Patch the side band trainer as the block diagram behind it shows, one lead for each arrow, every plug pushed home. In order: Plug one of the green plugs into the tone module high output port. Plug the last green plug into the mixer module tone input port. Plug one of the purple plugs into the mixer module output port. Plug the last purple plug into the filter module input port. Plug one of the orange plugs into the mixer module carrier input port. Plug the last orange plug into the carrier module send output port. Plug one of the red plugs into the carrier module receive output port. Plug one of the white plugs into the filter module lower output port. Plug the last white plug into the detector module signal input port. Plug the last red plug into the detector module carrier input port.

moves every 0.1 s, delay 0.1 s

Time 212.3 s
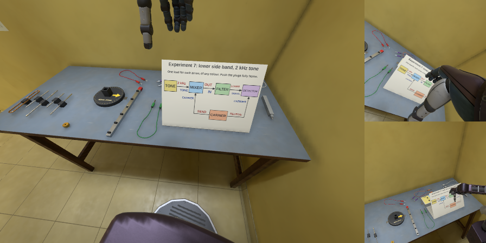C552 R491518312500600500532500595081t513490603i518589604m503590605r489590602l476588586e536481245 E520551

hold
R500499500
R500495500e500495500
R499490500e500490500
R499485500e500484500
R499481500e500480500
R500477500e500477500
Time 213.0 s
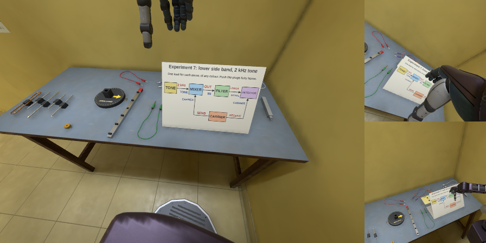C552 R491518312500600500532500595081t513490603i518589604m503590605r489590602l476588586e536481245 E520551

R500473500e500477500
R500472500e499478500
R499475500e499479500
R499479500e500479500
R499480500e500479500
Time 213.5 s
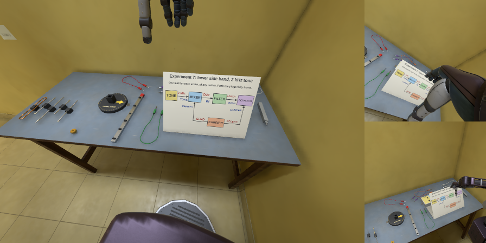C552 R491516312500600500532500595081t513490603i518589604m503590605r489590602l476588586e536481245 E520551

R500480500e500479500
R500478500e500479500
R499479500e500479500
R499480500e500479501
R499480500e500479500
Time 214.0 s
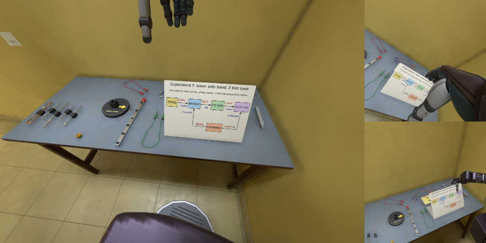C552 R491516312500600500532500595081t513490603i518589604m503590605r489590602l476588586e536481245 E520551

R500478500e500478500
R500478500e500478500
R500477500e500478500
R499479500e500479500
R499480500e500478500
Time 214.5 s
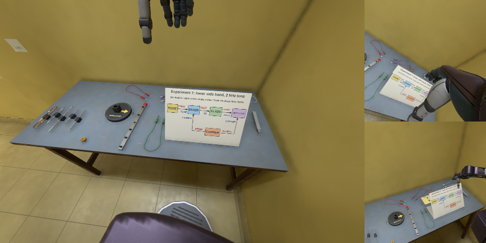C552 R491517312500600500532500595081t513490603i518589604m503590605r489590602l476588586e536481245 E520551

R499478500e500478500
R499477500e500478500
R499478500e500478500
R500479500e500478500
R500479500e500478500
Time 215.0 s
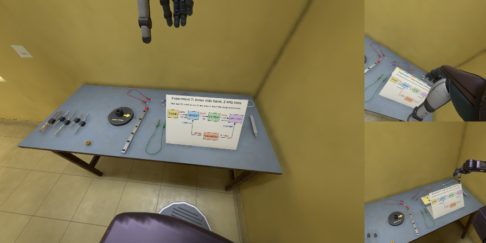C552 R491516312500600500532500595081t513490603i518589604m503590605r489590602l476588586e536481246 E520551

R500479500e500478500
R499478500e500478500
R499479500e500478500
R499483500e500478500
R500488501e501481500
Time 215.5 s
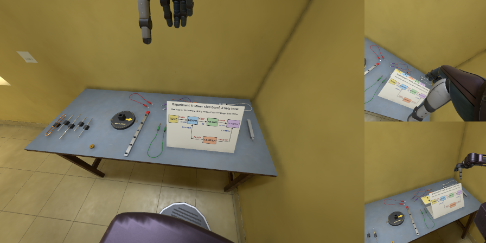C552 R491517312500600500532500595081t513490603i518589604m503590605r489590602l476588586e536481245 E520551

R500493501e500489500
hold
hold
hold
Ri499500500m500496500r500499500
Ri498500500m500476497r500485501l500495502
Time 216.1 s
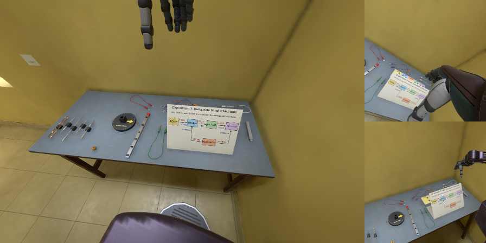C552 R491519312500600500532500595081t513490603i518589604m503590605r489590602l476588586e536481245 E520551

Ri496500500m501455480r501459492l502472506
Ri496500500m502456466r502448467l506450491
Rm501474463r502463457l506453467
Rm501491476l502475462
Rr501498486l501495476
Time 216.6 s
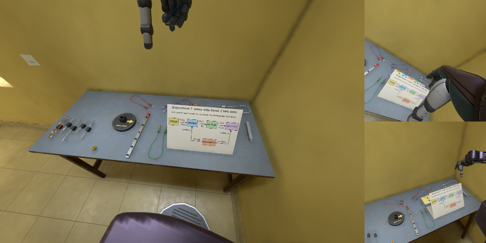C552 R491519312500600500532500595061t513490603i513588604m505539573r491535573l481537577e536481245 E520551

Rr500499494l500501491
Rr500500495l500500496 E499500
E484502
E456505
E422509
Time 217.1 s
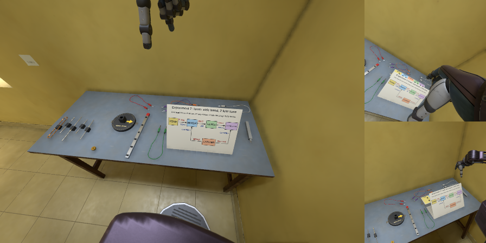C552 R490518312500600500531500595060t513489603i513588604m505537563r492534556l482533551e536481246 E519551

E394513
E380515
E381515
E400512
E433508
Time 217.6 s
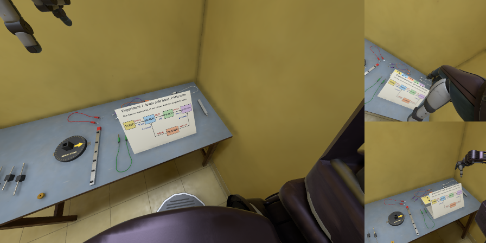C555 R449517296500600500479500598060t513489603i513588604m505537563r492534555l482532550e522479262 E488554

hold
hold
hold
hold
hold
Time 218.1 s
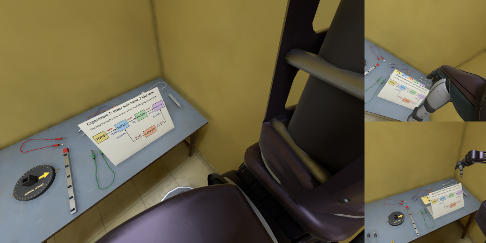C557 R435517282500600500457500590060t513489603i513588604m505537563r492534555l482532550e514479266 E475556

hold
R500503502494501503500t500502501i500498501e504502514
R501508504487503506500t500512501i500488501
R502512509479505510500e514507538
R503514511474506512500t500513500i500489500
R504516512469509513500t500511500i500490500
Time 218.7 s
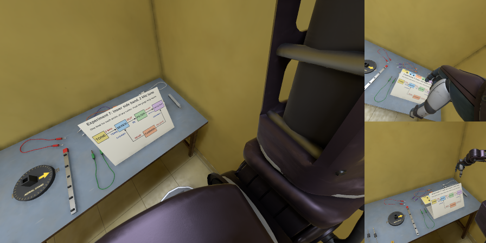C557 R436520284490597480460514591043t513500605i513576606m505537563r492534555l482532550e517480274 E475556

R505517511467513514500t500512500i500489500
R504517510465516513500t500512500i500489500
R504517508466518510500t500510500i500495500
R503518507466520507500t500507500i500495500e518517527
R502519505467523505500t500505499i500490498m500500499l501500499
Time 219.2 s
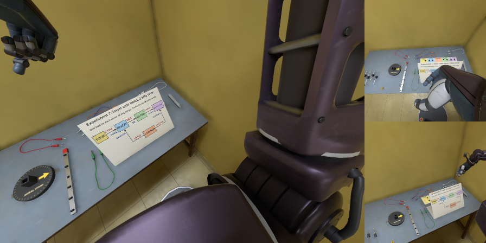C557 R437527287461567437475558577020t513517605i513563606m505537563r492534555l482533550e527488295 E475556

R500519503468525501500t500502500i500497500m500500499l501500500
R500519501469525498500t501510498i501489498r500500499l500500499
R499520500470526495500t500499500i500503500m500500501r500500501l500501500
R498521499471527493500i499503500m500500501r500500501
R497521497472527491500t499495501e498501501
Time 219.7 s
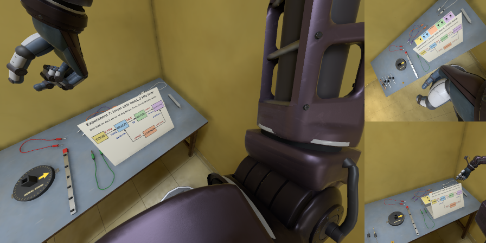C557 R436536289431531435504592540010t513523604i513555605m505537562r492534555l482533550e533495304 E475556

R496521496473527489500
R496520496473527488500l500499500
R496519496472526488500
R496518496470525489500
R496517496470524490500
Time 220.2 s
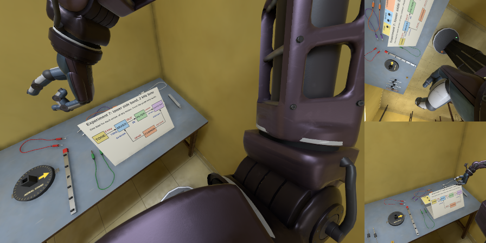C557 R434546289410520461529594484016t513519605i513559605m505537563r492534556l482533550e531496305 E475556

R495516496468523491500
R495514496467521492500e498516515
R495513495465519493500
R495512495464518493500
R494512495464516494500
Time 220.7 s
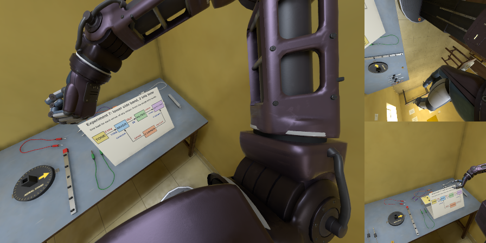C557 R432554288403520485524562426016t513519605i513559605m505537563r492534556l482532550e529503312 E475556

R494511496463515495500
R494511495462513496500
R495511496462512496500
R494511496461511496500
R494511495462511496500
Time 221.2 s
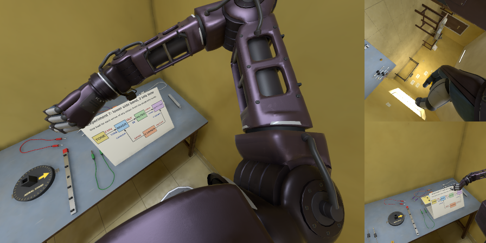C557 R429559287403524495506501400016t513519605i513559605m505537563r492534556l482532550e531524323 E475556

R494512495461510496500e505562512
R494512495461509496500
R493512495462508495500
R493511495464507495500
R494510496469506495500
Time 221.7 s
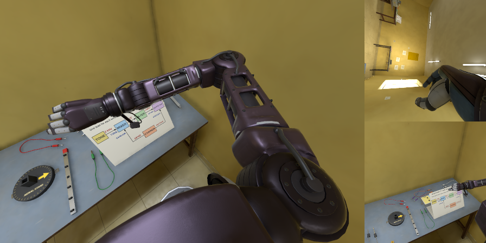C557 R426565285405530493487439422016t513519605i513559605m505537563r492534556l482532550e532555328 E475556

R496508497474505495500
R498506498480503496500
R499505498486502498500
hold
R499501498498501500500
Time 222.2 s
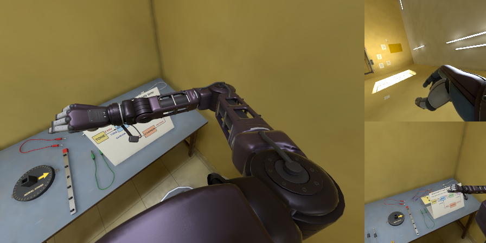C557 R425569284406533487477416451016t513519605i513559605m505537563r492534556l482532550e533578324 E475556

hold
R499500498500500500500
hold
hold
B501501501
B503506503
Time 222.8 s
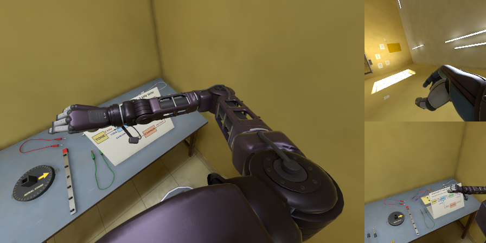C557 R425569284406533487477416451016t513519605i513559605m505537563r492534556l482532550e533580323 E475556

R498500499 B505512506
B508518509
B512524512
B515530515
B517536518
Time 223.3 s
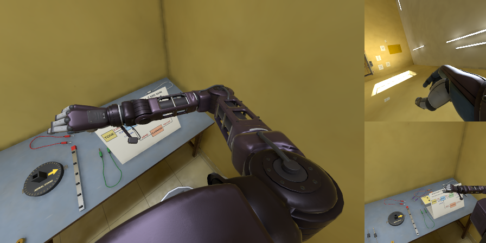C557 R424569284406533487477416451016t513519605i513559605m505537563r492534556l482532550e534580323 E475556

B519541520
B521545522
B523550525
B525554527
B526557529
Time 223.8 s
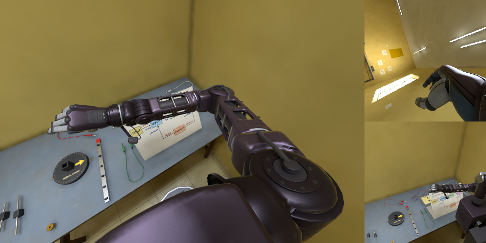C557 R425569284406533487477416451016t513519605i513559605m505537563r492534556l482532550e536580323 E475556

B527560530
B528562531
B529564532
B530566533
B530566533
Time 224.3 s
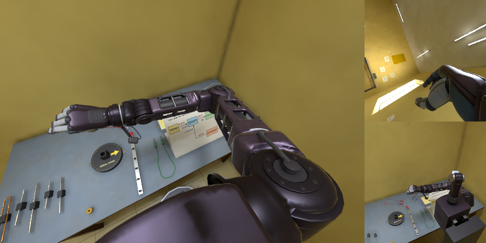C557 R425569284406533487477416451016t513519605i513559605m505537563r492534556l482532550e538580323 E475556

B530566533
B529565532
B529564532
B528562531
B527559529
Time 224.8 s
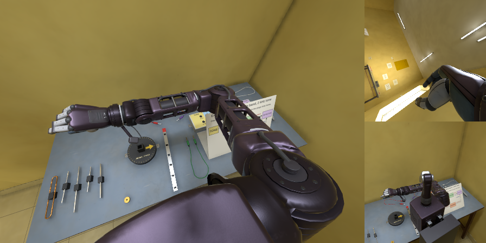C557 R425569284406533487477416451016t513519605i513559605m505537563r492534556l482532550e538580323 E475556

B526556528
B524551526
B522547524
B520543521
B518538519
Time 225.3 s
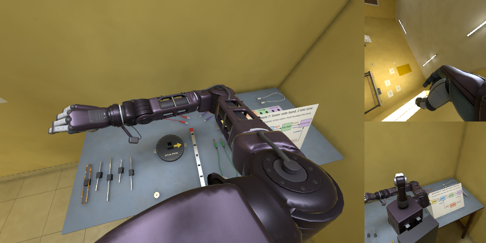C557 R425569284406533487477416451016t513519605i513559605m505537563r492534556l482532550e537580323 E475556

B515533517
B512527514
B510522510
B508515507
B505509505
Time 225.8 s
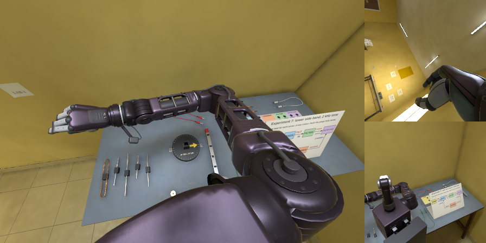C557 R425569284406533487477416451016t513519605i513559605m505537563r492534556l482532550e535580323 E475556

hold
hold
hold
hold
hold
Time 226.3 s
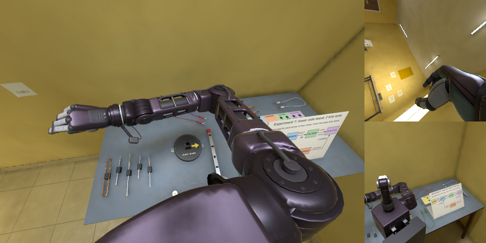C557 R425569284406532487477416451016t513519605i513559605m505537563r492534556l482532550e533580323 E475556

R504509503498501495500
R512518507496503490500
R521527511493505485500
R527533512490506482500
R534540513486507478500
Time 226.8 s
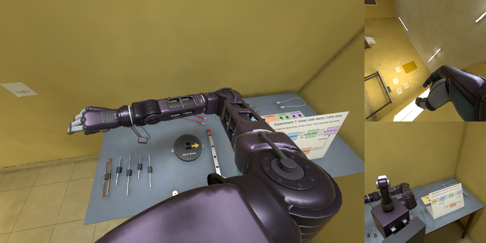C557 R431577288412546489463417459016t513519605i513559605m505537563r492534556l482532550e539583322 E475556

R538545513482509476500
R540547513478512476500
R541547513476515477500
R541546514473518478500
R539544514472520480500
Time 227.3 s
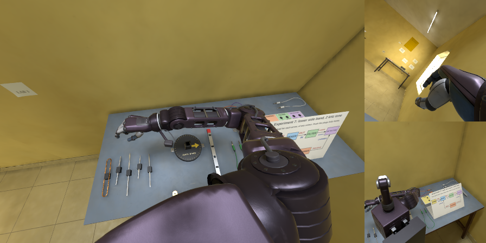C557 R452601295433572482427432498016t513519605i512559605m505537563r492534556l482532550e561593312 E475556

R537542514473523482500
R536541514474525483500
R536541513475528485500
R537539512476530487500
R538538511478531488500
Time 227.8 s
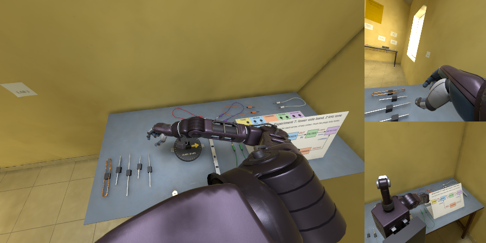C557 R471622302446579472424467555016t513519605i512559605m505537563r492534556l482532550e577600295 E475556

R539537511480532489500
R540535509482534490500
R542535508483536491500
R543533507486537493500
R545532506488539493500
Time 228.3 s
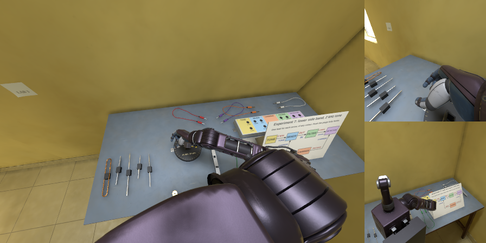C557 R492640308444579476466504594016t513519605i512559605m505537563r492534556l482532550e587604274 E475556

R547530504491539494500
R549528502493540495500
R550527500495540496500
R552526499497541496500e480509440
R555525498500541496500e475507443
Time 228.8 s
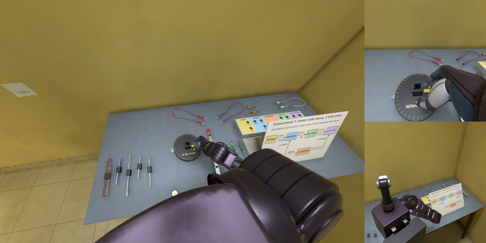C557 R517654311443582504533518593016t513519605i512559605m505537563r492534556l482532550e586609246 E475556

R558524497502540496500
R560524496505539496500
R560523494507537496500e464505459
R560521493509533496500e480500475
R561519494510530496500e494497487
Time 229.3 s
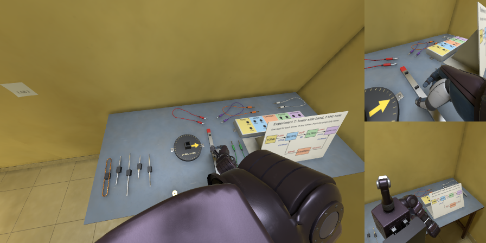C557 R549666310463583541584511554016t513519605i512559605m505537563r492534556l482532550e573612221 E475556

R560517495511526497500e500497494
R556514496512522498500e494501495
R549512495511518498500e489503494
R539510494509514499500
R528508495506510499500
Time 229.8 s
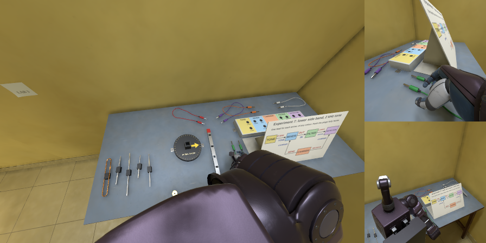C557 R578672308487574566598501518016t513519605i512559605m505537563r492534556l482532550e571610216 E475556

R519506496504506500500
R509503498502503500500
hold
hold
hold
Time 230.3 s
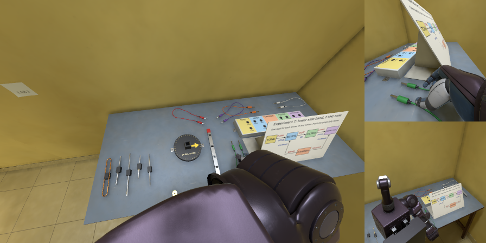C557 R586674307492571570599500511016t513519605i512559605m505537563r492534556l482532550e568612215 E475556

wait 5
R498499501
hold
hold
hold
R505505510500501500500
R511510519
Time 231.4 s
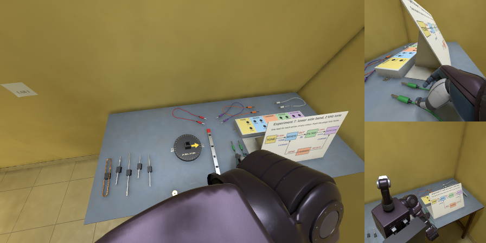C557 R586674307492571570599500511016t513519605i512559605m505537563r492534556l482532550e568612215 E475556

R515513526500501500500e508510528
R516513527e509509530
R513511524e506508526
R508507518e504506520
R504503510e503503512
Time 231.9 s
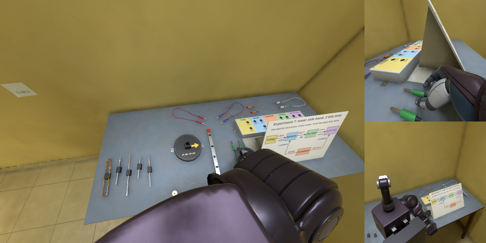C557 R593680319493570571600500509016t513519605i512559605m505537563r492534556l482532550e570616227 E475556

Re501501505
R499500501
hold
hold
R499501500
R499503500
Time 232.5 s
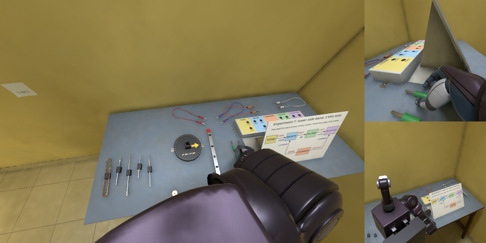C557 R594681321493571571600500509016t513519605i512559605m505537563r492534556l482532550e571617230 E475556

R499505500
R499506500
R499506500
R499506500
R499506500500501500500
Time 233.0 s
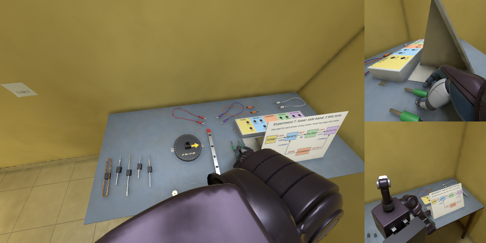C557 R594683321493571571600500510016t513519605i512559605m505537563r492534556l482532550e569618231 E475556

R499500500500500500500
hold
R499499501
hold
hold
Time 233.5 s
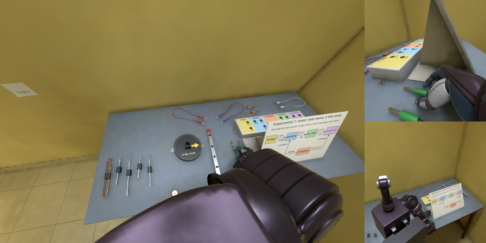C557 R594684321493571571600500510016t513519605i513559605m505537563r492534556l482532550e569618231 E475556

Rt499500500
Rt499502500
R499500500500501500500t500505500i500496500
R499501500t500505500
Rt500505500i500496500
R499502500t499505500i500496500e495503501
Rt499505500i500496500e494503500
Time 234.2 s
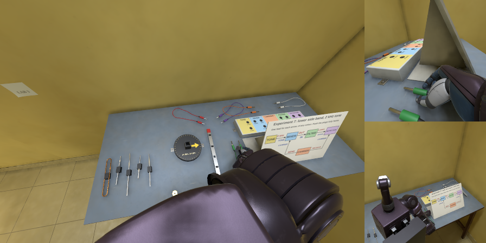C557 R594684321494570571600500509010t513524605i513556605m505537563r492534556l482532550e568619231 E475556

Rt499505500i500496500
Rt499506500i500495500
Rt499506500i501494500
Rt499503499i500498499
Rt499507498i501494498m500500499r500500499
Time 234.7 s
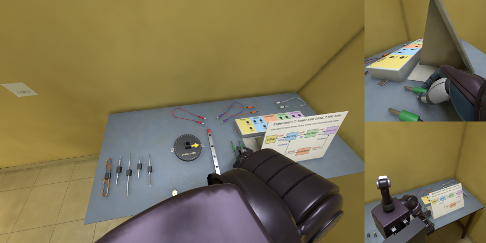C557 R594684321494570571600500509003t514529606i513553606m505537563r492534556l482532550e567619231 E475556

Rt499511496i501489496m500500497r500500497l500500498
Rt500513495i502487496l501500498
Rm500500497
Rt500513496i502487496m500500497r500500498l501501498
Rr500500498
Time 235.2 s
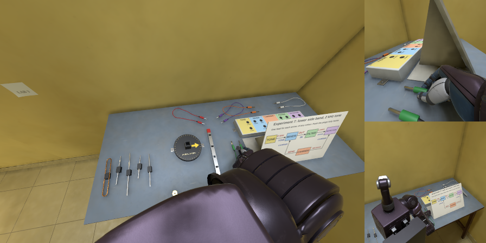C557 R594684321494570571600500509001t514530605i514552605m505537560r492534553l483532548e567619231 E475556

Rt500514495i502486495m500500497r500500498l500500498
R498500500t500515494i502485494r500500498l500500498
R497497500t500516494m500500498r500500498
R494488500m500500498r500500498l500500498
R488478499t500511496i501489496m500500498r500500498l500501498
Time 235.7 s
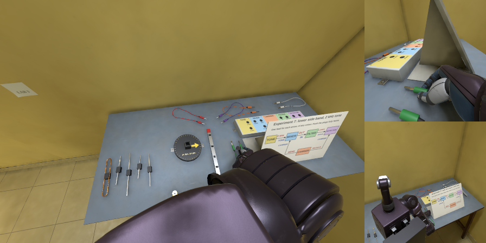C557 R593683321494571571600500509001t514530605i513551605m505537555r492534550l482533545e567619231 E475556

R479470497500500499500t500507498i501493498r500501498
R474468497500499498500i501492498e501494485
R477473500498497493500t501509497i502491497r499501500l500501500
R483479505497494487500t501511497i502489497m500501499r499501500
R490485509495491481500t501513496i502488496
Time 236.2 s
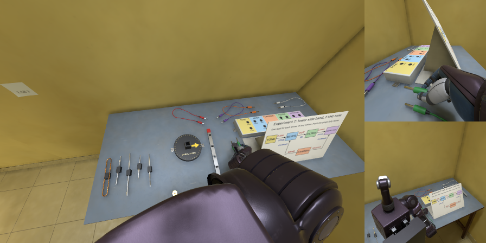C557 R584670320497572569599494511002t513530605i513552605m505537554r492535548l482535543e568616225 E475556

R494487512494490476500t501508498i501492498r500501499
R496487514492489472500m500500501r500501500e506502514
R497487515491489470500t501508497e507502516
R499487516491490468500e507502517
R501487516490491468500i501491497
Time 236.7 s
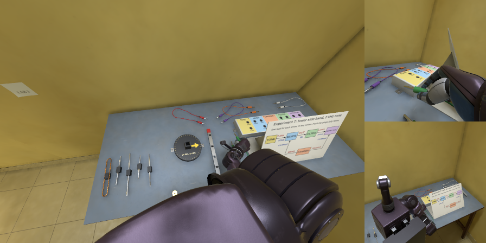C557 R583663326519577561583454531002t514530605i513552606m505538554r491536548l482535543e569618229 E475556

R503487516489492468500t500510497i501490497
R505488516488493468500t500508497i501491497
R506489517486495468500t500508498i501492498
R508489518484497470500
R511489519481499471500
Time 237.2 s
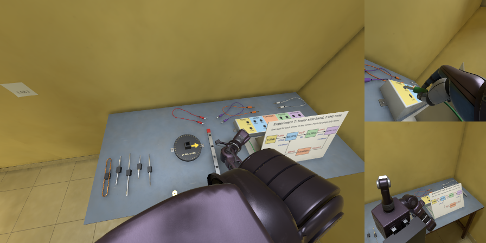C557 R586657334554568550544427552002t514530605i513552606m505538554r491536548l482535543e572619238 E475556

R514489520478500474500e510497527
R518488523474502478500e511495530
R522487526470504483500e506498530
R527486527468503492500t500509497e507496530
R530488526467501500500t501510497i502490497
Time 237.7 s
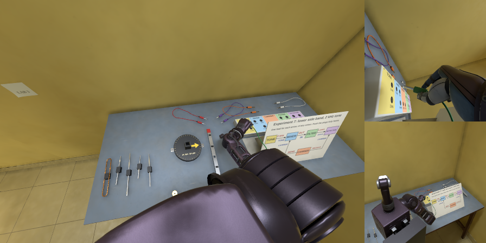C557 R596651344579557521519444581002t514530605i513552606m505538554r491536548l482535543e575618252 E475556

R531489522468497506500t501512496i502488496m500500499
R529491517471494509500t501513495i502487495r500500499
R524494511476492509500t500515495i502485495l500500499
R519499507482492508500t501516494i503484494
R512512503488494506500
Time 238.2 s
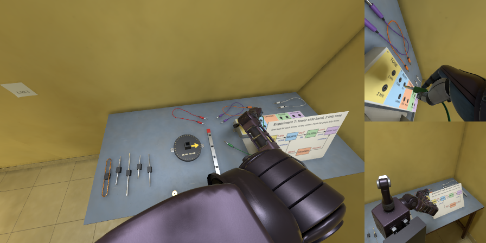C557 R611648352573568496514491599002t514530605i513551605m505538553r491536547l482535543e586608265 E475556

R507522502493497504500
R502525501t500513495i502487495
R499520500t500515495i502485495
R498511499t501516494i502484494
R499503499t500511496i501489496
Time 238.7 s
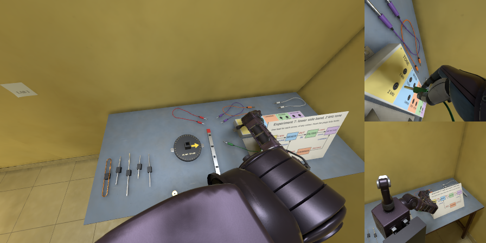C557 R614657353570571492511500599002t514530605i513551606m505538553r491536547l482535543e587606269 E475556

Rt500507498i501492498
Rm500500501r500500501l500500501
hold
hold
hold
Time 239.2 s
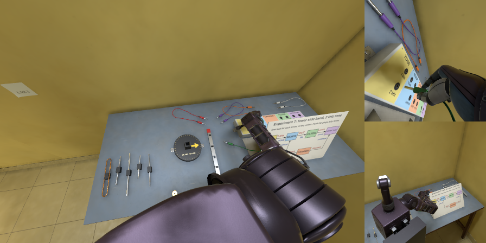C557 R614658353570571492511500599002t514529605i513552606m506538554r491536548l481535543e587607269 E475556

hold
hold
R499499499
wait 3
R499501499
R498503498
R497505497499500501500
R497505497
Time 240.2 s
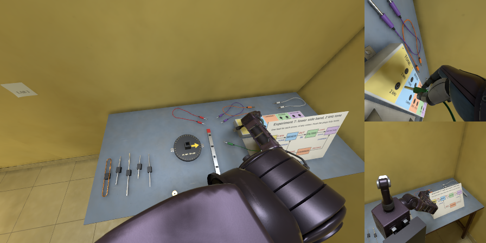C557 R613658353570571492511500599002t514529605i513551606m506538554r491536548l481535544e587607269 E475556

R497505498
R498505499
R498505499499500500500
R498504499
R499503499
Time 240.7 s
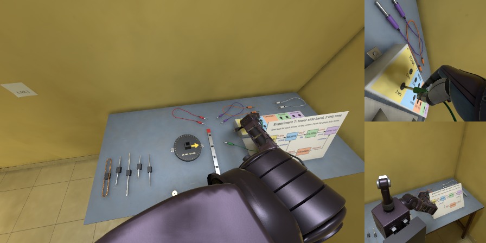C557 R613661352569572491511502599002t514529605i513551606m506538554r491536548l481535544e586608269 E475556

R499503500
R499503500
R499503500
R499504500
R499505499
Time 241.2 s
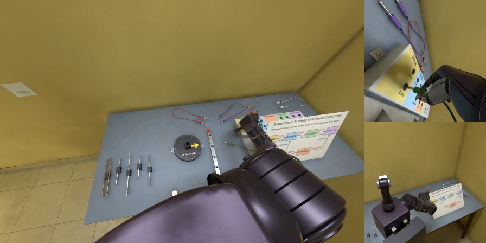C557 R613663352569572491511502599002t514529605i513551606m506538554r491536548l481535544e585608269 E475556

R499505499
R499505499
R498505500
R499498500t500509497i501491497m500500501
hold
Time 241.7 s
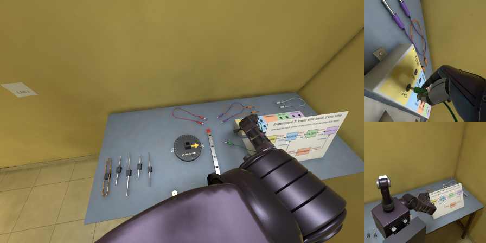C557 R613665352569572491511502599002t513530605i513552606m506538554r491536548l481535544e584609270 E475556

Rm500500499
Rm500500499
Rr500500499
hold
R498500499t501510497i502490497
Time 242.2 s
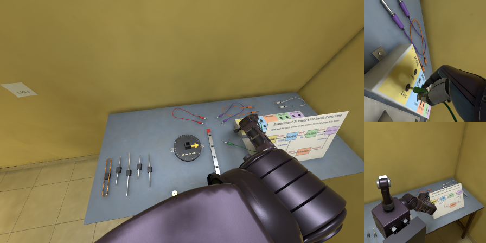C557 R613664352569572491511502599002t514530605i513551606m506538553r491536548l481535544e584609269 E475556

R498501499
R499503499l501500499
R499505499i501489496m500500499
R499506499t501512496i502488496r500501499
R500507499t501514495i502486495
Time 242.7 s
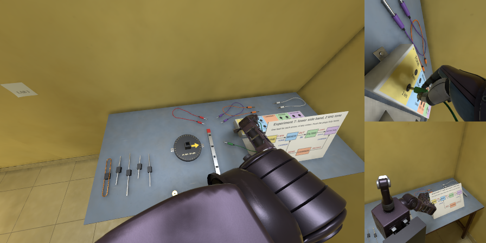C557 R613665352569572491511502599002t513530605i513551606m506538553r492535547l482535543e584609270 E475556

R500507499t503516494i503484494
R500505499t503518494i503482493
Rt503520492i504480491
Rt503521492i504479491
hold
Rt503519492i503481492
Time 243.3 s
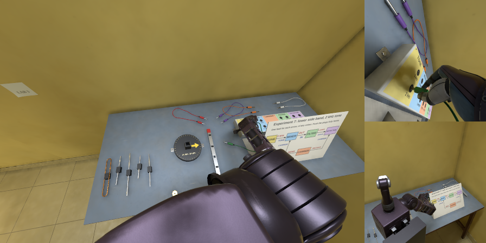C557 R613667352569572491511502599001t513531605i513551605m506538553r492536547l482535543e583610270 E475556

R499500499t501509497i501491497
R499499499t500499500i500501500
R499495500t500497500i500502500
R500491500t500496500i500503500
R501487501
R501487501i500501500
R500490501t500497500i500499500m500499504r500499504l500499503
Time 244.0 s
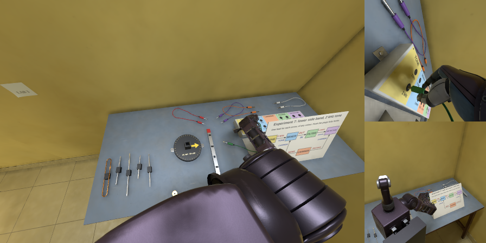C557 R613664352569572491511502599007t513527605i513555606m506538553r492536547l482535543e584609269 E475556

Rt500498500m500500505r500499503
Rm500499507r500498506l500499505
Rr500500503l500499502
Rm500500504r500501503
Rt500505500i500494500m500500503r500499503l501499503
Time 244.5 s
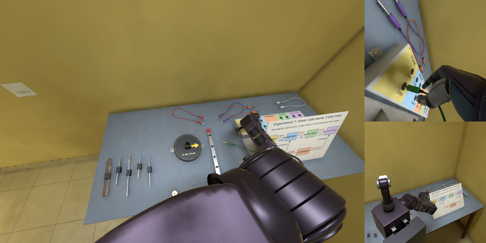C557 R613662352569572491511502599008t513525605i513555606m506536559r492534552l482534547e585608269 E475556

hold
R500499499t500505500i501494500r500499502
Rt500505500i501494500
Rt500505500i501494500
R499500500t500505500
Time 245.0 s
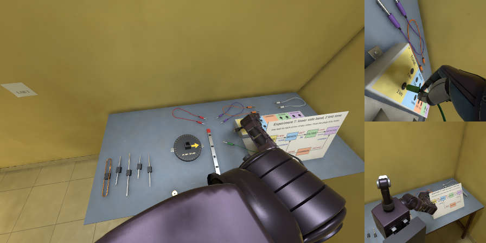C557 R613662352569572491511502599000t513530605i513548606m506536562r492534555l482532550e585608269 E475556

R499501500t500505499i501493498
R499503500t501512496i502486495m500500498r500500498l500501499
R499505500t502517493i503481492m500500497l500500498
R499509499t503520492i504479491r500500497
R499512499m500500497l501500498
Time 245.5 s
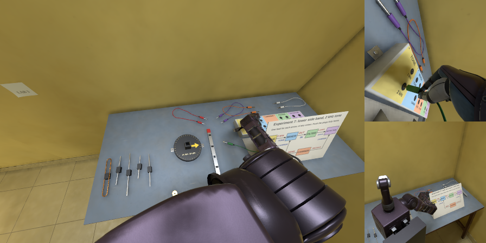C557 R614662353569572491511502599000t512532605i514545606m506536561r492534554l482533549e585608270 E475556

R498514498t503518493m500500497r500500498l501500498
R498515498r500500498
R498516498m500500497r500500498l500500498
R498513499499500501500
R498508498m500500497r500500498l500500498
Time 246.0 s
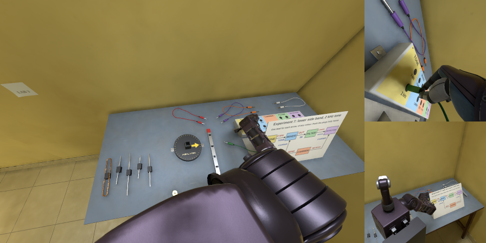C557 R614666353570571492511501599000t510534604i514545606m506536556r492534551l483533546e583609271 E475556

R498507498
R498504498
R498500498m500501499r500501498l500501499
R498498498
R498497498
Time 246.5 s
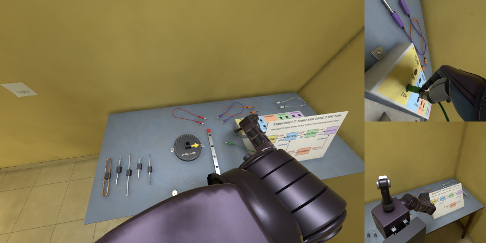C557 R614665353569572492511501599000t511534604i514545606m506537553r492534549l482533544e583609270 E475556

hold
hold
Rr499501499
R498499500t502513495i503485494m500500501r499501500
R498498500t501500499i500499499m500499505r500499502l500500502
R496497500t501487500i499515501m500499508r500499504l500499505
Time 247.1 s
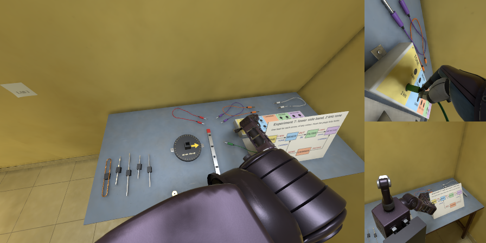C557 R614665352569572491511502599000t512533605i514544606m506537554r491535548l482534544e584609269 E475556

R491491501t501485500i499516500m499500508r500499507l500499505
R484485501t500485500i499515499
R481475502t500493500i500506499
R481468502l500500501
R483469499500499502500r500500501
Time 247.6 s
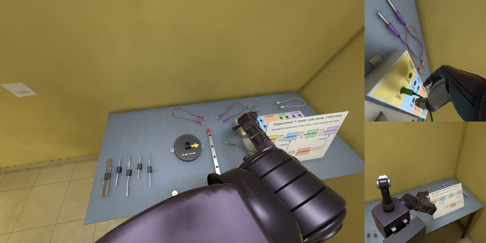C557 R608657353569572492510502599019t513517605i513561605m505537562r492534555l482533549e585609269 E475556

R484477495500498504500
R481493489500498508500
R477507484500497512500
R471518477500496518500e503502476
R468524472502497524500
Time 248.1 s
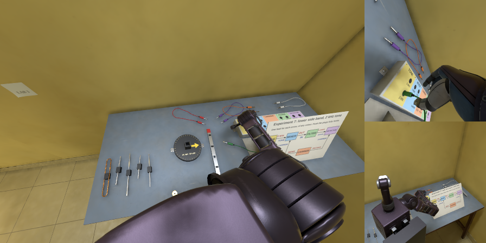C557 R598653348559581494506503600019t513517605i513561605m505537562r492534556l482533550e587608264 E475556

R468526467504500530500
R470526466506505534500
R477521469507510534500
R485516475506513531500
R492512481505513526500
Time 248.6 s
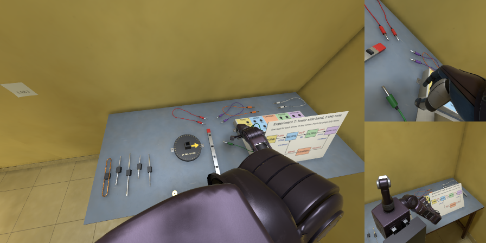C557 R583665333510599500512498599019t513517605i513561605m505537562r492534556l482533550e586610246 E475556

R495509485504512521500
R497506489503510515500
R498504492501507510500
R498502497501504506500
hold
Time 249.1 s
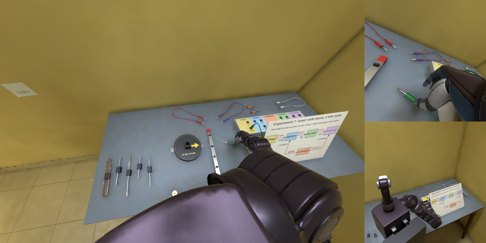C557 R580669327481598506530500596019t513517605i513561605m505537562r492534556l482533550e583611237 E475556

hold
R499500500
hold
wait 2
R497510501499501499500
R495521501499502499500
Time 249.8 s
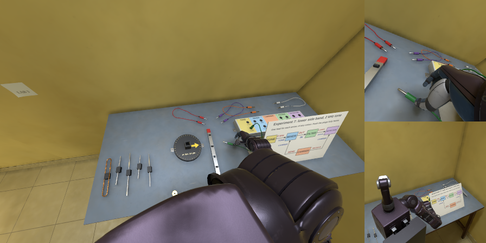C557 R580669327480598507530500595019t513517605i513561605m505537562r492534556l482533550e583611236 E475556

R495528502
R496527502500501499500
R497525501
R497520501
R498511500
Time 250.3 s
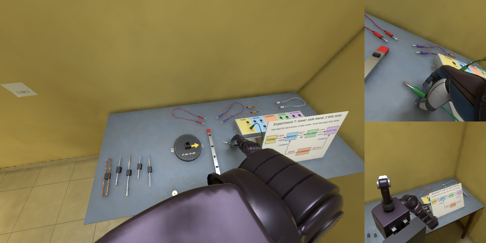C557 R579682327481598506532500595019t513517605i513561605m505537562r492534556l482533550e577615240 E475556

hold
Rt500501500
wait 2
Rt500505500i500495500
R499501500
Rt500505500i500495500
Rt500505500i500495500
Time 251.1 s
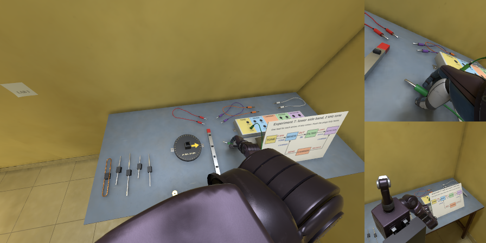C557 R579684328481598506532500595015t513520605i513558606m505537562r492534556l482533550e577616241 E475556

Rt500506500i500495500
Ri500495500
Rt499507499i500494500
Rt499508499i500494500
Ri500494500
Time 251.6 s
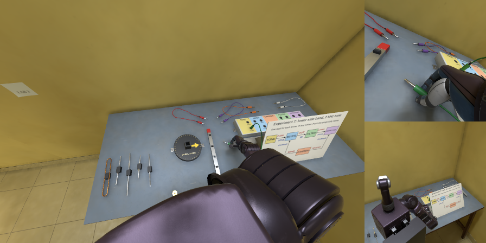C557 R579684328481598506532500595008t513524605i513551606m505537562r492534556l482533550e577616241 E475556

Rt500503499i501496499
Rt500508498i501492497m500500499r500500499
Rt501512496i502488495m501500497r500500497l501500498
Rt501514496i502488495
R499502501t501515495i502488495m500500497
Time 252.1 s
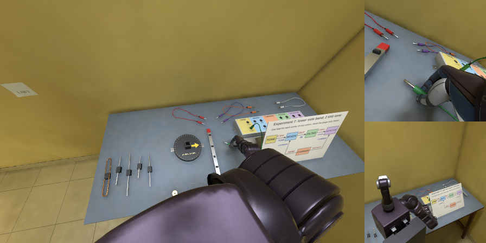C557 R579684328481598506532500595004t513525605i513547606m505537561r492534554l482533549e577616241 E475556

Rm500500497r500500498l501500498
Rr500500498
R499502501
Rm500500497r500500498l500500498
hold
hold
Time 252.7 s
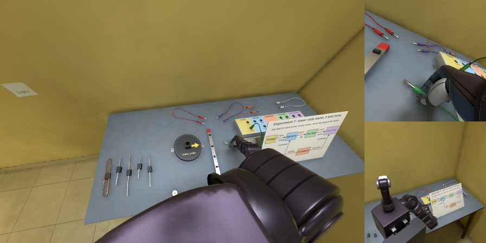C557 R579684328481598506532500595004t513526605i513547605m506537557r492533551l483533546e577616241 E475556

Rm500500498r500501498l500501499
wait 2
R499501501501500500500t501517495i502486495m500501499r500501499l500501499
R498498501501501501500i503485494
R498489501
R498480501500501500500t501514496i502486495r499501499l500501499
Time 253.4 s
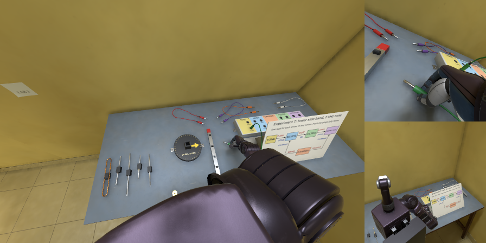C557 R578683328480598507533500594003t513527605i514548606m506538553r492535548l482535543e577616240 E475556

R498479500500506500500t502509497i500490496
R497484498500513500500t503508498i500492497
R497490498500520500500m500499501r500500501l500499501
R496495498500524500500i501491497e463517497
R495499499500524500500t501511497i501489496e468514500
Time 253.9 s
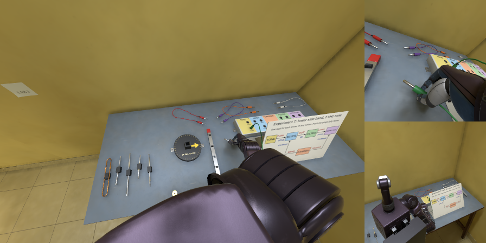C557 R578675327482598511551500586004t513526605i514548606m506538553r491536548l481535543e570619236 E475556

R494501501500521499500t502513496i502488496r500500499e477510504
R487505511500515499500t502514496i503487495m500501499l501501499e485508513
R480509520500510500500t501509497i501491497r500501499e491507522
R475513527500506500500t501508498i500492497l501500500e496505528
R476514527500504500500m500499501r500500501e496505529
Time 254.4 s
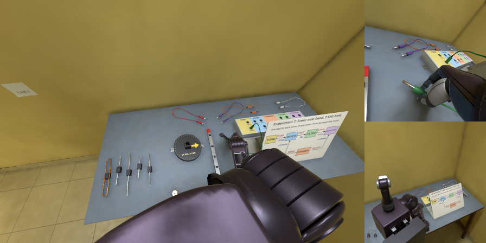C557 R572678332485598516573500568004t513526605i514548606m506538553r491536547l482535543e559625241 E475556

R482514519t502510497i501491497e498502522
R490514510t502509498i501492498e503500514
R496509503t502511497i502491497e505499507
Rt501508498i501491497e503499502
Rt501509498
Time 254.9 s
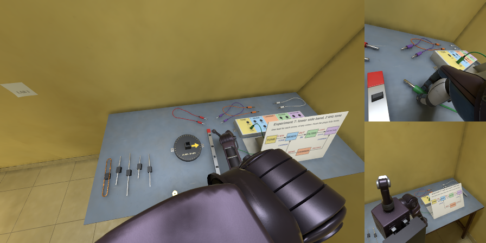C557 R566684339486598516575500566004t514526605i514548606m506537554r492536548l482535543e559626250 E475556

Rt501508498
Rt501510497i502490496
Rt501511497i502488496r500500499
Rt501509498i502491497m500500499
Rt500503499i500497499m500500499r500501500
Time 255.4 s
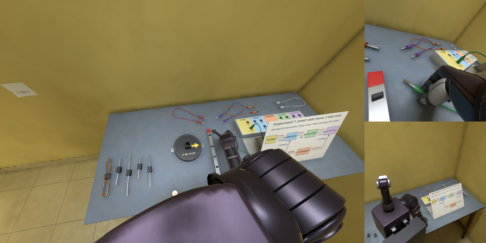C557 R566684339486598516575500566003t514527605i513548606m506537554r492536548l482535543e559625250 E475556

R499500499t500499500i500501500m500500501r500500501
Rt500496500i499503500m500500501
R499498499t500495500i499505500
R500490499t500489499i499514499m500499503r500500502l500498502
R501481499t499492499i499512499m500498504l500499505
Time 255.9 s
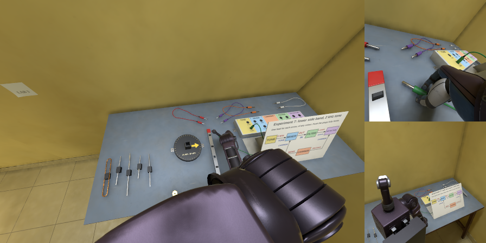C557 R566683339486598516575500566010t514522605i513552606m506537555r492536549l482535543e559625250 E475556

R501473498t499497500i500507500m500500506r500498503l500499504
R501471498i500501500m500501505r500498503
R501475498t500502500r500500503l500499502
R500481499i500499500r500501503l500500501
R499489499t500501500r500500502l500500501
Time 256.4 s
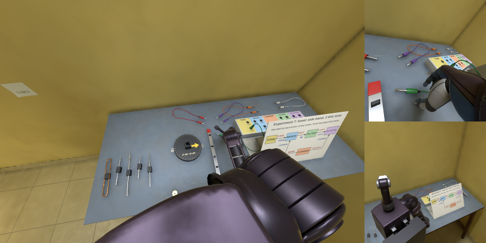C557 R567671338486598516575500566019t513517604i512561605m506537562r492534553l482533549e562624247 E475556

Rl500500501
Rr500499501
hold
hold
hold
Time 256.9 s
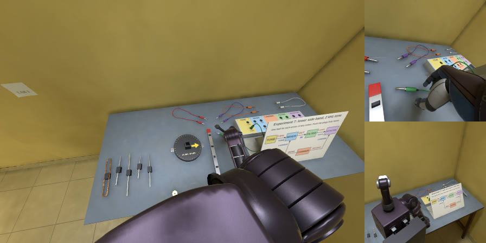C557 R567669338486598516575500566018t513518604i512561605m506537562r492534555l482533550e563624247 E475556

hold
hold
hold
hold
hold
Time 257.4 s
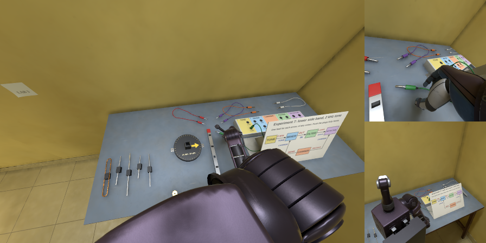C557 R567669338486598516575500566018t513518604i512561605m506537562r492534555l482533550e563624247 E475556

hold
hold
hold
hold
hold
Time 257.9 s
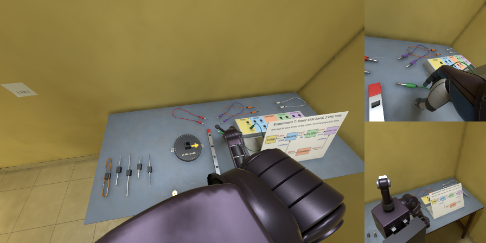C557 R567669338486598516575500566018t513518604i512561605m506537562r492534555l482533550e563624247 E475556

hold
hold
hold
R499501500498498505500t500503499i501496499
R498502499497496511500t500508498i501491498m500500499r500500499l501500499
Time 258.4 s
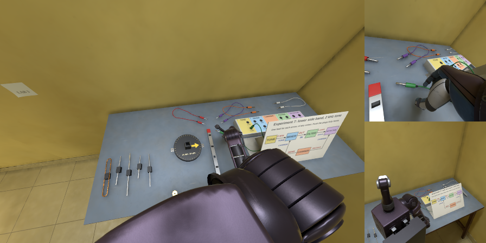C557 R567669338485598516575501566018t513518604i512561605m506537562r492534555l482533550e563624247 E475556

R497503498498493517500t500503500i500497500m500500501r499500500l501500500
R495504496500491522500t500506499i500494499m500500499r500500499l500501499
R494504495506489525500t499496501i499504501m499500501r500500501l500500501
R495504495512489525500t500496501
R501503498518487518500
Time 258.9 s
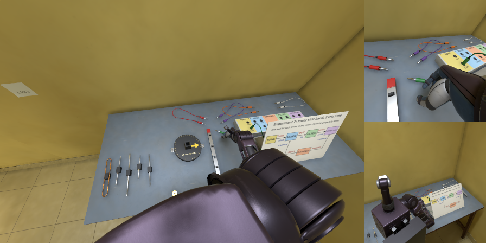C557 R564671336452587512560523577011t513523604i513556605m505537562r492534555l482533550e572620246 E475556

R507503501520486509500
R512503505517486498500i500501500
R514503507511487492500
R511502507506490490500
R508501505503493492500
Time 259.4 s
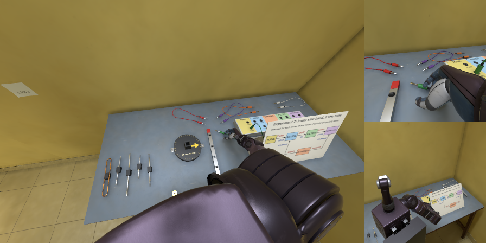C557 R568673338443580520538504592016t513519605i513559605m505537562r492534556l482533550e585611246 E475556

R503500502502496495500
hold
R499500500
hold
hold
hold
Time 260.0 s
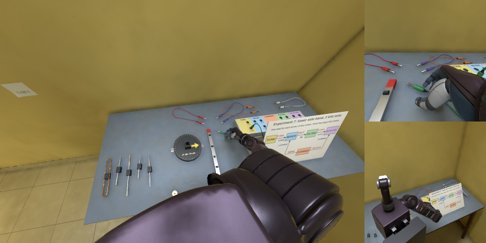C557 R570673339447582519534500594016t513519605i513559605m505537562r492534556l482533550e588608248 E475556

hold
hold
hold
R498500500
R497500500
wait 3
R499506508500502500500
R499513516500504500500
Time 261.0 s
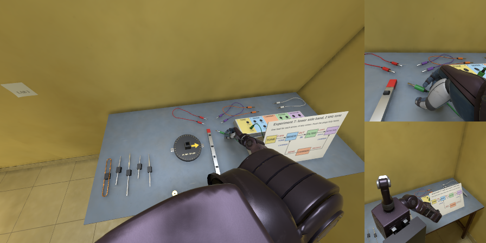C557 R570673339447582519534500594016t513519605i513559605m505537562r492534556l482533550e587609248 E475556

R499519521500505500500
R499521519500504500500
R499519512
R499515506500501500500e496502514
R499508501e499500508
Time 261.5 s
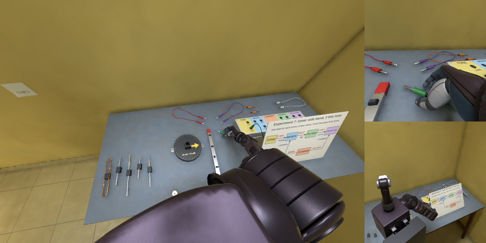C557 R570682347447582522539500592016t513519605i513559605m505537562r492534556l482533550e582613257 E475556

R500503500
hold
Rt499500500
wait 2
Rt499506500i500496500
R498501500
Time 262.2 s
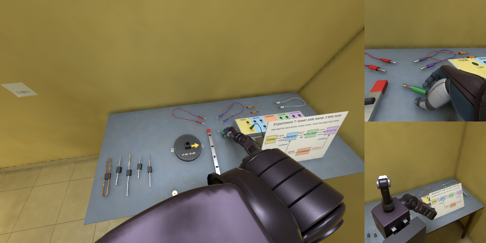C557 R570684347447582523540500592016t514519605i513559605m505537562r492534556l482533550e582613260 E475556

R498502500i500495500
Rt499505500i500495500
R498502499t498506500i500495500
R498503499i500494500
Rt498507499i500493499
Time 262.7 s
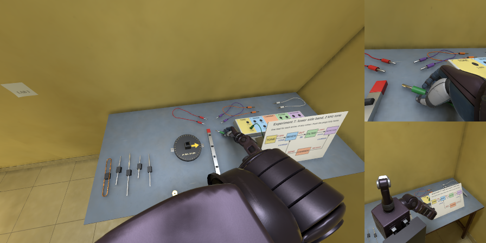C557 R570684348447582523540500592008t514526605i513555606m505537562r492534556l482533550e582613260 E475556

Rt498507499i500493499
Rt498504499
Rt499506498i501493498r500500499
Rt500511496i502489496m500500498r500500498l500500498
Rt500514495i502486495m500500497r500500497l501500498
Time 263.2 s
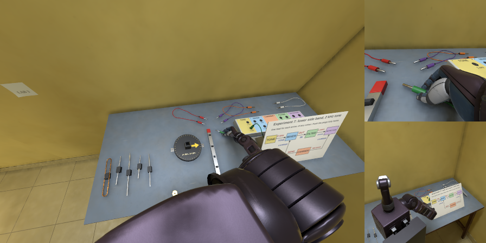C557 R570684348447582523540500592003t514528605i513551606m505537562r492534556l482533550e582613260 E475556

hold
Rm500500497r500500498l501501498
Rr500500498l501500498
R498502499t500515495i502485495m500500497r500500498l500500498
R498500499t500516494i503485494r500500498l500500498
R495494499m500500497r500500498l500500498
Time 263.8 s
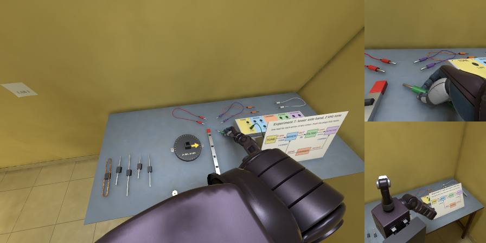C557 R570684348447582523540500592002t514529605i513550606m505537558r492533552l483533546e581613260 E475556

R489484498r500500498
R481473498t500511496i501489496m501500498r500500498l500501498
R473467496t501509497i500490497m501500498r500501498
R473467497502500499500t502511496i501489496
R480472498504500496500t502513496i502487496m500501498l500501499
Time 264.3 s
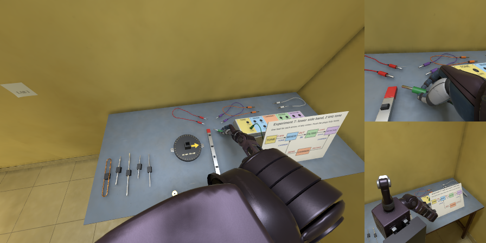C557 R563675347447582522540500592002t513529605i513550605m506537554r492534548l482534544e580614253 E475556

R492478502507499491500t502515495i502486495r500501499
R505484505511499486500t501510497i501490497
R516487508514498481500t501507498i501493498m500500501r499501500
R522486510517498476500t501508498i501492498l500500501
R525485511517498472500t502510497i502490497
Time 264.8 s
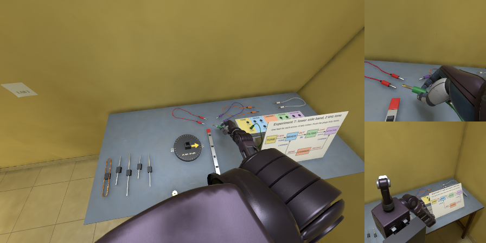C557 R563665348462586534537480591003t513529605i513551606m506538553r492535547l482535543e575618247 E475556

R526485511515499469500t502512496i502488496r500501500
R527486512512501466500t502513496i502487495
R527486513508503465500t501514495i502486494m500500499r500501499l500500499
R528487513504504465500t501516494i503485494
R530487513500506464500
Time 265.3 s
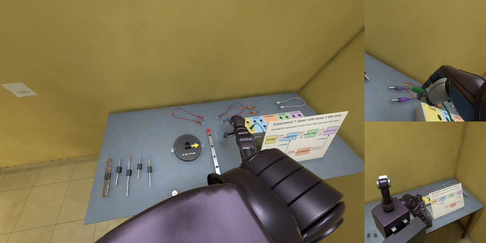C557 R578657355509583554514445582002t514529605i513550605m506538553r491536547l482535543e566623247 E475556

R531488513495507465500
R531488513490509467500
R534489513484510469500
R537491513480512473500
R541491513476513477500
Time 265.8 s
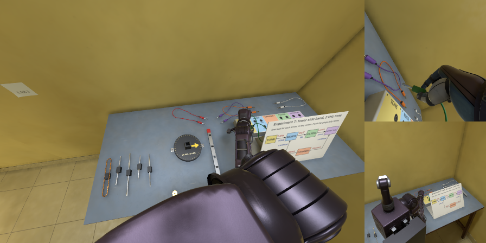C557 R596651361560568542492453588002t515529605i514550605m506538552r491536547l481535543e557626258 E475556

R544492512474514483500
R544493509476512489500
R541496506479510495500
R532504503485507499500
R520515501491504500500
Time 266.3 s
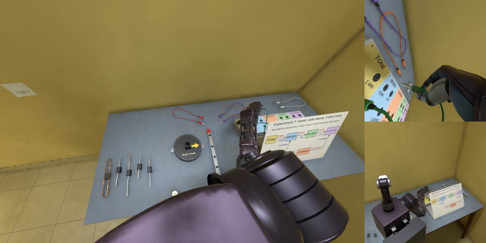C557 R618648366582557502503492600002t515529605i514550605m506538552r491536547l481535543e564619277 E475556

R509523500
R502523500
R499516500
R498507499t501511496i501489496
Rt501507498i500493498
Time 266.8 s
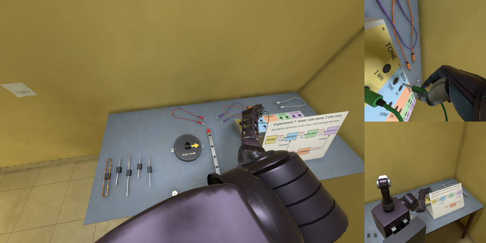C557 R624657366582557494507500600002t515529605i514550605m506538552r491536547l481535543e565615284 E475556

R499500499m500500501r500500501l501500501
Rm500499502
Rr500499501
hold
hold
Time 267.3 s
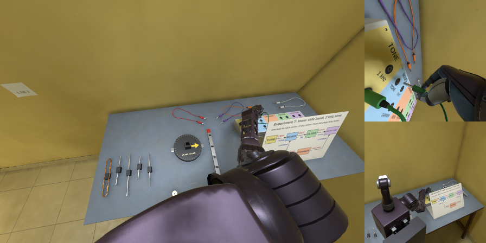C557 R624658366582557494507500600002t515529605i513551606m506537554r491535548l482535544e565615284 E475556

hold
hold
R500498499
hold
hold
Rt499507498l500500501
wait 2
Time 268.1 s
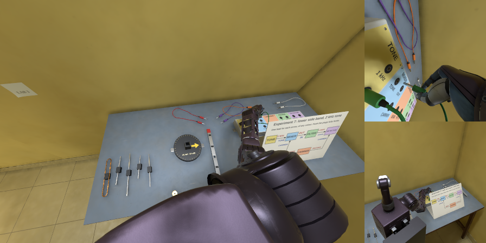C557 R624658366582557494507500600002t515529605i513551606m506537554r491535548l482535544e565615284 E475556

R499501499498500500500
R498503499496500500500
R498504500495500499500
R498505500496500499500
R498505500496500499500
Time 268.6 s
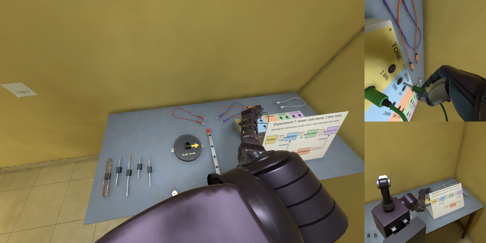C557 R624659366582556492507505600002t515529605i513551606m506537554r491535548l482535544e565615285 E475556

R498505500497500500500
R498504500
R499503500
R499503499
R499502499
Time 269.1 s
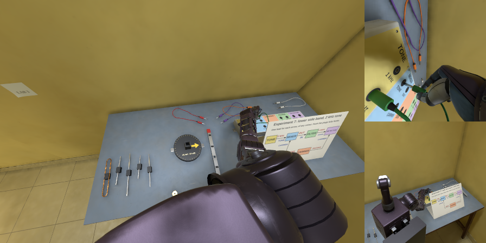C557 R624662366582556490507509599002t515529605i513551606m506537554r491535548l482535544e564613288 E475556

R499503499
R499504499
R499505499
R499505499
R499505499
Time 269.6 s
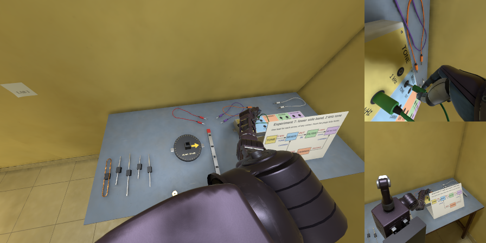C557 R624664366582556490507508599002t515529605i513551606m506537554r491535548l482535544e564613289 E475556

R499498499
hold
hold
hold
hold
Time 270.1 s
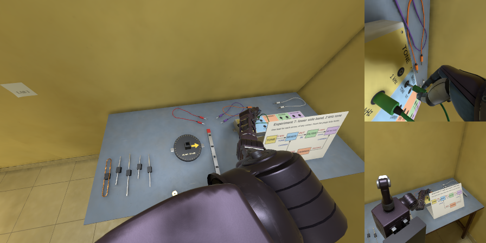C557 R624664366582556490507509599002t515529605i513551606m506537554r491535548l482535544e564613289 E475556

hold
R499500499t499509498i502490497
R499502500t499510497i502489496l500500499
R499504499m500501499r500501499
R499506499
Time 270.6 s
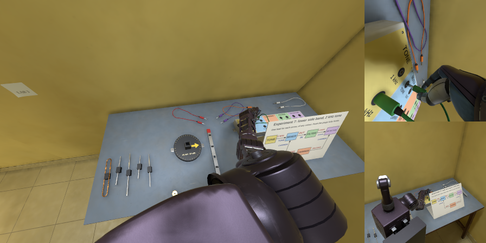C557 R624664366582556490507508599002t514529605i513551605m506537554r491535548l482535544e564613289 E475556

R499507498t500512496i502487496
R499506498t502515495i503485495
Rt503517494i503483494
R499502499t502518493i503481492
Rt502520492i503480491
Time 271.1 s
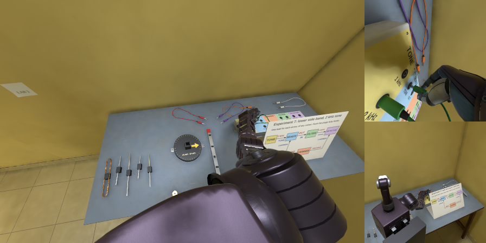C557 R624666366582556490507508599002t513529605i513550606m506538553r492536547l481535543e564612290 E475556

Rt503521491i504479490
Ri504479491
hold
hold
hold
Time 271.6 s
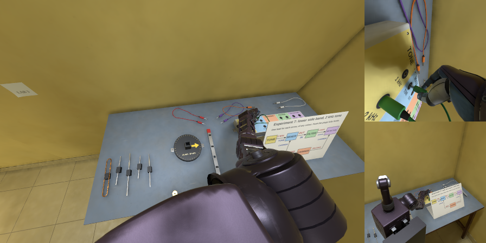C557 R624666366582556490507508599002t513530604i513550605m506538553r492536547l481535543e564612291 E475556

hold
R499499499t501511496i502489496
R499497499t500499500i500499500
R499494500t500498500i500502500
R500490500t500497500i500504500
R501488499501500500500
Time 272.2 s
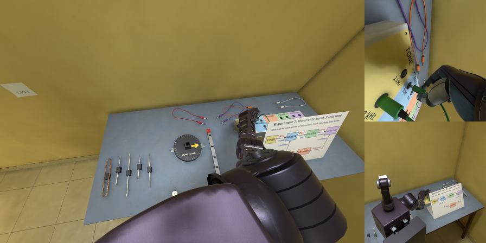C557 R623665366582556490507509599005t514527605i513552606m506538553r492536547l481535543e563613290 E475556

R501488499
Rt500498500i499500500m500499502r500500501l500500501
Rt499499500m500499506r500497503l500500503
R499499500t499499500i500499500m500498504r500498505
Rm499498504r500499503l501498504
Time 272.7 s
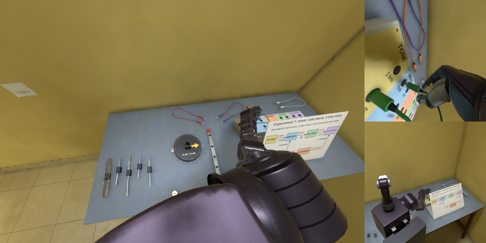C557 R624662366582556490507508599008t513525605i512555606m506537557r492534549l481535545e564613288 E475556

Rm499499503r500500502
Rt500505500i501494500m499501504r500500504l501499503
R499498499
Rt500505500i501494500m500501502
Rt500505500i500494500
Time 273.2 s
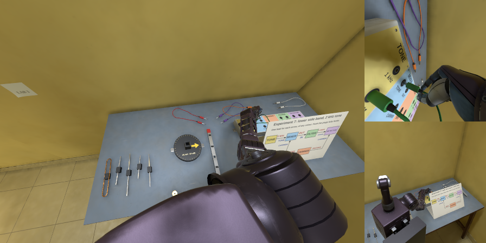C557 R624662366582556490507508599001t513529605i514549606m505536562r492534555l482533550e564613288 E475556

Rt500505500i500494500
Rt500503500
Rt501508498i502490497m500500499
Rt501515495i503484494m500500497r500500498l500500498
Rt502519492i504479491
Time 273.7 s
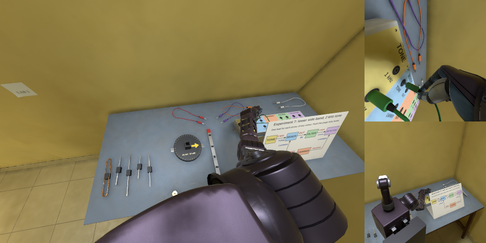C557 R624662366582556490507508599000t513531605i514546606m505536562r492534555l482533550e564613288 E475556

Rm500500497r500500497
Rm500500497l501500498
R500500499r500500498
Rm500500497r500500498l501500498
R499500499t501513495i502486494r500500498l500500498
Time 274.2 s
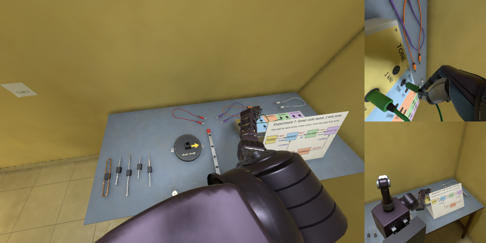C557 R624662366582556490507508599000t513532605i514545606m505537557r492534552l483533547e564613288 E475556

R499502499t501509497i502490496m500500498r500500498
R499504499m500501498r500500498l500500498
R499506499t501510497i502489496r500501498l500501499
R499509499t502512496i502487495l500501499
R499512499t502514496i502485495m500500499l500501499
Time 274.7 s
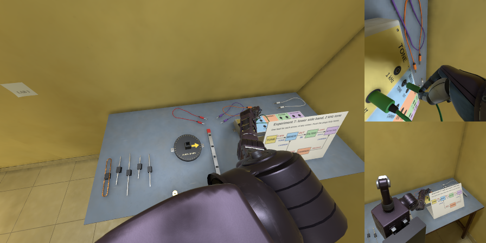C557 R625663367582556490507507600000t511532605i514545606m505537554r492534549l482534544e565613289 E475556

R499514499t503515495i503484494r500501499
R499515498t504517494i504483493l500501499
R499512499t504518493i504481492
R499509498r499501499
R498507498
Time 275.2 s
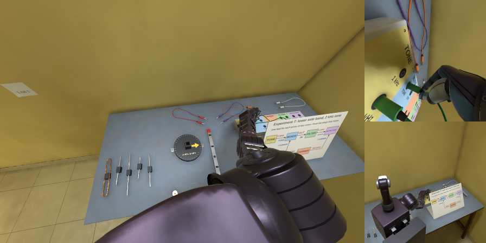C557 R625666367582556491507507600000t510532605i514544606m505537553r492535548l482535543e564611292 E475556

R498505498
R498502498
R498499498
R498497498
R498496498
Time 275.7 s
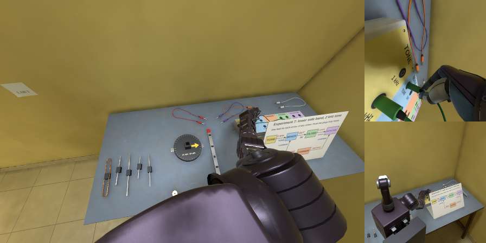C557 R624665367582556490507507600000t511533605i514544606m505537553r491536547l482535543e564612291 E475556

hold
hold
hold
R498498499500500499500t502515494i503484493
Rt501504498i501496498m500500504r501498502l500500501
Rt501491500i499510500m500498506r500498506l500499504
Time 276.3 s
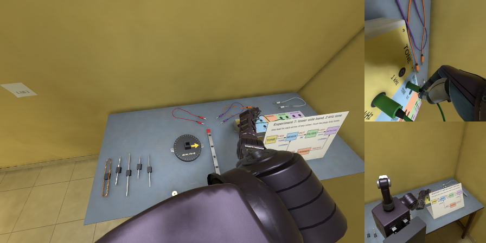C557 R624665366582556490507508599000t512533605i514544606m505537553r491536547l482535543e564612289 E475556

R496496500t501487500i499517500m500500506r500499505l501498504
R491493501t501486500i499516499r500500503l500499503
R487488501t500492500i499508500m500501503r500500502
R484480501t500498500l500500501
R483473501i500499500r500500502l500500501
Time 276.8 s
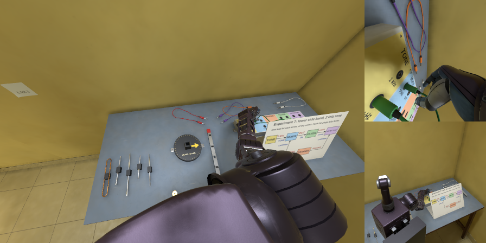C557 R622663367582556490507508599017t513519604i513560605m505537560r492534553l482534547e563614288 E475556

R485470501m500500501r500500502l500500501
R490471501l500500501
R494477500
R497484500l501500501
R498491500
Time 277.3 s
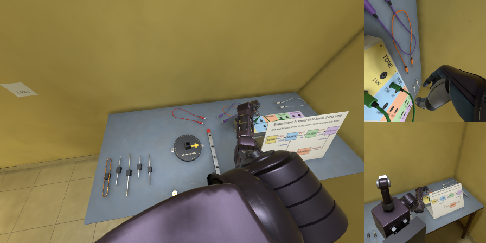C557 R616650367582556490507508599016t513519605i513560605m505537562r492534555l481534549e562616284 E475556

hold
Rl500499501
R499499499
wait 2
R498498501501500500500
R491492508505498500500
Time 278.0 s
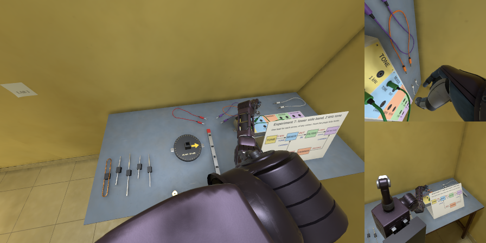C557 R615648368582556490507508599016t513519605i513560605m505537562r492534555l482533550e562617284 E475556

R478481519510493500500e505499497
R459472529516487501500e513498494
R436469533519481504500e517496491
R414475528520476509500e518496490
R397485517516472514500e519495489
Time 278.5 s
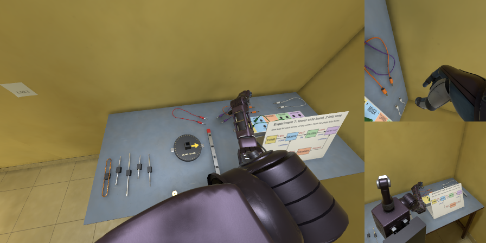C557 R595637380579558520487484598016t513519605i513560605m505537562r492534555l482533550e565616282 E475556

R391498500511471518500e519495488
R398507485505473519500e518494489
R418513477500478517500e515495491
R445511480498485512500e511496494
R472506488499492507500e507497497
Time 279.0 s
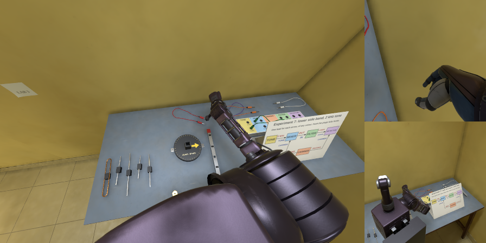C557 R548638378545571554456465583016t513519605i513560605m505537562r492534555l482533550e573614277 E475556

Re504498499
R498501499
hold
hold
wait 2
R496499500500499501500
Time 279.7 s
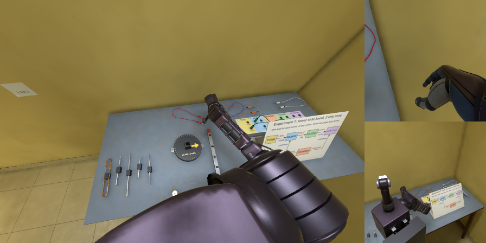C557 R544639376540573556454463581016t513519605i513560605m505537562r492534555l482533550e574614277 E475556

R484497503501496504500
R463493507502491509500e496496514
R441489510503486514500e494493523
R424485510503481519500e492490529
R412481506501476523500e490487534
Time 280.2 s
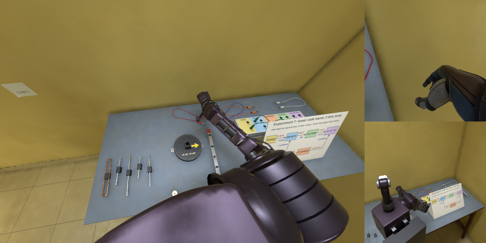C557 R526636379521576562449454573016t513519605i513560605m505537562r492534555l482533550e572613281 E475556

R407477498499473525500e490482537
R410476490496472526500e490478538
R419476483494472525500e491475537
R432477479491473522500e493472534
R446480477489476518500e494471531
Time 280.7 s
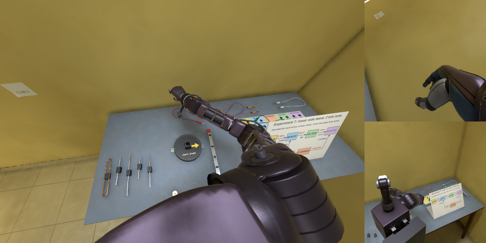C557 R482625375462575554444435552016t513519605i513560605m505537562r492534555l482533550e566604299 E475556

R460484478488479514500
R474489482489484510500
R484491487491488507500
R491494491494492505500
hold
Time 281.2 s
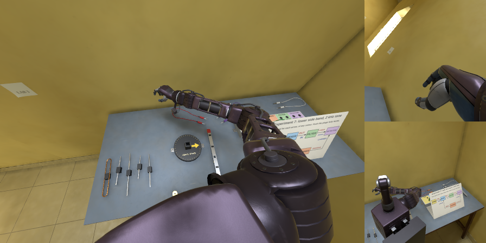C557 R466619366436572526443433547016t513519605i513560605m505537562r492534555l482533550e564593310 E475556

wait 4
R499500498
hold
hold
hold
R497499498499499500500
R487498496497497502500
R470496492493494505500
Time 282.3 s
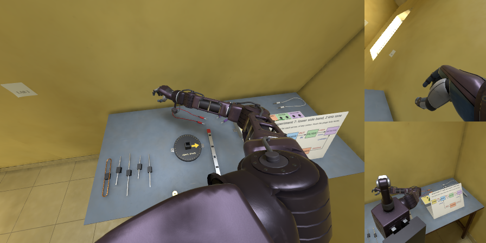C557 R465619365434572523443433547016t513519605i513560605m505537562r492534555l482533550e563591312 E475556

R452492487490489507500
R439487483488485508500
R435481481487483506500e449476524
R437476480488483503500e447470521
R445473482491484500500e449464517
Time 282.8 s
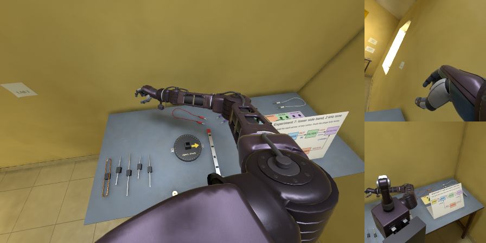C557 R441614357425566496441435547016t513519605i513560605m505537562r492534555l482533550e545585320 E475556

R455471486494486499500e453462513
R469475491496490498500e465467508
R481482494498494498500
R491490496
hold
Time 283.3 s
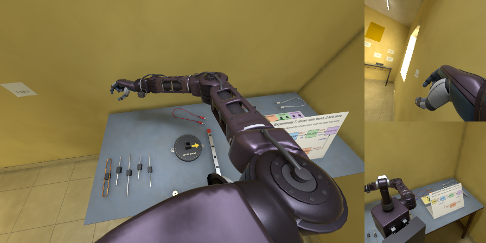C557 R422602351429565474430440540016t513519605i513560605m505537562r492534555l482533550e525569326 E475556

hold
hold
hold
B500499500
B499495500
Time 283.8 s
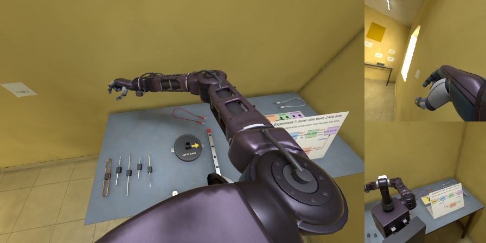C557 R421601351429565473430441540016t513519605i513560605m505537562r492534555l482533550e525568326 E475556

B498489500
B496482499
B495475499
R503499500 B494468499
B493462499
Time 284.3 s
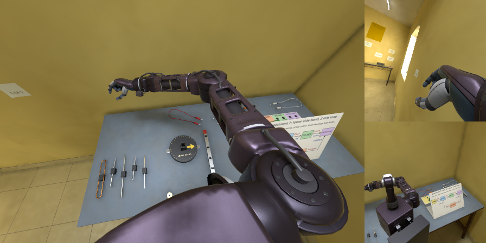C557 R421601351429566474430441540016t513519605i513560605m505537562r492534555l482533550e524568326 E475556

B492457499
B491452499
B490447499
B489444499
B489441499
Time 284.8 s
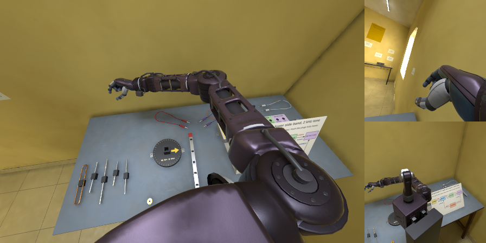C557 R421601351429566473430441540016t513519605i513560605m505537562r492534555l482533550e522568325 E475556

B488439498
B488438498
B488436499
B488438499
B488439498
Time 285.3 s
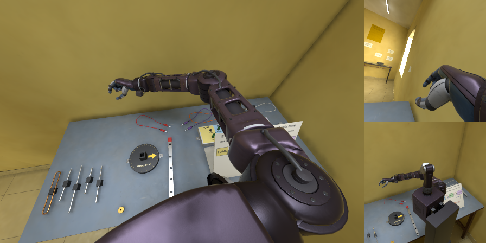C557 R421601351429565473430441540016t513519605i513560605m505537562r492534555l482533550e521568325 E475556

B489442498
B489445499
B490448499
B491452499
B492456499
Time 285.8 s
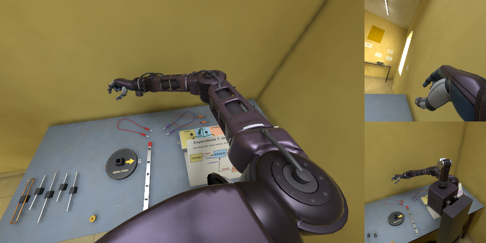C557 R421601351429565473430441540016t513519605i513560605m505537562r492534555l482533550e521568325 E475556

B493462499
B494468499
B495474499
B496481500
B498489500
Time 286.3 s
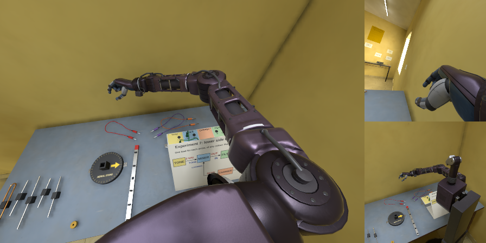C557 R420601351429565473430441540016t513519605i513560605m505537562r492534555l482533550e522568325 E475556

B499496500
hold
hold
hold
hold
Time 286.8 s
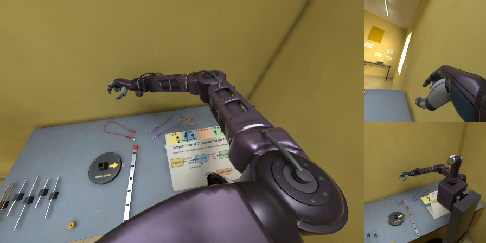C557 R421601351429566473430441540016t513519605i513560605m505537562r492534555l482533550e525568326 E475556

R501500499
R499504498e499504500
R498510498e499511500
R499518498e500519500
R500524499e499524499
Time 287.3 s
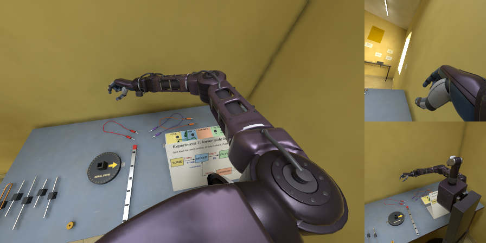C557 R421602351429566474430441540016t513519605i513560605m505537562r492534555l482533550e524567326 E475556

R500524499e499523499
R499521498e499521500
R499521498e500521500
R499521498e500522500
R500521498e500522500
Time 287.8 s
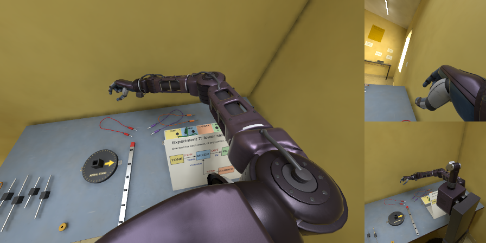C557 R421603351429565473430441540016t513519605i513560605m505537562r492534555l482533550e524568326 E475556

R500520498e500521500
R500519499e500519500
R499518499e500519500
R499516498e500518501
R499512498e501514501
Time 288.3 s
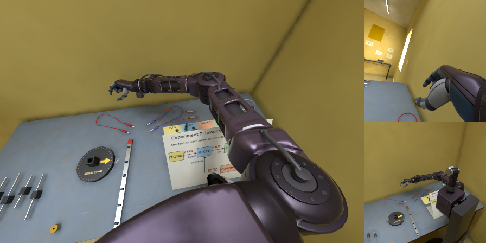C557 R421603351429565473430441540016t513519605i513560605m505537562r492534555l482533550e524568326 E475556

Re501507501
hold
hold
hold
hold
R500501499
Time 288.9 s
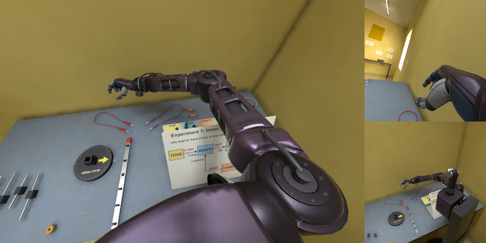C557 R421601351429565473430441540016t513519605i513560605m505537562r492534555l482533550e524568326 E475556

R507513502496502497500
R522537508488505493500
R542564515478510488500
R561582520472514484500e516515497
R575586520470518482500e518513498
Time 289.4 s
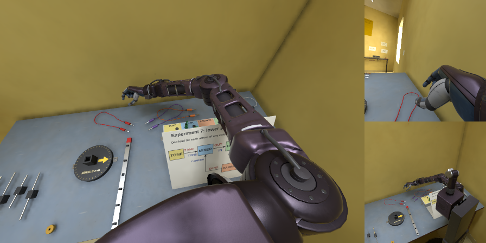C557 R432619355434567466429459557016t513519605i513560605m505537562r492534555l482533550e527571326 E475556

R577576517473519484500e519512497
R565557511479516487500e516511497
R542534506487510492500e509507497
R519514502495505496500
hold
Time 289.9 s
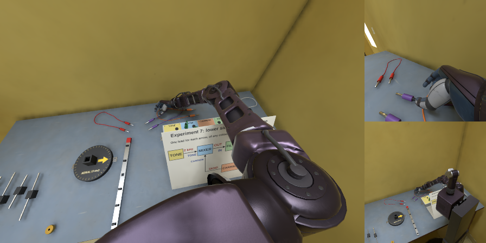C557 R462649362439566457442499581016t513519605i513560605m505537562r492534555l482533550e535577324 E475556

R499500499
hold
hold
hold
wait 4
R492502492501501497500
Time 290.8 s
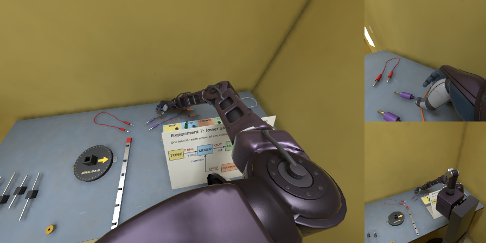C557 R463649362439567457442500582016t513519605i513560605m505537562r492534555l482533550e535578324 E475556

R484506485503501494500
R478510482504501494500
R478512483503501496500
R485514488
R493513493501500499500
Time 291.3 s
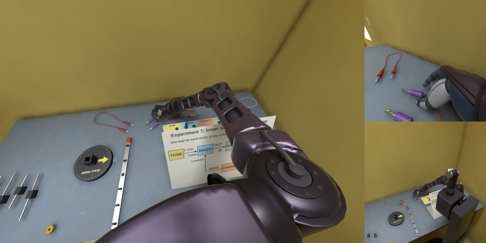C557 R455654356443573461444500583016t513519605i513560605m505537562r492534555l482533550e533578324 E475556

R499509497
hold
hold
Rt499500500
Rt499505500i499496500
R499500499i500496500
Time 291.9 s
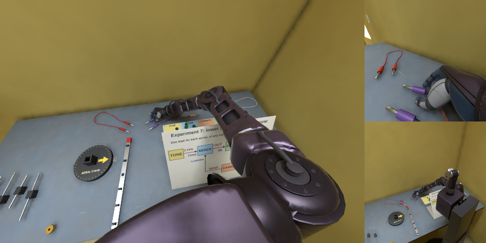C557 R454657355444573461444500583016t513520605i513559605m505537562r492534555l482533550e531582323 E475556

R499501499t499505500i500495500
Rt499505500i500495500
R499502499i500495500
Rt499505500i500495500
R500502499t499506500i501494500
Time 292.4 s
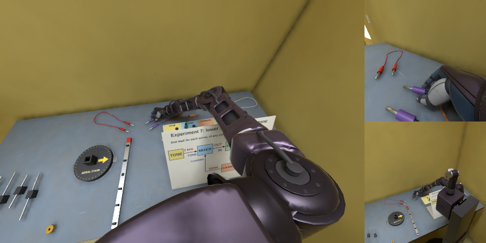C557 R454657355444573462444500583006t514526605i513553606m505537562r492534555l482533550e531582323 E475556

Rt499506500i501494500
Rt499503499i500497499
Rt499507497i501493497
Rt499511495i501488495m500500497r500500497l501500498
Rt500513495i502487495
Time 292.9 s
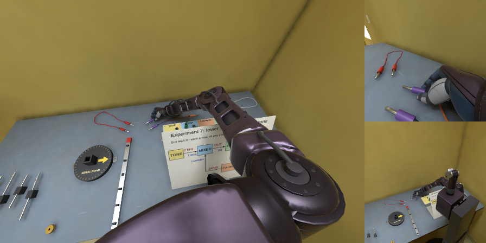C557 R454657355444573462444500583003t514528605i513550605m505537562r492534555l482533550e531582323 E475556

R500502499i502488496
Rm500500497r500500498l501500498
Rr500500498
hold
R499501499t500515495i502486495m500500497r500500498l500500498
R499499499r500500498
R499492499t500516495r500500498l500500498
R499481499m500500498r500501498l500501498
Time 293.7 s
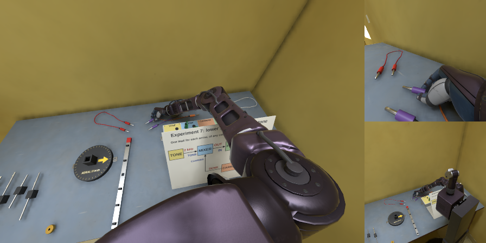C557 R454657355444573462444500583002t514528604i513550605m505537555r492534550l482533545e530582323 E475556

R499466499501499500500t501511497i502490497m500500498
R498453499503496501500t500507498i501493498
R496441498508490503500t500508497i501491497r500501499l500501500
R493433496514482505500t501510497i501489496
R493428493519476506500t501512496i502488496
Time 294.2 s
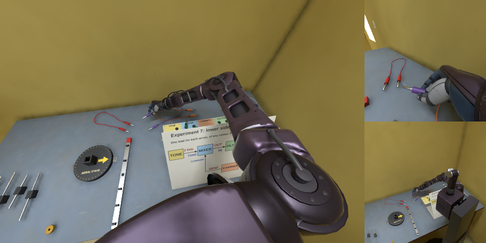C557 R453639355445574462439495579003t513529605i513550606m505537553r492535548l482534543e537568327 E475556

R495427491522474506500t501514495i502487495r499501499l500501499
R498427490523475507500t501515495i502486495
R501427490524476508500t502516494i503485494
R501427490524478508500
R499428491524479507500
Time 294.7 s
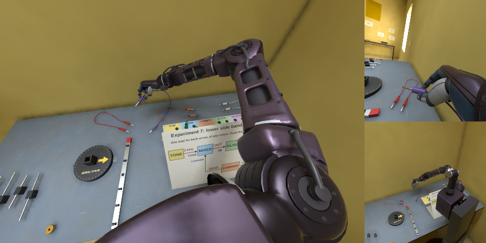C557 R452603352450581470416463541002t513529604i513550605m505537553r491536547l482535543e544546328 E475556

R497428492525481507500
R494427492527482507500
R492428492529484507500
R489427493530485507500t502513496i501487495
R486428494532487507500t501508497i500492497
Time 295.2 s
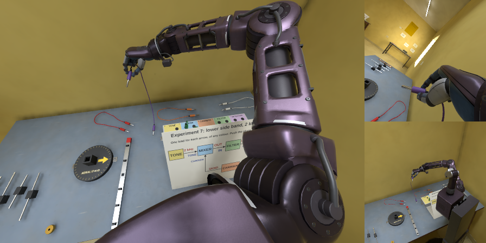C557 R450568349446584491417445492002t514529604i514550605m505537553r491536547l482535543e548529324 E475556

R483430494533489506500t501508498i500493498l500500501
R481432496535491506500t501510497i501491497
R480438497536493505500t500511497i501490497
R479445497537495504500t500512496i502488496
R477452498537496502500t499514495i502486495l501500500
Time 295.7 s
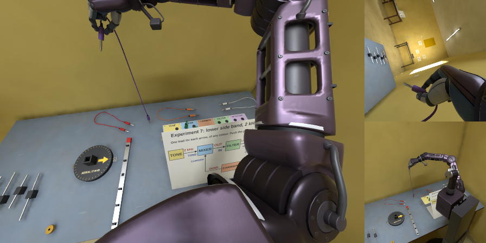C557 R442533349436572527428455447002t515529605i513550605m505537553r491536547l481535543e543514319 E475556

R476466499537497500500t500515495i503485494e480478487
R476482500537498497500t499513496i502486495
R478497500533497495500t500515495i503485494
R480507501525497494500m500501500
R484513502520497493500t499511496i502490496
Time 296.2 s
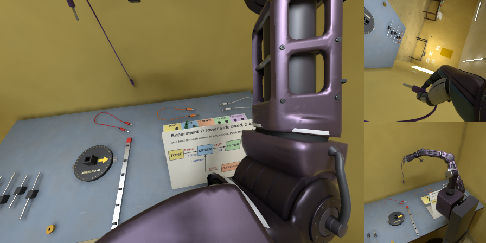C557 R431518350433544560432498427002t515529605i513550605m505537553r491536547l482535543e533505313 E475556

R488515502517497493500t499507498i500493498
R494516500515496492500m500500501r500500501l500499500
R500518499514494490500m500499501l500499501
R508520498513493489500
R516521497513493488500
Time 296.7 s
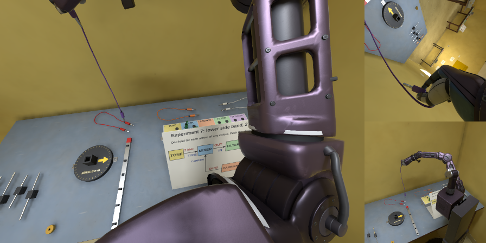C557 R426526352434534567440529426003t514529605i513551606m505538553r491536548l482535543e528504312 E475556

R523523496513491485500
R528529494512487480500i501492497m500500501
R533533494509485477500t500509497i502490497
R537533494504485478500t500511496i502489496m500501499l500500499
R541533493499486481500t500513496i502488496r500500499
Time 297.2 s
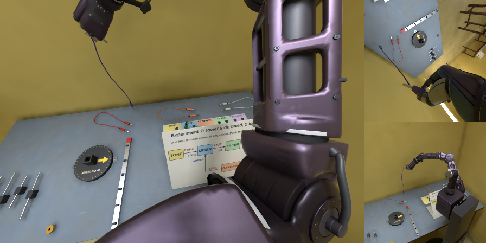C557 R438539350431539561467558426003t514528605i513550605m506537554r491536548l481534544e533504313 E475556

R545533493494488485500t500514496i502486495
R548535492490491488500t501515495i503485494
R551539491487492491500l501501500
R552543491485494494500
R552546491483495497500i501485494
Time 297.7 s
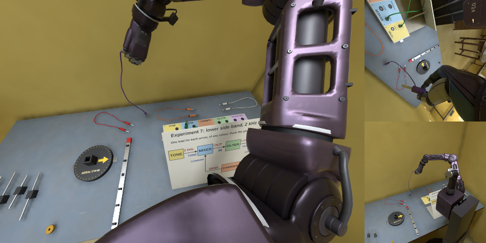C557 R461558347433560543497555417002t514529605i515550605m506538553r491536547l481535543e547511316 E475556

R552550491482498499500
R551552491482500501500e542546504
R549554491482503503500e542551500
R547555492482505504500t502513495i500487495e538547495
R545556492484507505500t502508497i500492497e533539491
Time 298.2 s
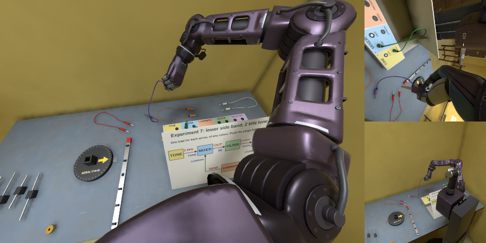C557 R487583343432570521500529404002t513529605i515550605m506538553r491536547l482535543e567531319 E475556

R544556491486509505500t502507498i500493498e532538487
R543555491488512504500m500499501r500500501l500499501e531539484
R543555491489513502500i501493498
R535551492492511501500t500508498i501492498
R522547494496507500500t500510497i501491497
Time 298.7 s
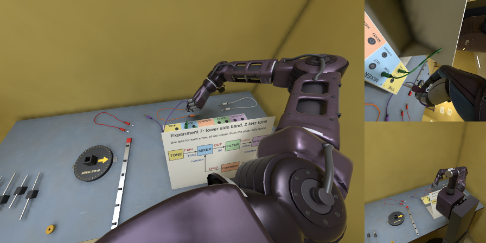C557 R509612339429569516482504402003t515528605i513550605m506537554r491536548l482535544e583550312 E475556

R511540497499504500500t500511496i502489496m500501500r500500499l500500499
R503530498t500513496i502488496m500501499l500501499
R500518499t501514495i502487495
R499508499t500509497i501491497r500501499
Rt500507498i501493498
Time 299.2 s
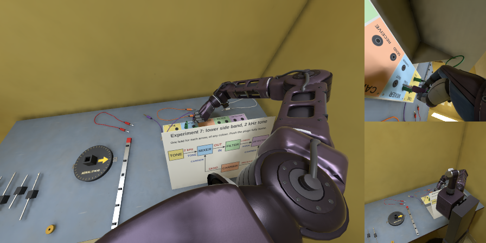C557 R516630338430569518475500403003t514529605i513550605m506538553r491536547l481535543e583558312 E475556

Rm500500501r500500501l501499501
hold
hold
hold
hold
R500500499500500501500
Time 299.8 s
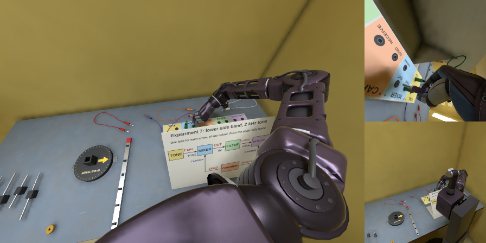C557 R516630338430569518475500403003t514528605i513550605m506538554r491536548l482534544e583558312 E475556

R501502499501500503500
R503504499502500505500
R503505498503500506500
R503505498502500505500
R502506499502500504500
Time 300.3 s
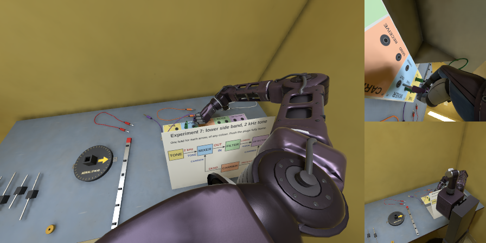C557 R517632338426564520475501403003t514528605i513550605m506538554r491536548l482534544e583560311 E475556

R501506499502500503500
R499505499501500502500
R499503499
R499503499
R500503499
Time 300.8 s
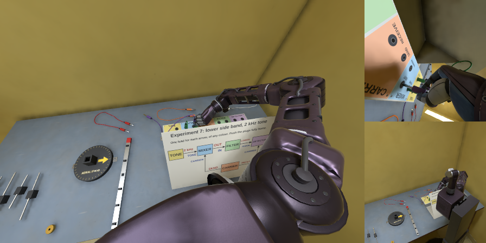C557 R517634338423561521475501403003t514528605i513550605m506538554r491536548l482534544e583562311 E475556

R500504499
R499504499
R499505499
R499505499
R500505499
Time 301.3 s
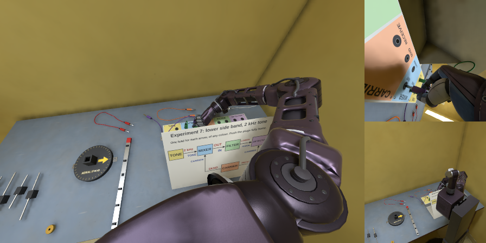C557 R517637338423561521475501403003t514528605i513550605m506538554r491536548l482534544e582563311 E475556

R499499499
Ri501492498m500499501
Rt501508498
hold
Ri501492497
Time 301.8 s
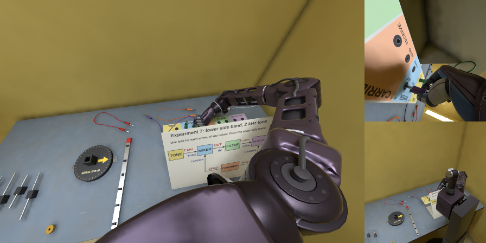C557 R517637338423561521475501403003t514528605i513550606m506537554r491536548l482534544e582564311 E475556

hold
R500500499
R500501499t501510497i501491497m500501499
R501502499r500500499l500501499
R500504499
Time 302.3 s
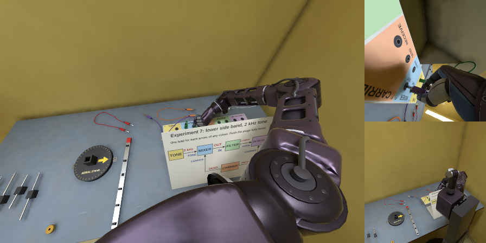C557 R517637338423561521475501403003t513528605i513550605m506538554r491536548l482534544e582564311 E475556

R500506500t502511497i502489497m500500499
R499507500t502513496i502487496
R499507500t504515495i503485495
Rt504517494i503483493
Rt504519493i504481492
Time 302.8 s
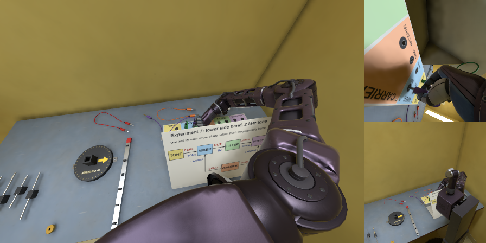C557 R518640338423560521475501403002t513529605i514550606m506538553r492536547l482535543e581565312 E475556

Rt503521492i503480491
Rt503521491
hold
hold
hold
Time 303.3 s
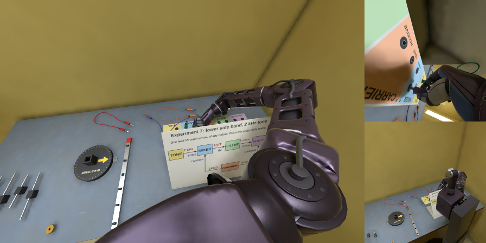C557 R517640338423560521475501403002t514530604i516550606m506538553r492536547l482535543e581565312 E475556

Rt503517493i501482492
R499499500t501507498i500492497
R499496500t500499500i499501500
R498492500t499498500i498503500
R497489499t499497500i499504500
R497488499
R498492499
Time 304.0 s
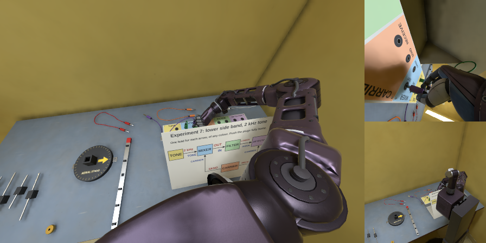C557 R517637338423561521475502403007t514526605i516553606m506538553r492536547l482535543e582564311 E475556

Rm500499502r500500501l500500501
Rt499499500i498500500m500500505r500499504l500498504
Rm500500505r500499503l500499503
Rm500500505r500499505l501499504
R499498499t499506500i499494500m499499505r500499505l501499504
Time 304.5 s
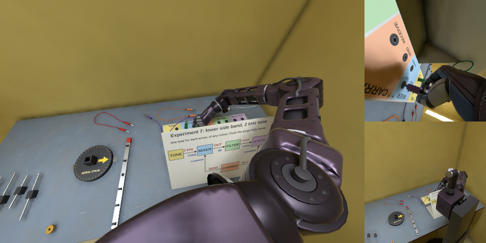C557 R517635338423561521475502403008t513525605i514554606m506537558r492535551l481534546e583563311 E475556

R499496499
R499495499t500506500i500493500
Rt500506500i501493500m500500501
Rt500505500i501493499
R500501499t500502499i501495499
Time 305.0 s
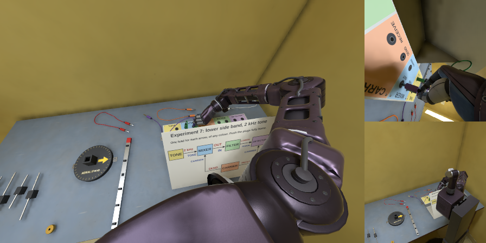C557 R517634338423561521475502403000t513531605i513547606m505536562r492534555l482533550e583562311 E475556

R500502499t501509497i502490497m500500499
R499504499t502514495i503485495m500500497r500500498l500500498
R499507499t502519493i503480492
R499511499i502480491m500500497r500500497l501500498
R500514500t503519492m500500497l501501498
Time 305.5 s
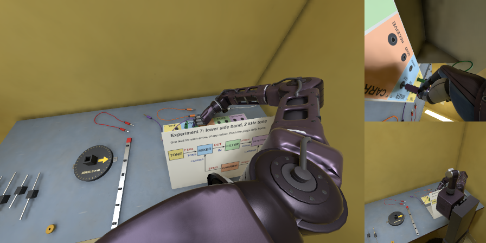C557 R517635338423560521475501403000t511532605i515545606m505536560r492534553l482533548e583563312 E475556

R500516500t505520493r500500498
R500516501m500500497r500500498l500500498
R499513501
Rm500500498r500500498l500500498
Rm500500498r500500498
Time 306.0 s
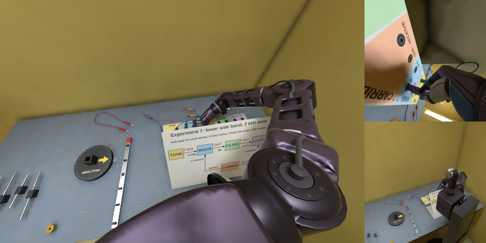C557 R517639338422560521475501403000t508532605i514544606m505536555r492534551l482533546e581566313 E475556

R501506501
R501503501
R500500501m500501499r500501499l500501499
R500498500
R500498500
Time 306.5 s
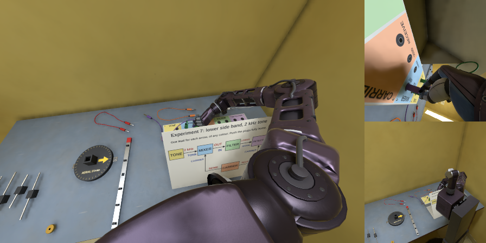C557 R517638338423560521475501403000t510533605i515544606m505537553r492534548l482534544e582565312 E475556

hold
Rr500501499l500501499
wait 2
R500499499t504515494i502484493
Rt503504497i500496497m500499504r500499502l500500501
R500498499t502491499i499510499m500498507r500499506l500499504
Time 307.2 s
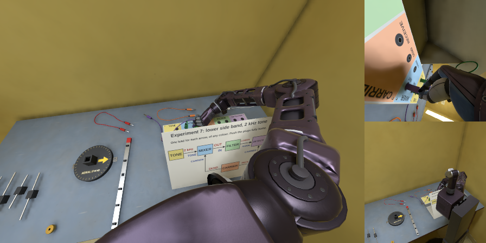C557 R517638338423561521475501403000t511533605i514544606m505537553r492535547l482535543e582565312 E475556

R502497498t502487500i499515500m500499506r500499504l501498504
R508491496t501486500i498516500l500499503
R514484494t500492500i499508500m500500502r500500502
R517473494t500497500m500500502l500500501
R516465494501499500500i500499500r500500503l501499503
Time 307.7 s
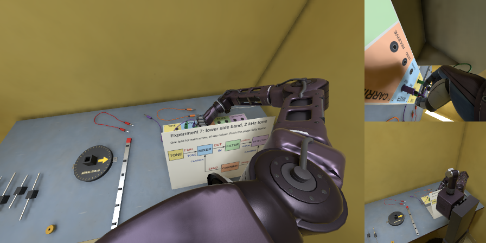C557 R521634336423561521475502403016t513519604i513560605m505536561r492534553l482534547e585563309 E475556

R509466497503496499500t500501500m500501501
R500473500507493498500m500501501
R491484504512488497500
R486493507516483495500e489491513
R482498510521479494500e482492519
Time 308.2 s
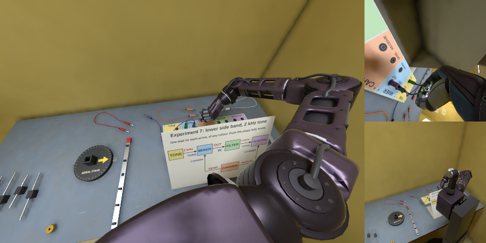C557 R522621337423560519487514402016t513520604i513560605m505537562r492534555l482533550e591557304 E475556

R479499512524475493500
R477500512526473492500
R477500512526472491500
R477501511525472490500
R476502510525471489500
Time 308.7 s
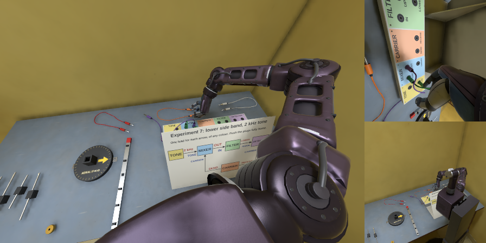C557 R512621342424564511533552421016t513520604i513560605m505537562r492534555l482533550e581552313 E475556

R475503510525470489500
R474504510524470489500
R474506509524471489500
R472508509524470488500e464490515
R470510509524470488500e458492515
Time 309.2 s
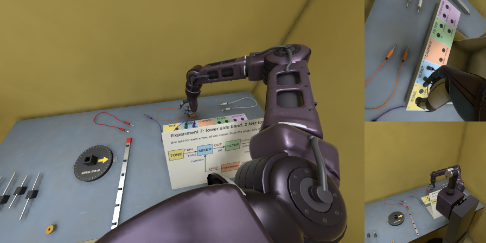C557 R500624347433574502572565476016t513520604i513560605m505537562r492534555l482533550e566548322 E475556

R468512508523470488500e457496513
R467514507523471488500e462507510
R466516506524471488500
R463519505525471489500
R461521504526472490500
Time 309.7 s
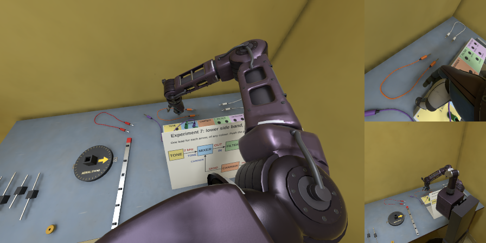C557 R484631352449586504579545541016t513520604i513560605m505537562r492534555l482533550e545548328 E475556

R459524503527474492500
R458525503527476494500
R461525502525482498500
R465522500522487501500
R473517499516491503500
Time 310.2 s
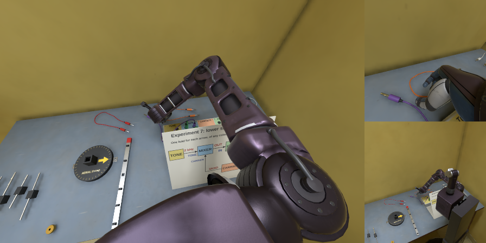C557 R464643354452585523557510582016t513520604i513560605m505537562r492534555l482533550e523559327 E475556

R482513498511494502500
R491507498506498502500
R497503498503500501500
R500500499
hold
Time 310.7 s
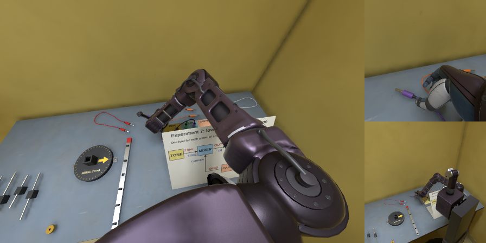C557 R457647354448580530550500586016t513520604i513560605m505537562r492534555l482533550e515567324 E475556

hold
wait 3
R493506503500501500500
R486512507
R481517510500502500500e487523490
R482517510e487524489
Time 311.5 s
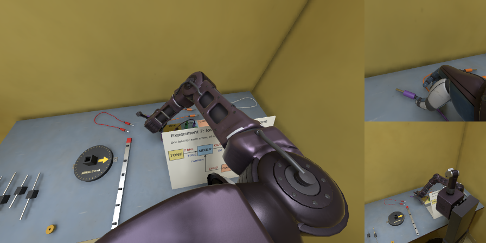C557 R455650356448580531551500586016t513520604i513560605m505537562r492534555l482533550e513570323 E475556

R488517506
R495513502
R499508499
hold
hold
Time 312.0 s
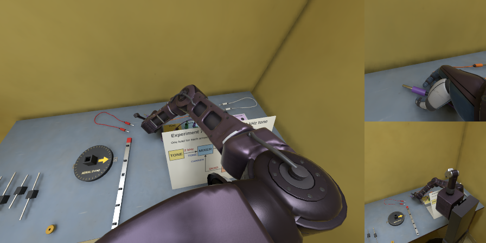C557 R450657359449580531552500585016t513520604i513560605m505537562r492534555l482533550e509578319 E475556

R499501499t500503500i500497500
Rt500505499i501495499m500500498r500500498l500500498
R499502499t500506499i501494499m500500497
Rt500506499i501494499r500500497l500500498
Rt499506499i500495499m500500497l500500498
Rt499507499i500494499r499500498
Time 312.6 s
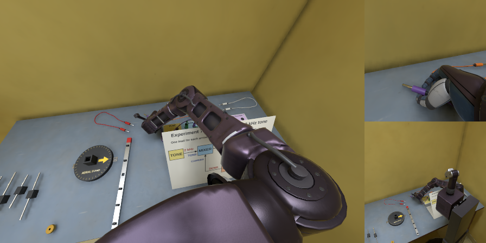C557 R450657359448580531552500585007t514525603i514553604m505537559r492534553l482533548e508578319 E475556

Rt499507499i500494499m500500497r499500498l501501498
Rt499507498i500494498r500500498l501501498
Ri501494498m500500497r500500498
Rt499508498i501492498r500501498l500500498
Rm500500498r500501498
R500501499m500501498r500501498
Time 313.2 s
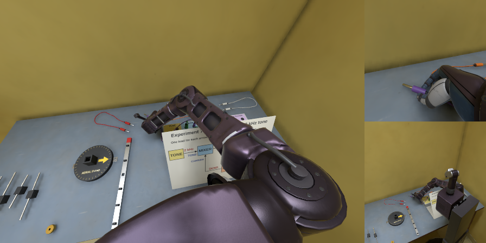C557 R450657359449580532552500585003t514528603i514550604m505537554r492535549l482534544e508578319 E475556

hold
Rt499509497i501491497r500501499l500501499
hold
Rt500511496i502489496
R499500499t500512496l500501500
R499493499
R499482499
R500471499500501500500t500507498i501493498
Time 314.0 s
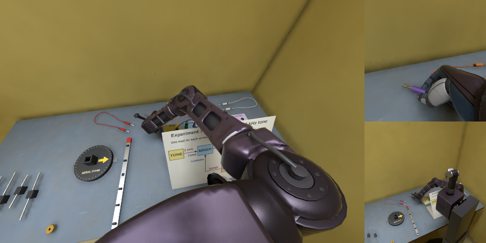C557 R450657359449580531552500585003t514529603i514550604m505538553r492536547l482535543e508578319 E475556

R501463499499502501500t500503499i500497499
R502466498496506504500t500504499i500496499m500500501
R505476497493511507500t501506498i501494498
R507486496489516510500t501508498i501492498
R509491495486520513500t501506498i501494498
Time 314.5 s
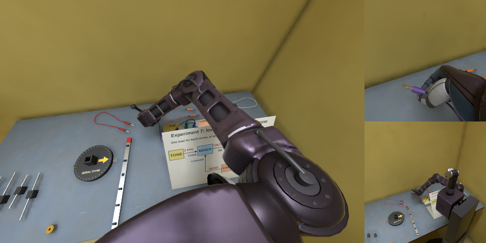C557 R451642359447579532559507580003t513528604i513551604m505538553r492536547l482535543e513567324 E475556

R511491495484523514500t500504499i500496499
R511491494483524515500t501504499l500499501
R511490494483524516500t501505499m500500501r500500501
R511491494482524516500i501495499
R512491495481524516500t501504499i501496499
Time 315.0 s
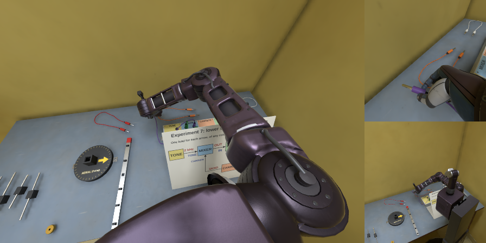C557 R456637356441574532578543546003t514528604i513551605m505538554r492536548l482535543e522566326 E475556

R512490495481524516500t501505499i501494499
R512490494481523516500t501507498i501492497
R512490494481522517500t500508498i501491497m500500499r500500499e527499501
R512490494480522517500t500510497i501490497l500501499
R513489495480522518500t500509497i501492497
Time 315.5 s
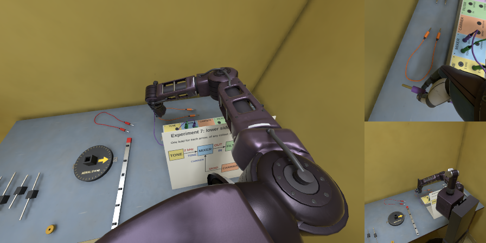C557 R462633354435567535570571495003t514528604i513550605m505537554r492536548l482534544e534566327 E475556

R514489494480521519500t501510497i501491497
R516487494480520520500t502511496i502489496
R518485493480519520500t502513496i502488496
R520482492480519520500
R524478491481518521500i502487495
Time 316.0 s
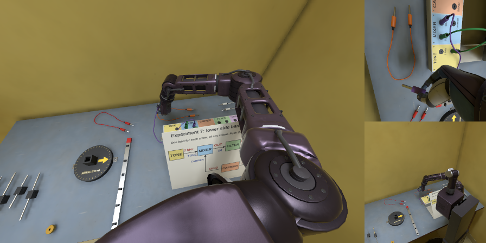C557 R469626352427558538534578447002t514529604i513550605m505537553r492536547l481535543e552568325 E475556

R528475490482518521500
R530473489484515519500
R529473490487512516500
R525476491491509513500
R518482493495506509500
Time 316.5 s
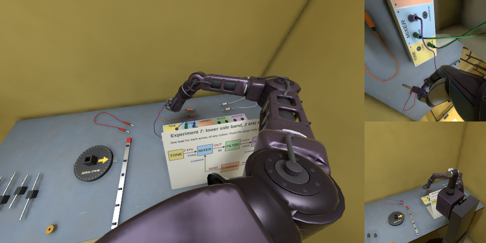C557 R483614348422545544491561422002t514529604i513550605m505537553r492536547l481535543e574568316 E475556

R511489495497503505500
Rt501511496i502489496
R500499499500500501500t500506498i501494498
Rt501505499i501495499
Rm500500501l501499501
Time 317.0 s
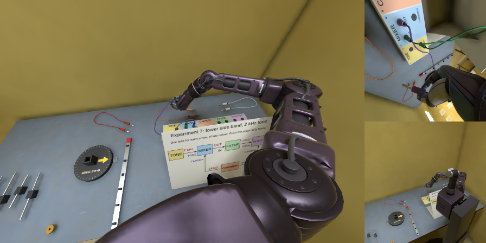C557 R489608347421540547481556419003t514529604i513550605m505537553r492536547l481535543e582566311 E475556

Rr500500501
hold
B499496499
B497486497
B495473494
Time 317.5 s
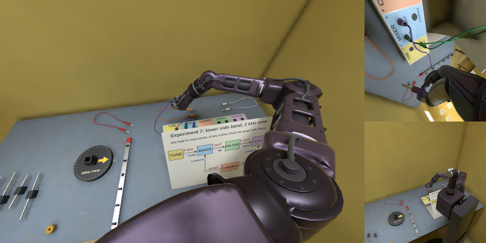C557 R489609347421540547481556419003t514528604i513551605m505537554r492536548l482534544e582566311 E475556

B493463492
B493460492
B493463492
B495474494
B498488498
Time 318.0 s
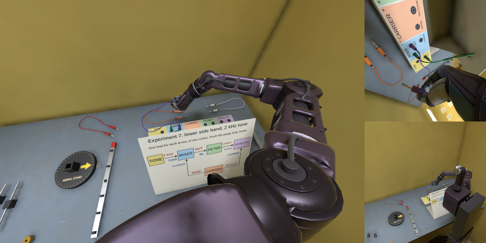C557 R488609347421540547481556419003t514528604i513551605m505537554r492536548l482534544e581566311 E475556

hold
hold
hold
hold
hold
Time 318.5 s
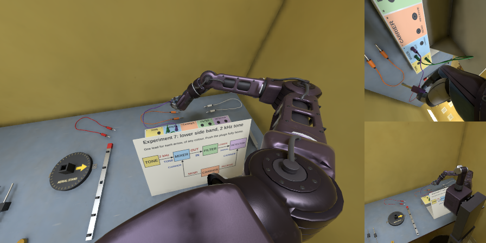C557 R489608347421540547481556420003t514528604i513551605m505537554r492536548l482534544e583566312 E475556

hold
hold
hold
hold
hold
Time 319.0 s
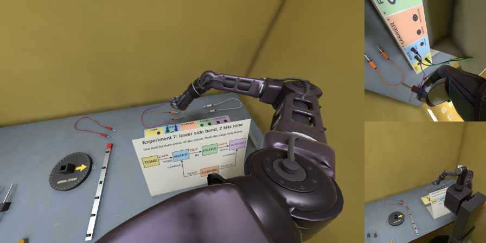C557 R489609347421540547481556419003t514528604i513551605m505537554r492536548l482534544e582566311 E475556

hold
R511502497495502500500
R523506495489504500500
R537509492483507501500
R546512490479509501500
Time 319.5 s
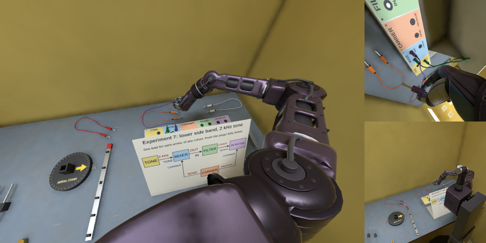C557 R493610346422543546479550416003t514528604i513551605m505537554r492536548l482534544e585565309 E475556

R553513489475511503500
R557515489473514504500t500507498i501493498
R551515490477515505500t500508497i501491497r499500499
R544516491481514504500t500510496i501490496m500500499l500501499
R528522494487509503500t501511496i502488495
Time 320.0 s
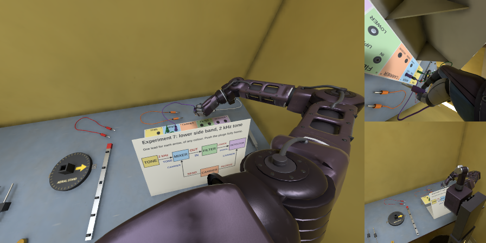C557 R519617341429557541458512410003t514529604i513550605m505537554r492536548l482534544e596562298 E475556

R515529496493505501500t501513496i502488495
R504528498t501513495i502487495
R500522499499500500500
R499512500500500500500t500509497i501492497r500501499
Rt500505499i501496499
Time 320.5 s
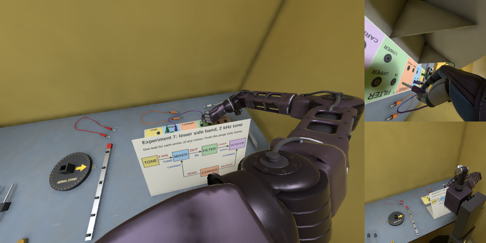C557 R527629340431560539450500413002t514529604i513549604m506537553r491536547l482535543e596565297 E475556

Rr500500501
Rm500500501l500499501
hold
hold
hold
hold
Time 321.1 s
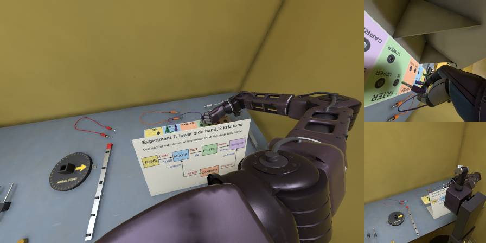C557 R527631340431560540450500413003t514528604i514551605m506537554r491536548l481534544e596565297 E475556

R501500499503500504500
R503501498505500508500
R504501498507500510500
R503501498507500509500
R502503499506500507500
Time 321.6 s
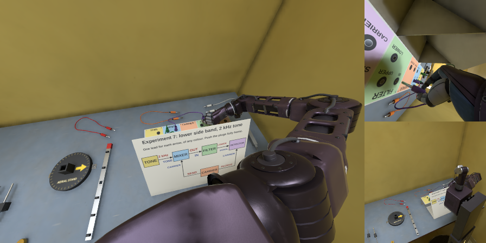C557 R528631340425550543450501413003t514528604i514551605m506537554r491536548l481534544e596566296 E475556

R501505499504500505500
R499504499
R499502499
hold
hold
hold
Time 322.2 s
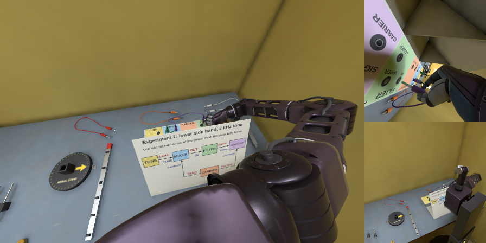C557 R529632339422543545450502413003t514528604i514551605m506537554r491536548l481534544e596568296 E475556

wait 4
R499499500
hold
hold
hold
R499501500500500501500
R499504500500500502500
R499506500500500502500
R499506499500500502500
R499504499
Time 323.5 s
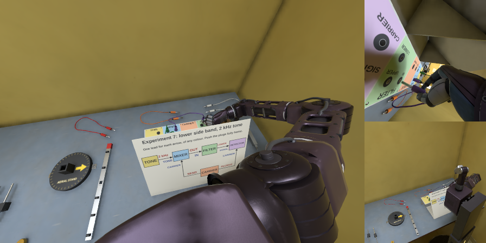C557 R529633340421542545450501413003t514528604i514551605m506537554r491536548l481534544e596569296 E475556

R499503499
R499503500
R499503499
R499504499
R499505499
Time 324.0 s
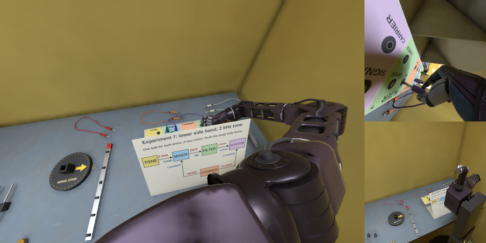C557 R529635340421541545450500413003t514528604i514551605m506537554r491536548l481534544e595571297 E475556

R499505500
R499505500
R499505499
R499499499t501507498i501493498m500500501
Ri501492498
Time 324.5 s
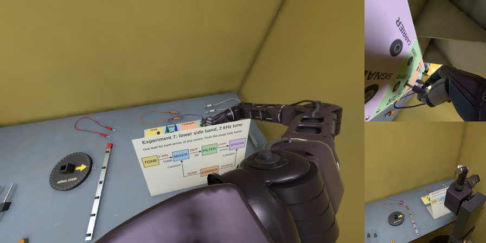C557 R529638340421541545450500413003t513528604i514551605m506537554r491536548l481534544e594572297 E475556

Rm500500499
Rt502508498m500500499r500500499
hold
hold
R500501500t501506498i500494498
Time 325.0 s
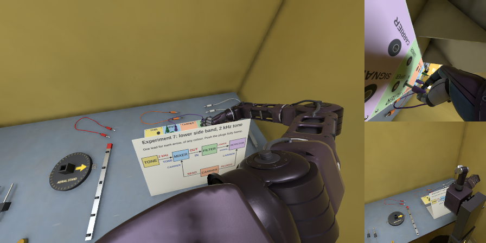C557 R529637340421541545450500413002t514529604i514550605m506537554r491536548l481534544e594572297 E475556

R500502500t501508497i501492497
R500504500t501509497l501501499
R499506500t502510497i501491497m500500499
R499506500t503511497i502489497
R499506500t503513496i502487496
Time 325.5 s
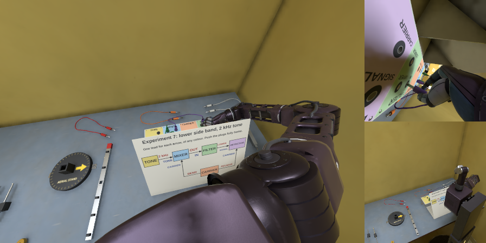C557 R529638340421541545450500413002t513529604i513550605m506537553r491536547l482535543e594573297 E475556

Rt504515495i503485494
Rt504516494i503483493
Rt505518493i503481492
Rt505519492i503481491
hold
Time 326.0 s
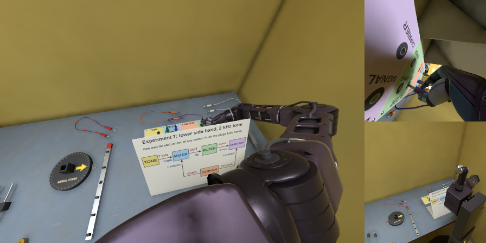C557 R529639340421541545450500413000t513531604i519547605m506537553r491536547l482535543e593574298 E475556

Rt503510496i496488494
Rt499503499i495496498m500500501r500500501l500499501
Rt499501500i496498499m500500503r500499502l500499502
R498500500500500500500
Rm500500503r500499502l501499502
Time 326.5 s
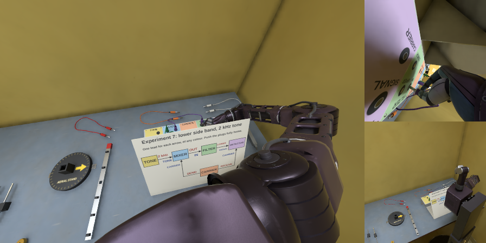C557 R529640340421541545450500413000t513534603i514545604m506537555r491535549l482534544e593574297 E475556

Rm500500503r500500502
Rr500500502l500500502
Rl500500501
R499500500
hold
Rt500503499
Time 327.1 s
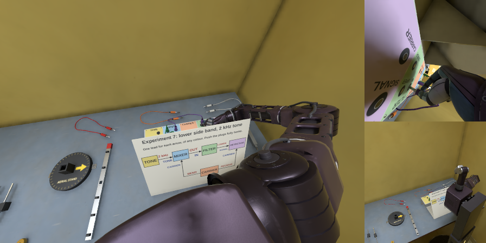C557 R530640339421541545450500413000t513534603i514545604m506537558r491535551l482534547e593574297 E475556

hold
Rt500502499
Rt500497500i500503500m500500501r500500501l500500501
Rt500490501i499509501m500499503r500500502
Rt500487502i499512502m500499503l500500501
Ri499511502m500499503r500500502l500500501
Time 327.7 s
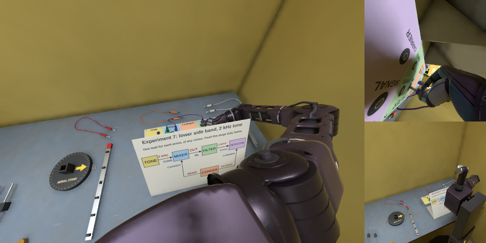C557 R530640339421541545450500413002t513529603i513551604m506537560r491535553l482533547e594574297 E475556

Ri500505501m500500502l500500501
Ri500501500l500500501
Rr500499501l501500501
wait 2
R497498501r500500501l500500501
R496496502
R496491502
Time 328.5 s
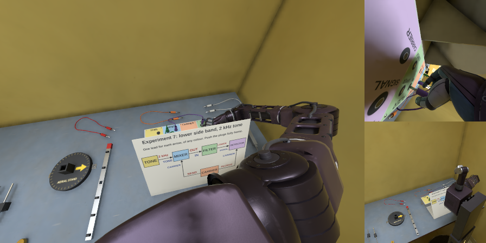C557 R530640340421541545450500413014t513521605i513558606m506536562r492534555l482533549e593574297 E475556

R497486500
R498482499
R499482499
R499488500
hold
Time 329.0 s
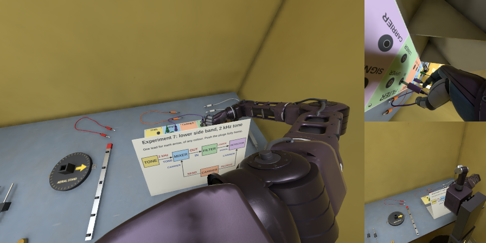C557 R529633340421541545450500413014t513521605i513558606m506536562r492534556l482533550e595570296 E475556

hold
hold
Rt500506500i500494500
hold
R499500499i500494500
Rt500505500i501494500
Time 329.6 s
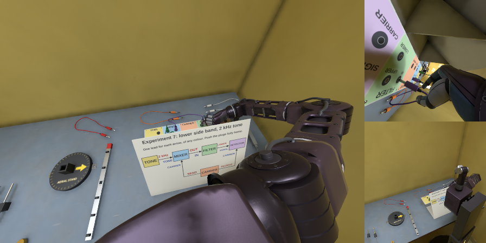C557 R529632340421541545450500413008t513525605i513554606m506536562r492534556l482533550e596569296 E475556

Rt500505500i501494500
Rt500505500i501494500
Rt499505500i500494500
Rt500505500i501494499
Rt500504499i501494498
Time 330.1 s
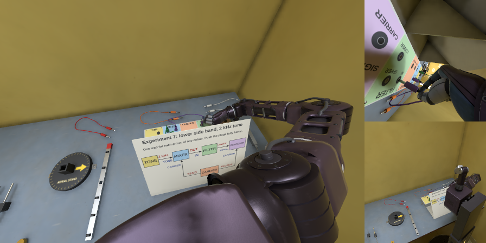C557 R529632340421541545450500413000t513531605i514546606m506536562r492534556l482533550e596569296 E475556

Rt501511496i502489496m500500498r500500498l500500499
R499501500l500500498
Ri501489496m500500497r500500497
R499503499l501500498
R499506499m500500498r500500498
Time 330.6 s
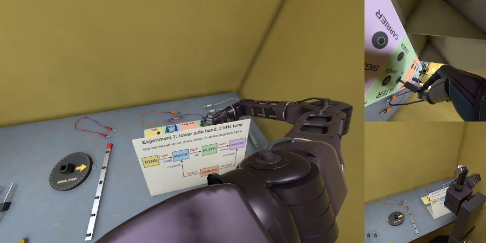C557 R529632340421541545450500413000t512532605i514545606m506536560r492534553l482533548e596569296 E475556

R499510500
R499514500
R499517500
R499519501
R499522502
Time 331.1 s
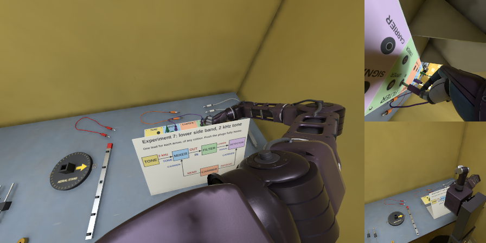C557 R529636341420540545451500413000t511535604i514544606m506536558r492534552l482533547e594572298 E475556

R497517504
R494512504
Rt512507499i502489496m500500499r500501499l500500499
R494506504t513508499i502488495m500501498r500501498
R494502504t513510499i502487495l500501498
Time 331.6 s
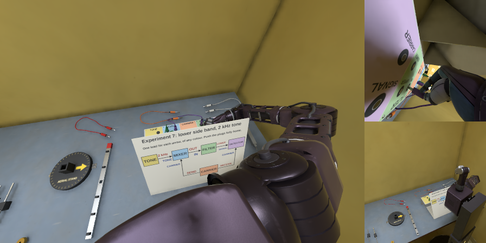C557 R529640340420540545451500413000t500536601i514543605m506536558r492534551l482533546e593574299 E475556

R494499505t513507500i502490496m500500498r500501498
R493497505t513506500i502492497m500500499r500500499
R493497504
Rm500500501r500500501l500499501
hold
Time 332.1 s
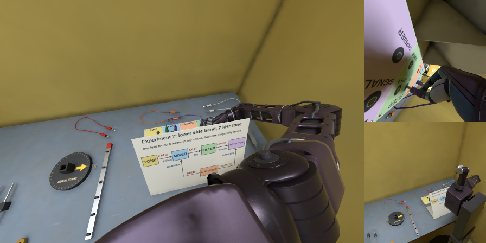C557 R529638340421541545450500413000t504536603i516540605m506537556r492535550l482534545e593573298 E475556

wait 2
R497500502t509504499i500495498m500500501r500499501l500500501
R500498499t509497501i499503501m500500503r500499502
R500499499t508488501i498516502m499500505r500498503l500500503
R500499500500500499500t506486501i497519501r500499503l501499504
R500495500497500494500t507485501i497519499m500500503l501499502
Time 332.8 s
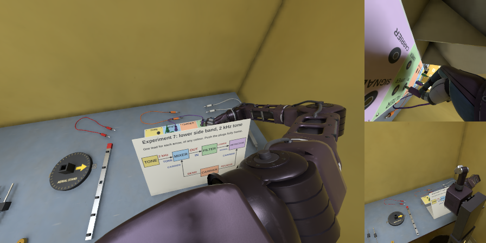C557 R530637339421541545450500413000t507534603i515542605m505537560r492534552l482533547e595572296 E475556

R500489500494500490500i498509498l500500501
R497488500492500487500t501498500i499503499r500501501
R494492502492500486500
R492496504492500486500
R492499506493500487500
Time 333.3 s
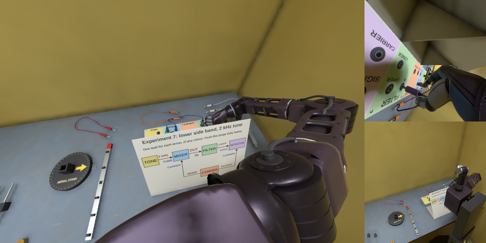C557 R530634339429558541450500413015t513520604i512559605m506537562r492534555l482533550e596567297 E475556

R495500503495500492500
hold
hold
hold
R499500500
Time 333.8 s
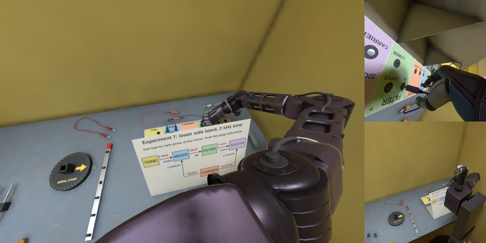C557 R528635340437568536450500413014t513521604i512558605m506537562r492534555l482533550e595567298 E475556

hold
hold
hold
R499499500t499504500i500496500
R499498500
Ri500496500
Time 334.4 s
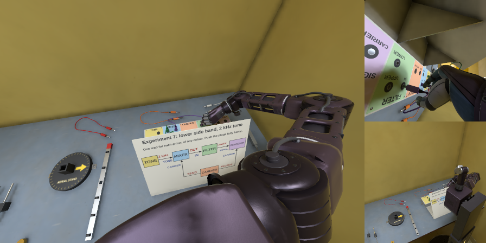C557 R528634340437568536450500413012t513523604i512557605m506537562r492534555l482533550e594567299 E475556

R499500500t500503500i500496500
Rt500503500i500496500
Rt500503500i500496500
R499501499t500503500i500496500
Rt500503500i501496500
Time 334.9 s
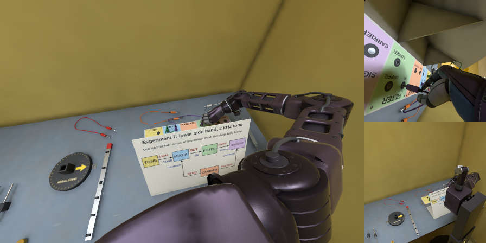C557 R528634341437568536450500413004t513527604i513551605m506537562r492534555l482533550e594567299 E475556

R499502499t500503500i501495500
R499504499t500503500i501495500
R499508500t500503500i499500500
R499510500t500501500i500499499
R500512500t501505498i501491497m500500499
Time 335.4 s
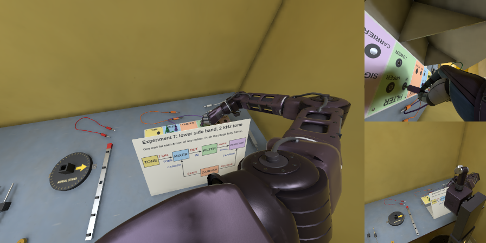C557 R528636341436568536450500413000t512531604i513548606m506537562r492534555l482533550e594568299 E475556

R500514500t502505498i502489496m500500497r500500498l501500498
R499513501t504506498
R499511501t509508499i502487496m500500497r500500498
Rt508509498i502486496m500500497r500500498l500500498
Rt509511498i503485495r500500498
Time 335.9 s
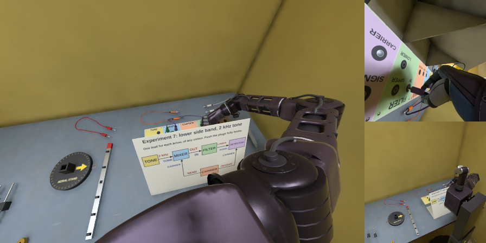C557 R529639341436567537450500413000t504530603i513549606m506537559r492534553l483533548e593570300 E475556

R498504502
R498500502t510513497i503483493m500500497r500500498l500501498
R498497502t509514496i502482493r500500498
R499497502t508515495i502481492r500500498l500501498
R498497502m500501498r500501498
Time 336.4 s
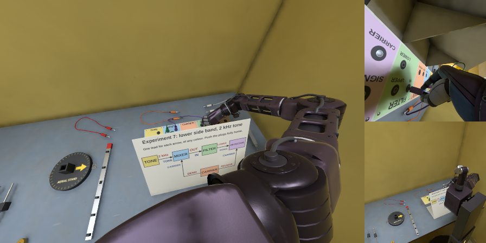C557 R528638340436568536451500413000t506531603i514549606m506537555r492534550l482534545e593569299 E475556

hold
R499498501
Rt504514495m500500499r499501499l500501499
hold
Rt502507498i499489496r500500499
Rt501500500i499500500m500500501r501499501l500499501
Rt500498500i500502500
Rt500496500i501504500
Rt501491500i500508499m500500502r500500501l500500501
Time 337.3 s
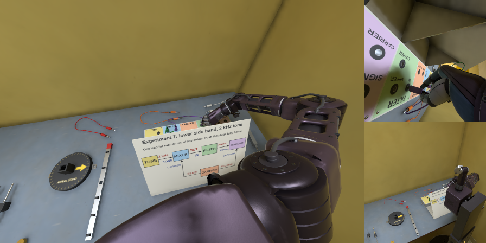C557 R528638340437568536450500413002t508530604i516551607m506538554r492534549l482534544e593569299 E475556

Rt503494500i498507498m500499504r499500502l500500501
Rt504496501i497504499m500500505r499501504l500500501
Ri497500500m500500505r499500503l501498503
Rt502499501i498498500m500500504r500500503
Rm500499503l501499503
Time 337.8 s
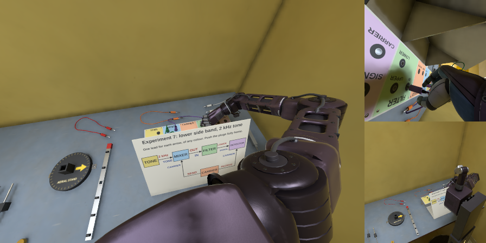C557 R528638341437568536450500413012t511523604i514558606m506537559r491535552l482534546e593569299 E475556

R499498498t501500500m500500501r500500502
R499496498m500500501
R500495499l500500501
R500495499r500499501l500500501
R499496499
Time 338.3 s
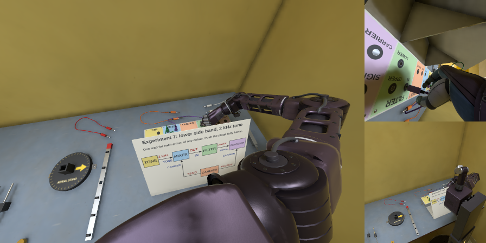C557 R528637340437568536450500413012t512523605i513557605m506537562r491534555l482532549e594568299 E475556

hold
hold
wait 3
Rt500505500i500495500
hold
Rt500505500i500495500
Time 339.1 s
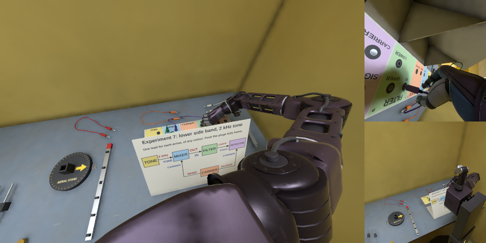C557 R528636340437568536450500413008t512525605i513554606m506537562r492534556l482532550e594567299 E475556

R500499499t500505500i500494500
Rt500505500i501494500
Rt500505500i501494500
Rt500505500i501494500
Rt501504499i501495499
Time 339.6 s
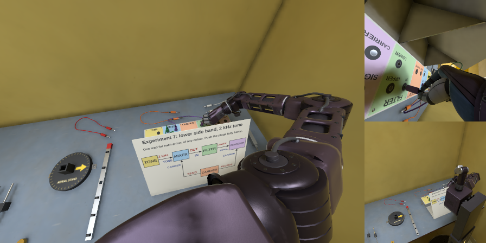C557 R529636340437568536450500413000t512531605i514547606m506537562r492534556l482532550e594567299 E475556

Rt501512496i502487495m500500499r500500498l500501499
Rt502520492i503480491m500500497l500500498
Rt502522492i504479491r500500497l501500498
R499501501m500500497l501500498
Rm500500497r500500498l501500498
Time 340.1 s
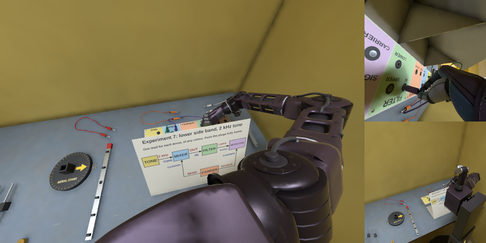C557 R529635340436568536450500413000t512532605i514544606m506537559r492533553l482533548e594567299 E475556

Rt503521491r500500498l500500498
R498501501t503520492i504480491m500500497r500500498l500500498
R498502501t502514495i503486495r500500498
Rt501511496i502489496r500501499l500501499
hold
Rm500500501l500501501
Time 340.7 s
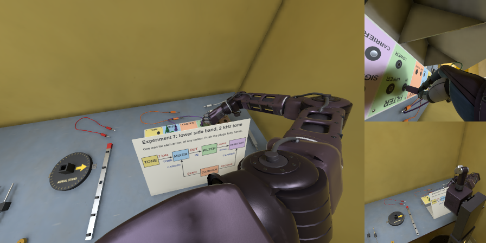C557 R529636340436568536450500413000t512533605i518543606m506537555r492533550l482533545e594567299 E475556

Rt502512497i500492497m500500502r500501501
Rt503513497i501492497l500500501
Rt503513496
R497500501t502508497i500496498m500500502r500500501l500500501
Rt502498499i499507501m500500504r500500502l501499502
Rt502491500i498514501m500500505l500499503
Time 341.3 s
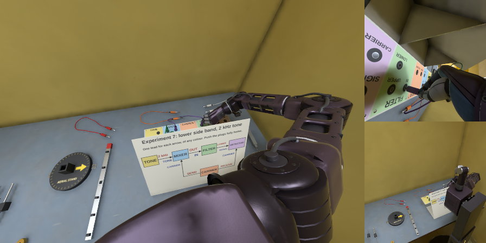C557 R529636340437568536450500413000t510533605i515541605m506537557r492535551l482534546e594567299 E475556

R497500500t503491500i498517501r500500502l500499503
R496500501t501493500i497517499
R496500501i498508499r500500502
R497499501i500501500
R498499500i500497501
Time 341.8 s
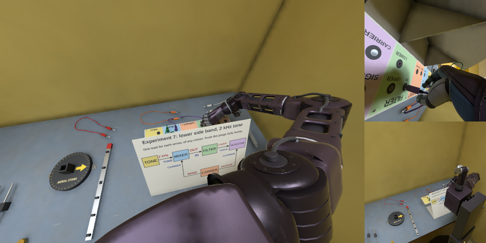C557 R529636340437568536450500413011t513524605i512558605m506537562r492535554l482533550e594568299 E475556

R498499500r500499501
Ri500498500
hold
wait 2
Rt500506500i501494500
R500499499
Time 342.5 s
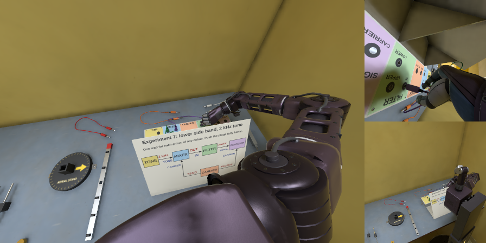C557 R528636340437568536450500413010t512524605i513555606m506537562r492534556l482533550e594568299 E475556

Rt500506500i501494500
Rt500506500i500494500
R499500499t500505500i500494500
Rt500506500
R499501499t500505498i501493498
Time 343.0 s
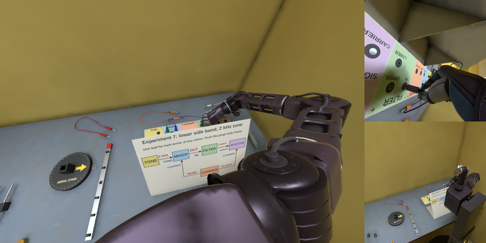C557 R528636340437568536450500413000t512532605i513547607m506537562r492534556l482533550e594568299 E475556

Rt501513496i502486495m500500498r500500498l500500499
Rt502519493i504479492m500500497l501500498
Rt502521492i504479491r500500497
Rm500500497l501501498
R499501500r500500498l501500498
Rm500500497r500500498l500500498
R499502500
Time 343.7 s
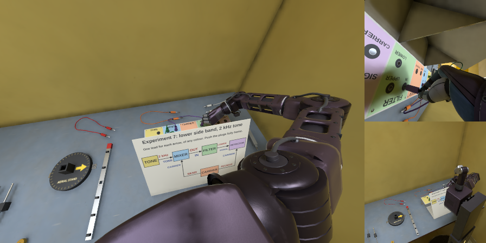C557 R528636340436568536450500413000t512533605i514545606m506537558r492534552l483533547e594568299 E475556

R499504500t503520492m500500497r500500498l500500498
R499506500
R499509500m500500498r500500498l500501498
R500511500
R500512501m500501498r500501498
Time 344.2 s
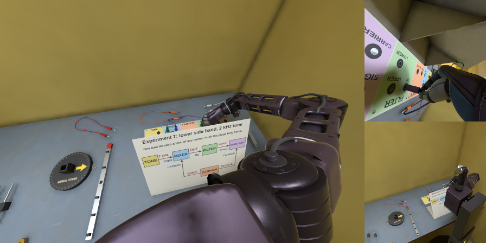C557 R528637341436568536450500413000t510534605i514544606m506537554r492534549l482534544e594569300 E475556

R501511500
R501510499
hold
Rr499501499l500501499
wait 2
R502506500
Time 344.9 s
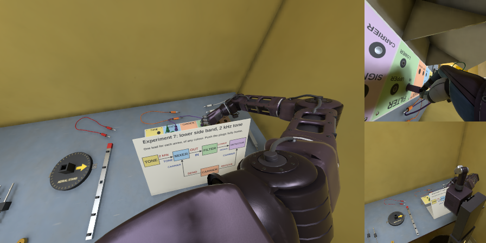C557 R528639341436567537450500413000t510535604i514544606m506538553r491535547l482535543e593570300 E475556

R502504500
R501502500
R501500499
R501498499
R501497499
hold
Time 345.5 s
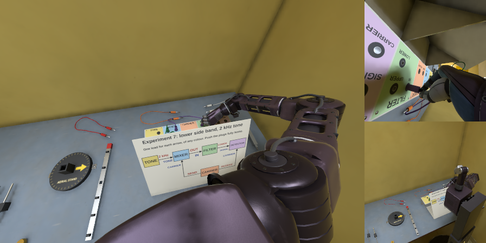C557 R528638340436568536450500413000t511535604i514544606m506538553r491535547l482535543e593569299 E475556

hold
Rt503517493r500501500
R500499499t503510496i502489496m500499502r500500501l500500501
Rt502496499i500503499m500498506r500499505l500499503
R502497498t502487500i499514500m500499506r500497505l501498506
R508491494t501486500i498516500m500499507r500499506l500499504
R513483491t501488500i499513499m499500505
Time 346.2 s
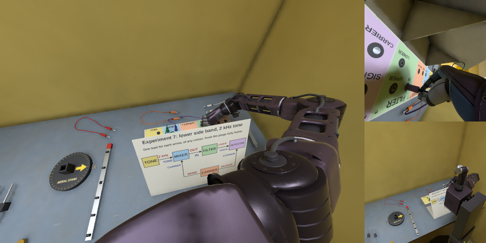C557 R528638340437568536450500413004t513528604i513551605m506536558r492533552l482533547e593569299 E475556

R515471489t500495500i500504500m499500502r500501503l500500501
R514463491500501500500m500501501l500500501
R507465497497504500500r500500501l500500501
R498473504493509501500l500500501
R490484513488515502500
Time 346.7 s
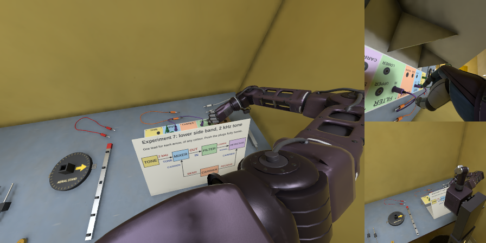C557 R534623337438569537447498415015t513520604i513559606m505537562r492534555l481533549e600559293 E475556

R485492520483520503500l501500501
R480496525479524504500t500501500
R477496528476527505500
R476495529474529506500
R476495529473530506500
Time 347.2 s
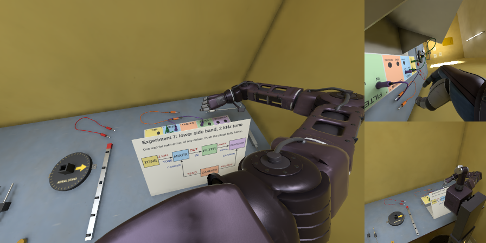C557 R526620348448578534421470447015t513521604i513559606m506537562r492534556l482533550e597562296 E475556

R475496529472530506500
R476498528471529505500e486505515
R477499526471529505500
R478500525472529505500
R477504523472529505500
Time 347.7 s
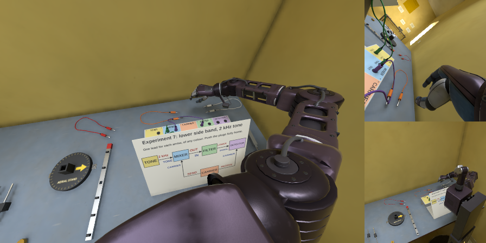C557 R515619362454587516413452512014t513521604i513559606m506537562r492534556l482533550e590566303 E475556

R477507521472529505500
R476510518473531506500
R475513515474532507500
R474518511476533507500
R474522508478534507500
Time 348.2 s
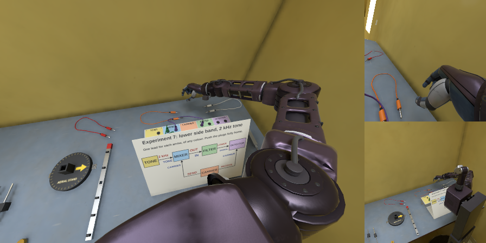C557 R503623371448586499441465573014t513521604i513559606m506537562r492534556l482533550e582566311 E475556

R475527505481534504500
R477531501482533501500
R479531498485529497500
R482528496488524495500
R486522495491518494500e473506510
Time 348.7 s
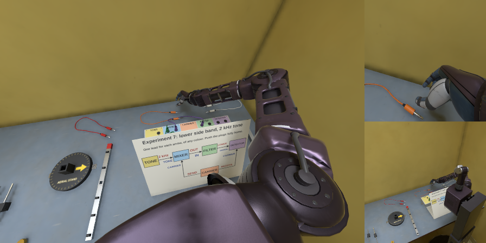C557 R491637372445583502490491599014t513521604i513559606m506537562r492534556l482533550e566563321 E475556

R490516494493513494500e481506506
R495508495
hold
hold
hold
hold
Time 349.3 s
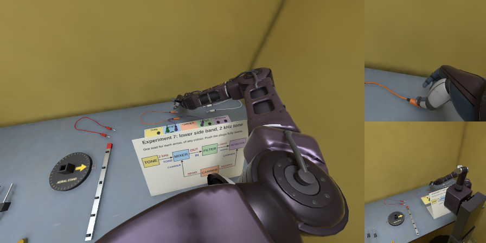C557 R488642371450587503505500600014t513521604i513559606m506537562r492534556l482533550e558565324 E475556

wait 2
R496510498
R493520497500499500500
R492527497
R492527498500499500500
R494524498
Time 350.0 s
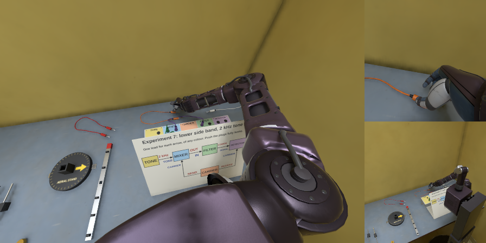C557 R486649371450587502504500600014t513521604i513559606m506537562r492534556l482533550e555570324 E475556

R494517498
R497509498500500500500
hold
R500500499
hold
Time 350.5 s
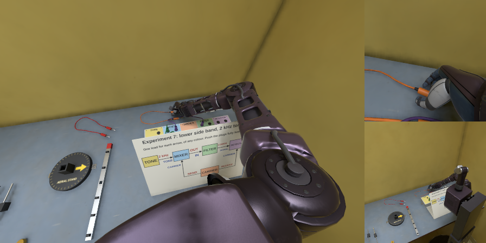C557 R484657370450587502503500600014t513521604i513559606m506537562r492534556l482533550e551576323 E475556

Rt499499500
Ri499499499
hold
Rt499504500i499495500
Ri500497500
Ri500496500
R499501499t500504500i501495500
Rt500504500e497498501
Rt499504500i500496500
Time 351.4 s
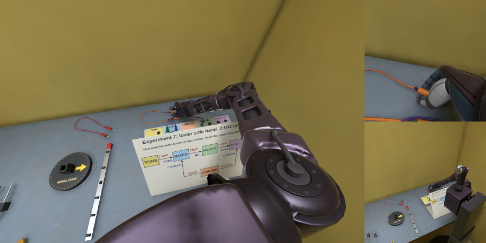C557 R484657370450587502503500600009t513524604i513553605m506537562r492534556l482533550e551576323 E475556

Rt499505500i500495500
Rt499505500i500495500
Rt499503499i500498499
Rt500508497i501494497m500500499r500500499l500500499
Rt500512496i502489496m500500497r500500497l500500498
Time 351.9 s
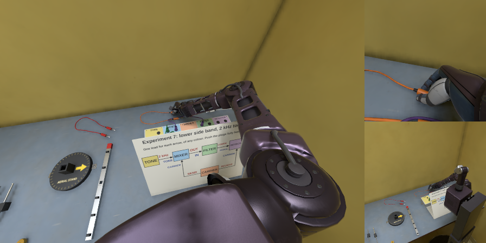C557 R484657370450587502503500600004t514526605i513550606m506537562r492534556l482533550e550576323 E475556

Rt500513496i502489496
Rm500500497l501500498
Ri502489496m500500497r500500498l501500498
Rr500500498
R500502499m500500497r500500498l500500498
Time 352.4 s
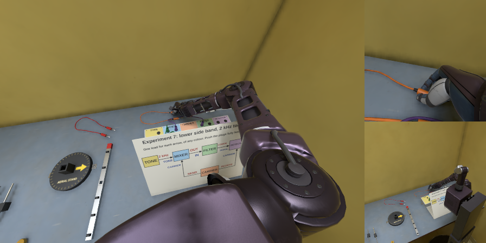C557 R484657370450587502503500600003t514527605i514549605m506537558r492534552l483533547e550576323 E475556

hold
Rm500500498r500500498l500500498
R499501500m500500498r500500498
hold
hold
Rm500501498r500501499l500501499
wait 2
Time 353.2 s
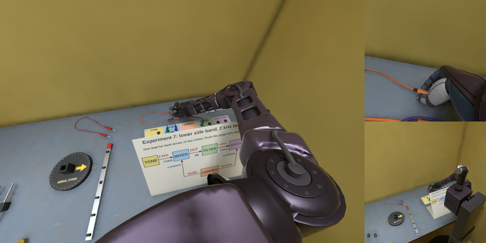C557 R484657370450587502503500600003t514527605i514549605m506538553r492534548l482534544e550576323 E475556

Rt500515495i502487495r500501499l500501499
R500497499
R500487499t500516495
R499475499t500513496i501488496r499501499
R496464499500499501500t501508498i501493498
R490459498501498502500t501506498i500494498m500499501r500501500l500500501e504472506
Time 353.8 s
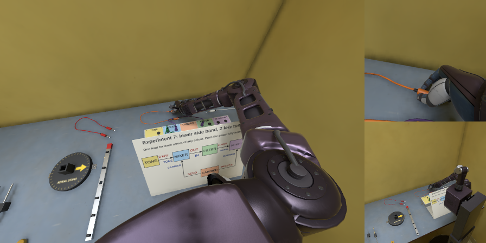C557 R484653370450587502504500600003t513528604i514549605m506538552r492535547l482535543e552573323 E475556

R476461497502496504500i501493498m500499502r500500501e496478506
R462466495502494506500t501507498
R449467492502491507500l501499501
R443465489503490508500
R440464485504489508500e475491505
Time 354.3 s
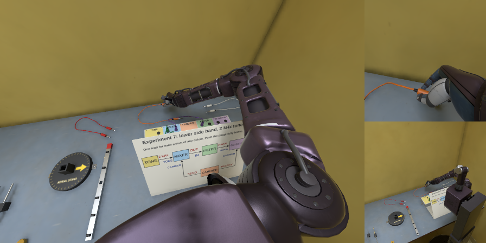C557 R470634368444583499496498600003t513527604i513550606m506537554r491536548l482535544e550563326 E475556

R441464482504488508500t501508498e471491505
R443464479505488508500t501507498e473492503
R444463477505488508500e472492502
R446462476505489507500e472490501
R449459476506489507500r500500501e474487500
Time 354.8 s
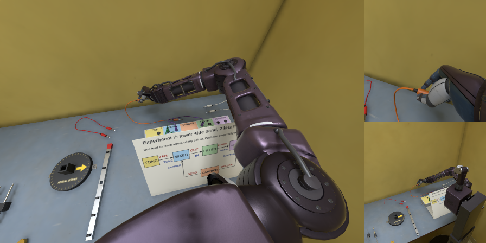C557 R441616359434575493476489596003t513527604i513550606m506537554r491536548l482534544e536559328 E475556

R456453478507490508500
R465448484507491509500
R477443491507492510500
R487438497507494511500e504478500
R494434500506496511500
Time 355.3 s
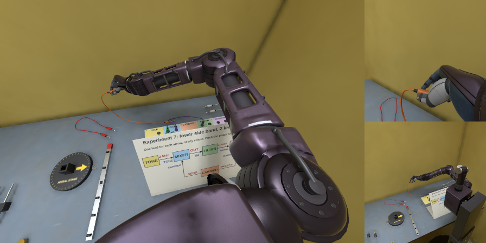C557 R421592350426566489463474589003t513527604i513550606m506537554r491536549l482534544e527552328 E475556

R496431500506497512500
R498430500506498512500
R500431500506499513500e509480498
R503433501506500513500e508482498
R506434502506500512500
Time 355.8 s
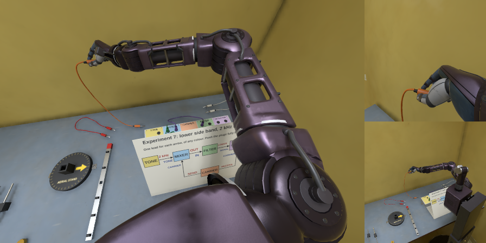C557 R419557351414550491466458584003t513527604i513550606m506537554r491536549l482534544e531541328 E475556

R509438503505500511500
R512444504505500510500
R514462504504499508500
R515478505503498505500
R517487505502498503500t502508498i501492497r500500499
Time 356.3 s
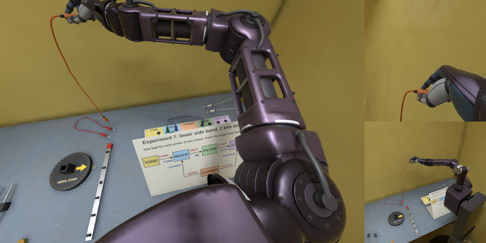C557 R424529354406535494475445580003t513527604i513550606m506537554r491536549l482534544e536534327 E475556

R518489505502498502500t503510497i502490496
R521497505502497501500t502509498i501492497m500500499l500501499
R523505506501496499500t502507498i501494498
R526511508500495498500t501507498m499500500
R527513509500495497500m500500501l500500501
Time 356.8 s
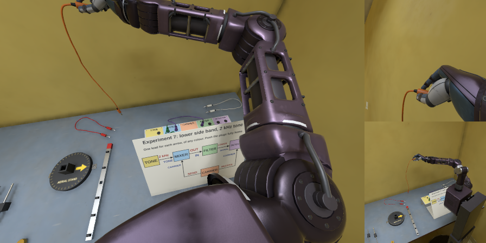C557 R434526357406533491472442577003t514527605i513549605m506537553r492535548l482535543e545535326 E475556

R529525510498494496500l500499501
R531535510497493494500
R534542512495494494500
R536542513495496494500t501509498i501492498
R537541512494498495500t501507498i501494498
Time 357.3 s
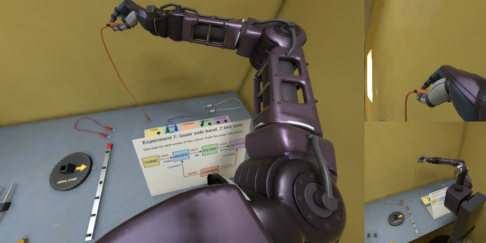C557 R449540363410539480461448576003t514527605i513549605m506537554r492535548l482534544e557538324 E475556

R537539512494500495500t501509498i501492498e523514493
R538542513493503494500t501507498i501493498m500500499l500501499
R539547513493504493500
R539551513493505492500m499500500l501500500
R537554512494505491500t500507498
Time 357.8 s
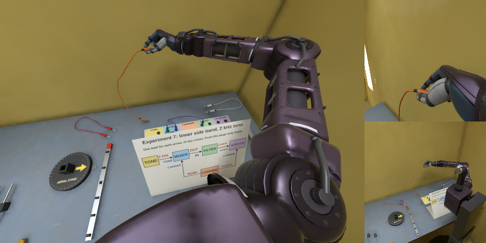C557 R468562370414545477458461582003t514528605i513550606m506537554r492535548l481535543e568545321 E475556

R536558512494505489500m500500501
R535561512494505487500
R533564511495506486500i501492497
R528566510495506485500t501509497i502491496
R522566507496505484500t501511497i502489496m500500499l500500499
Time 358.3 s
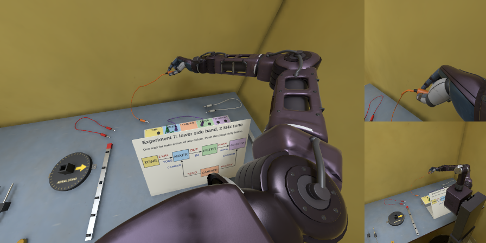C557 R487592377422558479460477589003t514528605i513549605m506537554r492535548l482534544e572551319 E475556

R517566506497504482500t501513496i502489496r500501499
R513567504498503481500t501514495i502487495
R511567503499502480500t501515495i502486495m500501499l500501500
R510566502501502480500
R508562502502501481500
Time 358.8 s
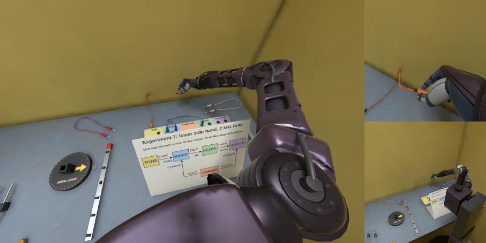C557 R496627381441578480461494592002t514528604i513549605m506537553r492536547l482535543e564559323 E475556

R505556500502500485500
R502546499502500490500
R501535499
R500523499
R500512498t501512496i502488496
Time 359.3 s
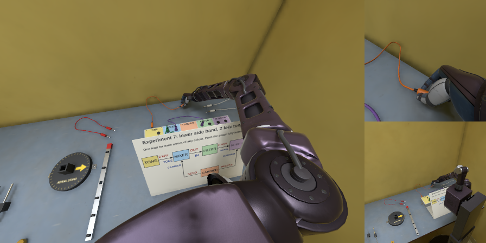C557 R500653382459590482461500592003t514528605i513549605m506538553r492536547l482535543e552572324 E475556

R500504498t500508498i501492498
Rt500506498i501494498
Rt500508498i501492497m500499501l500499500
Rt500506498i501493497r500499501
R499493500t500507498i501493498l500499501
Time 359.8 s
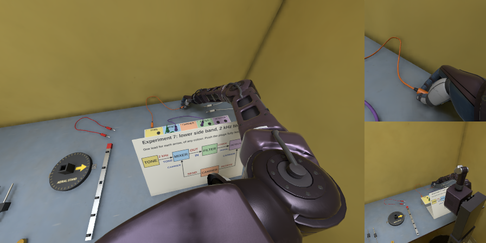C557 R500657382459590483461500592003t514528605i513549605m506538553r492536547l482535543e551575323 E475556

R499481500m500500501
R498467499i501494498
R496456497499500502500
R490448494498498507500
R481443491496496513500t500509498i501492498
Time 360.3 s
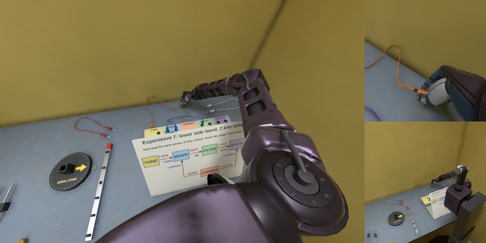C557 R499646382459589483461500592003t514527605i513549605m506537554r492535548l481534544e555565325 E475556

R475440489496493517500t501510497i502491497m500500499
R473439488496492518500t501511496i502489496r500501499l501501499
R473438487498491518500t501513496i502487495
R473438486499491517500t502514495i502486495l500501499
R473439485500491516500t502515495
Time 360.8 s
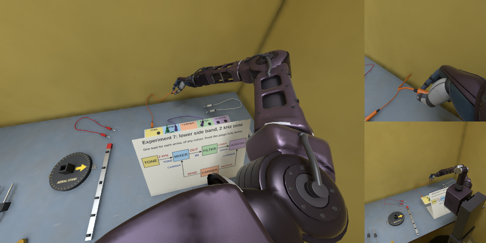C557 R487616376439575473452493588003t513528604i513549605m506537554r492536548l482535543e561552324 E475556

R473439484501491515500m500501499
R473439482503490514500i502486494
R474438481504490513500
R474439480504490513500
R475440480504490512500
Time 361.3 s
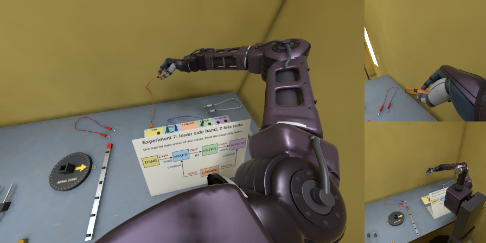C557 R474585368428559464442478579003t514528604i513549605m506538553r492536547l481535543e564544323 E475556

R475440481505490512500
R475440482506490511500t501513496i502489496r500500499
R475439483506491511500t501508498i501493498
R475439484506492511500t501507498i501494498m500499501r499500500
R474437486507493511500l501499501
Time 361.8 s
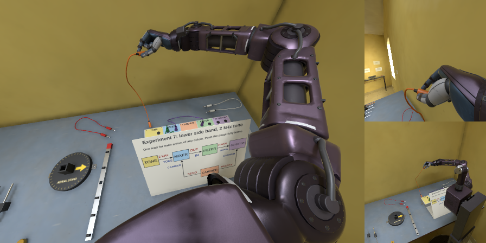C557 R462555359424548456436459565003t514528605i513549605m506538553r492536547l481535543e561537323 E475556

R473438489507494511500r500499501
R473440491507495510500m500500501
R473445493506498509500
R475457494504501508500r500500501
R477471496502505506500i501493498
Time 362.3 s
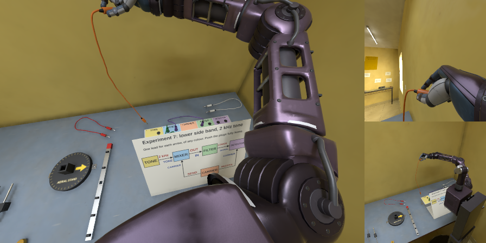C557 R449524354421540453439442553003t514528605i513549605m506537554r492535548l482534544e550529324 E475556

R479486498500508503500t501509497i502491497r500501500
R480498499498509501500t501507498i501493498
R481505500498508500500
R482506502498507500500
R483504503499505500500r500499500
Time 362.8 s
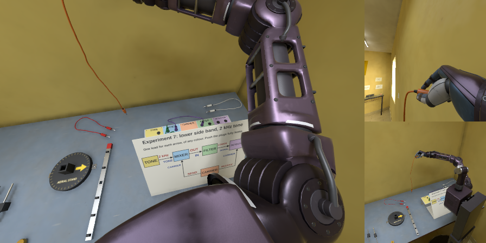C557 R438518354414536463448439560003t514528604i513550605m506538554r492536548l482534544e543527324 E475556

R485502504
R487500504
R489499504
R491499503
hold
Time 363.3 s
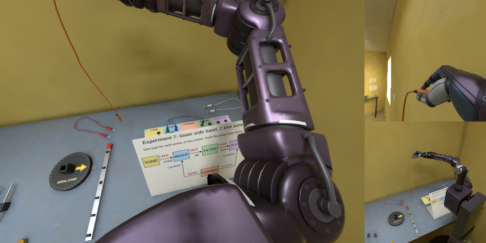C557 R431519357413535466451439563003t514528604i513550605m506538554r492535548l482534544e537528325 E475556

hold
hold
hold
hold
hold
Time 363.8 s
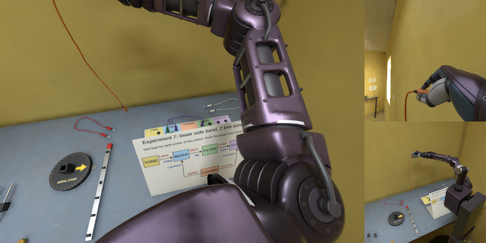C557 R430519358413535466451439563003t514528604i513550605m506538554r492535548l482534544e535528325 E475556

R500499497
hold
R500499498
hold
hold
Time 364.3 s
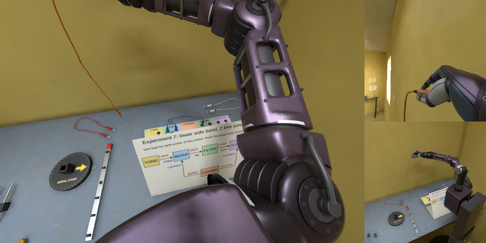C557 R430519357413535466451439563003t514528604i513550605m506538554r492535548l482534544e536528325 E475556

hold
hold
hold
hold
hold
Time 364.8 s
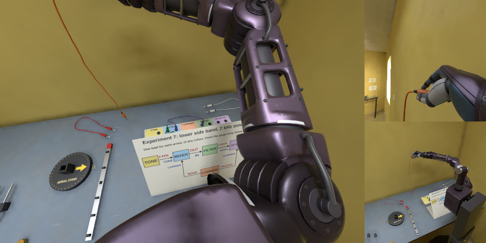C557 R430519357413535466451439563003t514528604i513550605m506538554r492535548l482534544e536528325 E475556

hold
hold
hold
hold
hold
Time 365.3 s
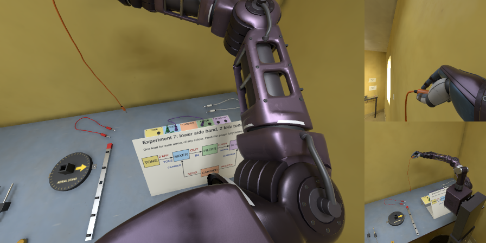C557 R430519357413535466451439563003t514528604i513550605m506538554r492535548l482534544e536528325 E475556

hold
hold
hold
Rt500506498
hold
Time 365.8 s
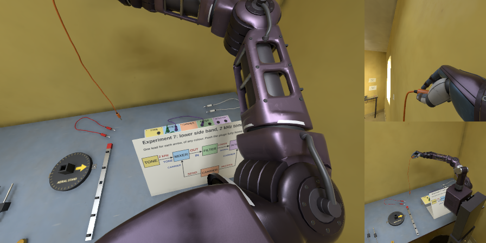C557 R430519357413535466451439563003t514528604i513550605m506538554r492535548l482534544e536528325 E475556

hold
hold
hold
hold
hold
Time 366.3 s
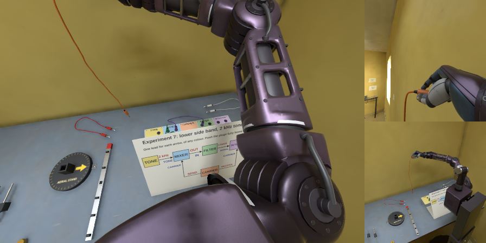C557 R430519357413535466451439563003t513527604i513549605m506538554r492535548l482534544e536528325 E475556

hold
hold
hold
hold
hold
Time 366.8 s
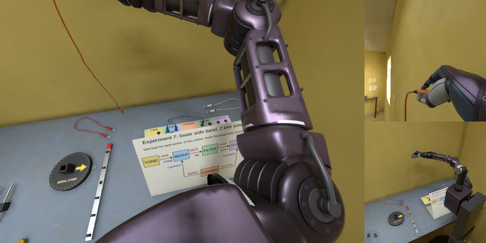C557 R430519357413535466451439563003t513527604i513549605m506538554r492535548l482534544e536528325 E475556

hold
hold
hold
hold
hold
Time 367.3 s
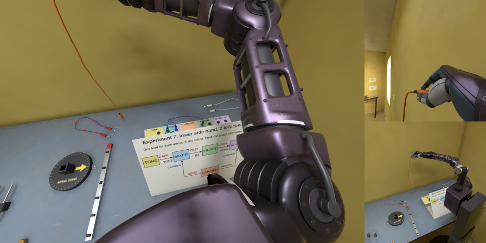C557 R430519357413535466451439563003t513527604i513549605m506538554r492535548l482534544e536528325 E475556

hold
hold
hold
hold
hold
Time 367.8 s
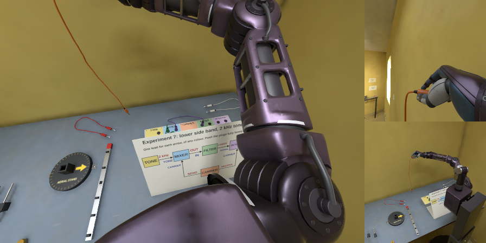C557 R430519357413535466451439563003t513527604i513549605m506538554r492535548l482534544e536528325 E475556

hold
Rt501506499
hold
hold
Rt502507498
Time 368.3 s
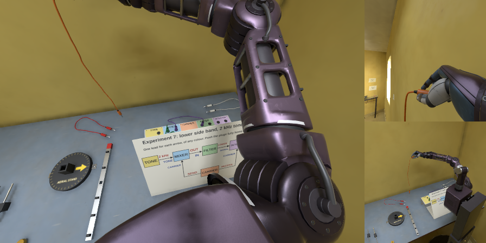C557 R430519357413535466451439563004t513527605i513549605m506538554r492535548l482534544e536528325 E475556

hold
hold
hold
hold
hold
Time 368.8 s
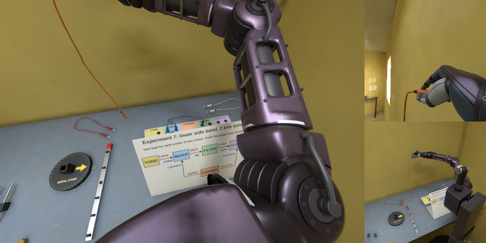C557 R430519357413535466451439563003t514527605i513549605m506538554r492535548l482534544e536528325 E475556

hold
hold
hold
hold
hold
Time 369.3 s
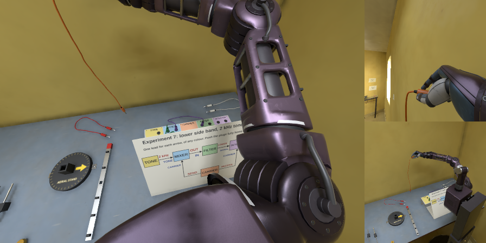C557 R430519357413535466451439563003t514527605i513549605m506538554r492535548l482534544e536528325 E475556

hold
hold
hold
hold
hold
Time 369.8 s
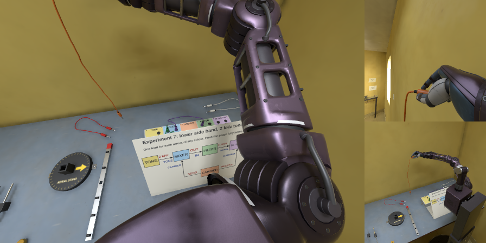C557 R430519357413535466451439563003t514527605i513549605m506538554r492535548l482534544e536528325 E475556

hold
hold
hold
hold
Rt500507498
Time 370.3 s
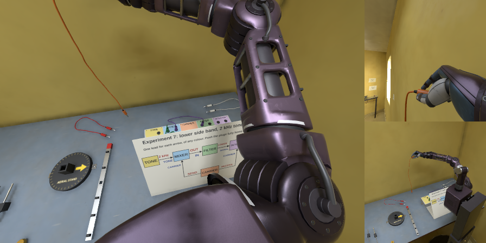C557 R430519357413535466451439563003t514527605i513549605m506538554r492535548l482534544e536528325 E475556

hold
hold
hold
hold
hold
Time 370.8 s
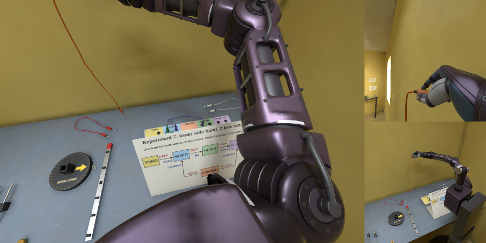C557 R430519357413535466451439563003t514527605i513549605m506538554r492535548l482534544e536528325 E475556

hold
hold
hold
hold
hold
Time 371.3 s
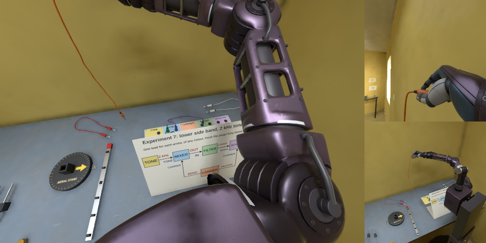C557 R430519357413535466451439563003t514527605i513549605m506538554r492535548l482534544e536528325 E475556

hold
hold
hold
hold
hold
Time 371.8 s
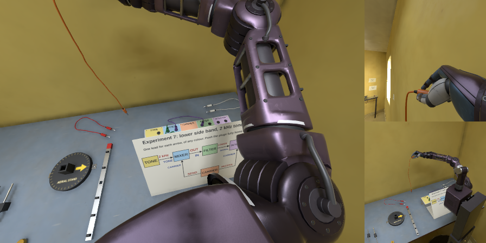C557 R430519357413535466451439563003t514527605i513549605m506538554r492535548l482534544e536528325 E475556

hold
hold
hold
hold
hold
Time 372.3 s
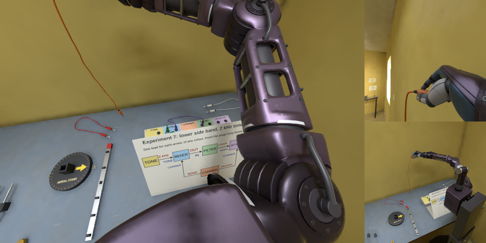C557 R430519357413535466451439563003t514527605i513549605m506538554r492535548l482534544e536528325 E475556

hold
hold
hold
hold
hold
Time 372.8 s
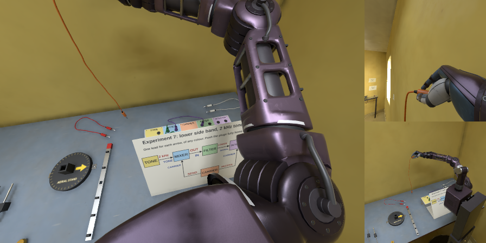C557 R430519357413535466451439563003t514527605i513549605m506538554r492535548l482534544e536528325 E475556

hold
hold
hold
hold
Ri501492497
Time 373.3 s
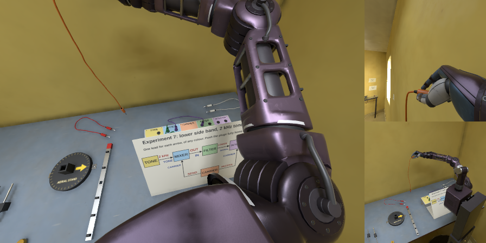C557 R430519357413535466451439563003t514527605i513549605m506538554r492535548l482534544e536528325 E475556

Ri501493497
Ri501493498
hold
hold
hold
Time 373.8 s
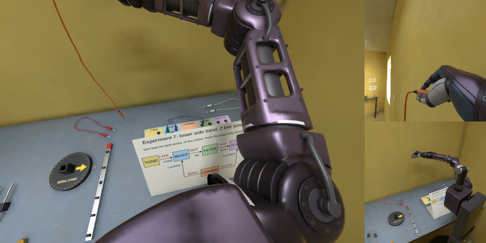C557 R430519357413535466451439563004t514527605i513549605m506538554r492535548l482534544e536528325 E475556

hold
hold
Ri501492497
hold
Ri501493497
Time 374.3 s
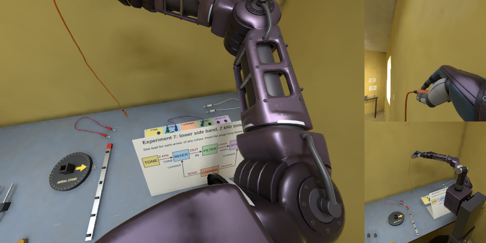C557 R430519357413535466451439563003t514527605i513549605m506538554r492535548l482534544e536528325 E475556

Rt501508498
hold
Rt501507498i501494498
R501499498
R504499499
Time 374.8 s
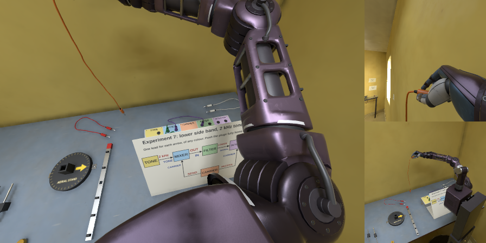C557 R430519357413535466451439563004t514527605i513549605m506538554r492535548l482534544e536528325 E475556

R506499499
R506500499
R506500499
R508502500
R509507500499499499500
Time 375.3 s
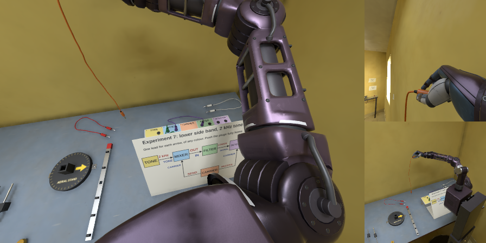C557 R433519358413535466451439563004t514527605i513549605m506538554r492535548l482534544e538528325 E475556

R510511501498499499500
R511513501498499498500
R512513501
R512512500499499498500
R514512501498499498500
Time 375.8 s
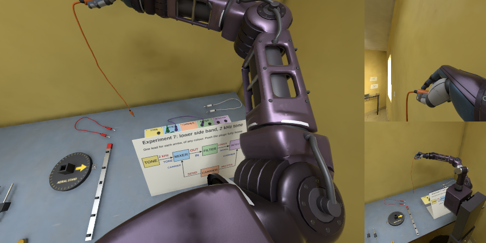C557 R438524359414536464449442563004t514527605i513549605m506538554r492535548l482534544e543530325 E475556

R517513502498500498500
R521515504498500498500
R524516505498500498500
R526517506498500497500
R528518507498500497500
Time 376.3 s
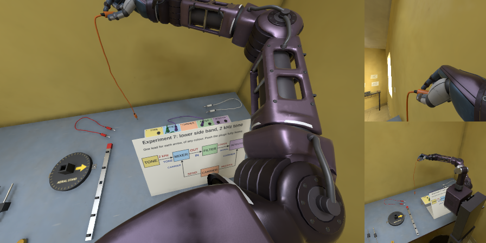C557 R448531362415538463447446565004t514527605i513549605m506538554r492535548l482534544e551533325 E475556

R530520508498501497500
R531526509497503497500
R532530509496505496500
R532533509495507496500
R532537508495508496500
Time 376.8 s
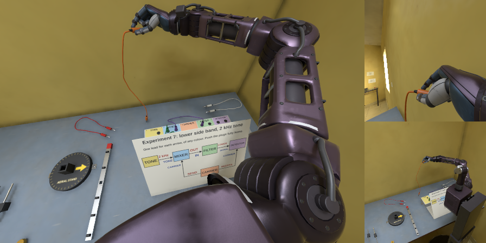C557 R463544367416540464447452570004t514527605i513549605m506538554r492535548l482534544e561537323 E475556

R533543508494509495500
R533549509494509493500
R532555510493508491500
R532561510493507489500
R531565510493506487500t501508498i501493498
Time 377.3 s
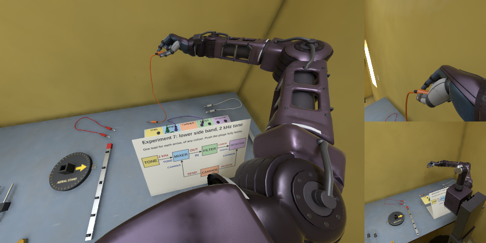C557 R480567373415546472454465582004t514527605i513549605m506538554r492535548l482534544e572545319 E475556

R528567509494505486500
R522568506495505484500t500510497i501492497
R517567504496505483500t501511497i502490497m500500499r500501499
R514567504497505482500t501512496i502488496l500501499
R514568505498506481500t501514495i502487495
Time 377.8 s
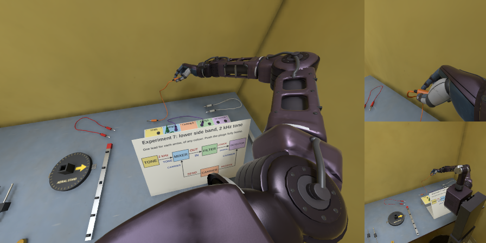C557 R493601377426563475456485589003t514527604i513549605m506538554r492535548l482534544e572551319 E475556

R514568505500506480500t501515495i502486494
R514567505502505479500
R513564504504504479500
R510560502504503481500t502515495m500500499
R506553501503502486500
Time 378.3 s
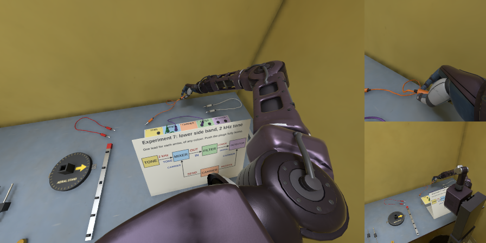C557 R501636381449584481461498592003t514528604i513548605m506538553r492536547l482535543e562560323 E475556

R503542500502501492500
R501530499
R500519498501500499500
R500509499t501513496i502489496
R499502499t500508498i501493498r500500499
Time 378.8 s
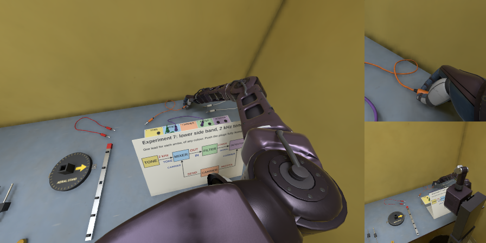C557 R504656381461591484462500593003t514528604i513548605m506538553r492536547l482535543e554573323 E475556

Rt500510497i501492497
Rt501512496i502490496
Rt501513496i502488496
Rt501512497i502490497
Rt501513496i502488496
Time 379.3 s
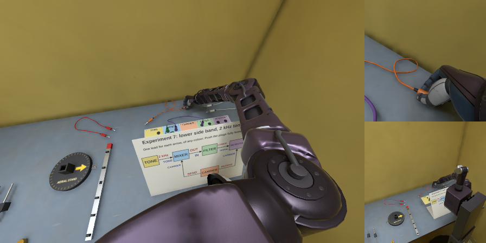C557 R504657381461591484462500593003t514528604i514548605m506538553r492536547l482535543e554574323 E475556

Rt501508498i501493498
R499499499t500501499i500499499
Rt500498500i500502500
R499498499t500496500i499504500
R499497499t500493500i499508500m500500502r500499501l500499501
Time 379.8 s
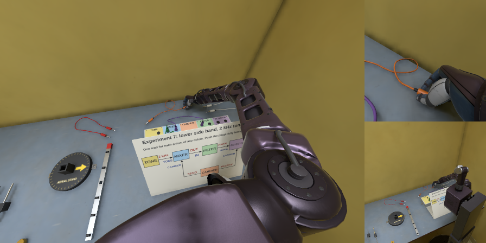C557 R503657381461591484462500593005t514526605i514550605m506538553r492536547l482535543e554574323 E475556

R500497499t499493500i499508500
R501494499t499496500m499500504r500498505l500498504
R502486500m499500505r500499504l500499503
R502476500m500500505
R503466500m500500503r500500502l501500504
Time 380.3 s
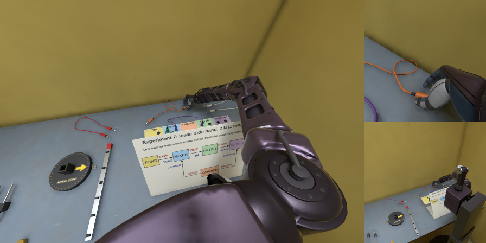C557 R504654381461591484463500593016t513519605i513559605m505537557r492534551l482533546e555571323 E475556

R502464499498501502500m500500502
R497471497494503505500m500500502r500500502l501499502
R490482494490506509500r500500502l500500501
R481493491485508513500
R470500487481508515500m500500501r500500502
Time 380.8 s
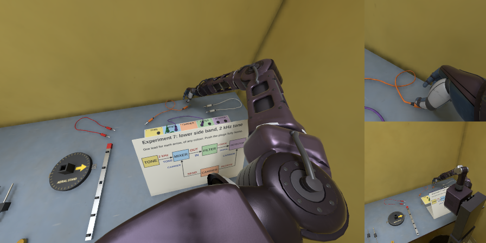C557 R503640381454587480467504594017t513519605i513559605m505537561r492534554l482533549e558559325 E475556

R457505484478506515500
R446507481480499514500
R440509481489487509500m500500501
R440510481502478505500
R447509482513474501500
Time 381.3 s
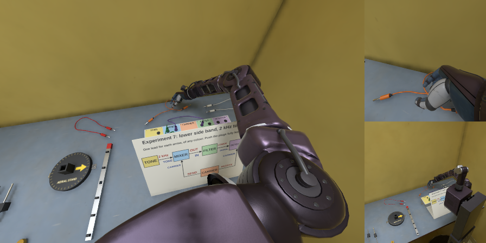C557 R481642372438565456464526589016t513519605i513559605m506537562r492534555l482533550e544566327 E475556

R457508484519476499500
R467506487520480498500
R474504490517484498500
R482503493513489498500
R488502495509493499500
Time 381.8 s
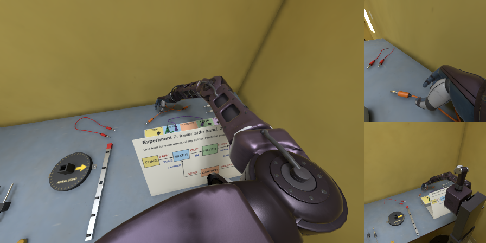C557 R461646365456577454432505573016t513519605i513559605m506537562r492534556l482533550e528574325 E475556

R494501497
hold
R500499499500500500500
hold
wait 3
R494505491499499501500
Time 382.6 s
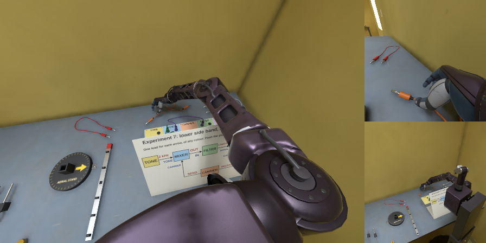C557 R458647364460581458428500569016t513519605i513559605m506537562r492534556l482533550e526574324 E475556

R489512484498499501500
R485517479498499502500
R486518481
R490517487499500501500
R495514493
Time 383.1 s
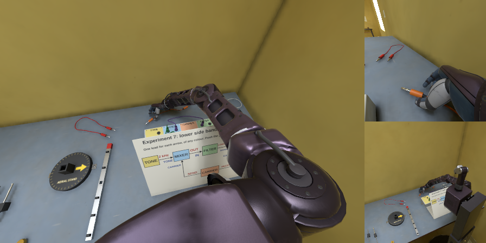C557 R453654357459579455427500568016t513519605i513559605m506537562r492534556l482533550e524579323 E475556

R498509497
hold
hold
R500500498t499501500
hold
hold
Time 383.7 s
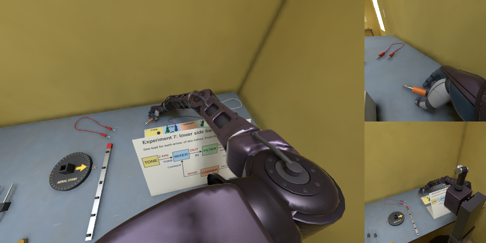C557 R452657356458579455427500568016t513519605i513559605m506537562r492534556l482533550e521583321 E475556

hold
R499501499t499506500i500495500
hold
R500502499i500495500
Rt499506500i500494500
R500503499t499506500i500494500
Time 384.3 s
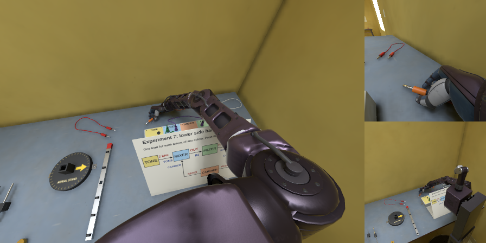C557 R452657356458579455427500568010t514524605i513556606m506537562r492534556l482533550e521583321 E475556

Rt499506500i500493500
R500503498t499507499i501492499
Rt499504499i501491499
Rt500506498i501492497
Rt500510497i502488496m500500498r500500498l500500498
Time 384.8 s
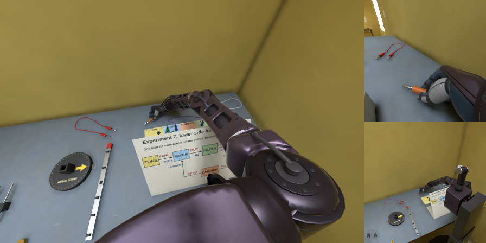C557 R452657357458579455427500568003t514529605i513552607m506537562r492534556l482533550e521584320 E475556

Rt500514495i502484494m500500497
Ri502485495r500500497l501500498
Rm500500497l501500498
Rr500500498
hold
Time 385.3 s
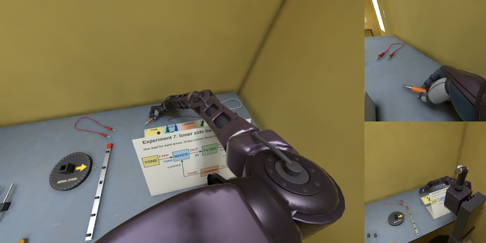C557 R452657357458579455427500568001t514530605i514551606m506537559r492534552l483533547e521584320 E475556

R500502498t500515494i502483493m500500497r500500498l500500498
R499500499i502482493r500500498
R499493499r499500498l500500498
R500481499t501516494i503483494m500500498r499500498l500500498
R501466500501499500500t502514495i503486495m500500498r500501498l500501498
R504454501502497501500t501512496i502487496m500500498
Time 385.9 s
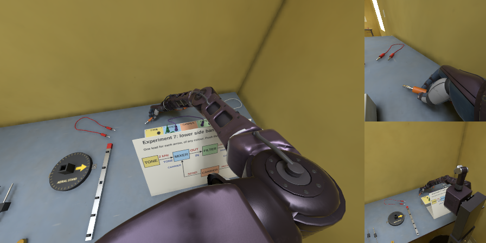C557 R452654356458579455427500568002t513530605i513551606m506537555r492534549l482533544e523580322 E475556

R510444505505492502500t501514495i502485495m500501498r500501499
R519439510510486503500t502516494i502484494l500501500
R525436512514482504500i503483493r499501499
R529435512516480504500
R531434512517480504500i503484494r500501499
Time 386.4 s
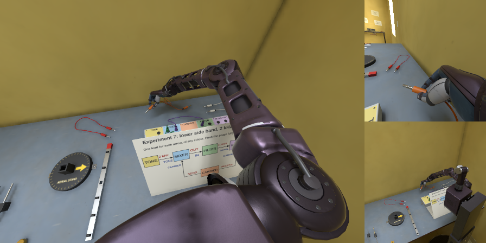C557 R459628360462583459417489555002t513530605i513550606m506538552r492535548l482535543e536560328 E475556

R531435511518482504500
R530436510519483504500
R529434510521484503500
R527435509522485503500
R524434507524486503500
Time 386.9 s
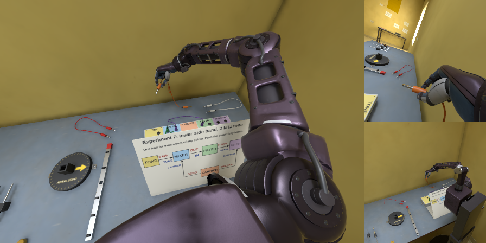C557 R474596367466591477407471521002t514530605i514550606m506538552r492536547l482535543e551542326 E475556

R521434506525487503500
R518433505526488502500
R514434503527489501500
R509432502528490501500t502514495i502486495
R502431501529491501500t501510497i501490497
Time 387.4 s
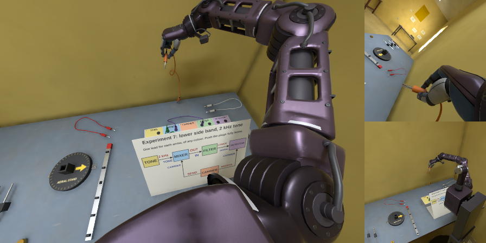C557 R484563372463592510408465486002t514530605i514550606m506538552r492536547l482535543e561529320 E475556

R495430499531491501500t501508498i500492498m500499501
R488432497533491499500r500500501
R482436496534491497500m500499502l500500501
R475446496533490494500
R469457495533488491500t500509497
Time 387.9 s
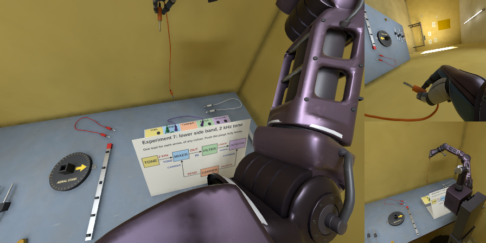C557 R481529374458575551412481455002t515529605i513551606m506537553r492536548l482535543e560516315 E475556

R465473495532487488500t500510497i502489497e472479495
R463488494530486486500i501490497
R461498494529486486500t499508498i501491497
R461505494527487487500t499509497i502490497
R462508494525488488500t499509497i501491497
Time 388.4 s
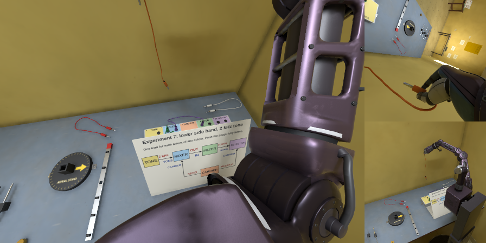C557 R464516372455549575426527438002t515529605i513551606m506537554r492536548l482535544e546507314 E475556

R463507494522490490500
R465505494517492493500
R468504494513494496500
R473502494508496498500r500500501
R477500495
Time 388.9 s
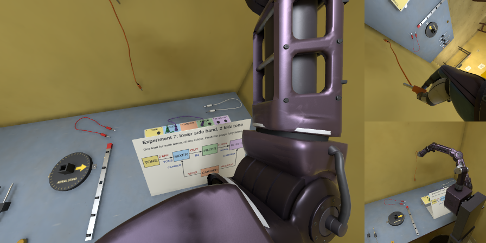C557 R446518370448529580443558442002t514529605i513551606m506537554r492536548l482535544e534505313 E475556

R481499496
R485499496500500500500
R489500497
hold
hold
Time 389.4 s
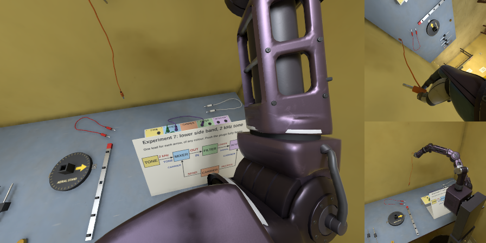C557 R438519369447527580444561443002t513529605i513551606m506537554r492536549l482535544e526506313 E475556

R500499498
hold
hold
hold
hold
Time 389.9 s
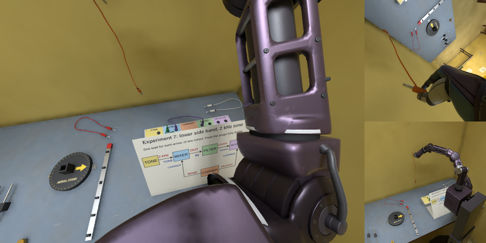C557 R437519369447527580444560443002t513529605i513551606m506537554r492536549l482535544e526506313 E475556

hold
hold
hold
hold
hold
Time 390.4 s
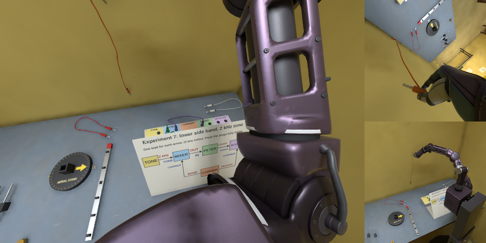C557 R437519369447527580444560443002t513529605i513551606m506537554r492536549l482535544e526506313 E475556

hold
hold
hold
hold
hold
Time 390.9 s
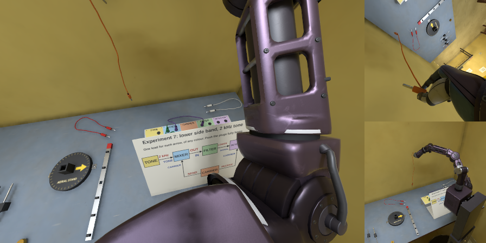C557 R437519369447527580444560443002t513529605i513551606m506537554r492536549l482535544e526506313 E475556

hold
hold
hold
hold
hold
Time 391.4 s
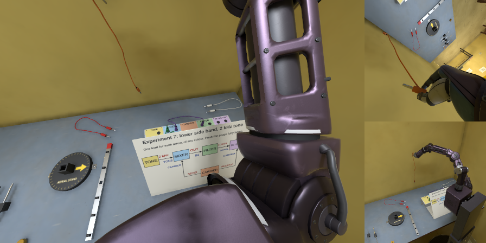C557 R437519369447527580444560443002t513529605i513551606m506537554r492536549l482535544e526506313 E475556

hold
hold
hold
hold
hold
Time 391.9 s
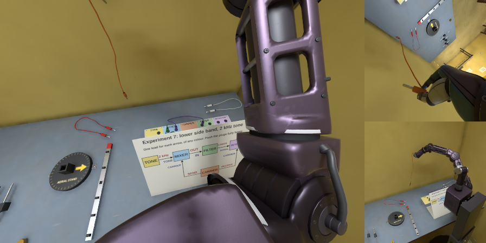C557 R437519369447527580444560443002t513529605i513551606m506537554r492536549l482535544e526506313 E475556

hold
hold
hold
hold
hold
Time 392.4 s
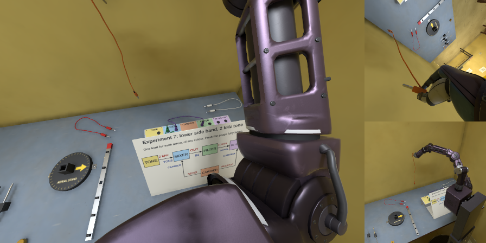C557 R437519369447527580444560443002t513529605i513551606m506537554r492536549l482535544e526506313 E475556

hold
hold
hold
hold
hold
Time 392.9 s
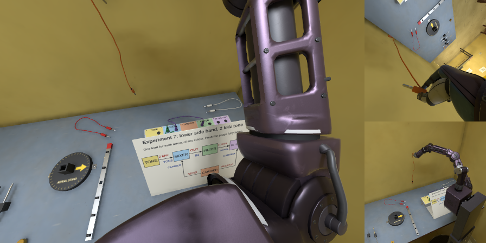C557 R437519369447527580444560443002t513529605i513551606m506537554r492536549l482535544e526506313 E475556

hold
hold
hold
hold
hold
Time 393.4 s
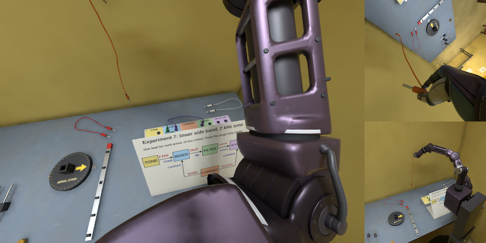C557 R437519369447527580444560443002t513529605i513551606m506537554r492536549l482535544e526506313 E475556

hold
hold
hold
hold
hold
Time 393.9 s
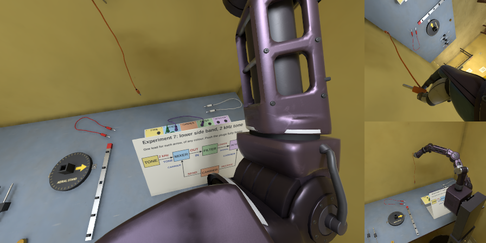C557 R437519369447527580444560443002t513529605i513551606m506537554r492536549l482535544e526506313 E475556

hold
hold
hold
Rt501509497
hold
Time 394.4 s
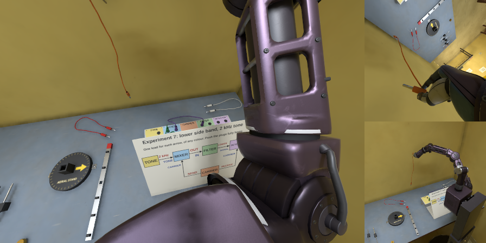C557 R437519369447527580444560443002t513529605i513551606m506537554r492536549l482535544e526506313 E475556

hold
hold
hold
hold
hold
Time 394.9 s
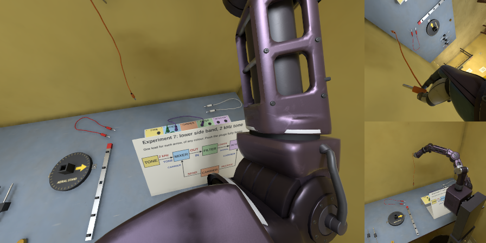C557 R437519369447527580444560443002t513529605i513551606m506537554r492536549l482535544e526506313 E475556

hold
hold
hold
hold
hold
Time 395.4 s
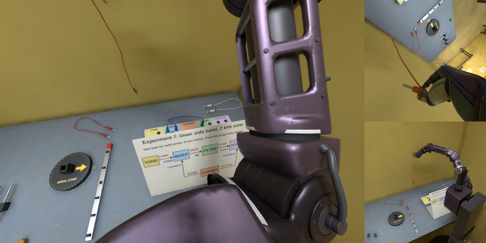C557 R437519369447527580444560443002t513529605i513551606m506537554r492536549l482535544e526506313 E475556

hold
hold
hold
hold
hold
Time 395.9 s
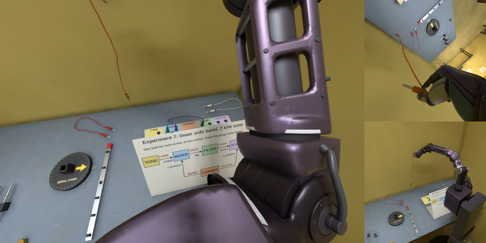C557 R437519369447527580444560443002t513529605i513551606m506537554r492536549l482535544e526506313 E475556

hold
hold
hold
hold
hold
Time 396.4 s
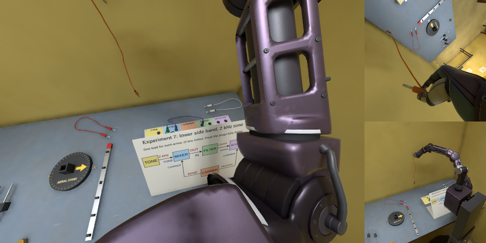C557 R437519369447527580444560443002t513529605i513551606m506537554r492536549l482535544e526506313 E475556

hold
hold
hold
hold
hold
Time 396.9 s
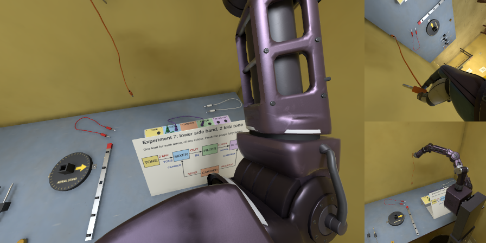C557 R437519369447527580444560443002t513529605i513551606m506537554r492536549l482535544e526506313 E475556

hold
hold
hold
hold
hold
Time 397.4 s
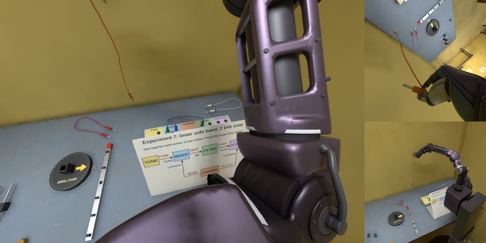C557 R437519369447527580444560443002t513529605i513551606m506537554r492536549l482535544e526506313 E475556

hold
hold
hold
Rt502508498
hold
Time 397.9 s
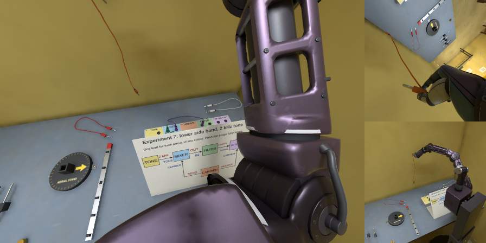C557 R437519369447527580444560443002t513529605i513551606m506537554r492536549l482535544e526506313 E475556

hold
hold
hold
hold
hold
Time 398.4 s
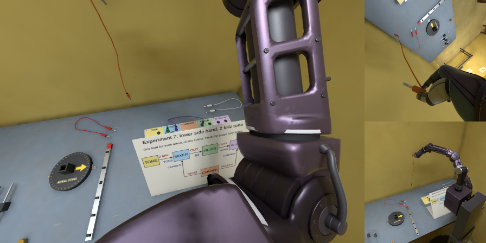C557 R437519369447527580444560443002t515529605i513551606m506537554r492536549l482535544e526506313 E475556

hold
Rt499509497
hold
hold
hold
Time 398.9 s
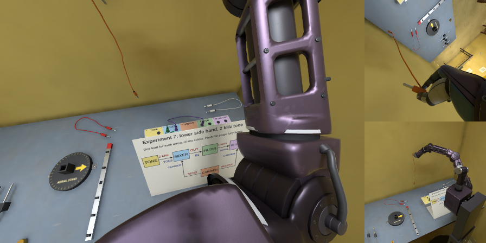C557 R437519369447527580444560443002t514529605i513551606m506537554r492536549l482535544e526506313 E475556

hold
hold
hold
hold
hold
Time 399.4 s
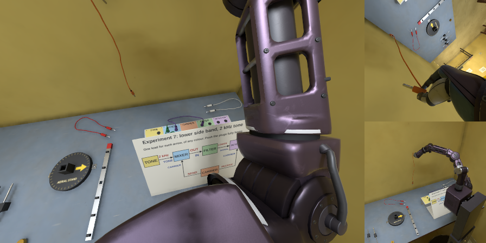C557 R437519369447527580444560443002t514529605i513551606m506537554r492536549l482535544e526506313 E475556

hold
R498499497
R497499496
R496499495
R495499494
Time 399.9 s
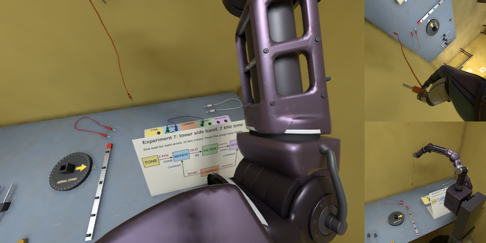C557 R437519369447527580444560443002t513529605i513551606m506537554r492536549l482535544e526506313 E475556

R494499493
R493501493501499499500
R494509492505496495500
R495520492509492489500
R498532493512488484500
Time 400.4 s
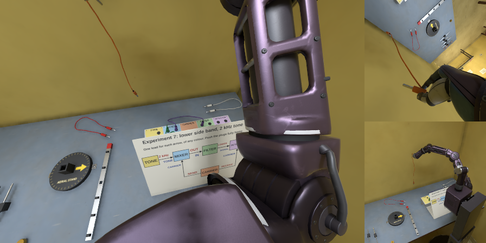C557 R434520366446526580447563443002t513529605i513551606m506537554r492536549l482535544e525505312 E475556

R501540494514485481500
R505546495514483479500
R509549495514483478500t501509497e502506505
R513550496513483477500t502511497i502489497r500500499e501505504
R515546497512484476500t501512496i502487496m500501499l500500499
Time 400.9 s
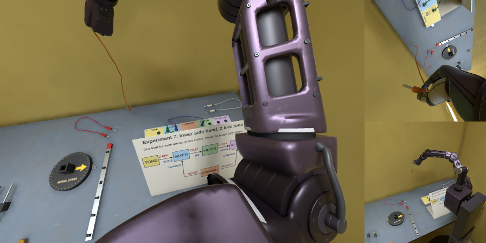C557 R436541364435528571485587453002t513529605i513551606m506537554r492536549l482535544e525508315 E475556

R519539498510486477500t501514496i502486495r500500498
R523529498508489479500t501515495i503484494
R529518499505492482500t501517494i503483493m500500499
R533510500502495486500
R536507500499497489500t502516494
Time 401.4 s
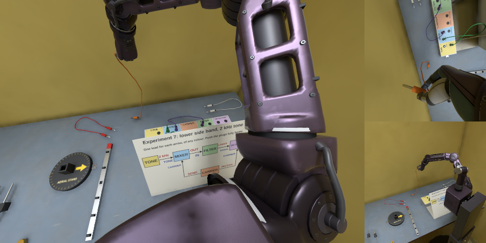C557 R447559363433541561528591469002t514529605i513550606m506538553r492536547l481535543e527510316 E475556

R538509499496498491500i503484494
R539513497494498493500t501515495i502485495e530510507
R539518495492498494500t501516494i503484494
R538524493489498496500t501517494
R536529490486498498500t501515495i503485495r500501500
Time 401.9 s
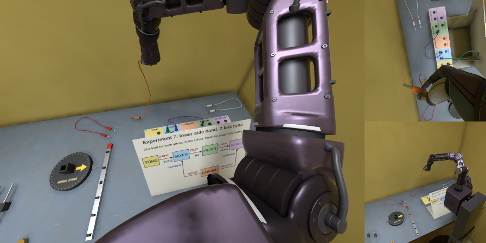C557 R466566363437555555543584465002t514530605i513551606m506538553r492536547l481535543e540512318 E475556

R535532488482498500500t501516494i502483493
R534535486480497502500
R531534482478497505500t502516494
R527534477476498506500t501514495i502486495
R522534471475499507500t501509497i502490497
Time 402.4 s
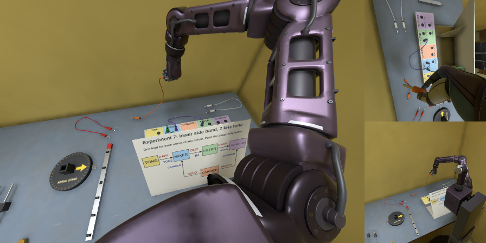C557 R484583357434568532544570444002t514529605i513550606m506538553r492536547l481535543e556524321 E475556

R517534467474499508500t501511496i502489496
R512534464473500508500t501510497i502490497
R509535463473502508500t501512496i502489496
R506536462473504507500t501513496i502487496e510529500
R505538461472505506500t501515495i502486495
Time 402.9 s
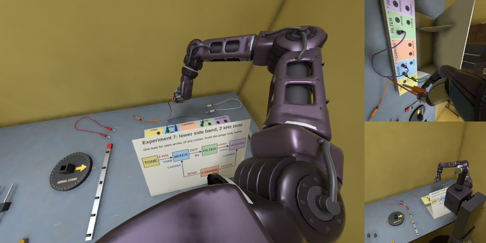C557 R492600340425566501536543417002t514529605i514551606m506538553r492536547l481535543e566540321 E475556

R504539462472506504500t501516494i502484494
R505539465474507503500t501517494
R504540474481506502500t501514495i502485495
R503540484489504501500t501509497i502490497
R501534492495502500500
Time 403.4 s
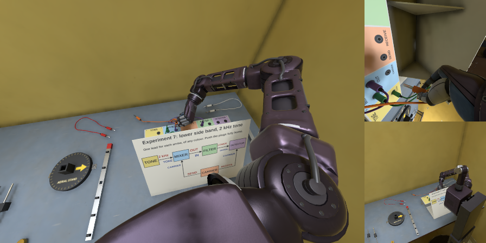C557 R495620323420557482525505403002t514530605i513551606m506538553r492536547l481535543e568556321 E475556

R500525497m500500501r500499501
R499513499i501490497
Rt501508498i501491497l501500501
Rm500500501
hold
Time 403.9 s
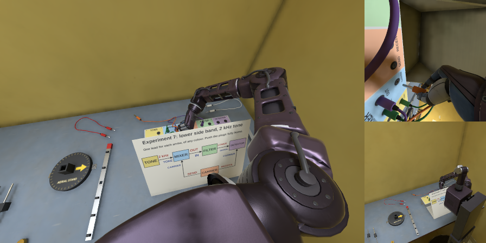C557 R495631321419556481523500403003t514529605i513551606m506538554r492535548l482535543e565563322 E475556

Rt500509497
hold
hold
hold
R500500499
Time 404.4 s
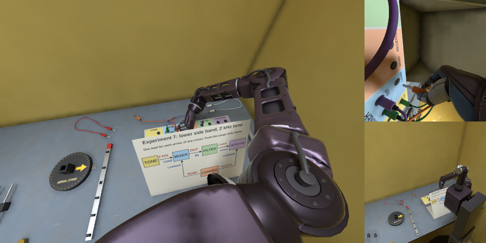C557 R495631321419556481523500403003t514529605i513551606m506538554r492535548l482535544e565563322 E475556

R500502499
R501504499
R500505499
R500506499500500499500
R500506499
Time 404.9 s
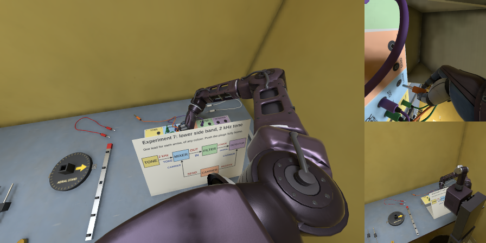C557 R495632321419556481523500403003t514529605i513551606m506538554r492535548l482535544e565564322 E475556

R500505499
R500504499
R500503499e498499501
R500503499
R499503499
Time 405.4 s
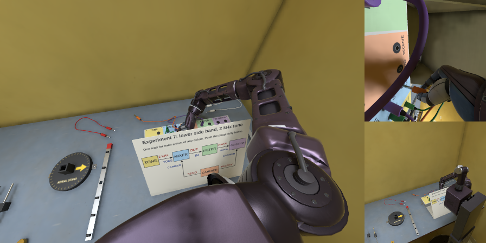C557 R496635321420557481523500403003t513529605i513551606m506538554r492535548l482535544e564565322 E475556

R499504499
R499505499
R500505499
R500505499
R499505499
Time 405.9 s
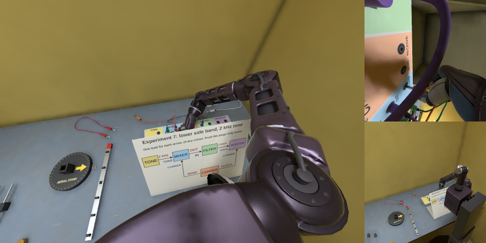C557 R496637321420557481523500403003t514529605i513551606m506538554r492535548l482535544e563566322 E475556

R499500499t502509497l500499500
Rt503511497i502489496
Rm500500499l500500499
Rr499501499
hold
hold
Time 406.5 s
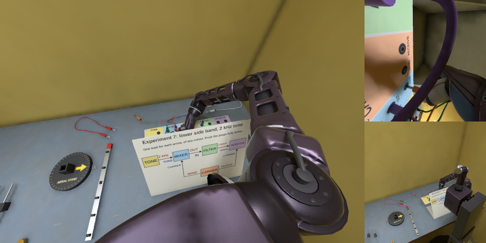C557 R496637321420557481523500403002t514529605i513551606m506538554r491536548l482535543e562566322 E475556

Rt501510497i501490497m500500499
R499501500i501489497
R499502500t501511497i502489497
R499504500
R499505500t502513496i502486495
R499506500t503515495i503483494
R499506500t503516494i503481493
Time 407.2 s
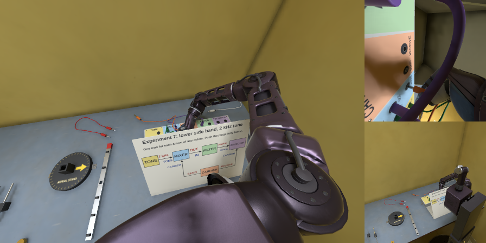C557 R495638322420556481523500403002t513530605i513551606m506538553r491536547l482535543e562567323 E475556

Rt504518493i504480492
Rt504520492i504478491
Rt504521492i504476490
R500502500i500476489
Rt504521491i503477490
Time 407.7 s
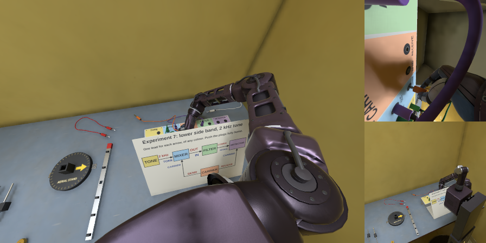C557 R495639322420557481523500403001t513531605i514551606m506538553r491536547l482535543e561568323 E475556

R499500499t503511496i502488496
R499498499t501500500i501500500
R499495499t501498500i501502500
R499492499t500496500i500504500
R499490498t500496500i500504500
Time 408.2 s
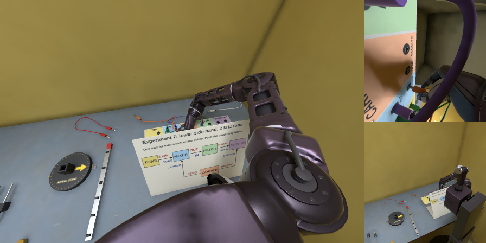C557 R495638321420557481523500403004t513529605i514553606m506538553r491536547l482535543e561567322 E475556

R498489497i500503500
R498491497t500498500i500501500m500499502r500500501l500500501
Ri499499499m500500505r500499503
Ri499498499m499500506r500498505l500498504
Rm499500505r500499504l500499503
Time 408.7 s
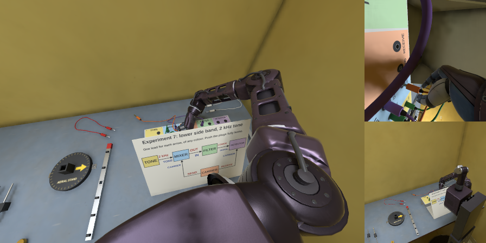C557 R495635321420557481523500403009t513525605i514556606m506537556r491535549l481535544e563565322 E475556

Rm500499504r500501503l501498503
Rm500499503r500500502l501499502
Rm500500502l501499502
R499499499t499506500i500495500m500500502r500499502l500500502
hold
Rt500506500i500495500
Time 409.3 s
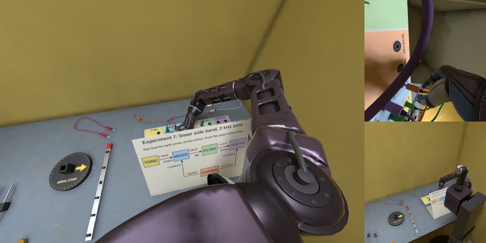C557 R495635321420557481523500403007t513526605i513554605m505536562r491534554l482532549e563565322 E475556

Rt500506500i500495500
Rt500506500i500495500
Rt500506500i501494500
Rt500508498i501492498m500500499
Rt502515495i503485495m500500498r500500498l501501498
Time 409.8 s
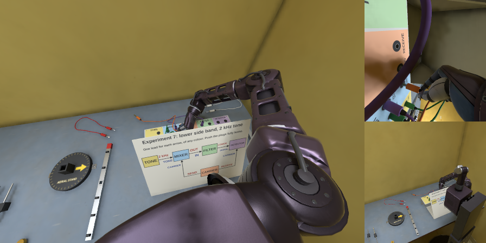C557 R495635321420557481523500403000t512533606i513549607m505536562r491534555l482532550e563565322 E475556

Rt502520492i504480492m500500497
Rm500500497r500500498
Rm500500497r500500498l501500498
Rt502520492i504480492m500500497r500500498
Rr500500498l500500498
R499501499i504479491m500500497r500500498l500500498
R499502499r500500498
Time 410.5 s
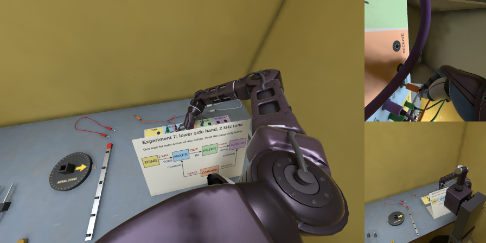C557 R495635321420557481523500403000t512534605i513547606m505536557r491534551l482533546e563565322 E475556

R499504499m500500498r500500498l500500498
R500507499m500501498r500501498
R500510500
R499512500
R499514500t505520492m500501499r500501498l500501499
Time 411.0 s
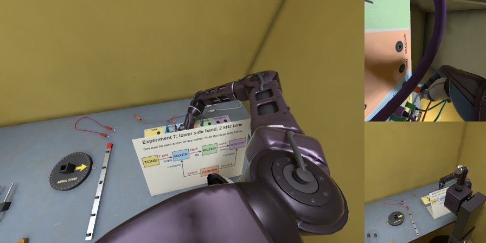C557 R495636321419556481523500403000t509535605i513548606m505537553r492535548l482533544e562566323 E475556

R499515499
R499512499
R499509499
hold
R499505499
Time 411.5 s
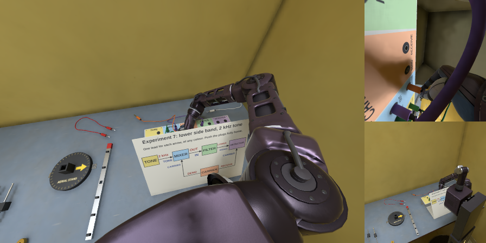C557 R495639321419556481523500403000t509534605i513548606m505538553r492536547l482534543e561568323 E475556

R499502500
R499499500
R499498499
R499497499
hold
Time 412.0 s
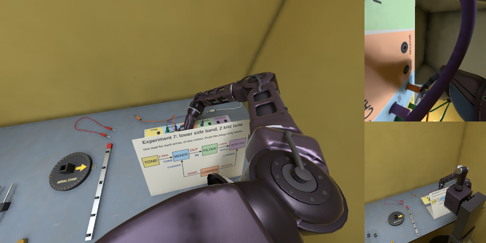C557 R495638321420557481523500403000t511534605i513547606m505538553r492536547l482534543e562567322 E475556

hold
hold
R500499499
hold
R500499500
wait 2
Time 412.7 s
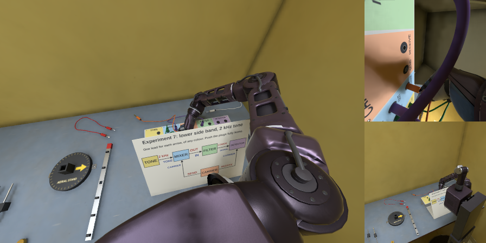C557 R495638321420557481523500403000t511534605i513547606m505538553r492536547l482534543e562567322 E475556

R500499499
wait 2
R500498499t503517493i503482493m500499501r500500501l500501501
R501498499t502505497i501494497m500499504r500499503l501500503
R501498499t501490499i499507499m500498508r500498507l501499506
R502497500t500486499i498512499m500500506r500499505l500499504
R508491501t500485499i499512499m500500502
R514484502t500491500i499507500m500500502r500500502l500500501
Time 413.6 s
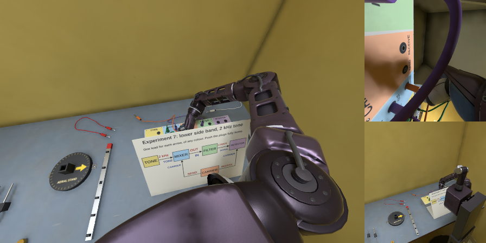C557 R495637321420557481523500403005t513527604i513553605m506536560r492534553l482534547e563567322 E475556

R518472502t500497500i500502500m500500502l500500501
R517462502r500500502l500500501e523475492
R511457501501499500500m500500501l500500501e518474494
R504459501503498500500r500500501
R496471501508495500500
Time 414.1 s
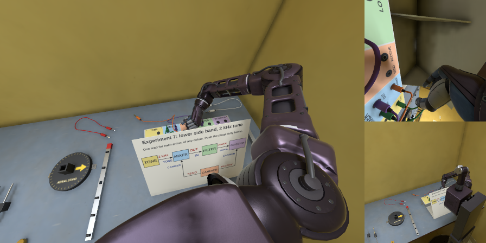C557 R503623323420557482523501403017t512519604i513560605m506537562r492534555l482534549e572557319 E475556

R489484502514491500500
R483493504520487500500l501499501
R479496506525483500500
R476496506528479500500
R475495506530476500500
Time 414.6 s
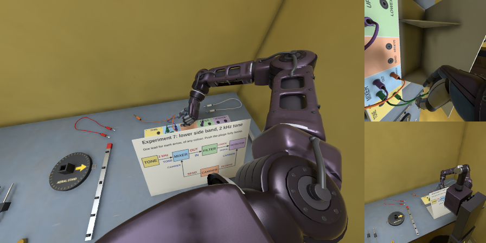C557 R498614325423561484539526412016t512519604i513560605m506537562r492534556l482533550e570550320 E475556

R474495506529474499500
R474495507529473497500e467478510
R473496508527473496500e463478509
R471497509527472497500e462479507
R468498510528472498500
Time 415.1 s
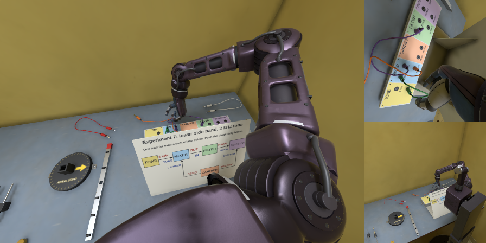C557 R485613329432571483570559460016t512519604i513560605m506537562r492534556l482533550e555540325 E475556

R464498513529473499500
R457501515529475500500
R451503518530476502500
R447505521529479503500
R447507522526484504500
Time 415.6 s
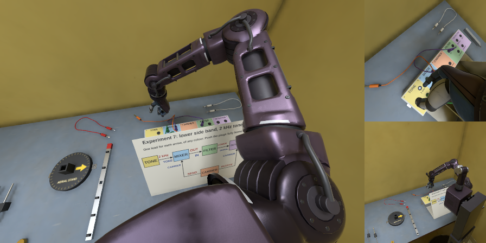C557 R466613336438578490574562526016t512519604i513560605m506537562r492534556l482533550e533534327 E475556

R453507520521490505500e466517499
R462506516517494505500
R472505512512497504500
R480503508508498503500
R490502504504499502500
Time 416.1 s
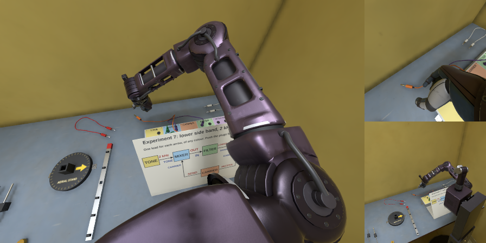C557 R444616346434575504562552559016t512519604i513560605m506537562r492534556l482533550e516539325 E475556

hold
R500500499
hold
hold
hold
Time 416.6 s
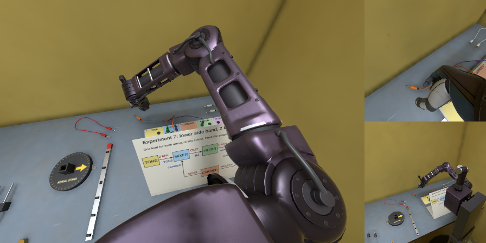C557 R442617347432573506561551561016t512519604i513560605m506537562r492534556l482533550e515540325 E475556

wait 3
R499500498 B502503497
B508510490
B514517484
R496501500500500500500 B513516485
B507508493
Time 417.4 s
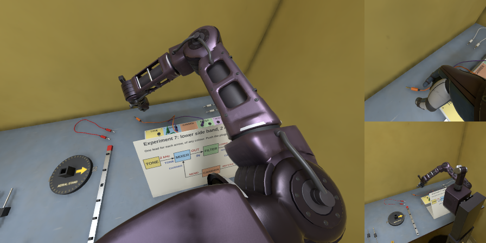C557 R441617347432573506561551561016t512519604i513560605m506537562r492534556l482533550e513541325 E475556

hold
hold
hold
hold
hold
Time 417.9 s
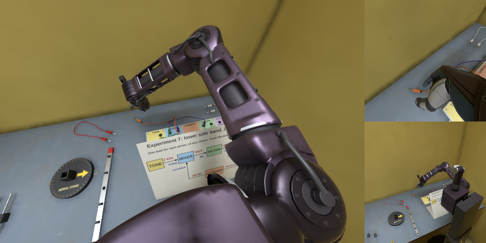C557 R441617347432573506560551561016t512519604i513560605m506537562r492534556l482533550e514541325 E475556

hold
hold
R501500498501499500500
R500506499503494500500
R499513499507487499500
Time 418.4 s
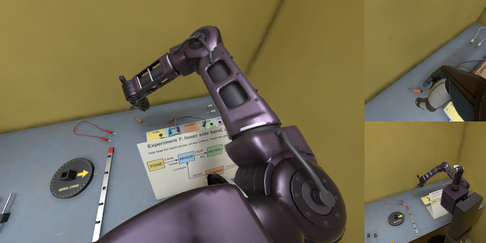C557 R442617347432573506560551561016t512519604i513560605m506537562r492534556l482533550e514541325 E475556

R500522499511480497500e507521504
R501530499516477495500
R502542499521482492500
R501549497525491490500e484552494
R500546495524503490500e477556488
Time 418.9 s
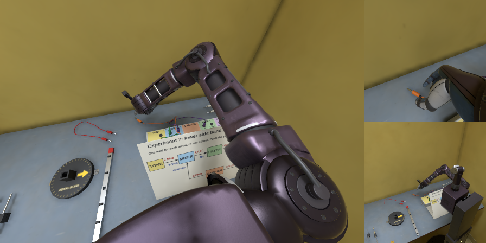C557 R442630347436577503541531586016t512519604i513560605m506537562r492534556l482533550e514551326 E475556

R501536494519513493500e474546484
R501523494513516496500
R501515495508513497500
R501506497504507499500
R501502498
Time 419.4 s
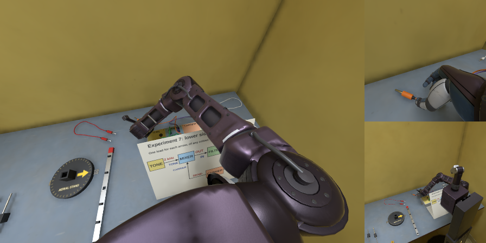C557 R443647347448579533555501583016t512519604i513560605m506537562r492534556l482533550e504571319 E475556

R500500499501501500500
hold
hold
hold
hold
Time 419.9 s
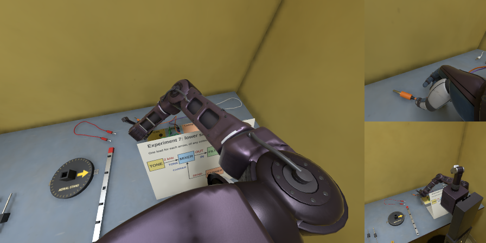C557 R444647346450579536558500582016t512519604i513560605m506537562r492534556l482533550e503572318 E475556

R493505503500500501500
R485511508501501502500
R480516511501501502500
R480517511
R486517507501500501500e491523484
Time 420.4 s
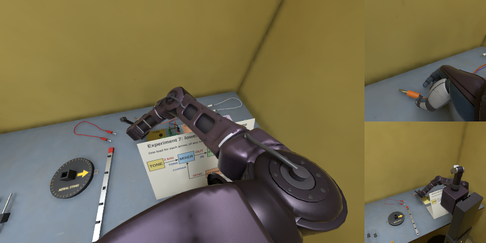C557 R438652350448577537559500581016t512519604i513560605m506537562r492534556l482533550e499576315 E475556

R494514503e498520489
R499508500
hold
hold
R500500499
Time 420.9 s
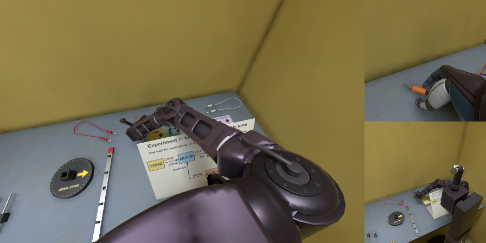C557 R435657351448577537558500581016t512519604i513560605m506537562r492534556l482533550e496584310 E475556

hold
hold
hold
R500501499t500504500i500495500
Re503505499
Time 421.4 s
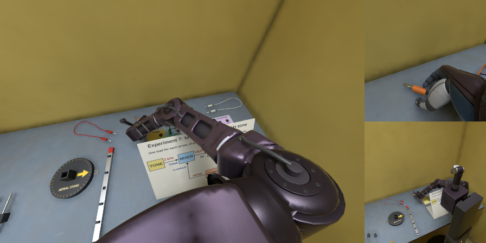C557 R435657352448577537558500581016t513519604i513559605m506537562r492534556l482533550e496584310 E475556

R500502499t500504500i500495500
Rt500504500i500494500
Ri500494500e503506498
Rt499504500i500493500
Rt499503500i500493499
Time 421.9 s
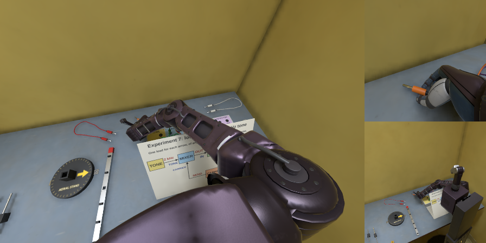C557 R435657352448577538559500581007t513525604i513553606m506537562r492534556l482533550e497586310 E475556

Rt500504500i501492499
Rt500504500
R498503498t500503499i501493498
Rt500509498i502487496m500500498r500500498l500500498
Rt500513496i502483494m500500497
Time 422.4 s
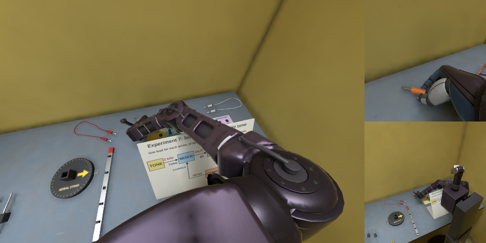C557 R435657352448577538559500581003t513527605i514550606m506537562r492534556l482533550e498586310 E475556

Rr500500497l501500498
Rm500500497l501500498
Rr500500498
R499502499t501515495i503482493m500500497r500500498l500500498
R500500499t501516495r500500498l500500498
R500493499m500500497r500500498
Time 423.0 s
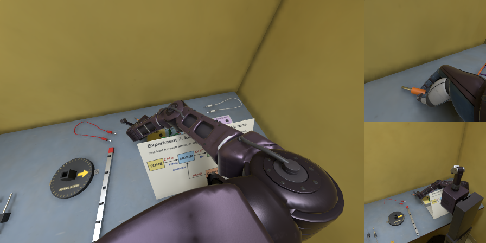C557 R435657352448577538558500581003t513527605i513548606m506537557r492534551l483533546e498586310 E475556

R500482499i503482493r500500498l500500498
R500470500500499500500t500512496i502486495m500500498r500500498l500501498
R501462500499497499500t500509498i500490497m500501498r500501498l500501499
R506465500498492497500t501510497i500489496m500501499
R511475499497486494500t502512496i502487495l500501500
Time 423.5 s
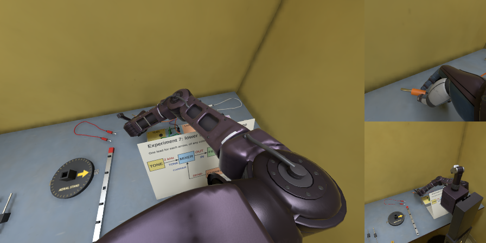C557 R436645352447577535556500583004t511526605i513548606m506537553r492534548l482534544e502579315 E475556

R517484497496479491500t502514496i502486495r499501499l500501499
R524486495494473489500t502513496i502488495
R532484492492470488500t502514496i502487495l500501499e541461519
R539480489490469487500t502516495i503485494r500501499e548456516
R547475485487472488500t502517494i503484493
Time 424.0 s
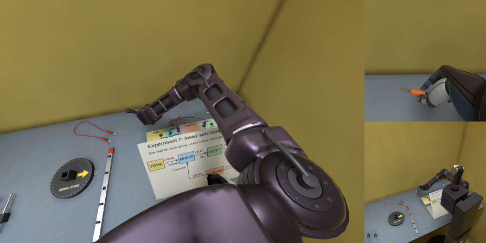C557 R448637349453588507518502598004t511526605i513547606m506538553r491535547l482535543e517564325 E475556

R552473483483479491500t502518494i503483493
R554472482478492494500e565476499
R553474482474506497500e565490493
R547479483473517499500e552493491
R537484484475523500500e536492491
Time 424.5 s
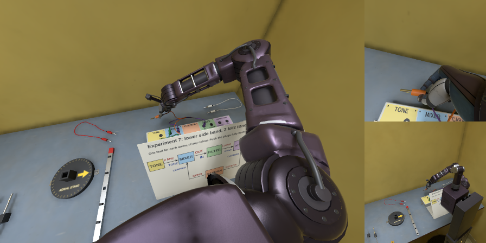C557 R474624341463588470504534594003t510527605i514547606m506538553r491536547l482535542e547547328 E475556

R531487487476527500500e530491491
R527491489477528499500
R525492490477529498500
R523492491477529498500
R522493491477529498500
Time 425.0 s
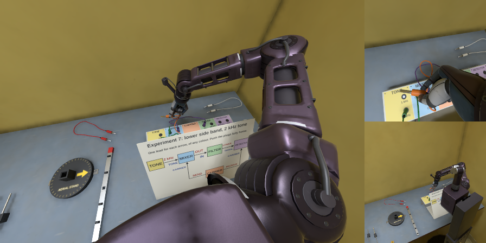C557 R488618335446573458542566562003t510527605i514547606m506538553r491536547l482535542e562544324 E475556

R520495491477529497500
R518496491477528497500
R516497491478527497500t505517494
R516497491477527496500t504513496i502487495m500500499
R515499491476527495500t504509498i501491497e510502495
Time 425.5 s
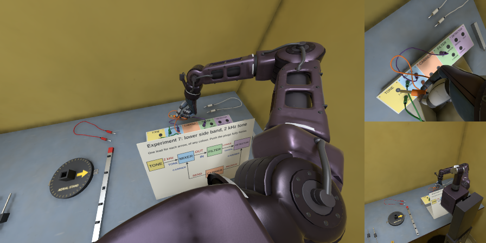C557 R497615331429560463563577506003t511527605i514547606m506538553r491536547l482535542e570546320 E475556

R514500490476526495500m500500501r500500501l500500501
R512501490476526494500l500499501
R511502490476525494500t502510497
R511503491475524493500t501510497r500500501
R511503491475523492500m500500501l501500501
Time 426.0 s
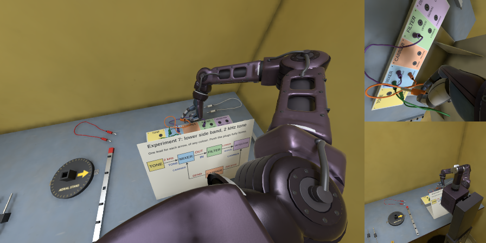C557 R504616327420555474559561447004t512526605i513548606m506538554r492536548l481534543e575549318 E475556

R510504490475523492500
R510504490475523491500
R509505491475522491500
R508505493478519492500i502490497
R507506493481516493500
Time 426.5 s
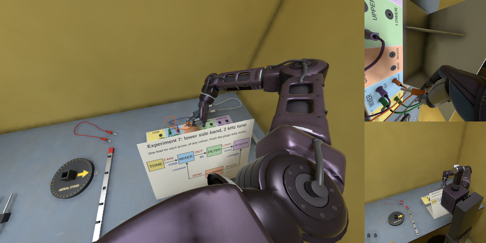C557 R509619323420558482536520409004t512526605i513548606m506538555r492536549l482535544e578553316 E475556

R505512495485512494500t501509498e498505501
R503522496490508496500
R501528498494504498500t501510497
R500525499i501491497
R500517499t501512497i501490496m500500499
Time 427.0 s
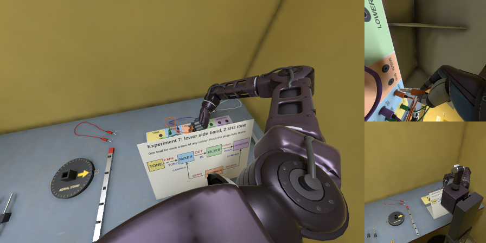C557 R511628322422560482522499402004t512526605i514547606m506538555r492536549l482535544e576558316 E475556

Rt501509498i501491497r500500499l500500499
hold
hold
Rm500500501l500500501
R499500499
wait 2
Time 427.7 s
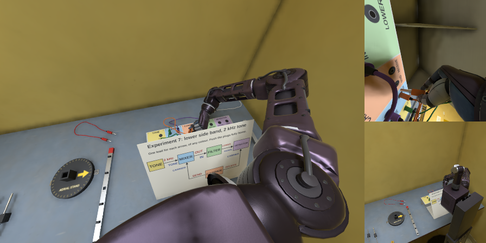C557 R511632322422560482522499402004t511526605i514548606m506538555r492536548l482535544e575561317 E475556

hold
R500499499497504498500
R500498499494508497500
R500498498493511496500
R500499498493510496500
R500502499494508497500
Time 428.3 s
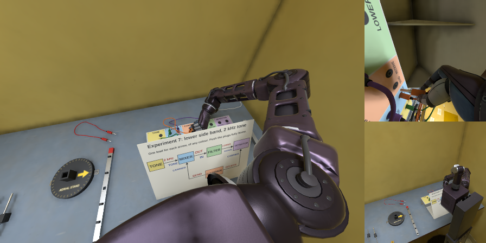C557 R512631321423562485513492401004t511526605i514548606m506538555r492536548l482535544e576561316 E475556

R500505499496506498500
R499504499498503499500
hold
hold
hold
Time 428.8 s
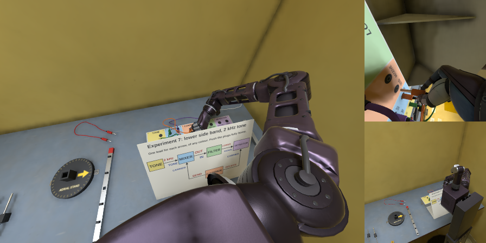C557 R512633321424563488504486401004t511526605i514548606m506538555r492536548l482535544e576562316 E475556

R500500499
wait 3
R499500499
R500503499
R500505499499500499500
R500505499
R499504499
R499503499
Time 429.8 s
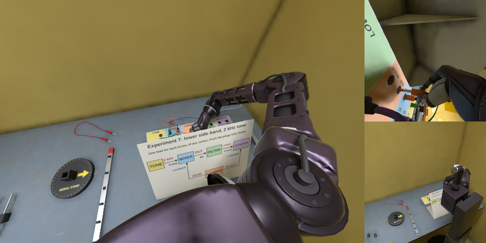C557 R512635321424564487503485401004t511526605i514548606m506538555r492536548l482535544e576563316 E475556

R499503499
R500503499
R500504499
R499504499
R499505499
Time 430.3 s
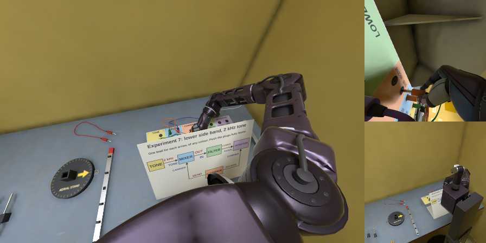C557 R512636321424564487504485401004t511526605i514548606m506538555r492536548l482535544e575564316 E475556

R499505499
R500505499
R500499499t501510497i501490496r500500501
Rt502511497i501489496m500500499l500500499
Ri502489496r500500499
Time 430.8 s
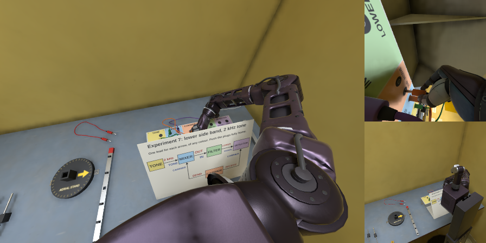C557 R512638321424564487504485401004t510526605i514548606m506538555r492536548l482535544e574565317 E475556

Rr500500499
hold
hold
R499501500t503510497
R499503500t503511497i501488496m500500499
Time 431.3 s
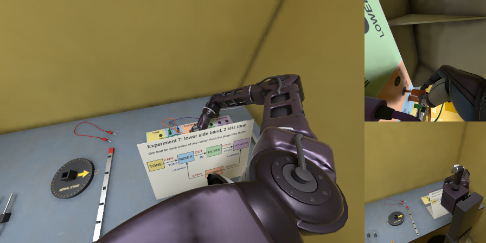C557 R512638321424564487504485401004t511526605i514548606m506538554r492536548l481535543e574565317 E475556

R499505500
R499506500t503514496i502485495
R499506500t503516495i503483493r500500499
R500506500t504517494i503481492l500501499
Rt505519493i504479491
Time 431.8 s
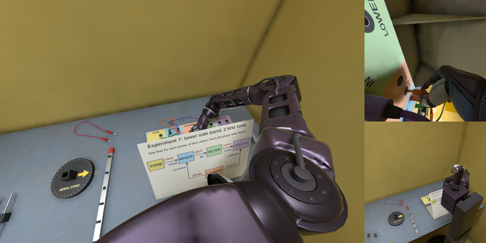C557 R512639322424564487504485401003t510527604i513548606m506538553r492536548l481535543e573566317 E475556

R499503500t505521492i504478489
Rt505521492i502476489
Ri504477489
hold
R500500500t503511497i502488496
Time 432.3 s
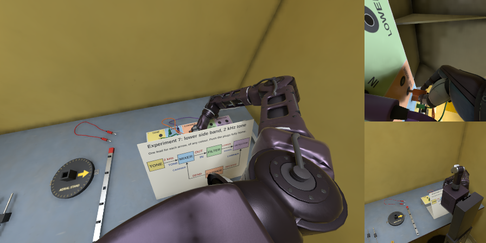C557 R512640322424564487504485401002t509528604i514547606m506538553r492536547l481535542e573567317 E475556

R499499499t500499500i499500500
R499497499501500500500t500498500i500502500
R498493499504500500500t500496500i499504500
R498490500506500500500t501495500i499507499m500500502r500500501l500500501
R497489500506500500500t502497500m500500503r500497503l501498503
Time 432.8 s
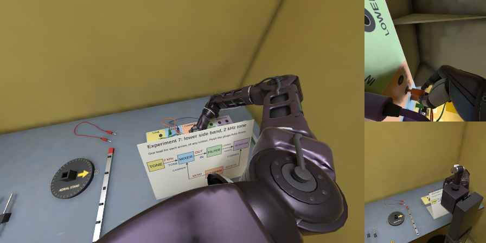C557 R511639322424564489504488401007t509524604i513551606m506538553r492536547l481535542e574566317 E475556

R498491499505500500500t503501500i500503499m500499505r500498505l500499503
Rm500500503r500499503l500499503
Ri500499500m500498504r500500502
Rm499499503r500500502l500500502
Rm499499503
Rt500505500i500494500m500501503r500500504l501499503
Rm500501502l501499503
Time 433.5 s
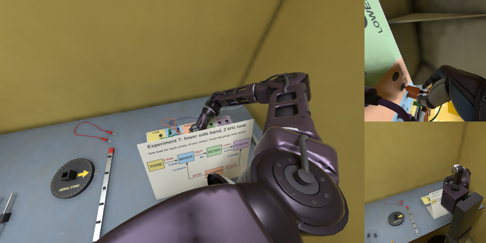C557 R511636322424565493504493400008t512524604i513555606m505536560r492534553l481534547e577563316 E475556

Rt500505500i501494500
Rt500505500i501494500
Rt500504500i501494500
Rt500505500i501494499
Rt501504499i501494498r500500499
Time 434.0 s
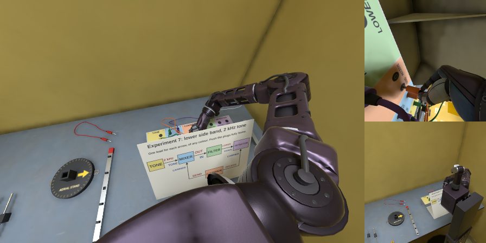C557 R511636322424564493504493400000t512531605i514547606m505537562r492534556l482533550e577563316 E475556

Rt501513496i502486495m500500498r500500498l500500498
Rt502519493i503480492m500500497r500500497
Rt502519493l501500498
Rm500500497r500500498l501500498
Ri503480491r500500498
Rt502519492m500500497r500500498l500500498
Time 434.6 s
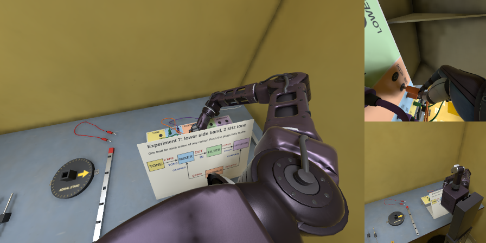C557 R511636322424564493504493400000t512532605i515545606m505537559r492533553l483533548e577563316 E475556

Rr500500498l500500498
R499501500t502517494i503483493m500500497r500500498
R499503500t502512496i502488495r500500498l500500498
R499505500t502511497i502489496m500500498r500501498l500501498
R499508500t502513496i502486495m500501498
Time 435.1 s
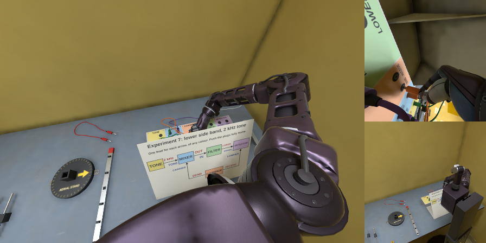C557 R511636322424564493504493400000t511532605i514545606m505537555r492533550l482533545e576563316 E475556

R499511500t503514495i503484494
R499513500t503515494i503482493r499501499l500501499
R499514500t504517494i504480492
R498512501t504518493i504479491
R498509501r500501499
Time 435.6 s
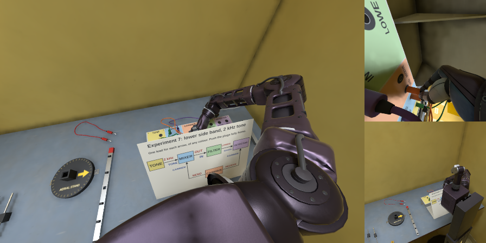C557 R511640322424564493504493400000t511533605i514546606m505538553r491535548l482535543e575565317 E475556

R498508500
R498507500r500501499
R498504501
R498500501
R498498501t505517494i504481492
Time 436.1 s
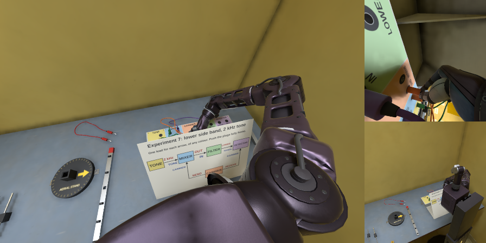C557 R511640322423564493504493400000t510533605i514545606m505538553r491536547l482535543e575565317 E475556

R498497501t503510497i502487496m500500501r500500501l500500501
Rt503509497i502489496m500499502r500500502l500499502
R498498500m500499503r500499503
Rl501499502
Rm500500502r500499502
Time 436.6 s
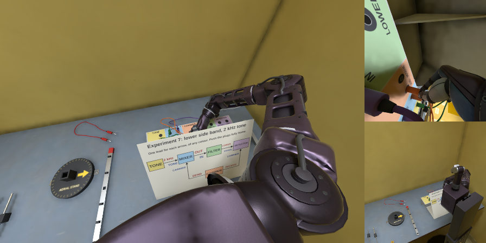C557 R511639322424565493504493400000t512533605i514546606m505537555r492535549l482534544e576565316 E475556

hold
Rt501508498i501490497m500500502r500500501l500500501
R500499499t501500499i500499499m500500503r500500502l500500501
Rt500491500i499509500m500500505r500499504l500500503
R500498500t500488499i499512499r500499504
R504495500t500489500i499514498m500500503l500500502
R512488500t500494500i499508499l500500501
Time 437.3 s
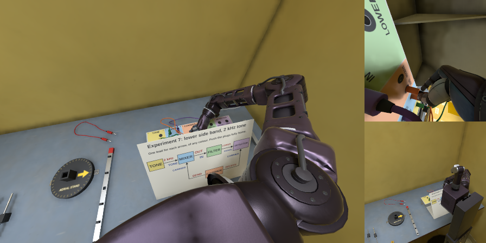C557 R512639322424564493504493400005t512526605i513551606m505537561r492534554l482534548e576564316 E475556

R517477500i500503500r500500501
R519463500l500500501
R515455500i500499500
R508454500501500500500e519480486
R500463502505498500500l501499501
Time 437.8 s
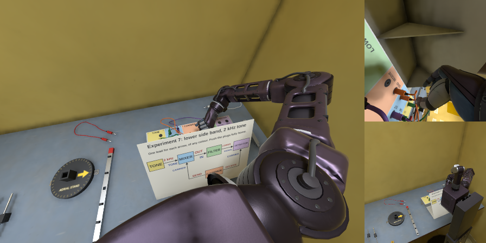C557 R519625323424565493503494400015t512520605i513559605m505537562r492534556l482533550e585558310 E475556

R493477505511495500500
R488489509518491500500
R484497512525488500500
R481500514530485499500
R478500515532481499500
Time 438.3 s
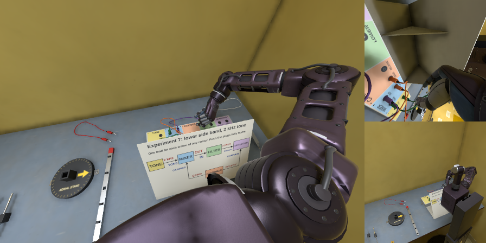C557 R516615326424565501514517402015t512520605i513559605m505537562r492533556l482533551e587552308 E475556

R478500515533477498500
R478500516532475496500
R478500517531474494500e478488516
R478500518530473494500e476487516
R477501519529472494500e475487515
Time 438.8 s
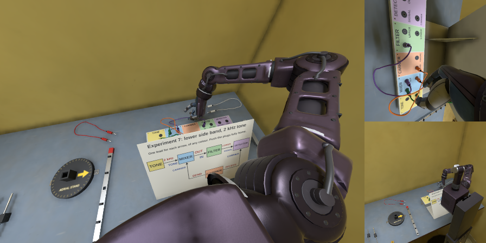C557 R506615335425566507549562438015t512520605i513559605m505537562r492533556l482533551e579547315 E475556

R476501520529472494500
R473500521530473494500
R472501522530474494500
R470502524530475493500
R468503525530476493500
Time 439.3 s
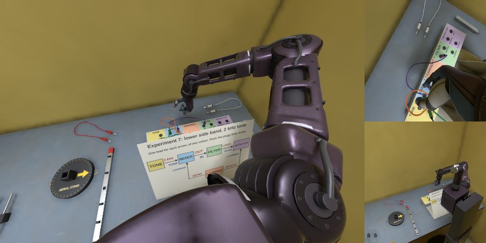C557 R493616345428570506570571504015t512520605i513559605m505537562r492533556l482533551e565542322 E475556

R468504524528479494500
R471504522524482495500e477510508
R477503519520487496500e482512506
R483502514515491497500
R489501508509495499500
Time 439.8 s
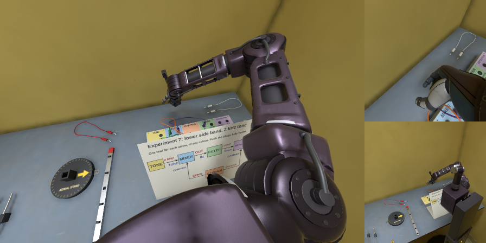C557 R479618357432572513565551557015t512520605i513559605m505537562r492533556l482533551e551545327 E475556

R495500503
R499500500501500500500
hold
hold
B500501501
B499508507
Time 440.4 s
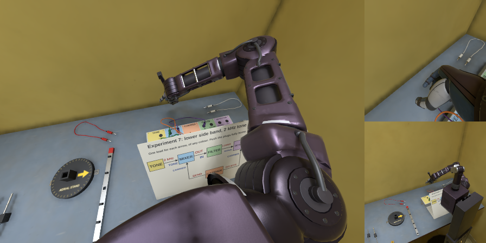C557 R476618360432572515562545564015t512520605i513559605m505537562r492533556l482533551e549546327 E475556

B498521517
B496535528
B494547538
B493555545
B493557546
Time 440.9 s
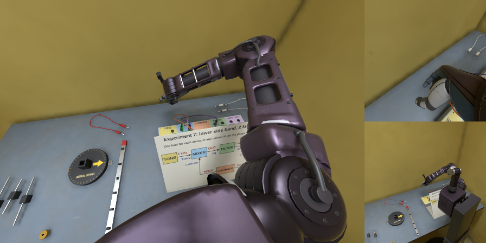C557 R475618359432572515562545564015t512520605i513559605m505537562r492533556l482533551e547546326 E475556

B493555545
B494549540
B495538532
B497525521
hold
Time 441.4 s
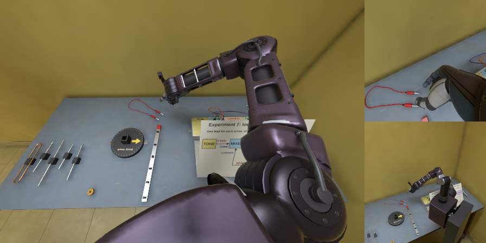C557 R477618360433572515563545564015t512520605i513559605m505537562r492533556l482533551e551546328 E475556

hold
hold
hold
hold
hold
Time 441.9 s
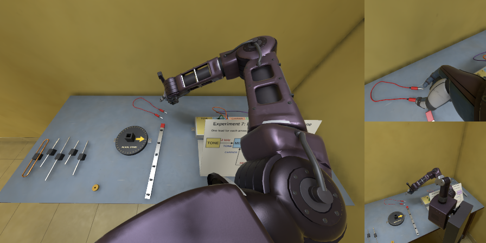C557 R476618360432572515562545564015t512520605i513559605m505537562r492533556l482533551e548546327 E475556

hold
hold
hold
hold
hold
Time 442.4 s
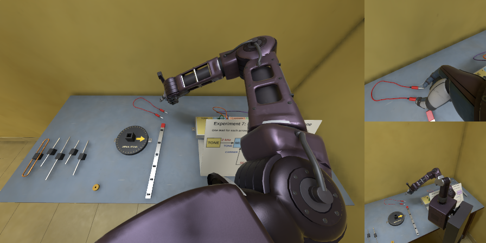C557 R476618360432572515562545564015t512520605i513559605m505537562r492533556l482533551e549546327 E475556

R495508500502503495500
R490517501504505491500
R484527502509505486500
R480533503513502484500
R479537503516495485500
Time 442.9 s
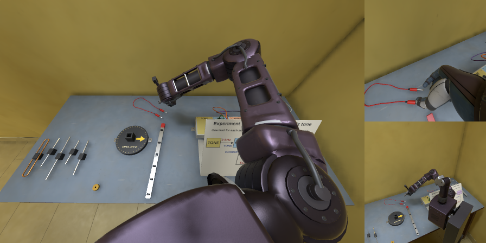C557 R473624361441578523570534563015t512520605i513559605m505537562r492533556l482533551e538549329 E475556

R481536503517488488500
R485531502515483491500
R489523502510483494500
R492516501506486496500
R494511500504489497500e494505498
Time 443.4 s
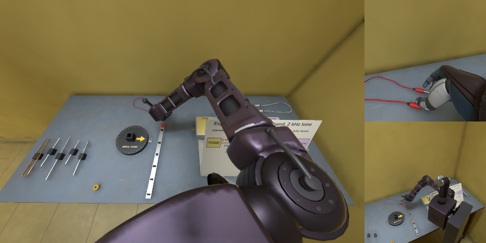C557 R465641363451581532560504580015t512520605i513559605m505537562r492533556l482533551e522561327 E475556

R497505499
hold
R500500499
hold
hold
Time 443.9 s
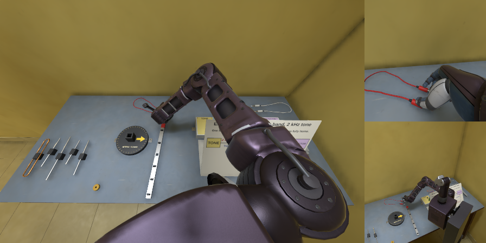C557 R463644364450581530552500586015t512520605i513559605m505537562r492533556l482533551e521563326 E475556

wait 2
R496509499500500499500e498511498
R493519499499500497500e495522495
R491527500
R491527502499500498500
R493523502
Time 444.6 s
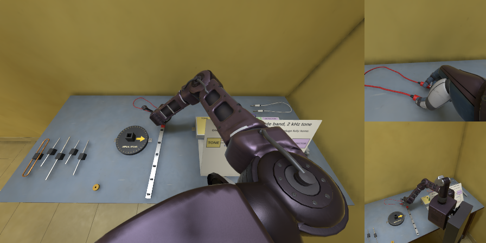C557 R461651364452583529552500586015t512520605i513559605m505537562r492533556l482533551e518570324 E475556

R496517501
R498509500
hold
R499500499
hold
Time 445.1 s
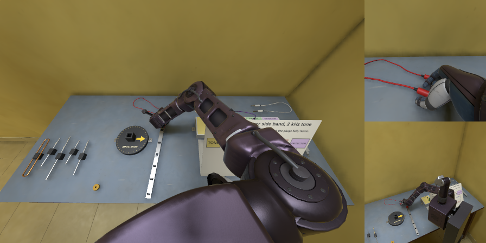C557 R459658365452583529552500586015t513520605i513559605m505537562r492533556l482533551e515576322 E475556

hold
Rt500505500i500496500
hold
Rt500505500i500496500
Rt499505500i500496500
Rt499505500i500496500
Rt499506500i500495500
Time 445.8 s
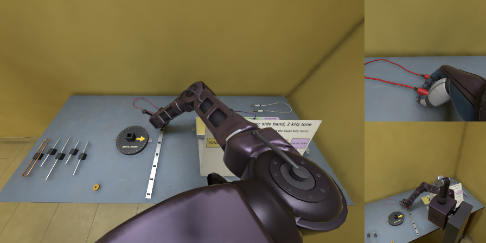C557 R459658365452583529552500586008t514525605i513554605m505537562r492533556l482533551e515576322 E475556

Rt499506499i501495500
Rt499502499i500499500
Rt499506498i501495498m500500499r500500499l500500499
Rt499510497i501491497m500500497r500500497l500500498
R500501499t500506498i501495498
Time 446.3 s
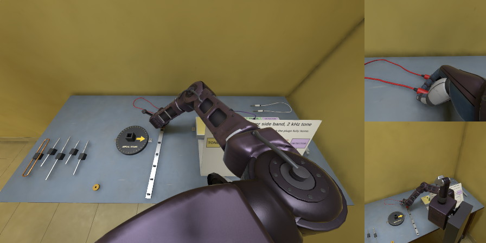C557 R459658365452583529552500586004t514528605i513551606m505537562r492533556l482533550e515576322 E475556

Rt500507498i501495498m500500497l500500498
Rm500500497r500500498l500500498
Rt499508498i501493498r500500498
R499501500t499509497i501492498m500500497r500500498l501500498
Rt499511497i501491497r500500498
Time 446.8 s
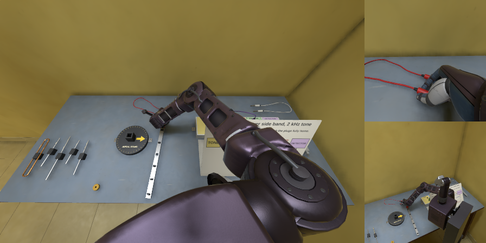C557 R459658365452583529552500586003t514528605i513551605m505537558r492533552l482533547e515576322 E475556

Ri501490497m500500498r500500498l501501498
Rt500513496i502488496m500500498r500500498
Rm500500498r500501498l500500498
Rm500500498l500500499
Ri502489496m500501498l500501499
hold
Rr499501499l500501499
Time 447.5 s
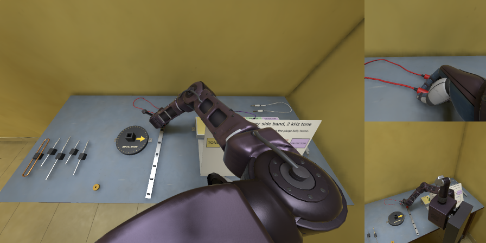C557 R459658365452583529552500586003t514529605i513550605m505538553r492534548l482534544e515576322 E475556

Rt500514495i502487495
Rt500515495i502486495
R500498499r500501499
R500490499
R500478499t500513496i502488496r500501499
R501465500t500508497i501492497
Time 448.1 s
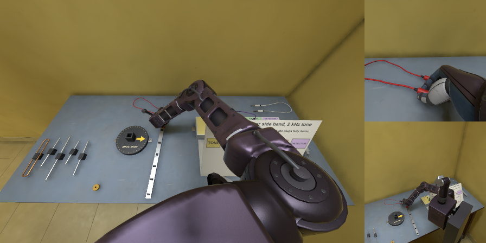C557 R460656365452583529552500586002t514529605i513550605m505538553r491535547l482535543e515575322 E475556

R504457501500501500500t500506498i501493498m500500501r500500501
R514454504499503500500t500508497i501492497
R524453507498504500500t501510497i502490497
R533450510498506501500t501512496i502489496r500501500e534459508
R538449511498507502500t501513496i502488496r500501499
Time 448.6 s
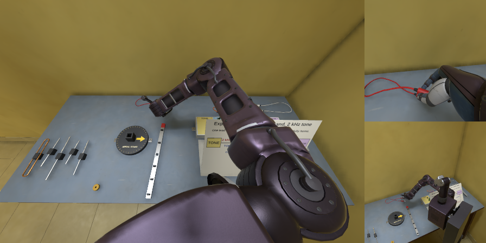C557 R466635367453583530555501583003t513529604i513550605m506538553r492536548l482535543e525560327 E475556

R539449511498508502500t502515495i502486495m500500499
R538449510499509503500
R536451509500509504500
R534455508500509505500
R530461508500508504500
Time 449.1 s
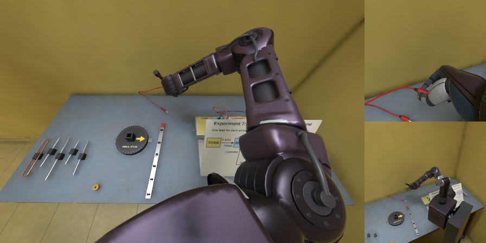C557 R485609373453581535566506575002t514529604i513550605m506538552r492536547l482535543e545542327 E475556

R525468506501507504500e525483491
R518476504501505503500t501512496i502488496
R512483502501503502500t500508498i501492498l500501500
R506491500500502501500t501506498i501493498m500500501
Rr500499501l500500501
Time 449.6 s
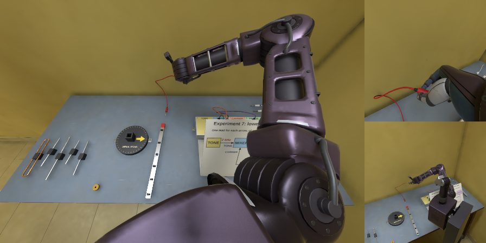C557 R495597376452578540572510568003t514529605i513551605m506538552r492536547l482535543e557535324 E475556

Rm500499502
Ri501493498
hold
B500498498
B500491493
B501480485
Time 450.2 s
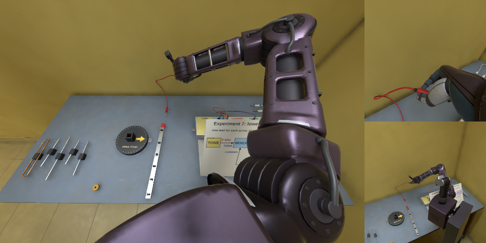C557 R496596376452578540573510568003t514528604i513551605m506537554r492535548l482535544e558534323 E475556

B501470477
B501462471
B501454466
B501449462
B500446458
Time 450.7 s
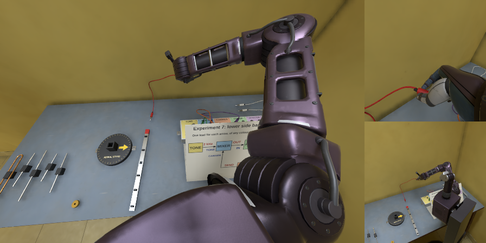C557 R496596377452578540573510568003t514528604i513551605m506537554r492535548l482535544e558534323 E475556

B500445457
R499498498 B500444458
B500447460
B500452463
B501459468
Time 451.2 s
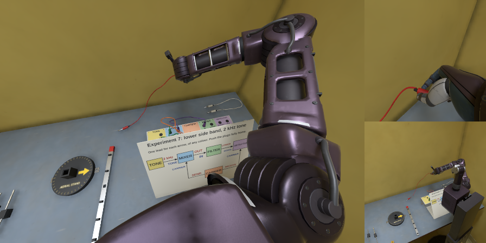C557 R496596376452578540573510568003t514529604i513551605m506537554r492535548l482535544e557534323 E475556

R497498497501500500500 B501465473
R498499498 B501474480
B500484488
hold
hold
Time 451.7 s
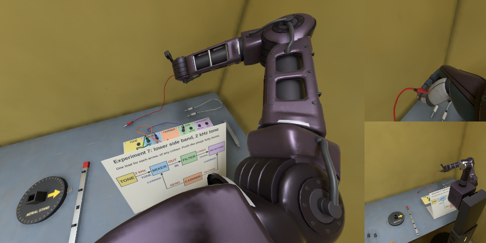C557 R495596376452578540573510568003t514529604i513551605m506537554r492535548l482535544e556534323 E475556

hold
hold
hold
hold
hold
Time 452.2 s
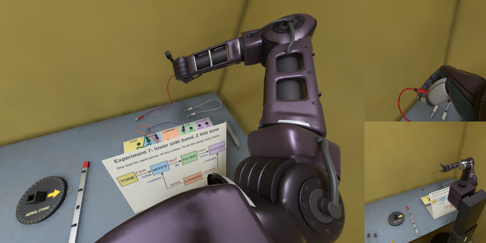C557 R496596377452578540573510568003t514529604i513551605m506537554r492535548l482535544e558534323 E475556

hold
hold
hold
hold
R501498498500499499500
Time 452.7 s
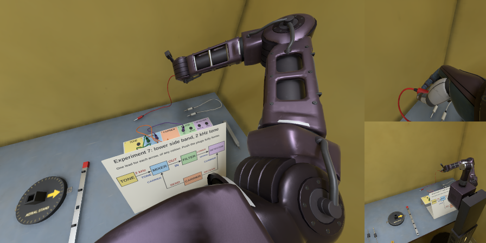C557 R496596377452578540573510568003t514529604i513551605m506537554r492535548l482535544e558534323 E475556

R503490493499495497500
R506480488498491494500
R509470482498486491500
R511464478497482489500
R512462477497481488500i501492497
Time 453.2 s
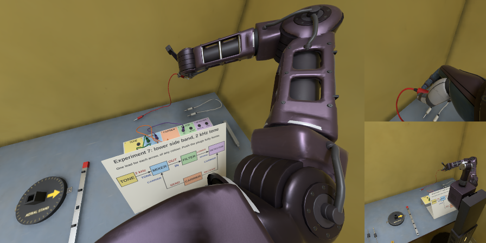C557 R499588371454583532563505578003t514529604i513551605m506537554r492535548l482535544e563530320 E475556

R512461477496481488500t500509498i501490497
R511463478496482488500t501510497i502489496m500501499r500501499e522483480
R509466480497483490500t501512496i502488496e518485481
R507473484498486492500t501514495i502487495l500500499e514490485
R505481488498490494500t501515495i502486494m500500499e509497491
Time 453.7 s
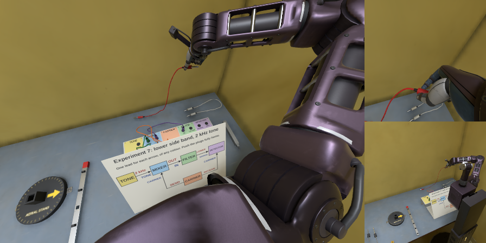C557 R505570361464592514536500593003t514529605i513550605m506538553r492536547l482535544e575522311 E475556

R502490494t501512496i502488495e506498495
R500496498t501508498i501492498e502499498
Rt501506498i501494498m500500501
Rr500500501l501500501
Rr500499501
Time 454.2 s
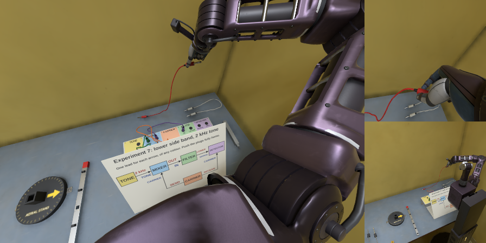C557 R506567359467594511530500595003t514528605i513550605m506538553r492536547l481535543e578521308 E475556

Rm500500501
hold
R499501499
R496509502499500500500
R493520505498500500500
R490533508497501500500
R487542510497501501500e488519517
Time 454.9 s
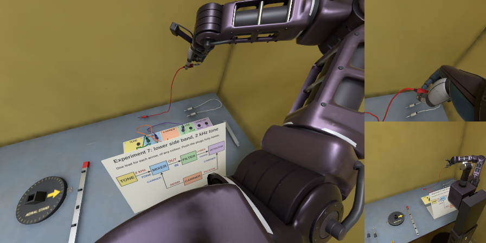C557 R505571360467594510530501595003t514528605i513550605m506538554r492535548l482535544e576521310 E475556

R486548511497501501500t501508498i501493498e484525520
R485551512t501510497i502491497e484530520
R485552512t501511497i502490497m500500499r500501499e482529519
R485552512500500501500t501512496i502488496
R485551511t501514496i501487495l500500499
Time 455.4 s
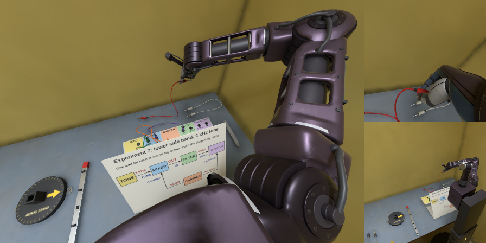C557 R499594365467594506532505595003t514528604i514550605m506538554r492536548l482535544e567533319 E475556

R486552510t501515495i502486494
R486552510502500502500m500500499
R486552510
R486552509503500502500i502486495e475531509
R486551509504500502500
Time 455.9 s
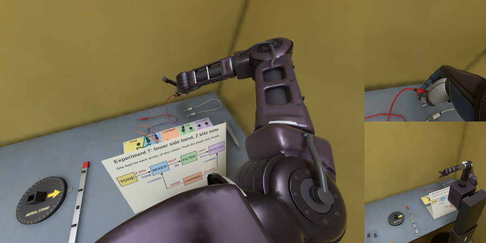C557 R491621371465593506531506595002t514529605i514550605m506538553r492536547l482535543e556548326 E475556

R486552509505499502500
R487552508504499502500
R491548505504499502500
R495542502503500501500
R498532500
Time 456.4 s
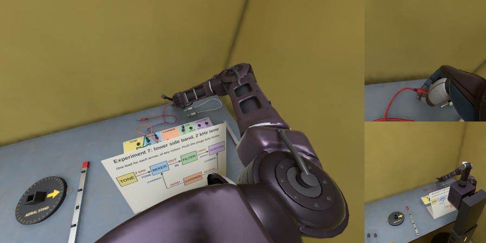C557 R485647376462592511530501595002t514529605i513550605m506538552r492536547l482535543e544566327 E475556

R499523500
R499512499
Rt502510497i502490497
Rt501509497i501492497
Rt501510497i501490497
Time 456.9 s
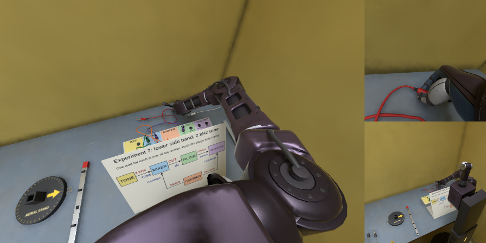C557 R485657376461591512530500595002t514529605i513550605m506538552r492536547l482535543e540574325 E475556

Rt500507498i501494498
Rm500500501l500500501
Rt500508498i501492497
Rt500504499i500495499
Rt500501500i500499500m500500499l500500499
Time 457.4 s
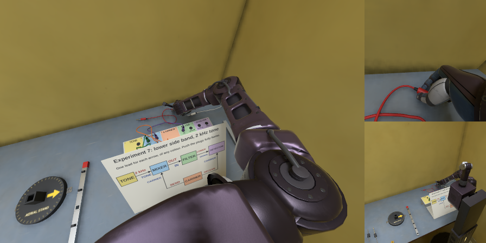C557 R485657376462592512530500595003t514529605i513550605m506538553r492536547l482535543e540574325 E475556

R499499499t500498500i500502500l500500499
R499498499t500496500i500504500
R500492499t500491500i500508500m500500502r500500501l500500501
R502482498t499492500m500500504r500498503l501499503
R504472498500501501500t499495500i500504500m499500506r500499503l501498505e512478504
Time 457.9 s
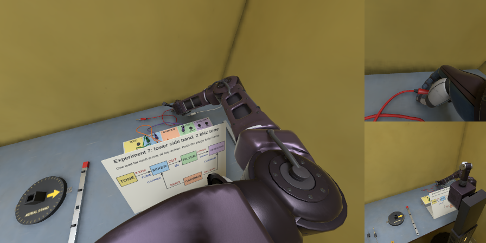C557 R485657376462592512530500595010t514524605i513555605m506538553r492536548l481535543e540573325 E475556

R505465497498503502500m499500505r500499505l500499503
R504468497496506505500m500500505
R502480496492511510500m500499503l500500501
R501491496489517515500m500499503r500500502
R500497496485522519500l500500501
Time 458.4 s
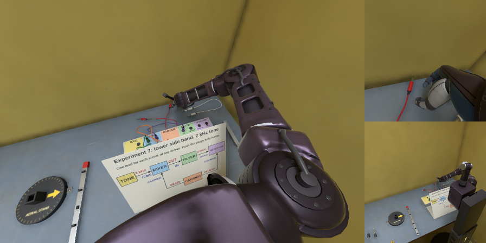C557 R486643375456589511538508592017t513519605i513560606m505537560r492535553l482533547e547564327 E475556

R499497495483526521500l500500501
R499496494482528523500r500499501l500500501
R498496493481528523500l501500502
R497496493480529523500
R497496493480529522500e509503497
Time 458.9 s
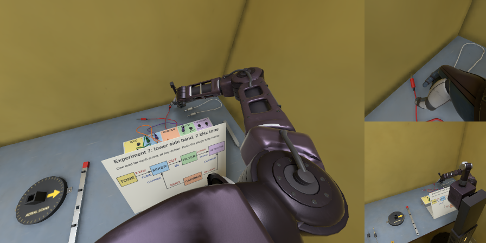C557 R485641373431571512562550560016t513519605i513560606m505536562r492534555l482533549e552566325 E475556

R496496493479529522500e507503498
R496496492479529522500
R496496492478529521500
R495496492478529519500
R495496492477529518500
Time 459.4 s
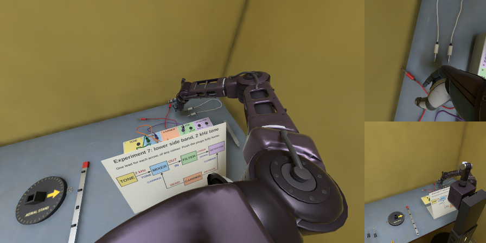C557 R483639370418549529552585502016t513519605i513560606m505536562r492534555l482533550e557568324 E475556

R494496492476529518500
R494497492475530518500
R494497492475529517500
R494497493475529515500
R493497493474529514500
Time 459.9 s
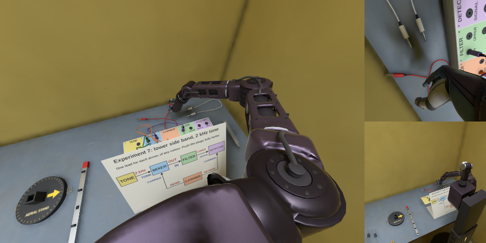C557 R481637368426542552511584447016t513519605i513560606m505536562r492534555l482533550e559572322 E475556

R492497494473529514500
R492498494473529513500
R492498495473529512500
R492498495472529511500e498502500
R491498497472529511500e496501501
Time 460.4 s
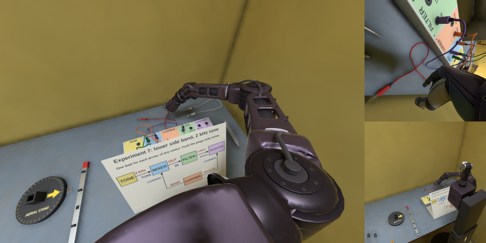C557 R478636366445556563460548422016t513519605i513560606m505536562r492534555l482533550e559575321 E475556

R490497497472528510500
R490498497471528510500
R490499498470529509500
R489500498470529508500
R488499498471529508500
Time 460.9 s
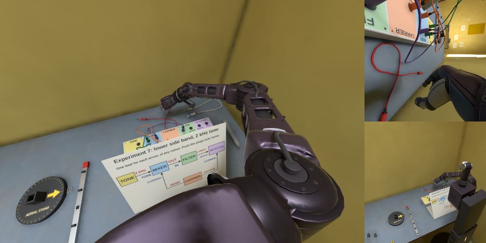C557 R474637364464578551419501441016t513519605i513560606m505536562r492534555l482533550e557575322 E475556

R488500498471529508500
R488501498470529508500
R487502498470529509500
R487503499471530509500
R488505498471530509500
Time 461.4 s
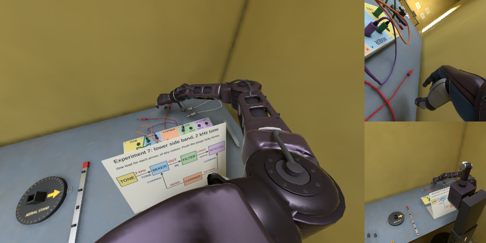C557 R469638363471593521404471495016t513519605i513560606m505536562r492534555l482533550e553575323 E475556

R487506498472530509500
R487508498473530509500
R487509498474531510500
R486509498475532510500
R485510498476532510500
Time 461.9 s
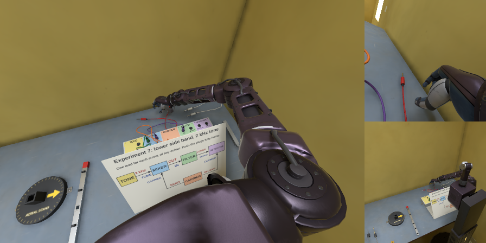C557 R462641362460591493424471558016t513519605i513560606m505536562r492534555l482533550e547574324 E475556

R483511498478533509500
R482511497481532507500e479504501
R484510496485528503500e480505500
R487509494489523501500
R490506494492517500500
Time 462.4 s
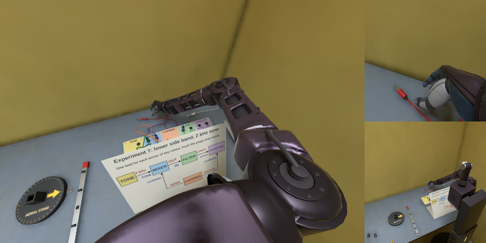C557 R454646361442581488470492595016t513519605i513560606m505536562r492534555l482533550e537575325 E475556

R493503496495511500500e492506498
R497501498
R499500498500502499500
R500499499
hold
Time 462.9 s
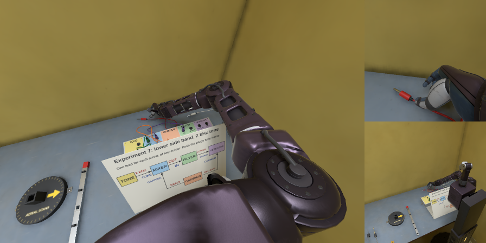C557 R451649360440580492487500599016t513519605i513560606m505536562r492534555l482533550e534577324 E475556

hold
hold
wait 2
Re496494502
Re491489504
Re490488504
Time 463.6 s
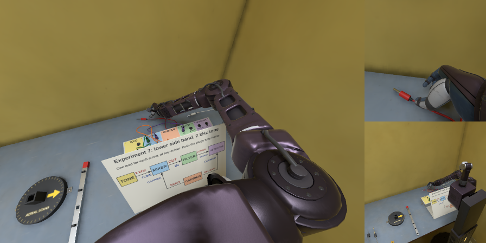C557 R451649360441580492487500599016t513519605i513560606m505536562r492534555l482533550e533576325 E475556

hold
R500499499500500500500
hold
hold
hold
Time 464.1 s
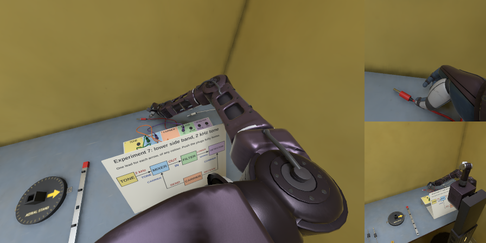C557 R451648360441580492487500599016t513519605i513560606m505536562r492534555l482533550e531573326 E475556

R491506495500505501500
R482511491500509502500e486521492
R476516490500510501500e482530487
R476517492500508501500e481532485
R484517495500505501500e485527487
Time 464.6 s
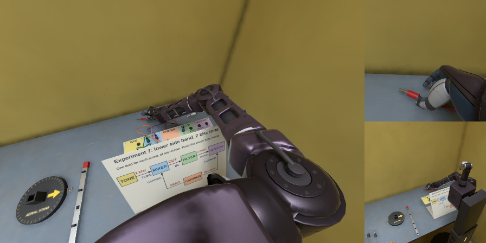C557 R444654357439579498498500600016t513519605i513560606m505536562r492534555l482533550e526580323 E475556

R492515497e492520490
R498509499501501500500e497511494
hold
hold
Rt498501500
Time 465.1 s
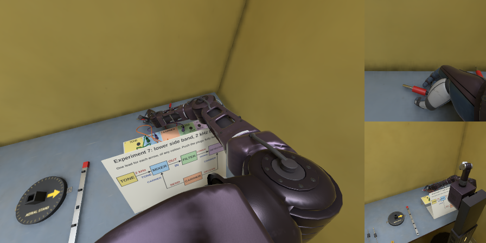C557 R441658357438579501501500600016t514519605i513559605m505536562r492534555l482533550e522588319 E475556

Ri499500500
Rt498501499
Ri499499500
Rt499506500i500494500
R499502499t499504500
Rt499504500i500493500
R499503498t499505500i500493500
Ri500493500
Rt500505500i501492499
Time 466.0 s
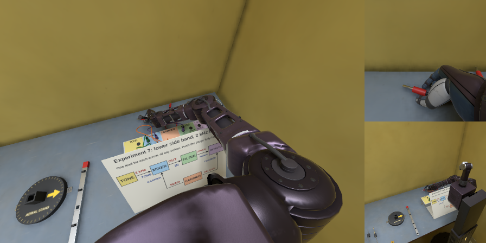C557 R441658357438579501501499600009t513524605i513554606m505536562r492534555l482533550e522588319 E475556

Rt499505500i501490499
Rt499506500
Rt499505498i501493497
R499504498t500509496i502489495m500500498r500500498l500500498
Rt500512495i503484493m500500497
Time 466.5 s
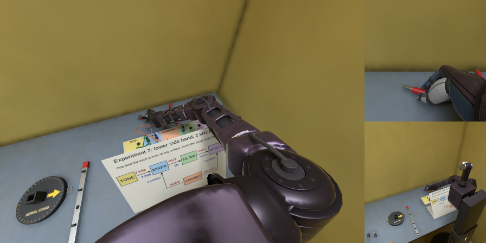C557 R441658357438579501501499600003t514528605i513550607m505536562r492534555l482533550e522588319 E475556

Ri502486495r500500497l500500498
Rm500500497l500500498
Rr500500498
hold
Rt500514495i502485494m500500497r500500498l501501498
R499501499t501515495i503484494r500500498
R499498499r500500498
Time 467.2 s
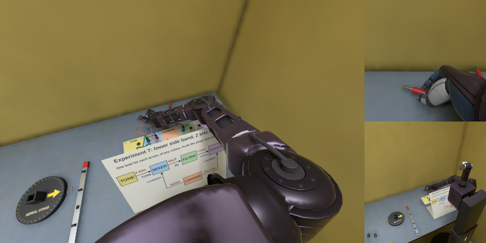C557 R441658357438579501501499600002t513527604i513549606m505537557r492534551l482533546e522588319 E475556

R499488499m500500498r499500498l500500498
R500474499t501513496i501486495
R501460500502497500500t501509498i499491497m500501498r500501498e515473514
R504450502505492501500i499492497m500501499r500501499l500501499e520467516
R510445505511484502500t502510497i501490496e533466514
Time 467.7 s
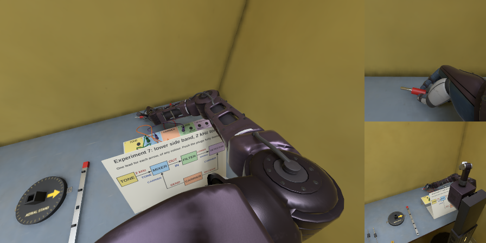C557 R441649357438579501500499600003t513527604i514548606m505537554r492534548l482534544e526582322 E475556

R516444506517476502500t503512496i502489496r500501500e541468511
R520445505521472501500t502514495i502487495
R520445504524471500500t502515495i502486495
R518446504525472499500t502516495i503484494r499501499
R516447503526473498500
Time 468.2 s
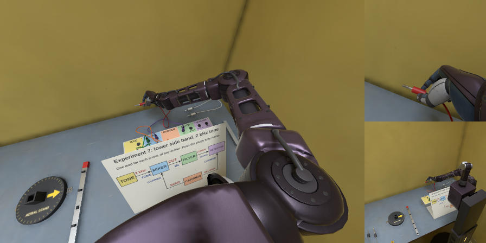C557 R449622360437577500464471588003t514527604i513548606m505538553r492535548l482535543e544567326 E475556

R514449502526474497500
R512451501526474496500
R510453500526475494500
R509453500527475492500
R507453500528476492500e509479498
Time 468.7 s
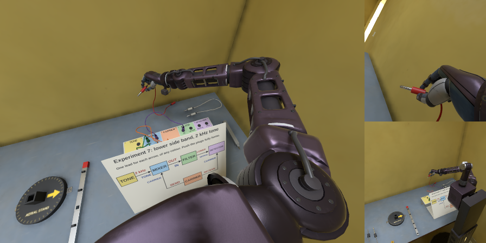C557 R456597362440580507430443543003t514528605i516548606m505538553r491536547l482535543e557556325 E475556

R506453500528478491500e506481498
R504453499529480491500
R502453499530482491500t503514495i499486494m500500499r500501500
R500453498531483491500t503512496i499488495
R498453497532483490500t502508498i499492498
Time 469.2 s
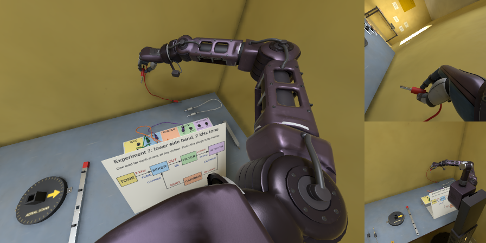C557 R459574363446580527416448486003t514528605i515548606m505538553r491536547l482535543e559546324 E475556

R496453497532484489500i501493498m500500501
R494453497531486489500t500508498m500500502r500499501l500500501
R492454497532487489500
R490455497532488488500
R487457496532488487500
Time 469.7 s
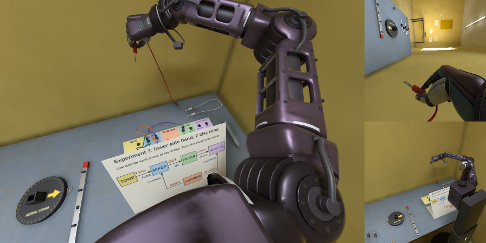C557 R457551364448566554420484443003t516527605i513549606m505537554r491535548l482535543e555532323 E475556

R486461496532489487500t498508497
R486464496532490486500
R487468496530491486500
R487474496526493488500
R487480497522495490500
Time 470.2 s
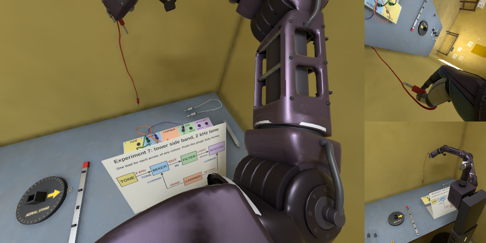C557 R451531363448541575434536434003t515527604i513549606m505538554r491535548l482535544e546518320 E475556

R487485497516496492500
R488489497511497494500
R489495497506499497500
R491498498
R492499498
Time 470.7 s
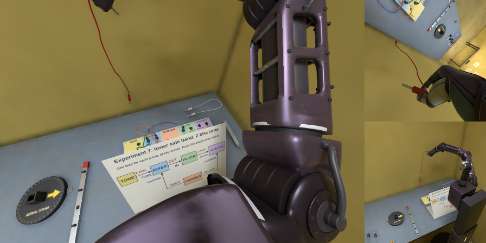C557 R445524363447528580445560442003t514527604i513549606m505538554r491535548l482535544e539512318 E475556

R493500497
hold
hold
hold
hold
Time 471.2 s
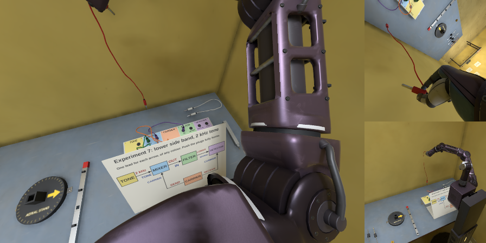C557 R443524362447527580444560443003t514527604i513549606m505538554r491535548l482535544e537512318 E475556

hold
hold
R499499498
hold
hold
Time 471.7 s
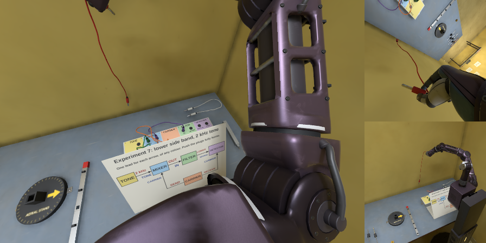C557 R443524362447527580444560443003t514527604i513549606m505538554r491535548l482535544e537512318 E475556

hold
hold
hold
hold
hold
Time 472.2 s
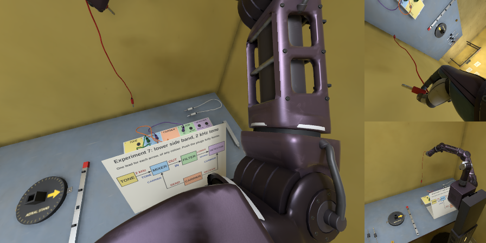C557 R443524362447527580444560443003t514527604i513549606m505538554r491535548l482535544e537512318 E475556

hold
hold
hold
hold
hold
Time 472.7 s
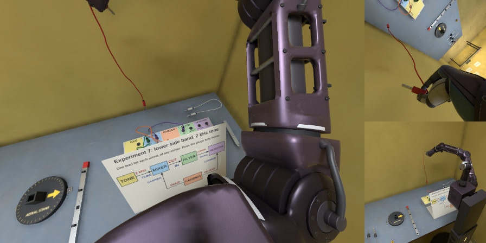C557 R443524362447527580444560443003t514527604i513549606m505538554r491535548l482535544e537512318 E475556

hold
hold
hold
hold
hold
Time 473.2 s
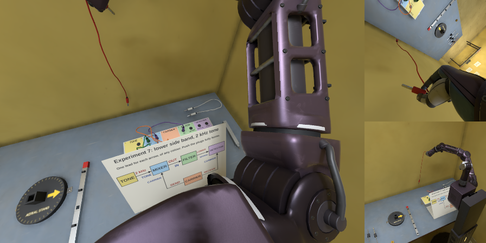C557 R443524362447527580444560443003t514527604i513549606m505538554r491535548l482535544e537512318 E475556

hold
Rt500507498i501491497
hold
hold
hold
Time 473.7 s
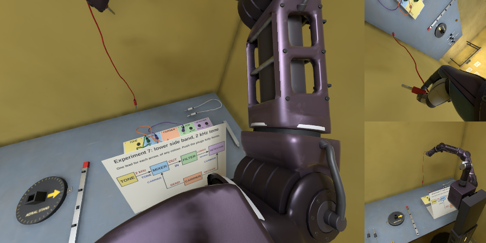C557 R443524362447527580444560443003t513527604i513549606m505538554r491535548l482535544e537512318 E475556

hold
hold
hold
hold
hold
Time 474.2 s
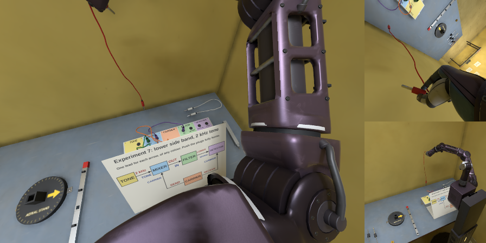C557 R443524362447527580444560443004t513527604i513549606m505538554r491535548l482535544e537512318 E475556

hold
hold
hold
hold
hold
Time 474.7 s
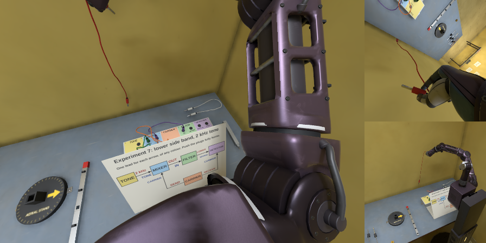C557 R443524362447527580444560443004t513527604i513549606m505538554r491535548l482535544e537512318 E475556

hold
hold
hold
hold
hold
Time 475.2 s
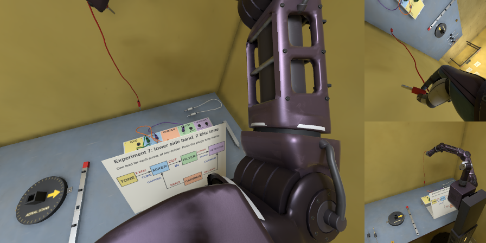C557 R443524362447527580444560443004t513527604i513549606m505538554r491535548l482535544e537512318 E475556

hold
hold
hold
hold
hold
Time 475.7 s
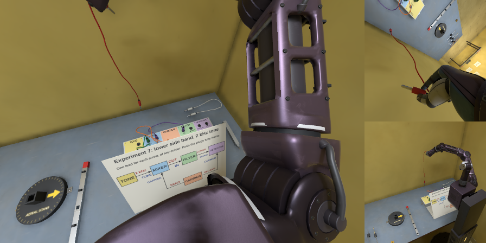C557 R443524362447527580444560443004t513527604i513549606m505538554r491535548l482535544e537512318 E475556

hold
Rt502508498
hold
hold
hold
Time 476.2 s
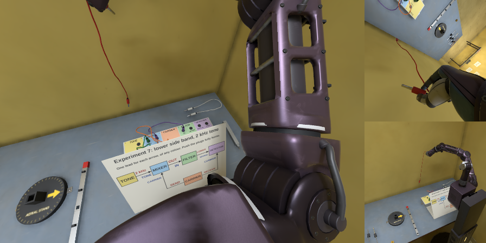C557 R443524362447527580444560443004t514527604i513549606m505538554r491535548l482535544e537512318 E475556

hold
hold
hold
hold
hold
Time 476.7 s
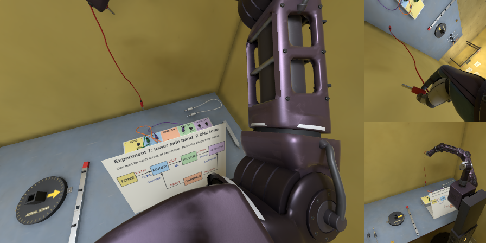C557 R443524362447527580444560443004t514527604i513549606m505538554r491535548l482535544e537512318 E475556

hold
hold
hold
hold
hold
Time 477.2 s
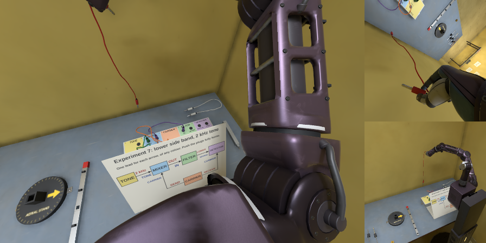C557 R443524362447527580444560443004t514527604i513549606m505538554r491535548l482535544e537512318 E475556

hold
hold
hold
hold
hold
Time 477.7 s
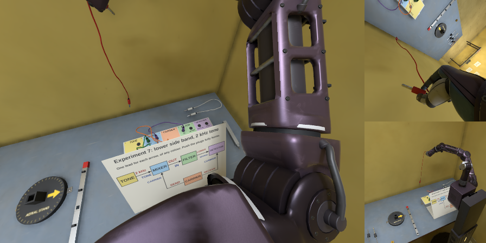C557 R443524362447527580444560443004t514527604i513549606m505538554r491535548l482535544e537512318 E475556

hold
hold
hold
hold
hold
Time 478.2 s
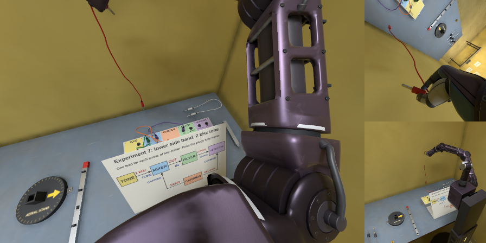C557 R443524362447527580444560443004t514527604i513549606m505538554r491535548l482535544e537512318 E475556

Rt500508498
hold
hold
hold
hold
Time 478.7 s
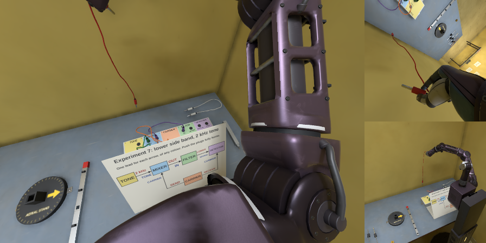C557 R443524362447527580444560443004t513527604i513549606m505538554r491535548l482535544e537512318 E475556

hold
hold
hold
hold
hold
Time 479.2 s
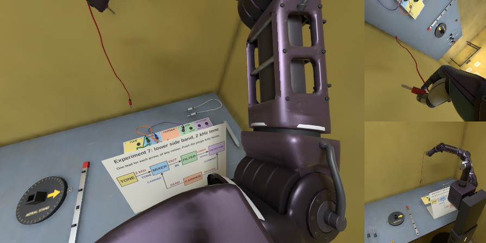C557 R443524362447527580444560443004t513527604i513549606m505538554r491535548l482535544e537512318 E475556

hold
hold
hold
hold
hold
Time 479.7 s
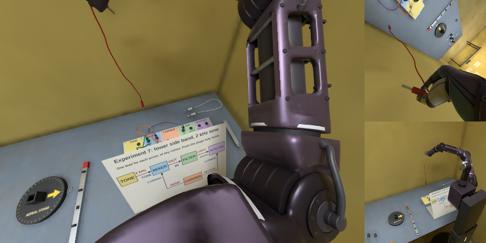C557 R443524362447527580444560443004t513527604i513549606m505538554r491535548l482535544e537512318 E475556

hold
hold
hold
hold
hold
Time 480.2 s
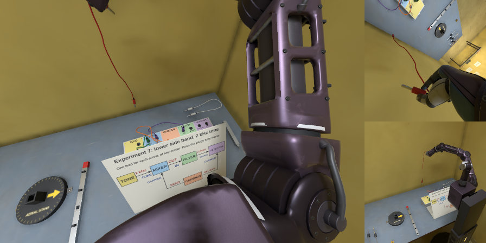C557 R443524362447527580444560443004t513527604i513549606m505538554r491535548l482535544e537512318 E475556

hold
hold
hold
hold
hold
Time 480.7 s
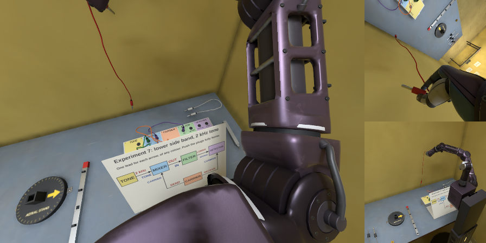C557 R443524362447527580444560443004t513527604i513549606m505538554r491535548l482535544e537512318 E475556

hold
hold
hold
hold
hold
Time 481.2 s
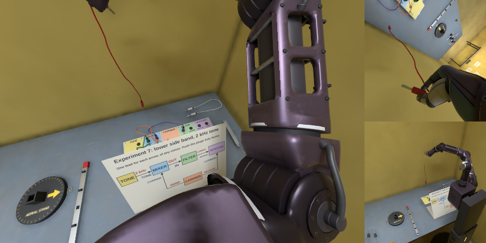C557 R443524362447527580444560443004t513527604i513549606m505538554r491535548l482535544e537512318 E475556

hold
hold
hold
hold
hold
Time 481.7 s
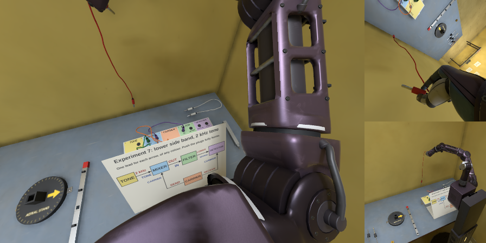C557 R443524362447527580444560443004t513527604i513549606m505538554r491535548l482535544e537512318 E475556

hold
hold
hold
hold
hold
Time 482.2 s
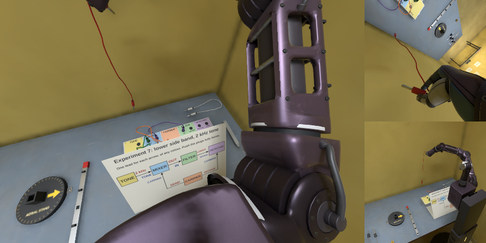C557 R443524362447527580444560443004t513527604i513549606m505538554r491535548l482535544e537512318 E475556

hold
hold
hold
hold
hold
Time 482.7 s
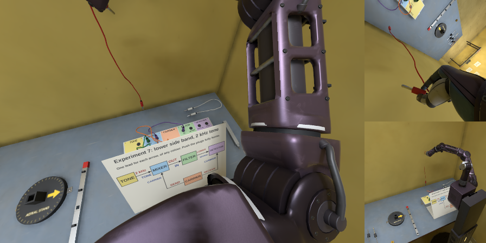C557 R443524362447527580444560443004t513527604i513549606m505538554r491535548l482535544e537512318 E475556

hold
hold
hold
hold
hold
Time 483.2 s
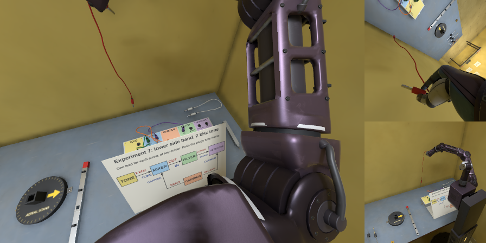C557 R443524362447527580444560443004t513527604i513549606m505538554r491535548l482535544e537512318 E475556

hold
hold
hold
hold
hold
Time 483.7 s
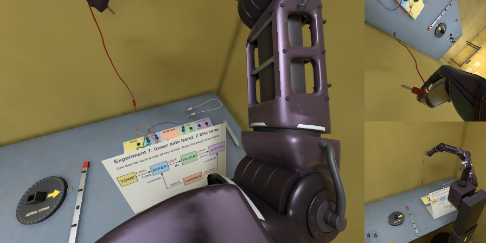C557 R443524362447527580444560443004t513527604i513549606m505538554r491535548l482535544e537512318 E475556

hold
hold
hold
hold
hold
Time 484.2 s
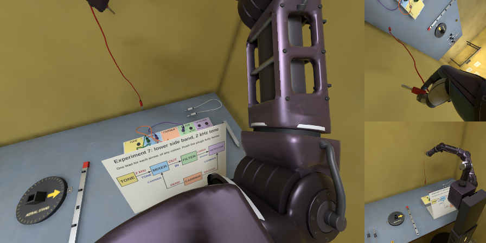C557 R443524362447527580444560443004t513527604i513549606m505538554r491535548l482535544e537512318 E475556

hold
hold
hold
hold
hold
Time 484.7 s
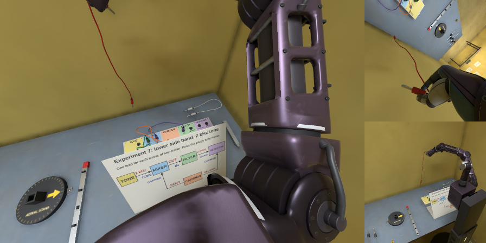C557 R443524362447527580444560443004t513527604i513549606m505538554r491535548l482535544e537512318 E475556

hold
hold
hold
hold
Rt502509498i501493498
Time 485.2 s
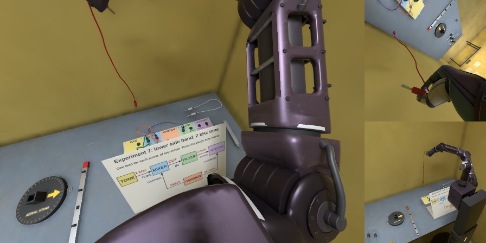C557 R443524362447527580444560443004t513527604i513549606m505538554r491535548l482535544e537512318 E475556

hold
hold
hold
hold
hold
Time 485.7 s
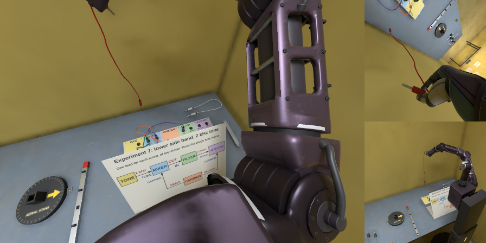C557 R443524362447527580444560443003t514527605i513549606m505538554r491535548l482535544e537512318 E475556

hold
hold
hold
hold
hold
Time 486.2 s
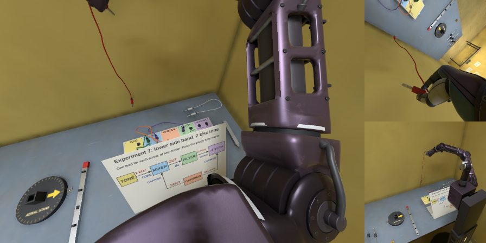C557 R443524362447527580444560443003t514528605i513549606m505538554r491535548l482535544e537512318 E475556

Rt500507498i501491497
hold
hold
hold
hold
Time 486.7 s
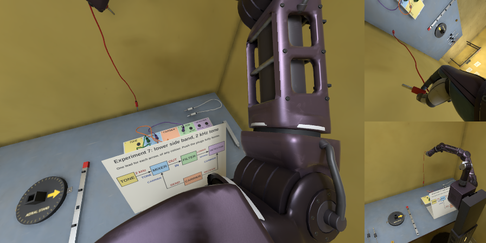C557 R443524362447527580444560443004t514527605i513549606m505538554r491535548l482535544e537512318 E475556

hold
hold
hold
hold
hold
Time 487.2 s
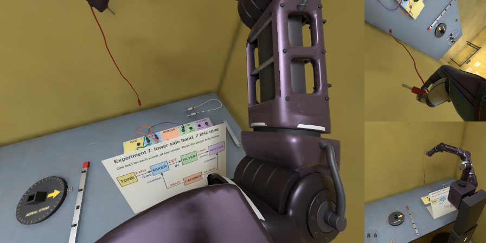C557 R443524362447527580444560443004t514527605i513549606m505538554r491535548l482535544e537512318 E475556

hold
hold
hold
hold
hold
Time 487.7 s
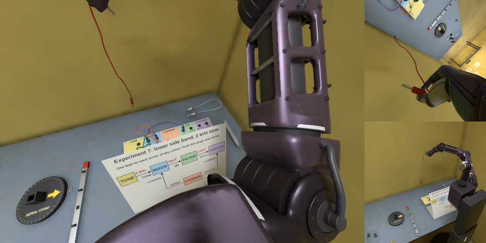C557 R443524362447527580444560443004t514527605i513549606m505538554r491535548l482535544e537512318 E475556

hold
hold
hold
hold
hold
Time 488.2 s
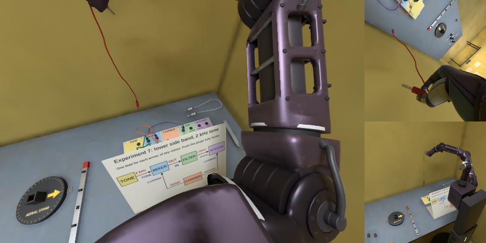C557 R443524362447527580444560443004t514527605i513549606m505538554r491535548l482535544e537512318 E475556

hold
hold
hold
hold
hold
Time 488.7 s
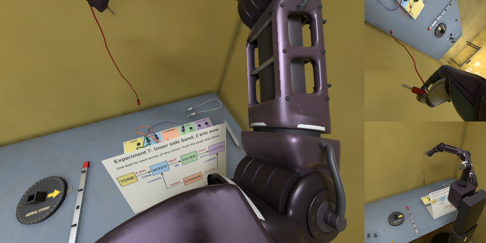C557 R443524362447527580444560443004t514527605i513549606m505538554r491535548l482535544e537512318 E475556

hold
hold
hold
hold
hold
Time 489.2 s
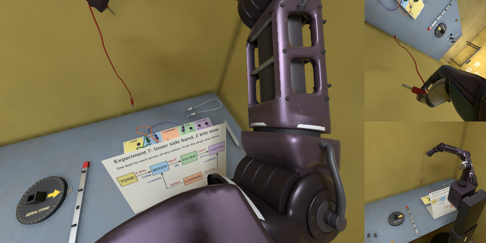C557 R443524362447527580444560443004t514527605i513549606m505538554r491535548l482535544e537512318 E475556

hold
hold
hold
hold
hold
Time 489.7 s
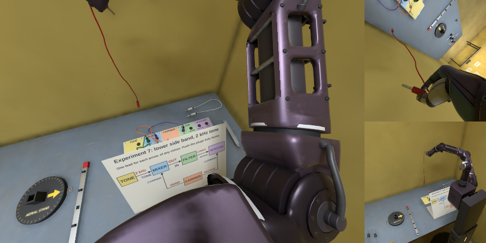C557 R443524362447527580444560443004t514527605i513549606m505538554r491535548l482535544e537512318 E475556

hold
hold
hold
hold
hold
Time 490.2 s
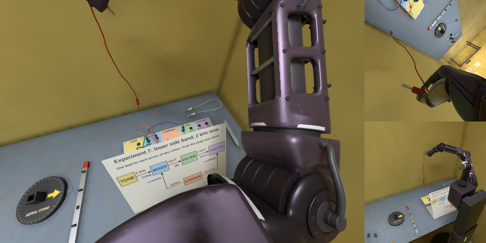C557 R443524362447527580444560443004t514527605i513549606m505538554r491535548l482535544e537512318 E475556

hold
hold
hold
R503506497
R507513496
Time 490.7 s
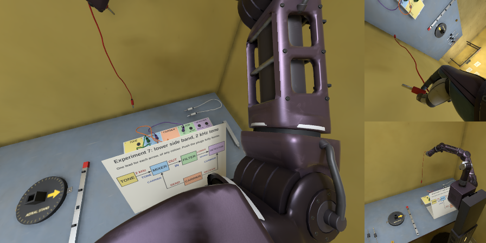C557 R443524362447527580444560443004t514527605i513549606m505538554r491535548l482535544e537512318 E475556

R509519495
R509522495
R505525496e510505501
R501527497
R499528498
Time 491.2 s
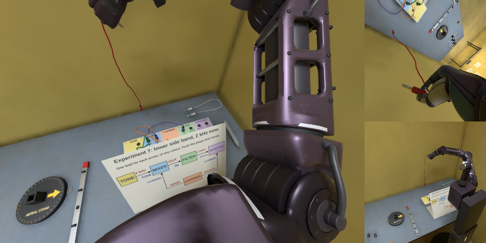C557 R447533361447527580444560443004t514527605i513549606m505538554r491535548l482535544e543514319 E475556

R500528499
R504527500t500509498i501493498
R509525501500499499500
R519523505501499496500
R529520509501499492500
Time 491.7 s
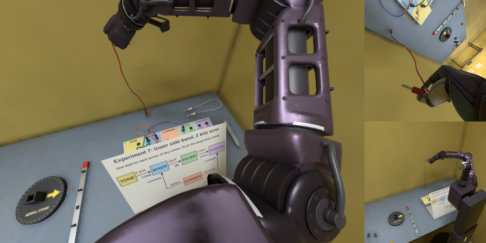C557 R448547362447528580445560443003t513527605i513549606m505538554r491535548l482535544e546518320 E475556

R537522512501499489500
R541526513500498487500
R542531513499497487500t500508497i501491497
R540534511498496488500t501509497i502490497e521514499
R538539509497495488500t501511496i502488496m500500499
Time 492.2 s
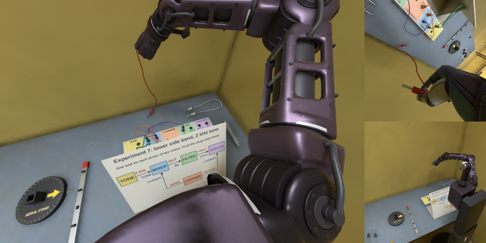C557 R466560368450536579458570442003t513528605i513549606m505538554r491535548l482535544e556525321 E475556

R535541506496494489500t501509497i502490497r500501499
R531545502494493490500t501508498i501492498
R527547497492491491500i501492497
R522547488490489492500m500500501r500500501
R518546479488487494500
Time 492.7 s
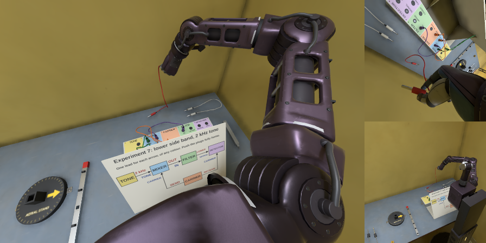C557 R483582371449551569478570432003t513527605i513549606m505538553r491536548l482535544e564535321 E475556

R514541470486486496500
R511536462484485499500t501509497
R507530456483484501500t502510497i502490497r500500499
R506527453481485503500t502512496i502488496m500500499e507516498
R504524452480486505500t501513496i502487496l500500499
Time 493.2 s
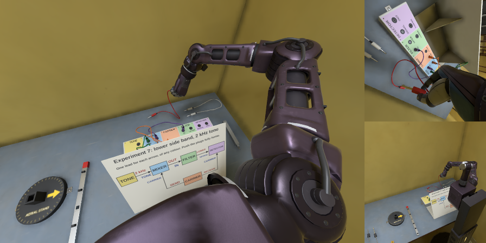C557 R491603355438567540501552414003t513528604i513549606m505538554r491536548l482535544e568545321 E475556

R504524452479487506500t501514495i502485495
R504524451478489508500t502516494i503484494m500500499
R504523451478491509500r500500499
R504522454479493509500
R503521459481495508500
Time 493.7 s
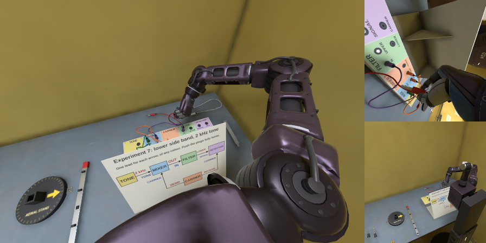C557 R493616330426567501516519403002t513528604i515549606m505538553r492536547l481535543e571556319 E475556

R502526471486497505500t502513496i500486495
R501530483492498503500t501508498i499490497
R500528493t501507498i499492497r500500501
R499521497m500500501l501500501e493509502
R500512499500500500500t502508498e495503502
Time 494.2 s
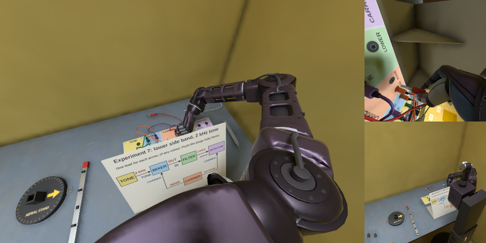C557 R494628317421559483521500402003t513528604i513549606m505538553r492536547l481535543e570566319 E475556

Rm500500502r500500501
hold
hold
R499499499
hold
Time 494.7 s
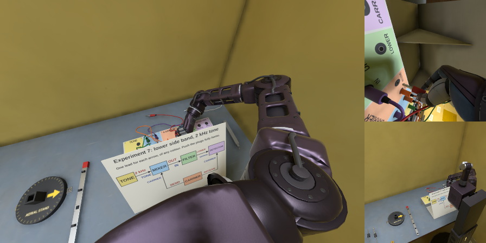C557 R494632317421559483521500402003t514527605i513549606m505538555r492536548l482535544e569567319 E475556

hold
hold
R499500499
R500502499501500502500
R501505498501500503500t499508498
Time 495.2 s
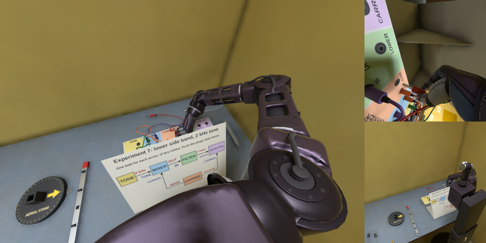C557 R494632317421558483521500402003t514527605i513549606m505538555r492536549l482535544e569567319 E475556

R501506498501500504500
R500506498501500503500
R500506499501500503500
R500506499
R500504499501500501500
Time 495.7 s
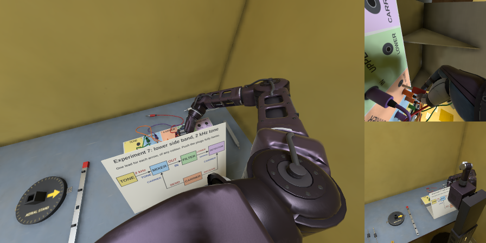C557 R495635316417554484521503402003t513527605i513549606m505538555r492536549l482535544e570569318 E475556

R499503499
R499503498
R499503499
R500504499
R500499499t502509497i501491497
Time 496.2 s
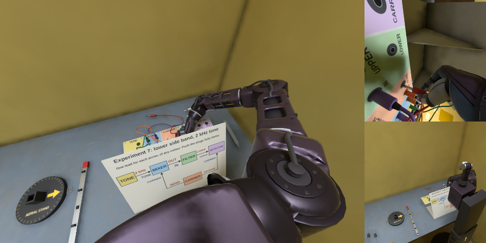C557 R494636316417553484521504402003t512527605i513549606m505538555r492536549l482535544e569570318 E475556

Rt503510497m500500499
Rr500500499
hold
hold
hold
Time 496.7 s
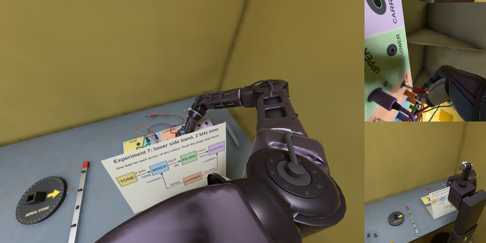C557 R495636316417554485521504402003t513528605i513549606m506538554r492536548l482535544e570570318 E475556

Rt501508498i501492498
hold
R499499499r500500501
R500498499m500500501
hold
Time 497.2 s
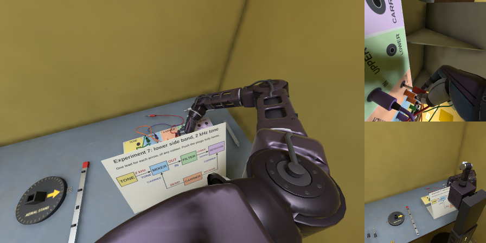C557 R495636316417554484521504402003t513528605i513550606m506538554r492536548l482535544e569570318 E475556

R501500498
R500501498
R500502498
R499503499
R499504499
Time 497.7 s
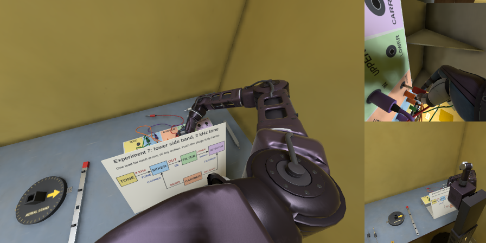C557 R495636316417554484521504402003t513528605i513550606m506538555r492536549l482535544e570570318 E475556

R499504499
R500504499
R500504499
R499505499
R499505499
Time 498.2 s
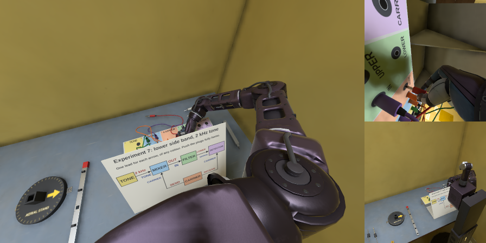C557 R495638316417553484521504402003t513528605i513549606m506538555r492536549l482535544e569572318 E475556

R500498499t503509497i502490497
R500497499m500500499r500500499
hold
hold
hold
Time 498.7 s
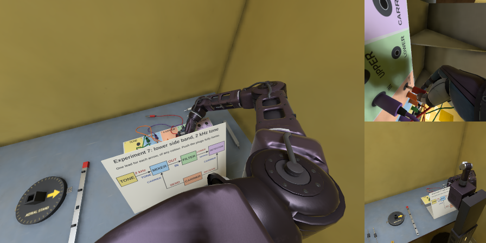C557 R495638316417554485521504402003t514528604i514549606m506538554r492536548l482535544e569572318 E475556

hold
Rt501508498i501492498
R499500500t501510497i501490497
R498502501i501490496m500500499l500500499
R498503501t501511497
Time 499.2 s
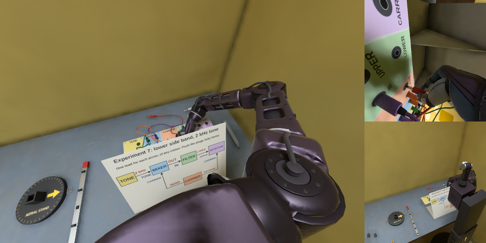C557 R495638316417554484521504402003t514528604i513549606m506538554r492536548l482535544e569572318 E475556

R498505500r500501499
R499506500t502513496i502488496
R499507500t503514495i502485495
R499506500t504516494i503483493
Rt504518493i504481492
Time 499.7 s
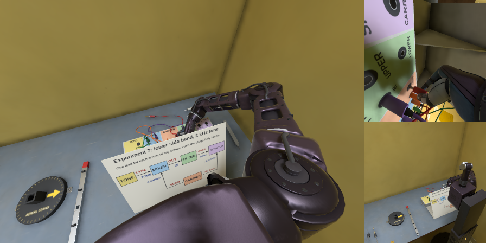C557 R494641317417553484521503402002t513529604i513549606m506538553r492536547l482535543e568573318 E475556

Rt504519492i504479491
Rt504521492i504479491
hold
Rt503517494i503482493
R499500500t501506498i501493498
R499498499t500499500i500501500
R499495499t500497500i500503500
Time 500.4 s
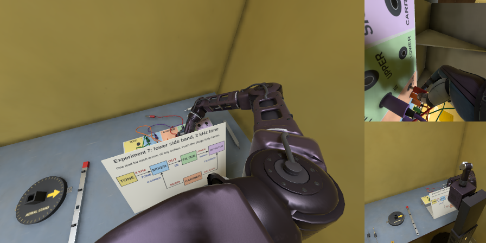C557 R494641317417554484521503402003t513528604i513550606m506538553r492536547l482535543e567573318 E475556

R498491499t500496500i500504500
R498488499
R498489499t500499500i499503500m500500501r500500501l500500501
R498492499m500500502r500498503l500499503
Ri500500499m500499506r500497504l500499502
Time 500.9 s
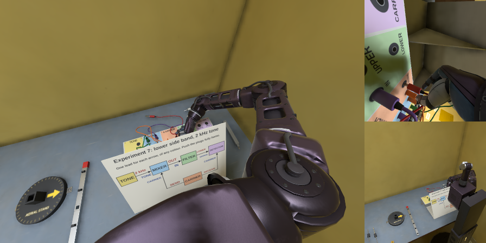C557 R494636316417554485521504402009t513524604i513555606m506538554r492536548l482535543e569571318 E475556

Rm500499504r500499504l500498504
Rm500498504r500500503l500500503
Rm500499503r500500503
Rt499504500i500495500m500500504r500499503l501500503
Rl501499502
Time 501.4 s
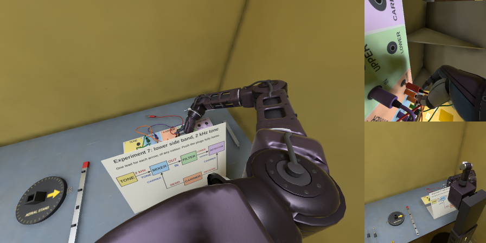C557 R494636316417554484521504402007t513525604i513554605m506535560r492534553l482534548e569571318 E475556

Rt500504500i501495500
Rt500504500i501495500
Rt500504500i500495500
Rt500504500i500495500
Rt500501500i500498500
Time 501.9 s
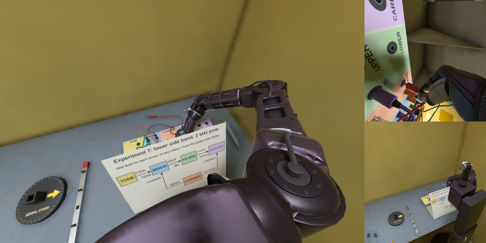C557 R494636316417554484521503402000t513530605i513547606m506536562r492533555l482533550e569571318 E475556

Rt501507498i502491497
Rt502514495i503485494m500500498r500500498l500500498
Rt502518493i503481492m500500497
Rr500500497
Rm500500497l501500498
R500501500m500500497r500500498
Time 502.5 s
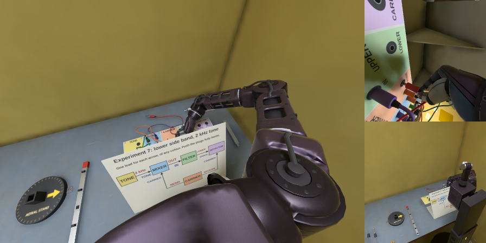C557 R494636316417554484521503402000t513532604i515545606m506536559r492533553l482533548e569571318 E475556

Rr500500498l501500498
R499503500m500500497r500500498l500500498
R499504499
R499507499i502482492m500500497r500500498l500500498
R499510500
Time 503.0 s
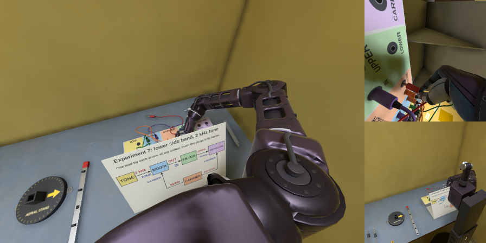C557 R494636317417553484521503402000t512532604i515545606m506536555r492533550l482533545e569571319 E475556

R499513500
R499514500m500501499r499501499l500501499
R499514500
R499511500
R499509500
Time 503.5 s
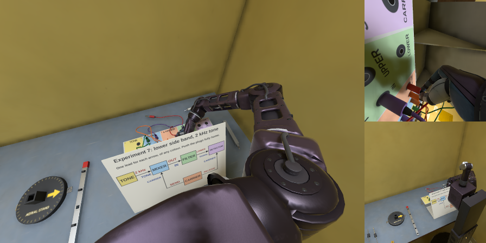C557 R494640317417553484521503402000t510532604i513546606m506537553r492534548l482534543e567573319 E475556

Rm500501500r500501499l500501500
R499507500
R499503500
R498500500
R498499500
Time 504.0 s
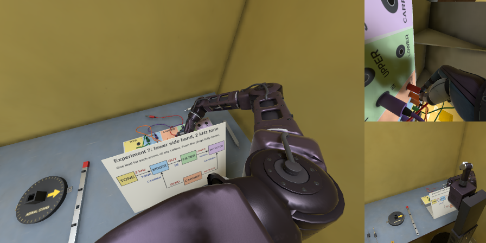C557 R494640317417553484521503402000t510532604i514546606m506538553r492535547l482535543e568573319 E475556

R499498500
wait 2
R499499500r500501500
Rt502511496i502488495m500499502r500501501l500500501
R500498500t501499499i500502499m500499505r500499505l500500503
R501497500t501489500i499512500m499499508r500499504l501498506
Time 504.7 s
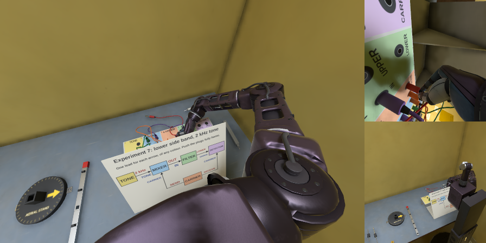C557 R494639316417554484521503402000t512532604i514546606m506537554r492535548l482535544e568573318 E475556

R508491501t501487500i499513499r500499506
R514484502i499512500m500500504l500499503
R518472502t500495500i500505500r500499502
R517463501t500499500m500500501r500500502l500500501
R511460502499501498500r500500501
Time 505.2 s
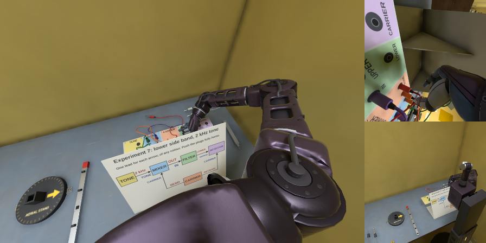C557 R500631318417554485520504402017t513519604i513560605m505537562r492534555l482533549e573569316 E475556

R505465504498503496500e513480495
R500479509495507493500e502486501
R497493514493511489500e497493503
R495503519490516484500e492497506
R495507524488521481500
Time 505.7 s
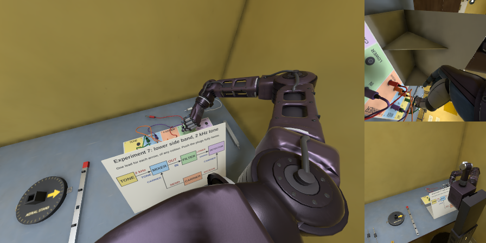C557 R502620323423563490508495400016t513519604i513559605m505537562r492534555l482533550e578561315 E475556

R496508528485525479500
R497509529483527479500
R499509528483528480500
R502509528482529481500
R505509527481531483500
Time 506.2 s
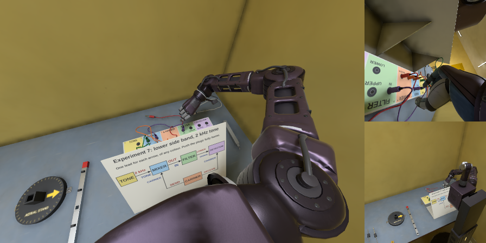C557 R501624337448585498460474412016t513519604i513559605m505537562r492534555l482533550e572560319 E475556

R506510526481532486500
R508510524481532488500
R510511524480533489500
R511512523480534491500
R512512522481533493500
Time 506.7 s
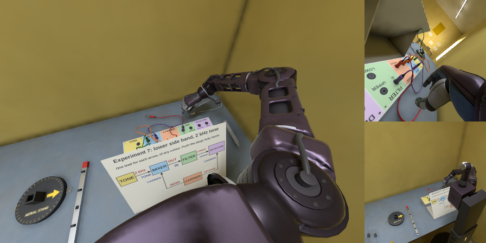C557 R506630350466594490415465460016t513519604i513559605m505537562r492534555l482533550e569561320 E475556

R514514521480533494500e501505497
R515514520480533495500e501506498
R515515519480534496500e502505497
R516515519480534497500e503508497
R517515519481534498500
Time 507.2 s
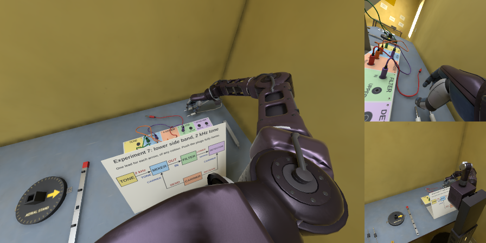C557 R513638361465591476408472526016t513519604i513559605m505537562r492534555l482533550e569565319 E475556

R518516519481533499500
R519515518481533500500
R518515516482531501500
R516513513484527502500
R513510510488523502500
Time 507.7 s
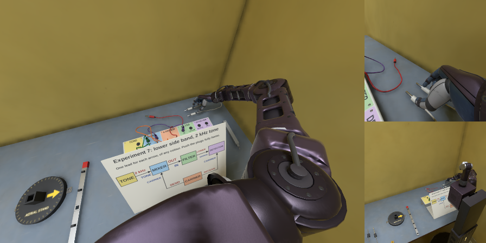C557 R522645370451582470437490577016t513519604i513559605m505537562r492534555l482533550e570570318 E475556

R510508507491517501500
R508505505494512501500
R504503502497506501500
hold
R499499499
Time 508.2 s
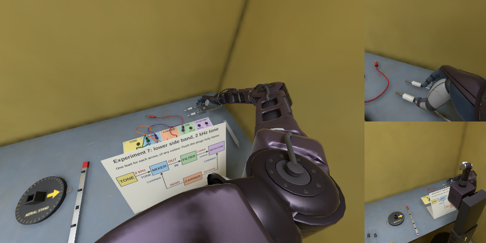C557 R526649374442577472457500590016t513519604i513559605m505537562r492534555l482533550e571572317 E475556

hold
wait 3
R494505494499502501500
R488511489499503502500
R484516487499504502500
R485518488
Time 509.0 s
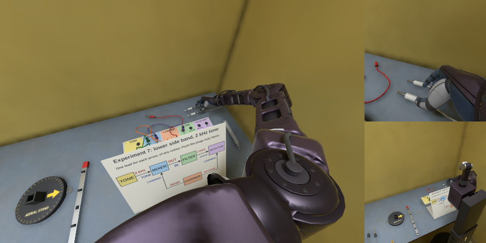C557 R524651372440575473458500591016t513519604i513559605m505537562r492534555l482533550e571573316 E475556

R489517492
R495514496500501501500
R498508498
R499502498500500500500
hold
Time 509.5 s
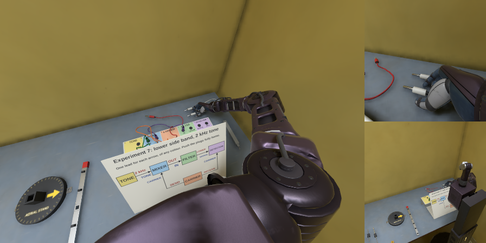C557 R519658369438574474461500592016t513519604i513559605m505537562r492534555l482533550e569579315 E475556

hold
hold
hold
R499499500
R499499501
hold
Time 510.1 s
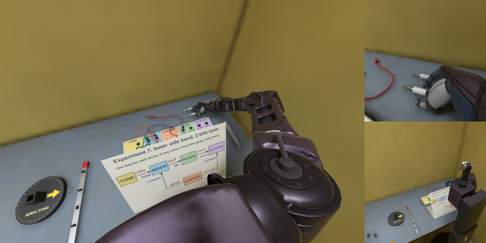C557 R519658369439574474461500592016t513519604i513559605m505537562r492534555l482533550e569579315 E475556

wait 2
R500500499t500504500i500495500
R500501499
Rt500504500i500495500
Rt499504500i500494500
R499502498i500494500
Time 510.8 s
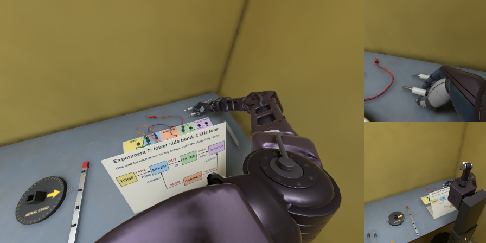C557 R519658369438574474461500592011t513523604i513556606m505537562r492534555l482533550e568579315 E475556

Rt499503500i500493499
R500502498t499504500i500493499
Rt499504500i500493499
Rt499501499i500497499
Rt500506498i501493497m500500499r500500499l500500499
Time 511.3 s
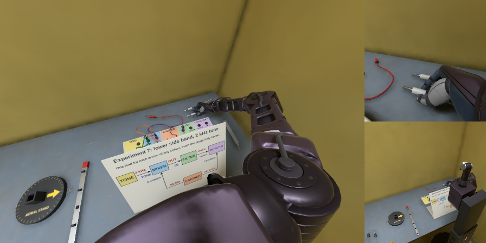C557 R519658369438574474461500592004t513526605i513549606m505537562r492534555l482533550e568580316 E475556

Rt500510497i502489496m500500497r500500497l500500498
Rt500512496i502489496l501500498
Rm500500497l501500498
Ri502489496m500500497r500500498l501500498
Rr500500498
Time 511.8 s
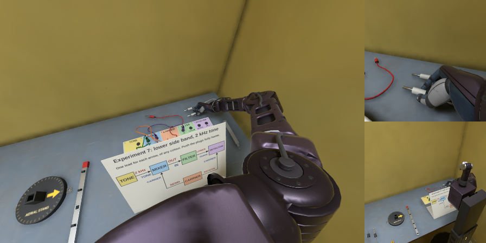C557 R519658369438574474461500592003t514527604i514548605m505537559r492534553l483533548e568580316 E475556

R499500499t500514496i502487495m500500497r500500498l500500498
R499499499i502486495r500500498l500500498
R498492498m500500498r500500498
R495481497t499512496i501488495m500500498r500500498l500500498
R489470495501499500500t500508498i500493497m500500498r500501498
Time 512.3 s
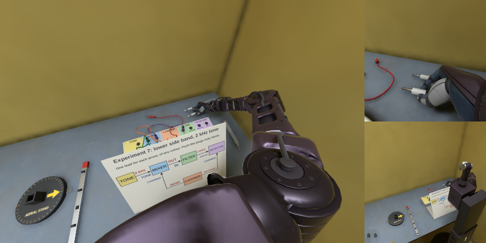C557 R519656369439574474461500592003t513527604i515548606m505537555r492533549l482533545e569578315 E475556

R484463493502498499500t501507498l500501499
R483465493505494497500t502508498i502492497
R486475495509488494500t502510497i502490497m500501499r499501499
R490484497514483491500t502512496i502489496l500501499
R492487498518478489500t502513496i502487495r500501499
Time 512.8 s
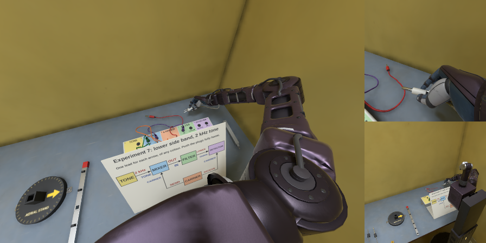C557 R513642367446580475451494587004t513527604i514548605m505538553r492535548l482534543e575566316 E475556

R493487499521475488500t501508498i500492497r500501499
R493488498522473488500t501506499i500494498m500500501r500501500
R493488497522473488500m500499501r500500501l500500501
R493488497521472488500t501507498
R493489496521471488500m500500501r500500501
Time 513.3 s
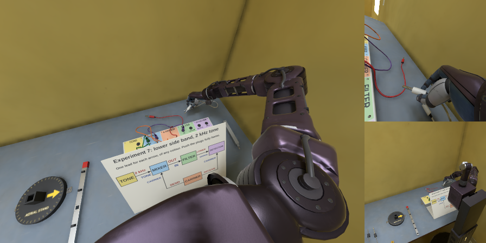C557 R510637366472596490416481552004t513526605i514548605m505538553r492536547l482535543e573560318 E475556

R494490495520471489500
R495491494520470489500
R496491493519470489500e498494501
R496492493518469490500
R497493492517469490500
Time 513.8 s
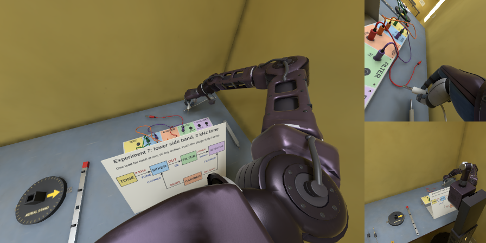C557 R509632365490598515401490497004t514526604i514549605m505538554r492536548l482535544e571554320 E475556

R497493491516468490500
R497494490515468490500e499496501
R498494489515467491500
R500495488514467491500
R500494487513467492500
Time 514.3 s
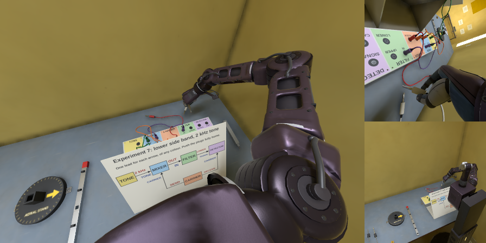C557 R508629361490592537418514444004t514526604i514549605m505538554r492536548l482535544e570551320 E475556

R500495486511466492500
R501496486510465492500e501501500
R503495485510465493500e502500499
R505495483508465495500t501509497i501492497
R505494480506464496500t501511497i501490497m500500499r500500499
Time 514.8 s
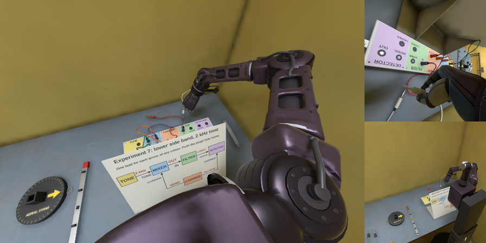C557 R509628355475586545466536413004t514527604i514549605m505538554r492536548l482535544e570550320 E475556

R506493476502464499500t501512496i502489496
R508493471497464503500t501513496i502487495r500501499l500500499
R511495466490470510500t501514495i503485494
R513498460482478516500
R512500461477487520500m500500499e516512490
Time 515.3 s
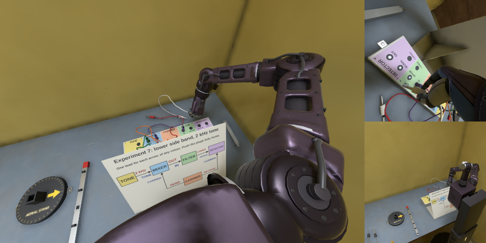C557 R512625340449584519518532407003t514527604i514548605m505538553r492536547l481535543e575551318 E475556

R510501465476496520500
R508504473478502518500
R506510481483504515500
R504516488488504510500t501511496i500488495
R501519494494502505500t501507498i499492497
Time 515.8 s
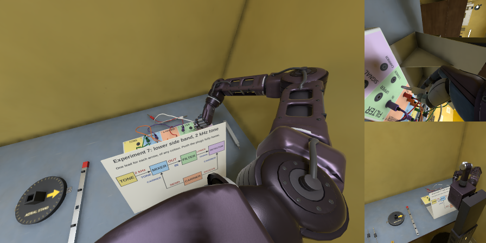C557 R516626325425566489516503401003t514528604i515549605m505538552r492536547l481535543e581557314 E475556

R500515498t501506499i500493498m500500501
R499508499i501494499r500499501l501500501
Ri501494498m500500502
hold
hold
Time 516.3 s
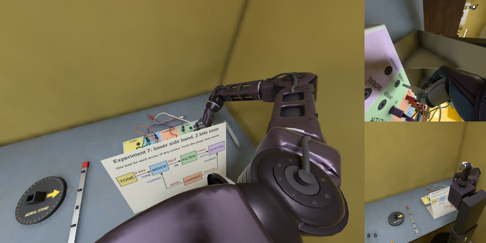C557 R517631325423563488515500401004t514527604i513549606m505538554r492536548l482535543e579561314 E475556

hold
hold
hold
hold
hold
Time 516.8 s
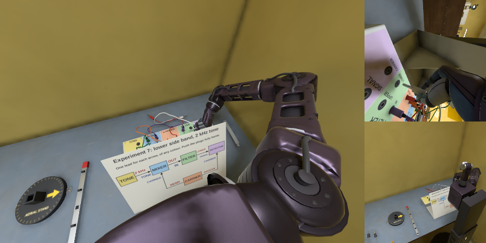C557 R517631325424563488515500401004t514527605i513549605m505538554r492535548l482535544e579561314 E475556

hold
hold
hold
hold
R494489501499501500500
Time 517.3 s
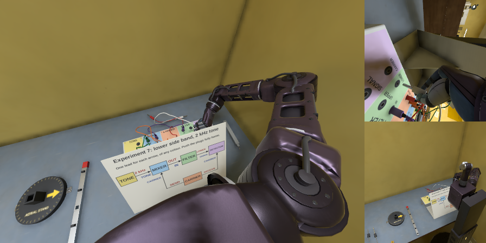C557 R517631325424563488515500401004t514527605i513549605m505538554r492535548l482535544e579561314 E475556

R486478502497504499500
R475471502491510497500
R466468503484517494500
R462466507478521492500t499507498i501493498
R462463513476523491500t499509497i501491497e486488510
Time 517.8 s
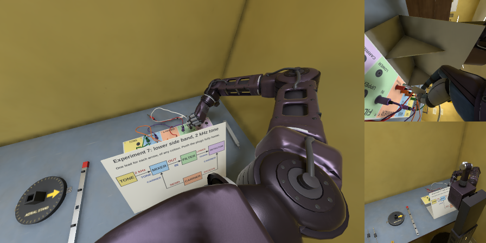C557 R506620326426566491498484401004t514527605i513549605m505538554r492535548l482535544e578559315 E475556

R468461521478522490500t500510497i502490497m500500499
R474458528480521491500t501511496i502488496r500501499l500500499
R481455529483519494500t501512496i502486495
R485453527486517496500t501514495i502485494m500500499
R487450523490515499500
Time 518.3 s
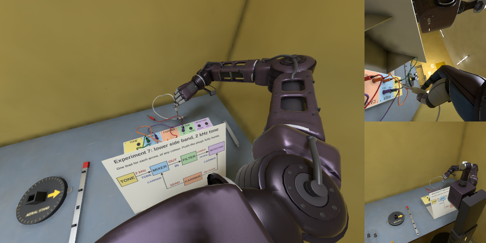C557 R493600338433574491461455420003t514527604i513549605m505538553r492536547l482535543e572553319 E475556

R486448520493514502500t501512496i502488495
R486447519497512503500t500507498i501492497
R486448519502511503500t500506498i501494498
R487449519509509503500m500500501r500499501l500500501e498477498
R488448519515509502500t500507498i501493498
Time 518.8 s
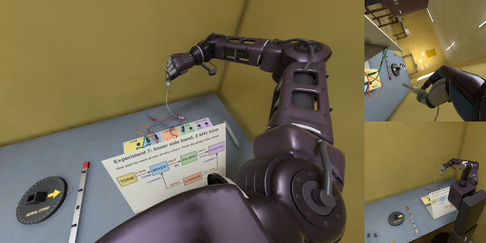C557 R486574350430572502446449433004t513527604i513549605m505538553r492536547l482535543e572545319 E475556

R489447517520508501500i501494498
R489446516525507500500m500500501
R489448516531505498500
R490451515535504495500i501493498
R491457515536503492500t500506498
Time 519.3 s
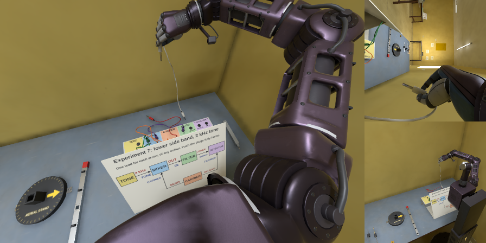C557 R481548360432563538438479424004t514527604i513549605m506538554r492535548l482535544e570531317 E475556

R492463514535503490500t500508498i501492498
R493468513535502489500t500506499i501493498m500500499
R494473512534501487500t500508498i501492497e491472490
R495477511531501487500t501510497i502491496r499501499
R495481510527500488500t501511496i502490496l500500499
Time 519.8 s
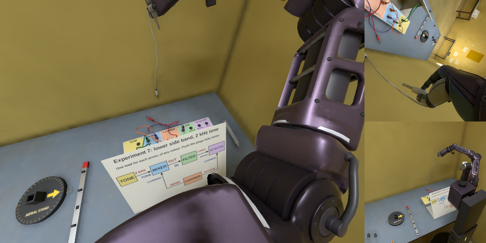C557 R478530369443541572438536430004t513526604i513548605m506538554r492535548l482535544e565517313 E475556

R496486509520500490500t501513496i502488496
R497490508514500493500t500511497i501489497m500500499
R497494507508501496500t500506498i501494498
R497498505m500500501l501500501
R497499504r500499501
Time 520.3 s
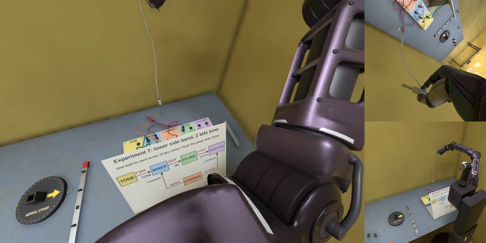C557 R476524374448526581444561444004t513527604i513549606m506538553r491536547l481535543e561510311 E475556

R498500503
hold
hold
hold
hold
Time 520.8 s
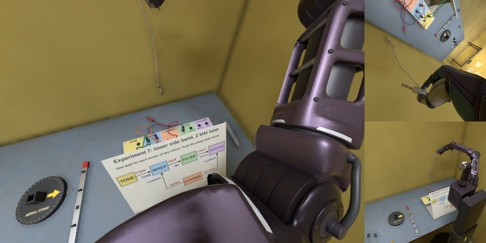C557 R476525375448527581444561444004t513527604i514549605m506538554r491535548l482535544e560510312 E475556

hold
R499499498
R499499497
Rt502506499m500500501
hold
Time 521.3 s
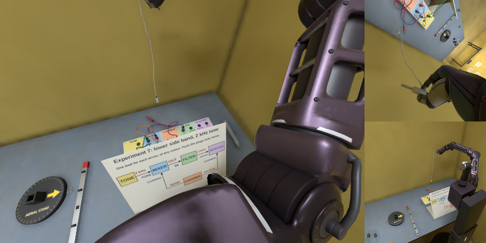C557 R476525375448526581444561444004t513527604i514549605m506538554r491535548l482535544e560510312 E475556

hold
hold
hold
hold
hold
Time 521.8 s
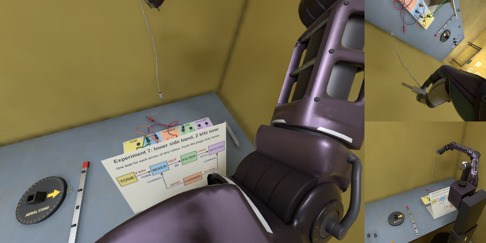C557 R476525375448526581444561444004t514527604i514549605m506538555r491535548l482535544e560510312 E475556

hold
hold
hold
hold
hold
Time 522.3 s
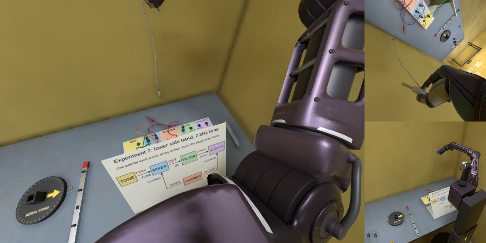C557 R476525375448527581444561444004t514527604i514549605m506538555r491535548l482535544e560510312 E475556

hold
hold
hold
hold
hold
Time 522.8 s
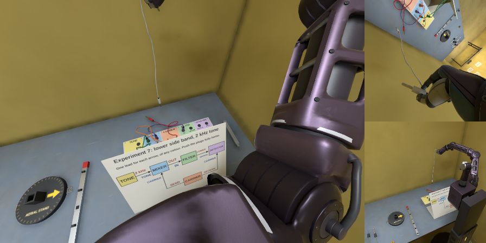C557 R476525375448526581444561444004t514527604i514549605m506538555r491535548l482535544e560510312 E475556

hold
hold
hold
hold
hold
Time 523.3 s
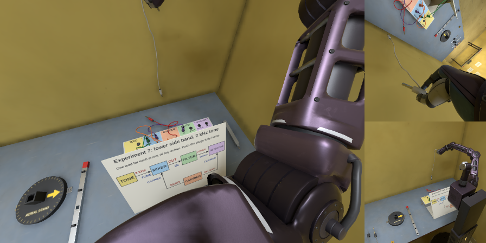C557 R476525375448526581444561444004t514527604i514549605m506538555r491535548l482535544e560510312 E475556

hold
hold
hold
hold
hold
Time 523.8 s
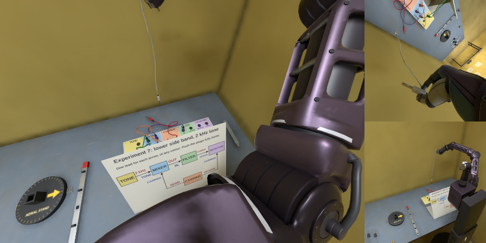C557 R476525375448526581444561444004t514527604i514549605m506538555r491535548l482535544e560510312 E475556

hold
hold
hold
hold
hold
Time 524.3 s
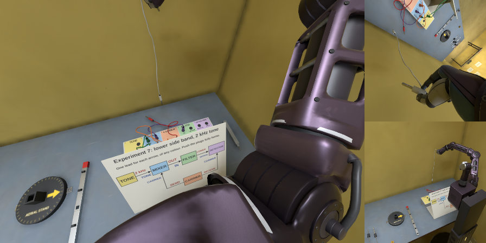C557 R476525375448526581444561444004t514527604i514549605m506538555r491535548l482535544e560510312 E475556

hold
hold
hold
hold
hold
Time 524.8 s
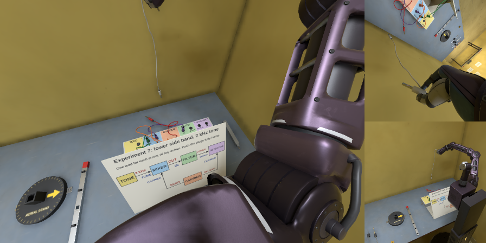C557 R476525375448526581444561444004t514527604i514549605m506538555r491535548l482535544e560510312 E475556

hold
hold
hold
hold
hold
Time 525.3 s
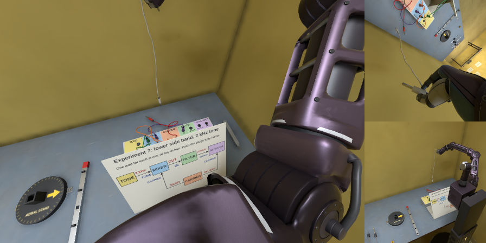C557 R476525375448526581444561444004t514527604i514549605m506538555r491535548l482535544e560510312 E475556

hold
hold
hold
hold
hold
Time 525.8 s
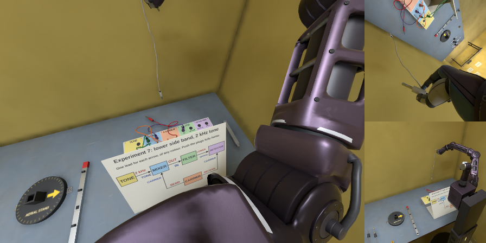C557 R476525375448526581444561444004t514527604i514549605m506538555r491535548l482535544e560510312 E475556

hold
hold
hold
hold
hold
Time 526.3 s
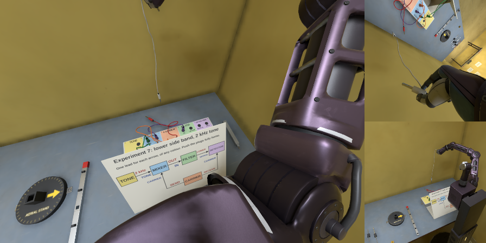C557 R476525375448526581444561444004t514527604i514549605m506538555r491535548l482535544e560510312 E475556

hold
hold
hold
hold
hold
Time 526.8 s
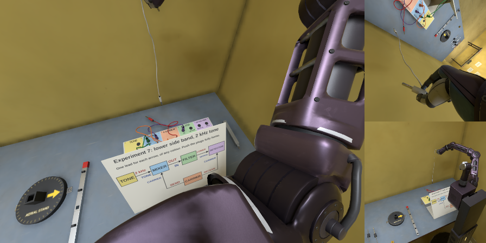C557 R476525375448526581444561444004t514527604i514549605m506538555r491535548l482535544e560510312 E475556

hold
hold
hold
hold
hold
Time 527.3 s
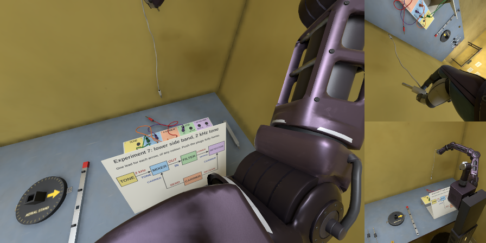C557 R476525375448526581444561444004t514527604i514549605m506538555r491535548l482535544e560510312 E475556

hold
hold
hold
hold
hold
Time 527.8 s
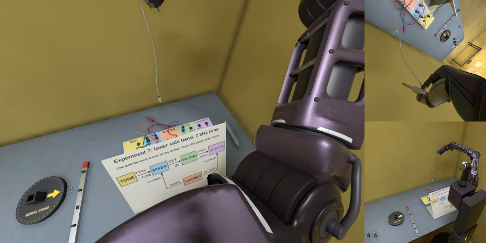C557 R476525375448526581444561444004t514527604i514549605m506538555r491535548l482535544e560510312 E475556

hold
hold
hold
hold
hold
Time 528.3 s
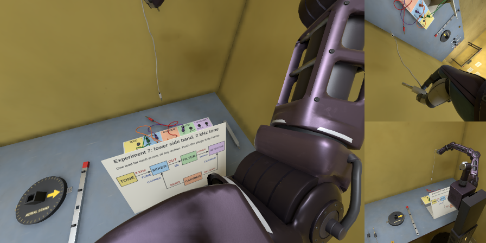C557 R476525375448526581444561444004t514527604i514549605m506538555r491535548l482535544e560510312 E475556

hold
hold
hold
hold
hold
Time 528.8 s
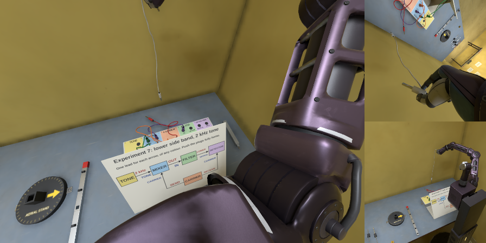C557 R476525375448526581444561444004t514527604i514549605m506538555r491535548l482535544e560510312 E475556

hold
hold
hold
hold
hold
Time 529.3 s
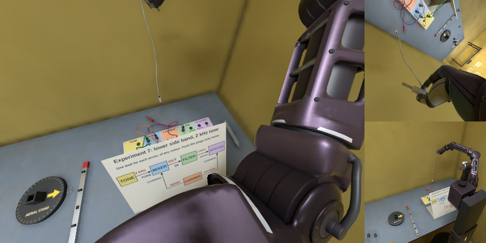C557 R476525375448526581444561444004t514527604i514549605m506538555r491535548l482535544e560510312 E475556

hold
hold
hold
hold
hold
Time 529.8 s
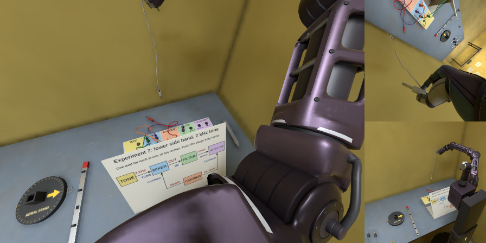C557 R476525375448526581444561444004t514527604i514549605m506538555r491535548l482535544e560510312 E475556

hold
hold
hold
hold
hold
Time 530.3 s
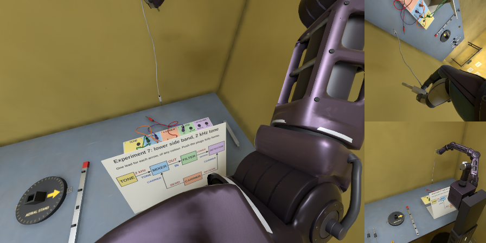C557 R476525375448526581444561444004t514527604i514549605m506538555r491535548l482535544e560510312 E475556

hold
hold
hold
hold
hold
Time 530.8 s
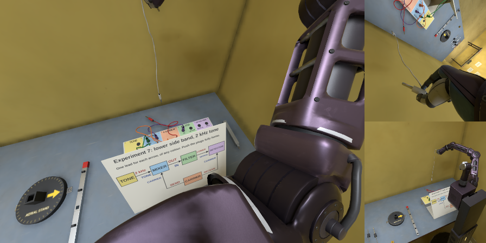C557 R476525375448526581444561444004t514527604i514549605m506538555r491535548l482535544e560510312 E475556

hold
hold
hold
hold
R499506499
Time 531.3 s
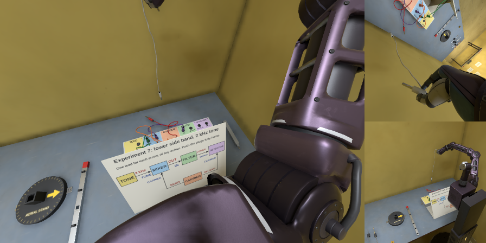C557 R476525375448526581444561444004t514527604i514549605m506538555r491535548l482535544e560510312 E475556

R499513500
R499519501
R499522501
R498525500
R498526500
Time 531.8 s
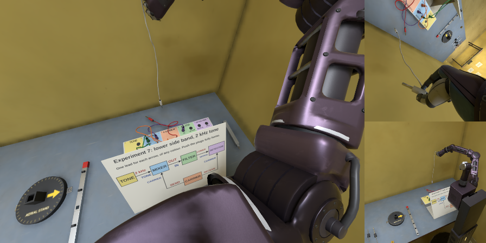C557 R476533376448527581443561444004t514527604i514549605m506538555r491535548l482535544e561513313 E475556

R499526499
R501527500
R505525501
R510524502499499500500
R519522503498497500500t500507498
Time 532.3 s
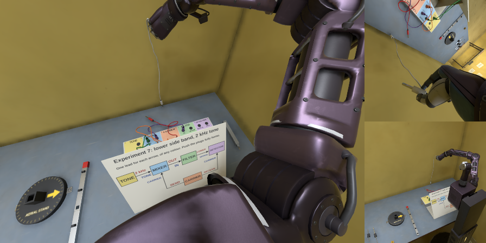C557 R477546377448527581444561444004t514527604i514549605m506538555r491535548l482535544e564518315 E475556

R527521503496496500500
R535522504495494499500
R537525504494493499500
R534531501492491499500e516523498
R527536496491490499500
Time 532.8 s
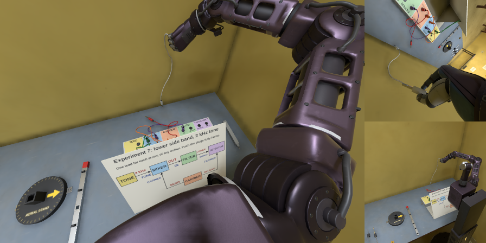C557 R492559379441533574450556434004t514527604i514549605m506538555r491535548l482535544e573529315 E475556

R520540492490488499500
R516542489489488499500
R515543487489488499500
R514542485489488498500
R512540479489488498500
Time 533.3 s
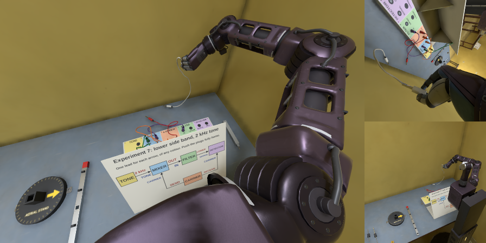C557 R502580374429546553466543417004t514527604i514549605m506538555r491535548l482535544e576540316 E475556

R509537474490489499500t501508498
R508536471490489499500t501507498
R508535469490489499500e502510499
R508534469491489498500
R507534468491489498500
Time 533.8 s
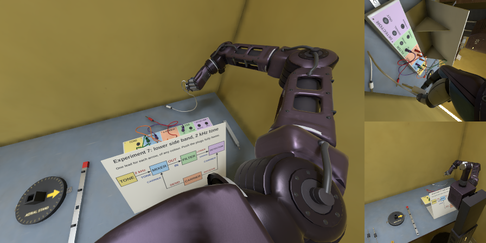C557 R507599361422555529484528405004t514527604i514549605m506538555r491535548l482535544e576547316 E475556

R507533467491490499500
R508531466491490499500
R510527464491490499500
R511525462491491499500
R511524460491491499500
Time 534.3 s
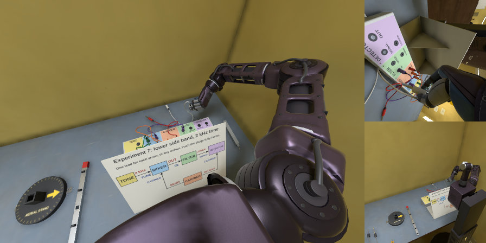C557 R511615343420559506502513401004t514527604i514549605m506538555r491535548l482535544e578553316 E475556

R510523461492491499500
R509525465493491499500
R508525471494493499500
R505523482496496499500
R502519490e494505503
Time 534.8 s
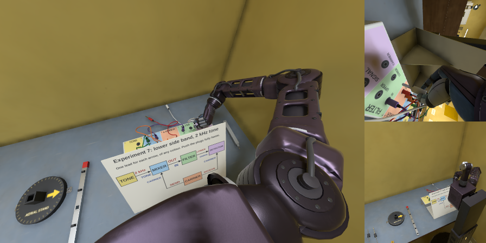C557 R517627326421560488515500401004t514527604i514549605m506538555r491535548l482535544e580559314 E475556

R500511496500499500500e495502503
hold
hold
hold
hold
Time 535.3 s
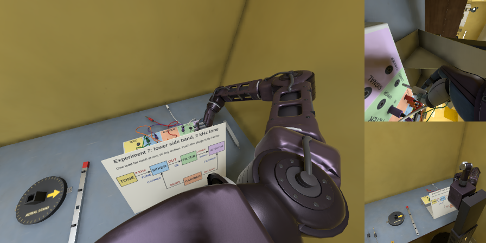C557 R517632325421560487516500401004t514527604i514549605m506538555r491535548l482535544e578561315 E475556

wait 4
R499500500
hold
hold
hold
R500500499500504502500
R501500498500508504500
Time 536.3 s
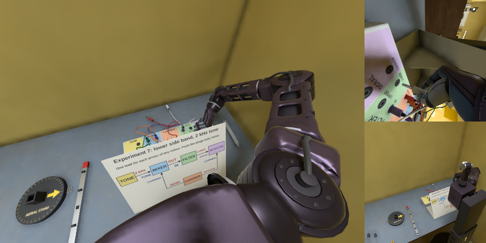C557 R517632325421560487516500401004t514527604i514549605m506538555r491535548l482535544e578561315 E475556

R501500497500510506500
R501500497500510506500
R501503498500508505500
R500506499500506504500
R500505499
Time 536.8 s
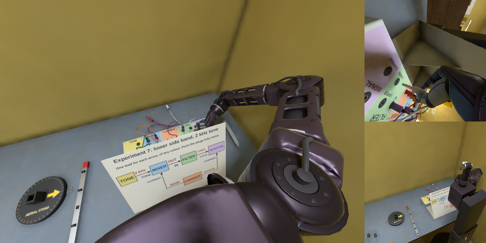C557 R517632325415553499502500400004t514527604i514549605m506538555r491535548l482535544e583562311 E475556

hold
hold
hold
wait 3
R499501499
R499503498500500501500
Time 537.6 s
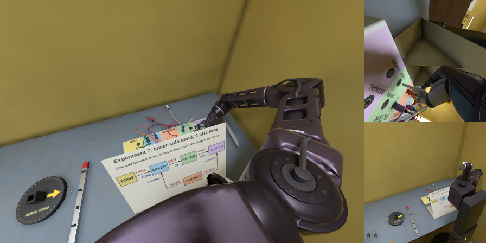C557 R517633325414551501499500400004t514527604i514549605m506538555r491535548l482535544e583563311 E475556

R499505498
R499505498500500501500
R499504499
R499503499
R499503499
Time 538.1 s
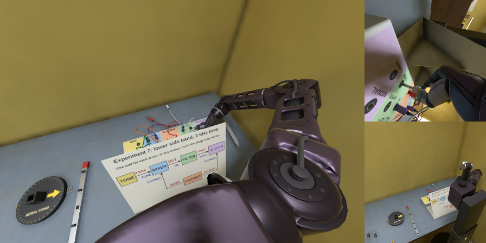C557 R517636324413550501499500400004t514527604i514549605m506538555r491535548l482535544e582565311 E475556

R499503499
R499504499
R500505499
R500505499
R499505499
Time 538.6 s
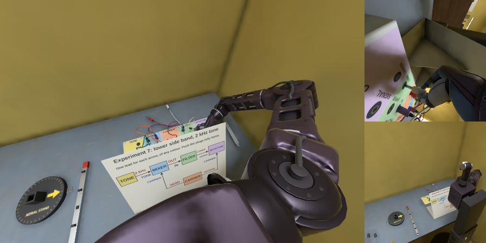C557 R517638324413550501499500400004t514527604i514549605m506538555r491535548l482535544e582566311 E475556

R499505499
R499500499
Rt502508498i501492498m500500499
hold
hold
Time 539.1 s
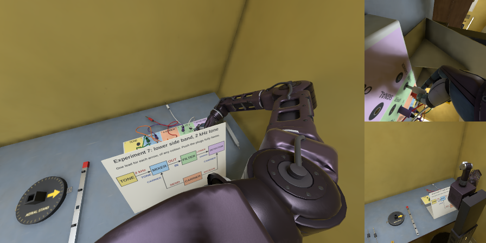C557 R517639324413550501499500400004t514527604i514549606m506538555r491535548l482535544e581566312 E475556

Rm500500499r500501499
hold
Rt501507498i501493498
R500500500t501508497i501492497
R500501500t501509497i501491497l500500499
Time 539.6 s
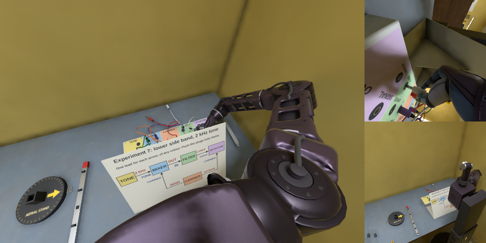C557 R517639324413550501499500400004t514527604i514549606m506538553r491536548l482535544e581566312 E475556

R500503500
R499505500m500500499r500500499
R499506500t502511497i502489496
R499506501t503513496i502487495
R499505500t504514495i503485494
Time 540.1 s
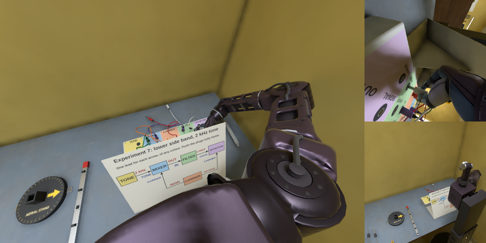C557 R517640325413550501499500400003t512528604i513549606m506538553r491536547l482535543e580567312 E475556

Rt504516494i503483493
R499501499500500500500t503518493i503481492
Rt503519493i502480491
hold
Rt502513495i501485494
R499500500t501504499i500496499
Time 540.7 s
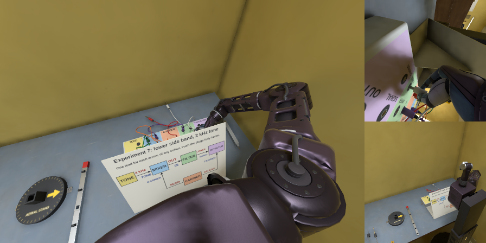C557 R517641325413550501499500400002t514529604i515549606m506538553r491536547l482535543e580568312 E475556

R499497499500500499500t500499500i500501500
R499493499500498496500t500497500i500503500
R498489500500497493500t500496500i500503500
R497487501500496491500
R497488500500496492500t499500500i500503500m500500502r500499501l500500501
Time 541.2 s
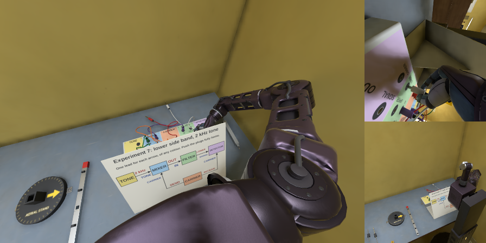C557 R517639324416554499501500400007t514525604i515552606m506538553r491536547l482535543e580566312 E475556

R498493500500498495500t499500500i499502499m500499505l501498502
Rm500498506r500498505l500499504
Ri499501500m500499506r500499504
Rt500499500i499501500m500500505l500500502
Ri499500500r500500502l500500502
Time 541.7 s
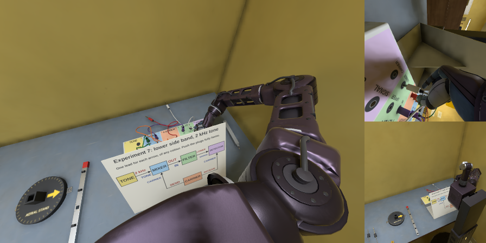C557 R517636325420560496504500400008t513525604i514555605m506536559r491534551l481533546e580563313 E475556

Rl500500502
Rr500500504l501500503
R499499499t500504500i500496500
R499498498r500500502
Ri500496500
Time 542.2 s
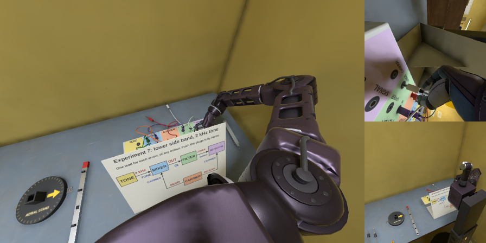C557 R517636325420560496504500400008t513524604i513554605m506536562r492534555l482533550e580563313 E475556

R500500499t500503500i501495500
hold
Rt500503500i501495500
R499500499i500495500
Rt499503501i500495500
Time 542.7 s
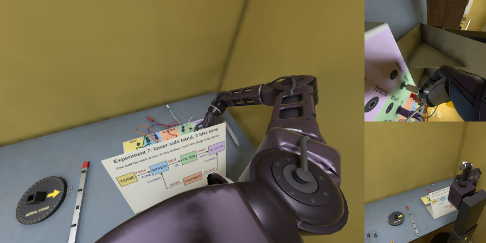C557 R517636325420560496504500400000t513529604i514548605m506536562r492534556l482533550e580563313 E475556

R499502499t500499500i500498499
R499504499t501506498i502493497r500500499l500500499
R499506500t502515495i503483494m500500498r500500497l500500498
R499509500t502519493i503481491m500500497
R499512500i503482492l501500498
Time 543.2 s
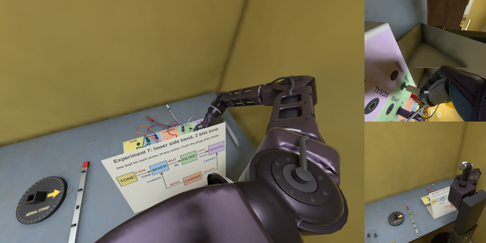C557 R517637325420560496504500400000t512530604i514544606m506536561r492534554l482533549e580563314 E475556

R499514501m500500497r500500498l501500498
R499514501r500500498
R499511501m500500497r500500498l500500498
R498508500
Rm500500497r500500498l500500498
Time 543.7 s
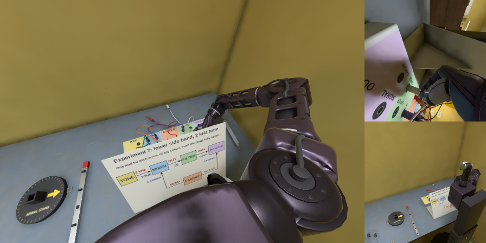C557 R517640325420559496504499400000t511531604i514545606m506536557r492534551l482533546e578566314 E475556

R498505501
R498501501
R498499501m500501499r500501498l500501499
R498497501
R499497500
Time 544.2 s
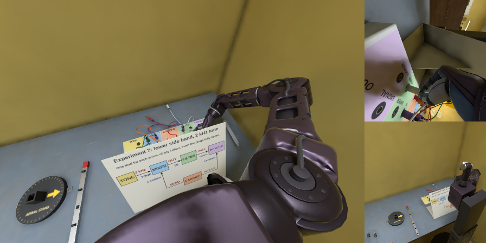C557 R517640325420560496504499400000t512531604i514545606m506537554r492534549l482534544e579565314 E475556

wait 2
R499498500m500500499r500501499l500501499
Rt501510497i501490496m500500502r500500501l500500501
R500497500t500497499i499505499m500499506r500499505l501498503
R501496500501499499500t499489500i498514500m500499507l500499504
R506489501501497494500t499488500i499515499m499500505l500499503
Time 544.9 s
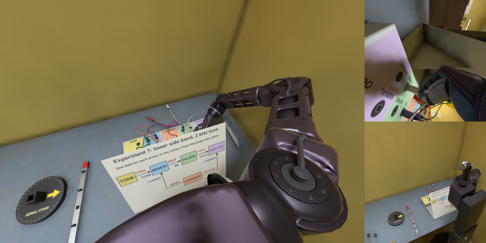C557 R517639325420560496504499400000t514531604i514546606m506537556r492534549l482534544e579565313 E475556

R509482502503494489500r500500502
R505476505507490489500i500504500m500500502r500500502l500500501
R496475509512487491500t500499500l500500501e495478506
R486477513518483495500i500499500r500500502l500500501
R479479515524479499500m500500501l501500502
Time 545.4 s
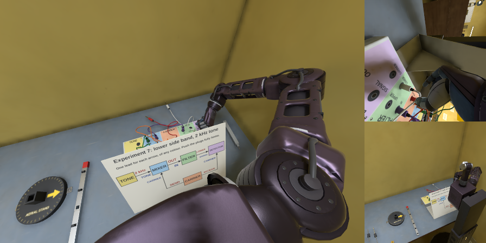C557 R519631327430571494517508402017t513519604i513560605m505536561r492534554l482533548e580557314 E475556

R477479517528475500500
R479479518529473499500
R482480519529472496500
R484482519529472495500e483478508
R486484520529472494500
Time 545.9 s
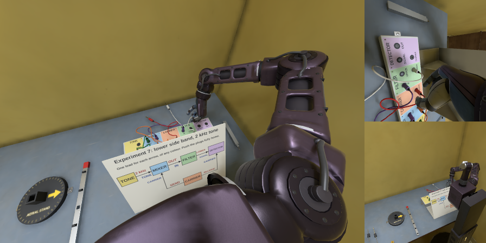C557 R510621336433575498555547431016t513519604i513559605m505536562r492534555l482533550e574548318 E475556

R486486523529472492500
R483489526530472491500
R479494528530473491500
R475501531530474491500
R471510533530476489500e466506513
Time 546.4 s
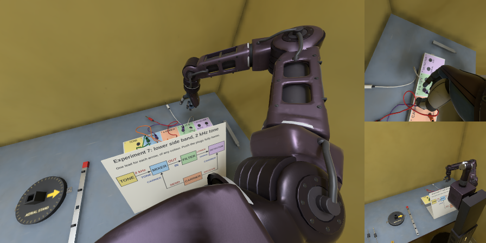C557 R502614349442581507581558494016t513519604i513559605m505536562r492534555l482533550e563538322 E475556

R468525535530478487500e457517515
R467538535529482487500
R470549531527489487500
R475554524525495488500
R483552515523500489500
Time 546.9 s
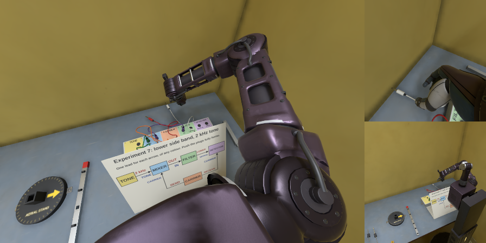C557 R487628367453583530583530547016t513519604i513559605m505536562r492534555l482533550e541547328 E475556

R489545508520503491500
R494534502517505493500
R496524499513504495500
R499514498508503497500
hold
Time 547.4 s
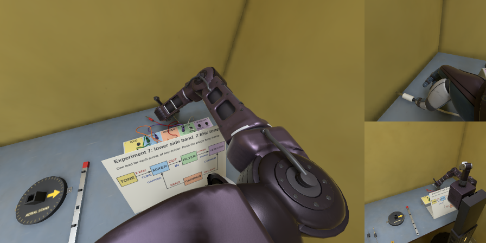C557 R482647373466575556587502550016t513519604i513559605m505536562r492534555l482533550e521568325 E475556

hold
hold
hold
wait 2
R495505505500501500500
R490511512501502501500
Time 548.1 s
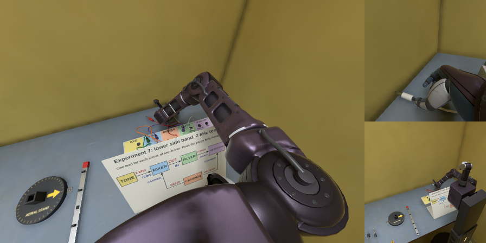C557 R482649373468574559587500549016t513519604i513559605m505536562r492534555l482533550e519570325 E475556

R486516517501502501500
R487516518e484527487
R492515512
R497513504
R499508500
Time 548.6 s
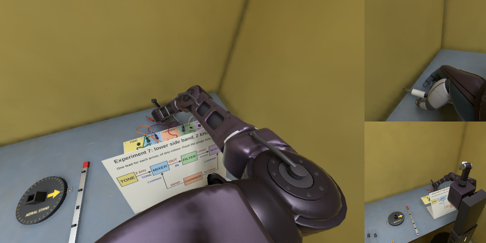C557 R477656380469574560589500546016t513519604i513559605m505536562r492534555l482533550e513580319 E475556

R500502499
hold
hold
hold
R499500499t500504500i500496500
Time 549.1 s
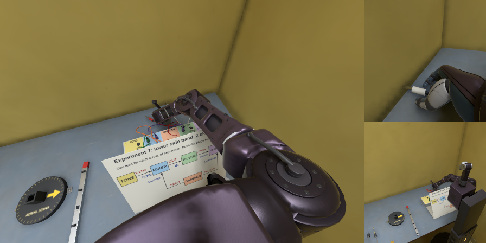C557 R477658380468573560589500547016t513519604i513559605m505536562r492534555l482533550e511582318 E475556

R499501499
Rt500504500i500496500
R500502499t499504500i500496500
Rt499504500i500495500
hold
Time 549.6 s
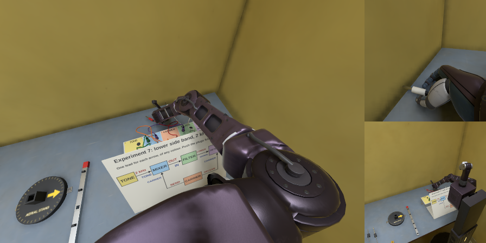C557 R477658381468573560589500546010t514523604i513556605m505536562r492534555l482533550e511582318 E475556

Rt499504500i500494500
Rt499504500i500494500
Rt499504500i500493500
Rt499505500i500492499
Rt500503499
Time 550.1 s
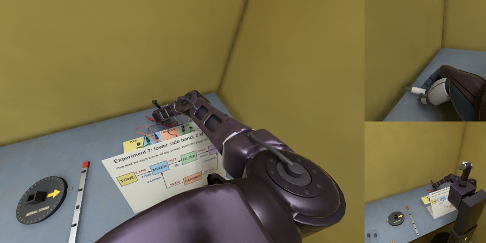C557 R477658381469573561589500546004t513527605i513552607m505536562r492534555l482533550e511583318 E475556

Rt500509497i502488496m500500499r500500499l500500499
Rt501514495i503483494m500500497r500500497l500500498
Rt501515496i503482494
Ri502483494m500500497l500500498
Rm500500497r500500498l500500498
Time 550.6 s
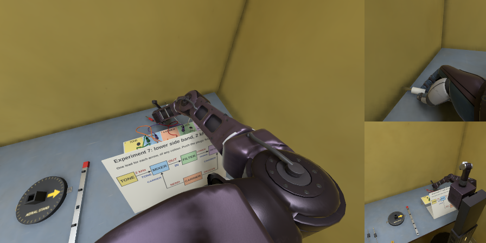C557 R477658381468573561589500546002t514529605i514550607m505536560r492534553l482533548e511583318 E475556

Rt501517494i503481492r500500498
R499500498i504480492m500500497r500500498l500500498
R501493496t501518493r500500498
R503483491m500500497r500500498l500501498
R505472486t500514496i503485495r500500498
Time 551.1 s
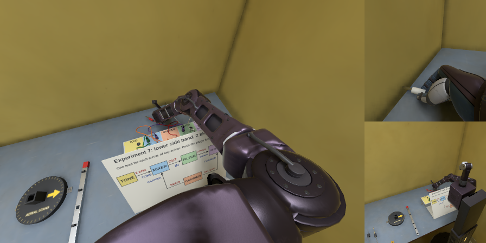C557 R477658380468573560588500547002t514528605i513549606m506537556r492534550l482533545e512581319 E475556

R506464482499499500500t500515495i503483494r500501498l500501498
R507465484495495498500t501517494i503482493m500501498
R507475489489490497500t501519493i503480492l500501499
R508485492484484496500r499501499
R510488492480478496500t501516495i503483494e540474507
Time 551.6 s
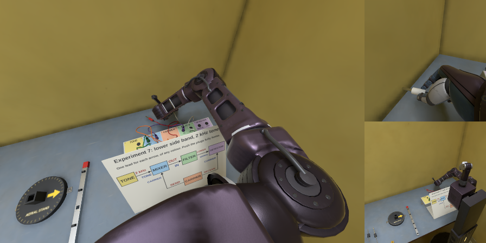C557 R480644374466578553585502552002t513528605i513549606m506538553r492535548l482535543e523566326 E475556

R514487488477474498500t502517494i500481492r499501499e553482504
R518485483476473501500t504518494i500481492r500501500e560483499
R524481477475475506500e563479494
R531477472473481511500i494485493
R535477469470493513500e563489483
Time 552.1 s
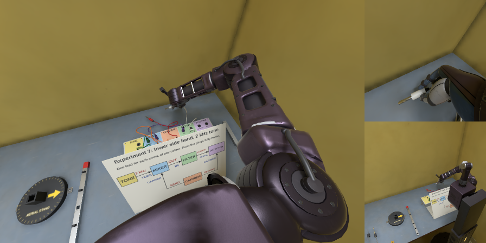C557 R488638365455589504558526577000t506530604i519546606m506538552r492536547l482535543e547556327 E475556

R535480470470507512500
R531486473471518508500i492488494
R525490479472524504500
R521494483473527502500
R519497486474529501500i500493497
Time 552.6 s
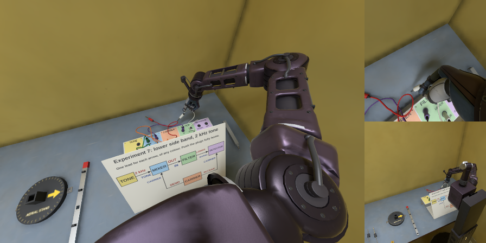C557 R503629352438573472557567547000t508541601i516537602m506538552r492536547l482535543e569552321 E475556

R517498488476529500500
R510498493485519500500t506505498
Ri498496498
hold
R499499499500500500500t503502499i498497498r500501499
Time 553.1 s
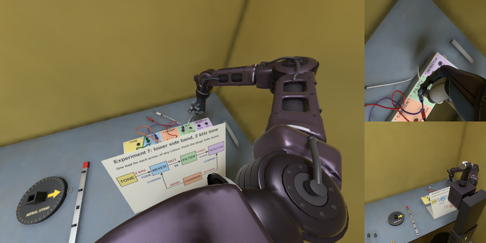C557 R510628348427564476565576501000t510542600i518535602m506538552r492536547l482535543e573553318 E475556

Rt505494503i500505502m500501499l500500499
Rt505494503m500500501r500500501l500499501
Rm500499503r500499502l501499502
R499495499i500503502m500499504r500499503l501499503e500495500
R499487499t504496501r500499502e500487500
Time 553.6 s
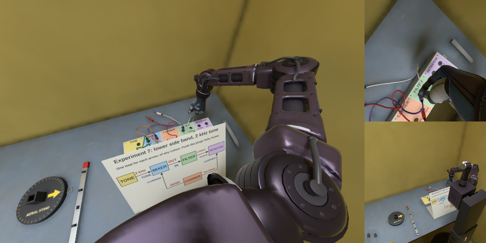C557 R510627348427564476565576501000t507539601i516537603m506538553r492536548l482535543e574553318 E475556

R499478499m500500502r500499502e500480500
R499472498t504497501i501502501e501476499
R500471498t504499501i501501501l500500501e502474499
R500474499e501475499
R500480499t503499501e499478500
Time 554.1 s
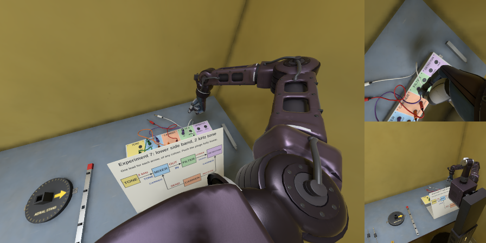C557 R510626347427564475565576501000t508539601i517536603m506537557r492535551l482534546e574553318 E475556

R499488499e499485501
Re499494500
hold
Ri501502501
Rt502498500
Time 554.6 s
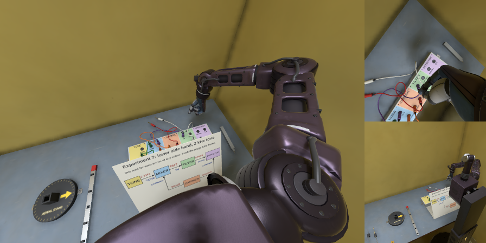C557 R510628347427564475565576501000t508539601i517537603m506537557r492535551l482534546e574554318 E475556

hold
R498499500501499501500t502498501i501502501
R495502504502495506500t501493502i500507502m500500502r500500501l500499501
R490506508505491512500t501485503i499516504m500499504r500500502l500500501
R485509513508487518500t502480502i499522503m500500505l500500501
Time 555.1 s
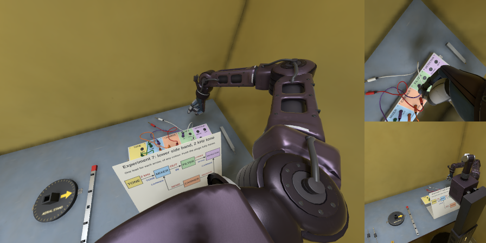C557 R508629349425560473561579505000t508536602i518539604m506537558r492535551l482534547e574555318 E475556

R481512516513485523500i499520502r500500502l500500501
R476514518519486527500i499512499l500500501
R472517519525490529500t501497501i498504499r500500502l500500501
R469521522530498526500l500500501
R467525525533506521500t501500500i498499499
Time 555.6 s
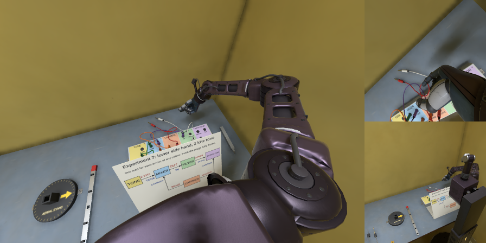C557 R496635357411534469520590540018t510518604i515560606m506537562r492535554l482534548e572566317 E475556

R462530526537512514500t501501500i498499499r500499501l500500501
R461532522538513506500t501501500
R465529513536507498500t502501501i499500500l501499501e451503520
R475525507534502490500i499500500e451501517
R483528501531502481500e455506510
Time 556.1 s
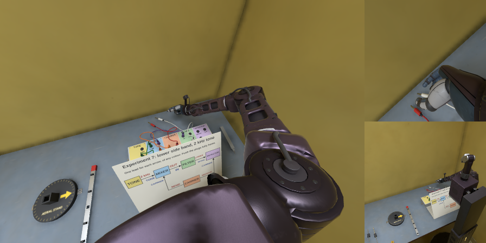C557 R479649368405530498516554583016t512519604i513559606m506537562r492534555l482533550e558578320 E475556

R486529496529504475500e458512504
R489529491523505472500e461512501
R492525488516505473500
R495518488510504478500
R497512490506504484500
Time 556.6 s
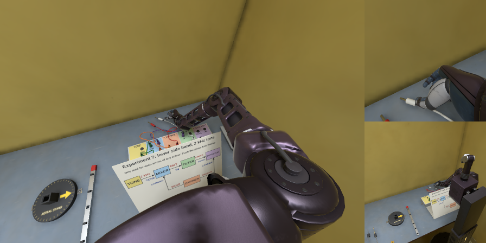C557 R474664366424562521532507594016t513520605i513559606m506537562r492534555l482533550e538582322 E475556

R499507494503503490500
hold
hold
hold
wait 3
R490504500
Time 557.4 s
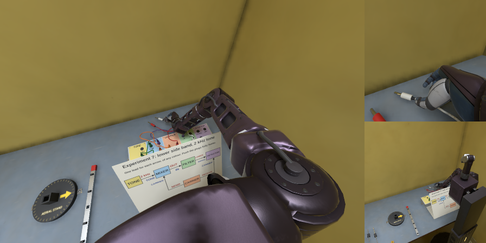C557 R474666365433569526535500594016t513520605i513559606m506537562r492534555l482533550e532583322 E475556

R481509503500501500500
R475512505
R475513506
R483514504500501500500
R492514501
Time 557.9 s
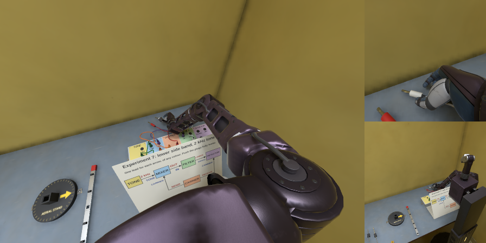C557 R466671367433569526536500593016t513520605i513559606m506537562r492534555l482533550e523589318 E475556

R498508500
hold
hold
hold
hold
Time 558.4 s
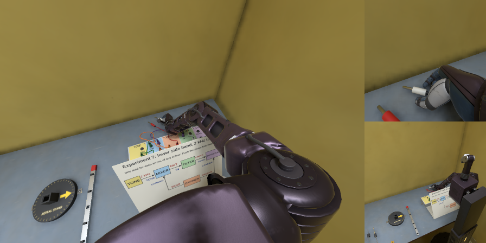C557 R464675368433569527537500593016t513520605i513559606m506537562r492534555l482533550e520593315 E475556

R500500498t499506500i500494500
R500501498
Rt499506500i500494500
R499502499t499506500i500494500
Rt499506500i501493500
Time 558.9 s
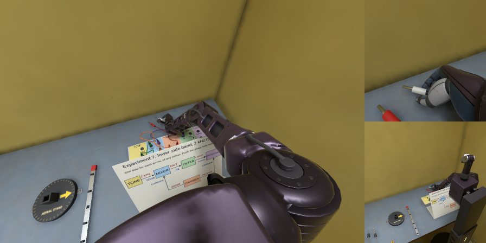C557 R464675367433569527537500593009t513524605i513554606m506537562r492534555l482533550e520593315 E475556

Rt499507499i501493499
Rt499503499i501495499
Rt499509497i501491497
R499502499t500513496i502487496m500500497r500500498l500500498
Rt500516495i502484495
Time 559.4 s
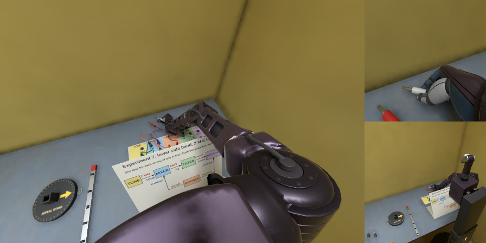C557 R464675368433569527537500593003t514528605i513550606m506537562r492534555l482533550e520593315 E475556

Rt500515495r500500497l501500498
Rm500500497l501500498
Rr500500498
hold
Ri503485494m500500497r500500498l500500498
Rt501518494i503483493r500500498
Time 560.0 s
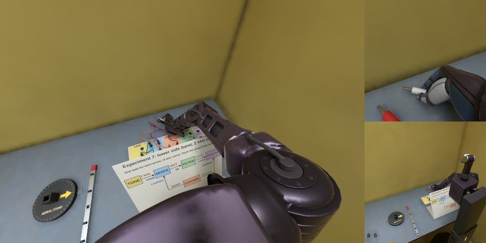C557 R464675368433569527537500593002t514528605i513549606m506537557r492533552l483533546e520593315 E475556

R499500498i503482493r500500498l500500498
R499492499m500500498r500500498l500501498
R500481499
R501470500500500501500t500514495i502487495m500501498r500501499
R502462499499500503500t500512496i502488496l500501499
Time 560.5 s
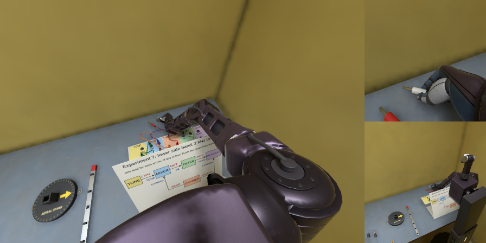C557 R464672367433569527537500593002t514529605i513549606m506537554r492533549l482534544e521590317 E475556

R505466500497499509500t500514495i502486495r499501499
R511476501494497516500t501515495i503485494r499501499
R519485501489496521500t501517494i503483493l500501500
R528488500482495524500t501518494i503482493r500501499
R534488499476494522500
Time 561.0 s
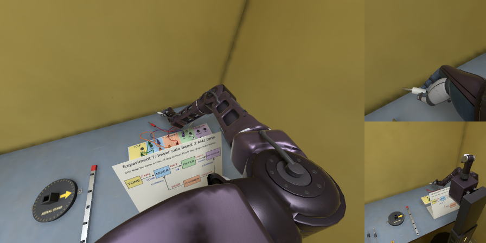C557 R468658368420557519533515593003t513529605i513549606m506538553r491535548l482535543e536580323 E475556

R538489497470494516500r500501499
R538489494466494510500
R535490491464496506500
R534491489464499505500
R532492488464503504500
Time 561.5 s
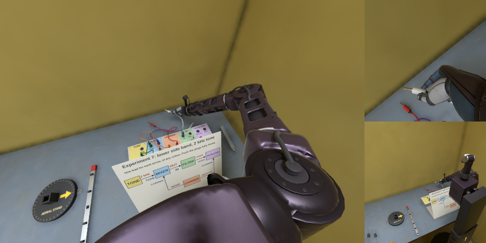C557 R485652365408537488517566573002t513529605i513550606m506538553r492536547l482535543e559576321 E475556

R531493487464506504500
R529494486464509503500
R527495485464512501500
R524495486466514499500
R521495486467515498500
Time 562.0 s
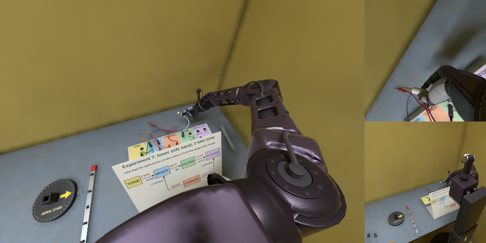C557 R500648359404522482518596520002t513529605i513550606m506538553r492536547l482535543e566571319 E475556

R519495486467516497500
R518495486467517495500
R517495485468518494500
R515495485469518494500e508497496
R514496485469518494500e508499495
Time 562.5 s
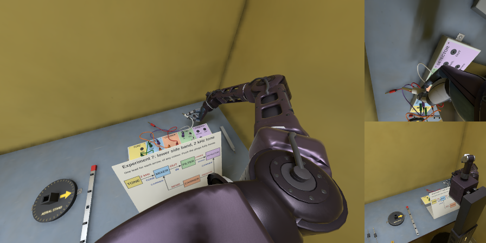C557 R510646353403523499521589459002t513529605i513550606m506538553r492536547l482535543e569567319 E475556

R514496485470518493500e508501496
R513496486470518492500t501513496i502486495r500501500e509500494
R513496485470519492500t501509497i502490497e508499496
R512497486471520492500m500499501r500500501l500499501e508499495
R513497486471520492500t501510497m500499502e509501494
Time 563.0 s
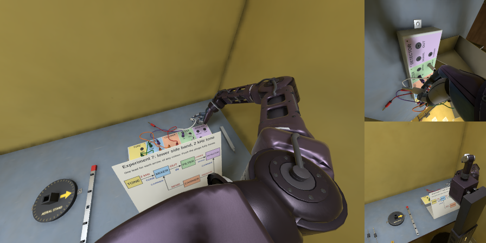C557 R517645347409539514509553415003t513529605i513550606m506538553r492536547l482535543e573567317 E475556

R512497487472519492500i501490497r500499501
R511497489475517493500
R508499490478515494500
R506503492483511495500
R504509494489507497500
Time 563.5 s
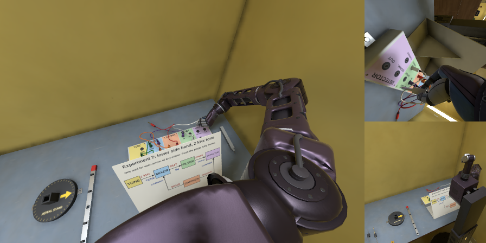C557 R523645342421558519484510402003t513529605i513550606m506537554r492535548l482534544e577567315 E475556

R502510496494504498500
R500506498
hold
hold
hold
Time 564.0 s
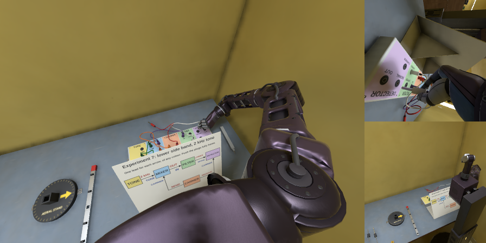C557 R525648340425563518477500403003t513529605i513550606m506537554r492535548l482534544e576569315 E475556

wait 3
R500499498497504501500
R500499498495508502500
R500499497494511502500
R500500497494510502500
R500503498495508501500
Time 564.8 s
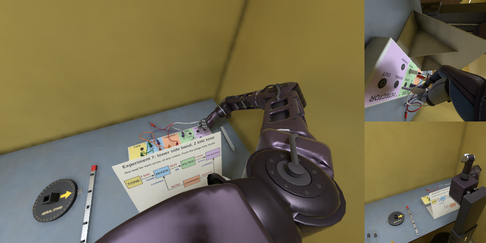C557 R525648340425563521468494405003t513529605i513550606m506537554r492535548l482534544e577570313 E475556

R500506499497505501500
R500505499
R499502499500501500500
hold
hold
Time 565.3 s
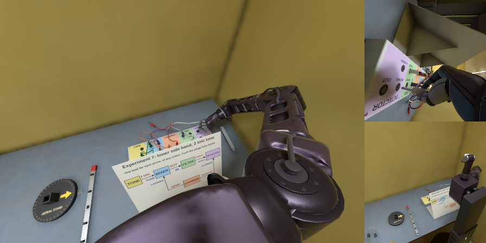C557 R525650340426563524461489409003t513529605i513550606m506537554r492535548l482534544e578572312 E475556

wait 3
R500501499
R500503499
R499504499499500499500
R499504499
R499504499
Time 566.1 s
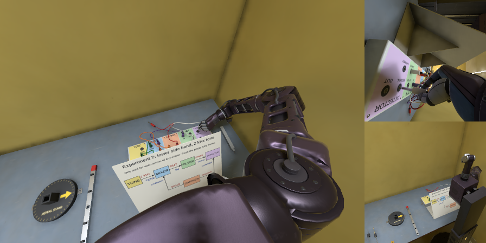C557 R526651340427563524461489409003t513529605i513550606m506537554r492535548l482534544e577572313 E475556

R499503499
R499503499
R499503499
R499504499
R499504499
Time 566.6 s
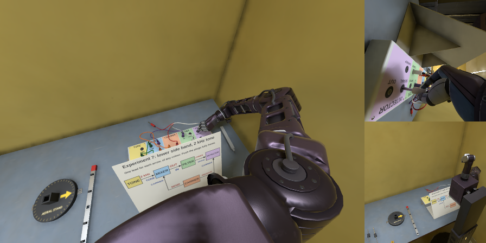C557 R525654340427564524460489409003t513529605i513550606m506537554r492535548l482534544e576574313 E475556

R500505499
R500505499
R499505499
R499499499t503510497i502488496
Rt504511497
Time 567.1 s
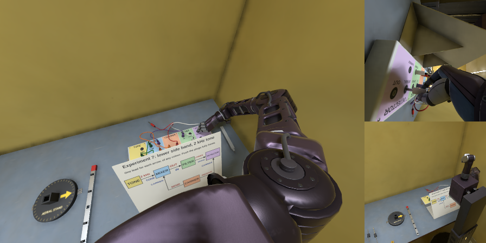C557 R525656340427564524461488409002t512529605i513550606m506537554r492535548l482534544e575576313 E475556

Rm500500499
R500499499t501512497r500501500
hold
hold
R499501499
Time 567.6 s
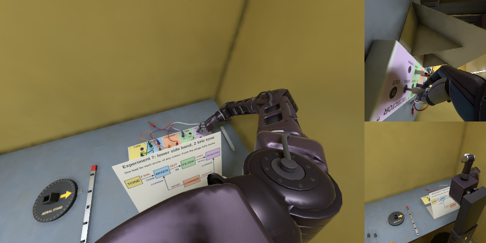C557 R526655340427564524460489409003t513529605i514550606m506537554r492536548l482534544e575576313 E475556

R499502499t502512496i502487496r500500499
R499504499l500501499
R499506499t503515495i502485494
R500506500t503516494i502482493
R500506500t505518494i503480492m500501499
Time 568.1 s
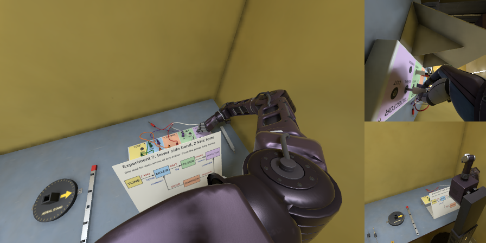C557 R525656340427564524461488409002t512529605i514550606m506537554r492536547l481535543e574577313 E475556

Rt505520492i504479491
R499502499t505522491i504477490
Rt505523490i505476489
Rt505522491
hold
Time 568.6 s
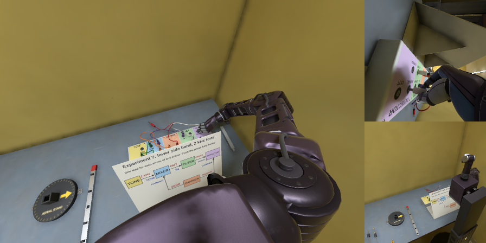C557 R525658340427564524461489409002t512530605i513550606m506538553r492536547l481535543e574578313 E475556

Rt503512497i502487496
R499499499t501500500i501500500
R499496499t500498500i500502500
R498492499502500499500t500496500i500504500
R498489499503500499500t500495499i499505499m500500502r500500501l500500501
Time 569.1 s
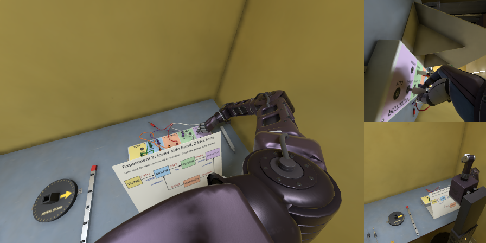C557 R525657340427564524460489409005t512527605i513552606m506538553r492536547l481535543e574577313 E475556

R498488499503500499500i499503499m500499505r500499504l501498504
R498490498502500499500t501499499i500501499m500499503r500499503l500499503
Ri500499500m500499505r500498505l501498504
R499498499t500501500m499500503r500500503l500500503
Rm499501503r500501503
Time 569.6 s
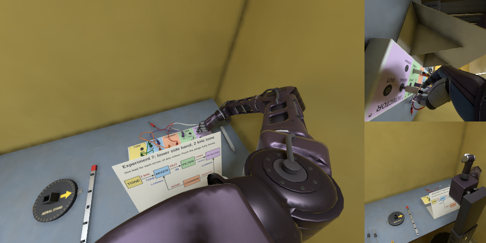C557 R525653340428564526460493409009t513524604i513555606m506537558r492534552l482533547e578572312 E475556

Ri500499500m500500502r500500502l500500501
Rt500504501i500494500m500499503r500499502l501499502
R499500500t500504500
Rt500505500i501493500m500500502
Rt500506500i501493500
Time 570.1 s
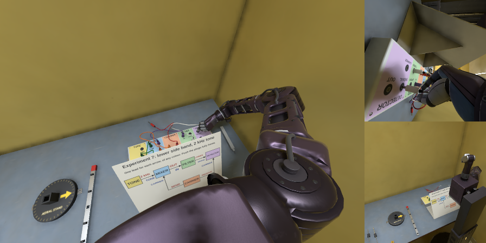C557 R525653340428564526460493409003t512528605i513550606m505536562r492534555l483533550e577573313 E475556

R499500499i501493499
Rt500505500
R499501499t500505499i501492498
R499503499t501512496i502486495m500500498r500500498l500500498
R499505499t503518493i504480492m500500497
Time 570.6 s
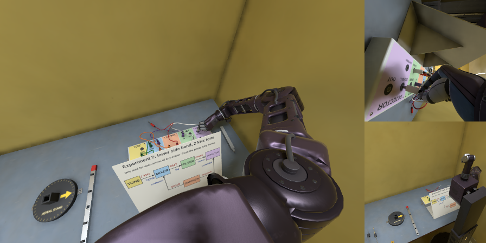C557 R525653340428564526460493409000t512531605i513546606m505537562r492534555l483533550e577573313 E475556

R499508500t503519492i504479491r500500497
R500511500m500500497l501500498
R500513500r500500498
R500514500m500500497r500500498l501500498
R499512501r500500498l500500498
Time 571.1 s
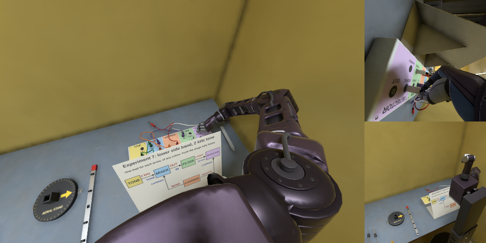C557 R525656341427564526460492408000t510533604i513546606m505537558r492534552l483533547e576576314 E475556

R500509500
Rm500500498r499500498l500500498
R500507500
R500504500
R500500500m500500498r500501499l500501499
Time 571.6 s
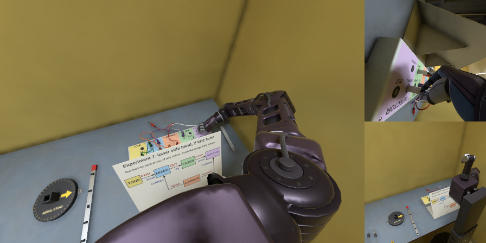C557 R525657341427563526460492409000t509533604i513546606m505537555r492534549l482533544e574577314 E475556

R500498500
R500497500
R500497500
Rt503515495i503481493m500501499r500501499l500501499
Rt502510497i502486495
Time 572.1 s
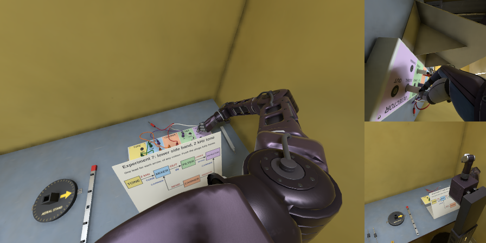C557 R525656340428564526460492409000t512533604i514546606m505537553r492534548l482534544e576576313 E475556

Rt502508497i502488496
Rt502511496i502487495r500501500
Rt502509497i502490497m500500501l500500501
Rt501501499i500499499m500499504r500499503
R501498499t500491500i498512501m500500505r500497504l500499504
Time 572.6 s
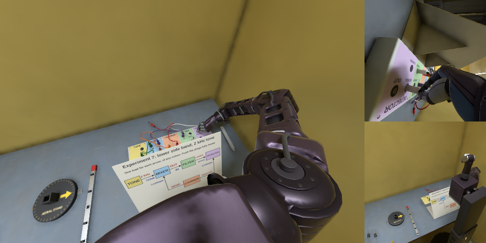C557 R525656340428564526460493409000t512532605i514546606m505538553r492536548l482535543e576575313 E475556

Rt500488500i498515500m500499507r500499504l501498506
R504493498501498497500t500489500i498517499m500499506r500500503
R508486497502493494500t500494500i499509498r500500502
R509475498503490492500t500498500i500502499m500500502r500500502
R505466502503489491500l500500501
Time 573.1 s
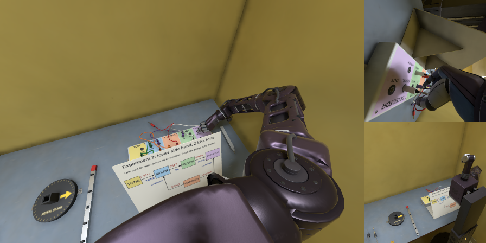C557 R527652340430567524465497406017t513520605i512562606m505536562r492534553l482533549e578572313 E475556

R498466505506489493500i500498500r500500502
R492476505509487496500
R488486504514482498500
R486493504518477499500
R484495505521474500500
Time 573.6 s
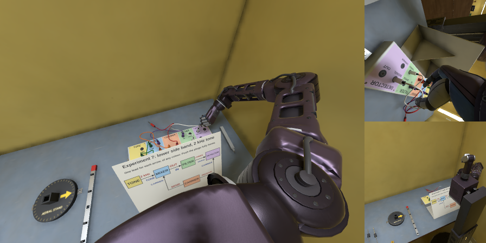C557 R525640342431570518490515402016t513519605i512560606m505536562r492534555l482533550e580561314 E475556

R482495505523471500500
R481495505524469499500
R480496505524469499500
R480497505524468499500
R480497505524468498500
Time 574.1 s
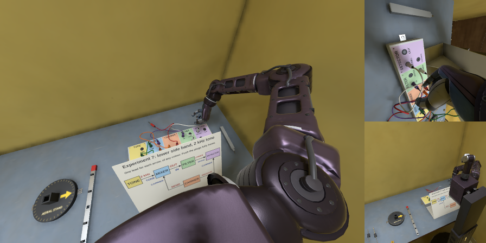C557 R516638344424564507537552423016t513519605i512560606m505536562r492534555l482533550e575558317 E475556

R480498505524468498500e488496507
R478498506523468498500e487499507
R477500506523468498500e486497507
R476501506523469498500e482495509
R473502506524468498500
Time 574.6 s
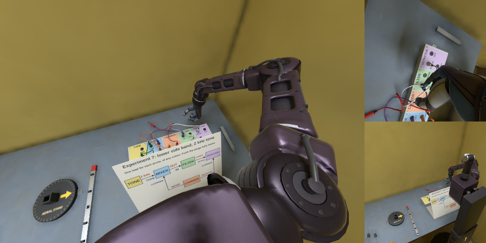C557 R506638347426567490567571480016t513519605i512560606m505536562r492534555l482533550e568556321 E475556

R470504506524469498500e480501508
R465507507524469498500e477507508
R461511508525470497500e470510509
R454518508527472495500
R448526505529476491500
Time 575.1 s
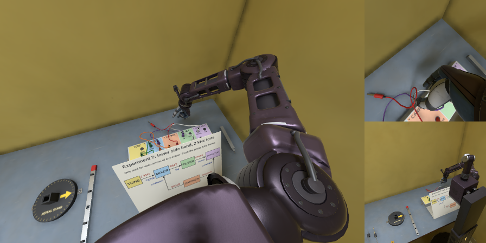C557 R489642351437576483562563547016t513519605i512560606m505536562r492534555l482533550e556556326 E475556

R447533502531482489500
R449537499534488489500
R457536496533494492500
R467531494530498497500
R477523494524500500500
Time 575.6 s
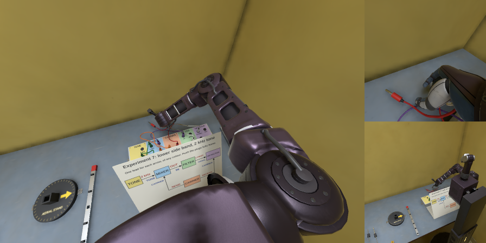C557 R466659352452587512552517583016t513519605i512560606m505536562r492534555l482533550e527571325 E475556

R485517494518501502500
R492510495512501502500
R497505497
R499501499
hold
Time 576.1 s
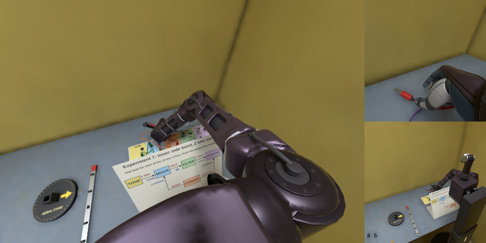C557 R460665351450581531552499585016t513519605i512560606m505536562r492534555l482533550e517584319 E475556

hold
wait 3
R492505502500504499500
R484512504499508499500
R478517506499509499500
R479518507500507499500
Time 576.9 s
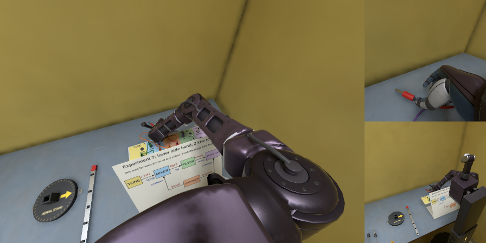C557 R457668352452581533557500582016t513519605i512560606m505536562r492534555l482533550e512587316 E475556

R487516506
R495513502500501500500
R499508500
hold
hold
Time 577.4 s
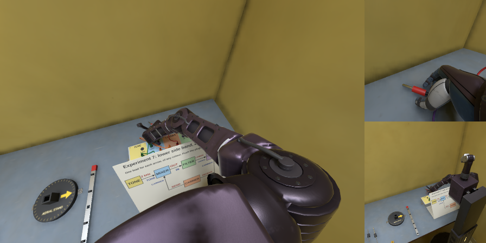C557 R452675355455582536562500579016t513519605i512560606m505536562r492534555l482533550e503594308 E475556

hold
R500500499i501499500
Rt500505500i501493500
R500501499
Rt500505500i500493500
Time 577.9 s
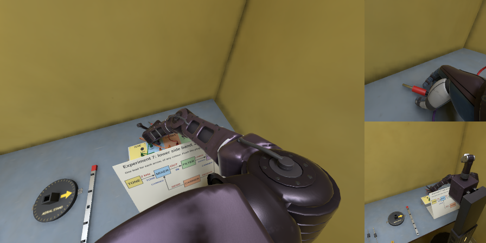C557 R452675355455582535562500579015t513520605i513558606m505536562r492534555l482533550e503594308 E475556

R500502499t499505500i500493500
Rt499505500i500493500
Rt499505500i501492500
R499503498t499506500i501491499
Rt499505498i501492497
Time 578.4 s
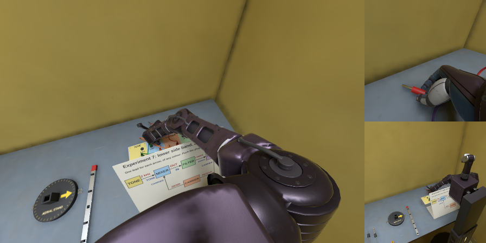C557 R452675355455582536562500579005t514526605i513550607m505536562r492534555l482533550e503594308 E475556

R499503499t500509497i502488496m500500498r500500499l500500498
Rt499513495i502485494m500500497r500500497
Ri502487494l501500498
Ri502488495m500500497l501501498
Rr500500498
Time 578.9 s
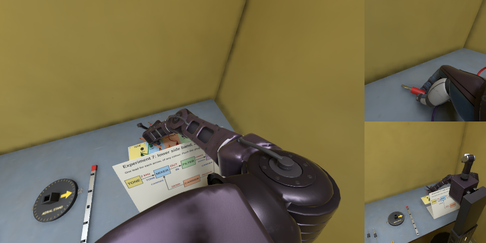C557 R452675355455582536562500579003t514526605i513547606m505537560r492534553l482533548e503594308 E475556

Rt500514496i502485494m500500497r500500498l500500498
hold
Rm500500497r500500498l500500498
hold
Rt501515495i503484494m500500498r500500498l500501498
R500501499t501517495i503482493m500501498r500501498
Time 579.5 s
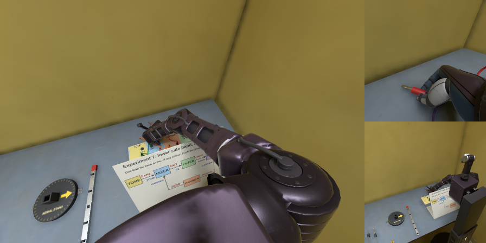C557 R452675355455582536562500579003t513527605i513548606m506537555r492534550l482533545e503594308 E475556

R500499499
R500490500l500501499
R500478499t501515495i496485494r499501499
R501466500499498499500t503510497i494490496
R503459499498496497500t505511497i495489496
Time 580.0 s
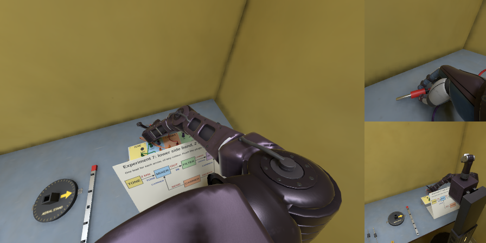C557 R452672355455582535562500579001t509529604i520546606m506538553r492535548l482535543e505591310 E475556

R508464499496491494500t505513496i499486494r500501499
R514472498492485491500t505516495i502483493
R522476495489479488500t504517495i503482493r500501500
R529474492486475486500t504518494i502481492
R538470487483474485500e547456518
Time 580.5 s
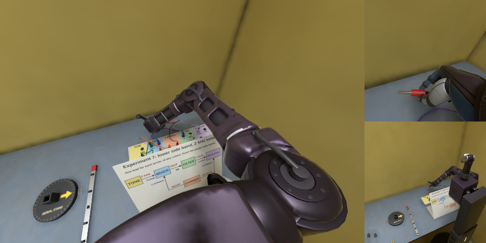C557 R458656354460590519545502589002t510527605i517547606m506538553r492536547l482535543e516574323 E475556

R544467484480476486500e558463512
R550466481476485490500e560465506
R553467480473497494500e561473499
R550473480472509497500e552482495
R543480482473519499500
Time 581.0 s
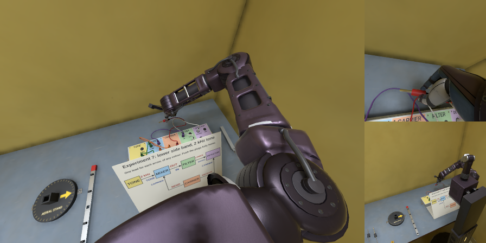C557 R481641345478594476520529594003t510527605i513547606m506538553r492536547l482535543e543555328 E475556

R535488485475525500500
R531492487477528500500
R528495488478529499500
R526498488478530499500
R524499489479530499500
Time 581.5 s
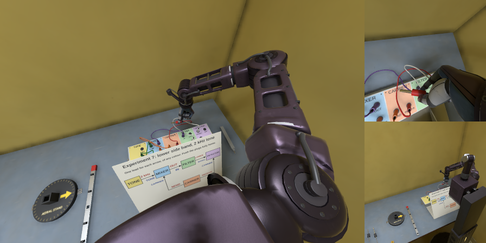C557 R499634337462579452552562559003t510527605i513547606m506538553r492536547l482535543e560553324 E475556

R522500490480530499500t503516495i503483494
R520500491480530499500t503512497i502488496e514503494
R518501491480530499500t503510498i502489497e514501493
R517502492480529498500t503510497i502488496m500500501r500500501l500500501
R516503492480529498500i502489496
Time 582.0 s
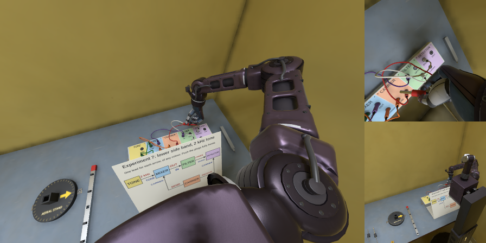C557 R509633333437562453570572501003t509526605i514547607m506538553r492536547l482535543e569555321 E475556

R515504492480529498500
R515504492479529498500t504512497i501489496m500500501
R515505493479529498500
R514506493479529498500
R513507493479528497500
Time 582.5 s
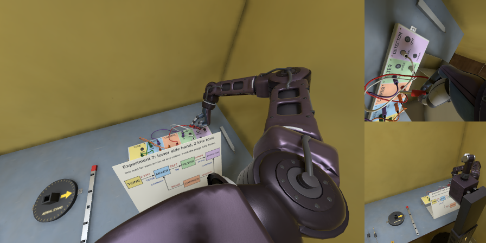C557 R516636330419551471558558443004t510526605i513547606m506538554r492536548l482535544e576560316 E475556

R513507494479528497500
R513507495479528497500
R514507495479528497500
R514507496479527497500
R514508497481525497500t503513497i502488496
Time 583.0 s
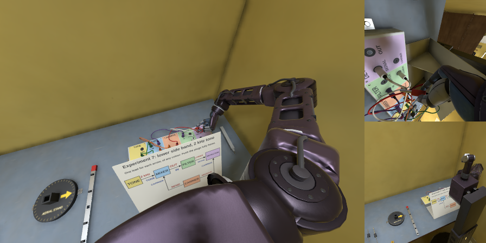C557 R523639329413549495521527406004t510526605i513547606m506538555r492536548l482535544e581565312 E475556

R512510498484521498500t503514497i502486496
R510514498487517498500t503513497i502487496m500500499
R506517498491511499500i502488496
R503518499
R501512499499502500500
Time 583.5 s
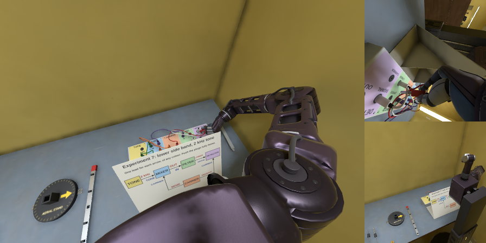C557 R529646329416553510488501401004t510526605i513546606m506538554r492536548l482535544e583570309 E475556

R499506499m500500501
hold
Rr500499500
hold
hold
hold
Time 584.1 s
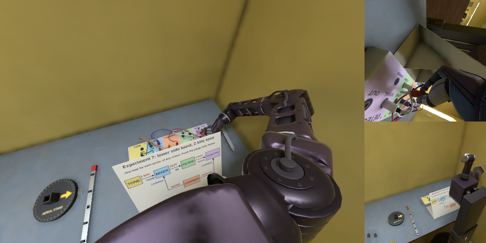C557 R529649329416553511487500401004t510525606i514545606m506538555r492535548l482535544e582572309 E475556

R500498499
R500492499e499492502
R499483499e499483502
R499476499e500477501
R499473499e502475499
R499474499e502476499
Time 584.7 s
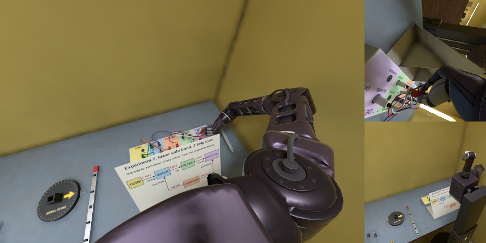C557 R529648329416553511486500401004t510525606i514545606m506538555r492535548l482535544e582572309 E475556

R499477499e500479500
R500484499e496483501
hold
hold
hold
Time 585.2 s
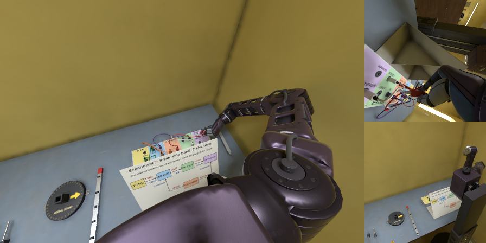C557 R529649329416553511487500401004t510525606i514545606m506538555r492535548l482535544e582572310 E475556

hold
hold
R500501496496503498500
R502504493492507496500
R502507493490510495500
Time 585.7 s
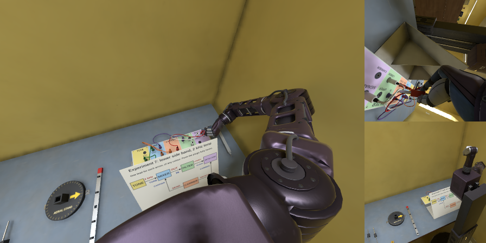C557 R529650328417555512484497401004t510525606i514545606m506538555r492535548l482535544e582572309 E475556

R501509496490510496500
R499509499491509496500
R497508501492508497500
R497505501495505498500
hold
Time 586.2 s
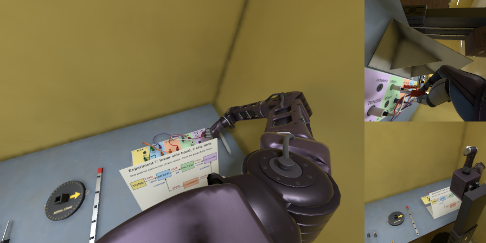C557 R530654328423562515468483407004t510525606i514545606m506538555r492535548l482535544e582574309 E475556

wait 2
R500501499e500502500
R499508499e500509500
R499517499e499517501
R499522499e499522501
R499520500e501522500
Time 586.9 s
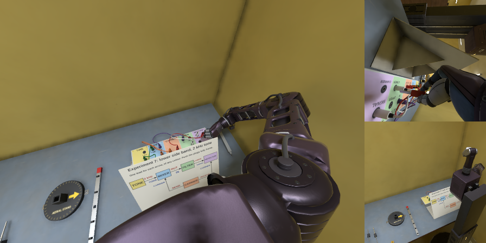C557 R530655328424563515468483407004t510525606i514545606m506538555r492535548l482535544e581575309 E475556

R499515499e502516499
hold
hold
hold
hold
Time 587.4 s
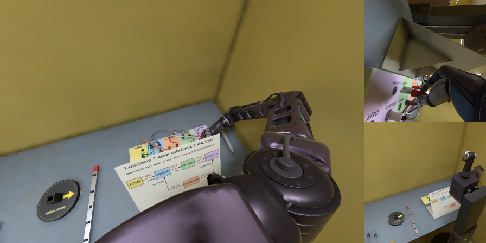C557 R530654328424563515467483407004t510525606i514545606m506538555r492535548l482535544e581574309 E475556

hold
hold
R499502499
R499505499500500499500
R499506499
R499506499
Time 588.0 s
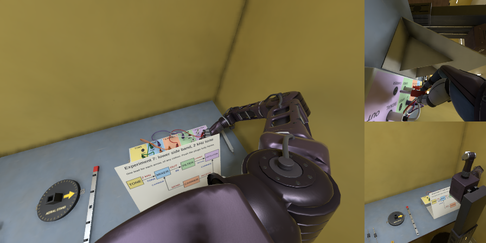C557 R530655328424563515468483407004t510525606i514545606m506538555r492535548l482535544e581575309 E475556

R499504499
R499503500
R499503500
R499503499
R499504499
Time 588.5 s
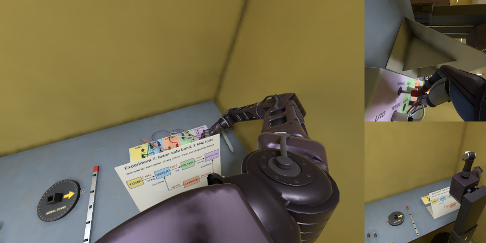C557 R530658328424563515467483407004t510525606i514545606m506538555r492535548l482535544e579577310 E475556

R500504499
R499505499
R499505499
R499505499
R500505499
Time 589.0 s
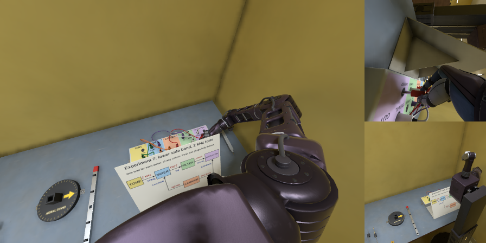C557 R530660328424563515468483407004t510525606i514545606m506538555r492535548l482535544e578579310 E475556

R499499499t504516496i502488496
Rm500500499r500501499
R499498500l500500499
Rm500500498
hold
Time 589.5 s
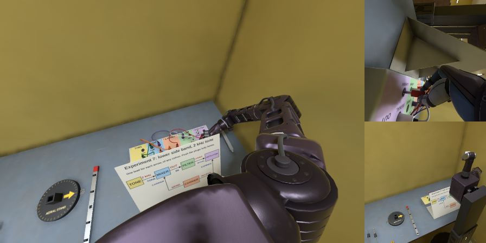C557 R530660328424563515467483407004t510525606i514545606m506538554r492536548l482535544e578579310 E475556

hold
R499501499t504515496i502489496
R499502499t504517496i502488496
R499504500
R499505500t504519495i502485495
R499506500t505521493i503483493
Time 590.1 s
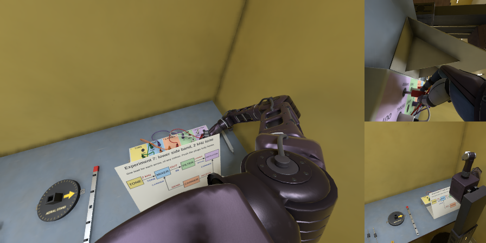C557 R530661328424563515467483407004t509525606i514545606m506538553r492536547l481535543e577579310 E475556

R499505500t505523492i503480491
Rt505525491i502478490
Rt506526490i504476488
Rt506527490i504475488
hold
hold
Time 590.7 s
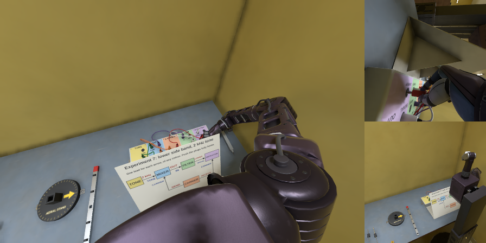C557 R530662328424563515467483407003t508526605i514545606m506538553r492536547l481535543e576581310 E475556

R499500499t506524491i504478490m500500501
R499498499t505514496i501490496m500499504r500500501l501499503
R499496500502500499500t504502499i499504499m500498507r500498506l501498506
R498493500504500498500t504497499i499512500m500500505r500498507l500499504
R498492500506500498500t503497499i499509499m500500505
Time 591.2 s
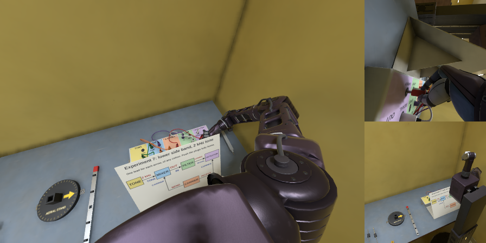C557 R529661328425564516467484407004t511526605i513549606m506536558r492535551l482533547e577580310 E475556

R498492500506500498500i500507499m500500504r500499503l500500501
R498493501506500498500i500501499r500500502l501499502
R498493501505500498500r500500501
R498495500503500499500
Rl500500501
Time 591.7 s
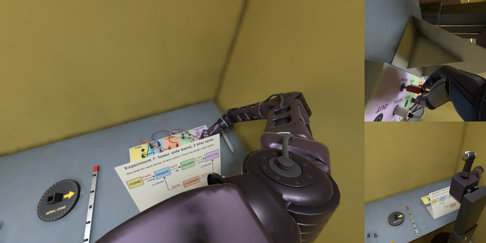C557 R529658329427564522467495406010t513523604i513556605m506536562r492534556l482532549e582574309 E475556

hold
hold
R499499500t500504500i500497500
hold
Rt500504500i500497500
Rt499504500i500497500
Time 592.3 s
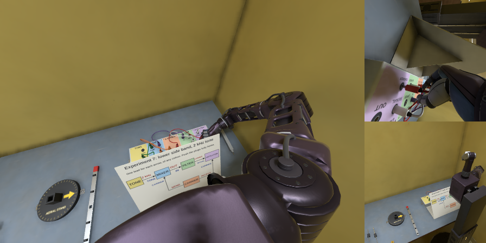C557 R529658329427564522467495406006t513526604i513554605m506536562r492534556l482532550e582574309 E475556

Rt499504500i500497500
R499501500t500504500i501497500
Rt500504500i500496500
R499501499t500504500
R500502499t500504500i500496500
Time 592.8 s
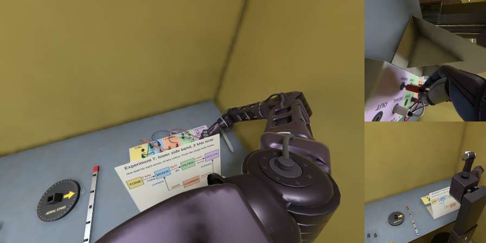C557 R529658329427564522467495406000t512532604i513549605m506536562r492534556l482532550e582574309 E475556

R500504499t501500500i500498500
R499507499t501505498i501495498m500500499r500500499l500500499
R499510499t502511496i502489496m500500498r500500497l500500498
R500512499t503516494i503485494m500500497l501500498
R501513499t504516494i503484494l501501498
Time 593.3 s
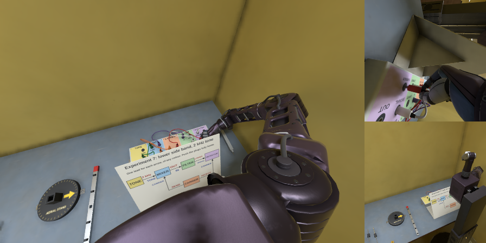C557 R529660329426564522467495406000t510533604i513548605m506536561r492534554l482533549e581576310 E475556

R501513500t505517494i503484494m500500497r500500498l501501498
R501510500r500500498
Ri502484493m500500497r500500498l500500498
hold
R501503500m500500497r500500498l500500498
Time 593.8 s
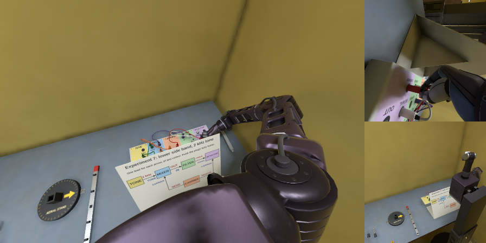C557 R529662330426563522467494406000t511534604i515547605m506537557r492534551l482533546e579578310 E475556

R501500500
R501498500
R502497499m500500498r500501498l500501499
hold
hold
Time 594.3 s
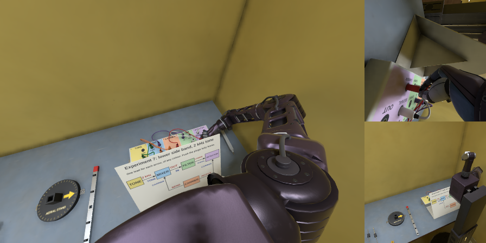C557 R529661329427564522467494406000t513534604i516547605m506537554r492534548l482534544e580577309 E475556

Rm500501499r499501499l500501499
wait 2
R501499499t501513494i500486494
R500499499t500501498i499496498m500499504r500499502l501499503
Rt500488500i498509500m500499507r500499506l501497504
R502497499500499499500t500484500i498515500m500499507r500499504l500499504
R506492498501494496500t500484500i498516500l500499502
R509487498501488493500t500491500i499508500m500500503r500500502l500500501
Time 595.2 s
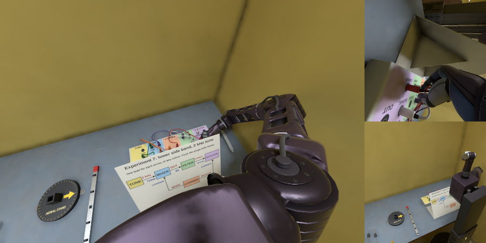C557 R529661329427565522467495406007t513526604i514554605m506536559r491534552l482533547e580577309 E475556

R510481499502482490500t500497500l500500501
R507476502503479490500i500499500l500500501
R501472506508478495500r500500502l500500501e498477508
R494470510512478500500l500500501e498478507
R489471513514478504500l501500501
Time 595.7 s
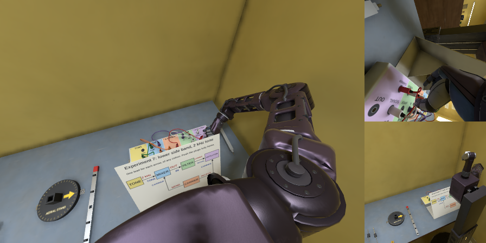C557 R533652329431573506496504400019t513517604i513561605m506536562r491534554l482533548e580567312 E475556

R485474515514479505500r500500501l501500501
R477477519515479506500
R471479522515478506500l500500501
R469481523515479506500
R470483522513481505500
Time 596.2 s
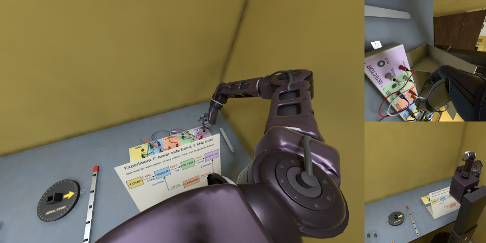C557 R523639338425566496531530410019t513517604i513561605m506536562r491534556l482533550e576560317 E475556

R476487517511485504500
R483490512508489503500
R491494505
hold
R500500499501500500500
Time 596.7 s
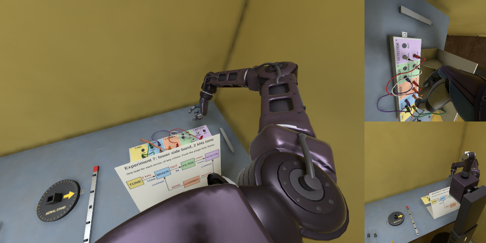C557 R513633345422562488548546425019t513517604i513561605m506536562r491534556l482533550e568558321 E475556

R500500499
hold
hold
hold
hold
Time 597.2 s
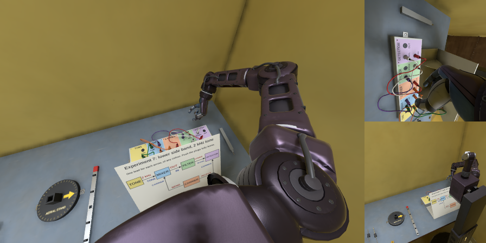C557 R513633345422562488548546426019t513517604i513561605m506536562r491534556l482533550e568558321 E475556

hold
hold
hold
hold
hold
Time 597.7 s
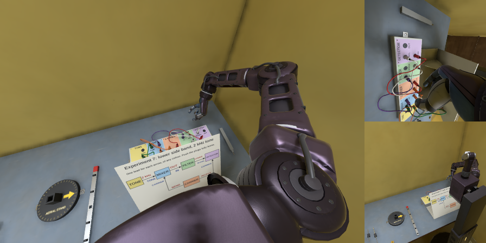C557 R513633345422562489548546426019t513517604i513561605m506536562r491534556l482533550e568558321 E475556

done
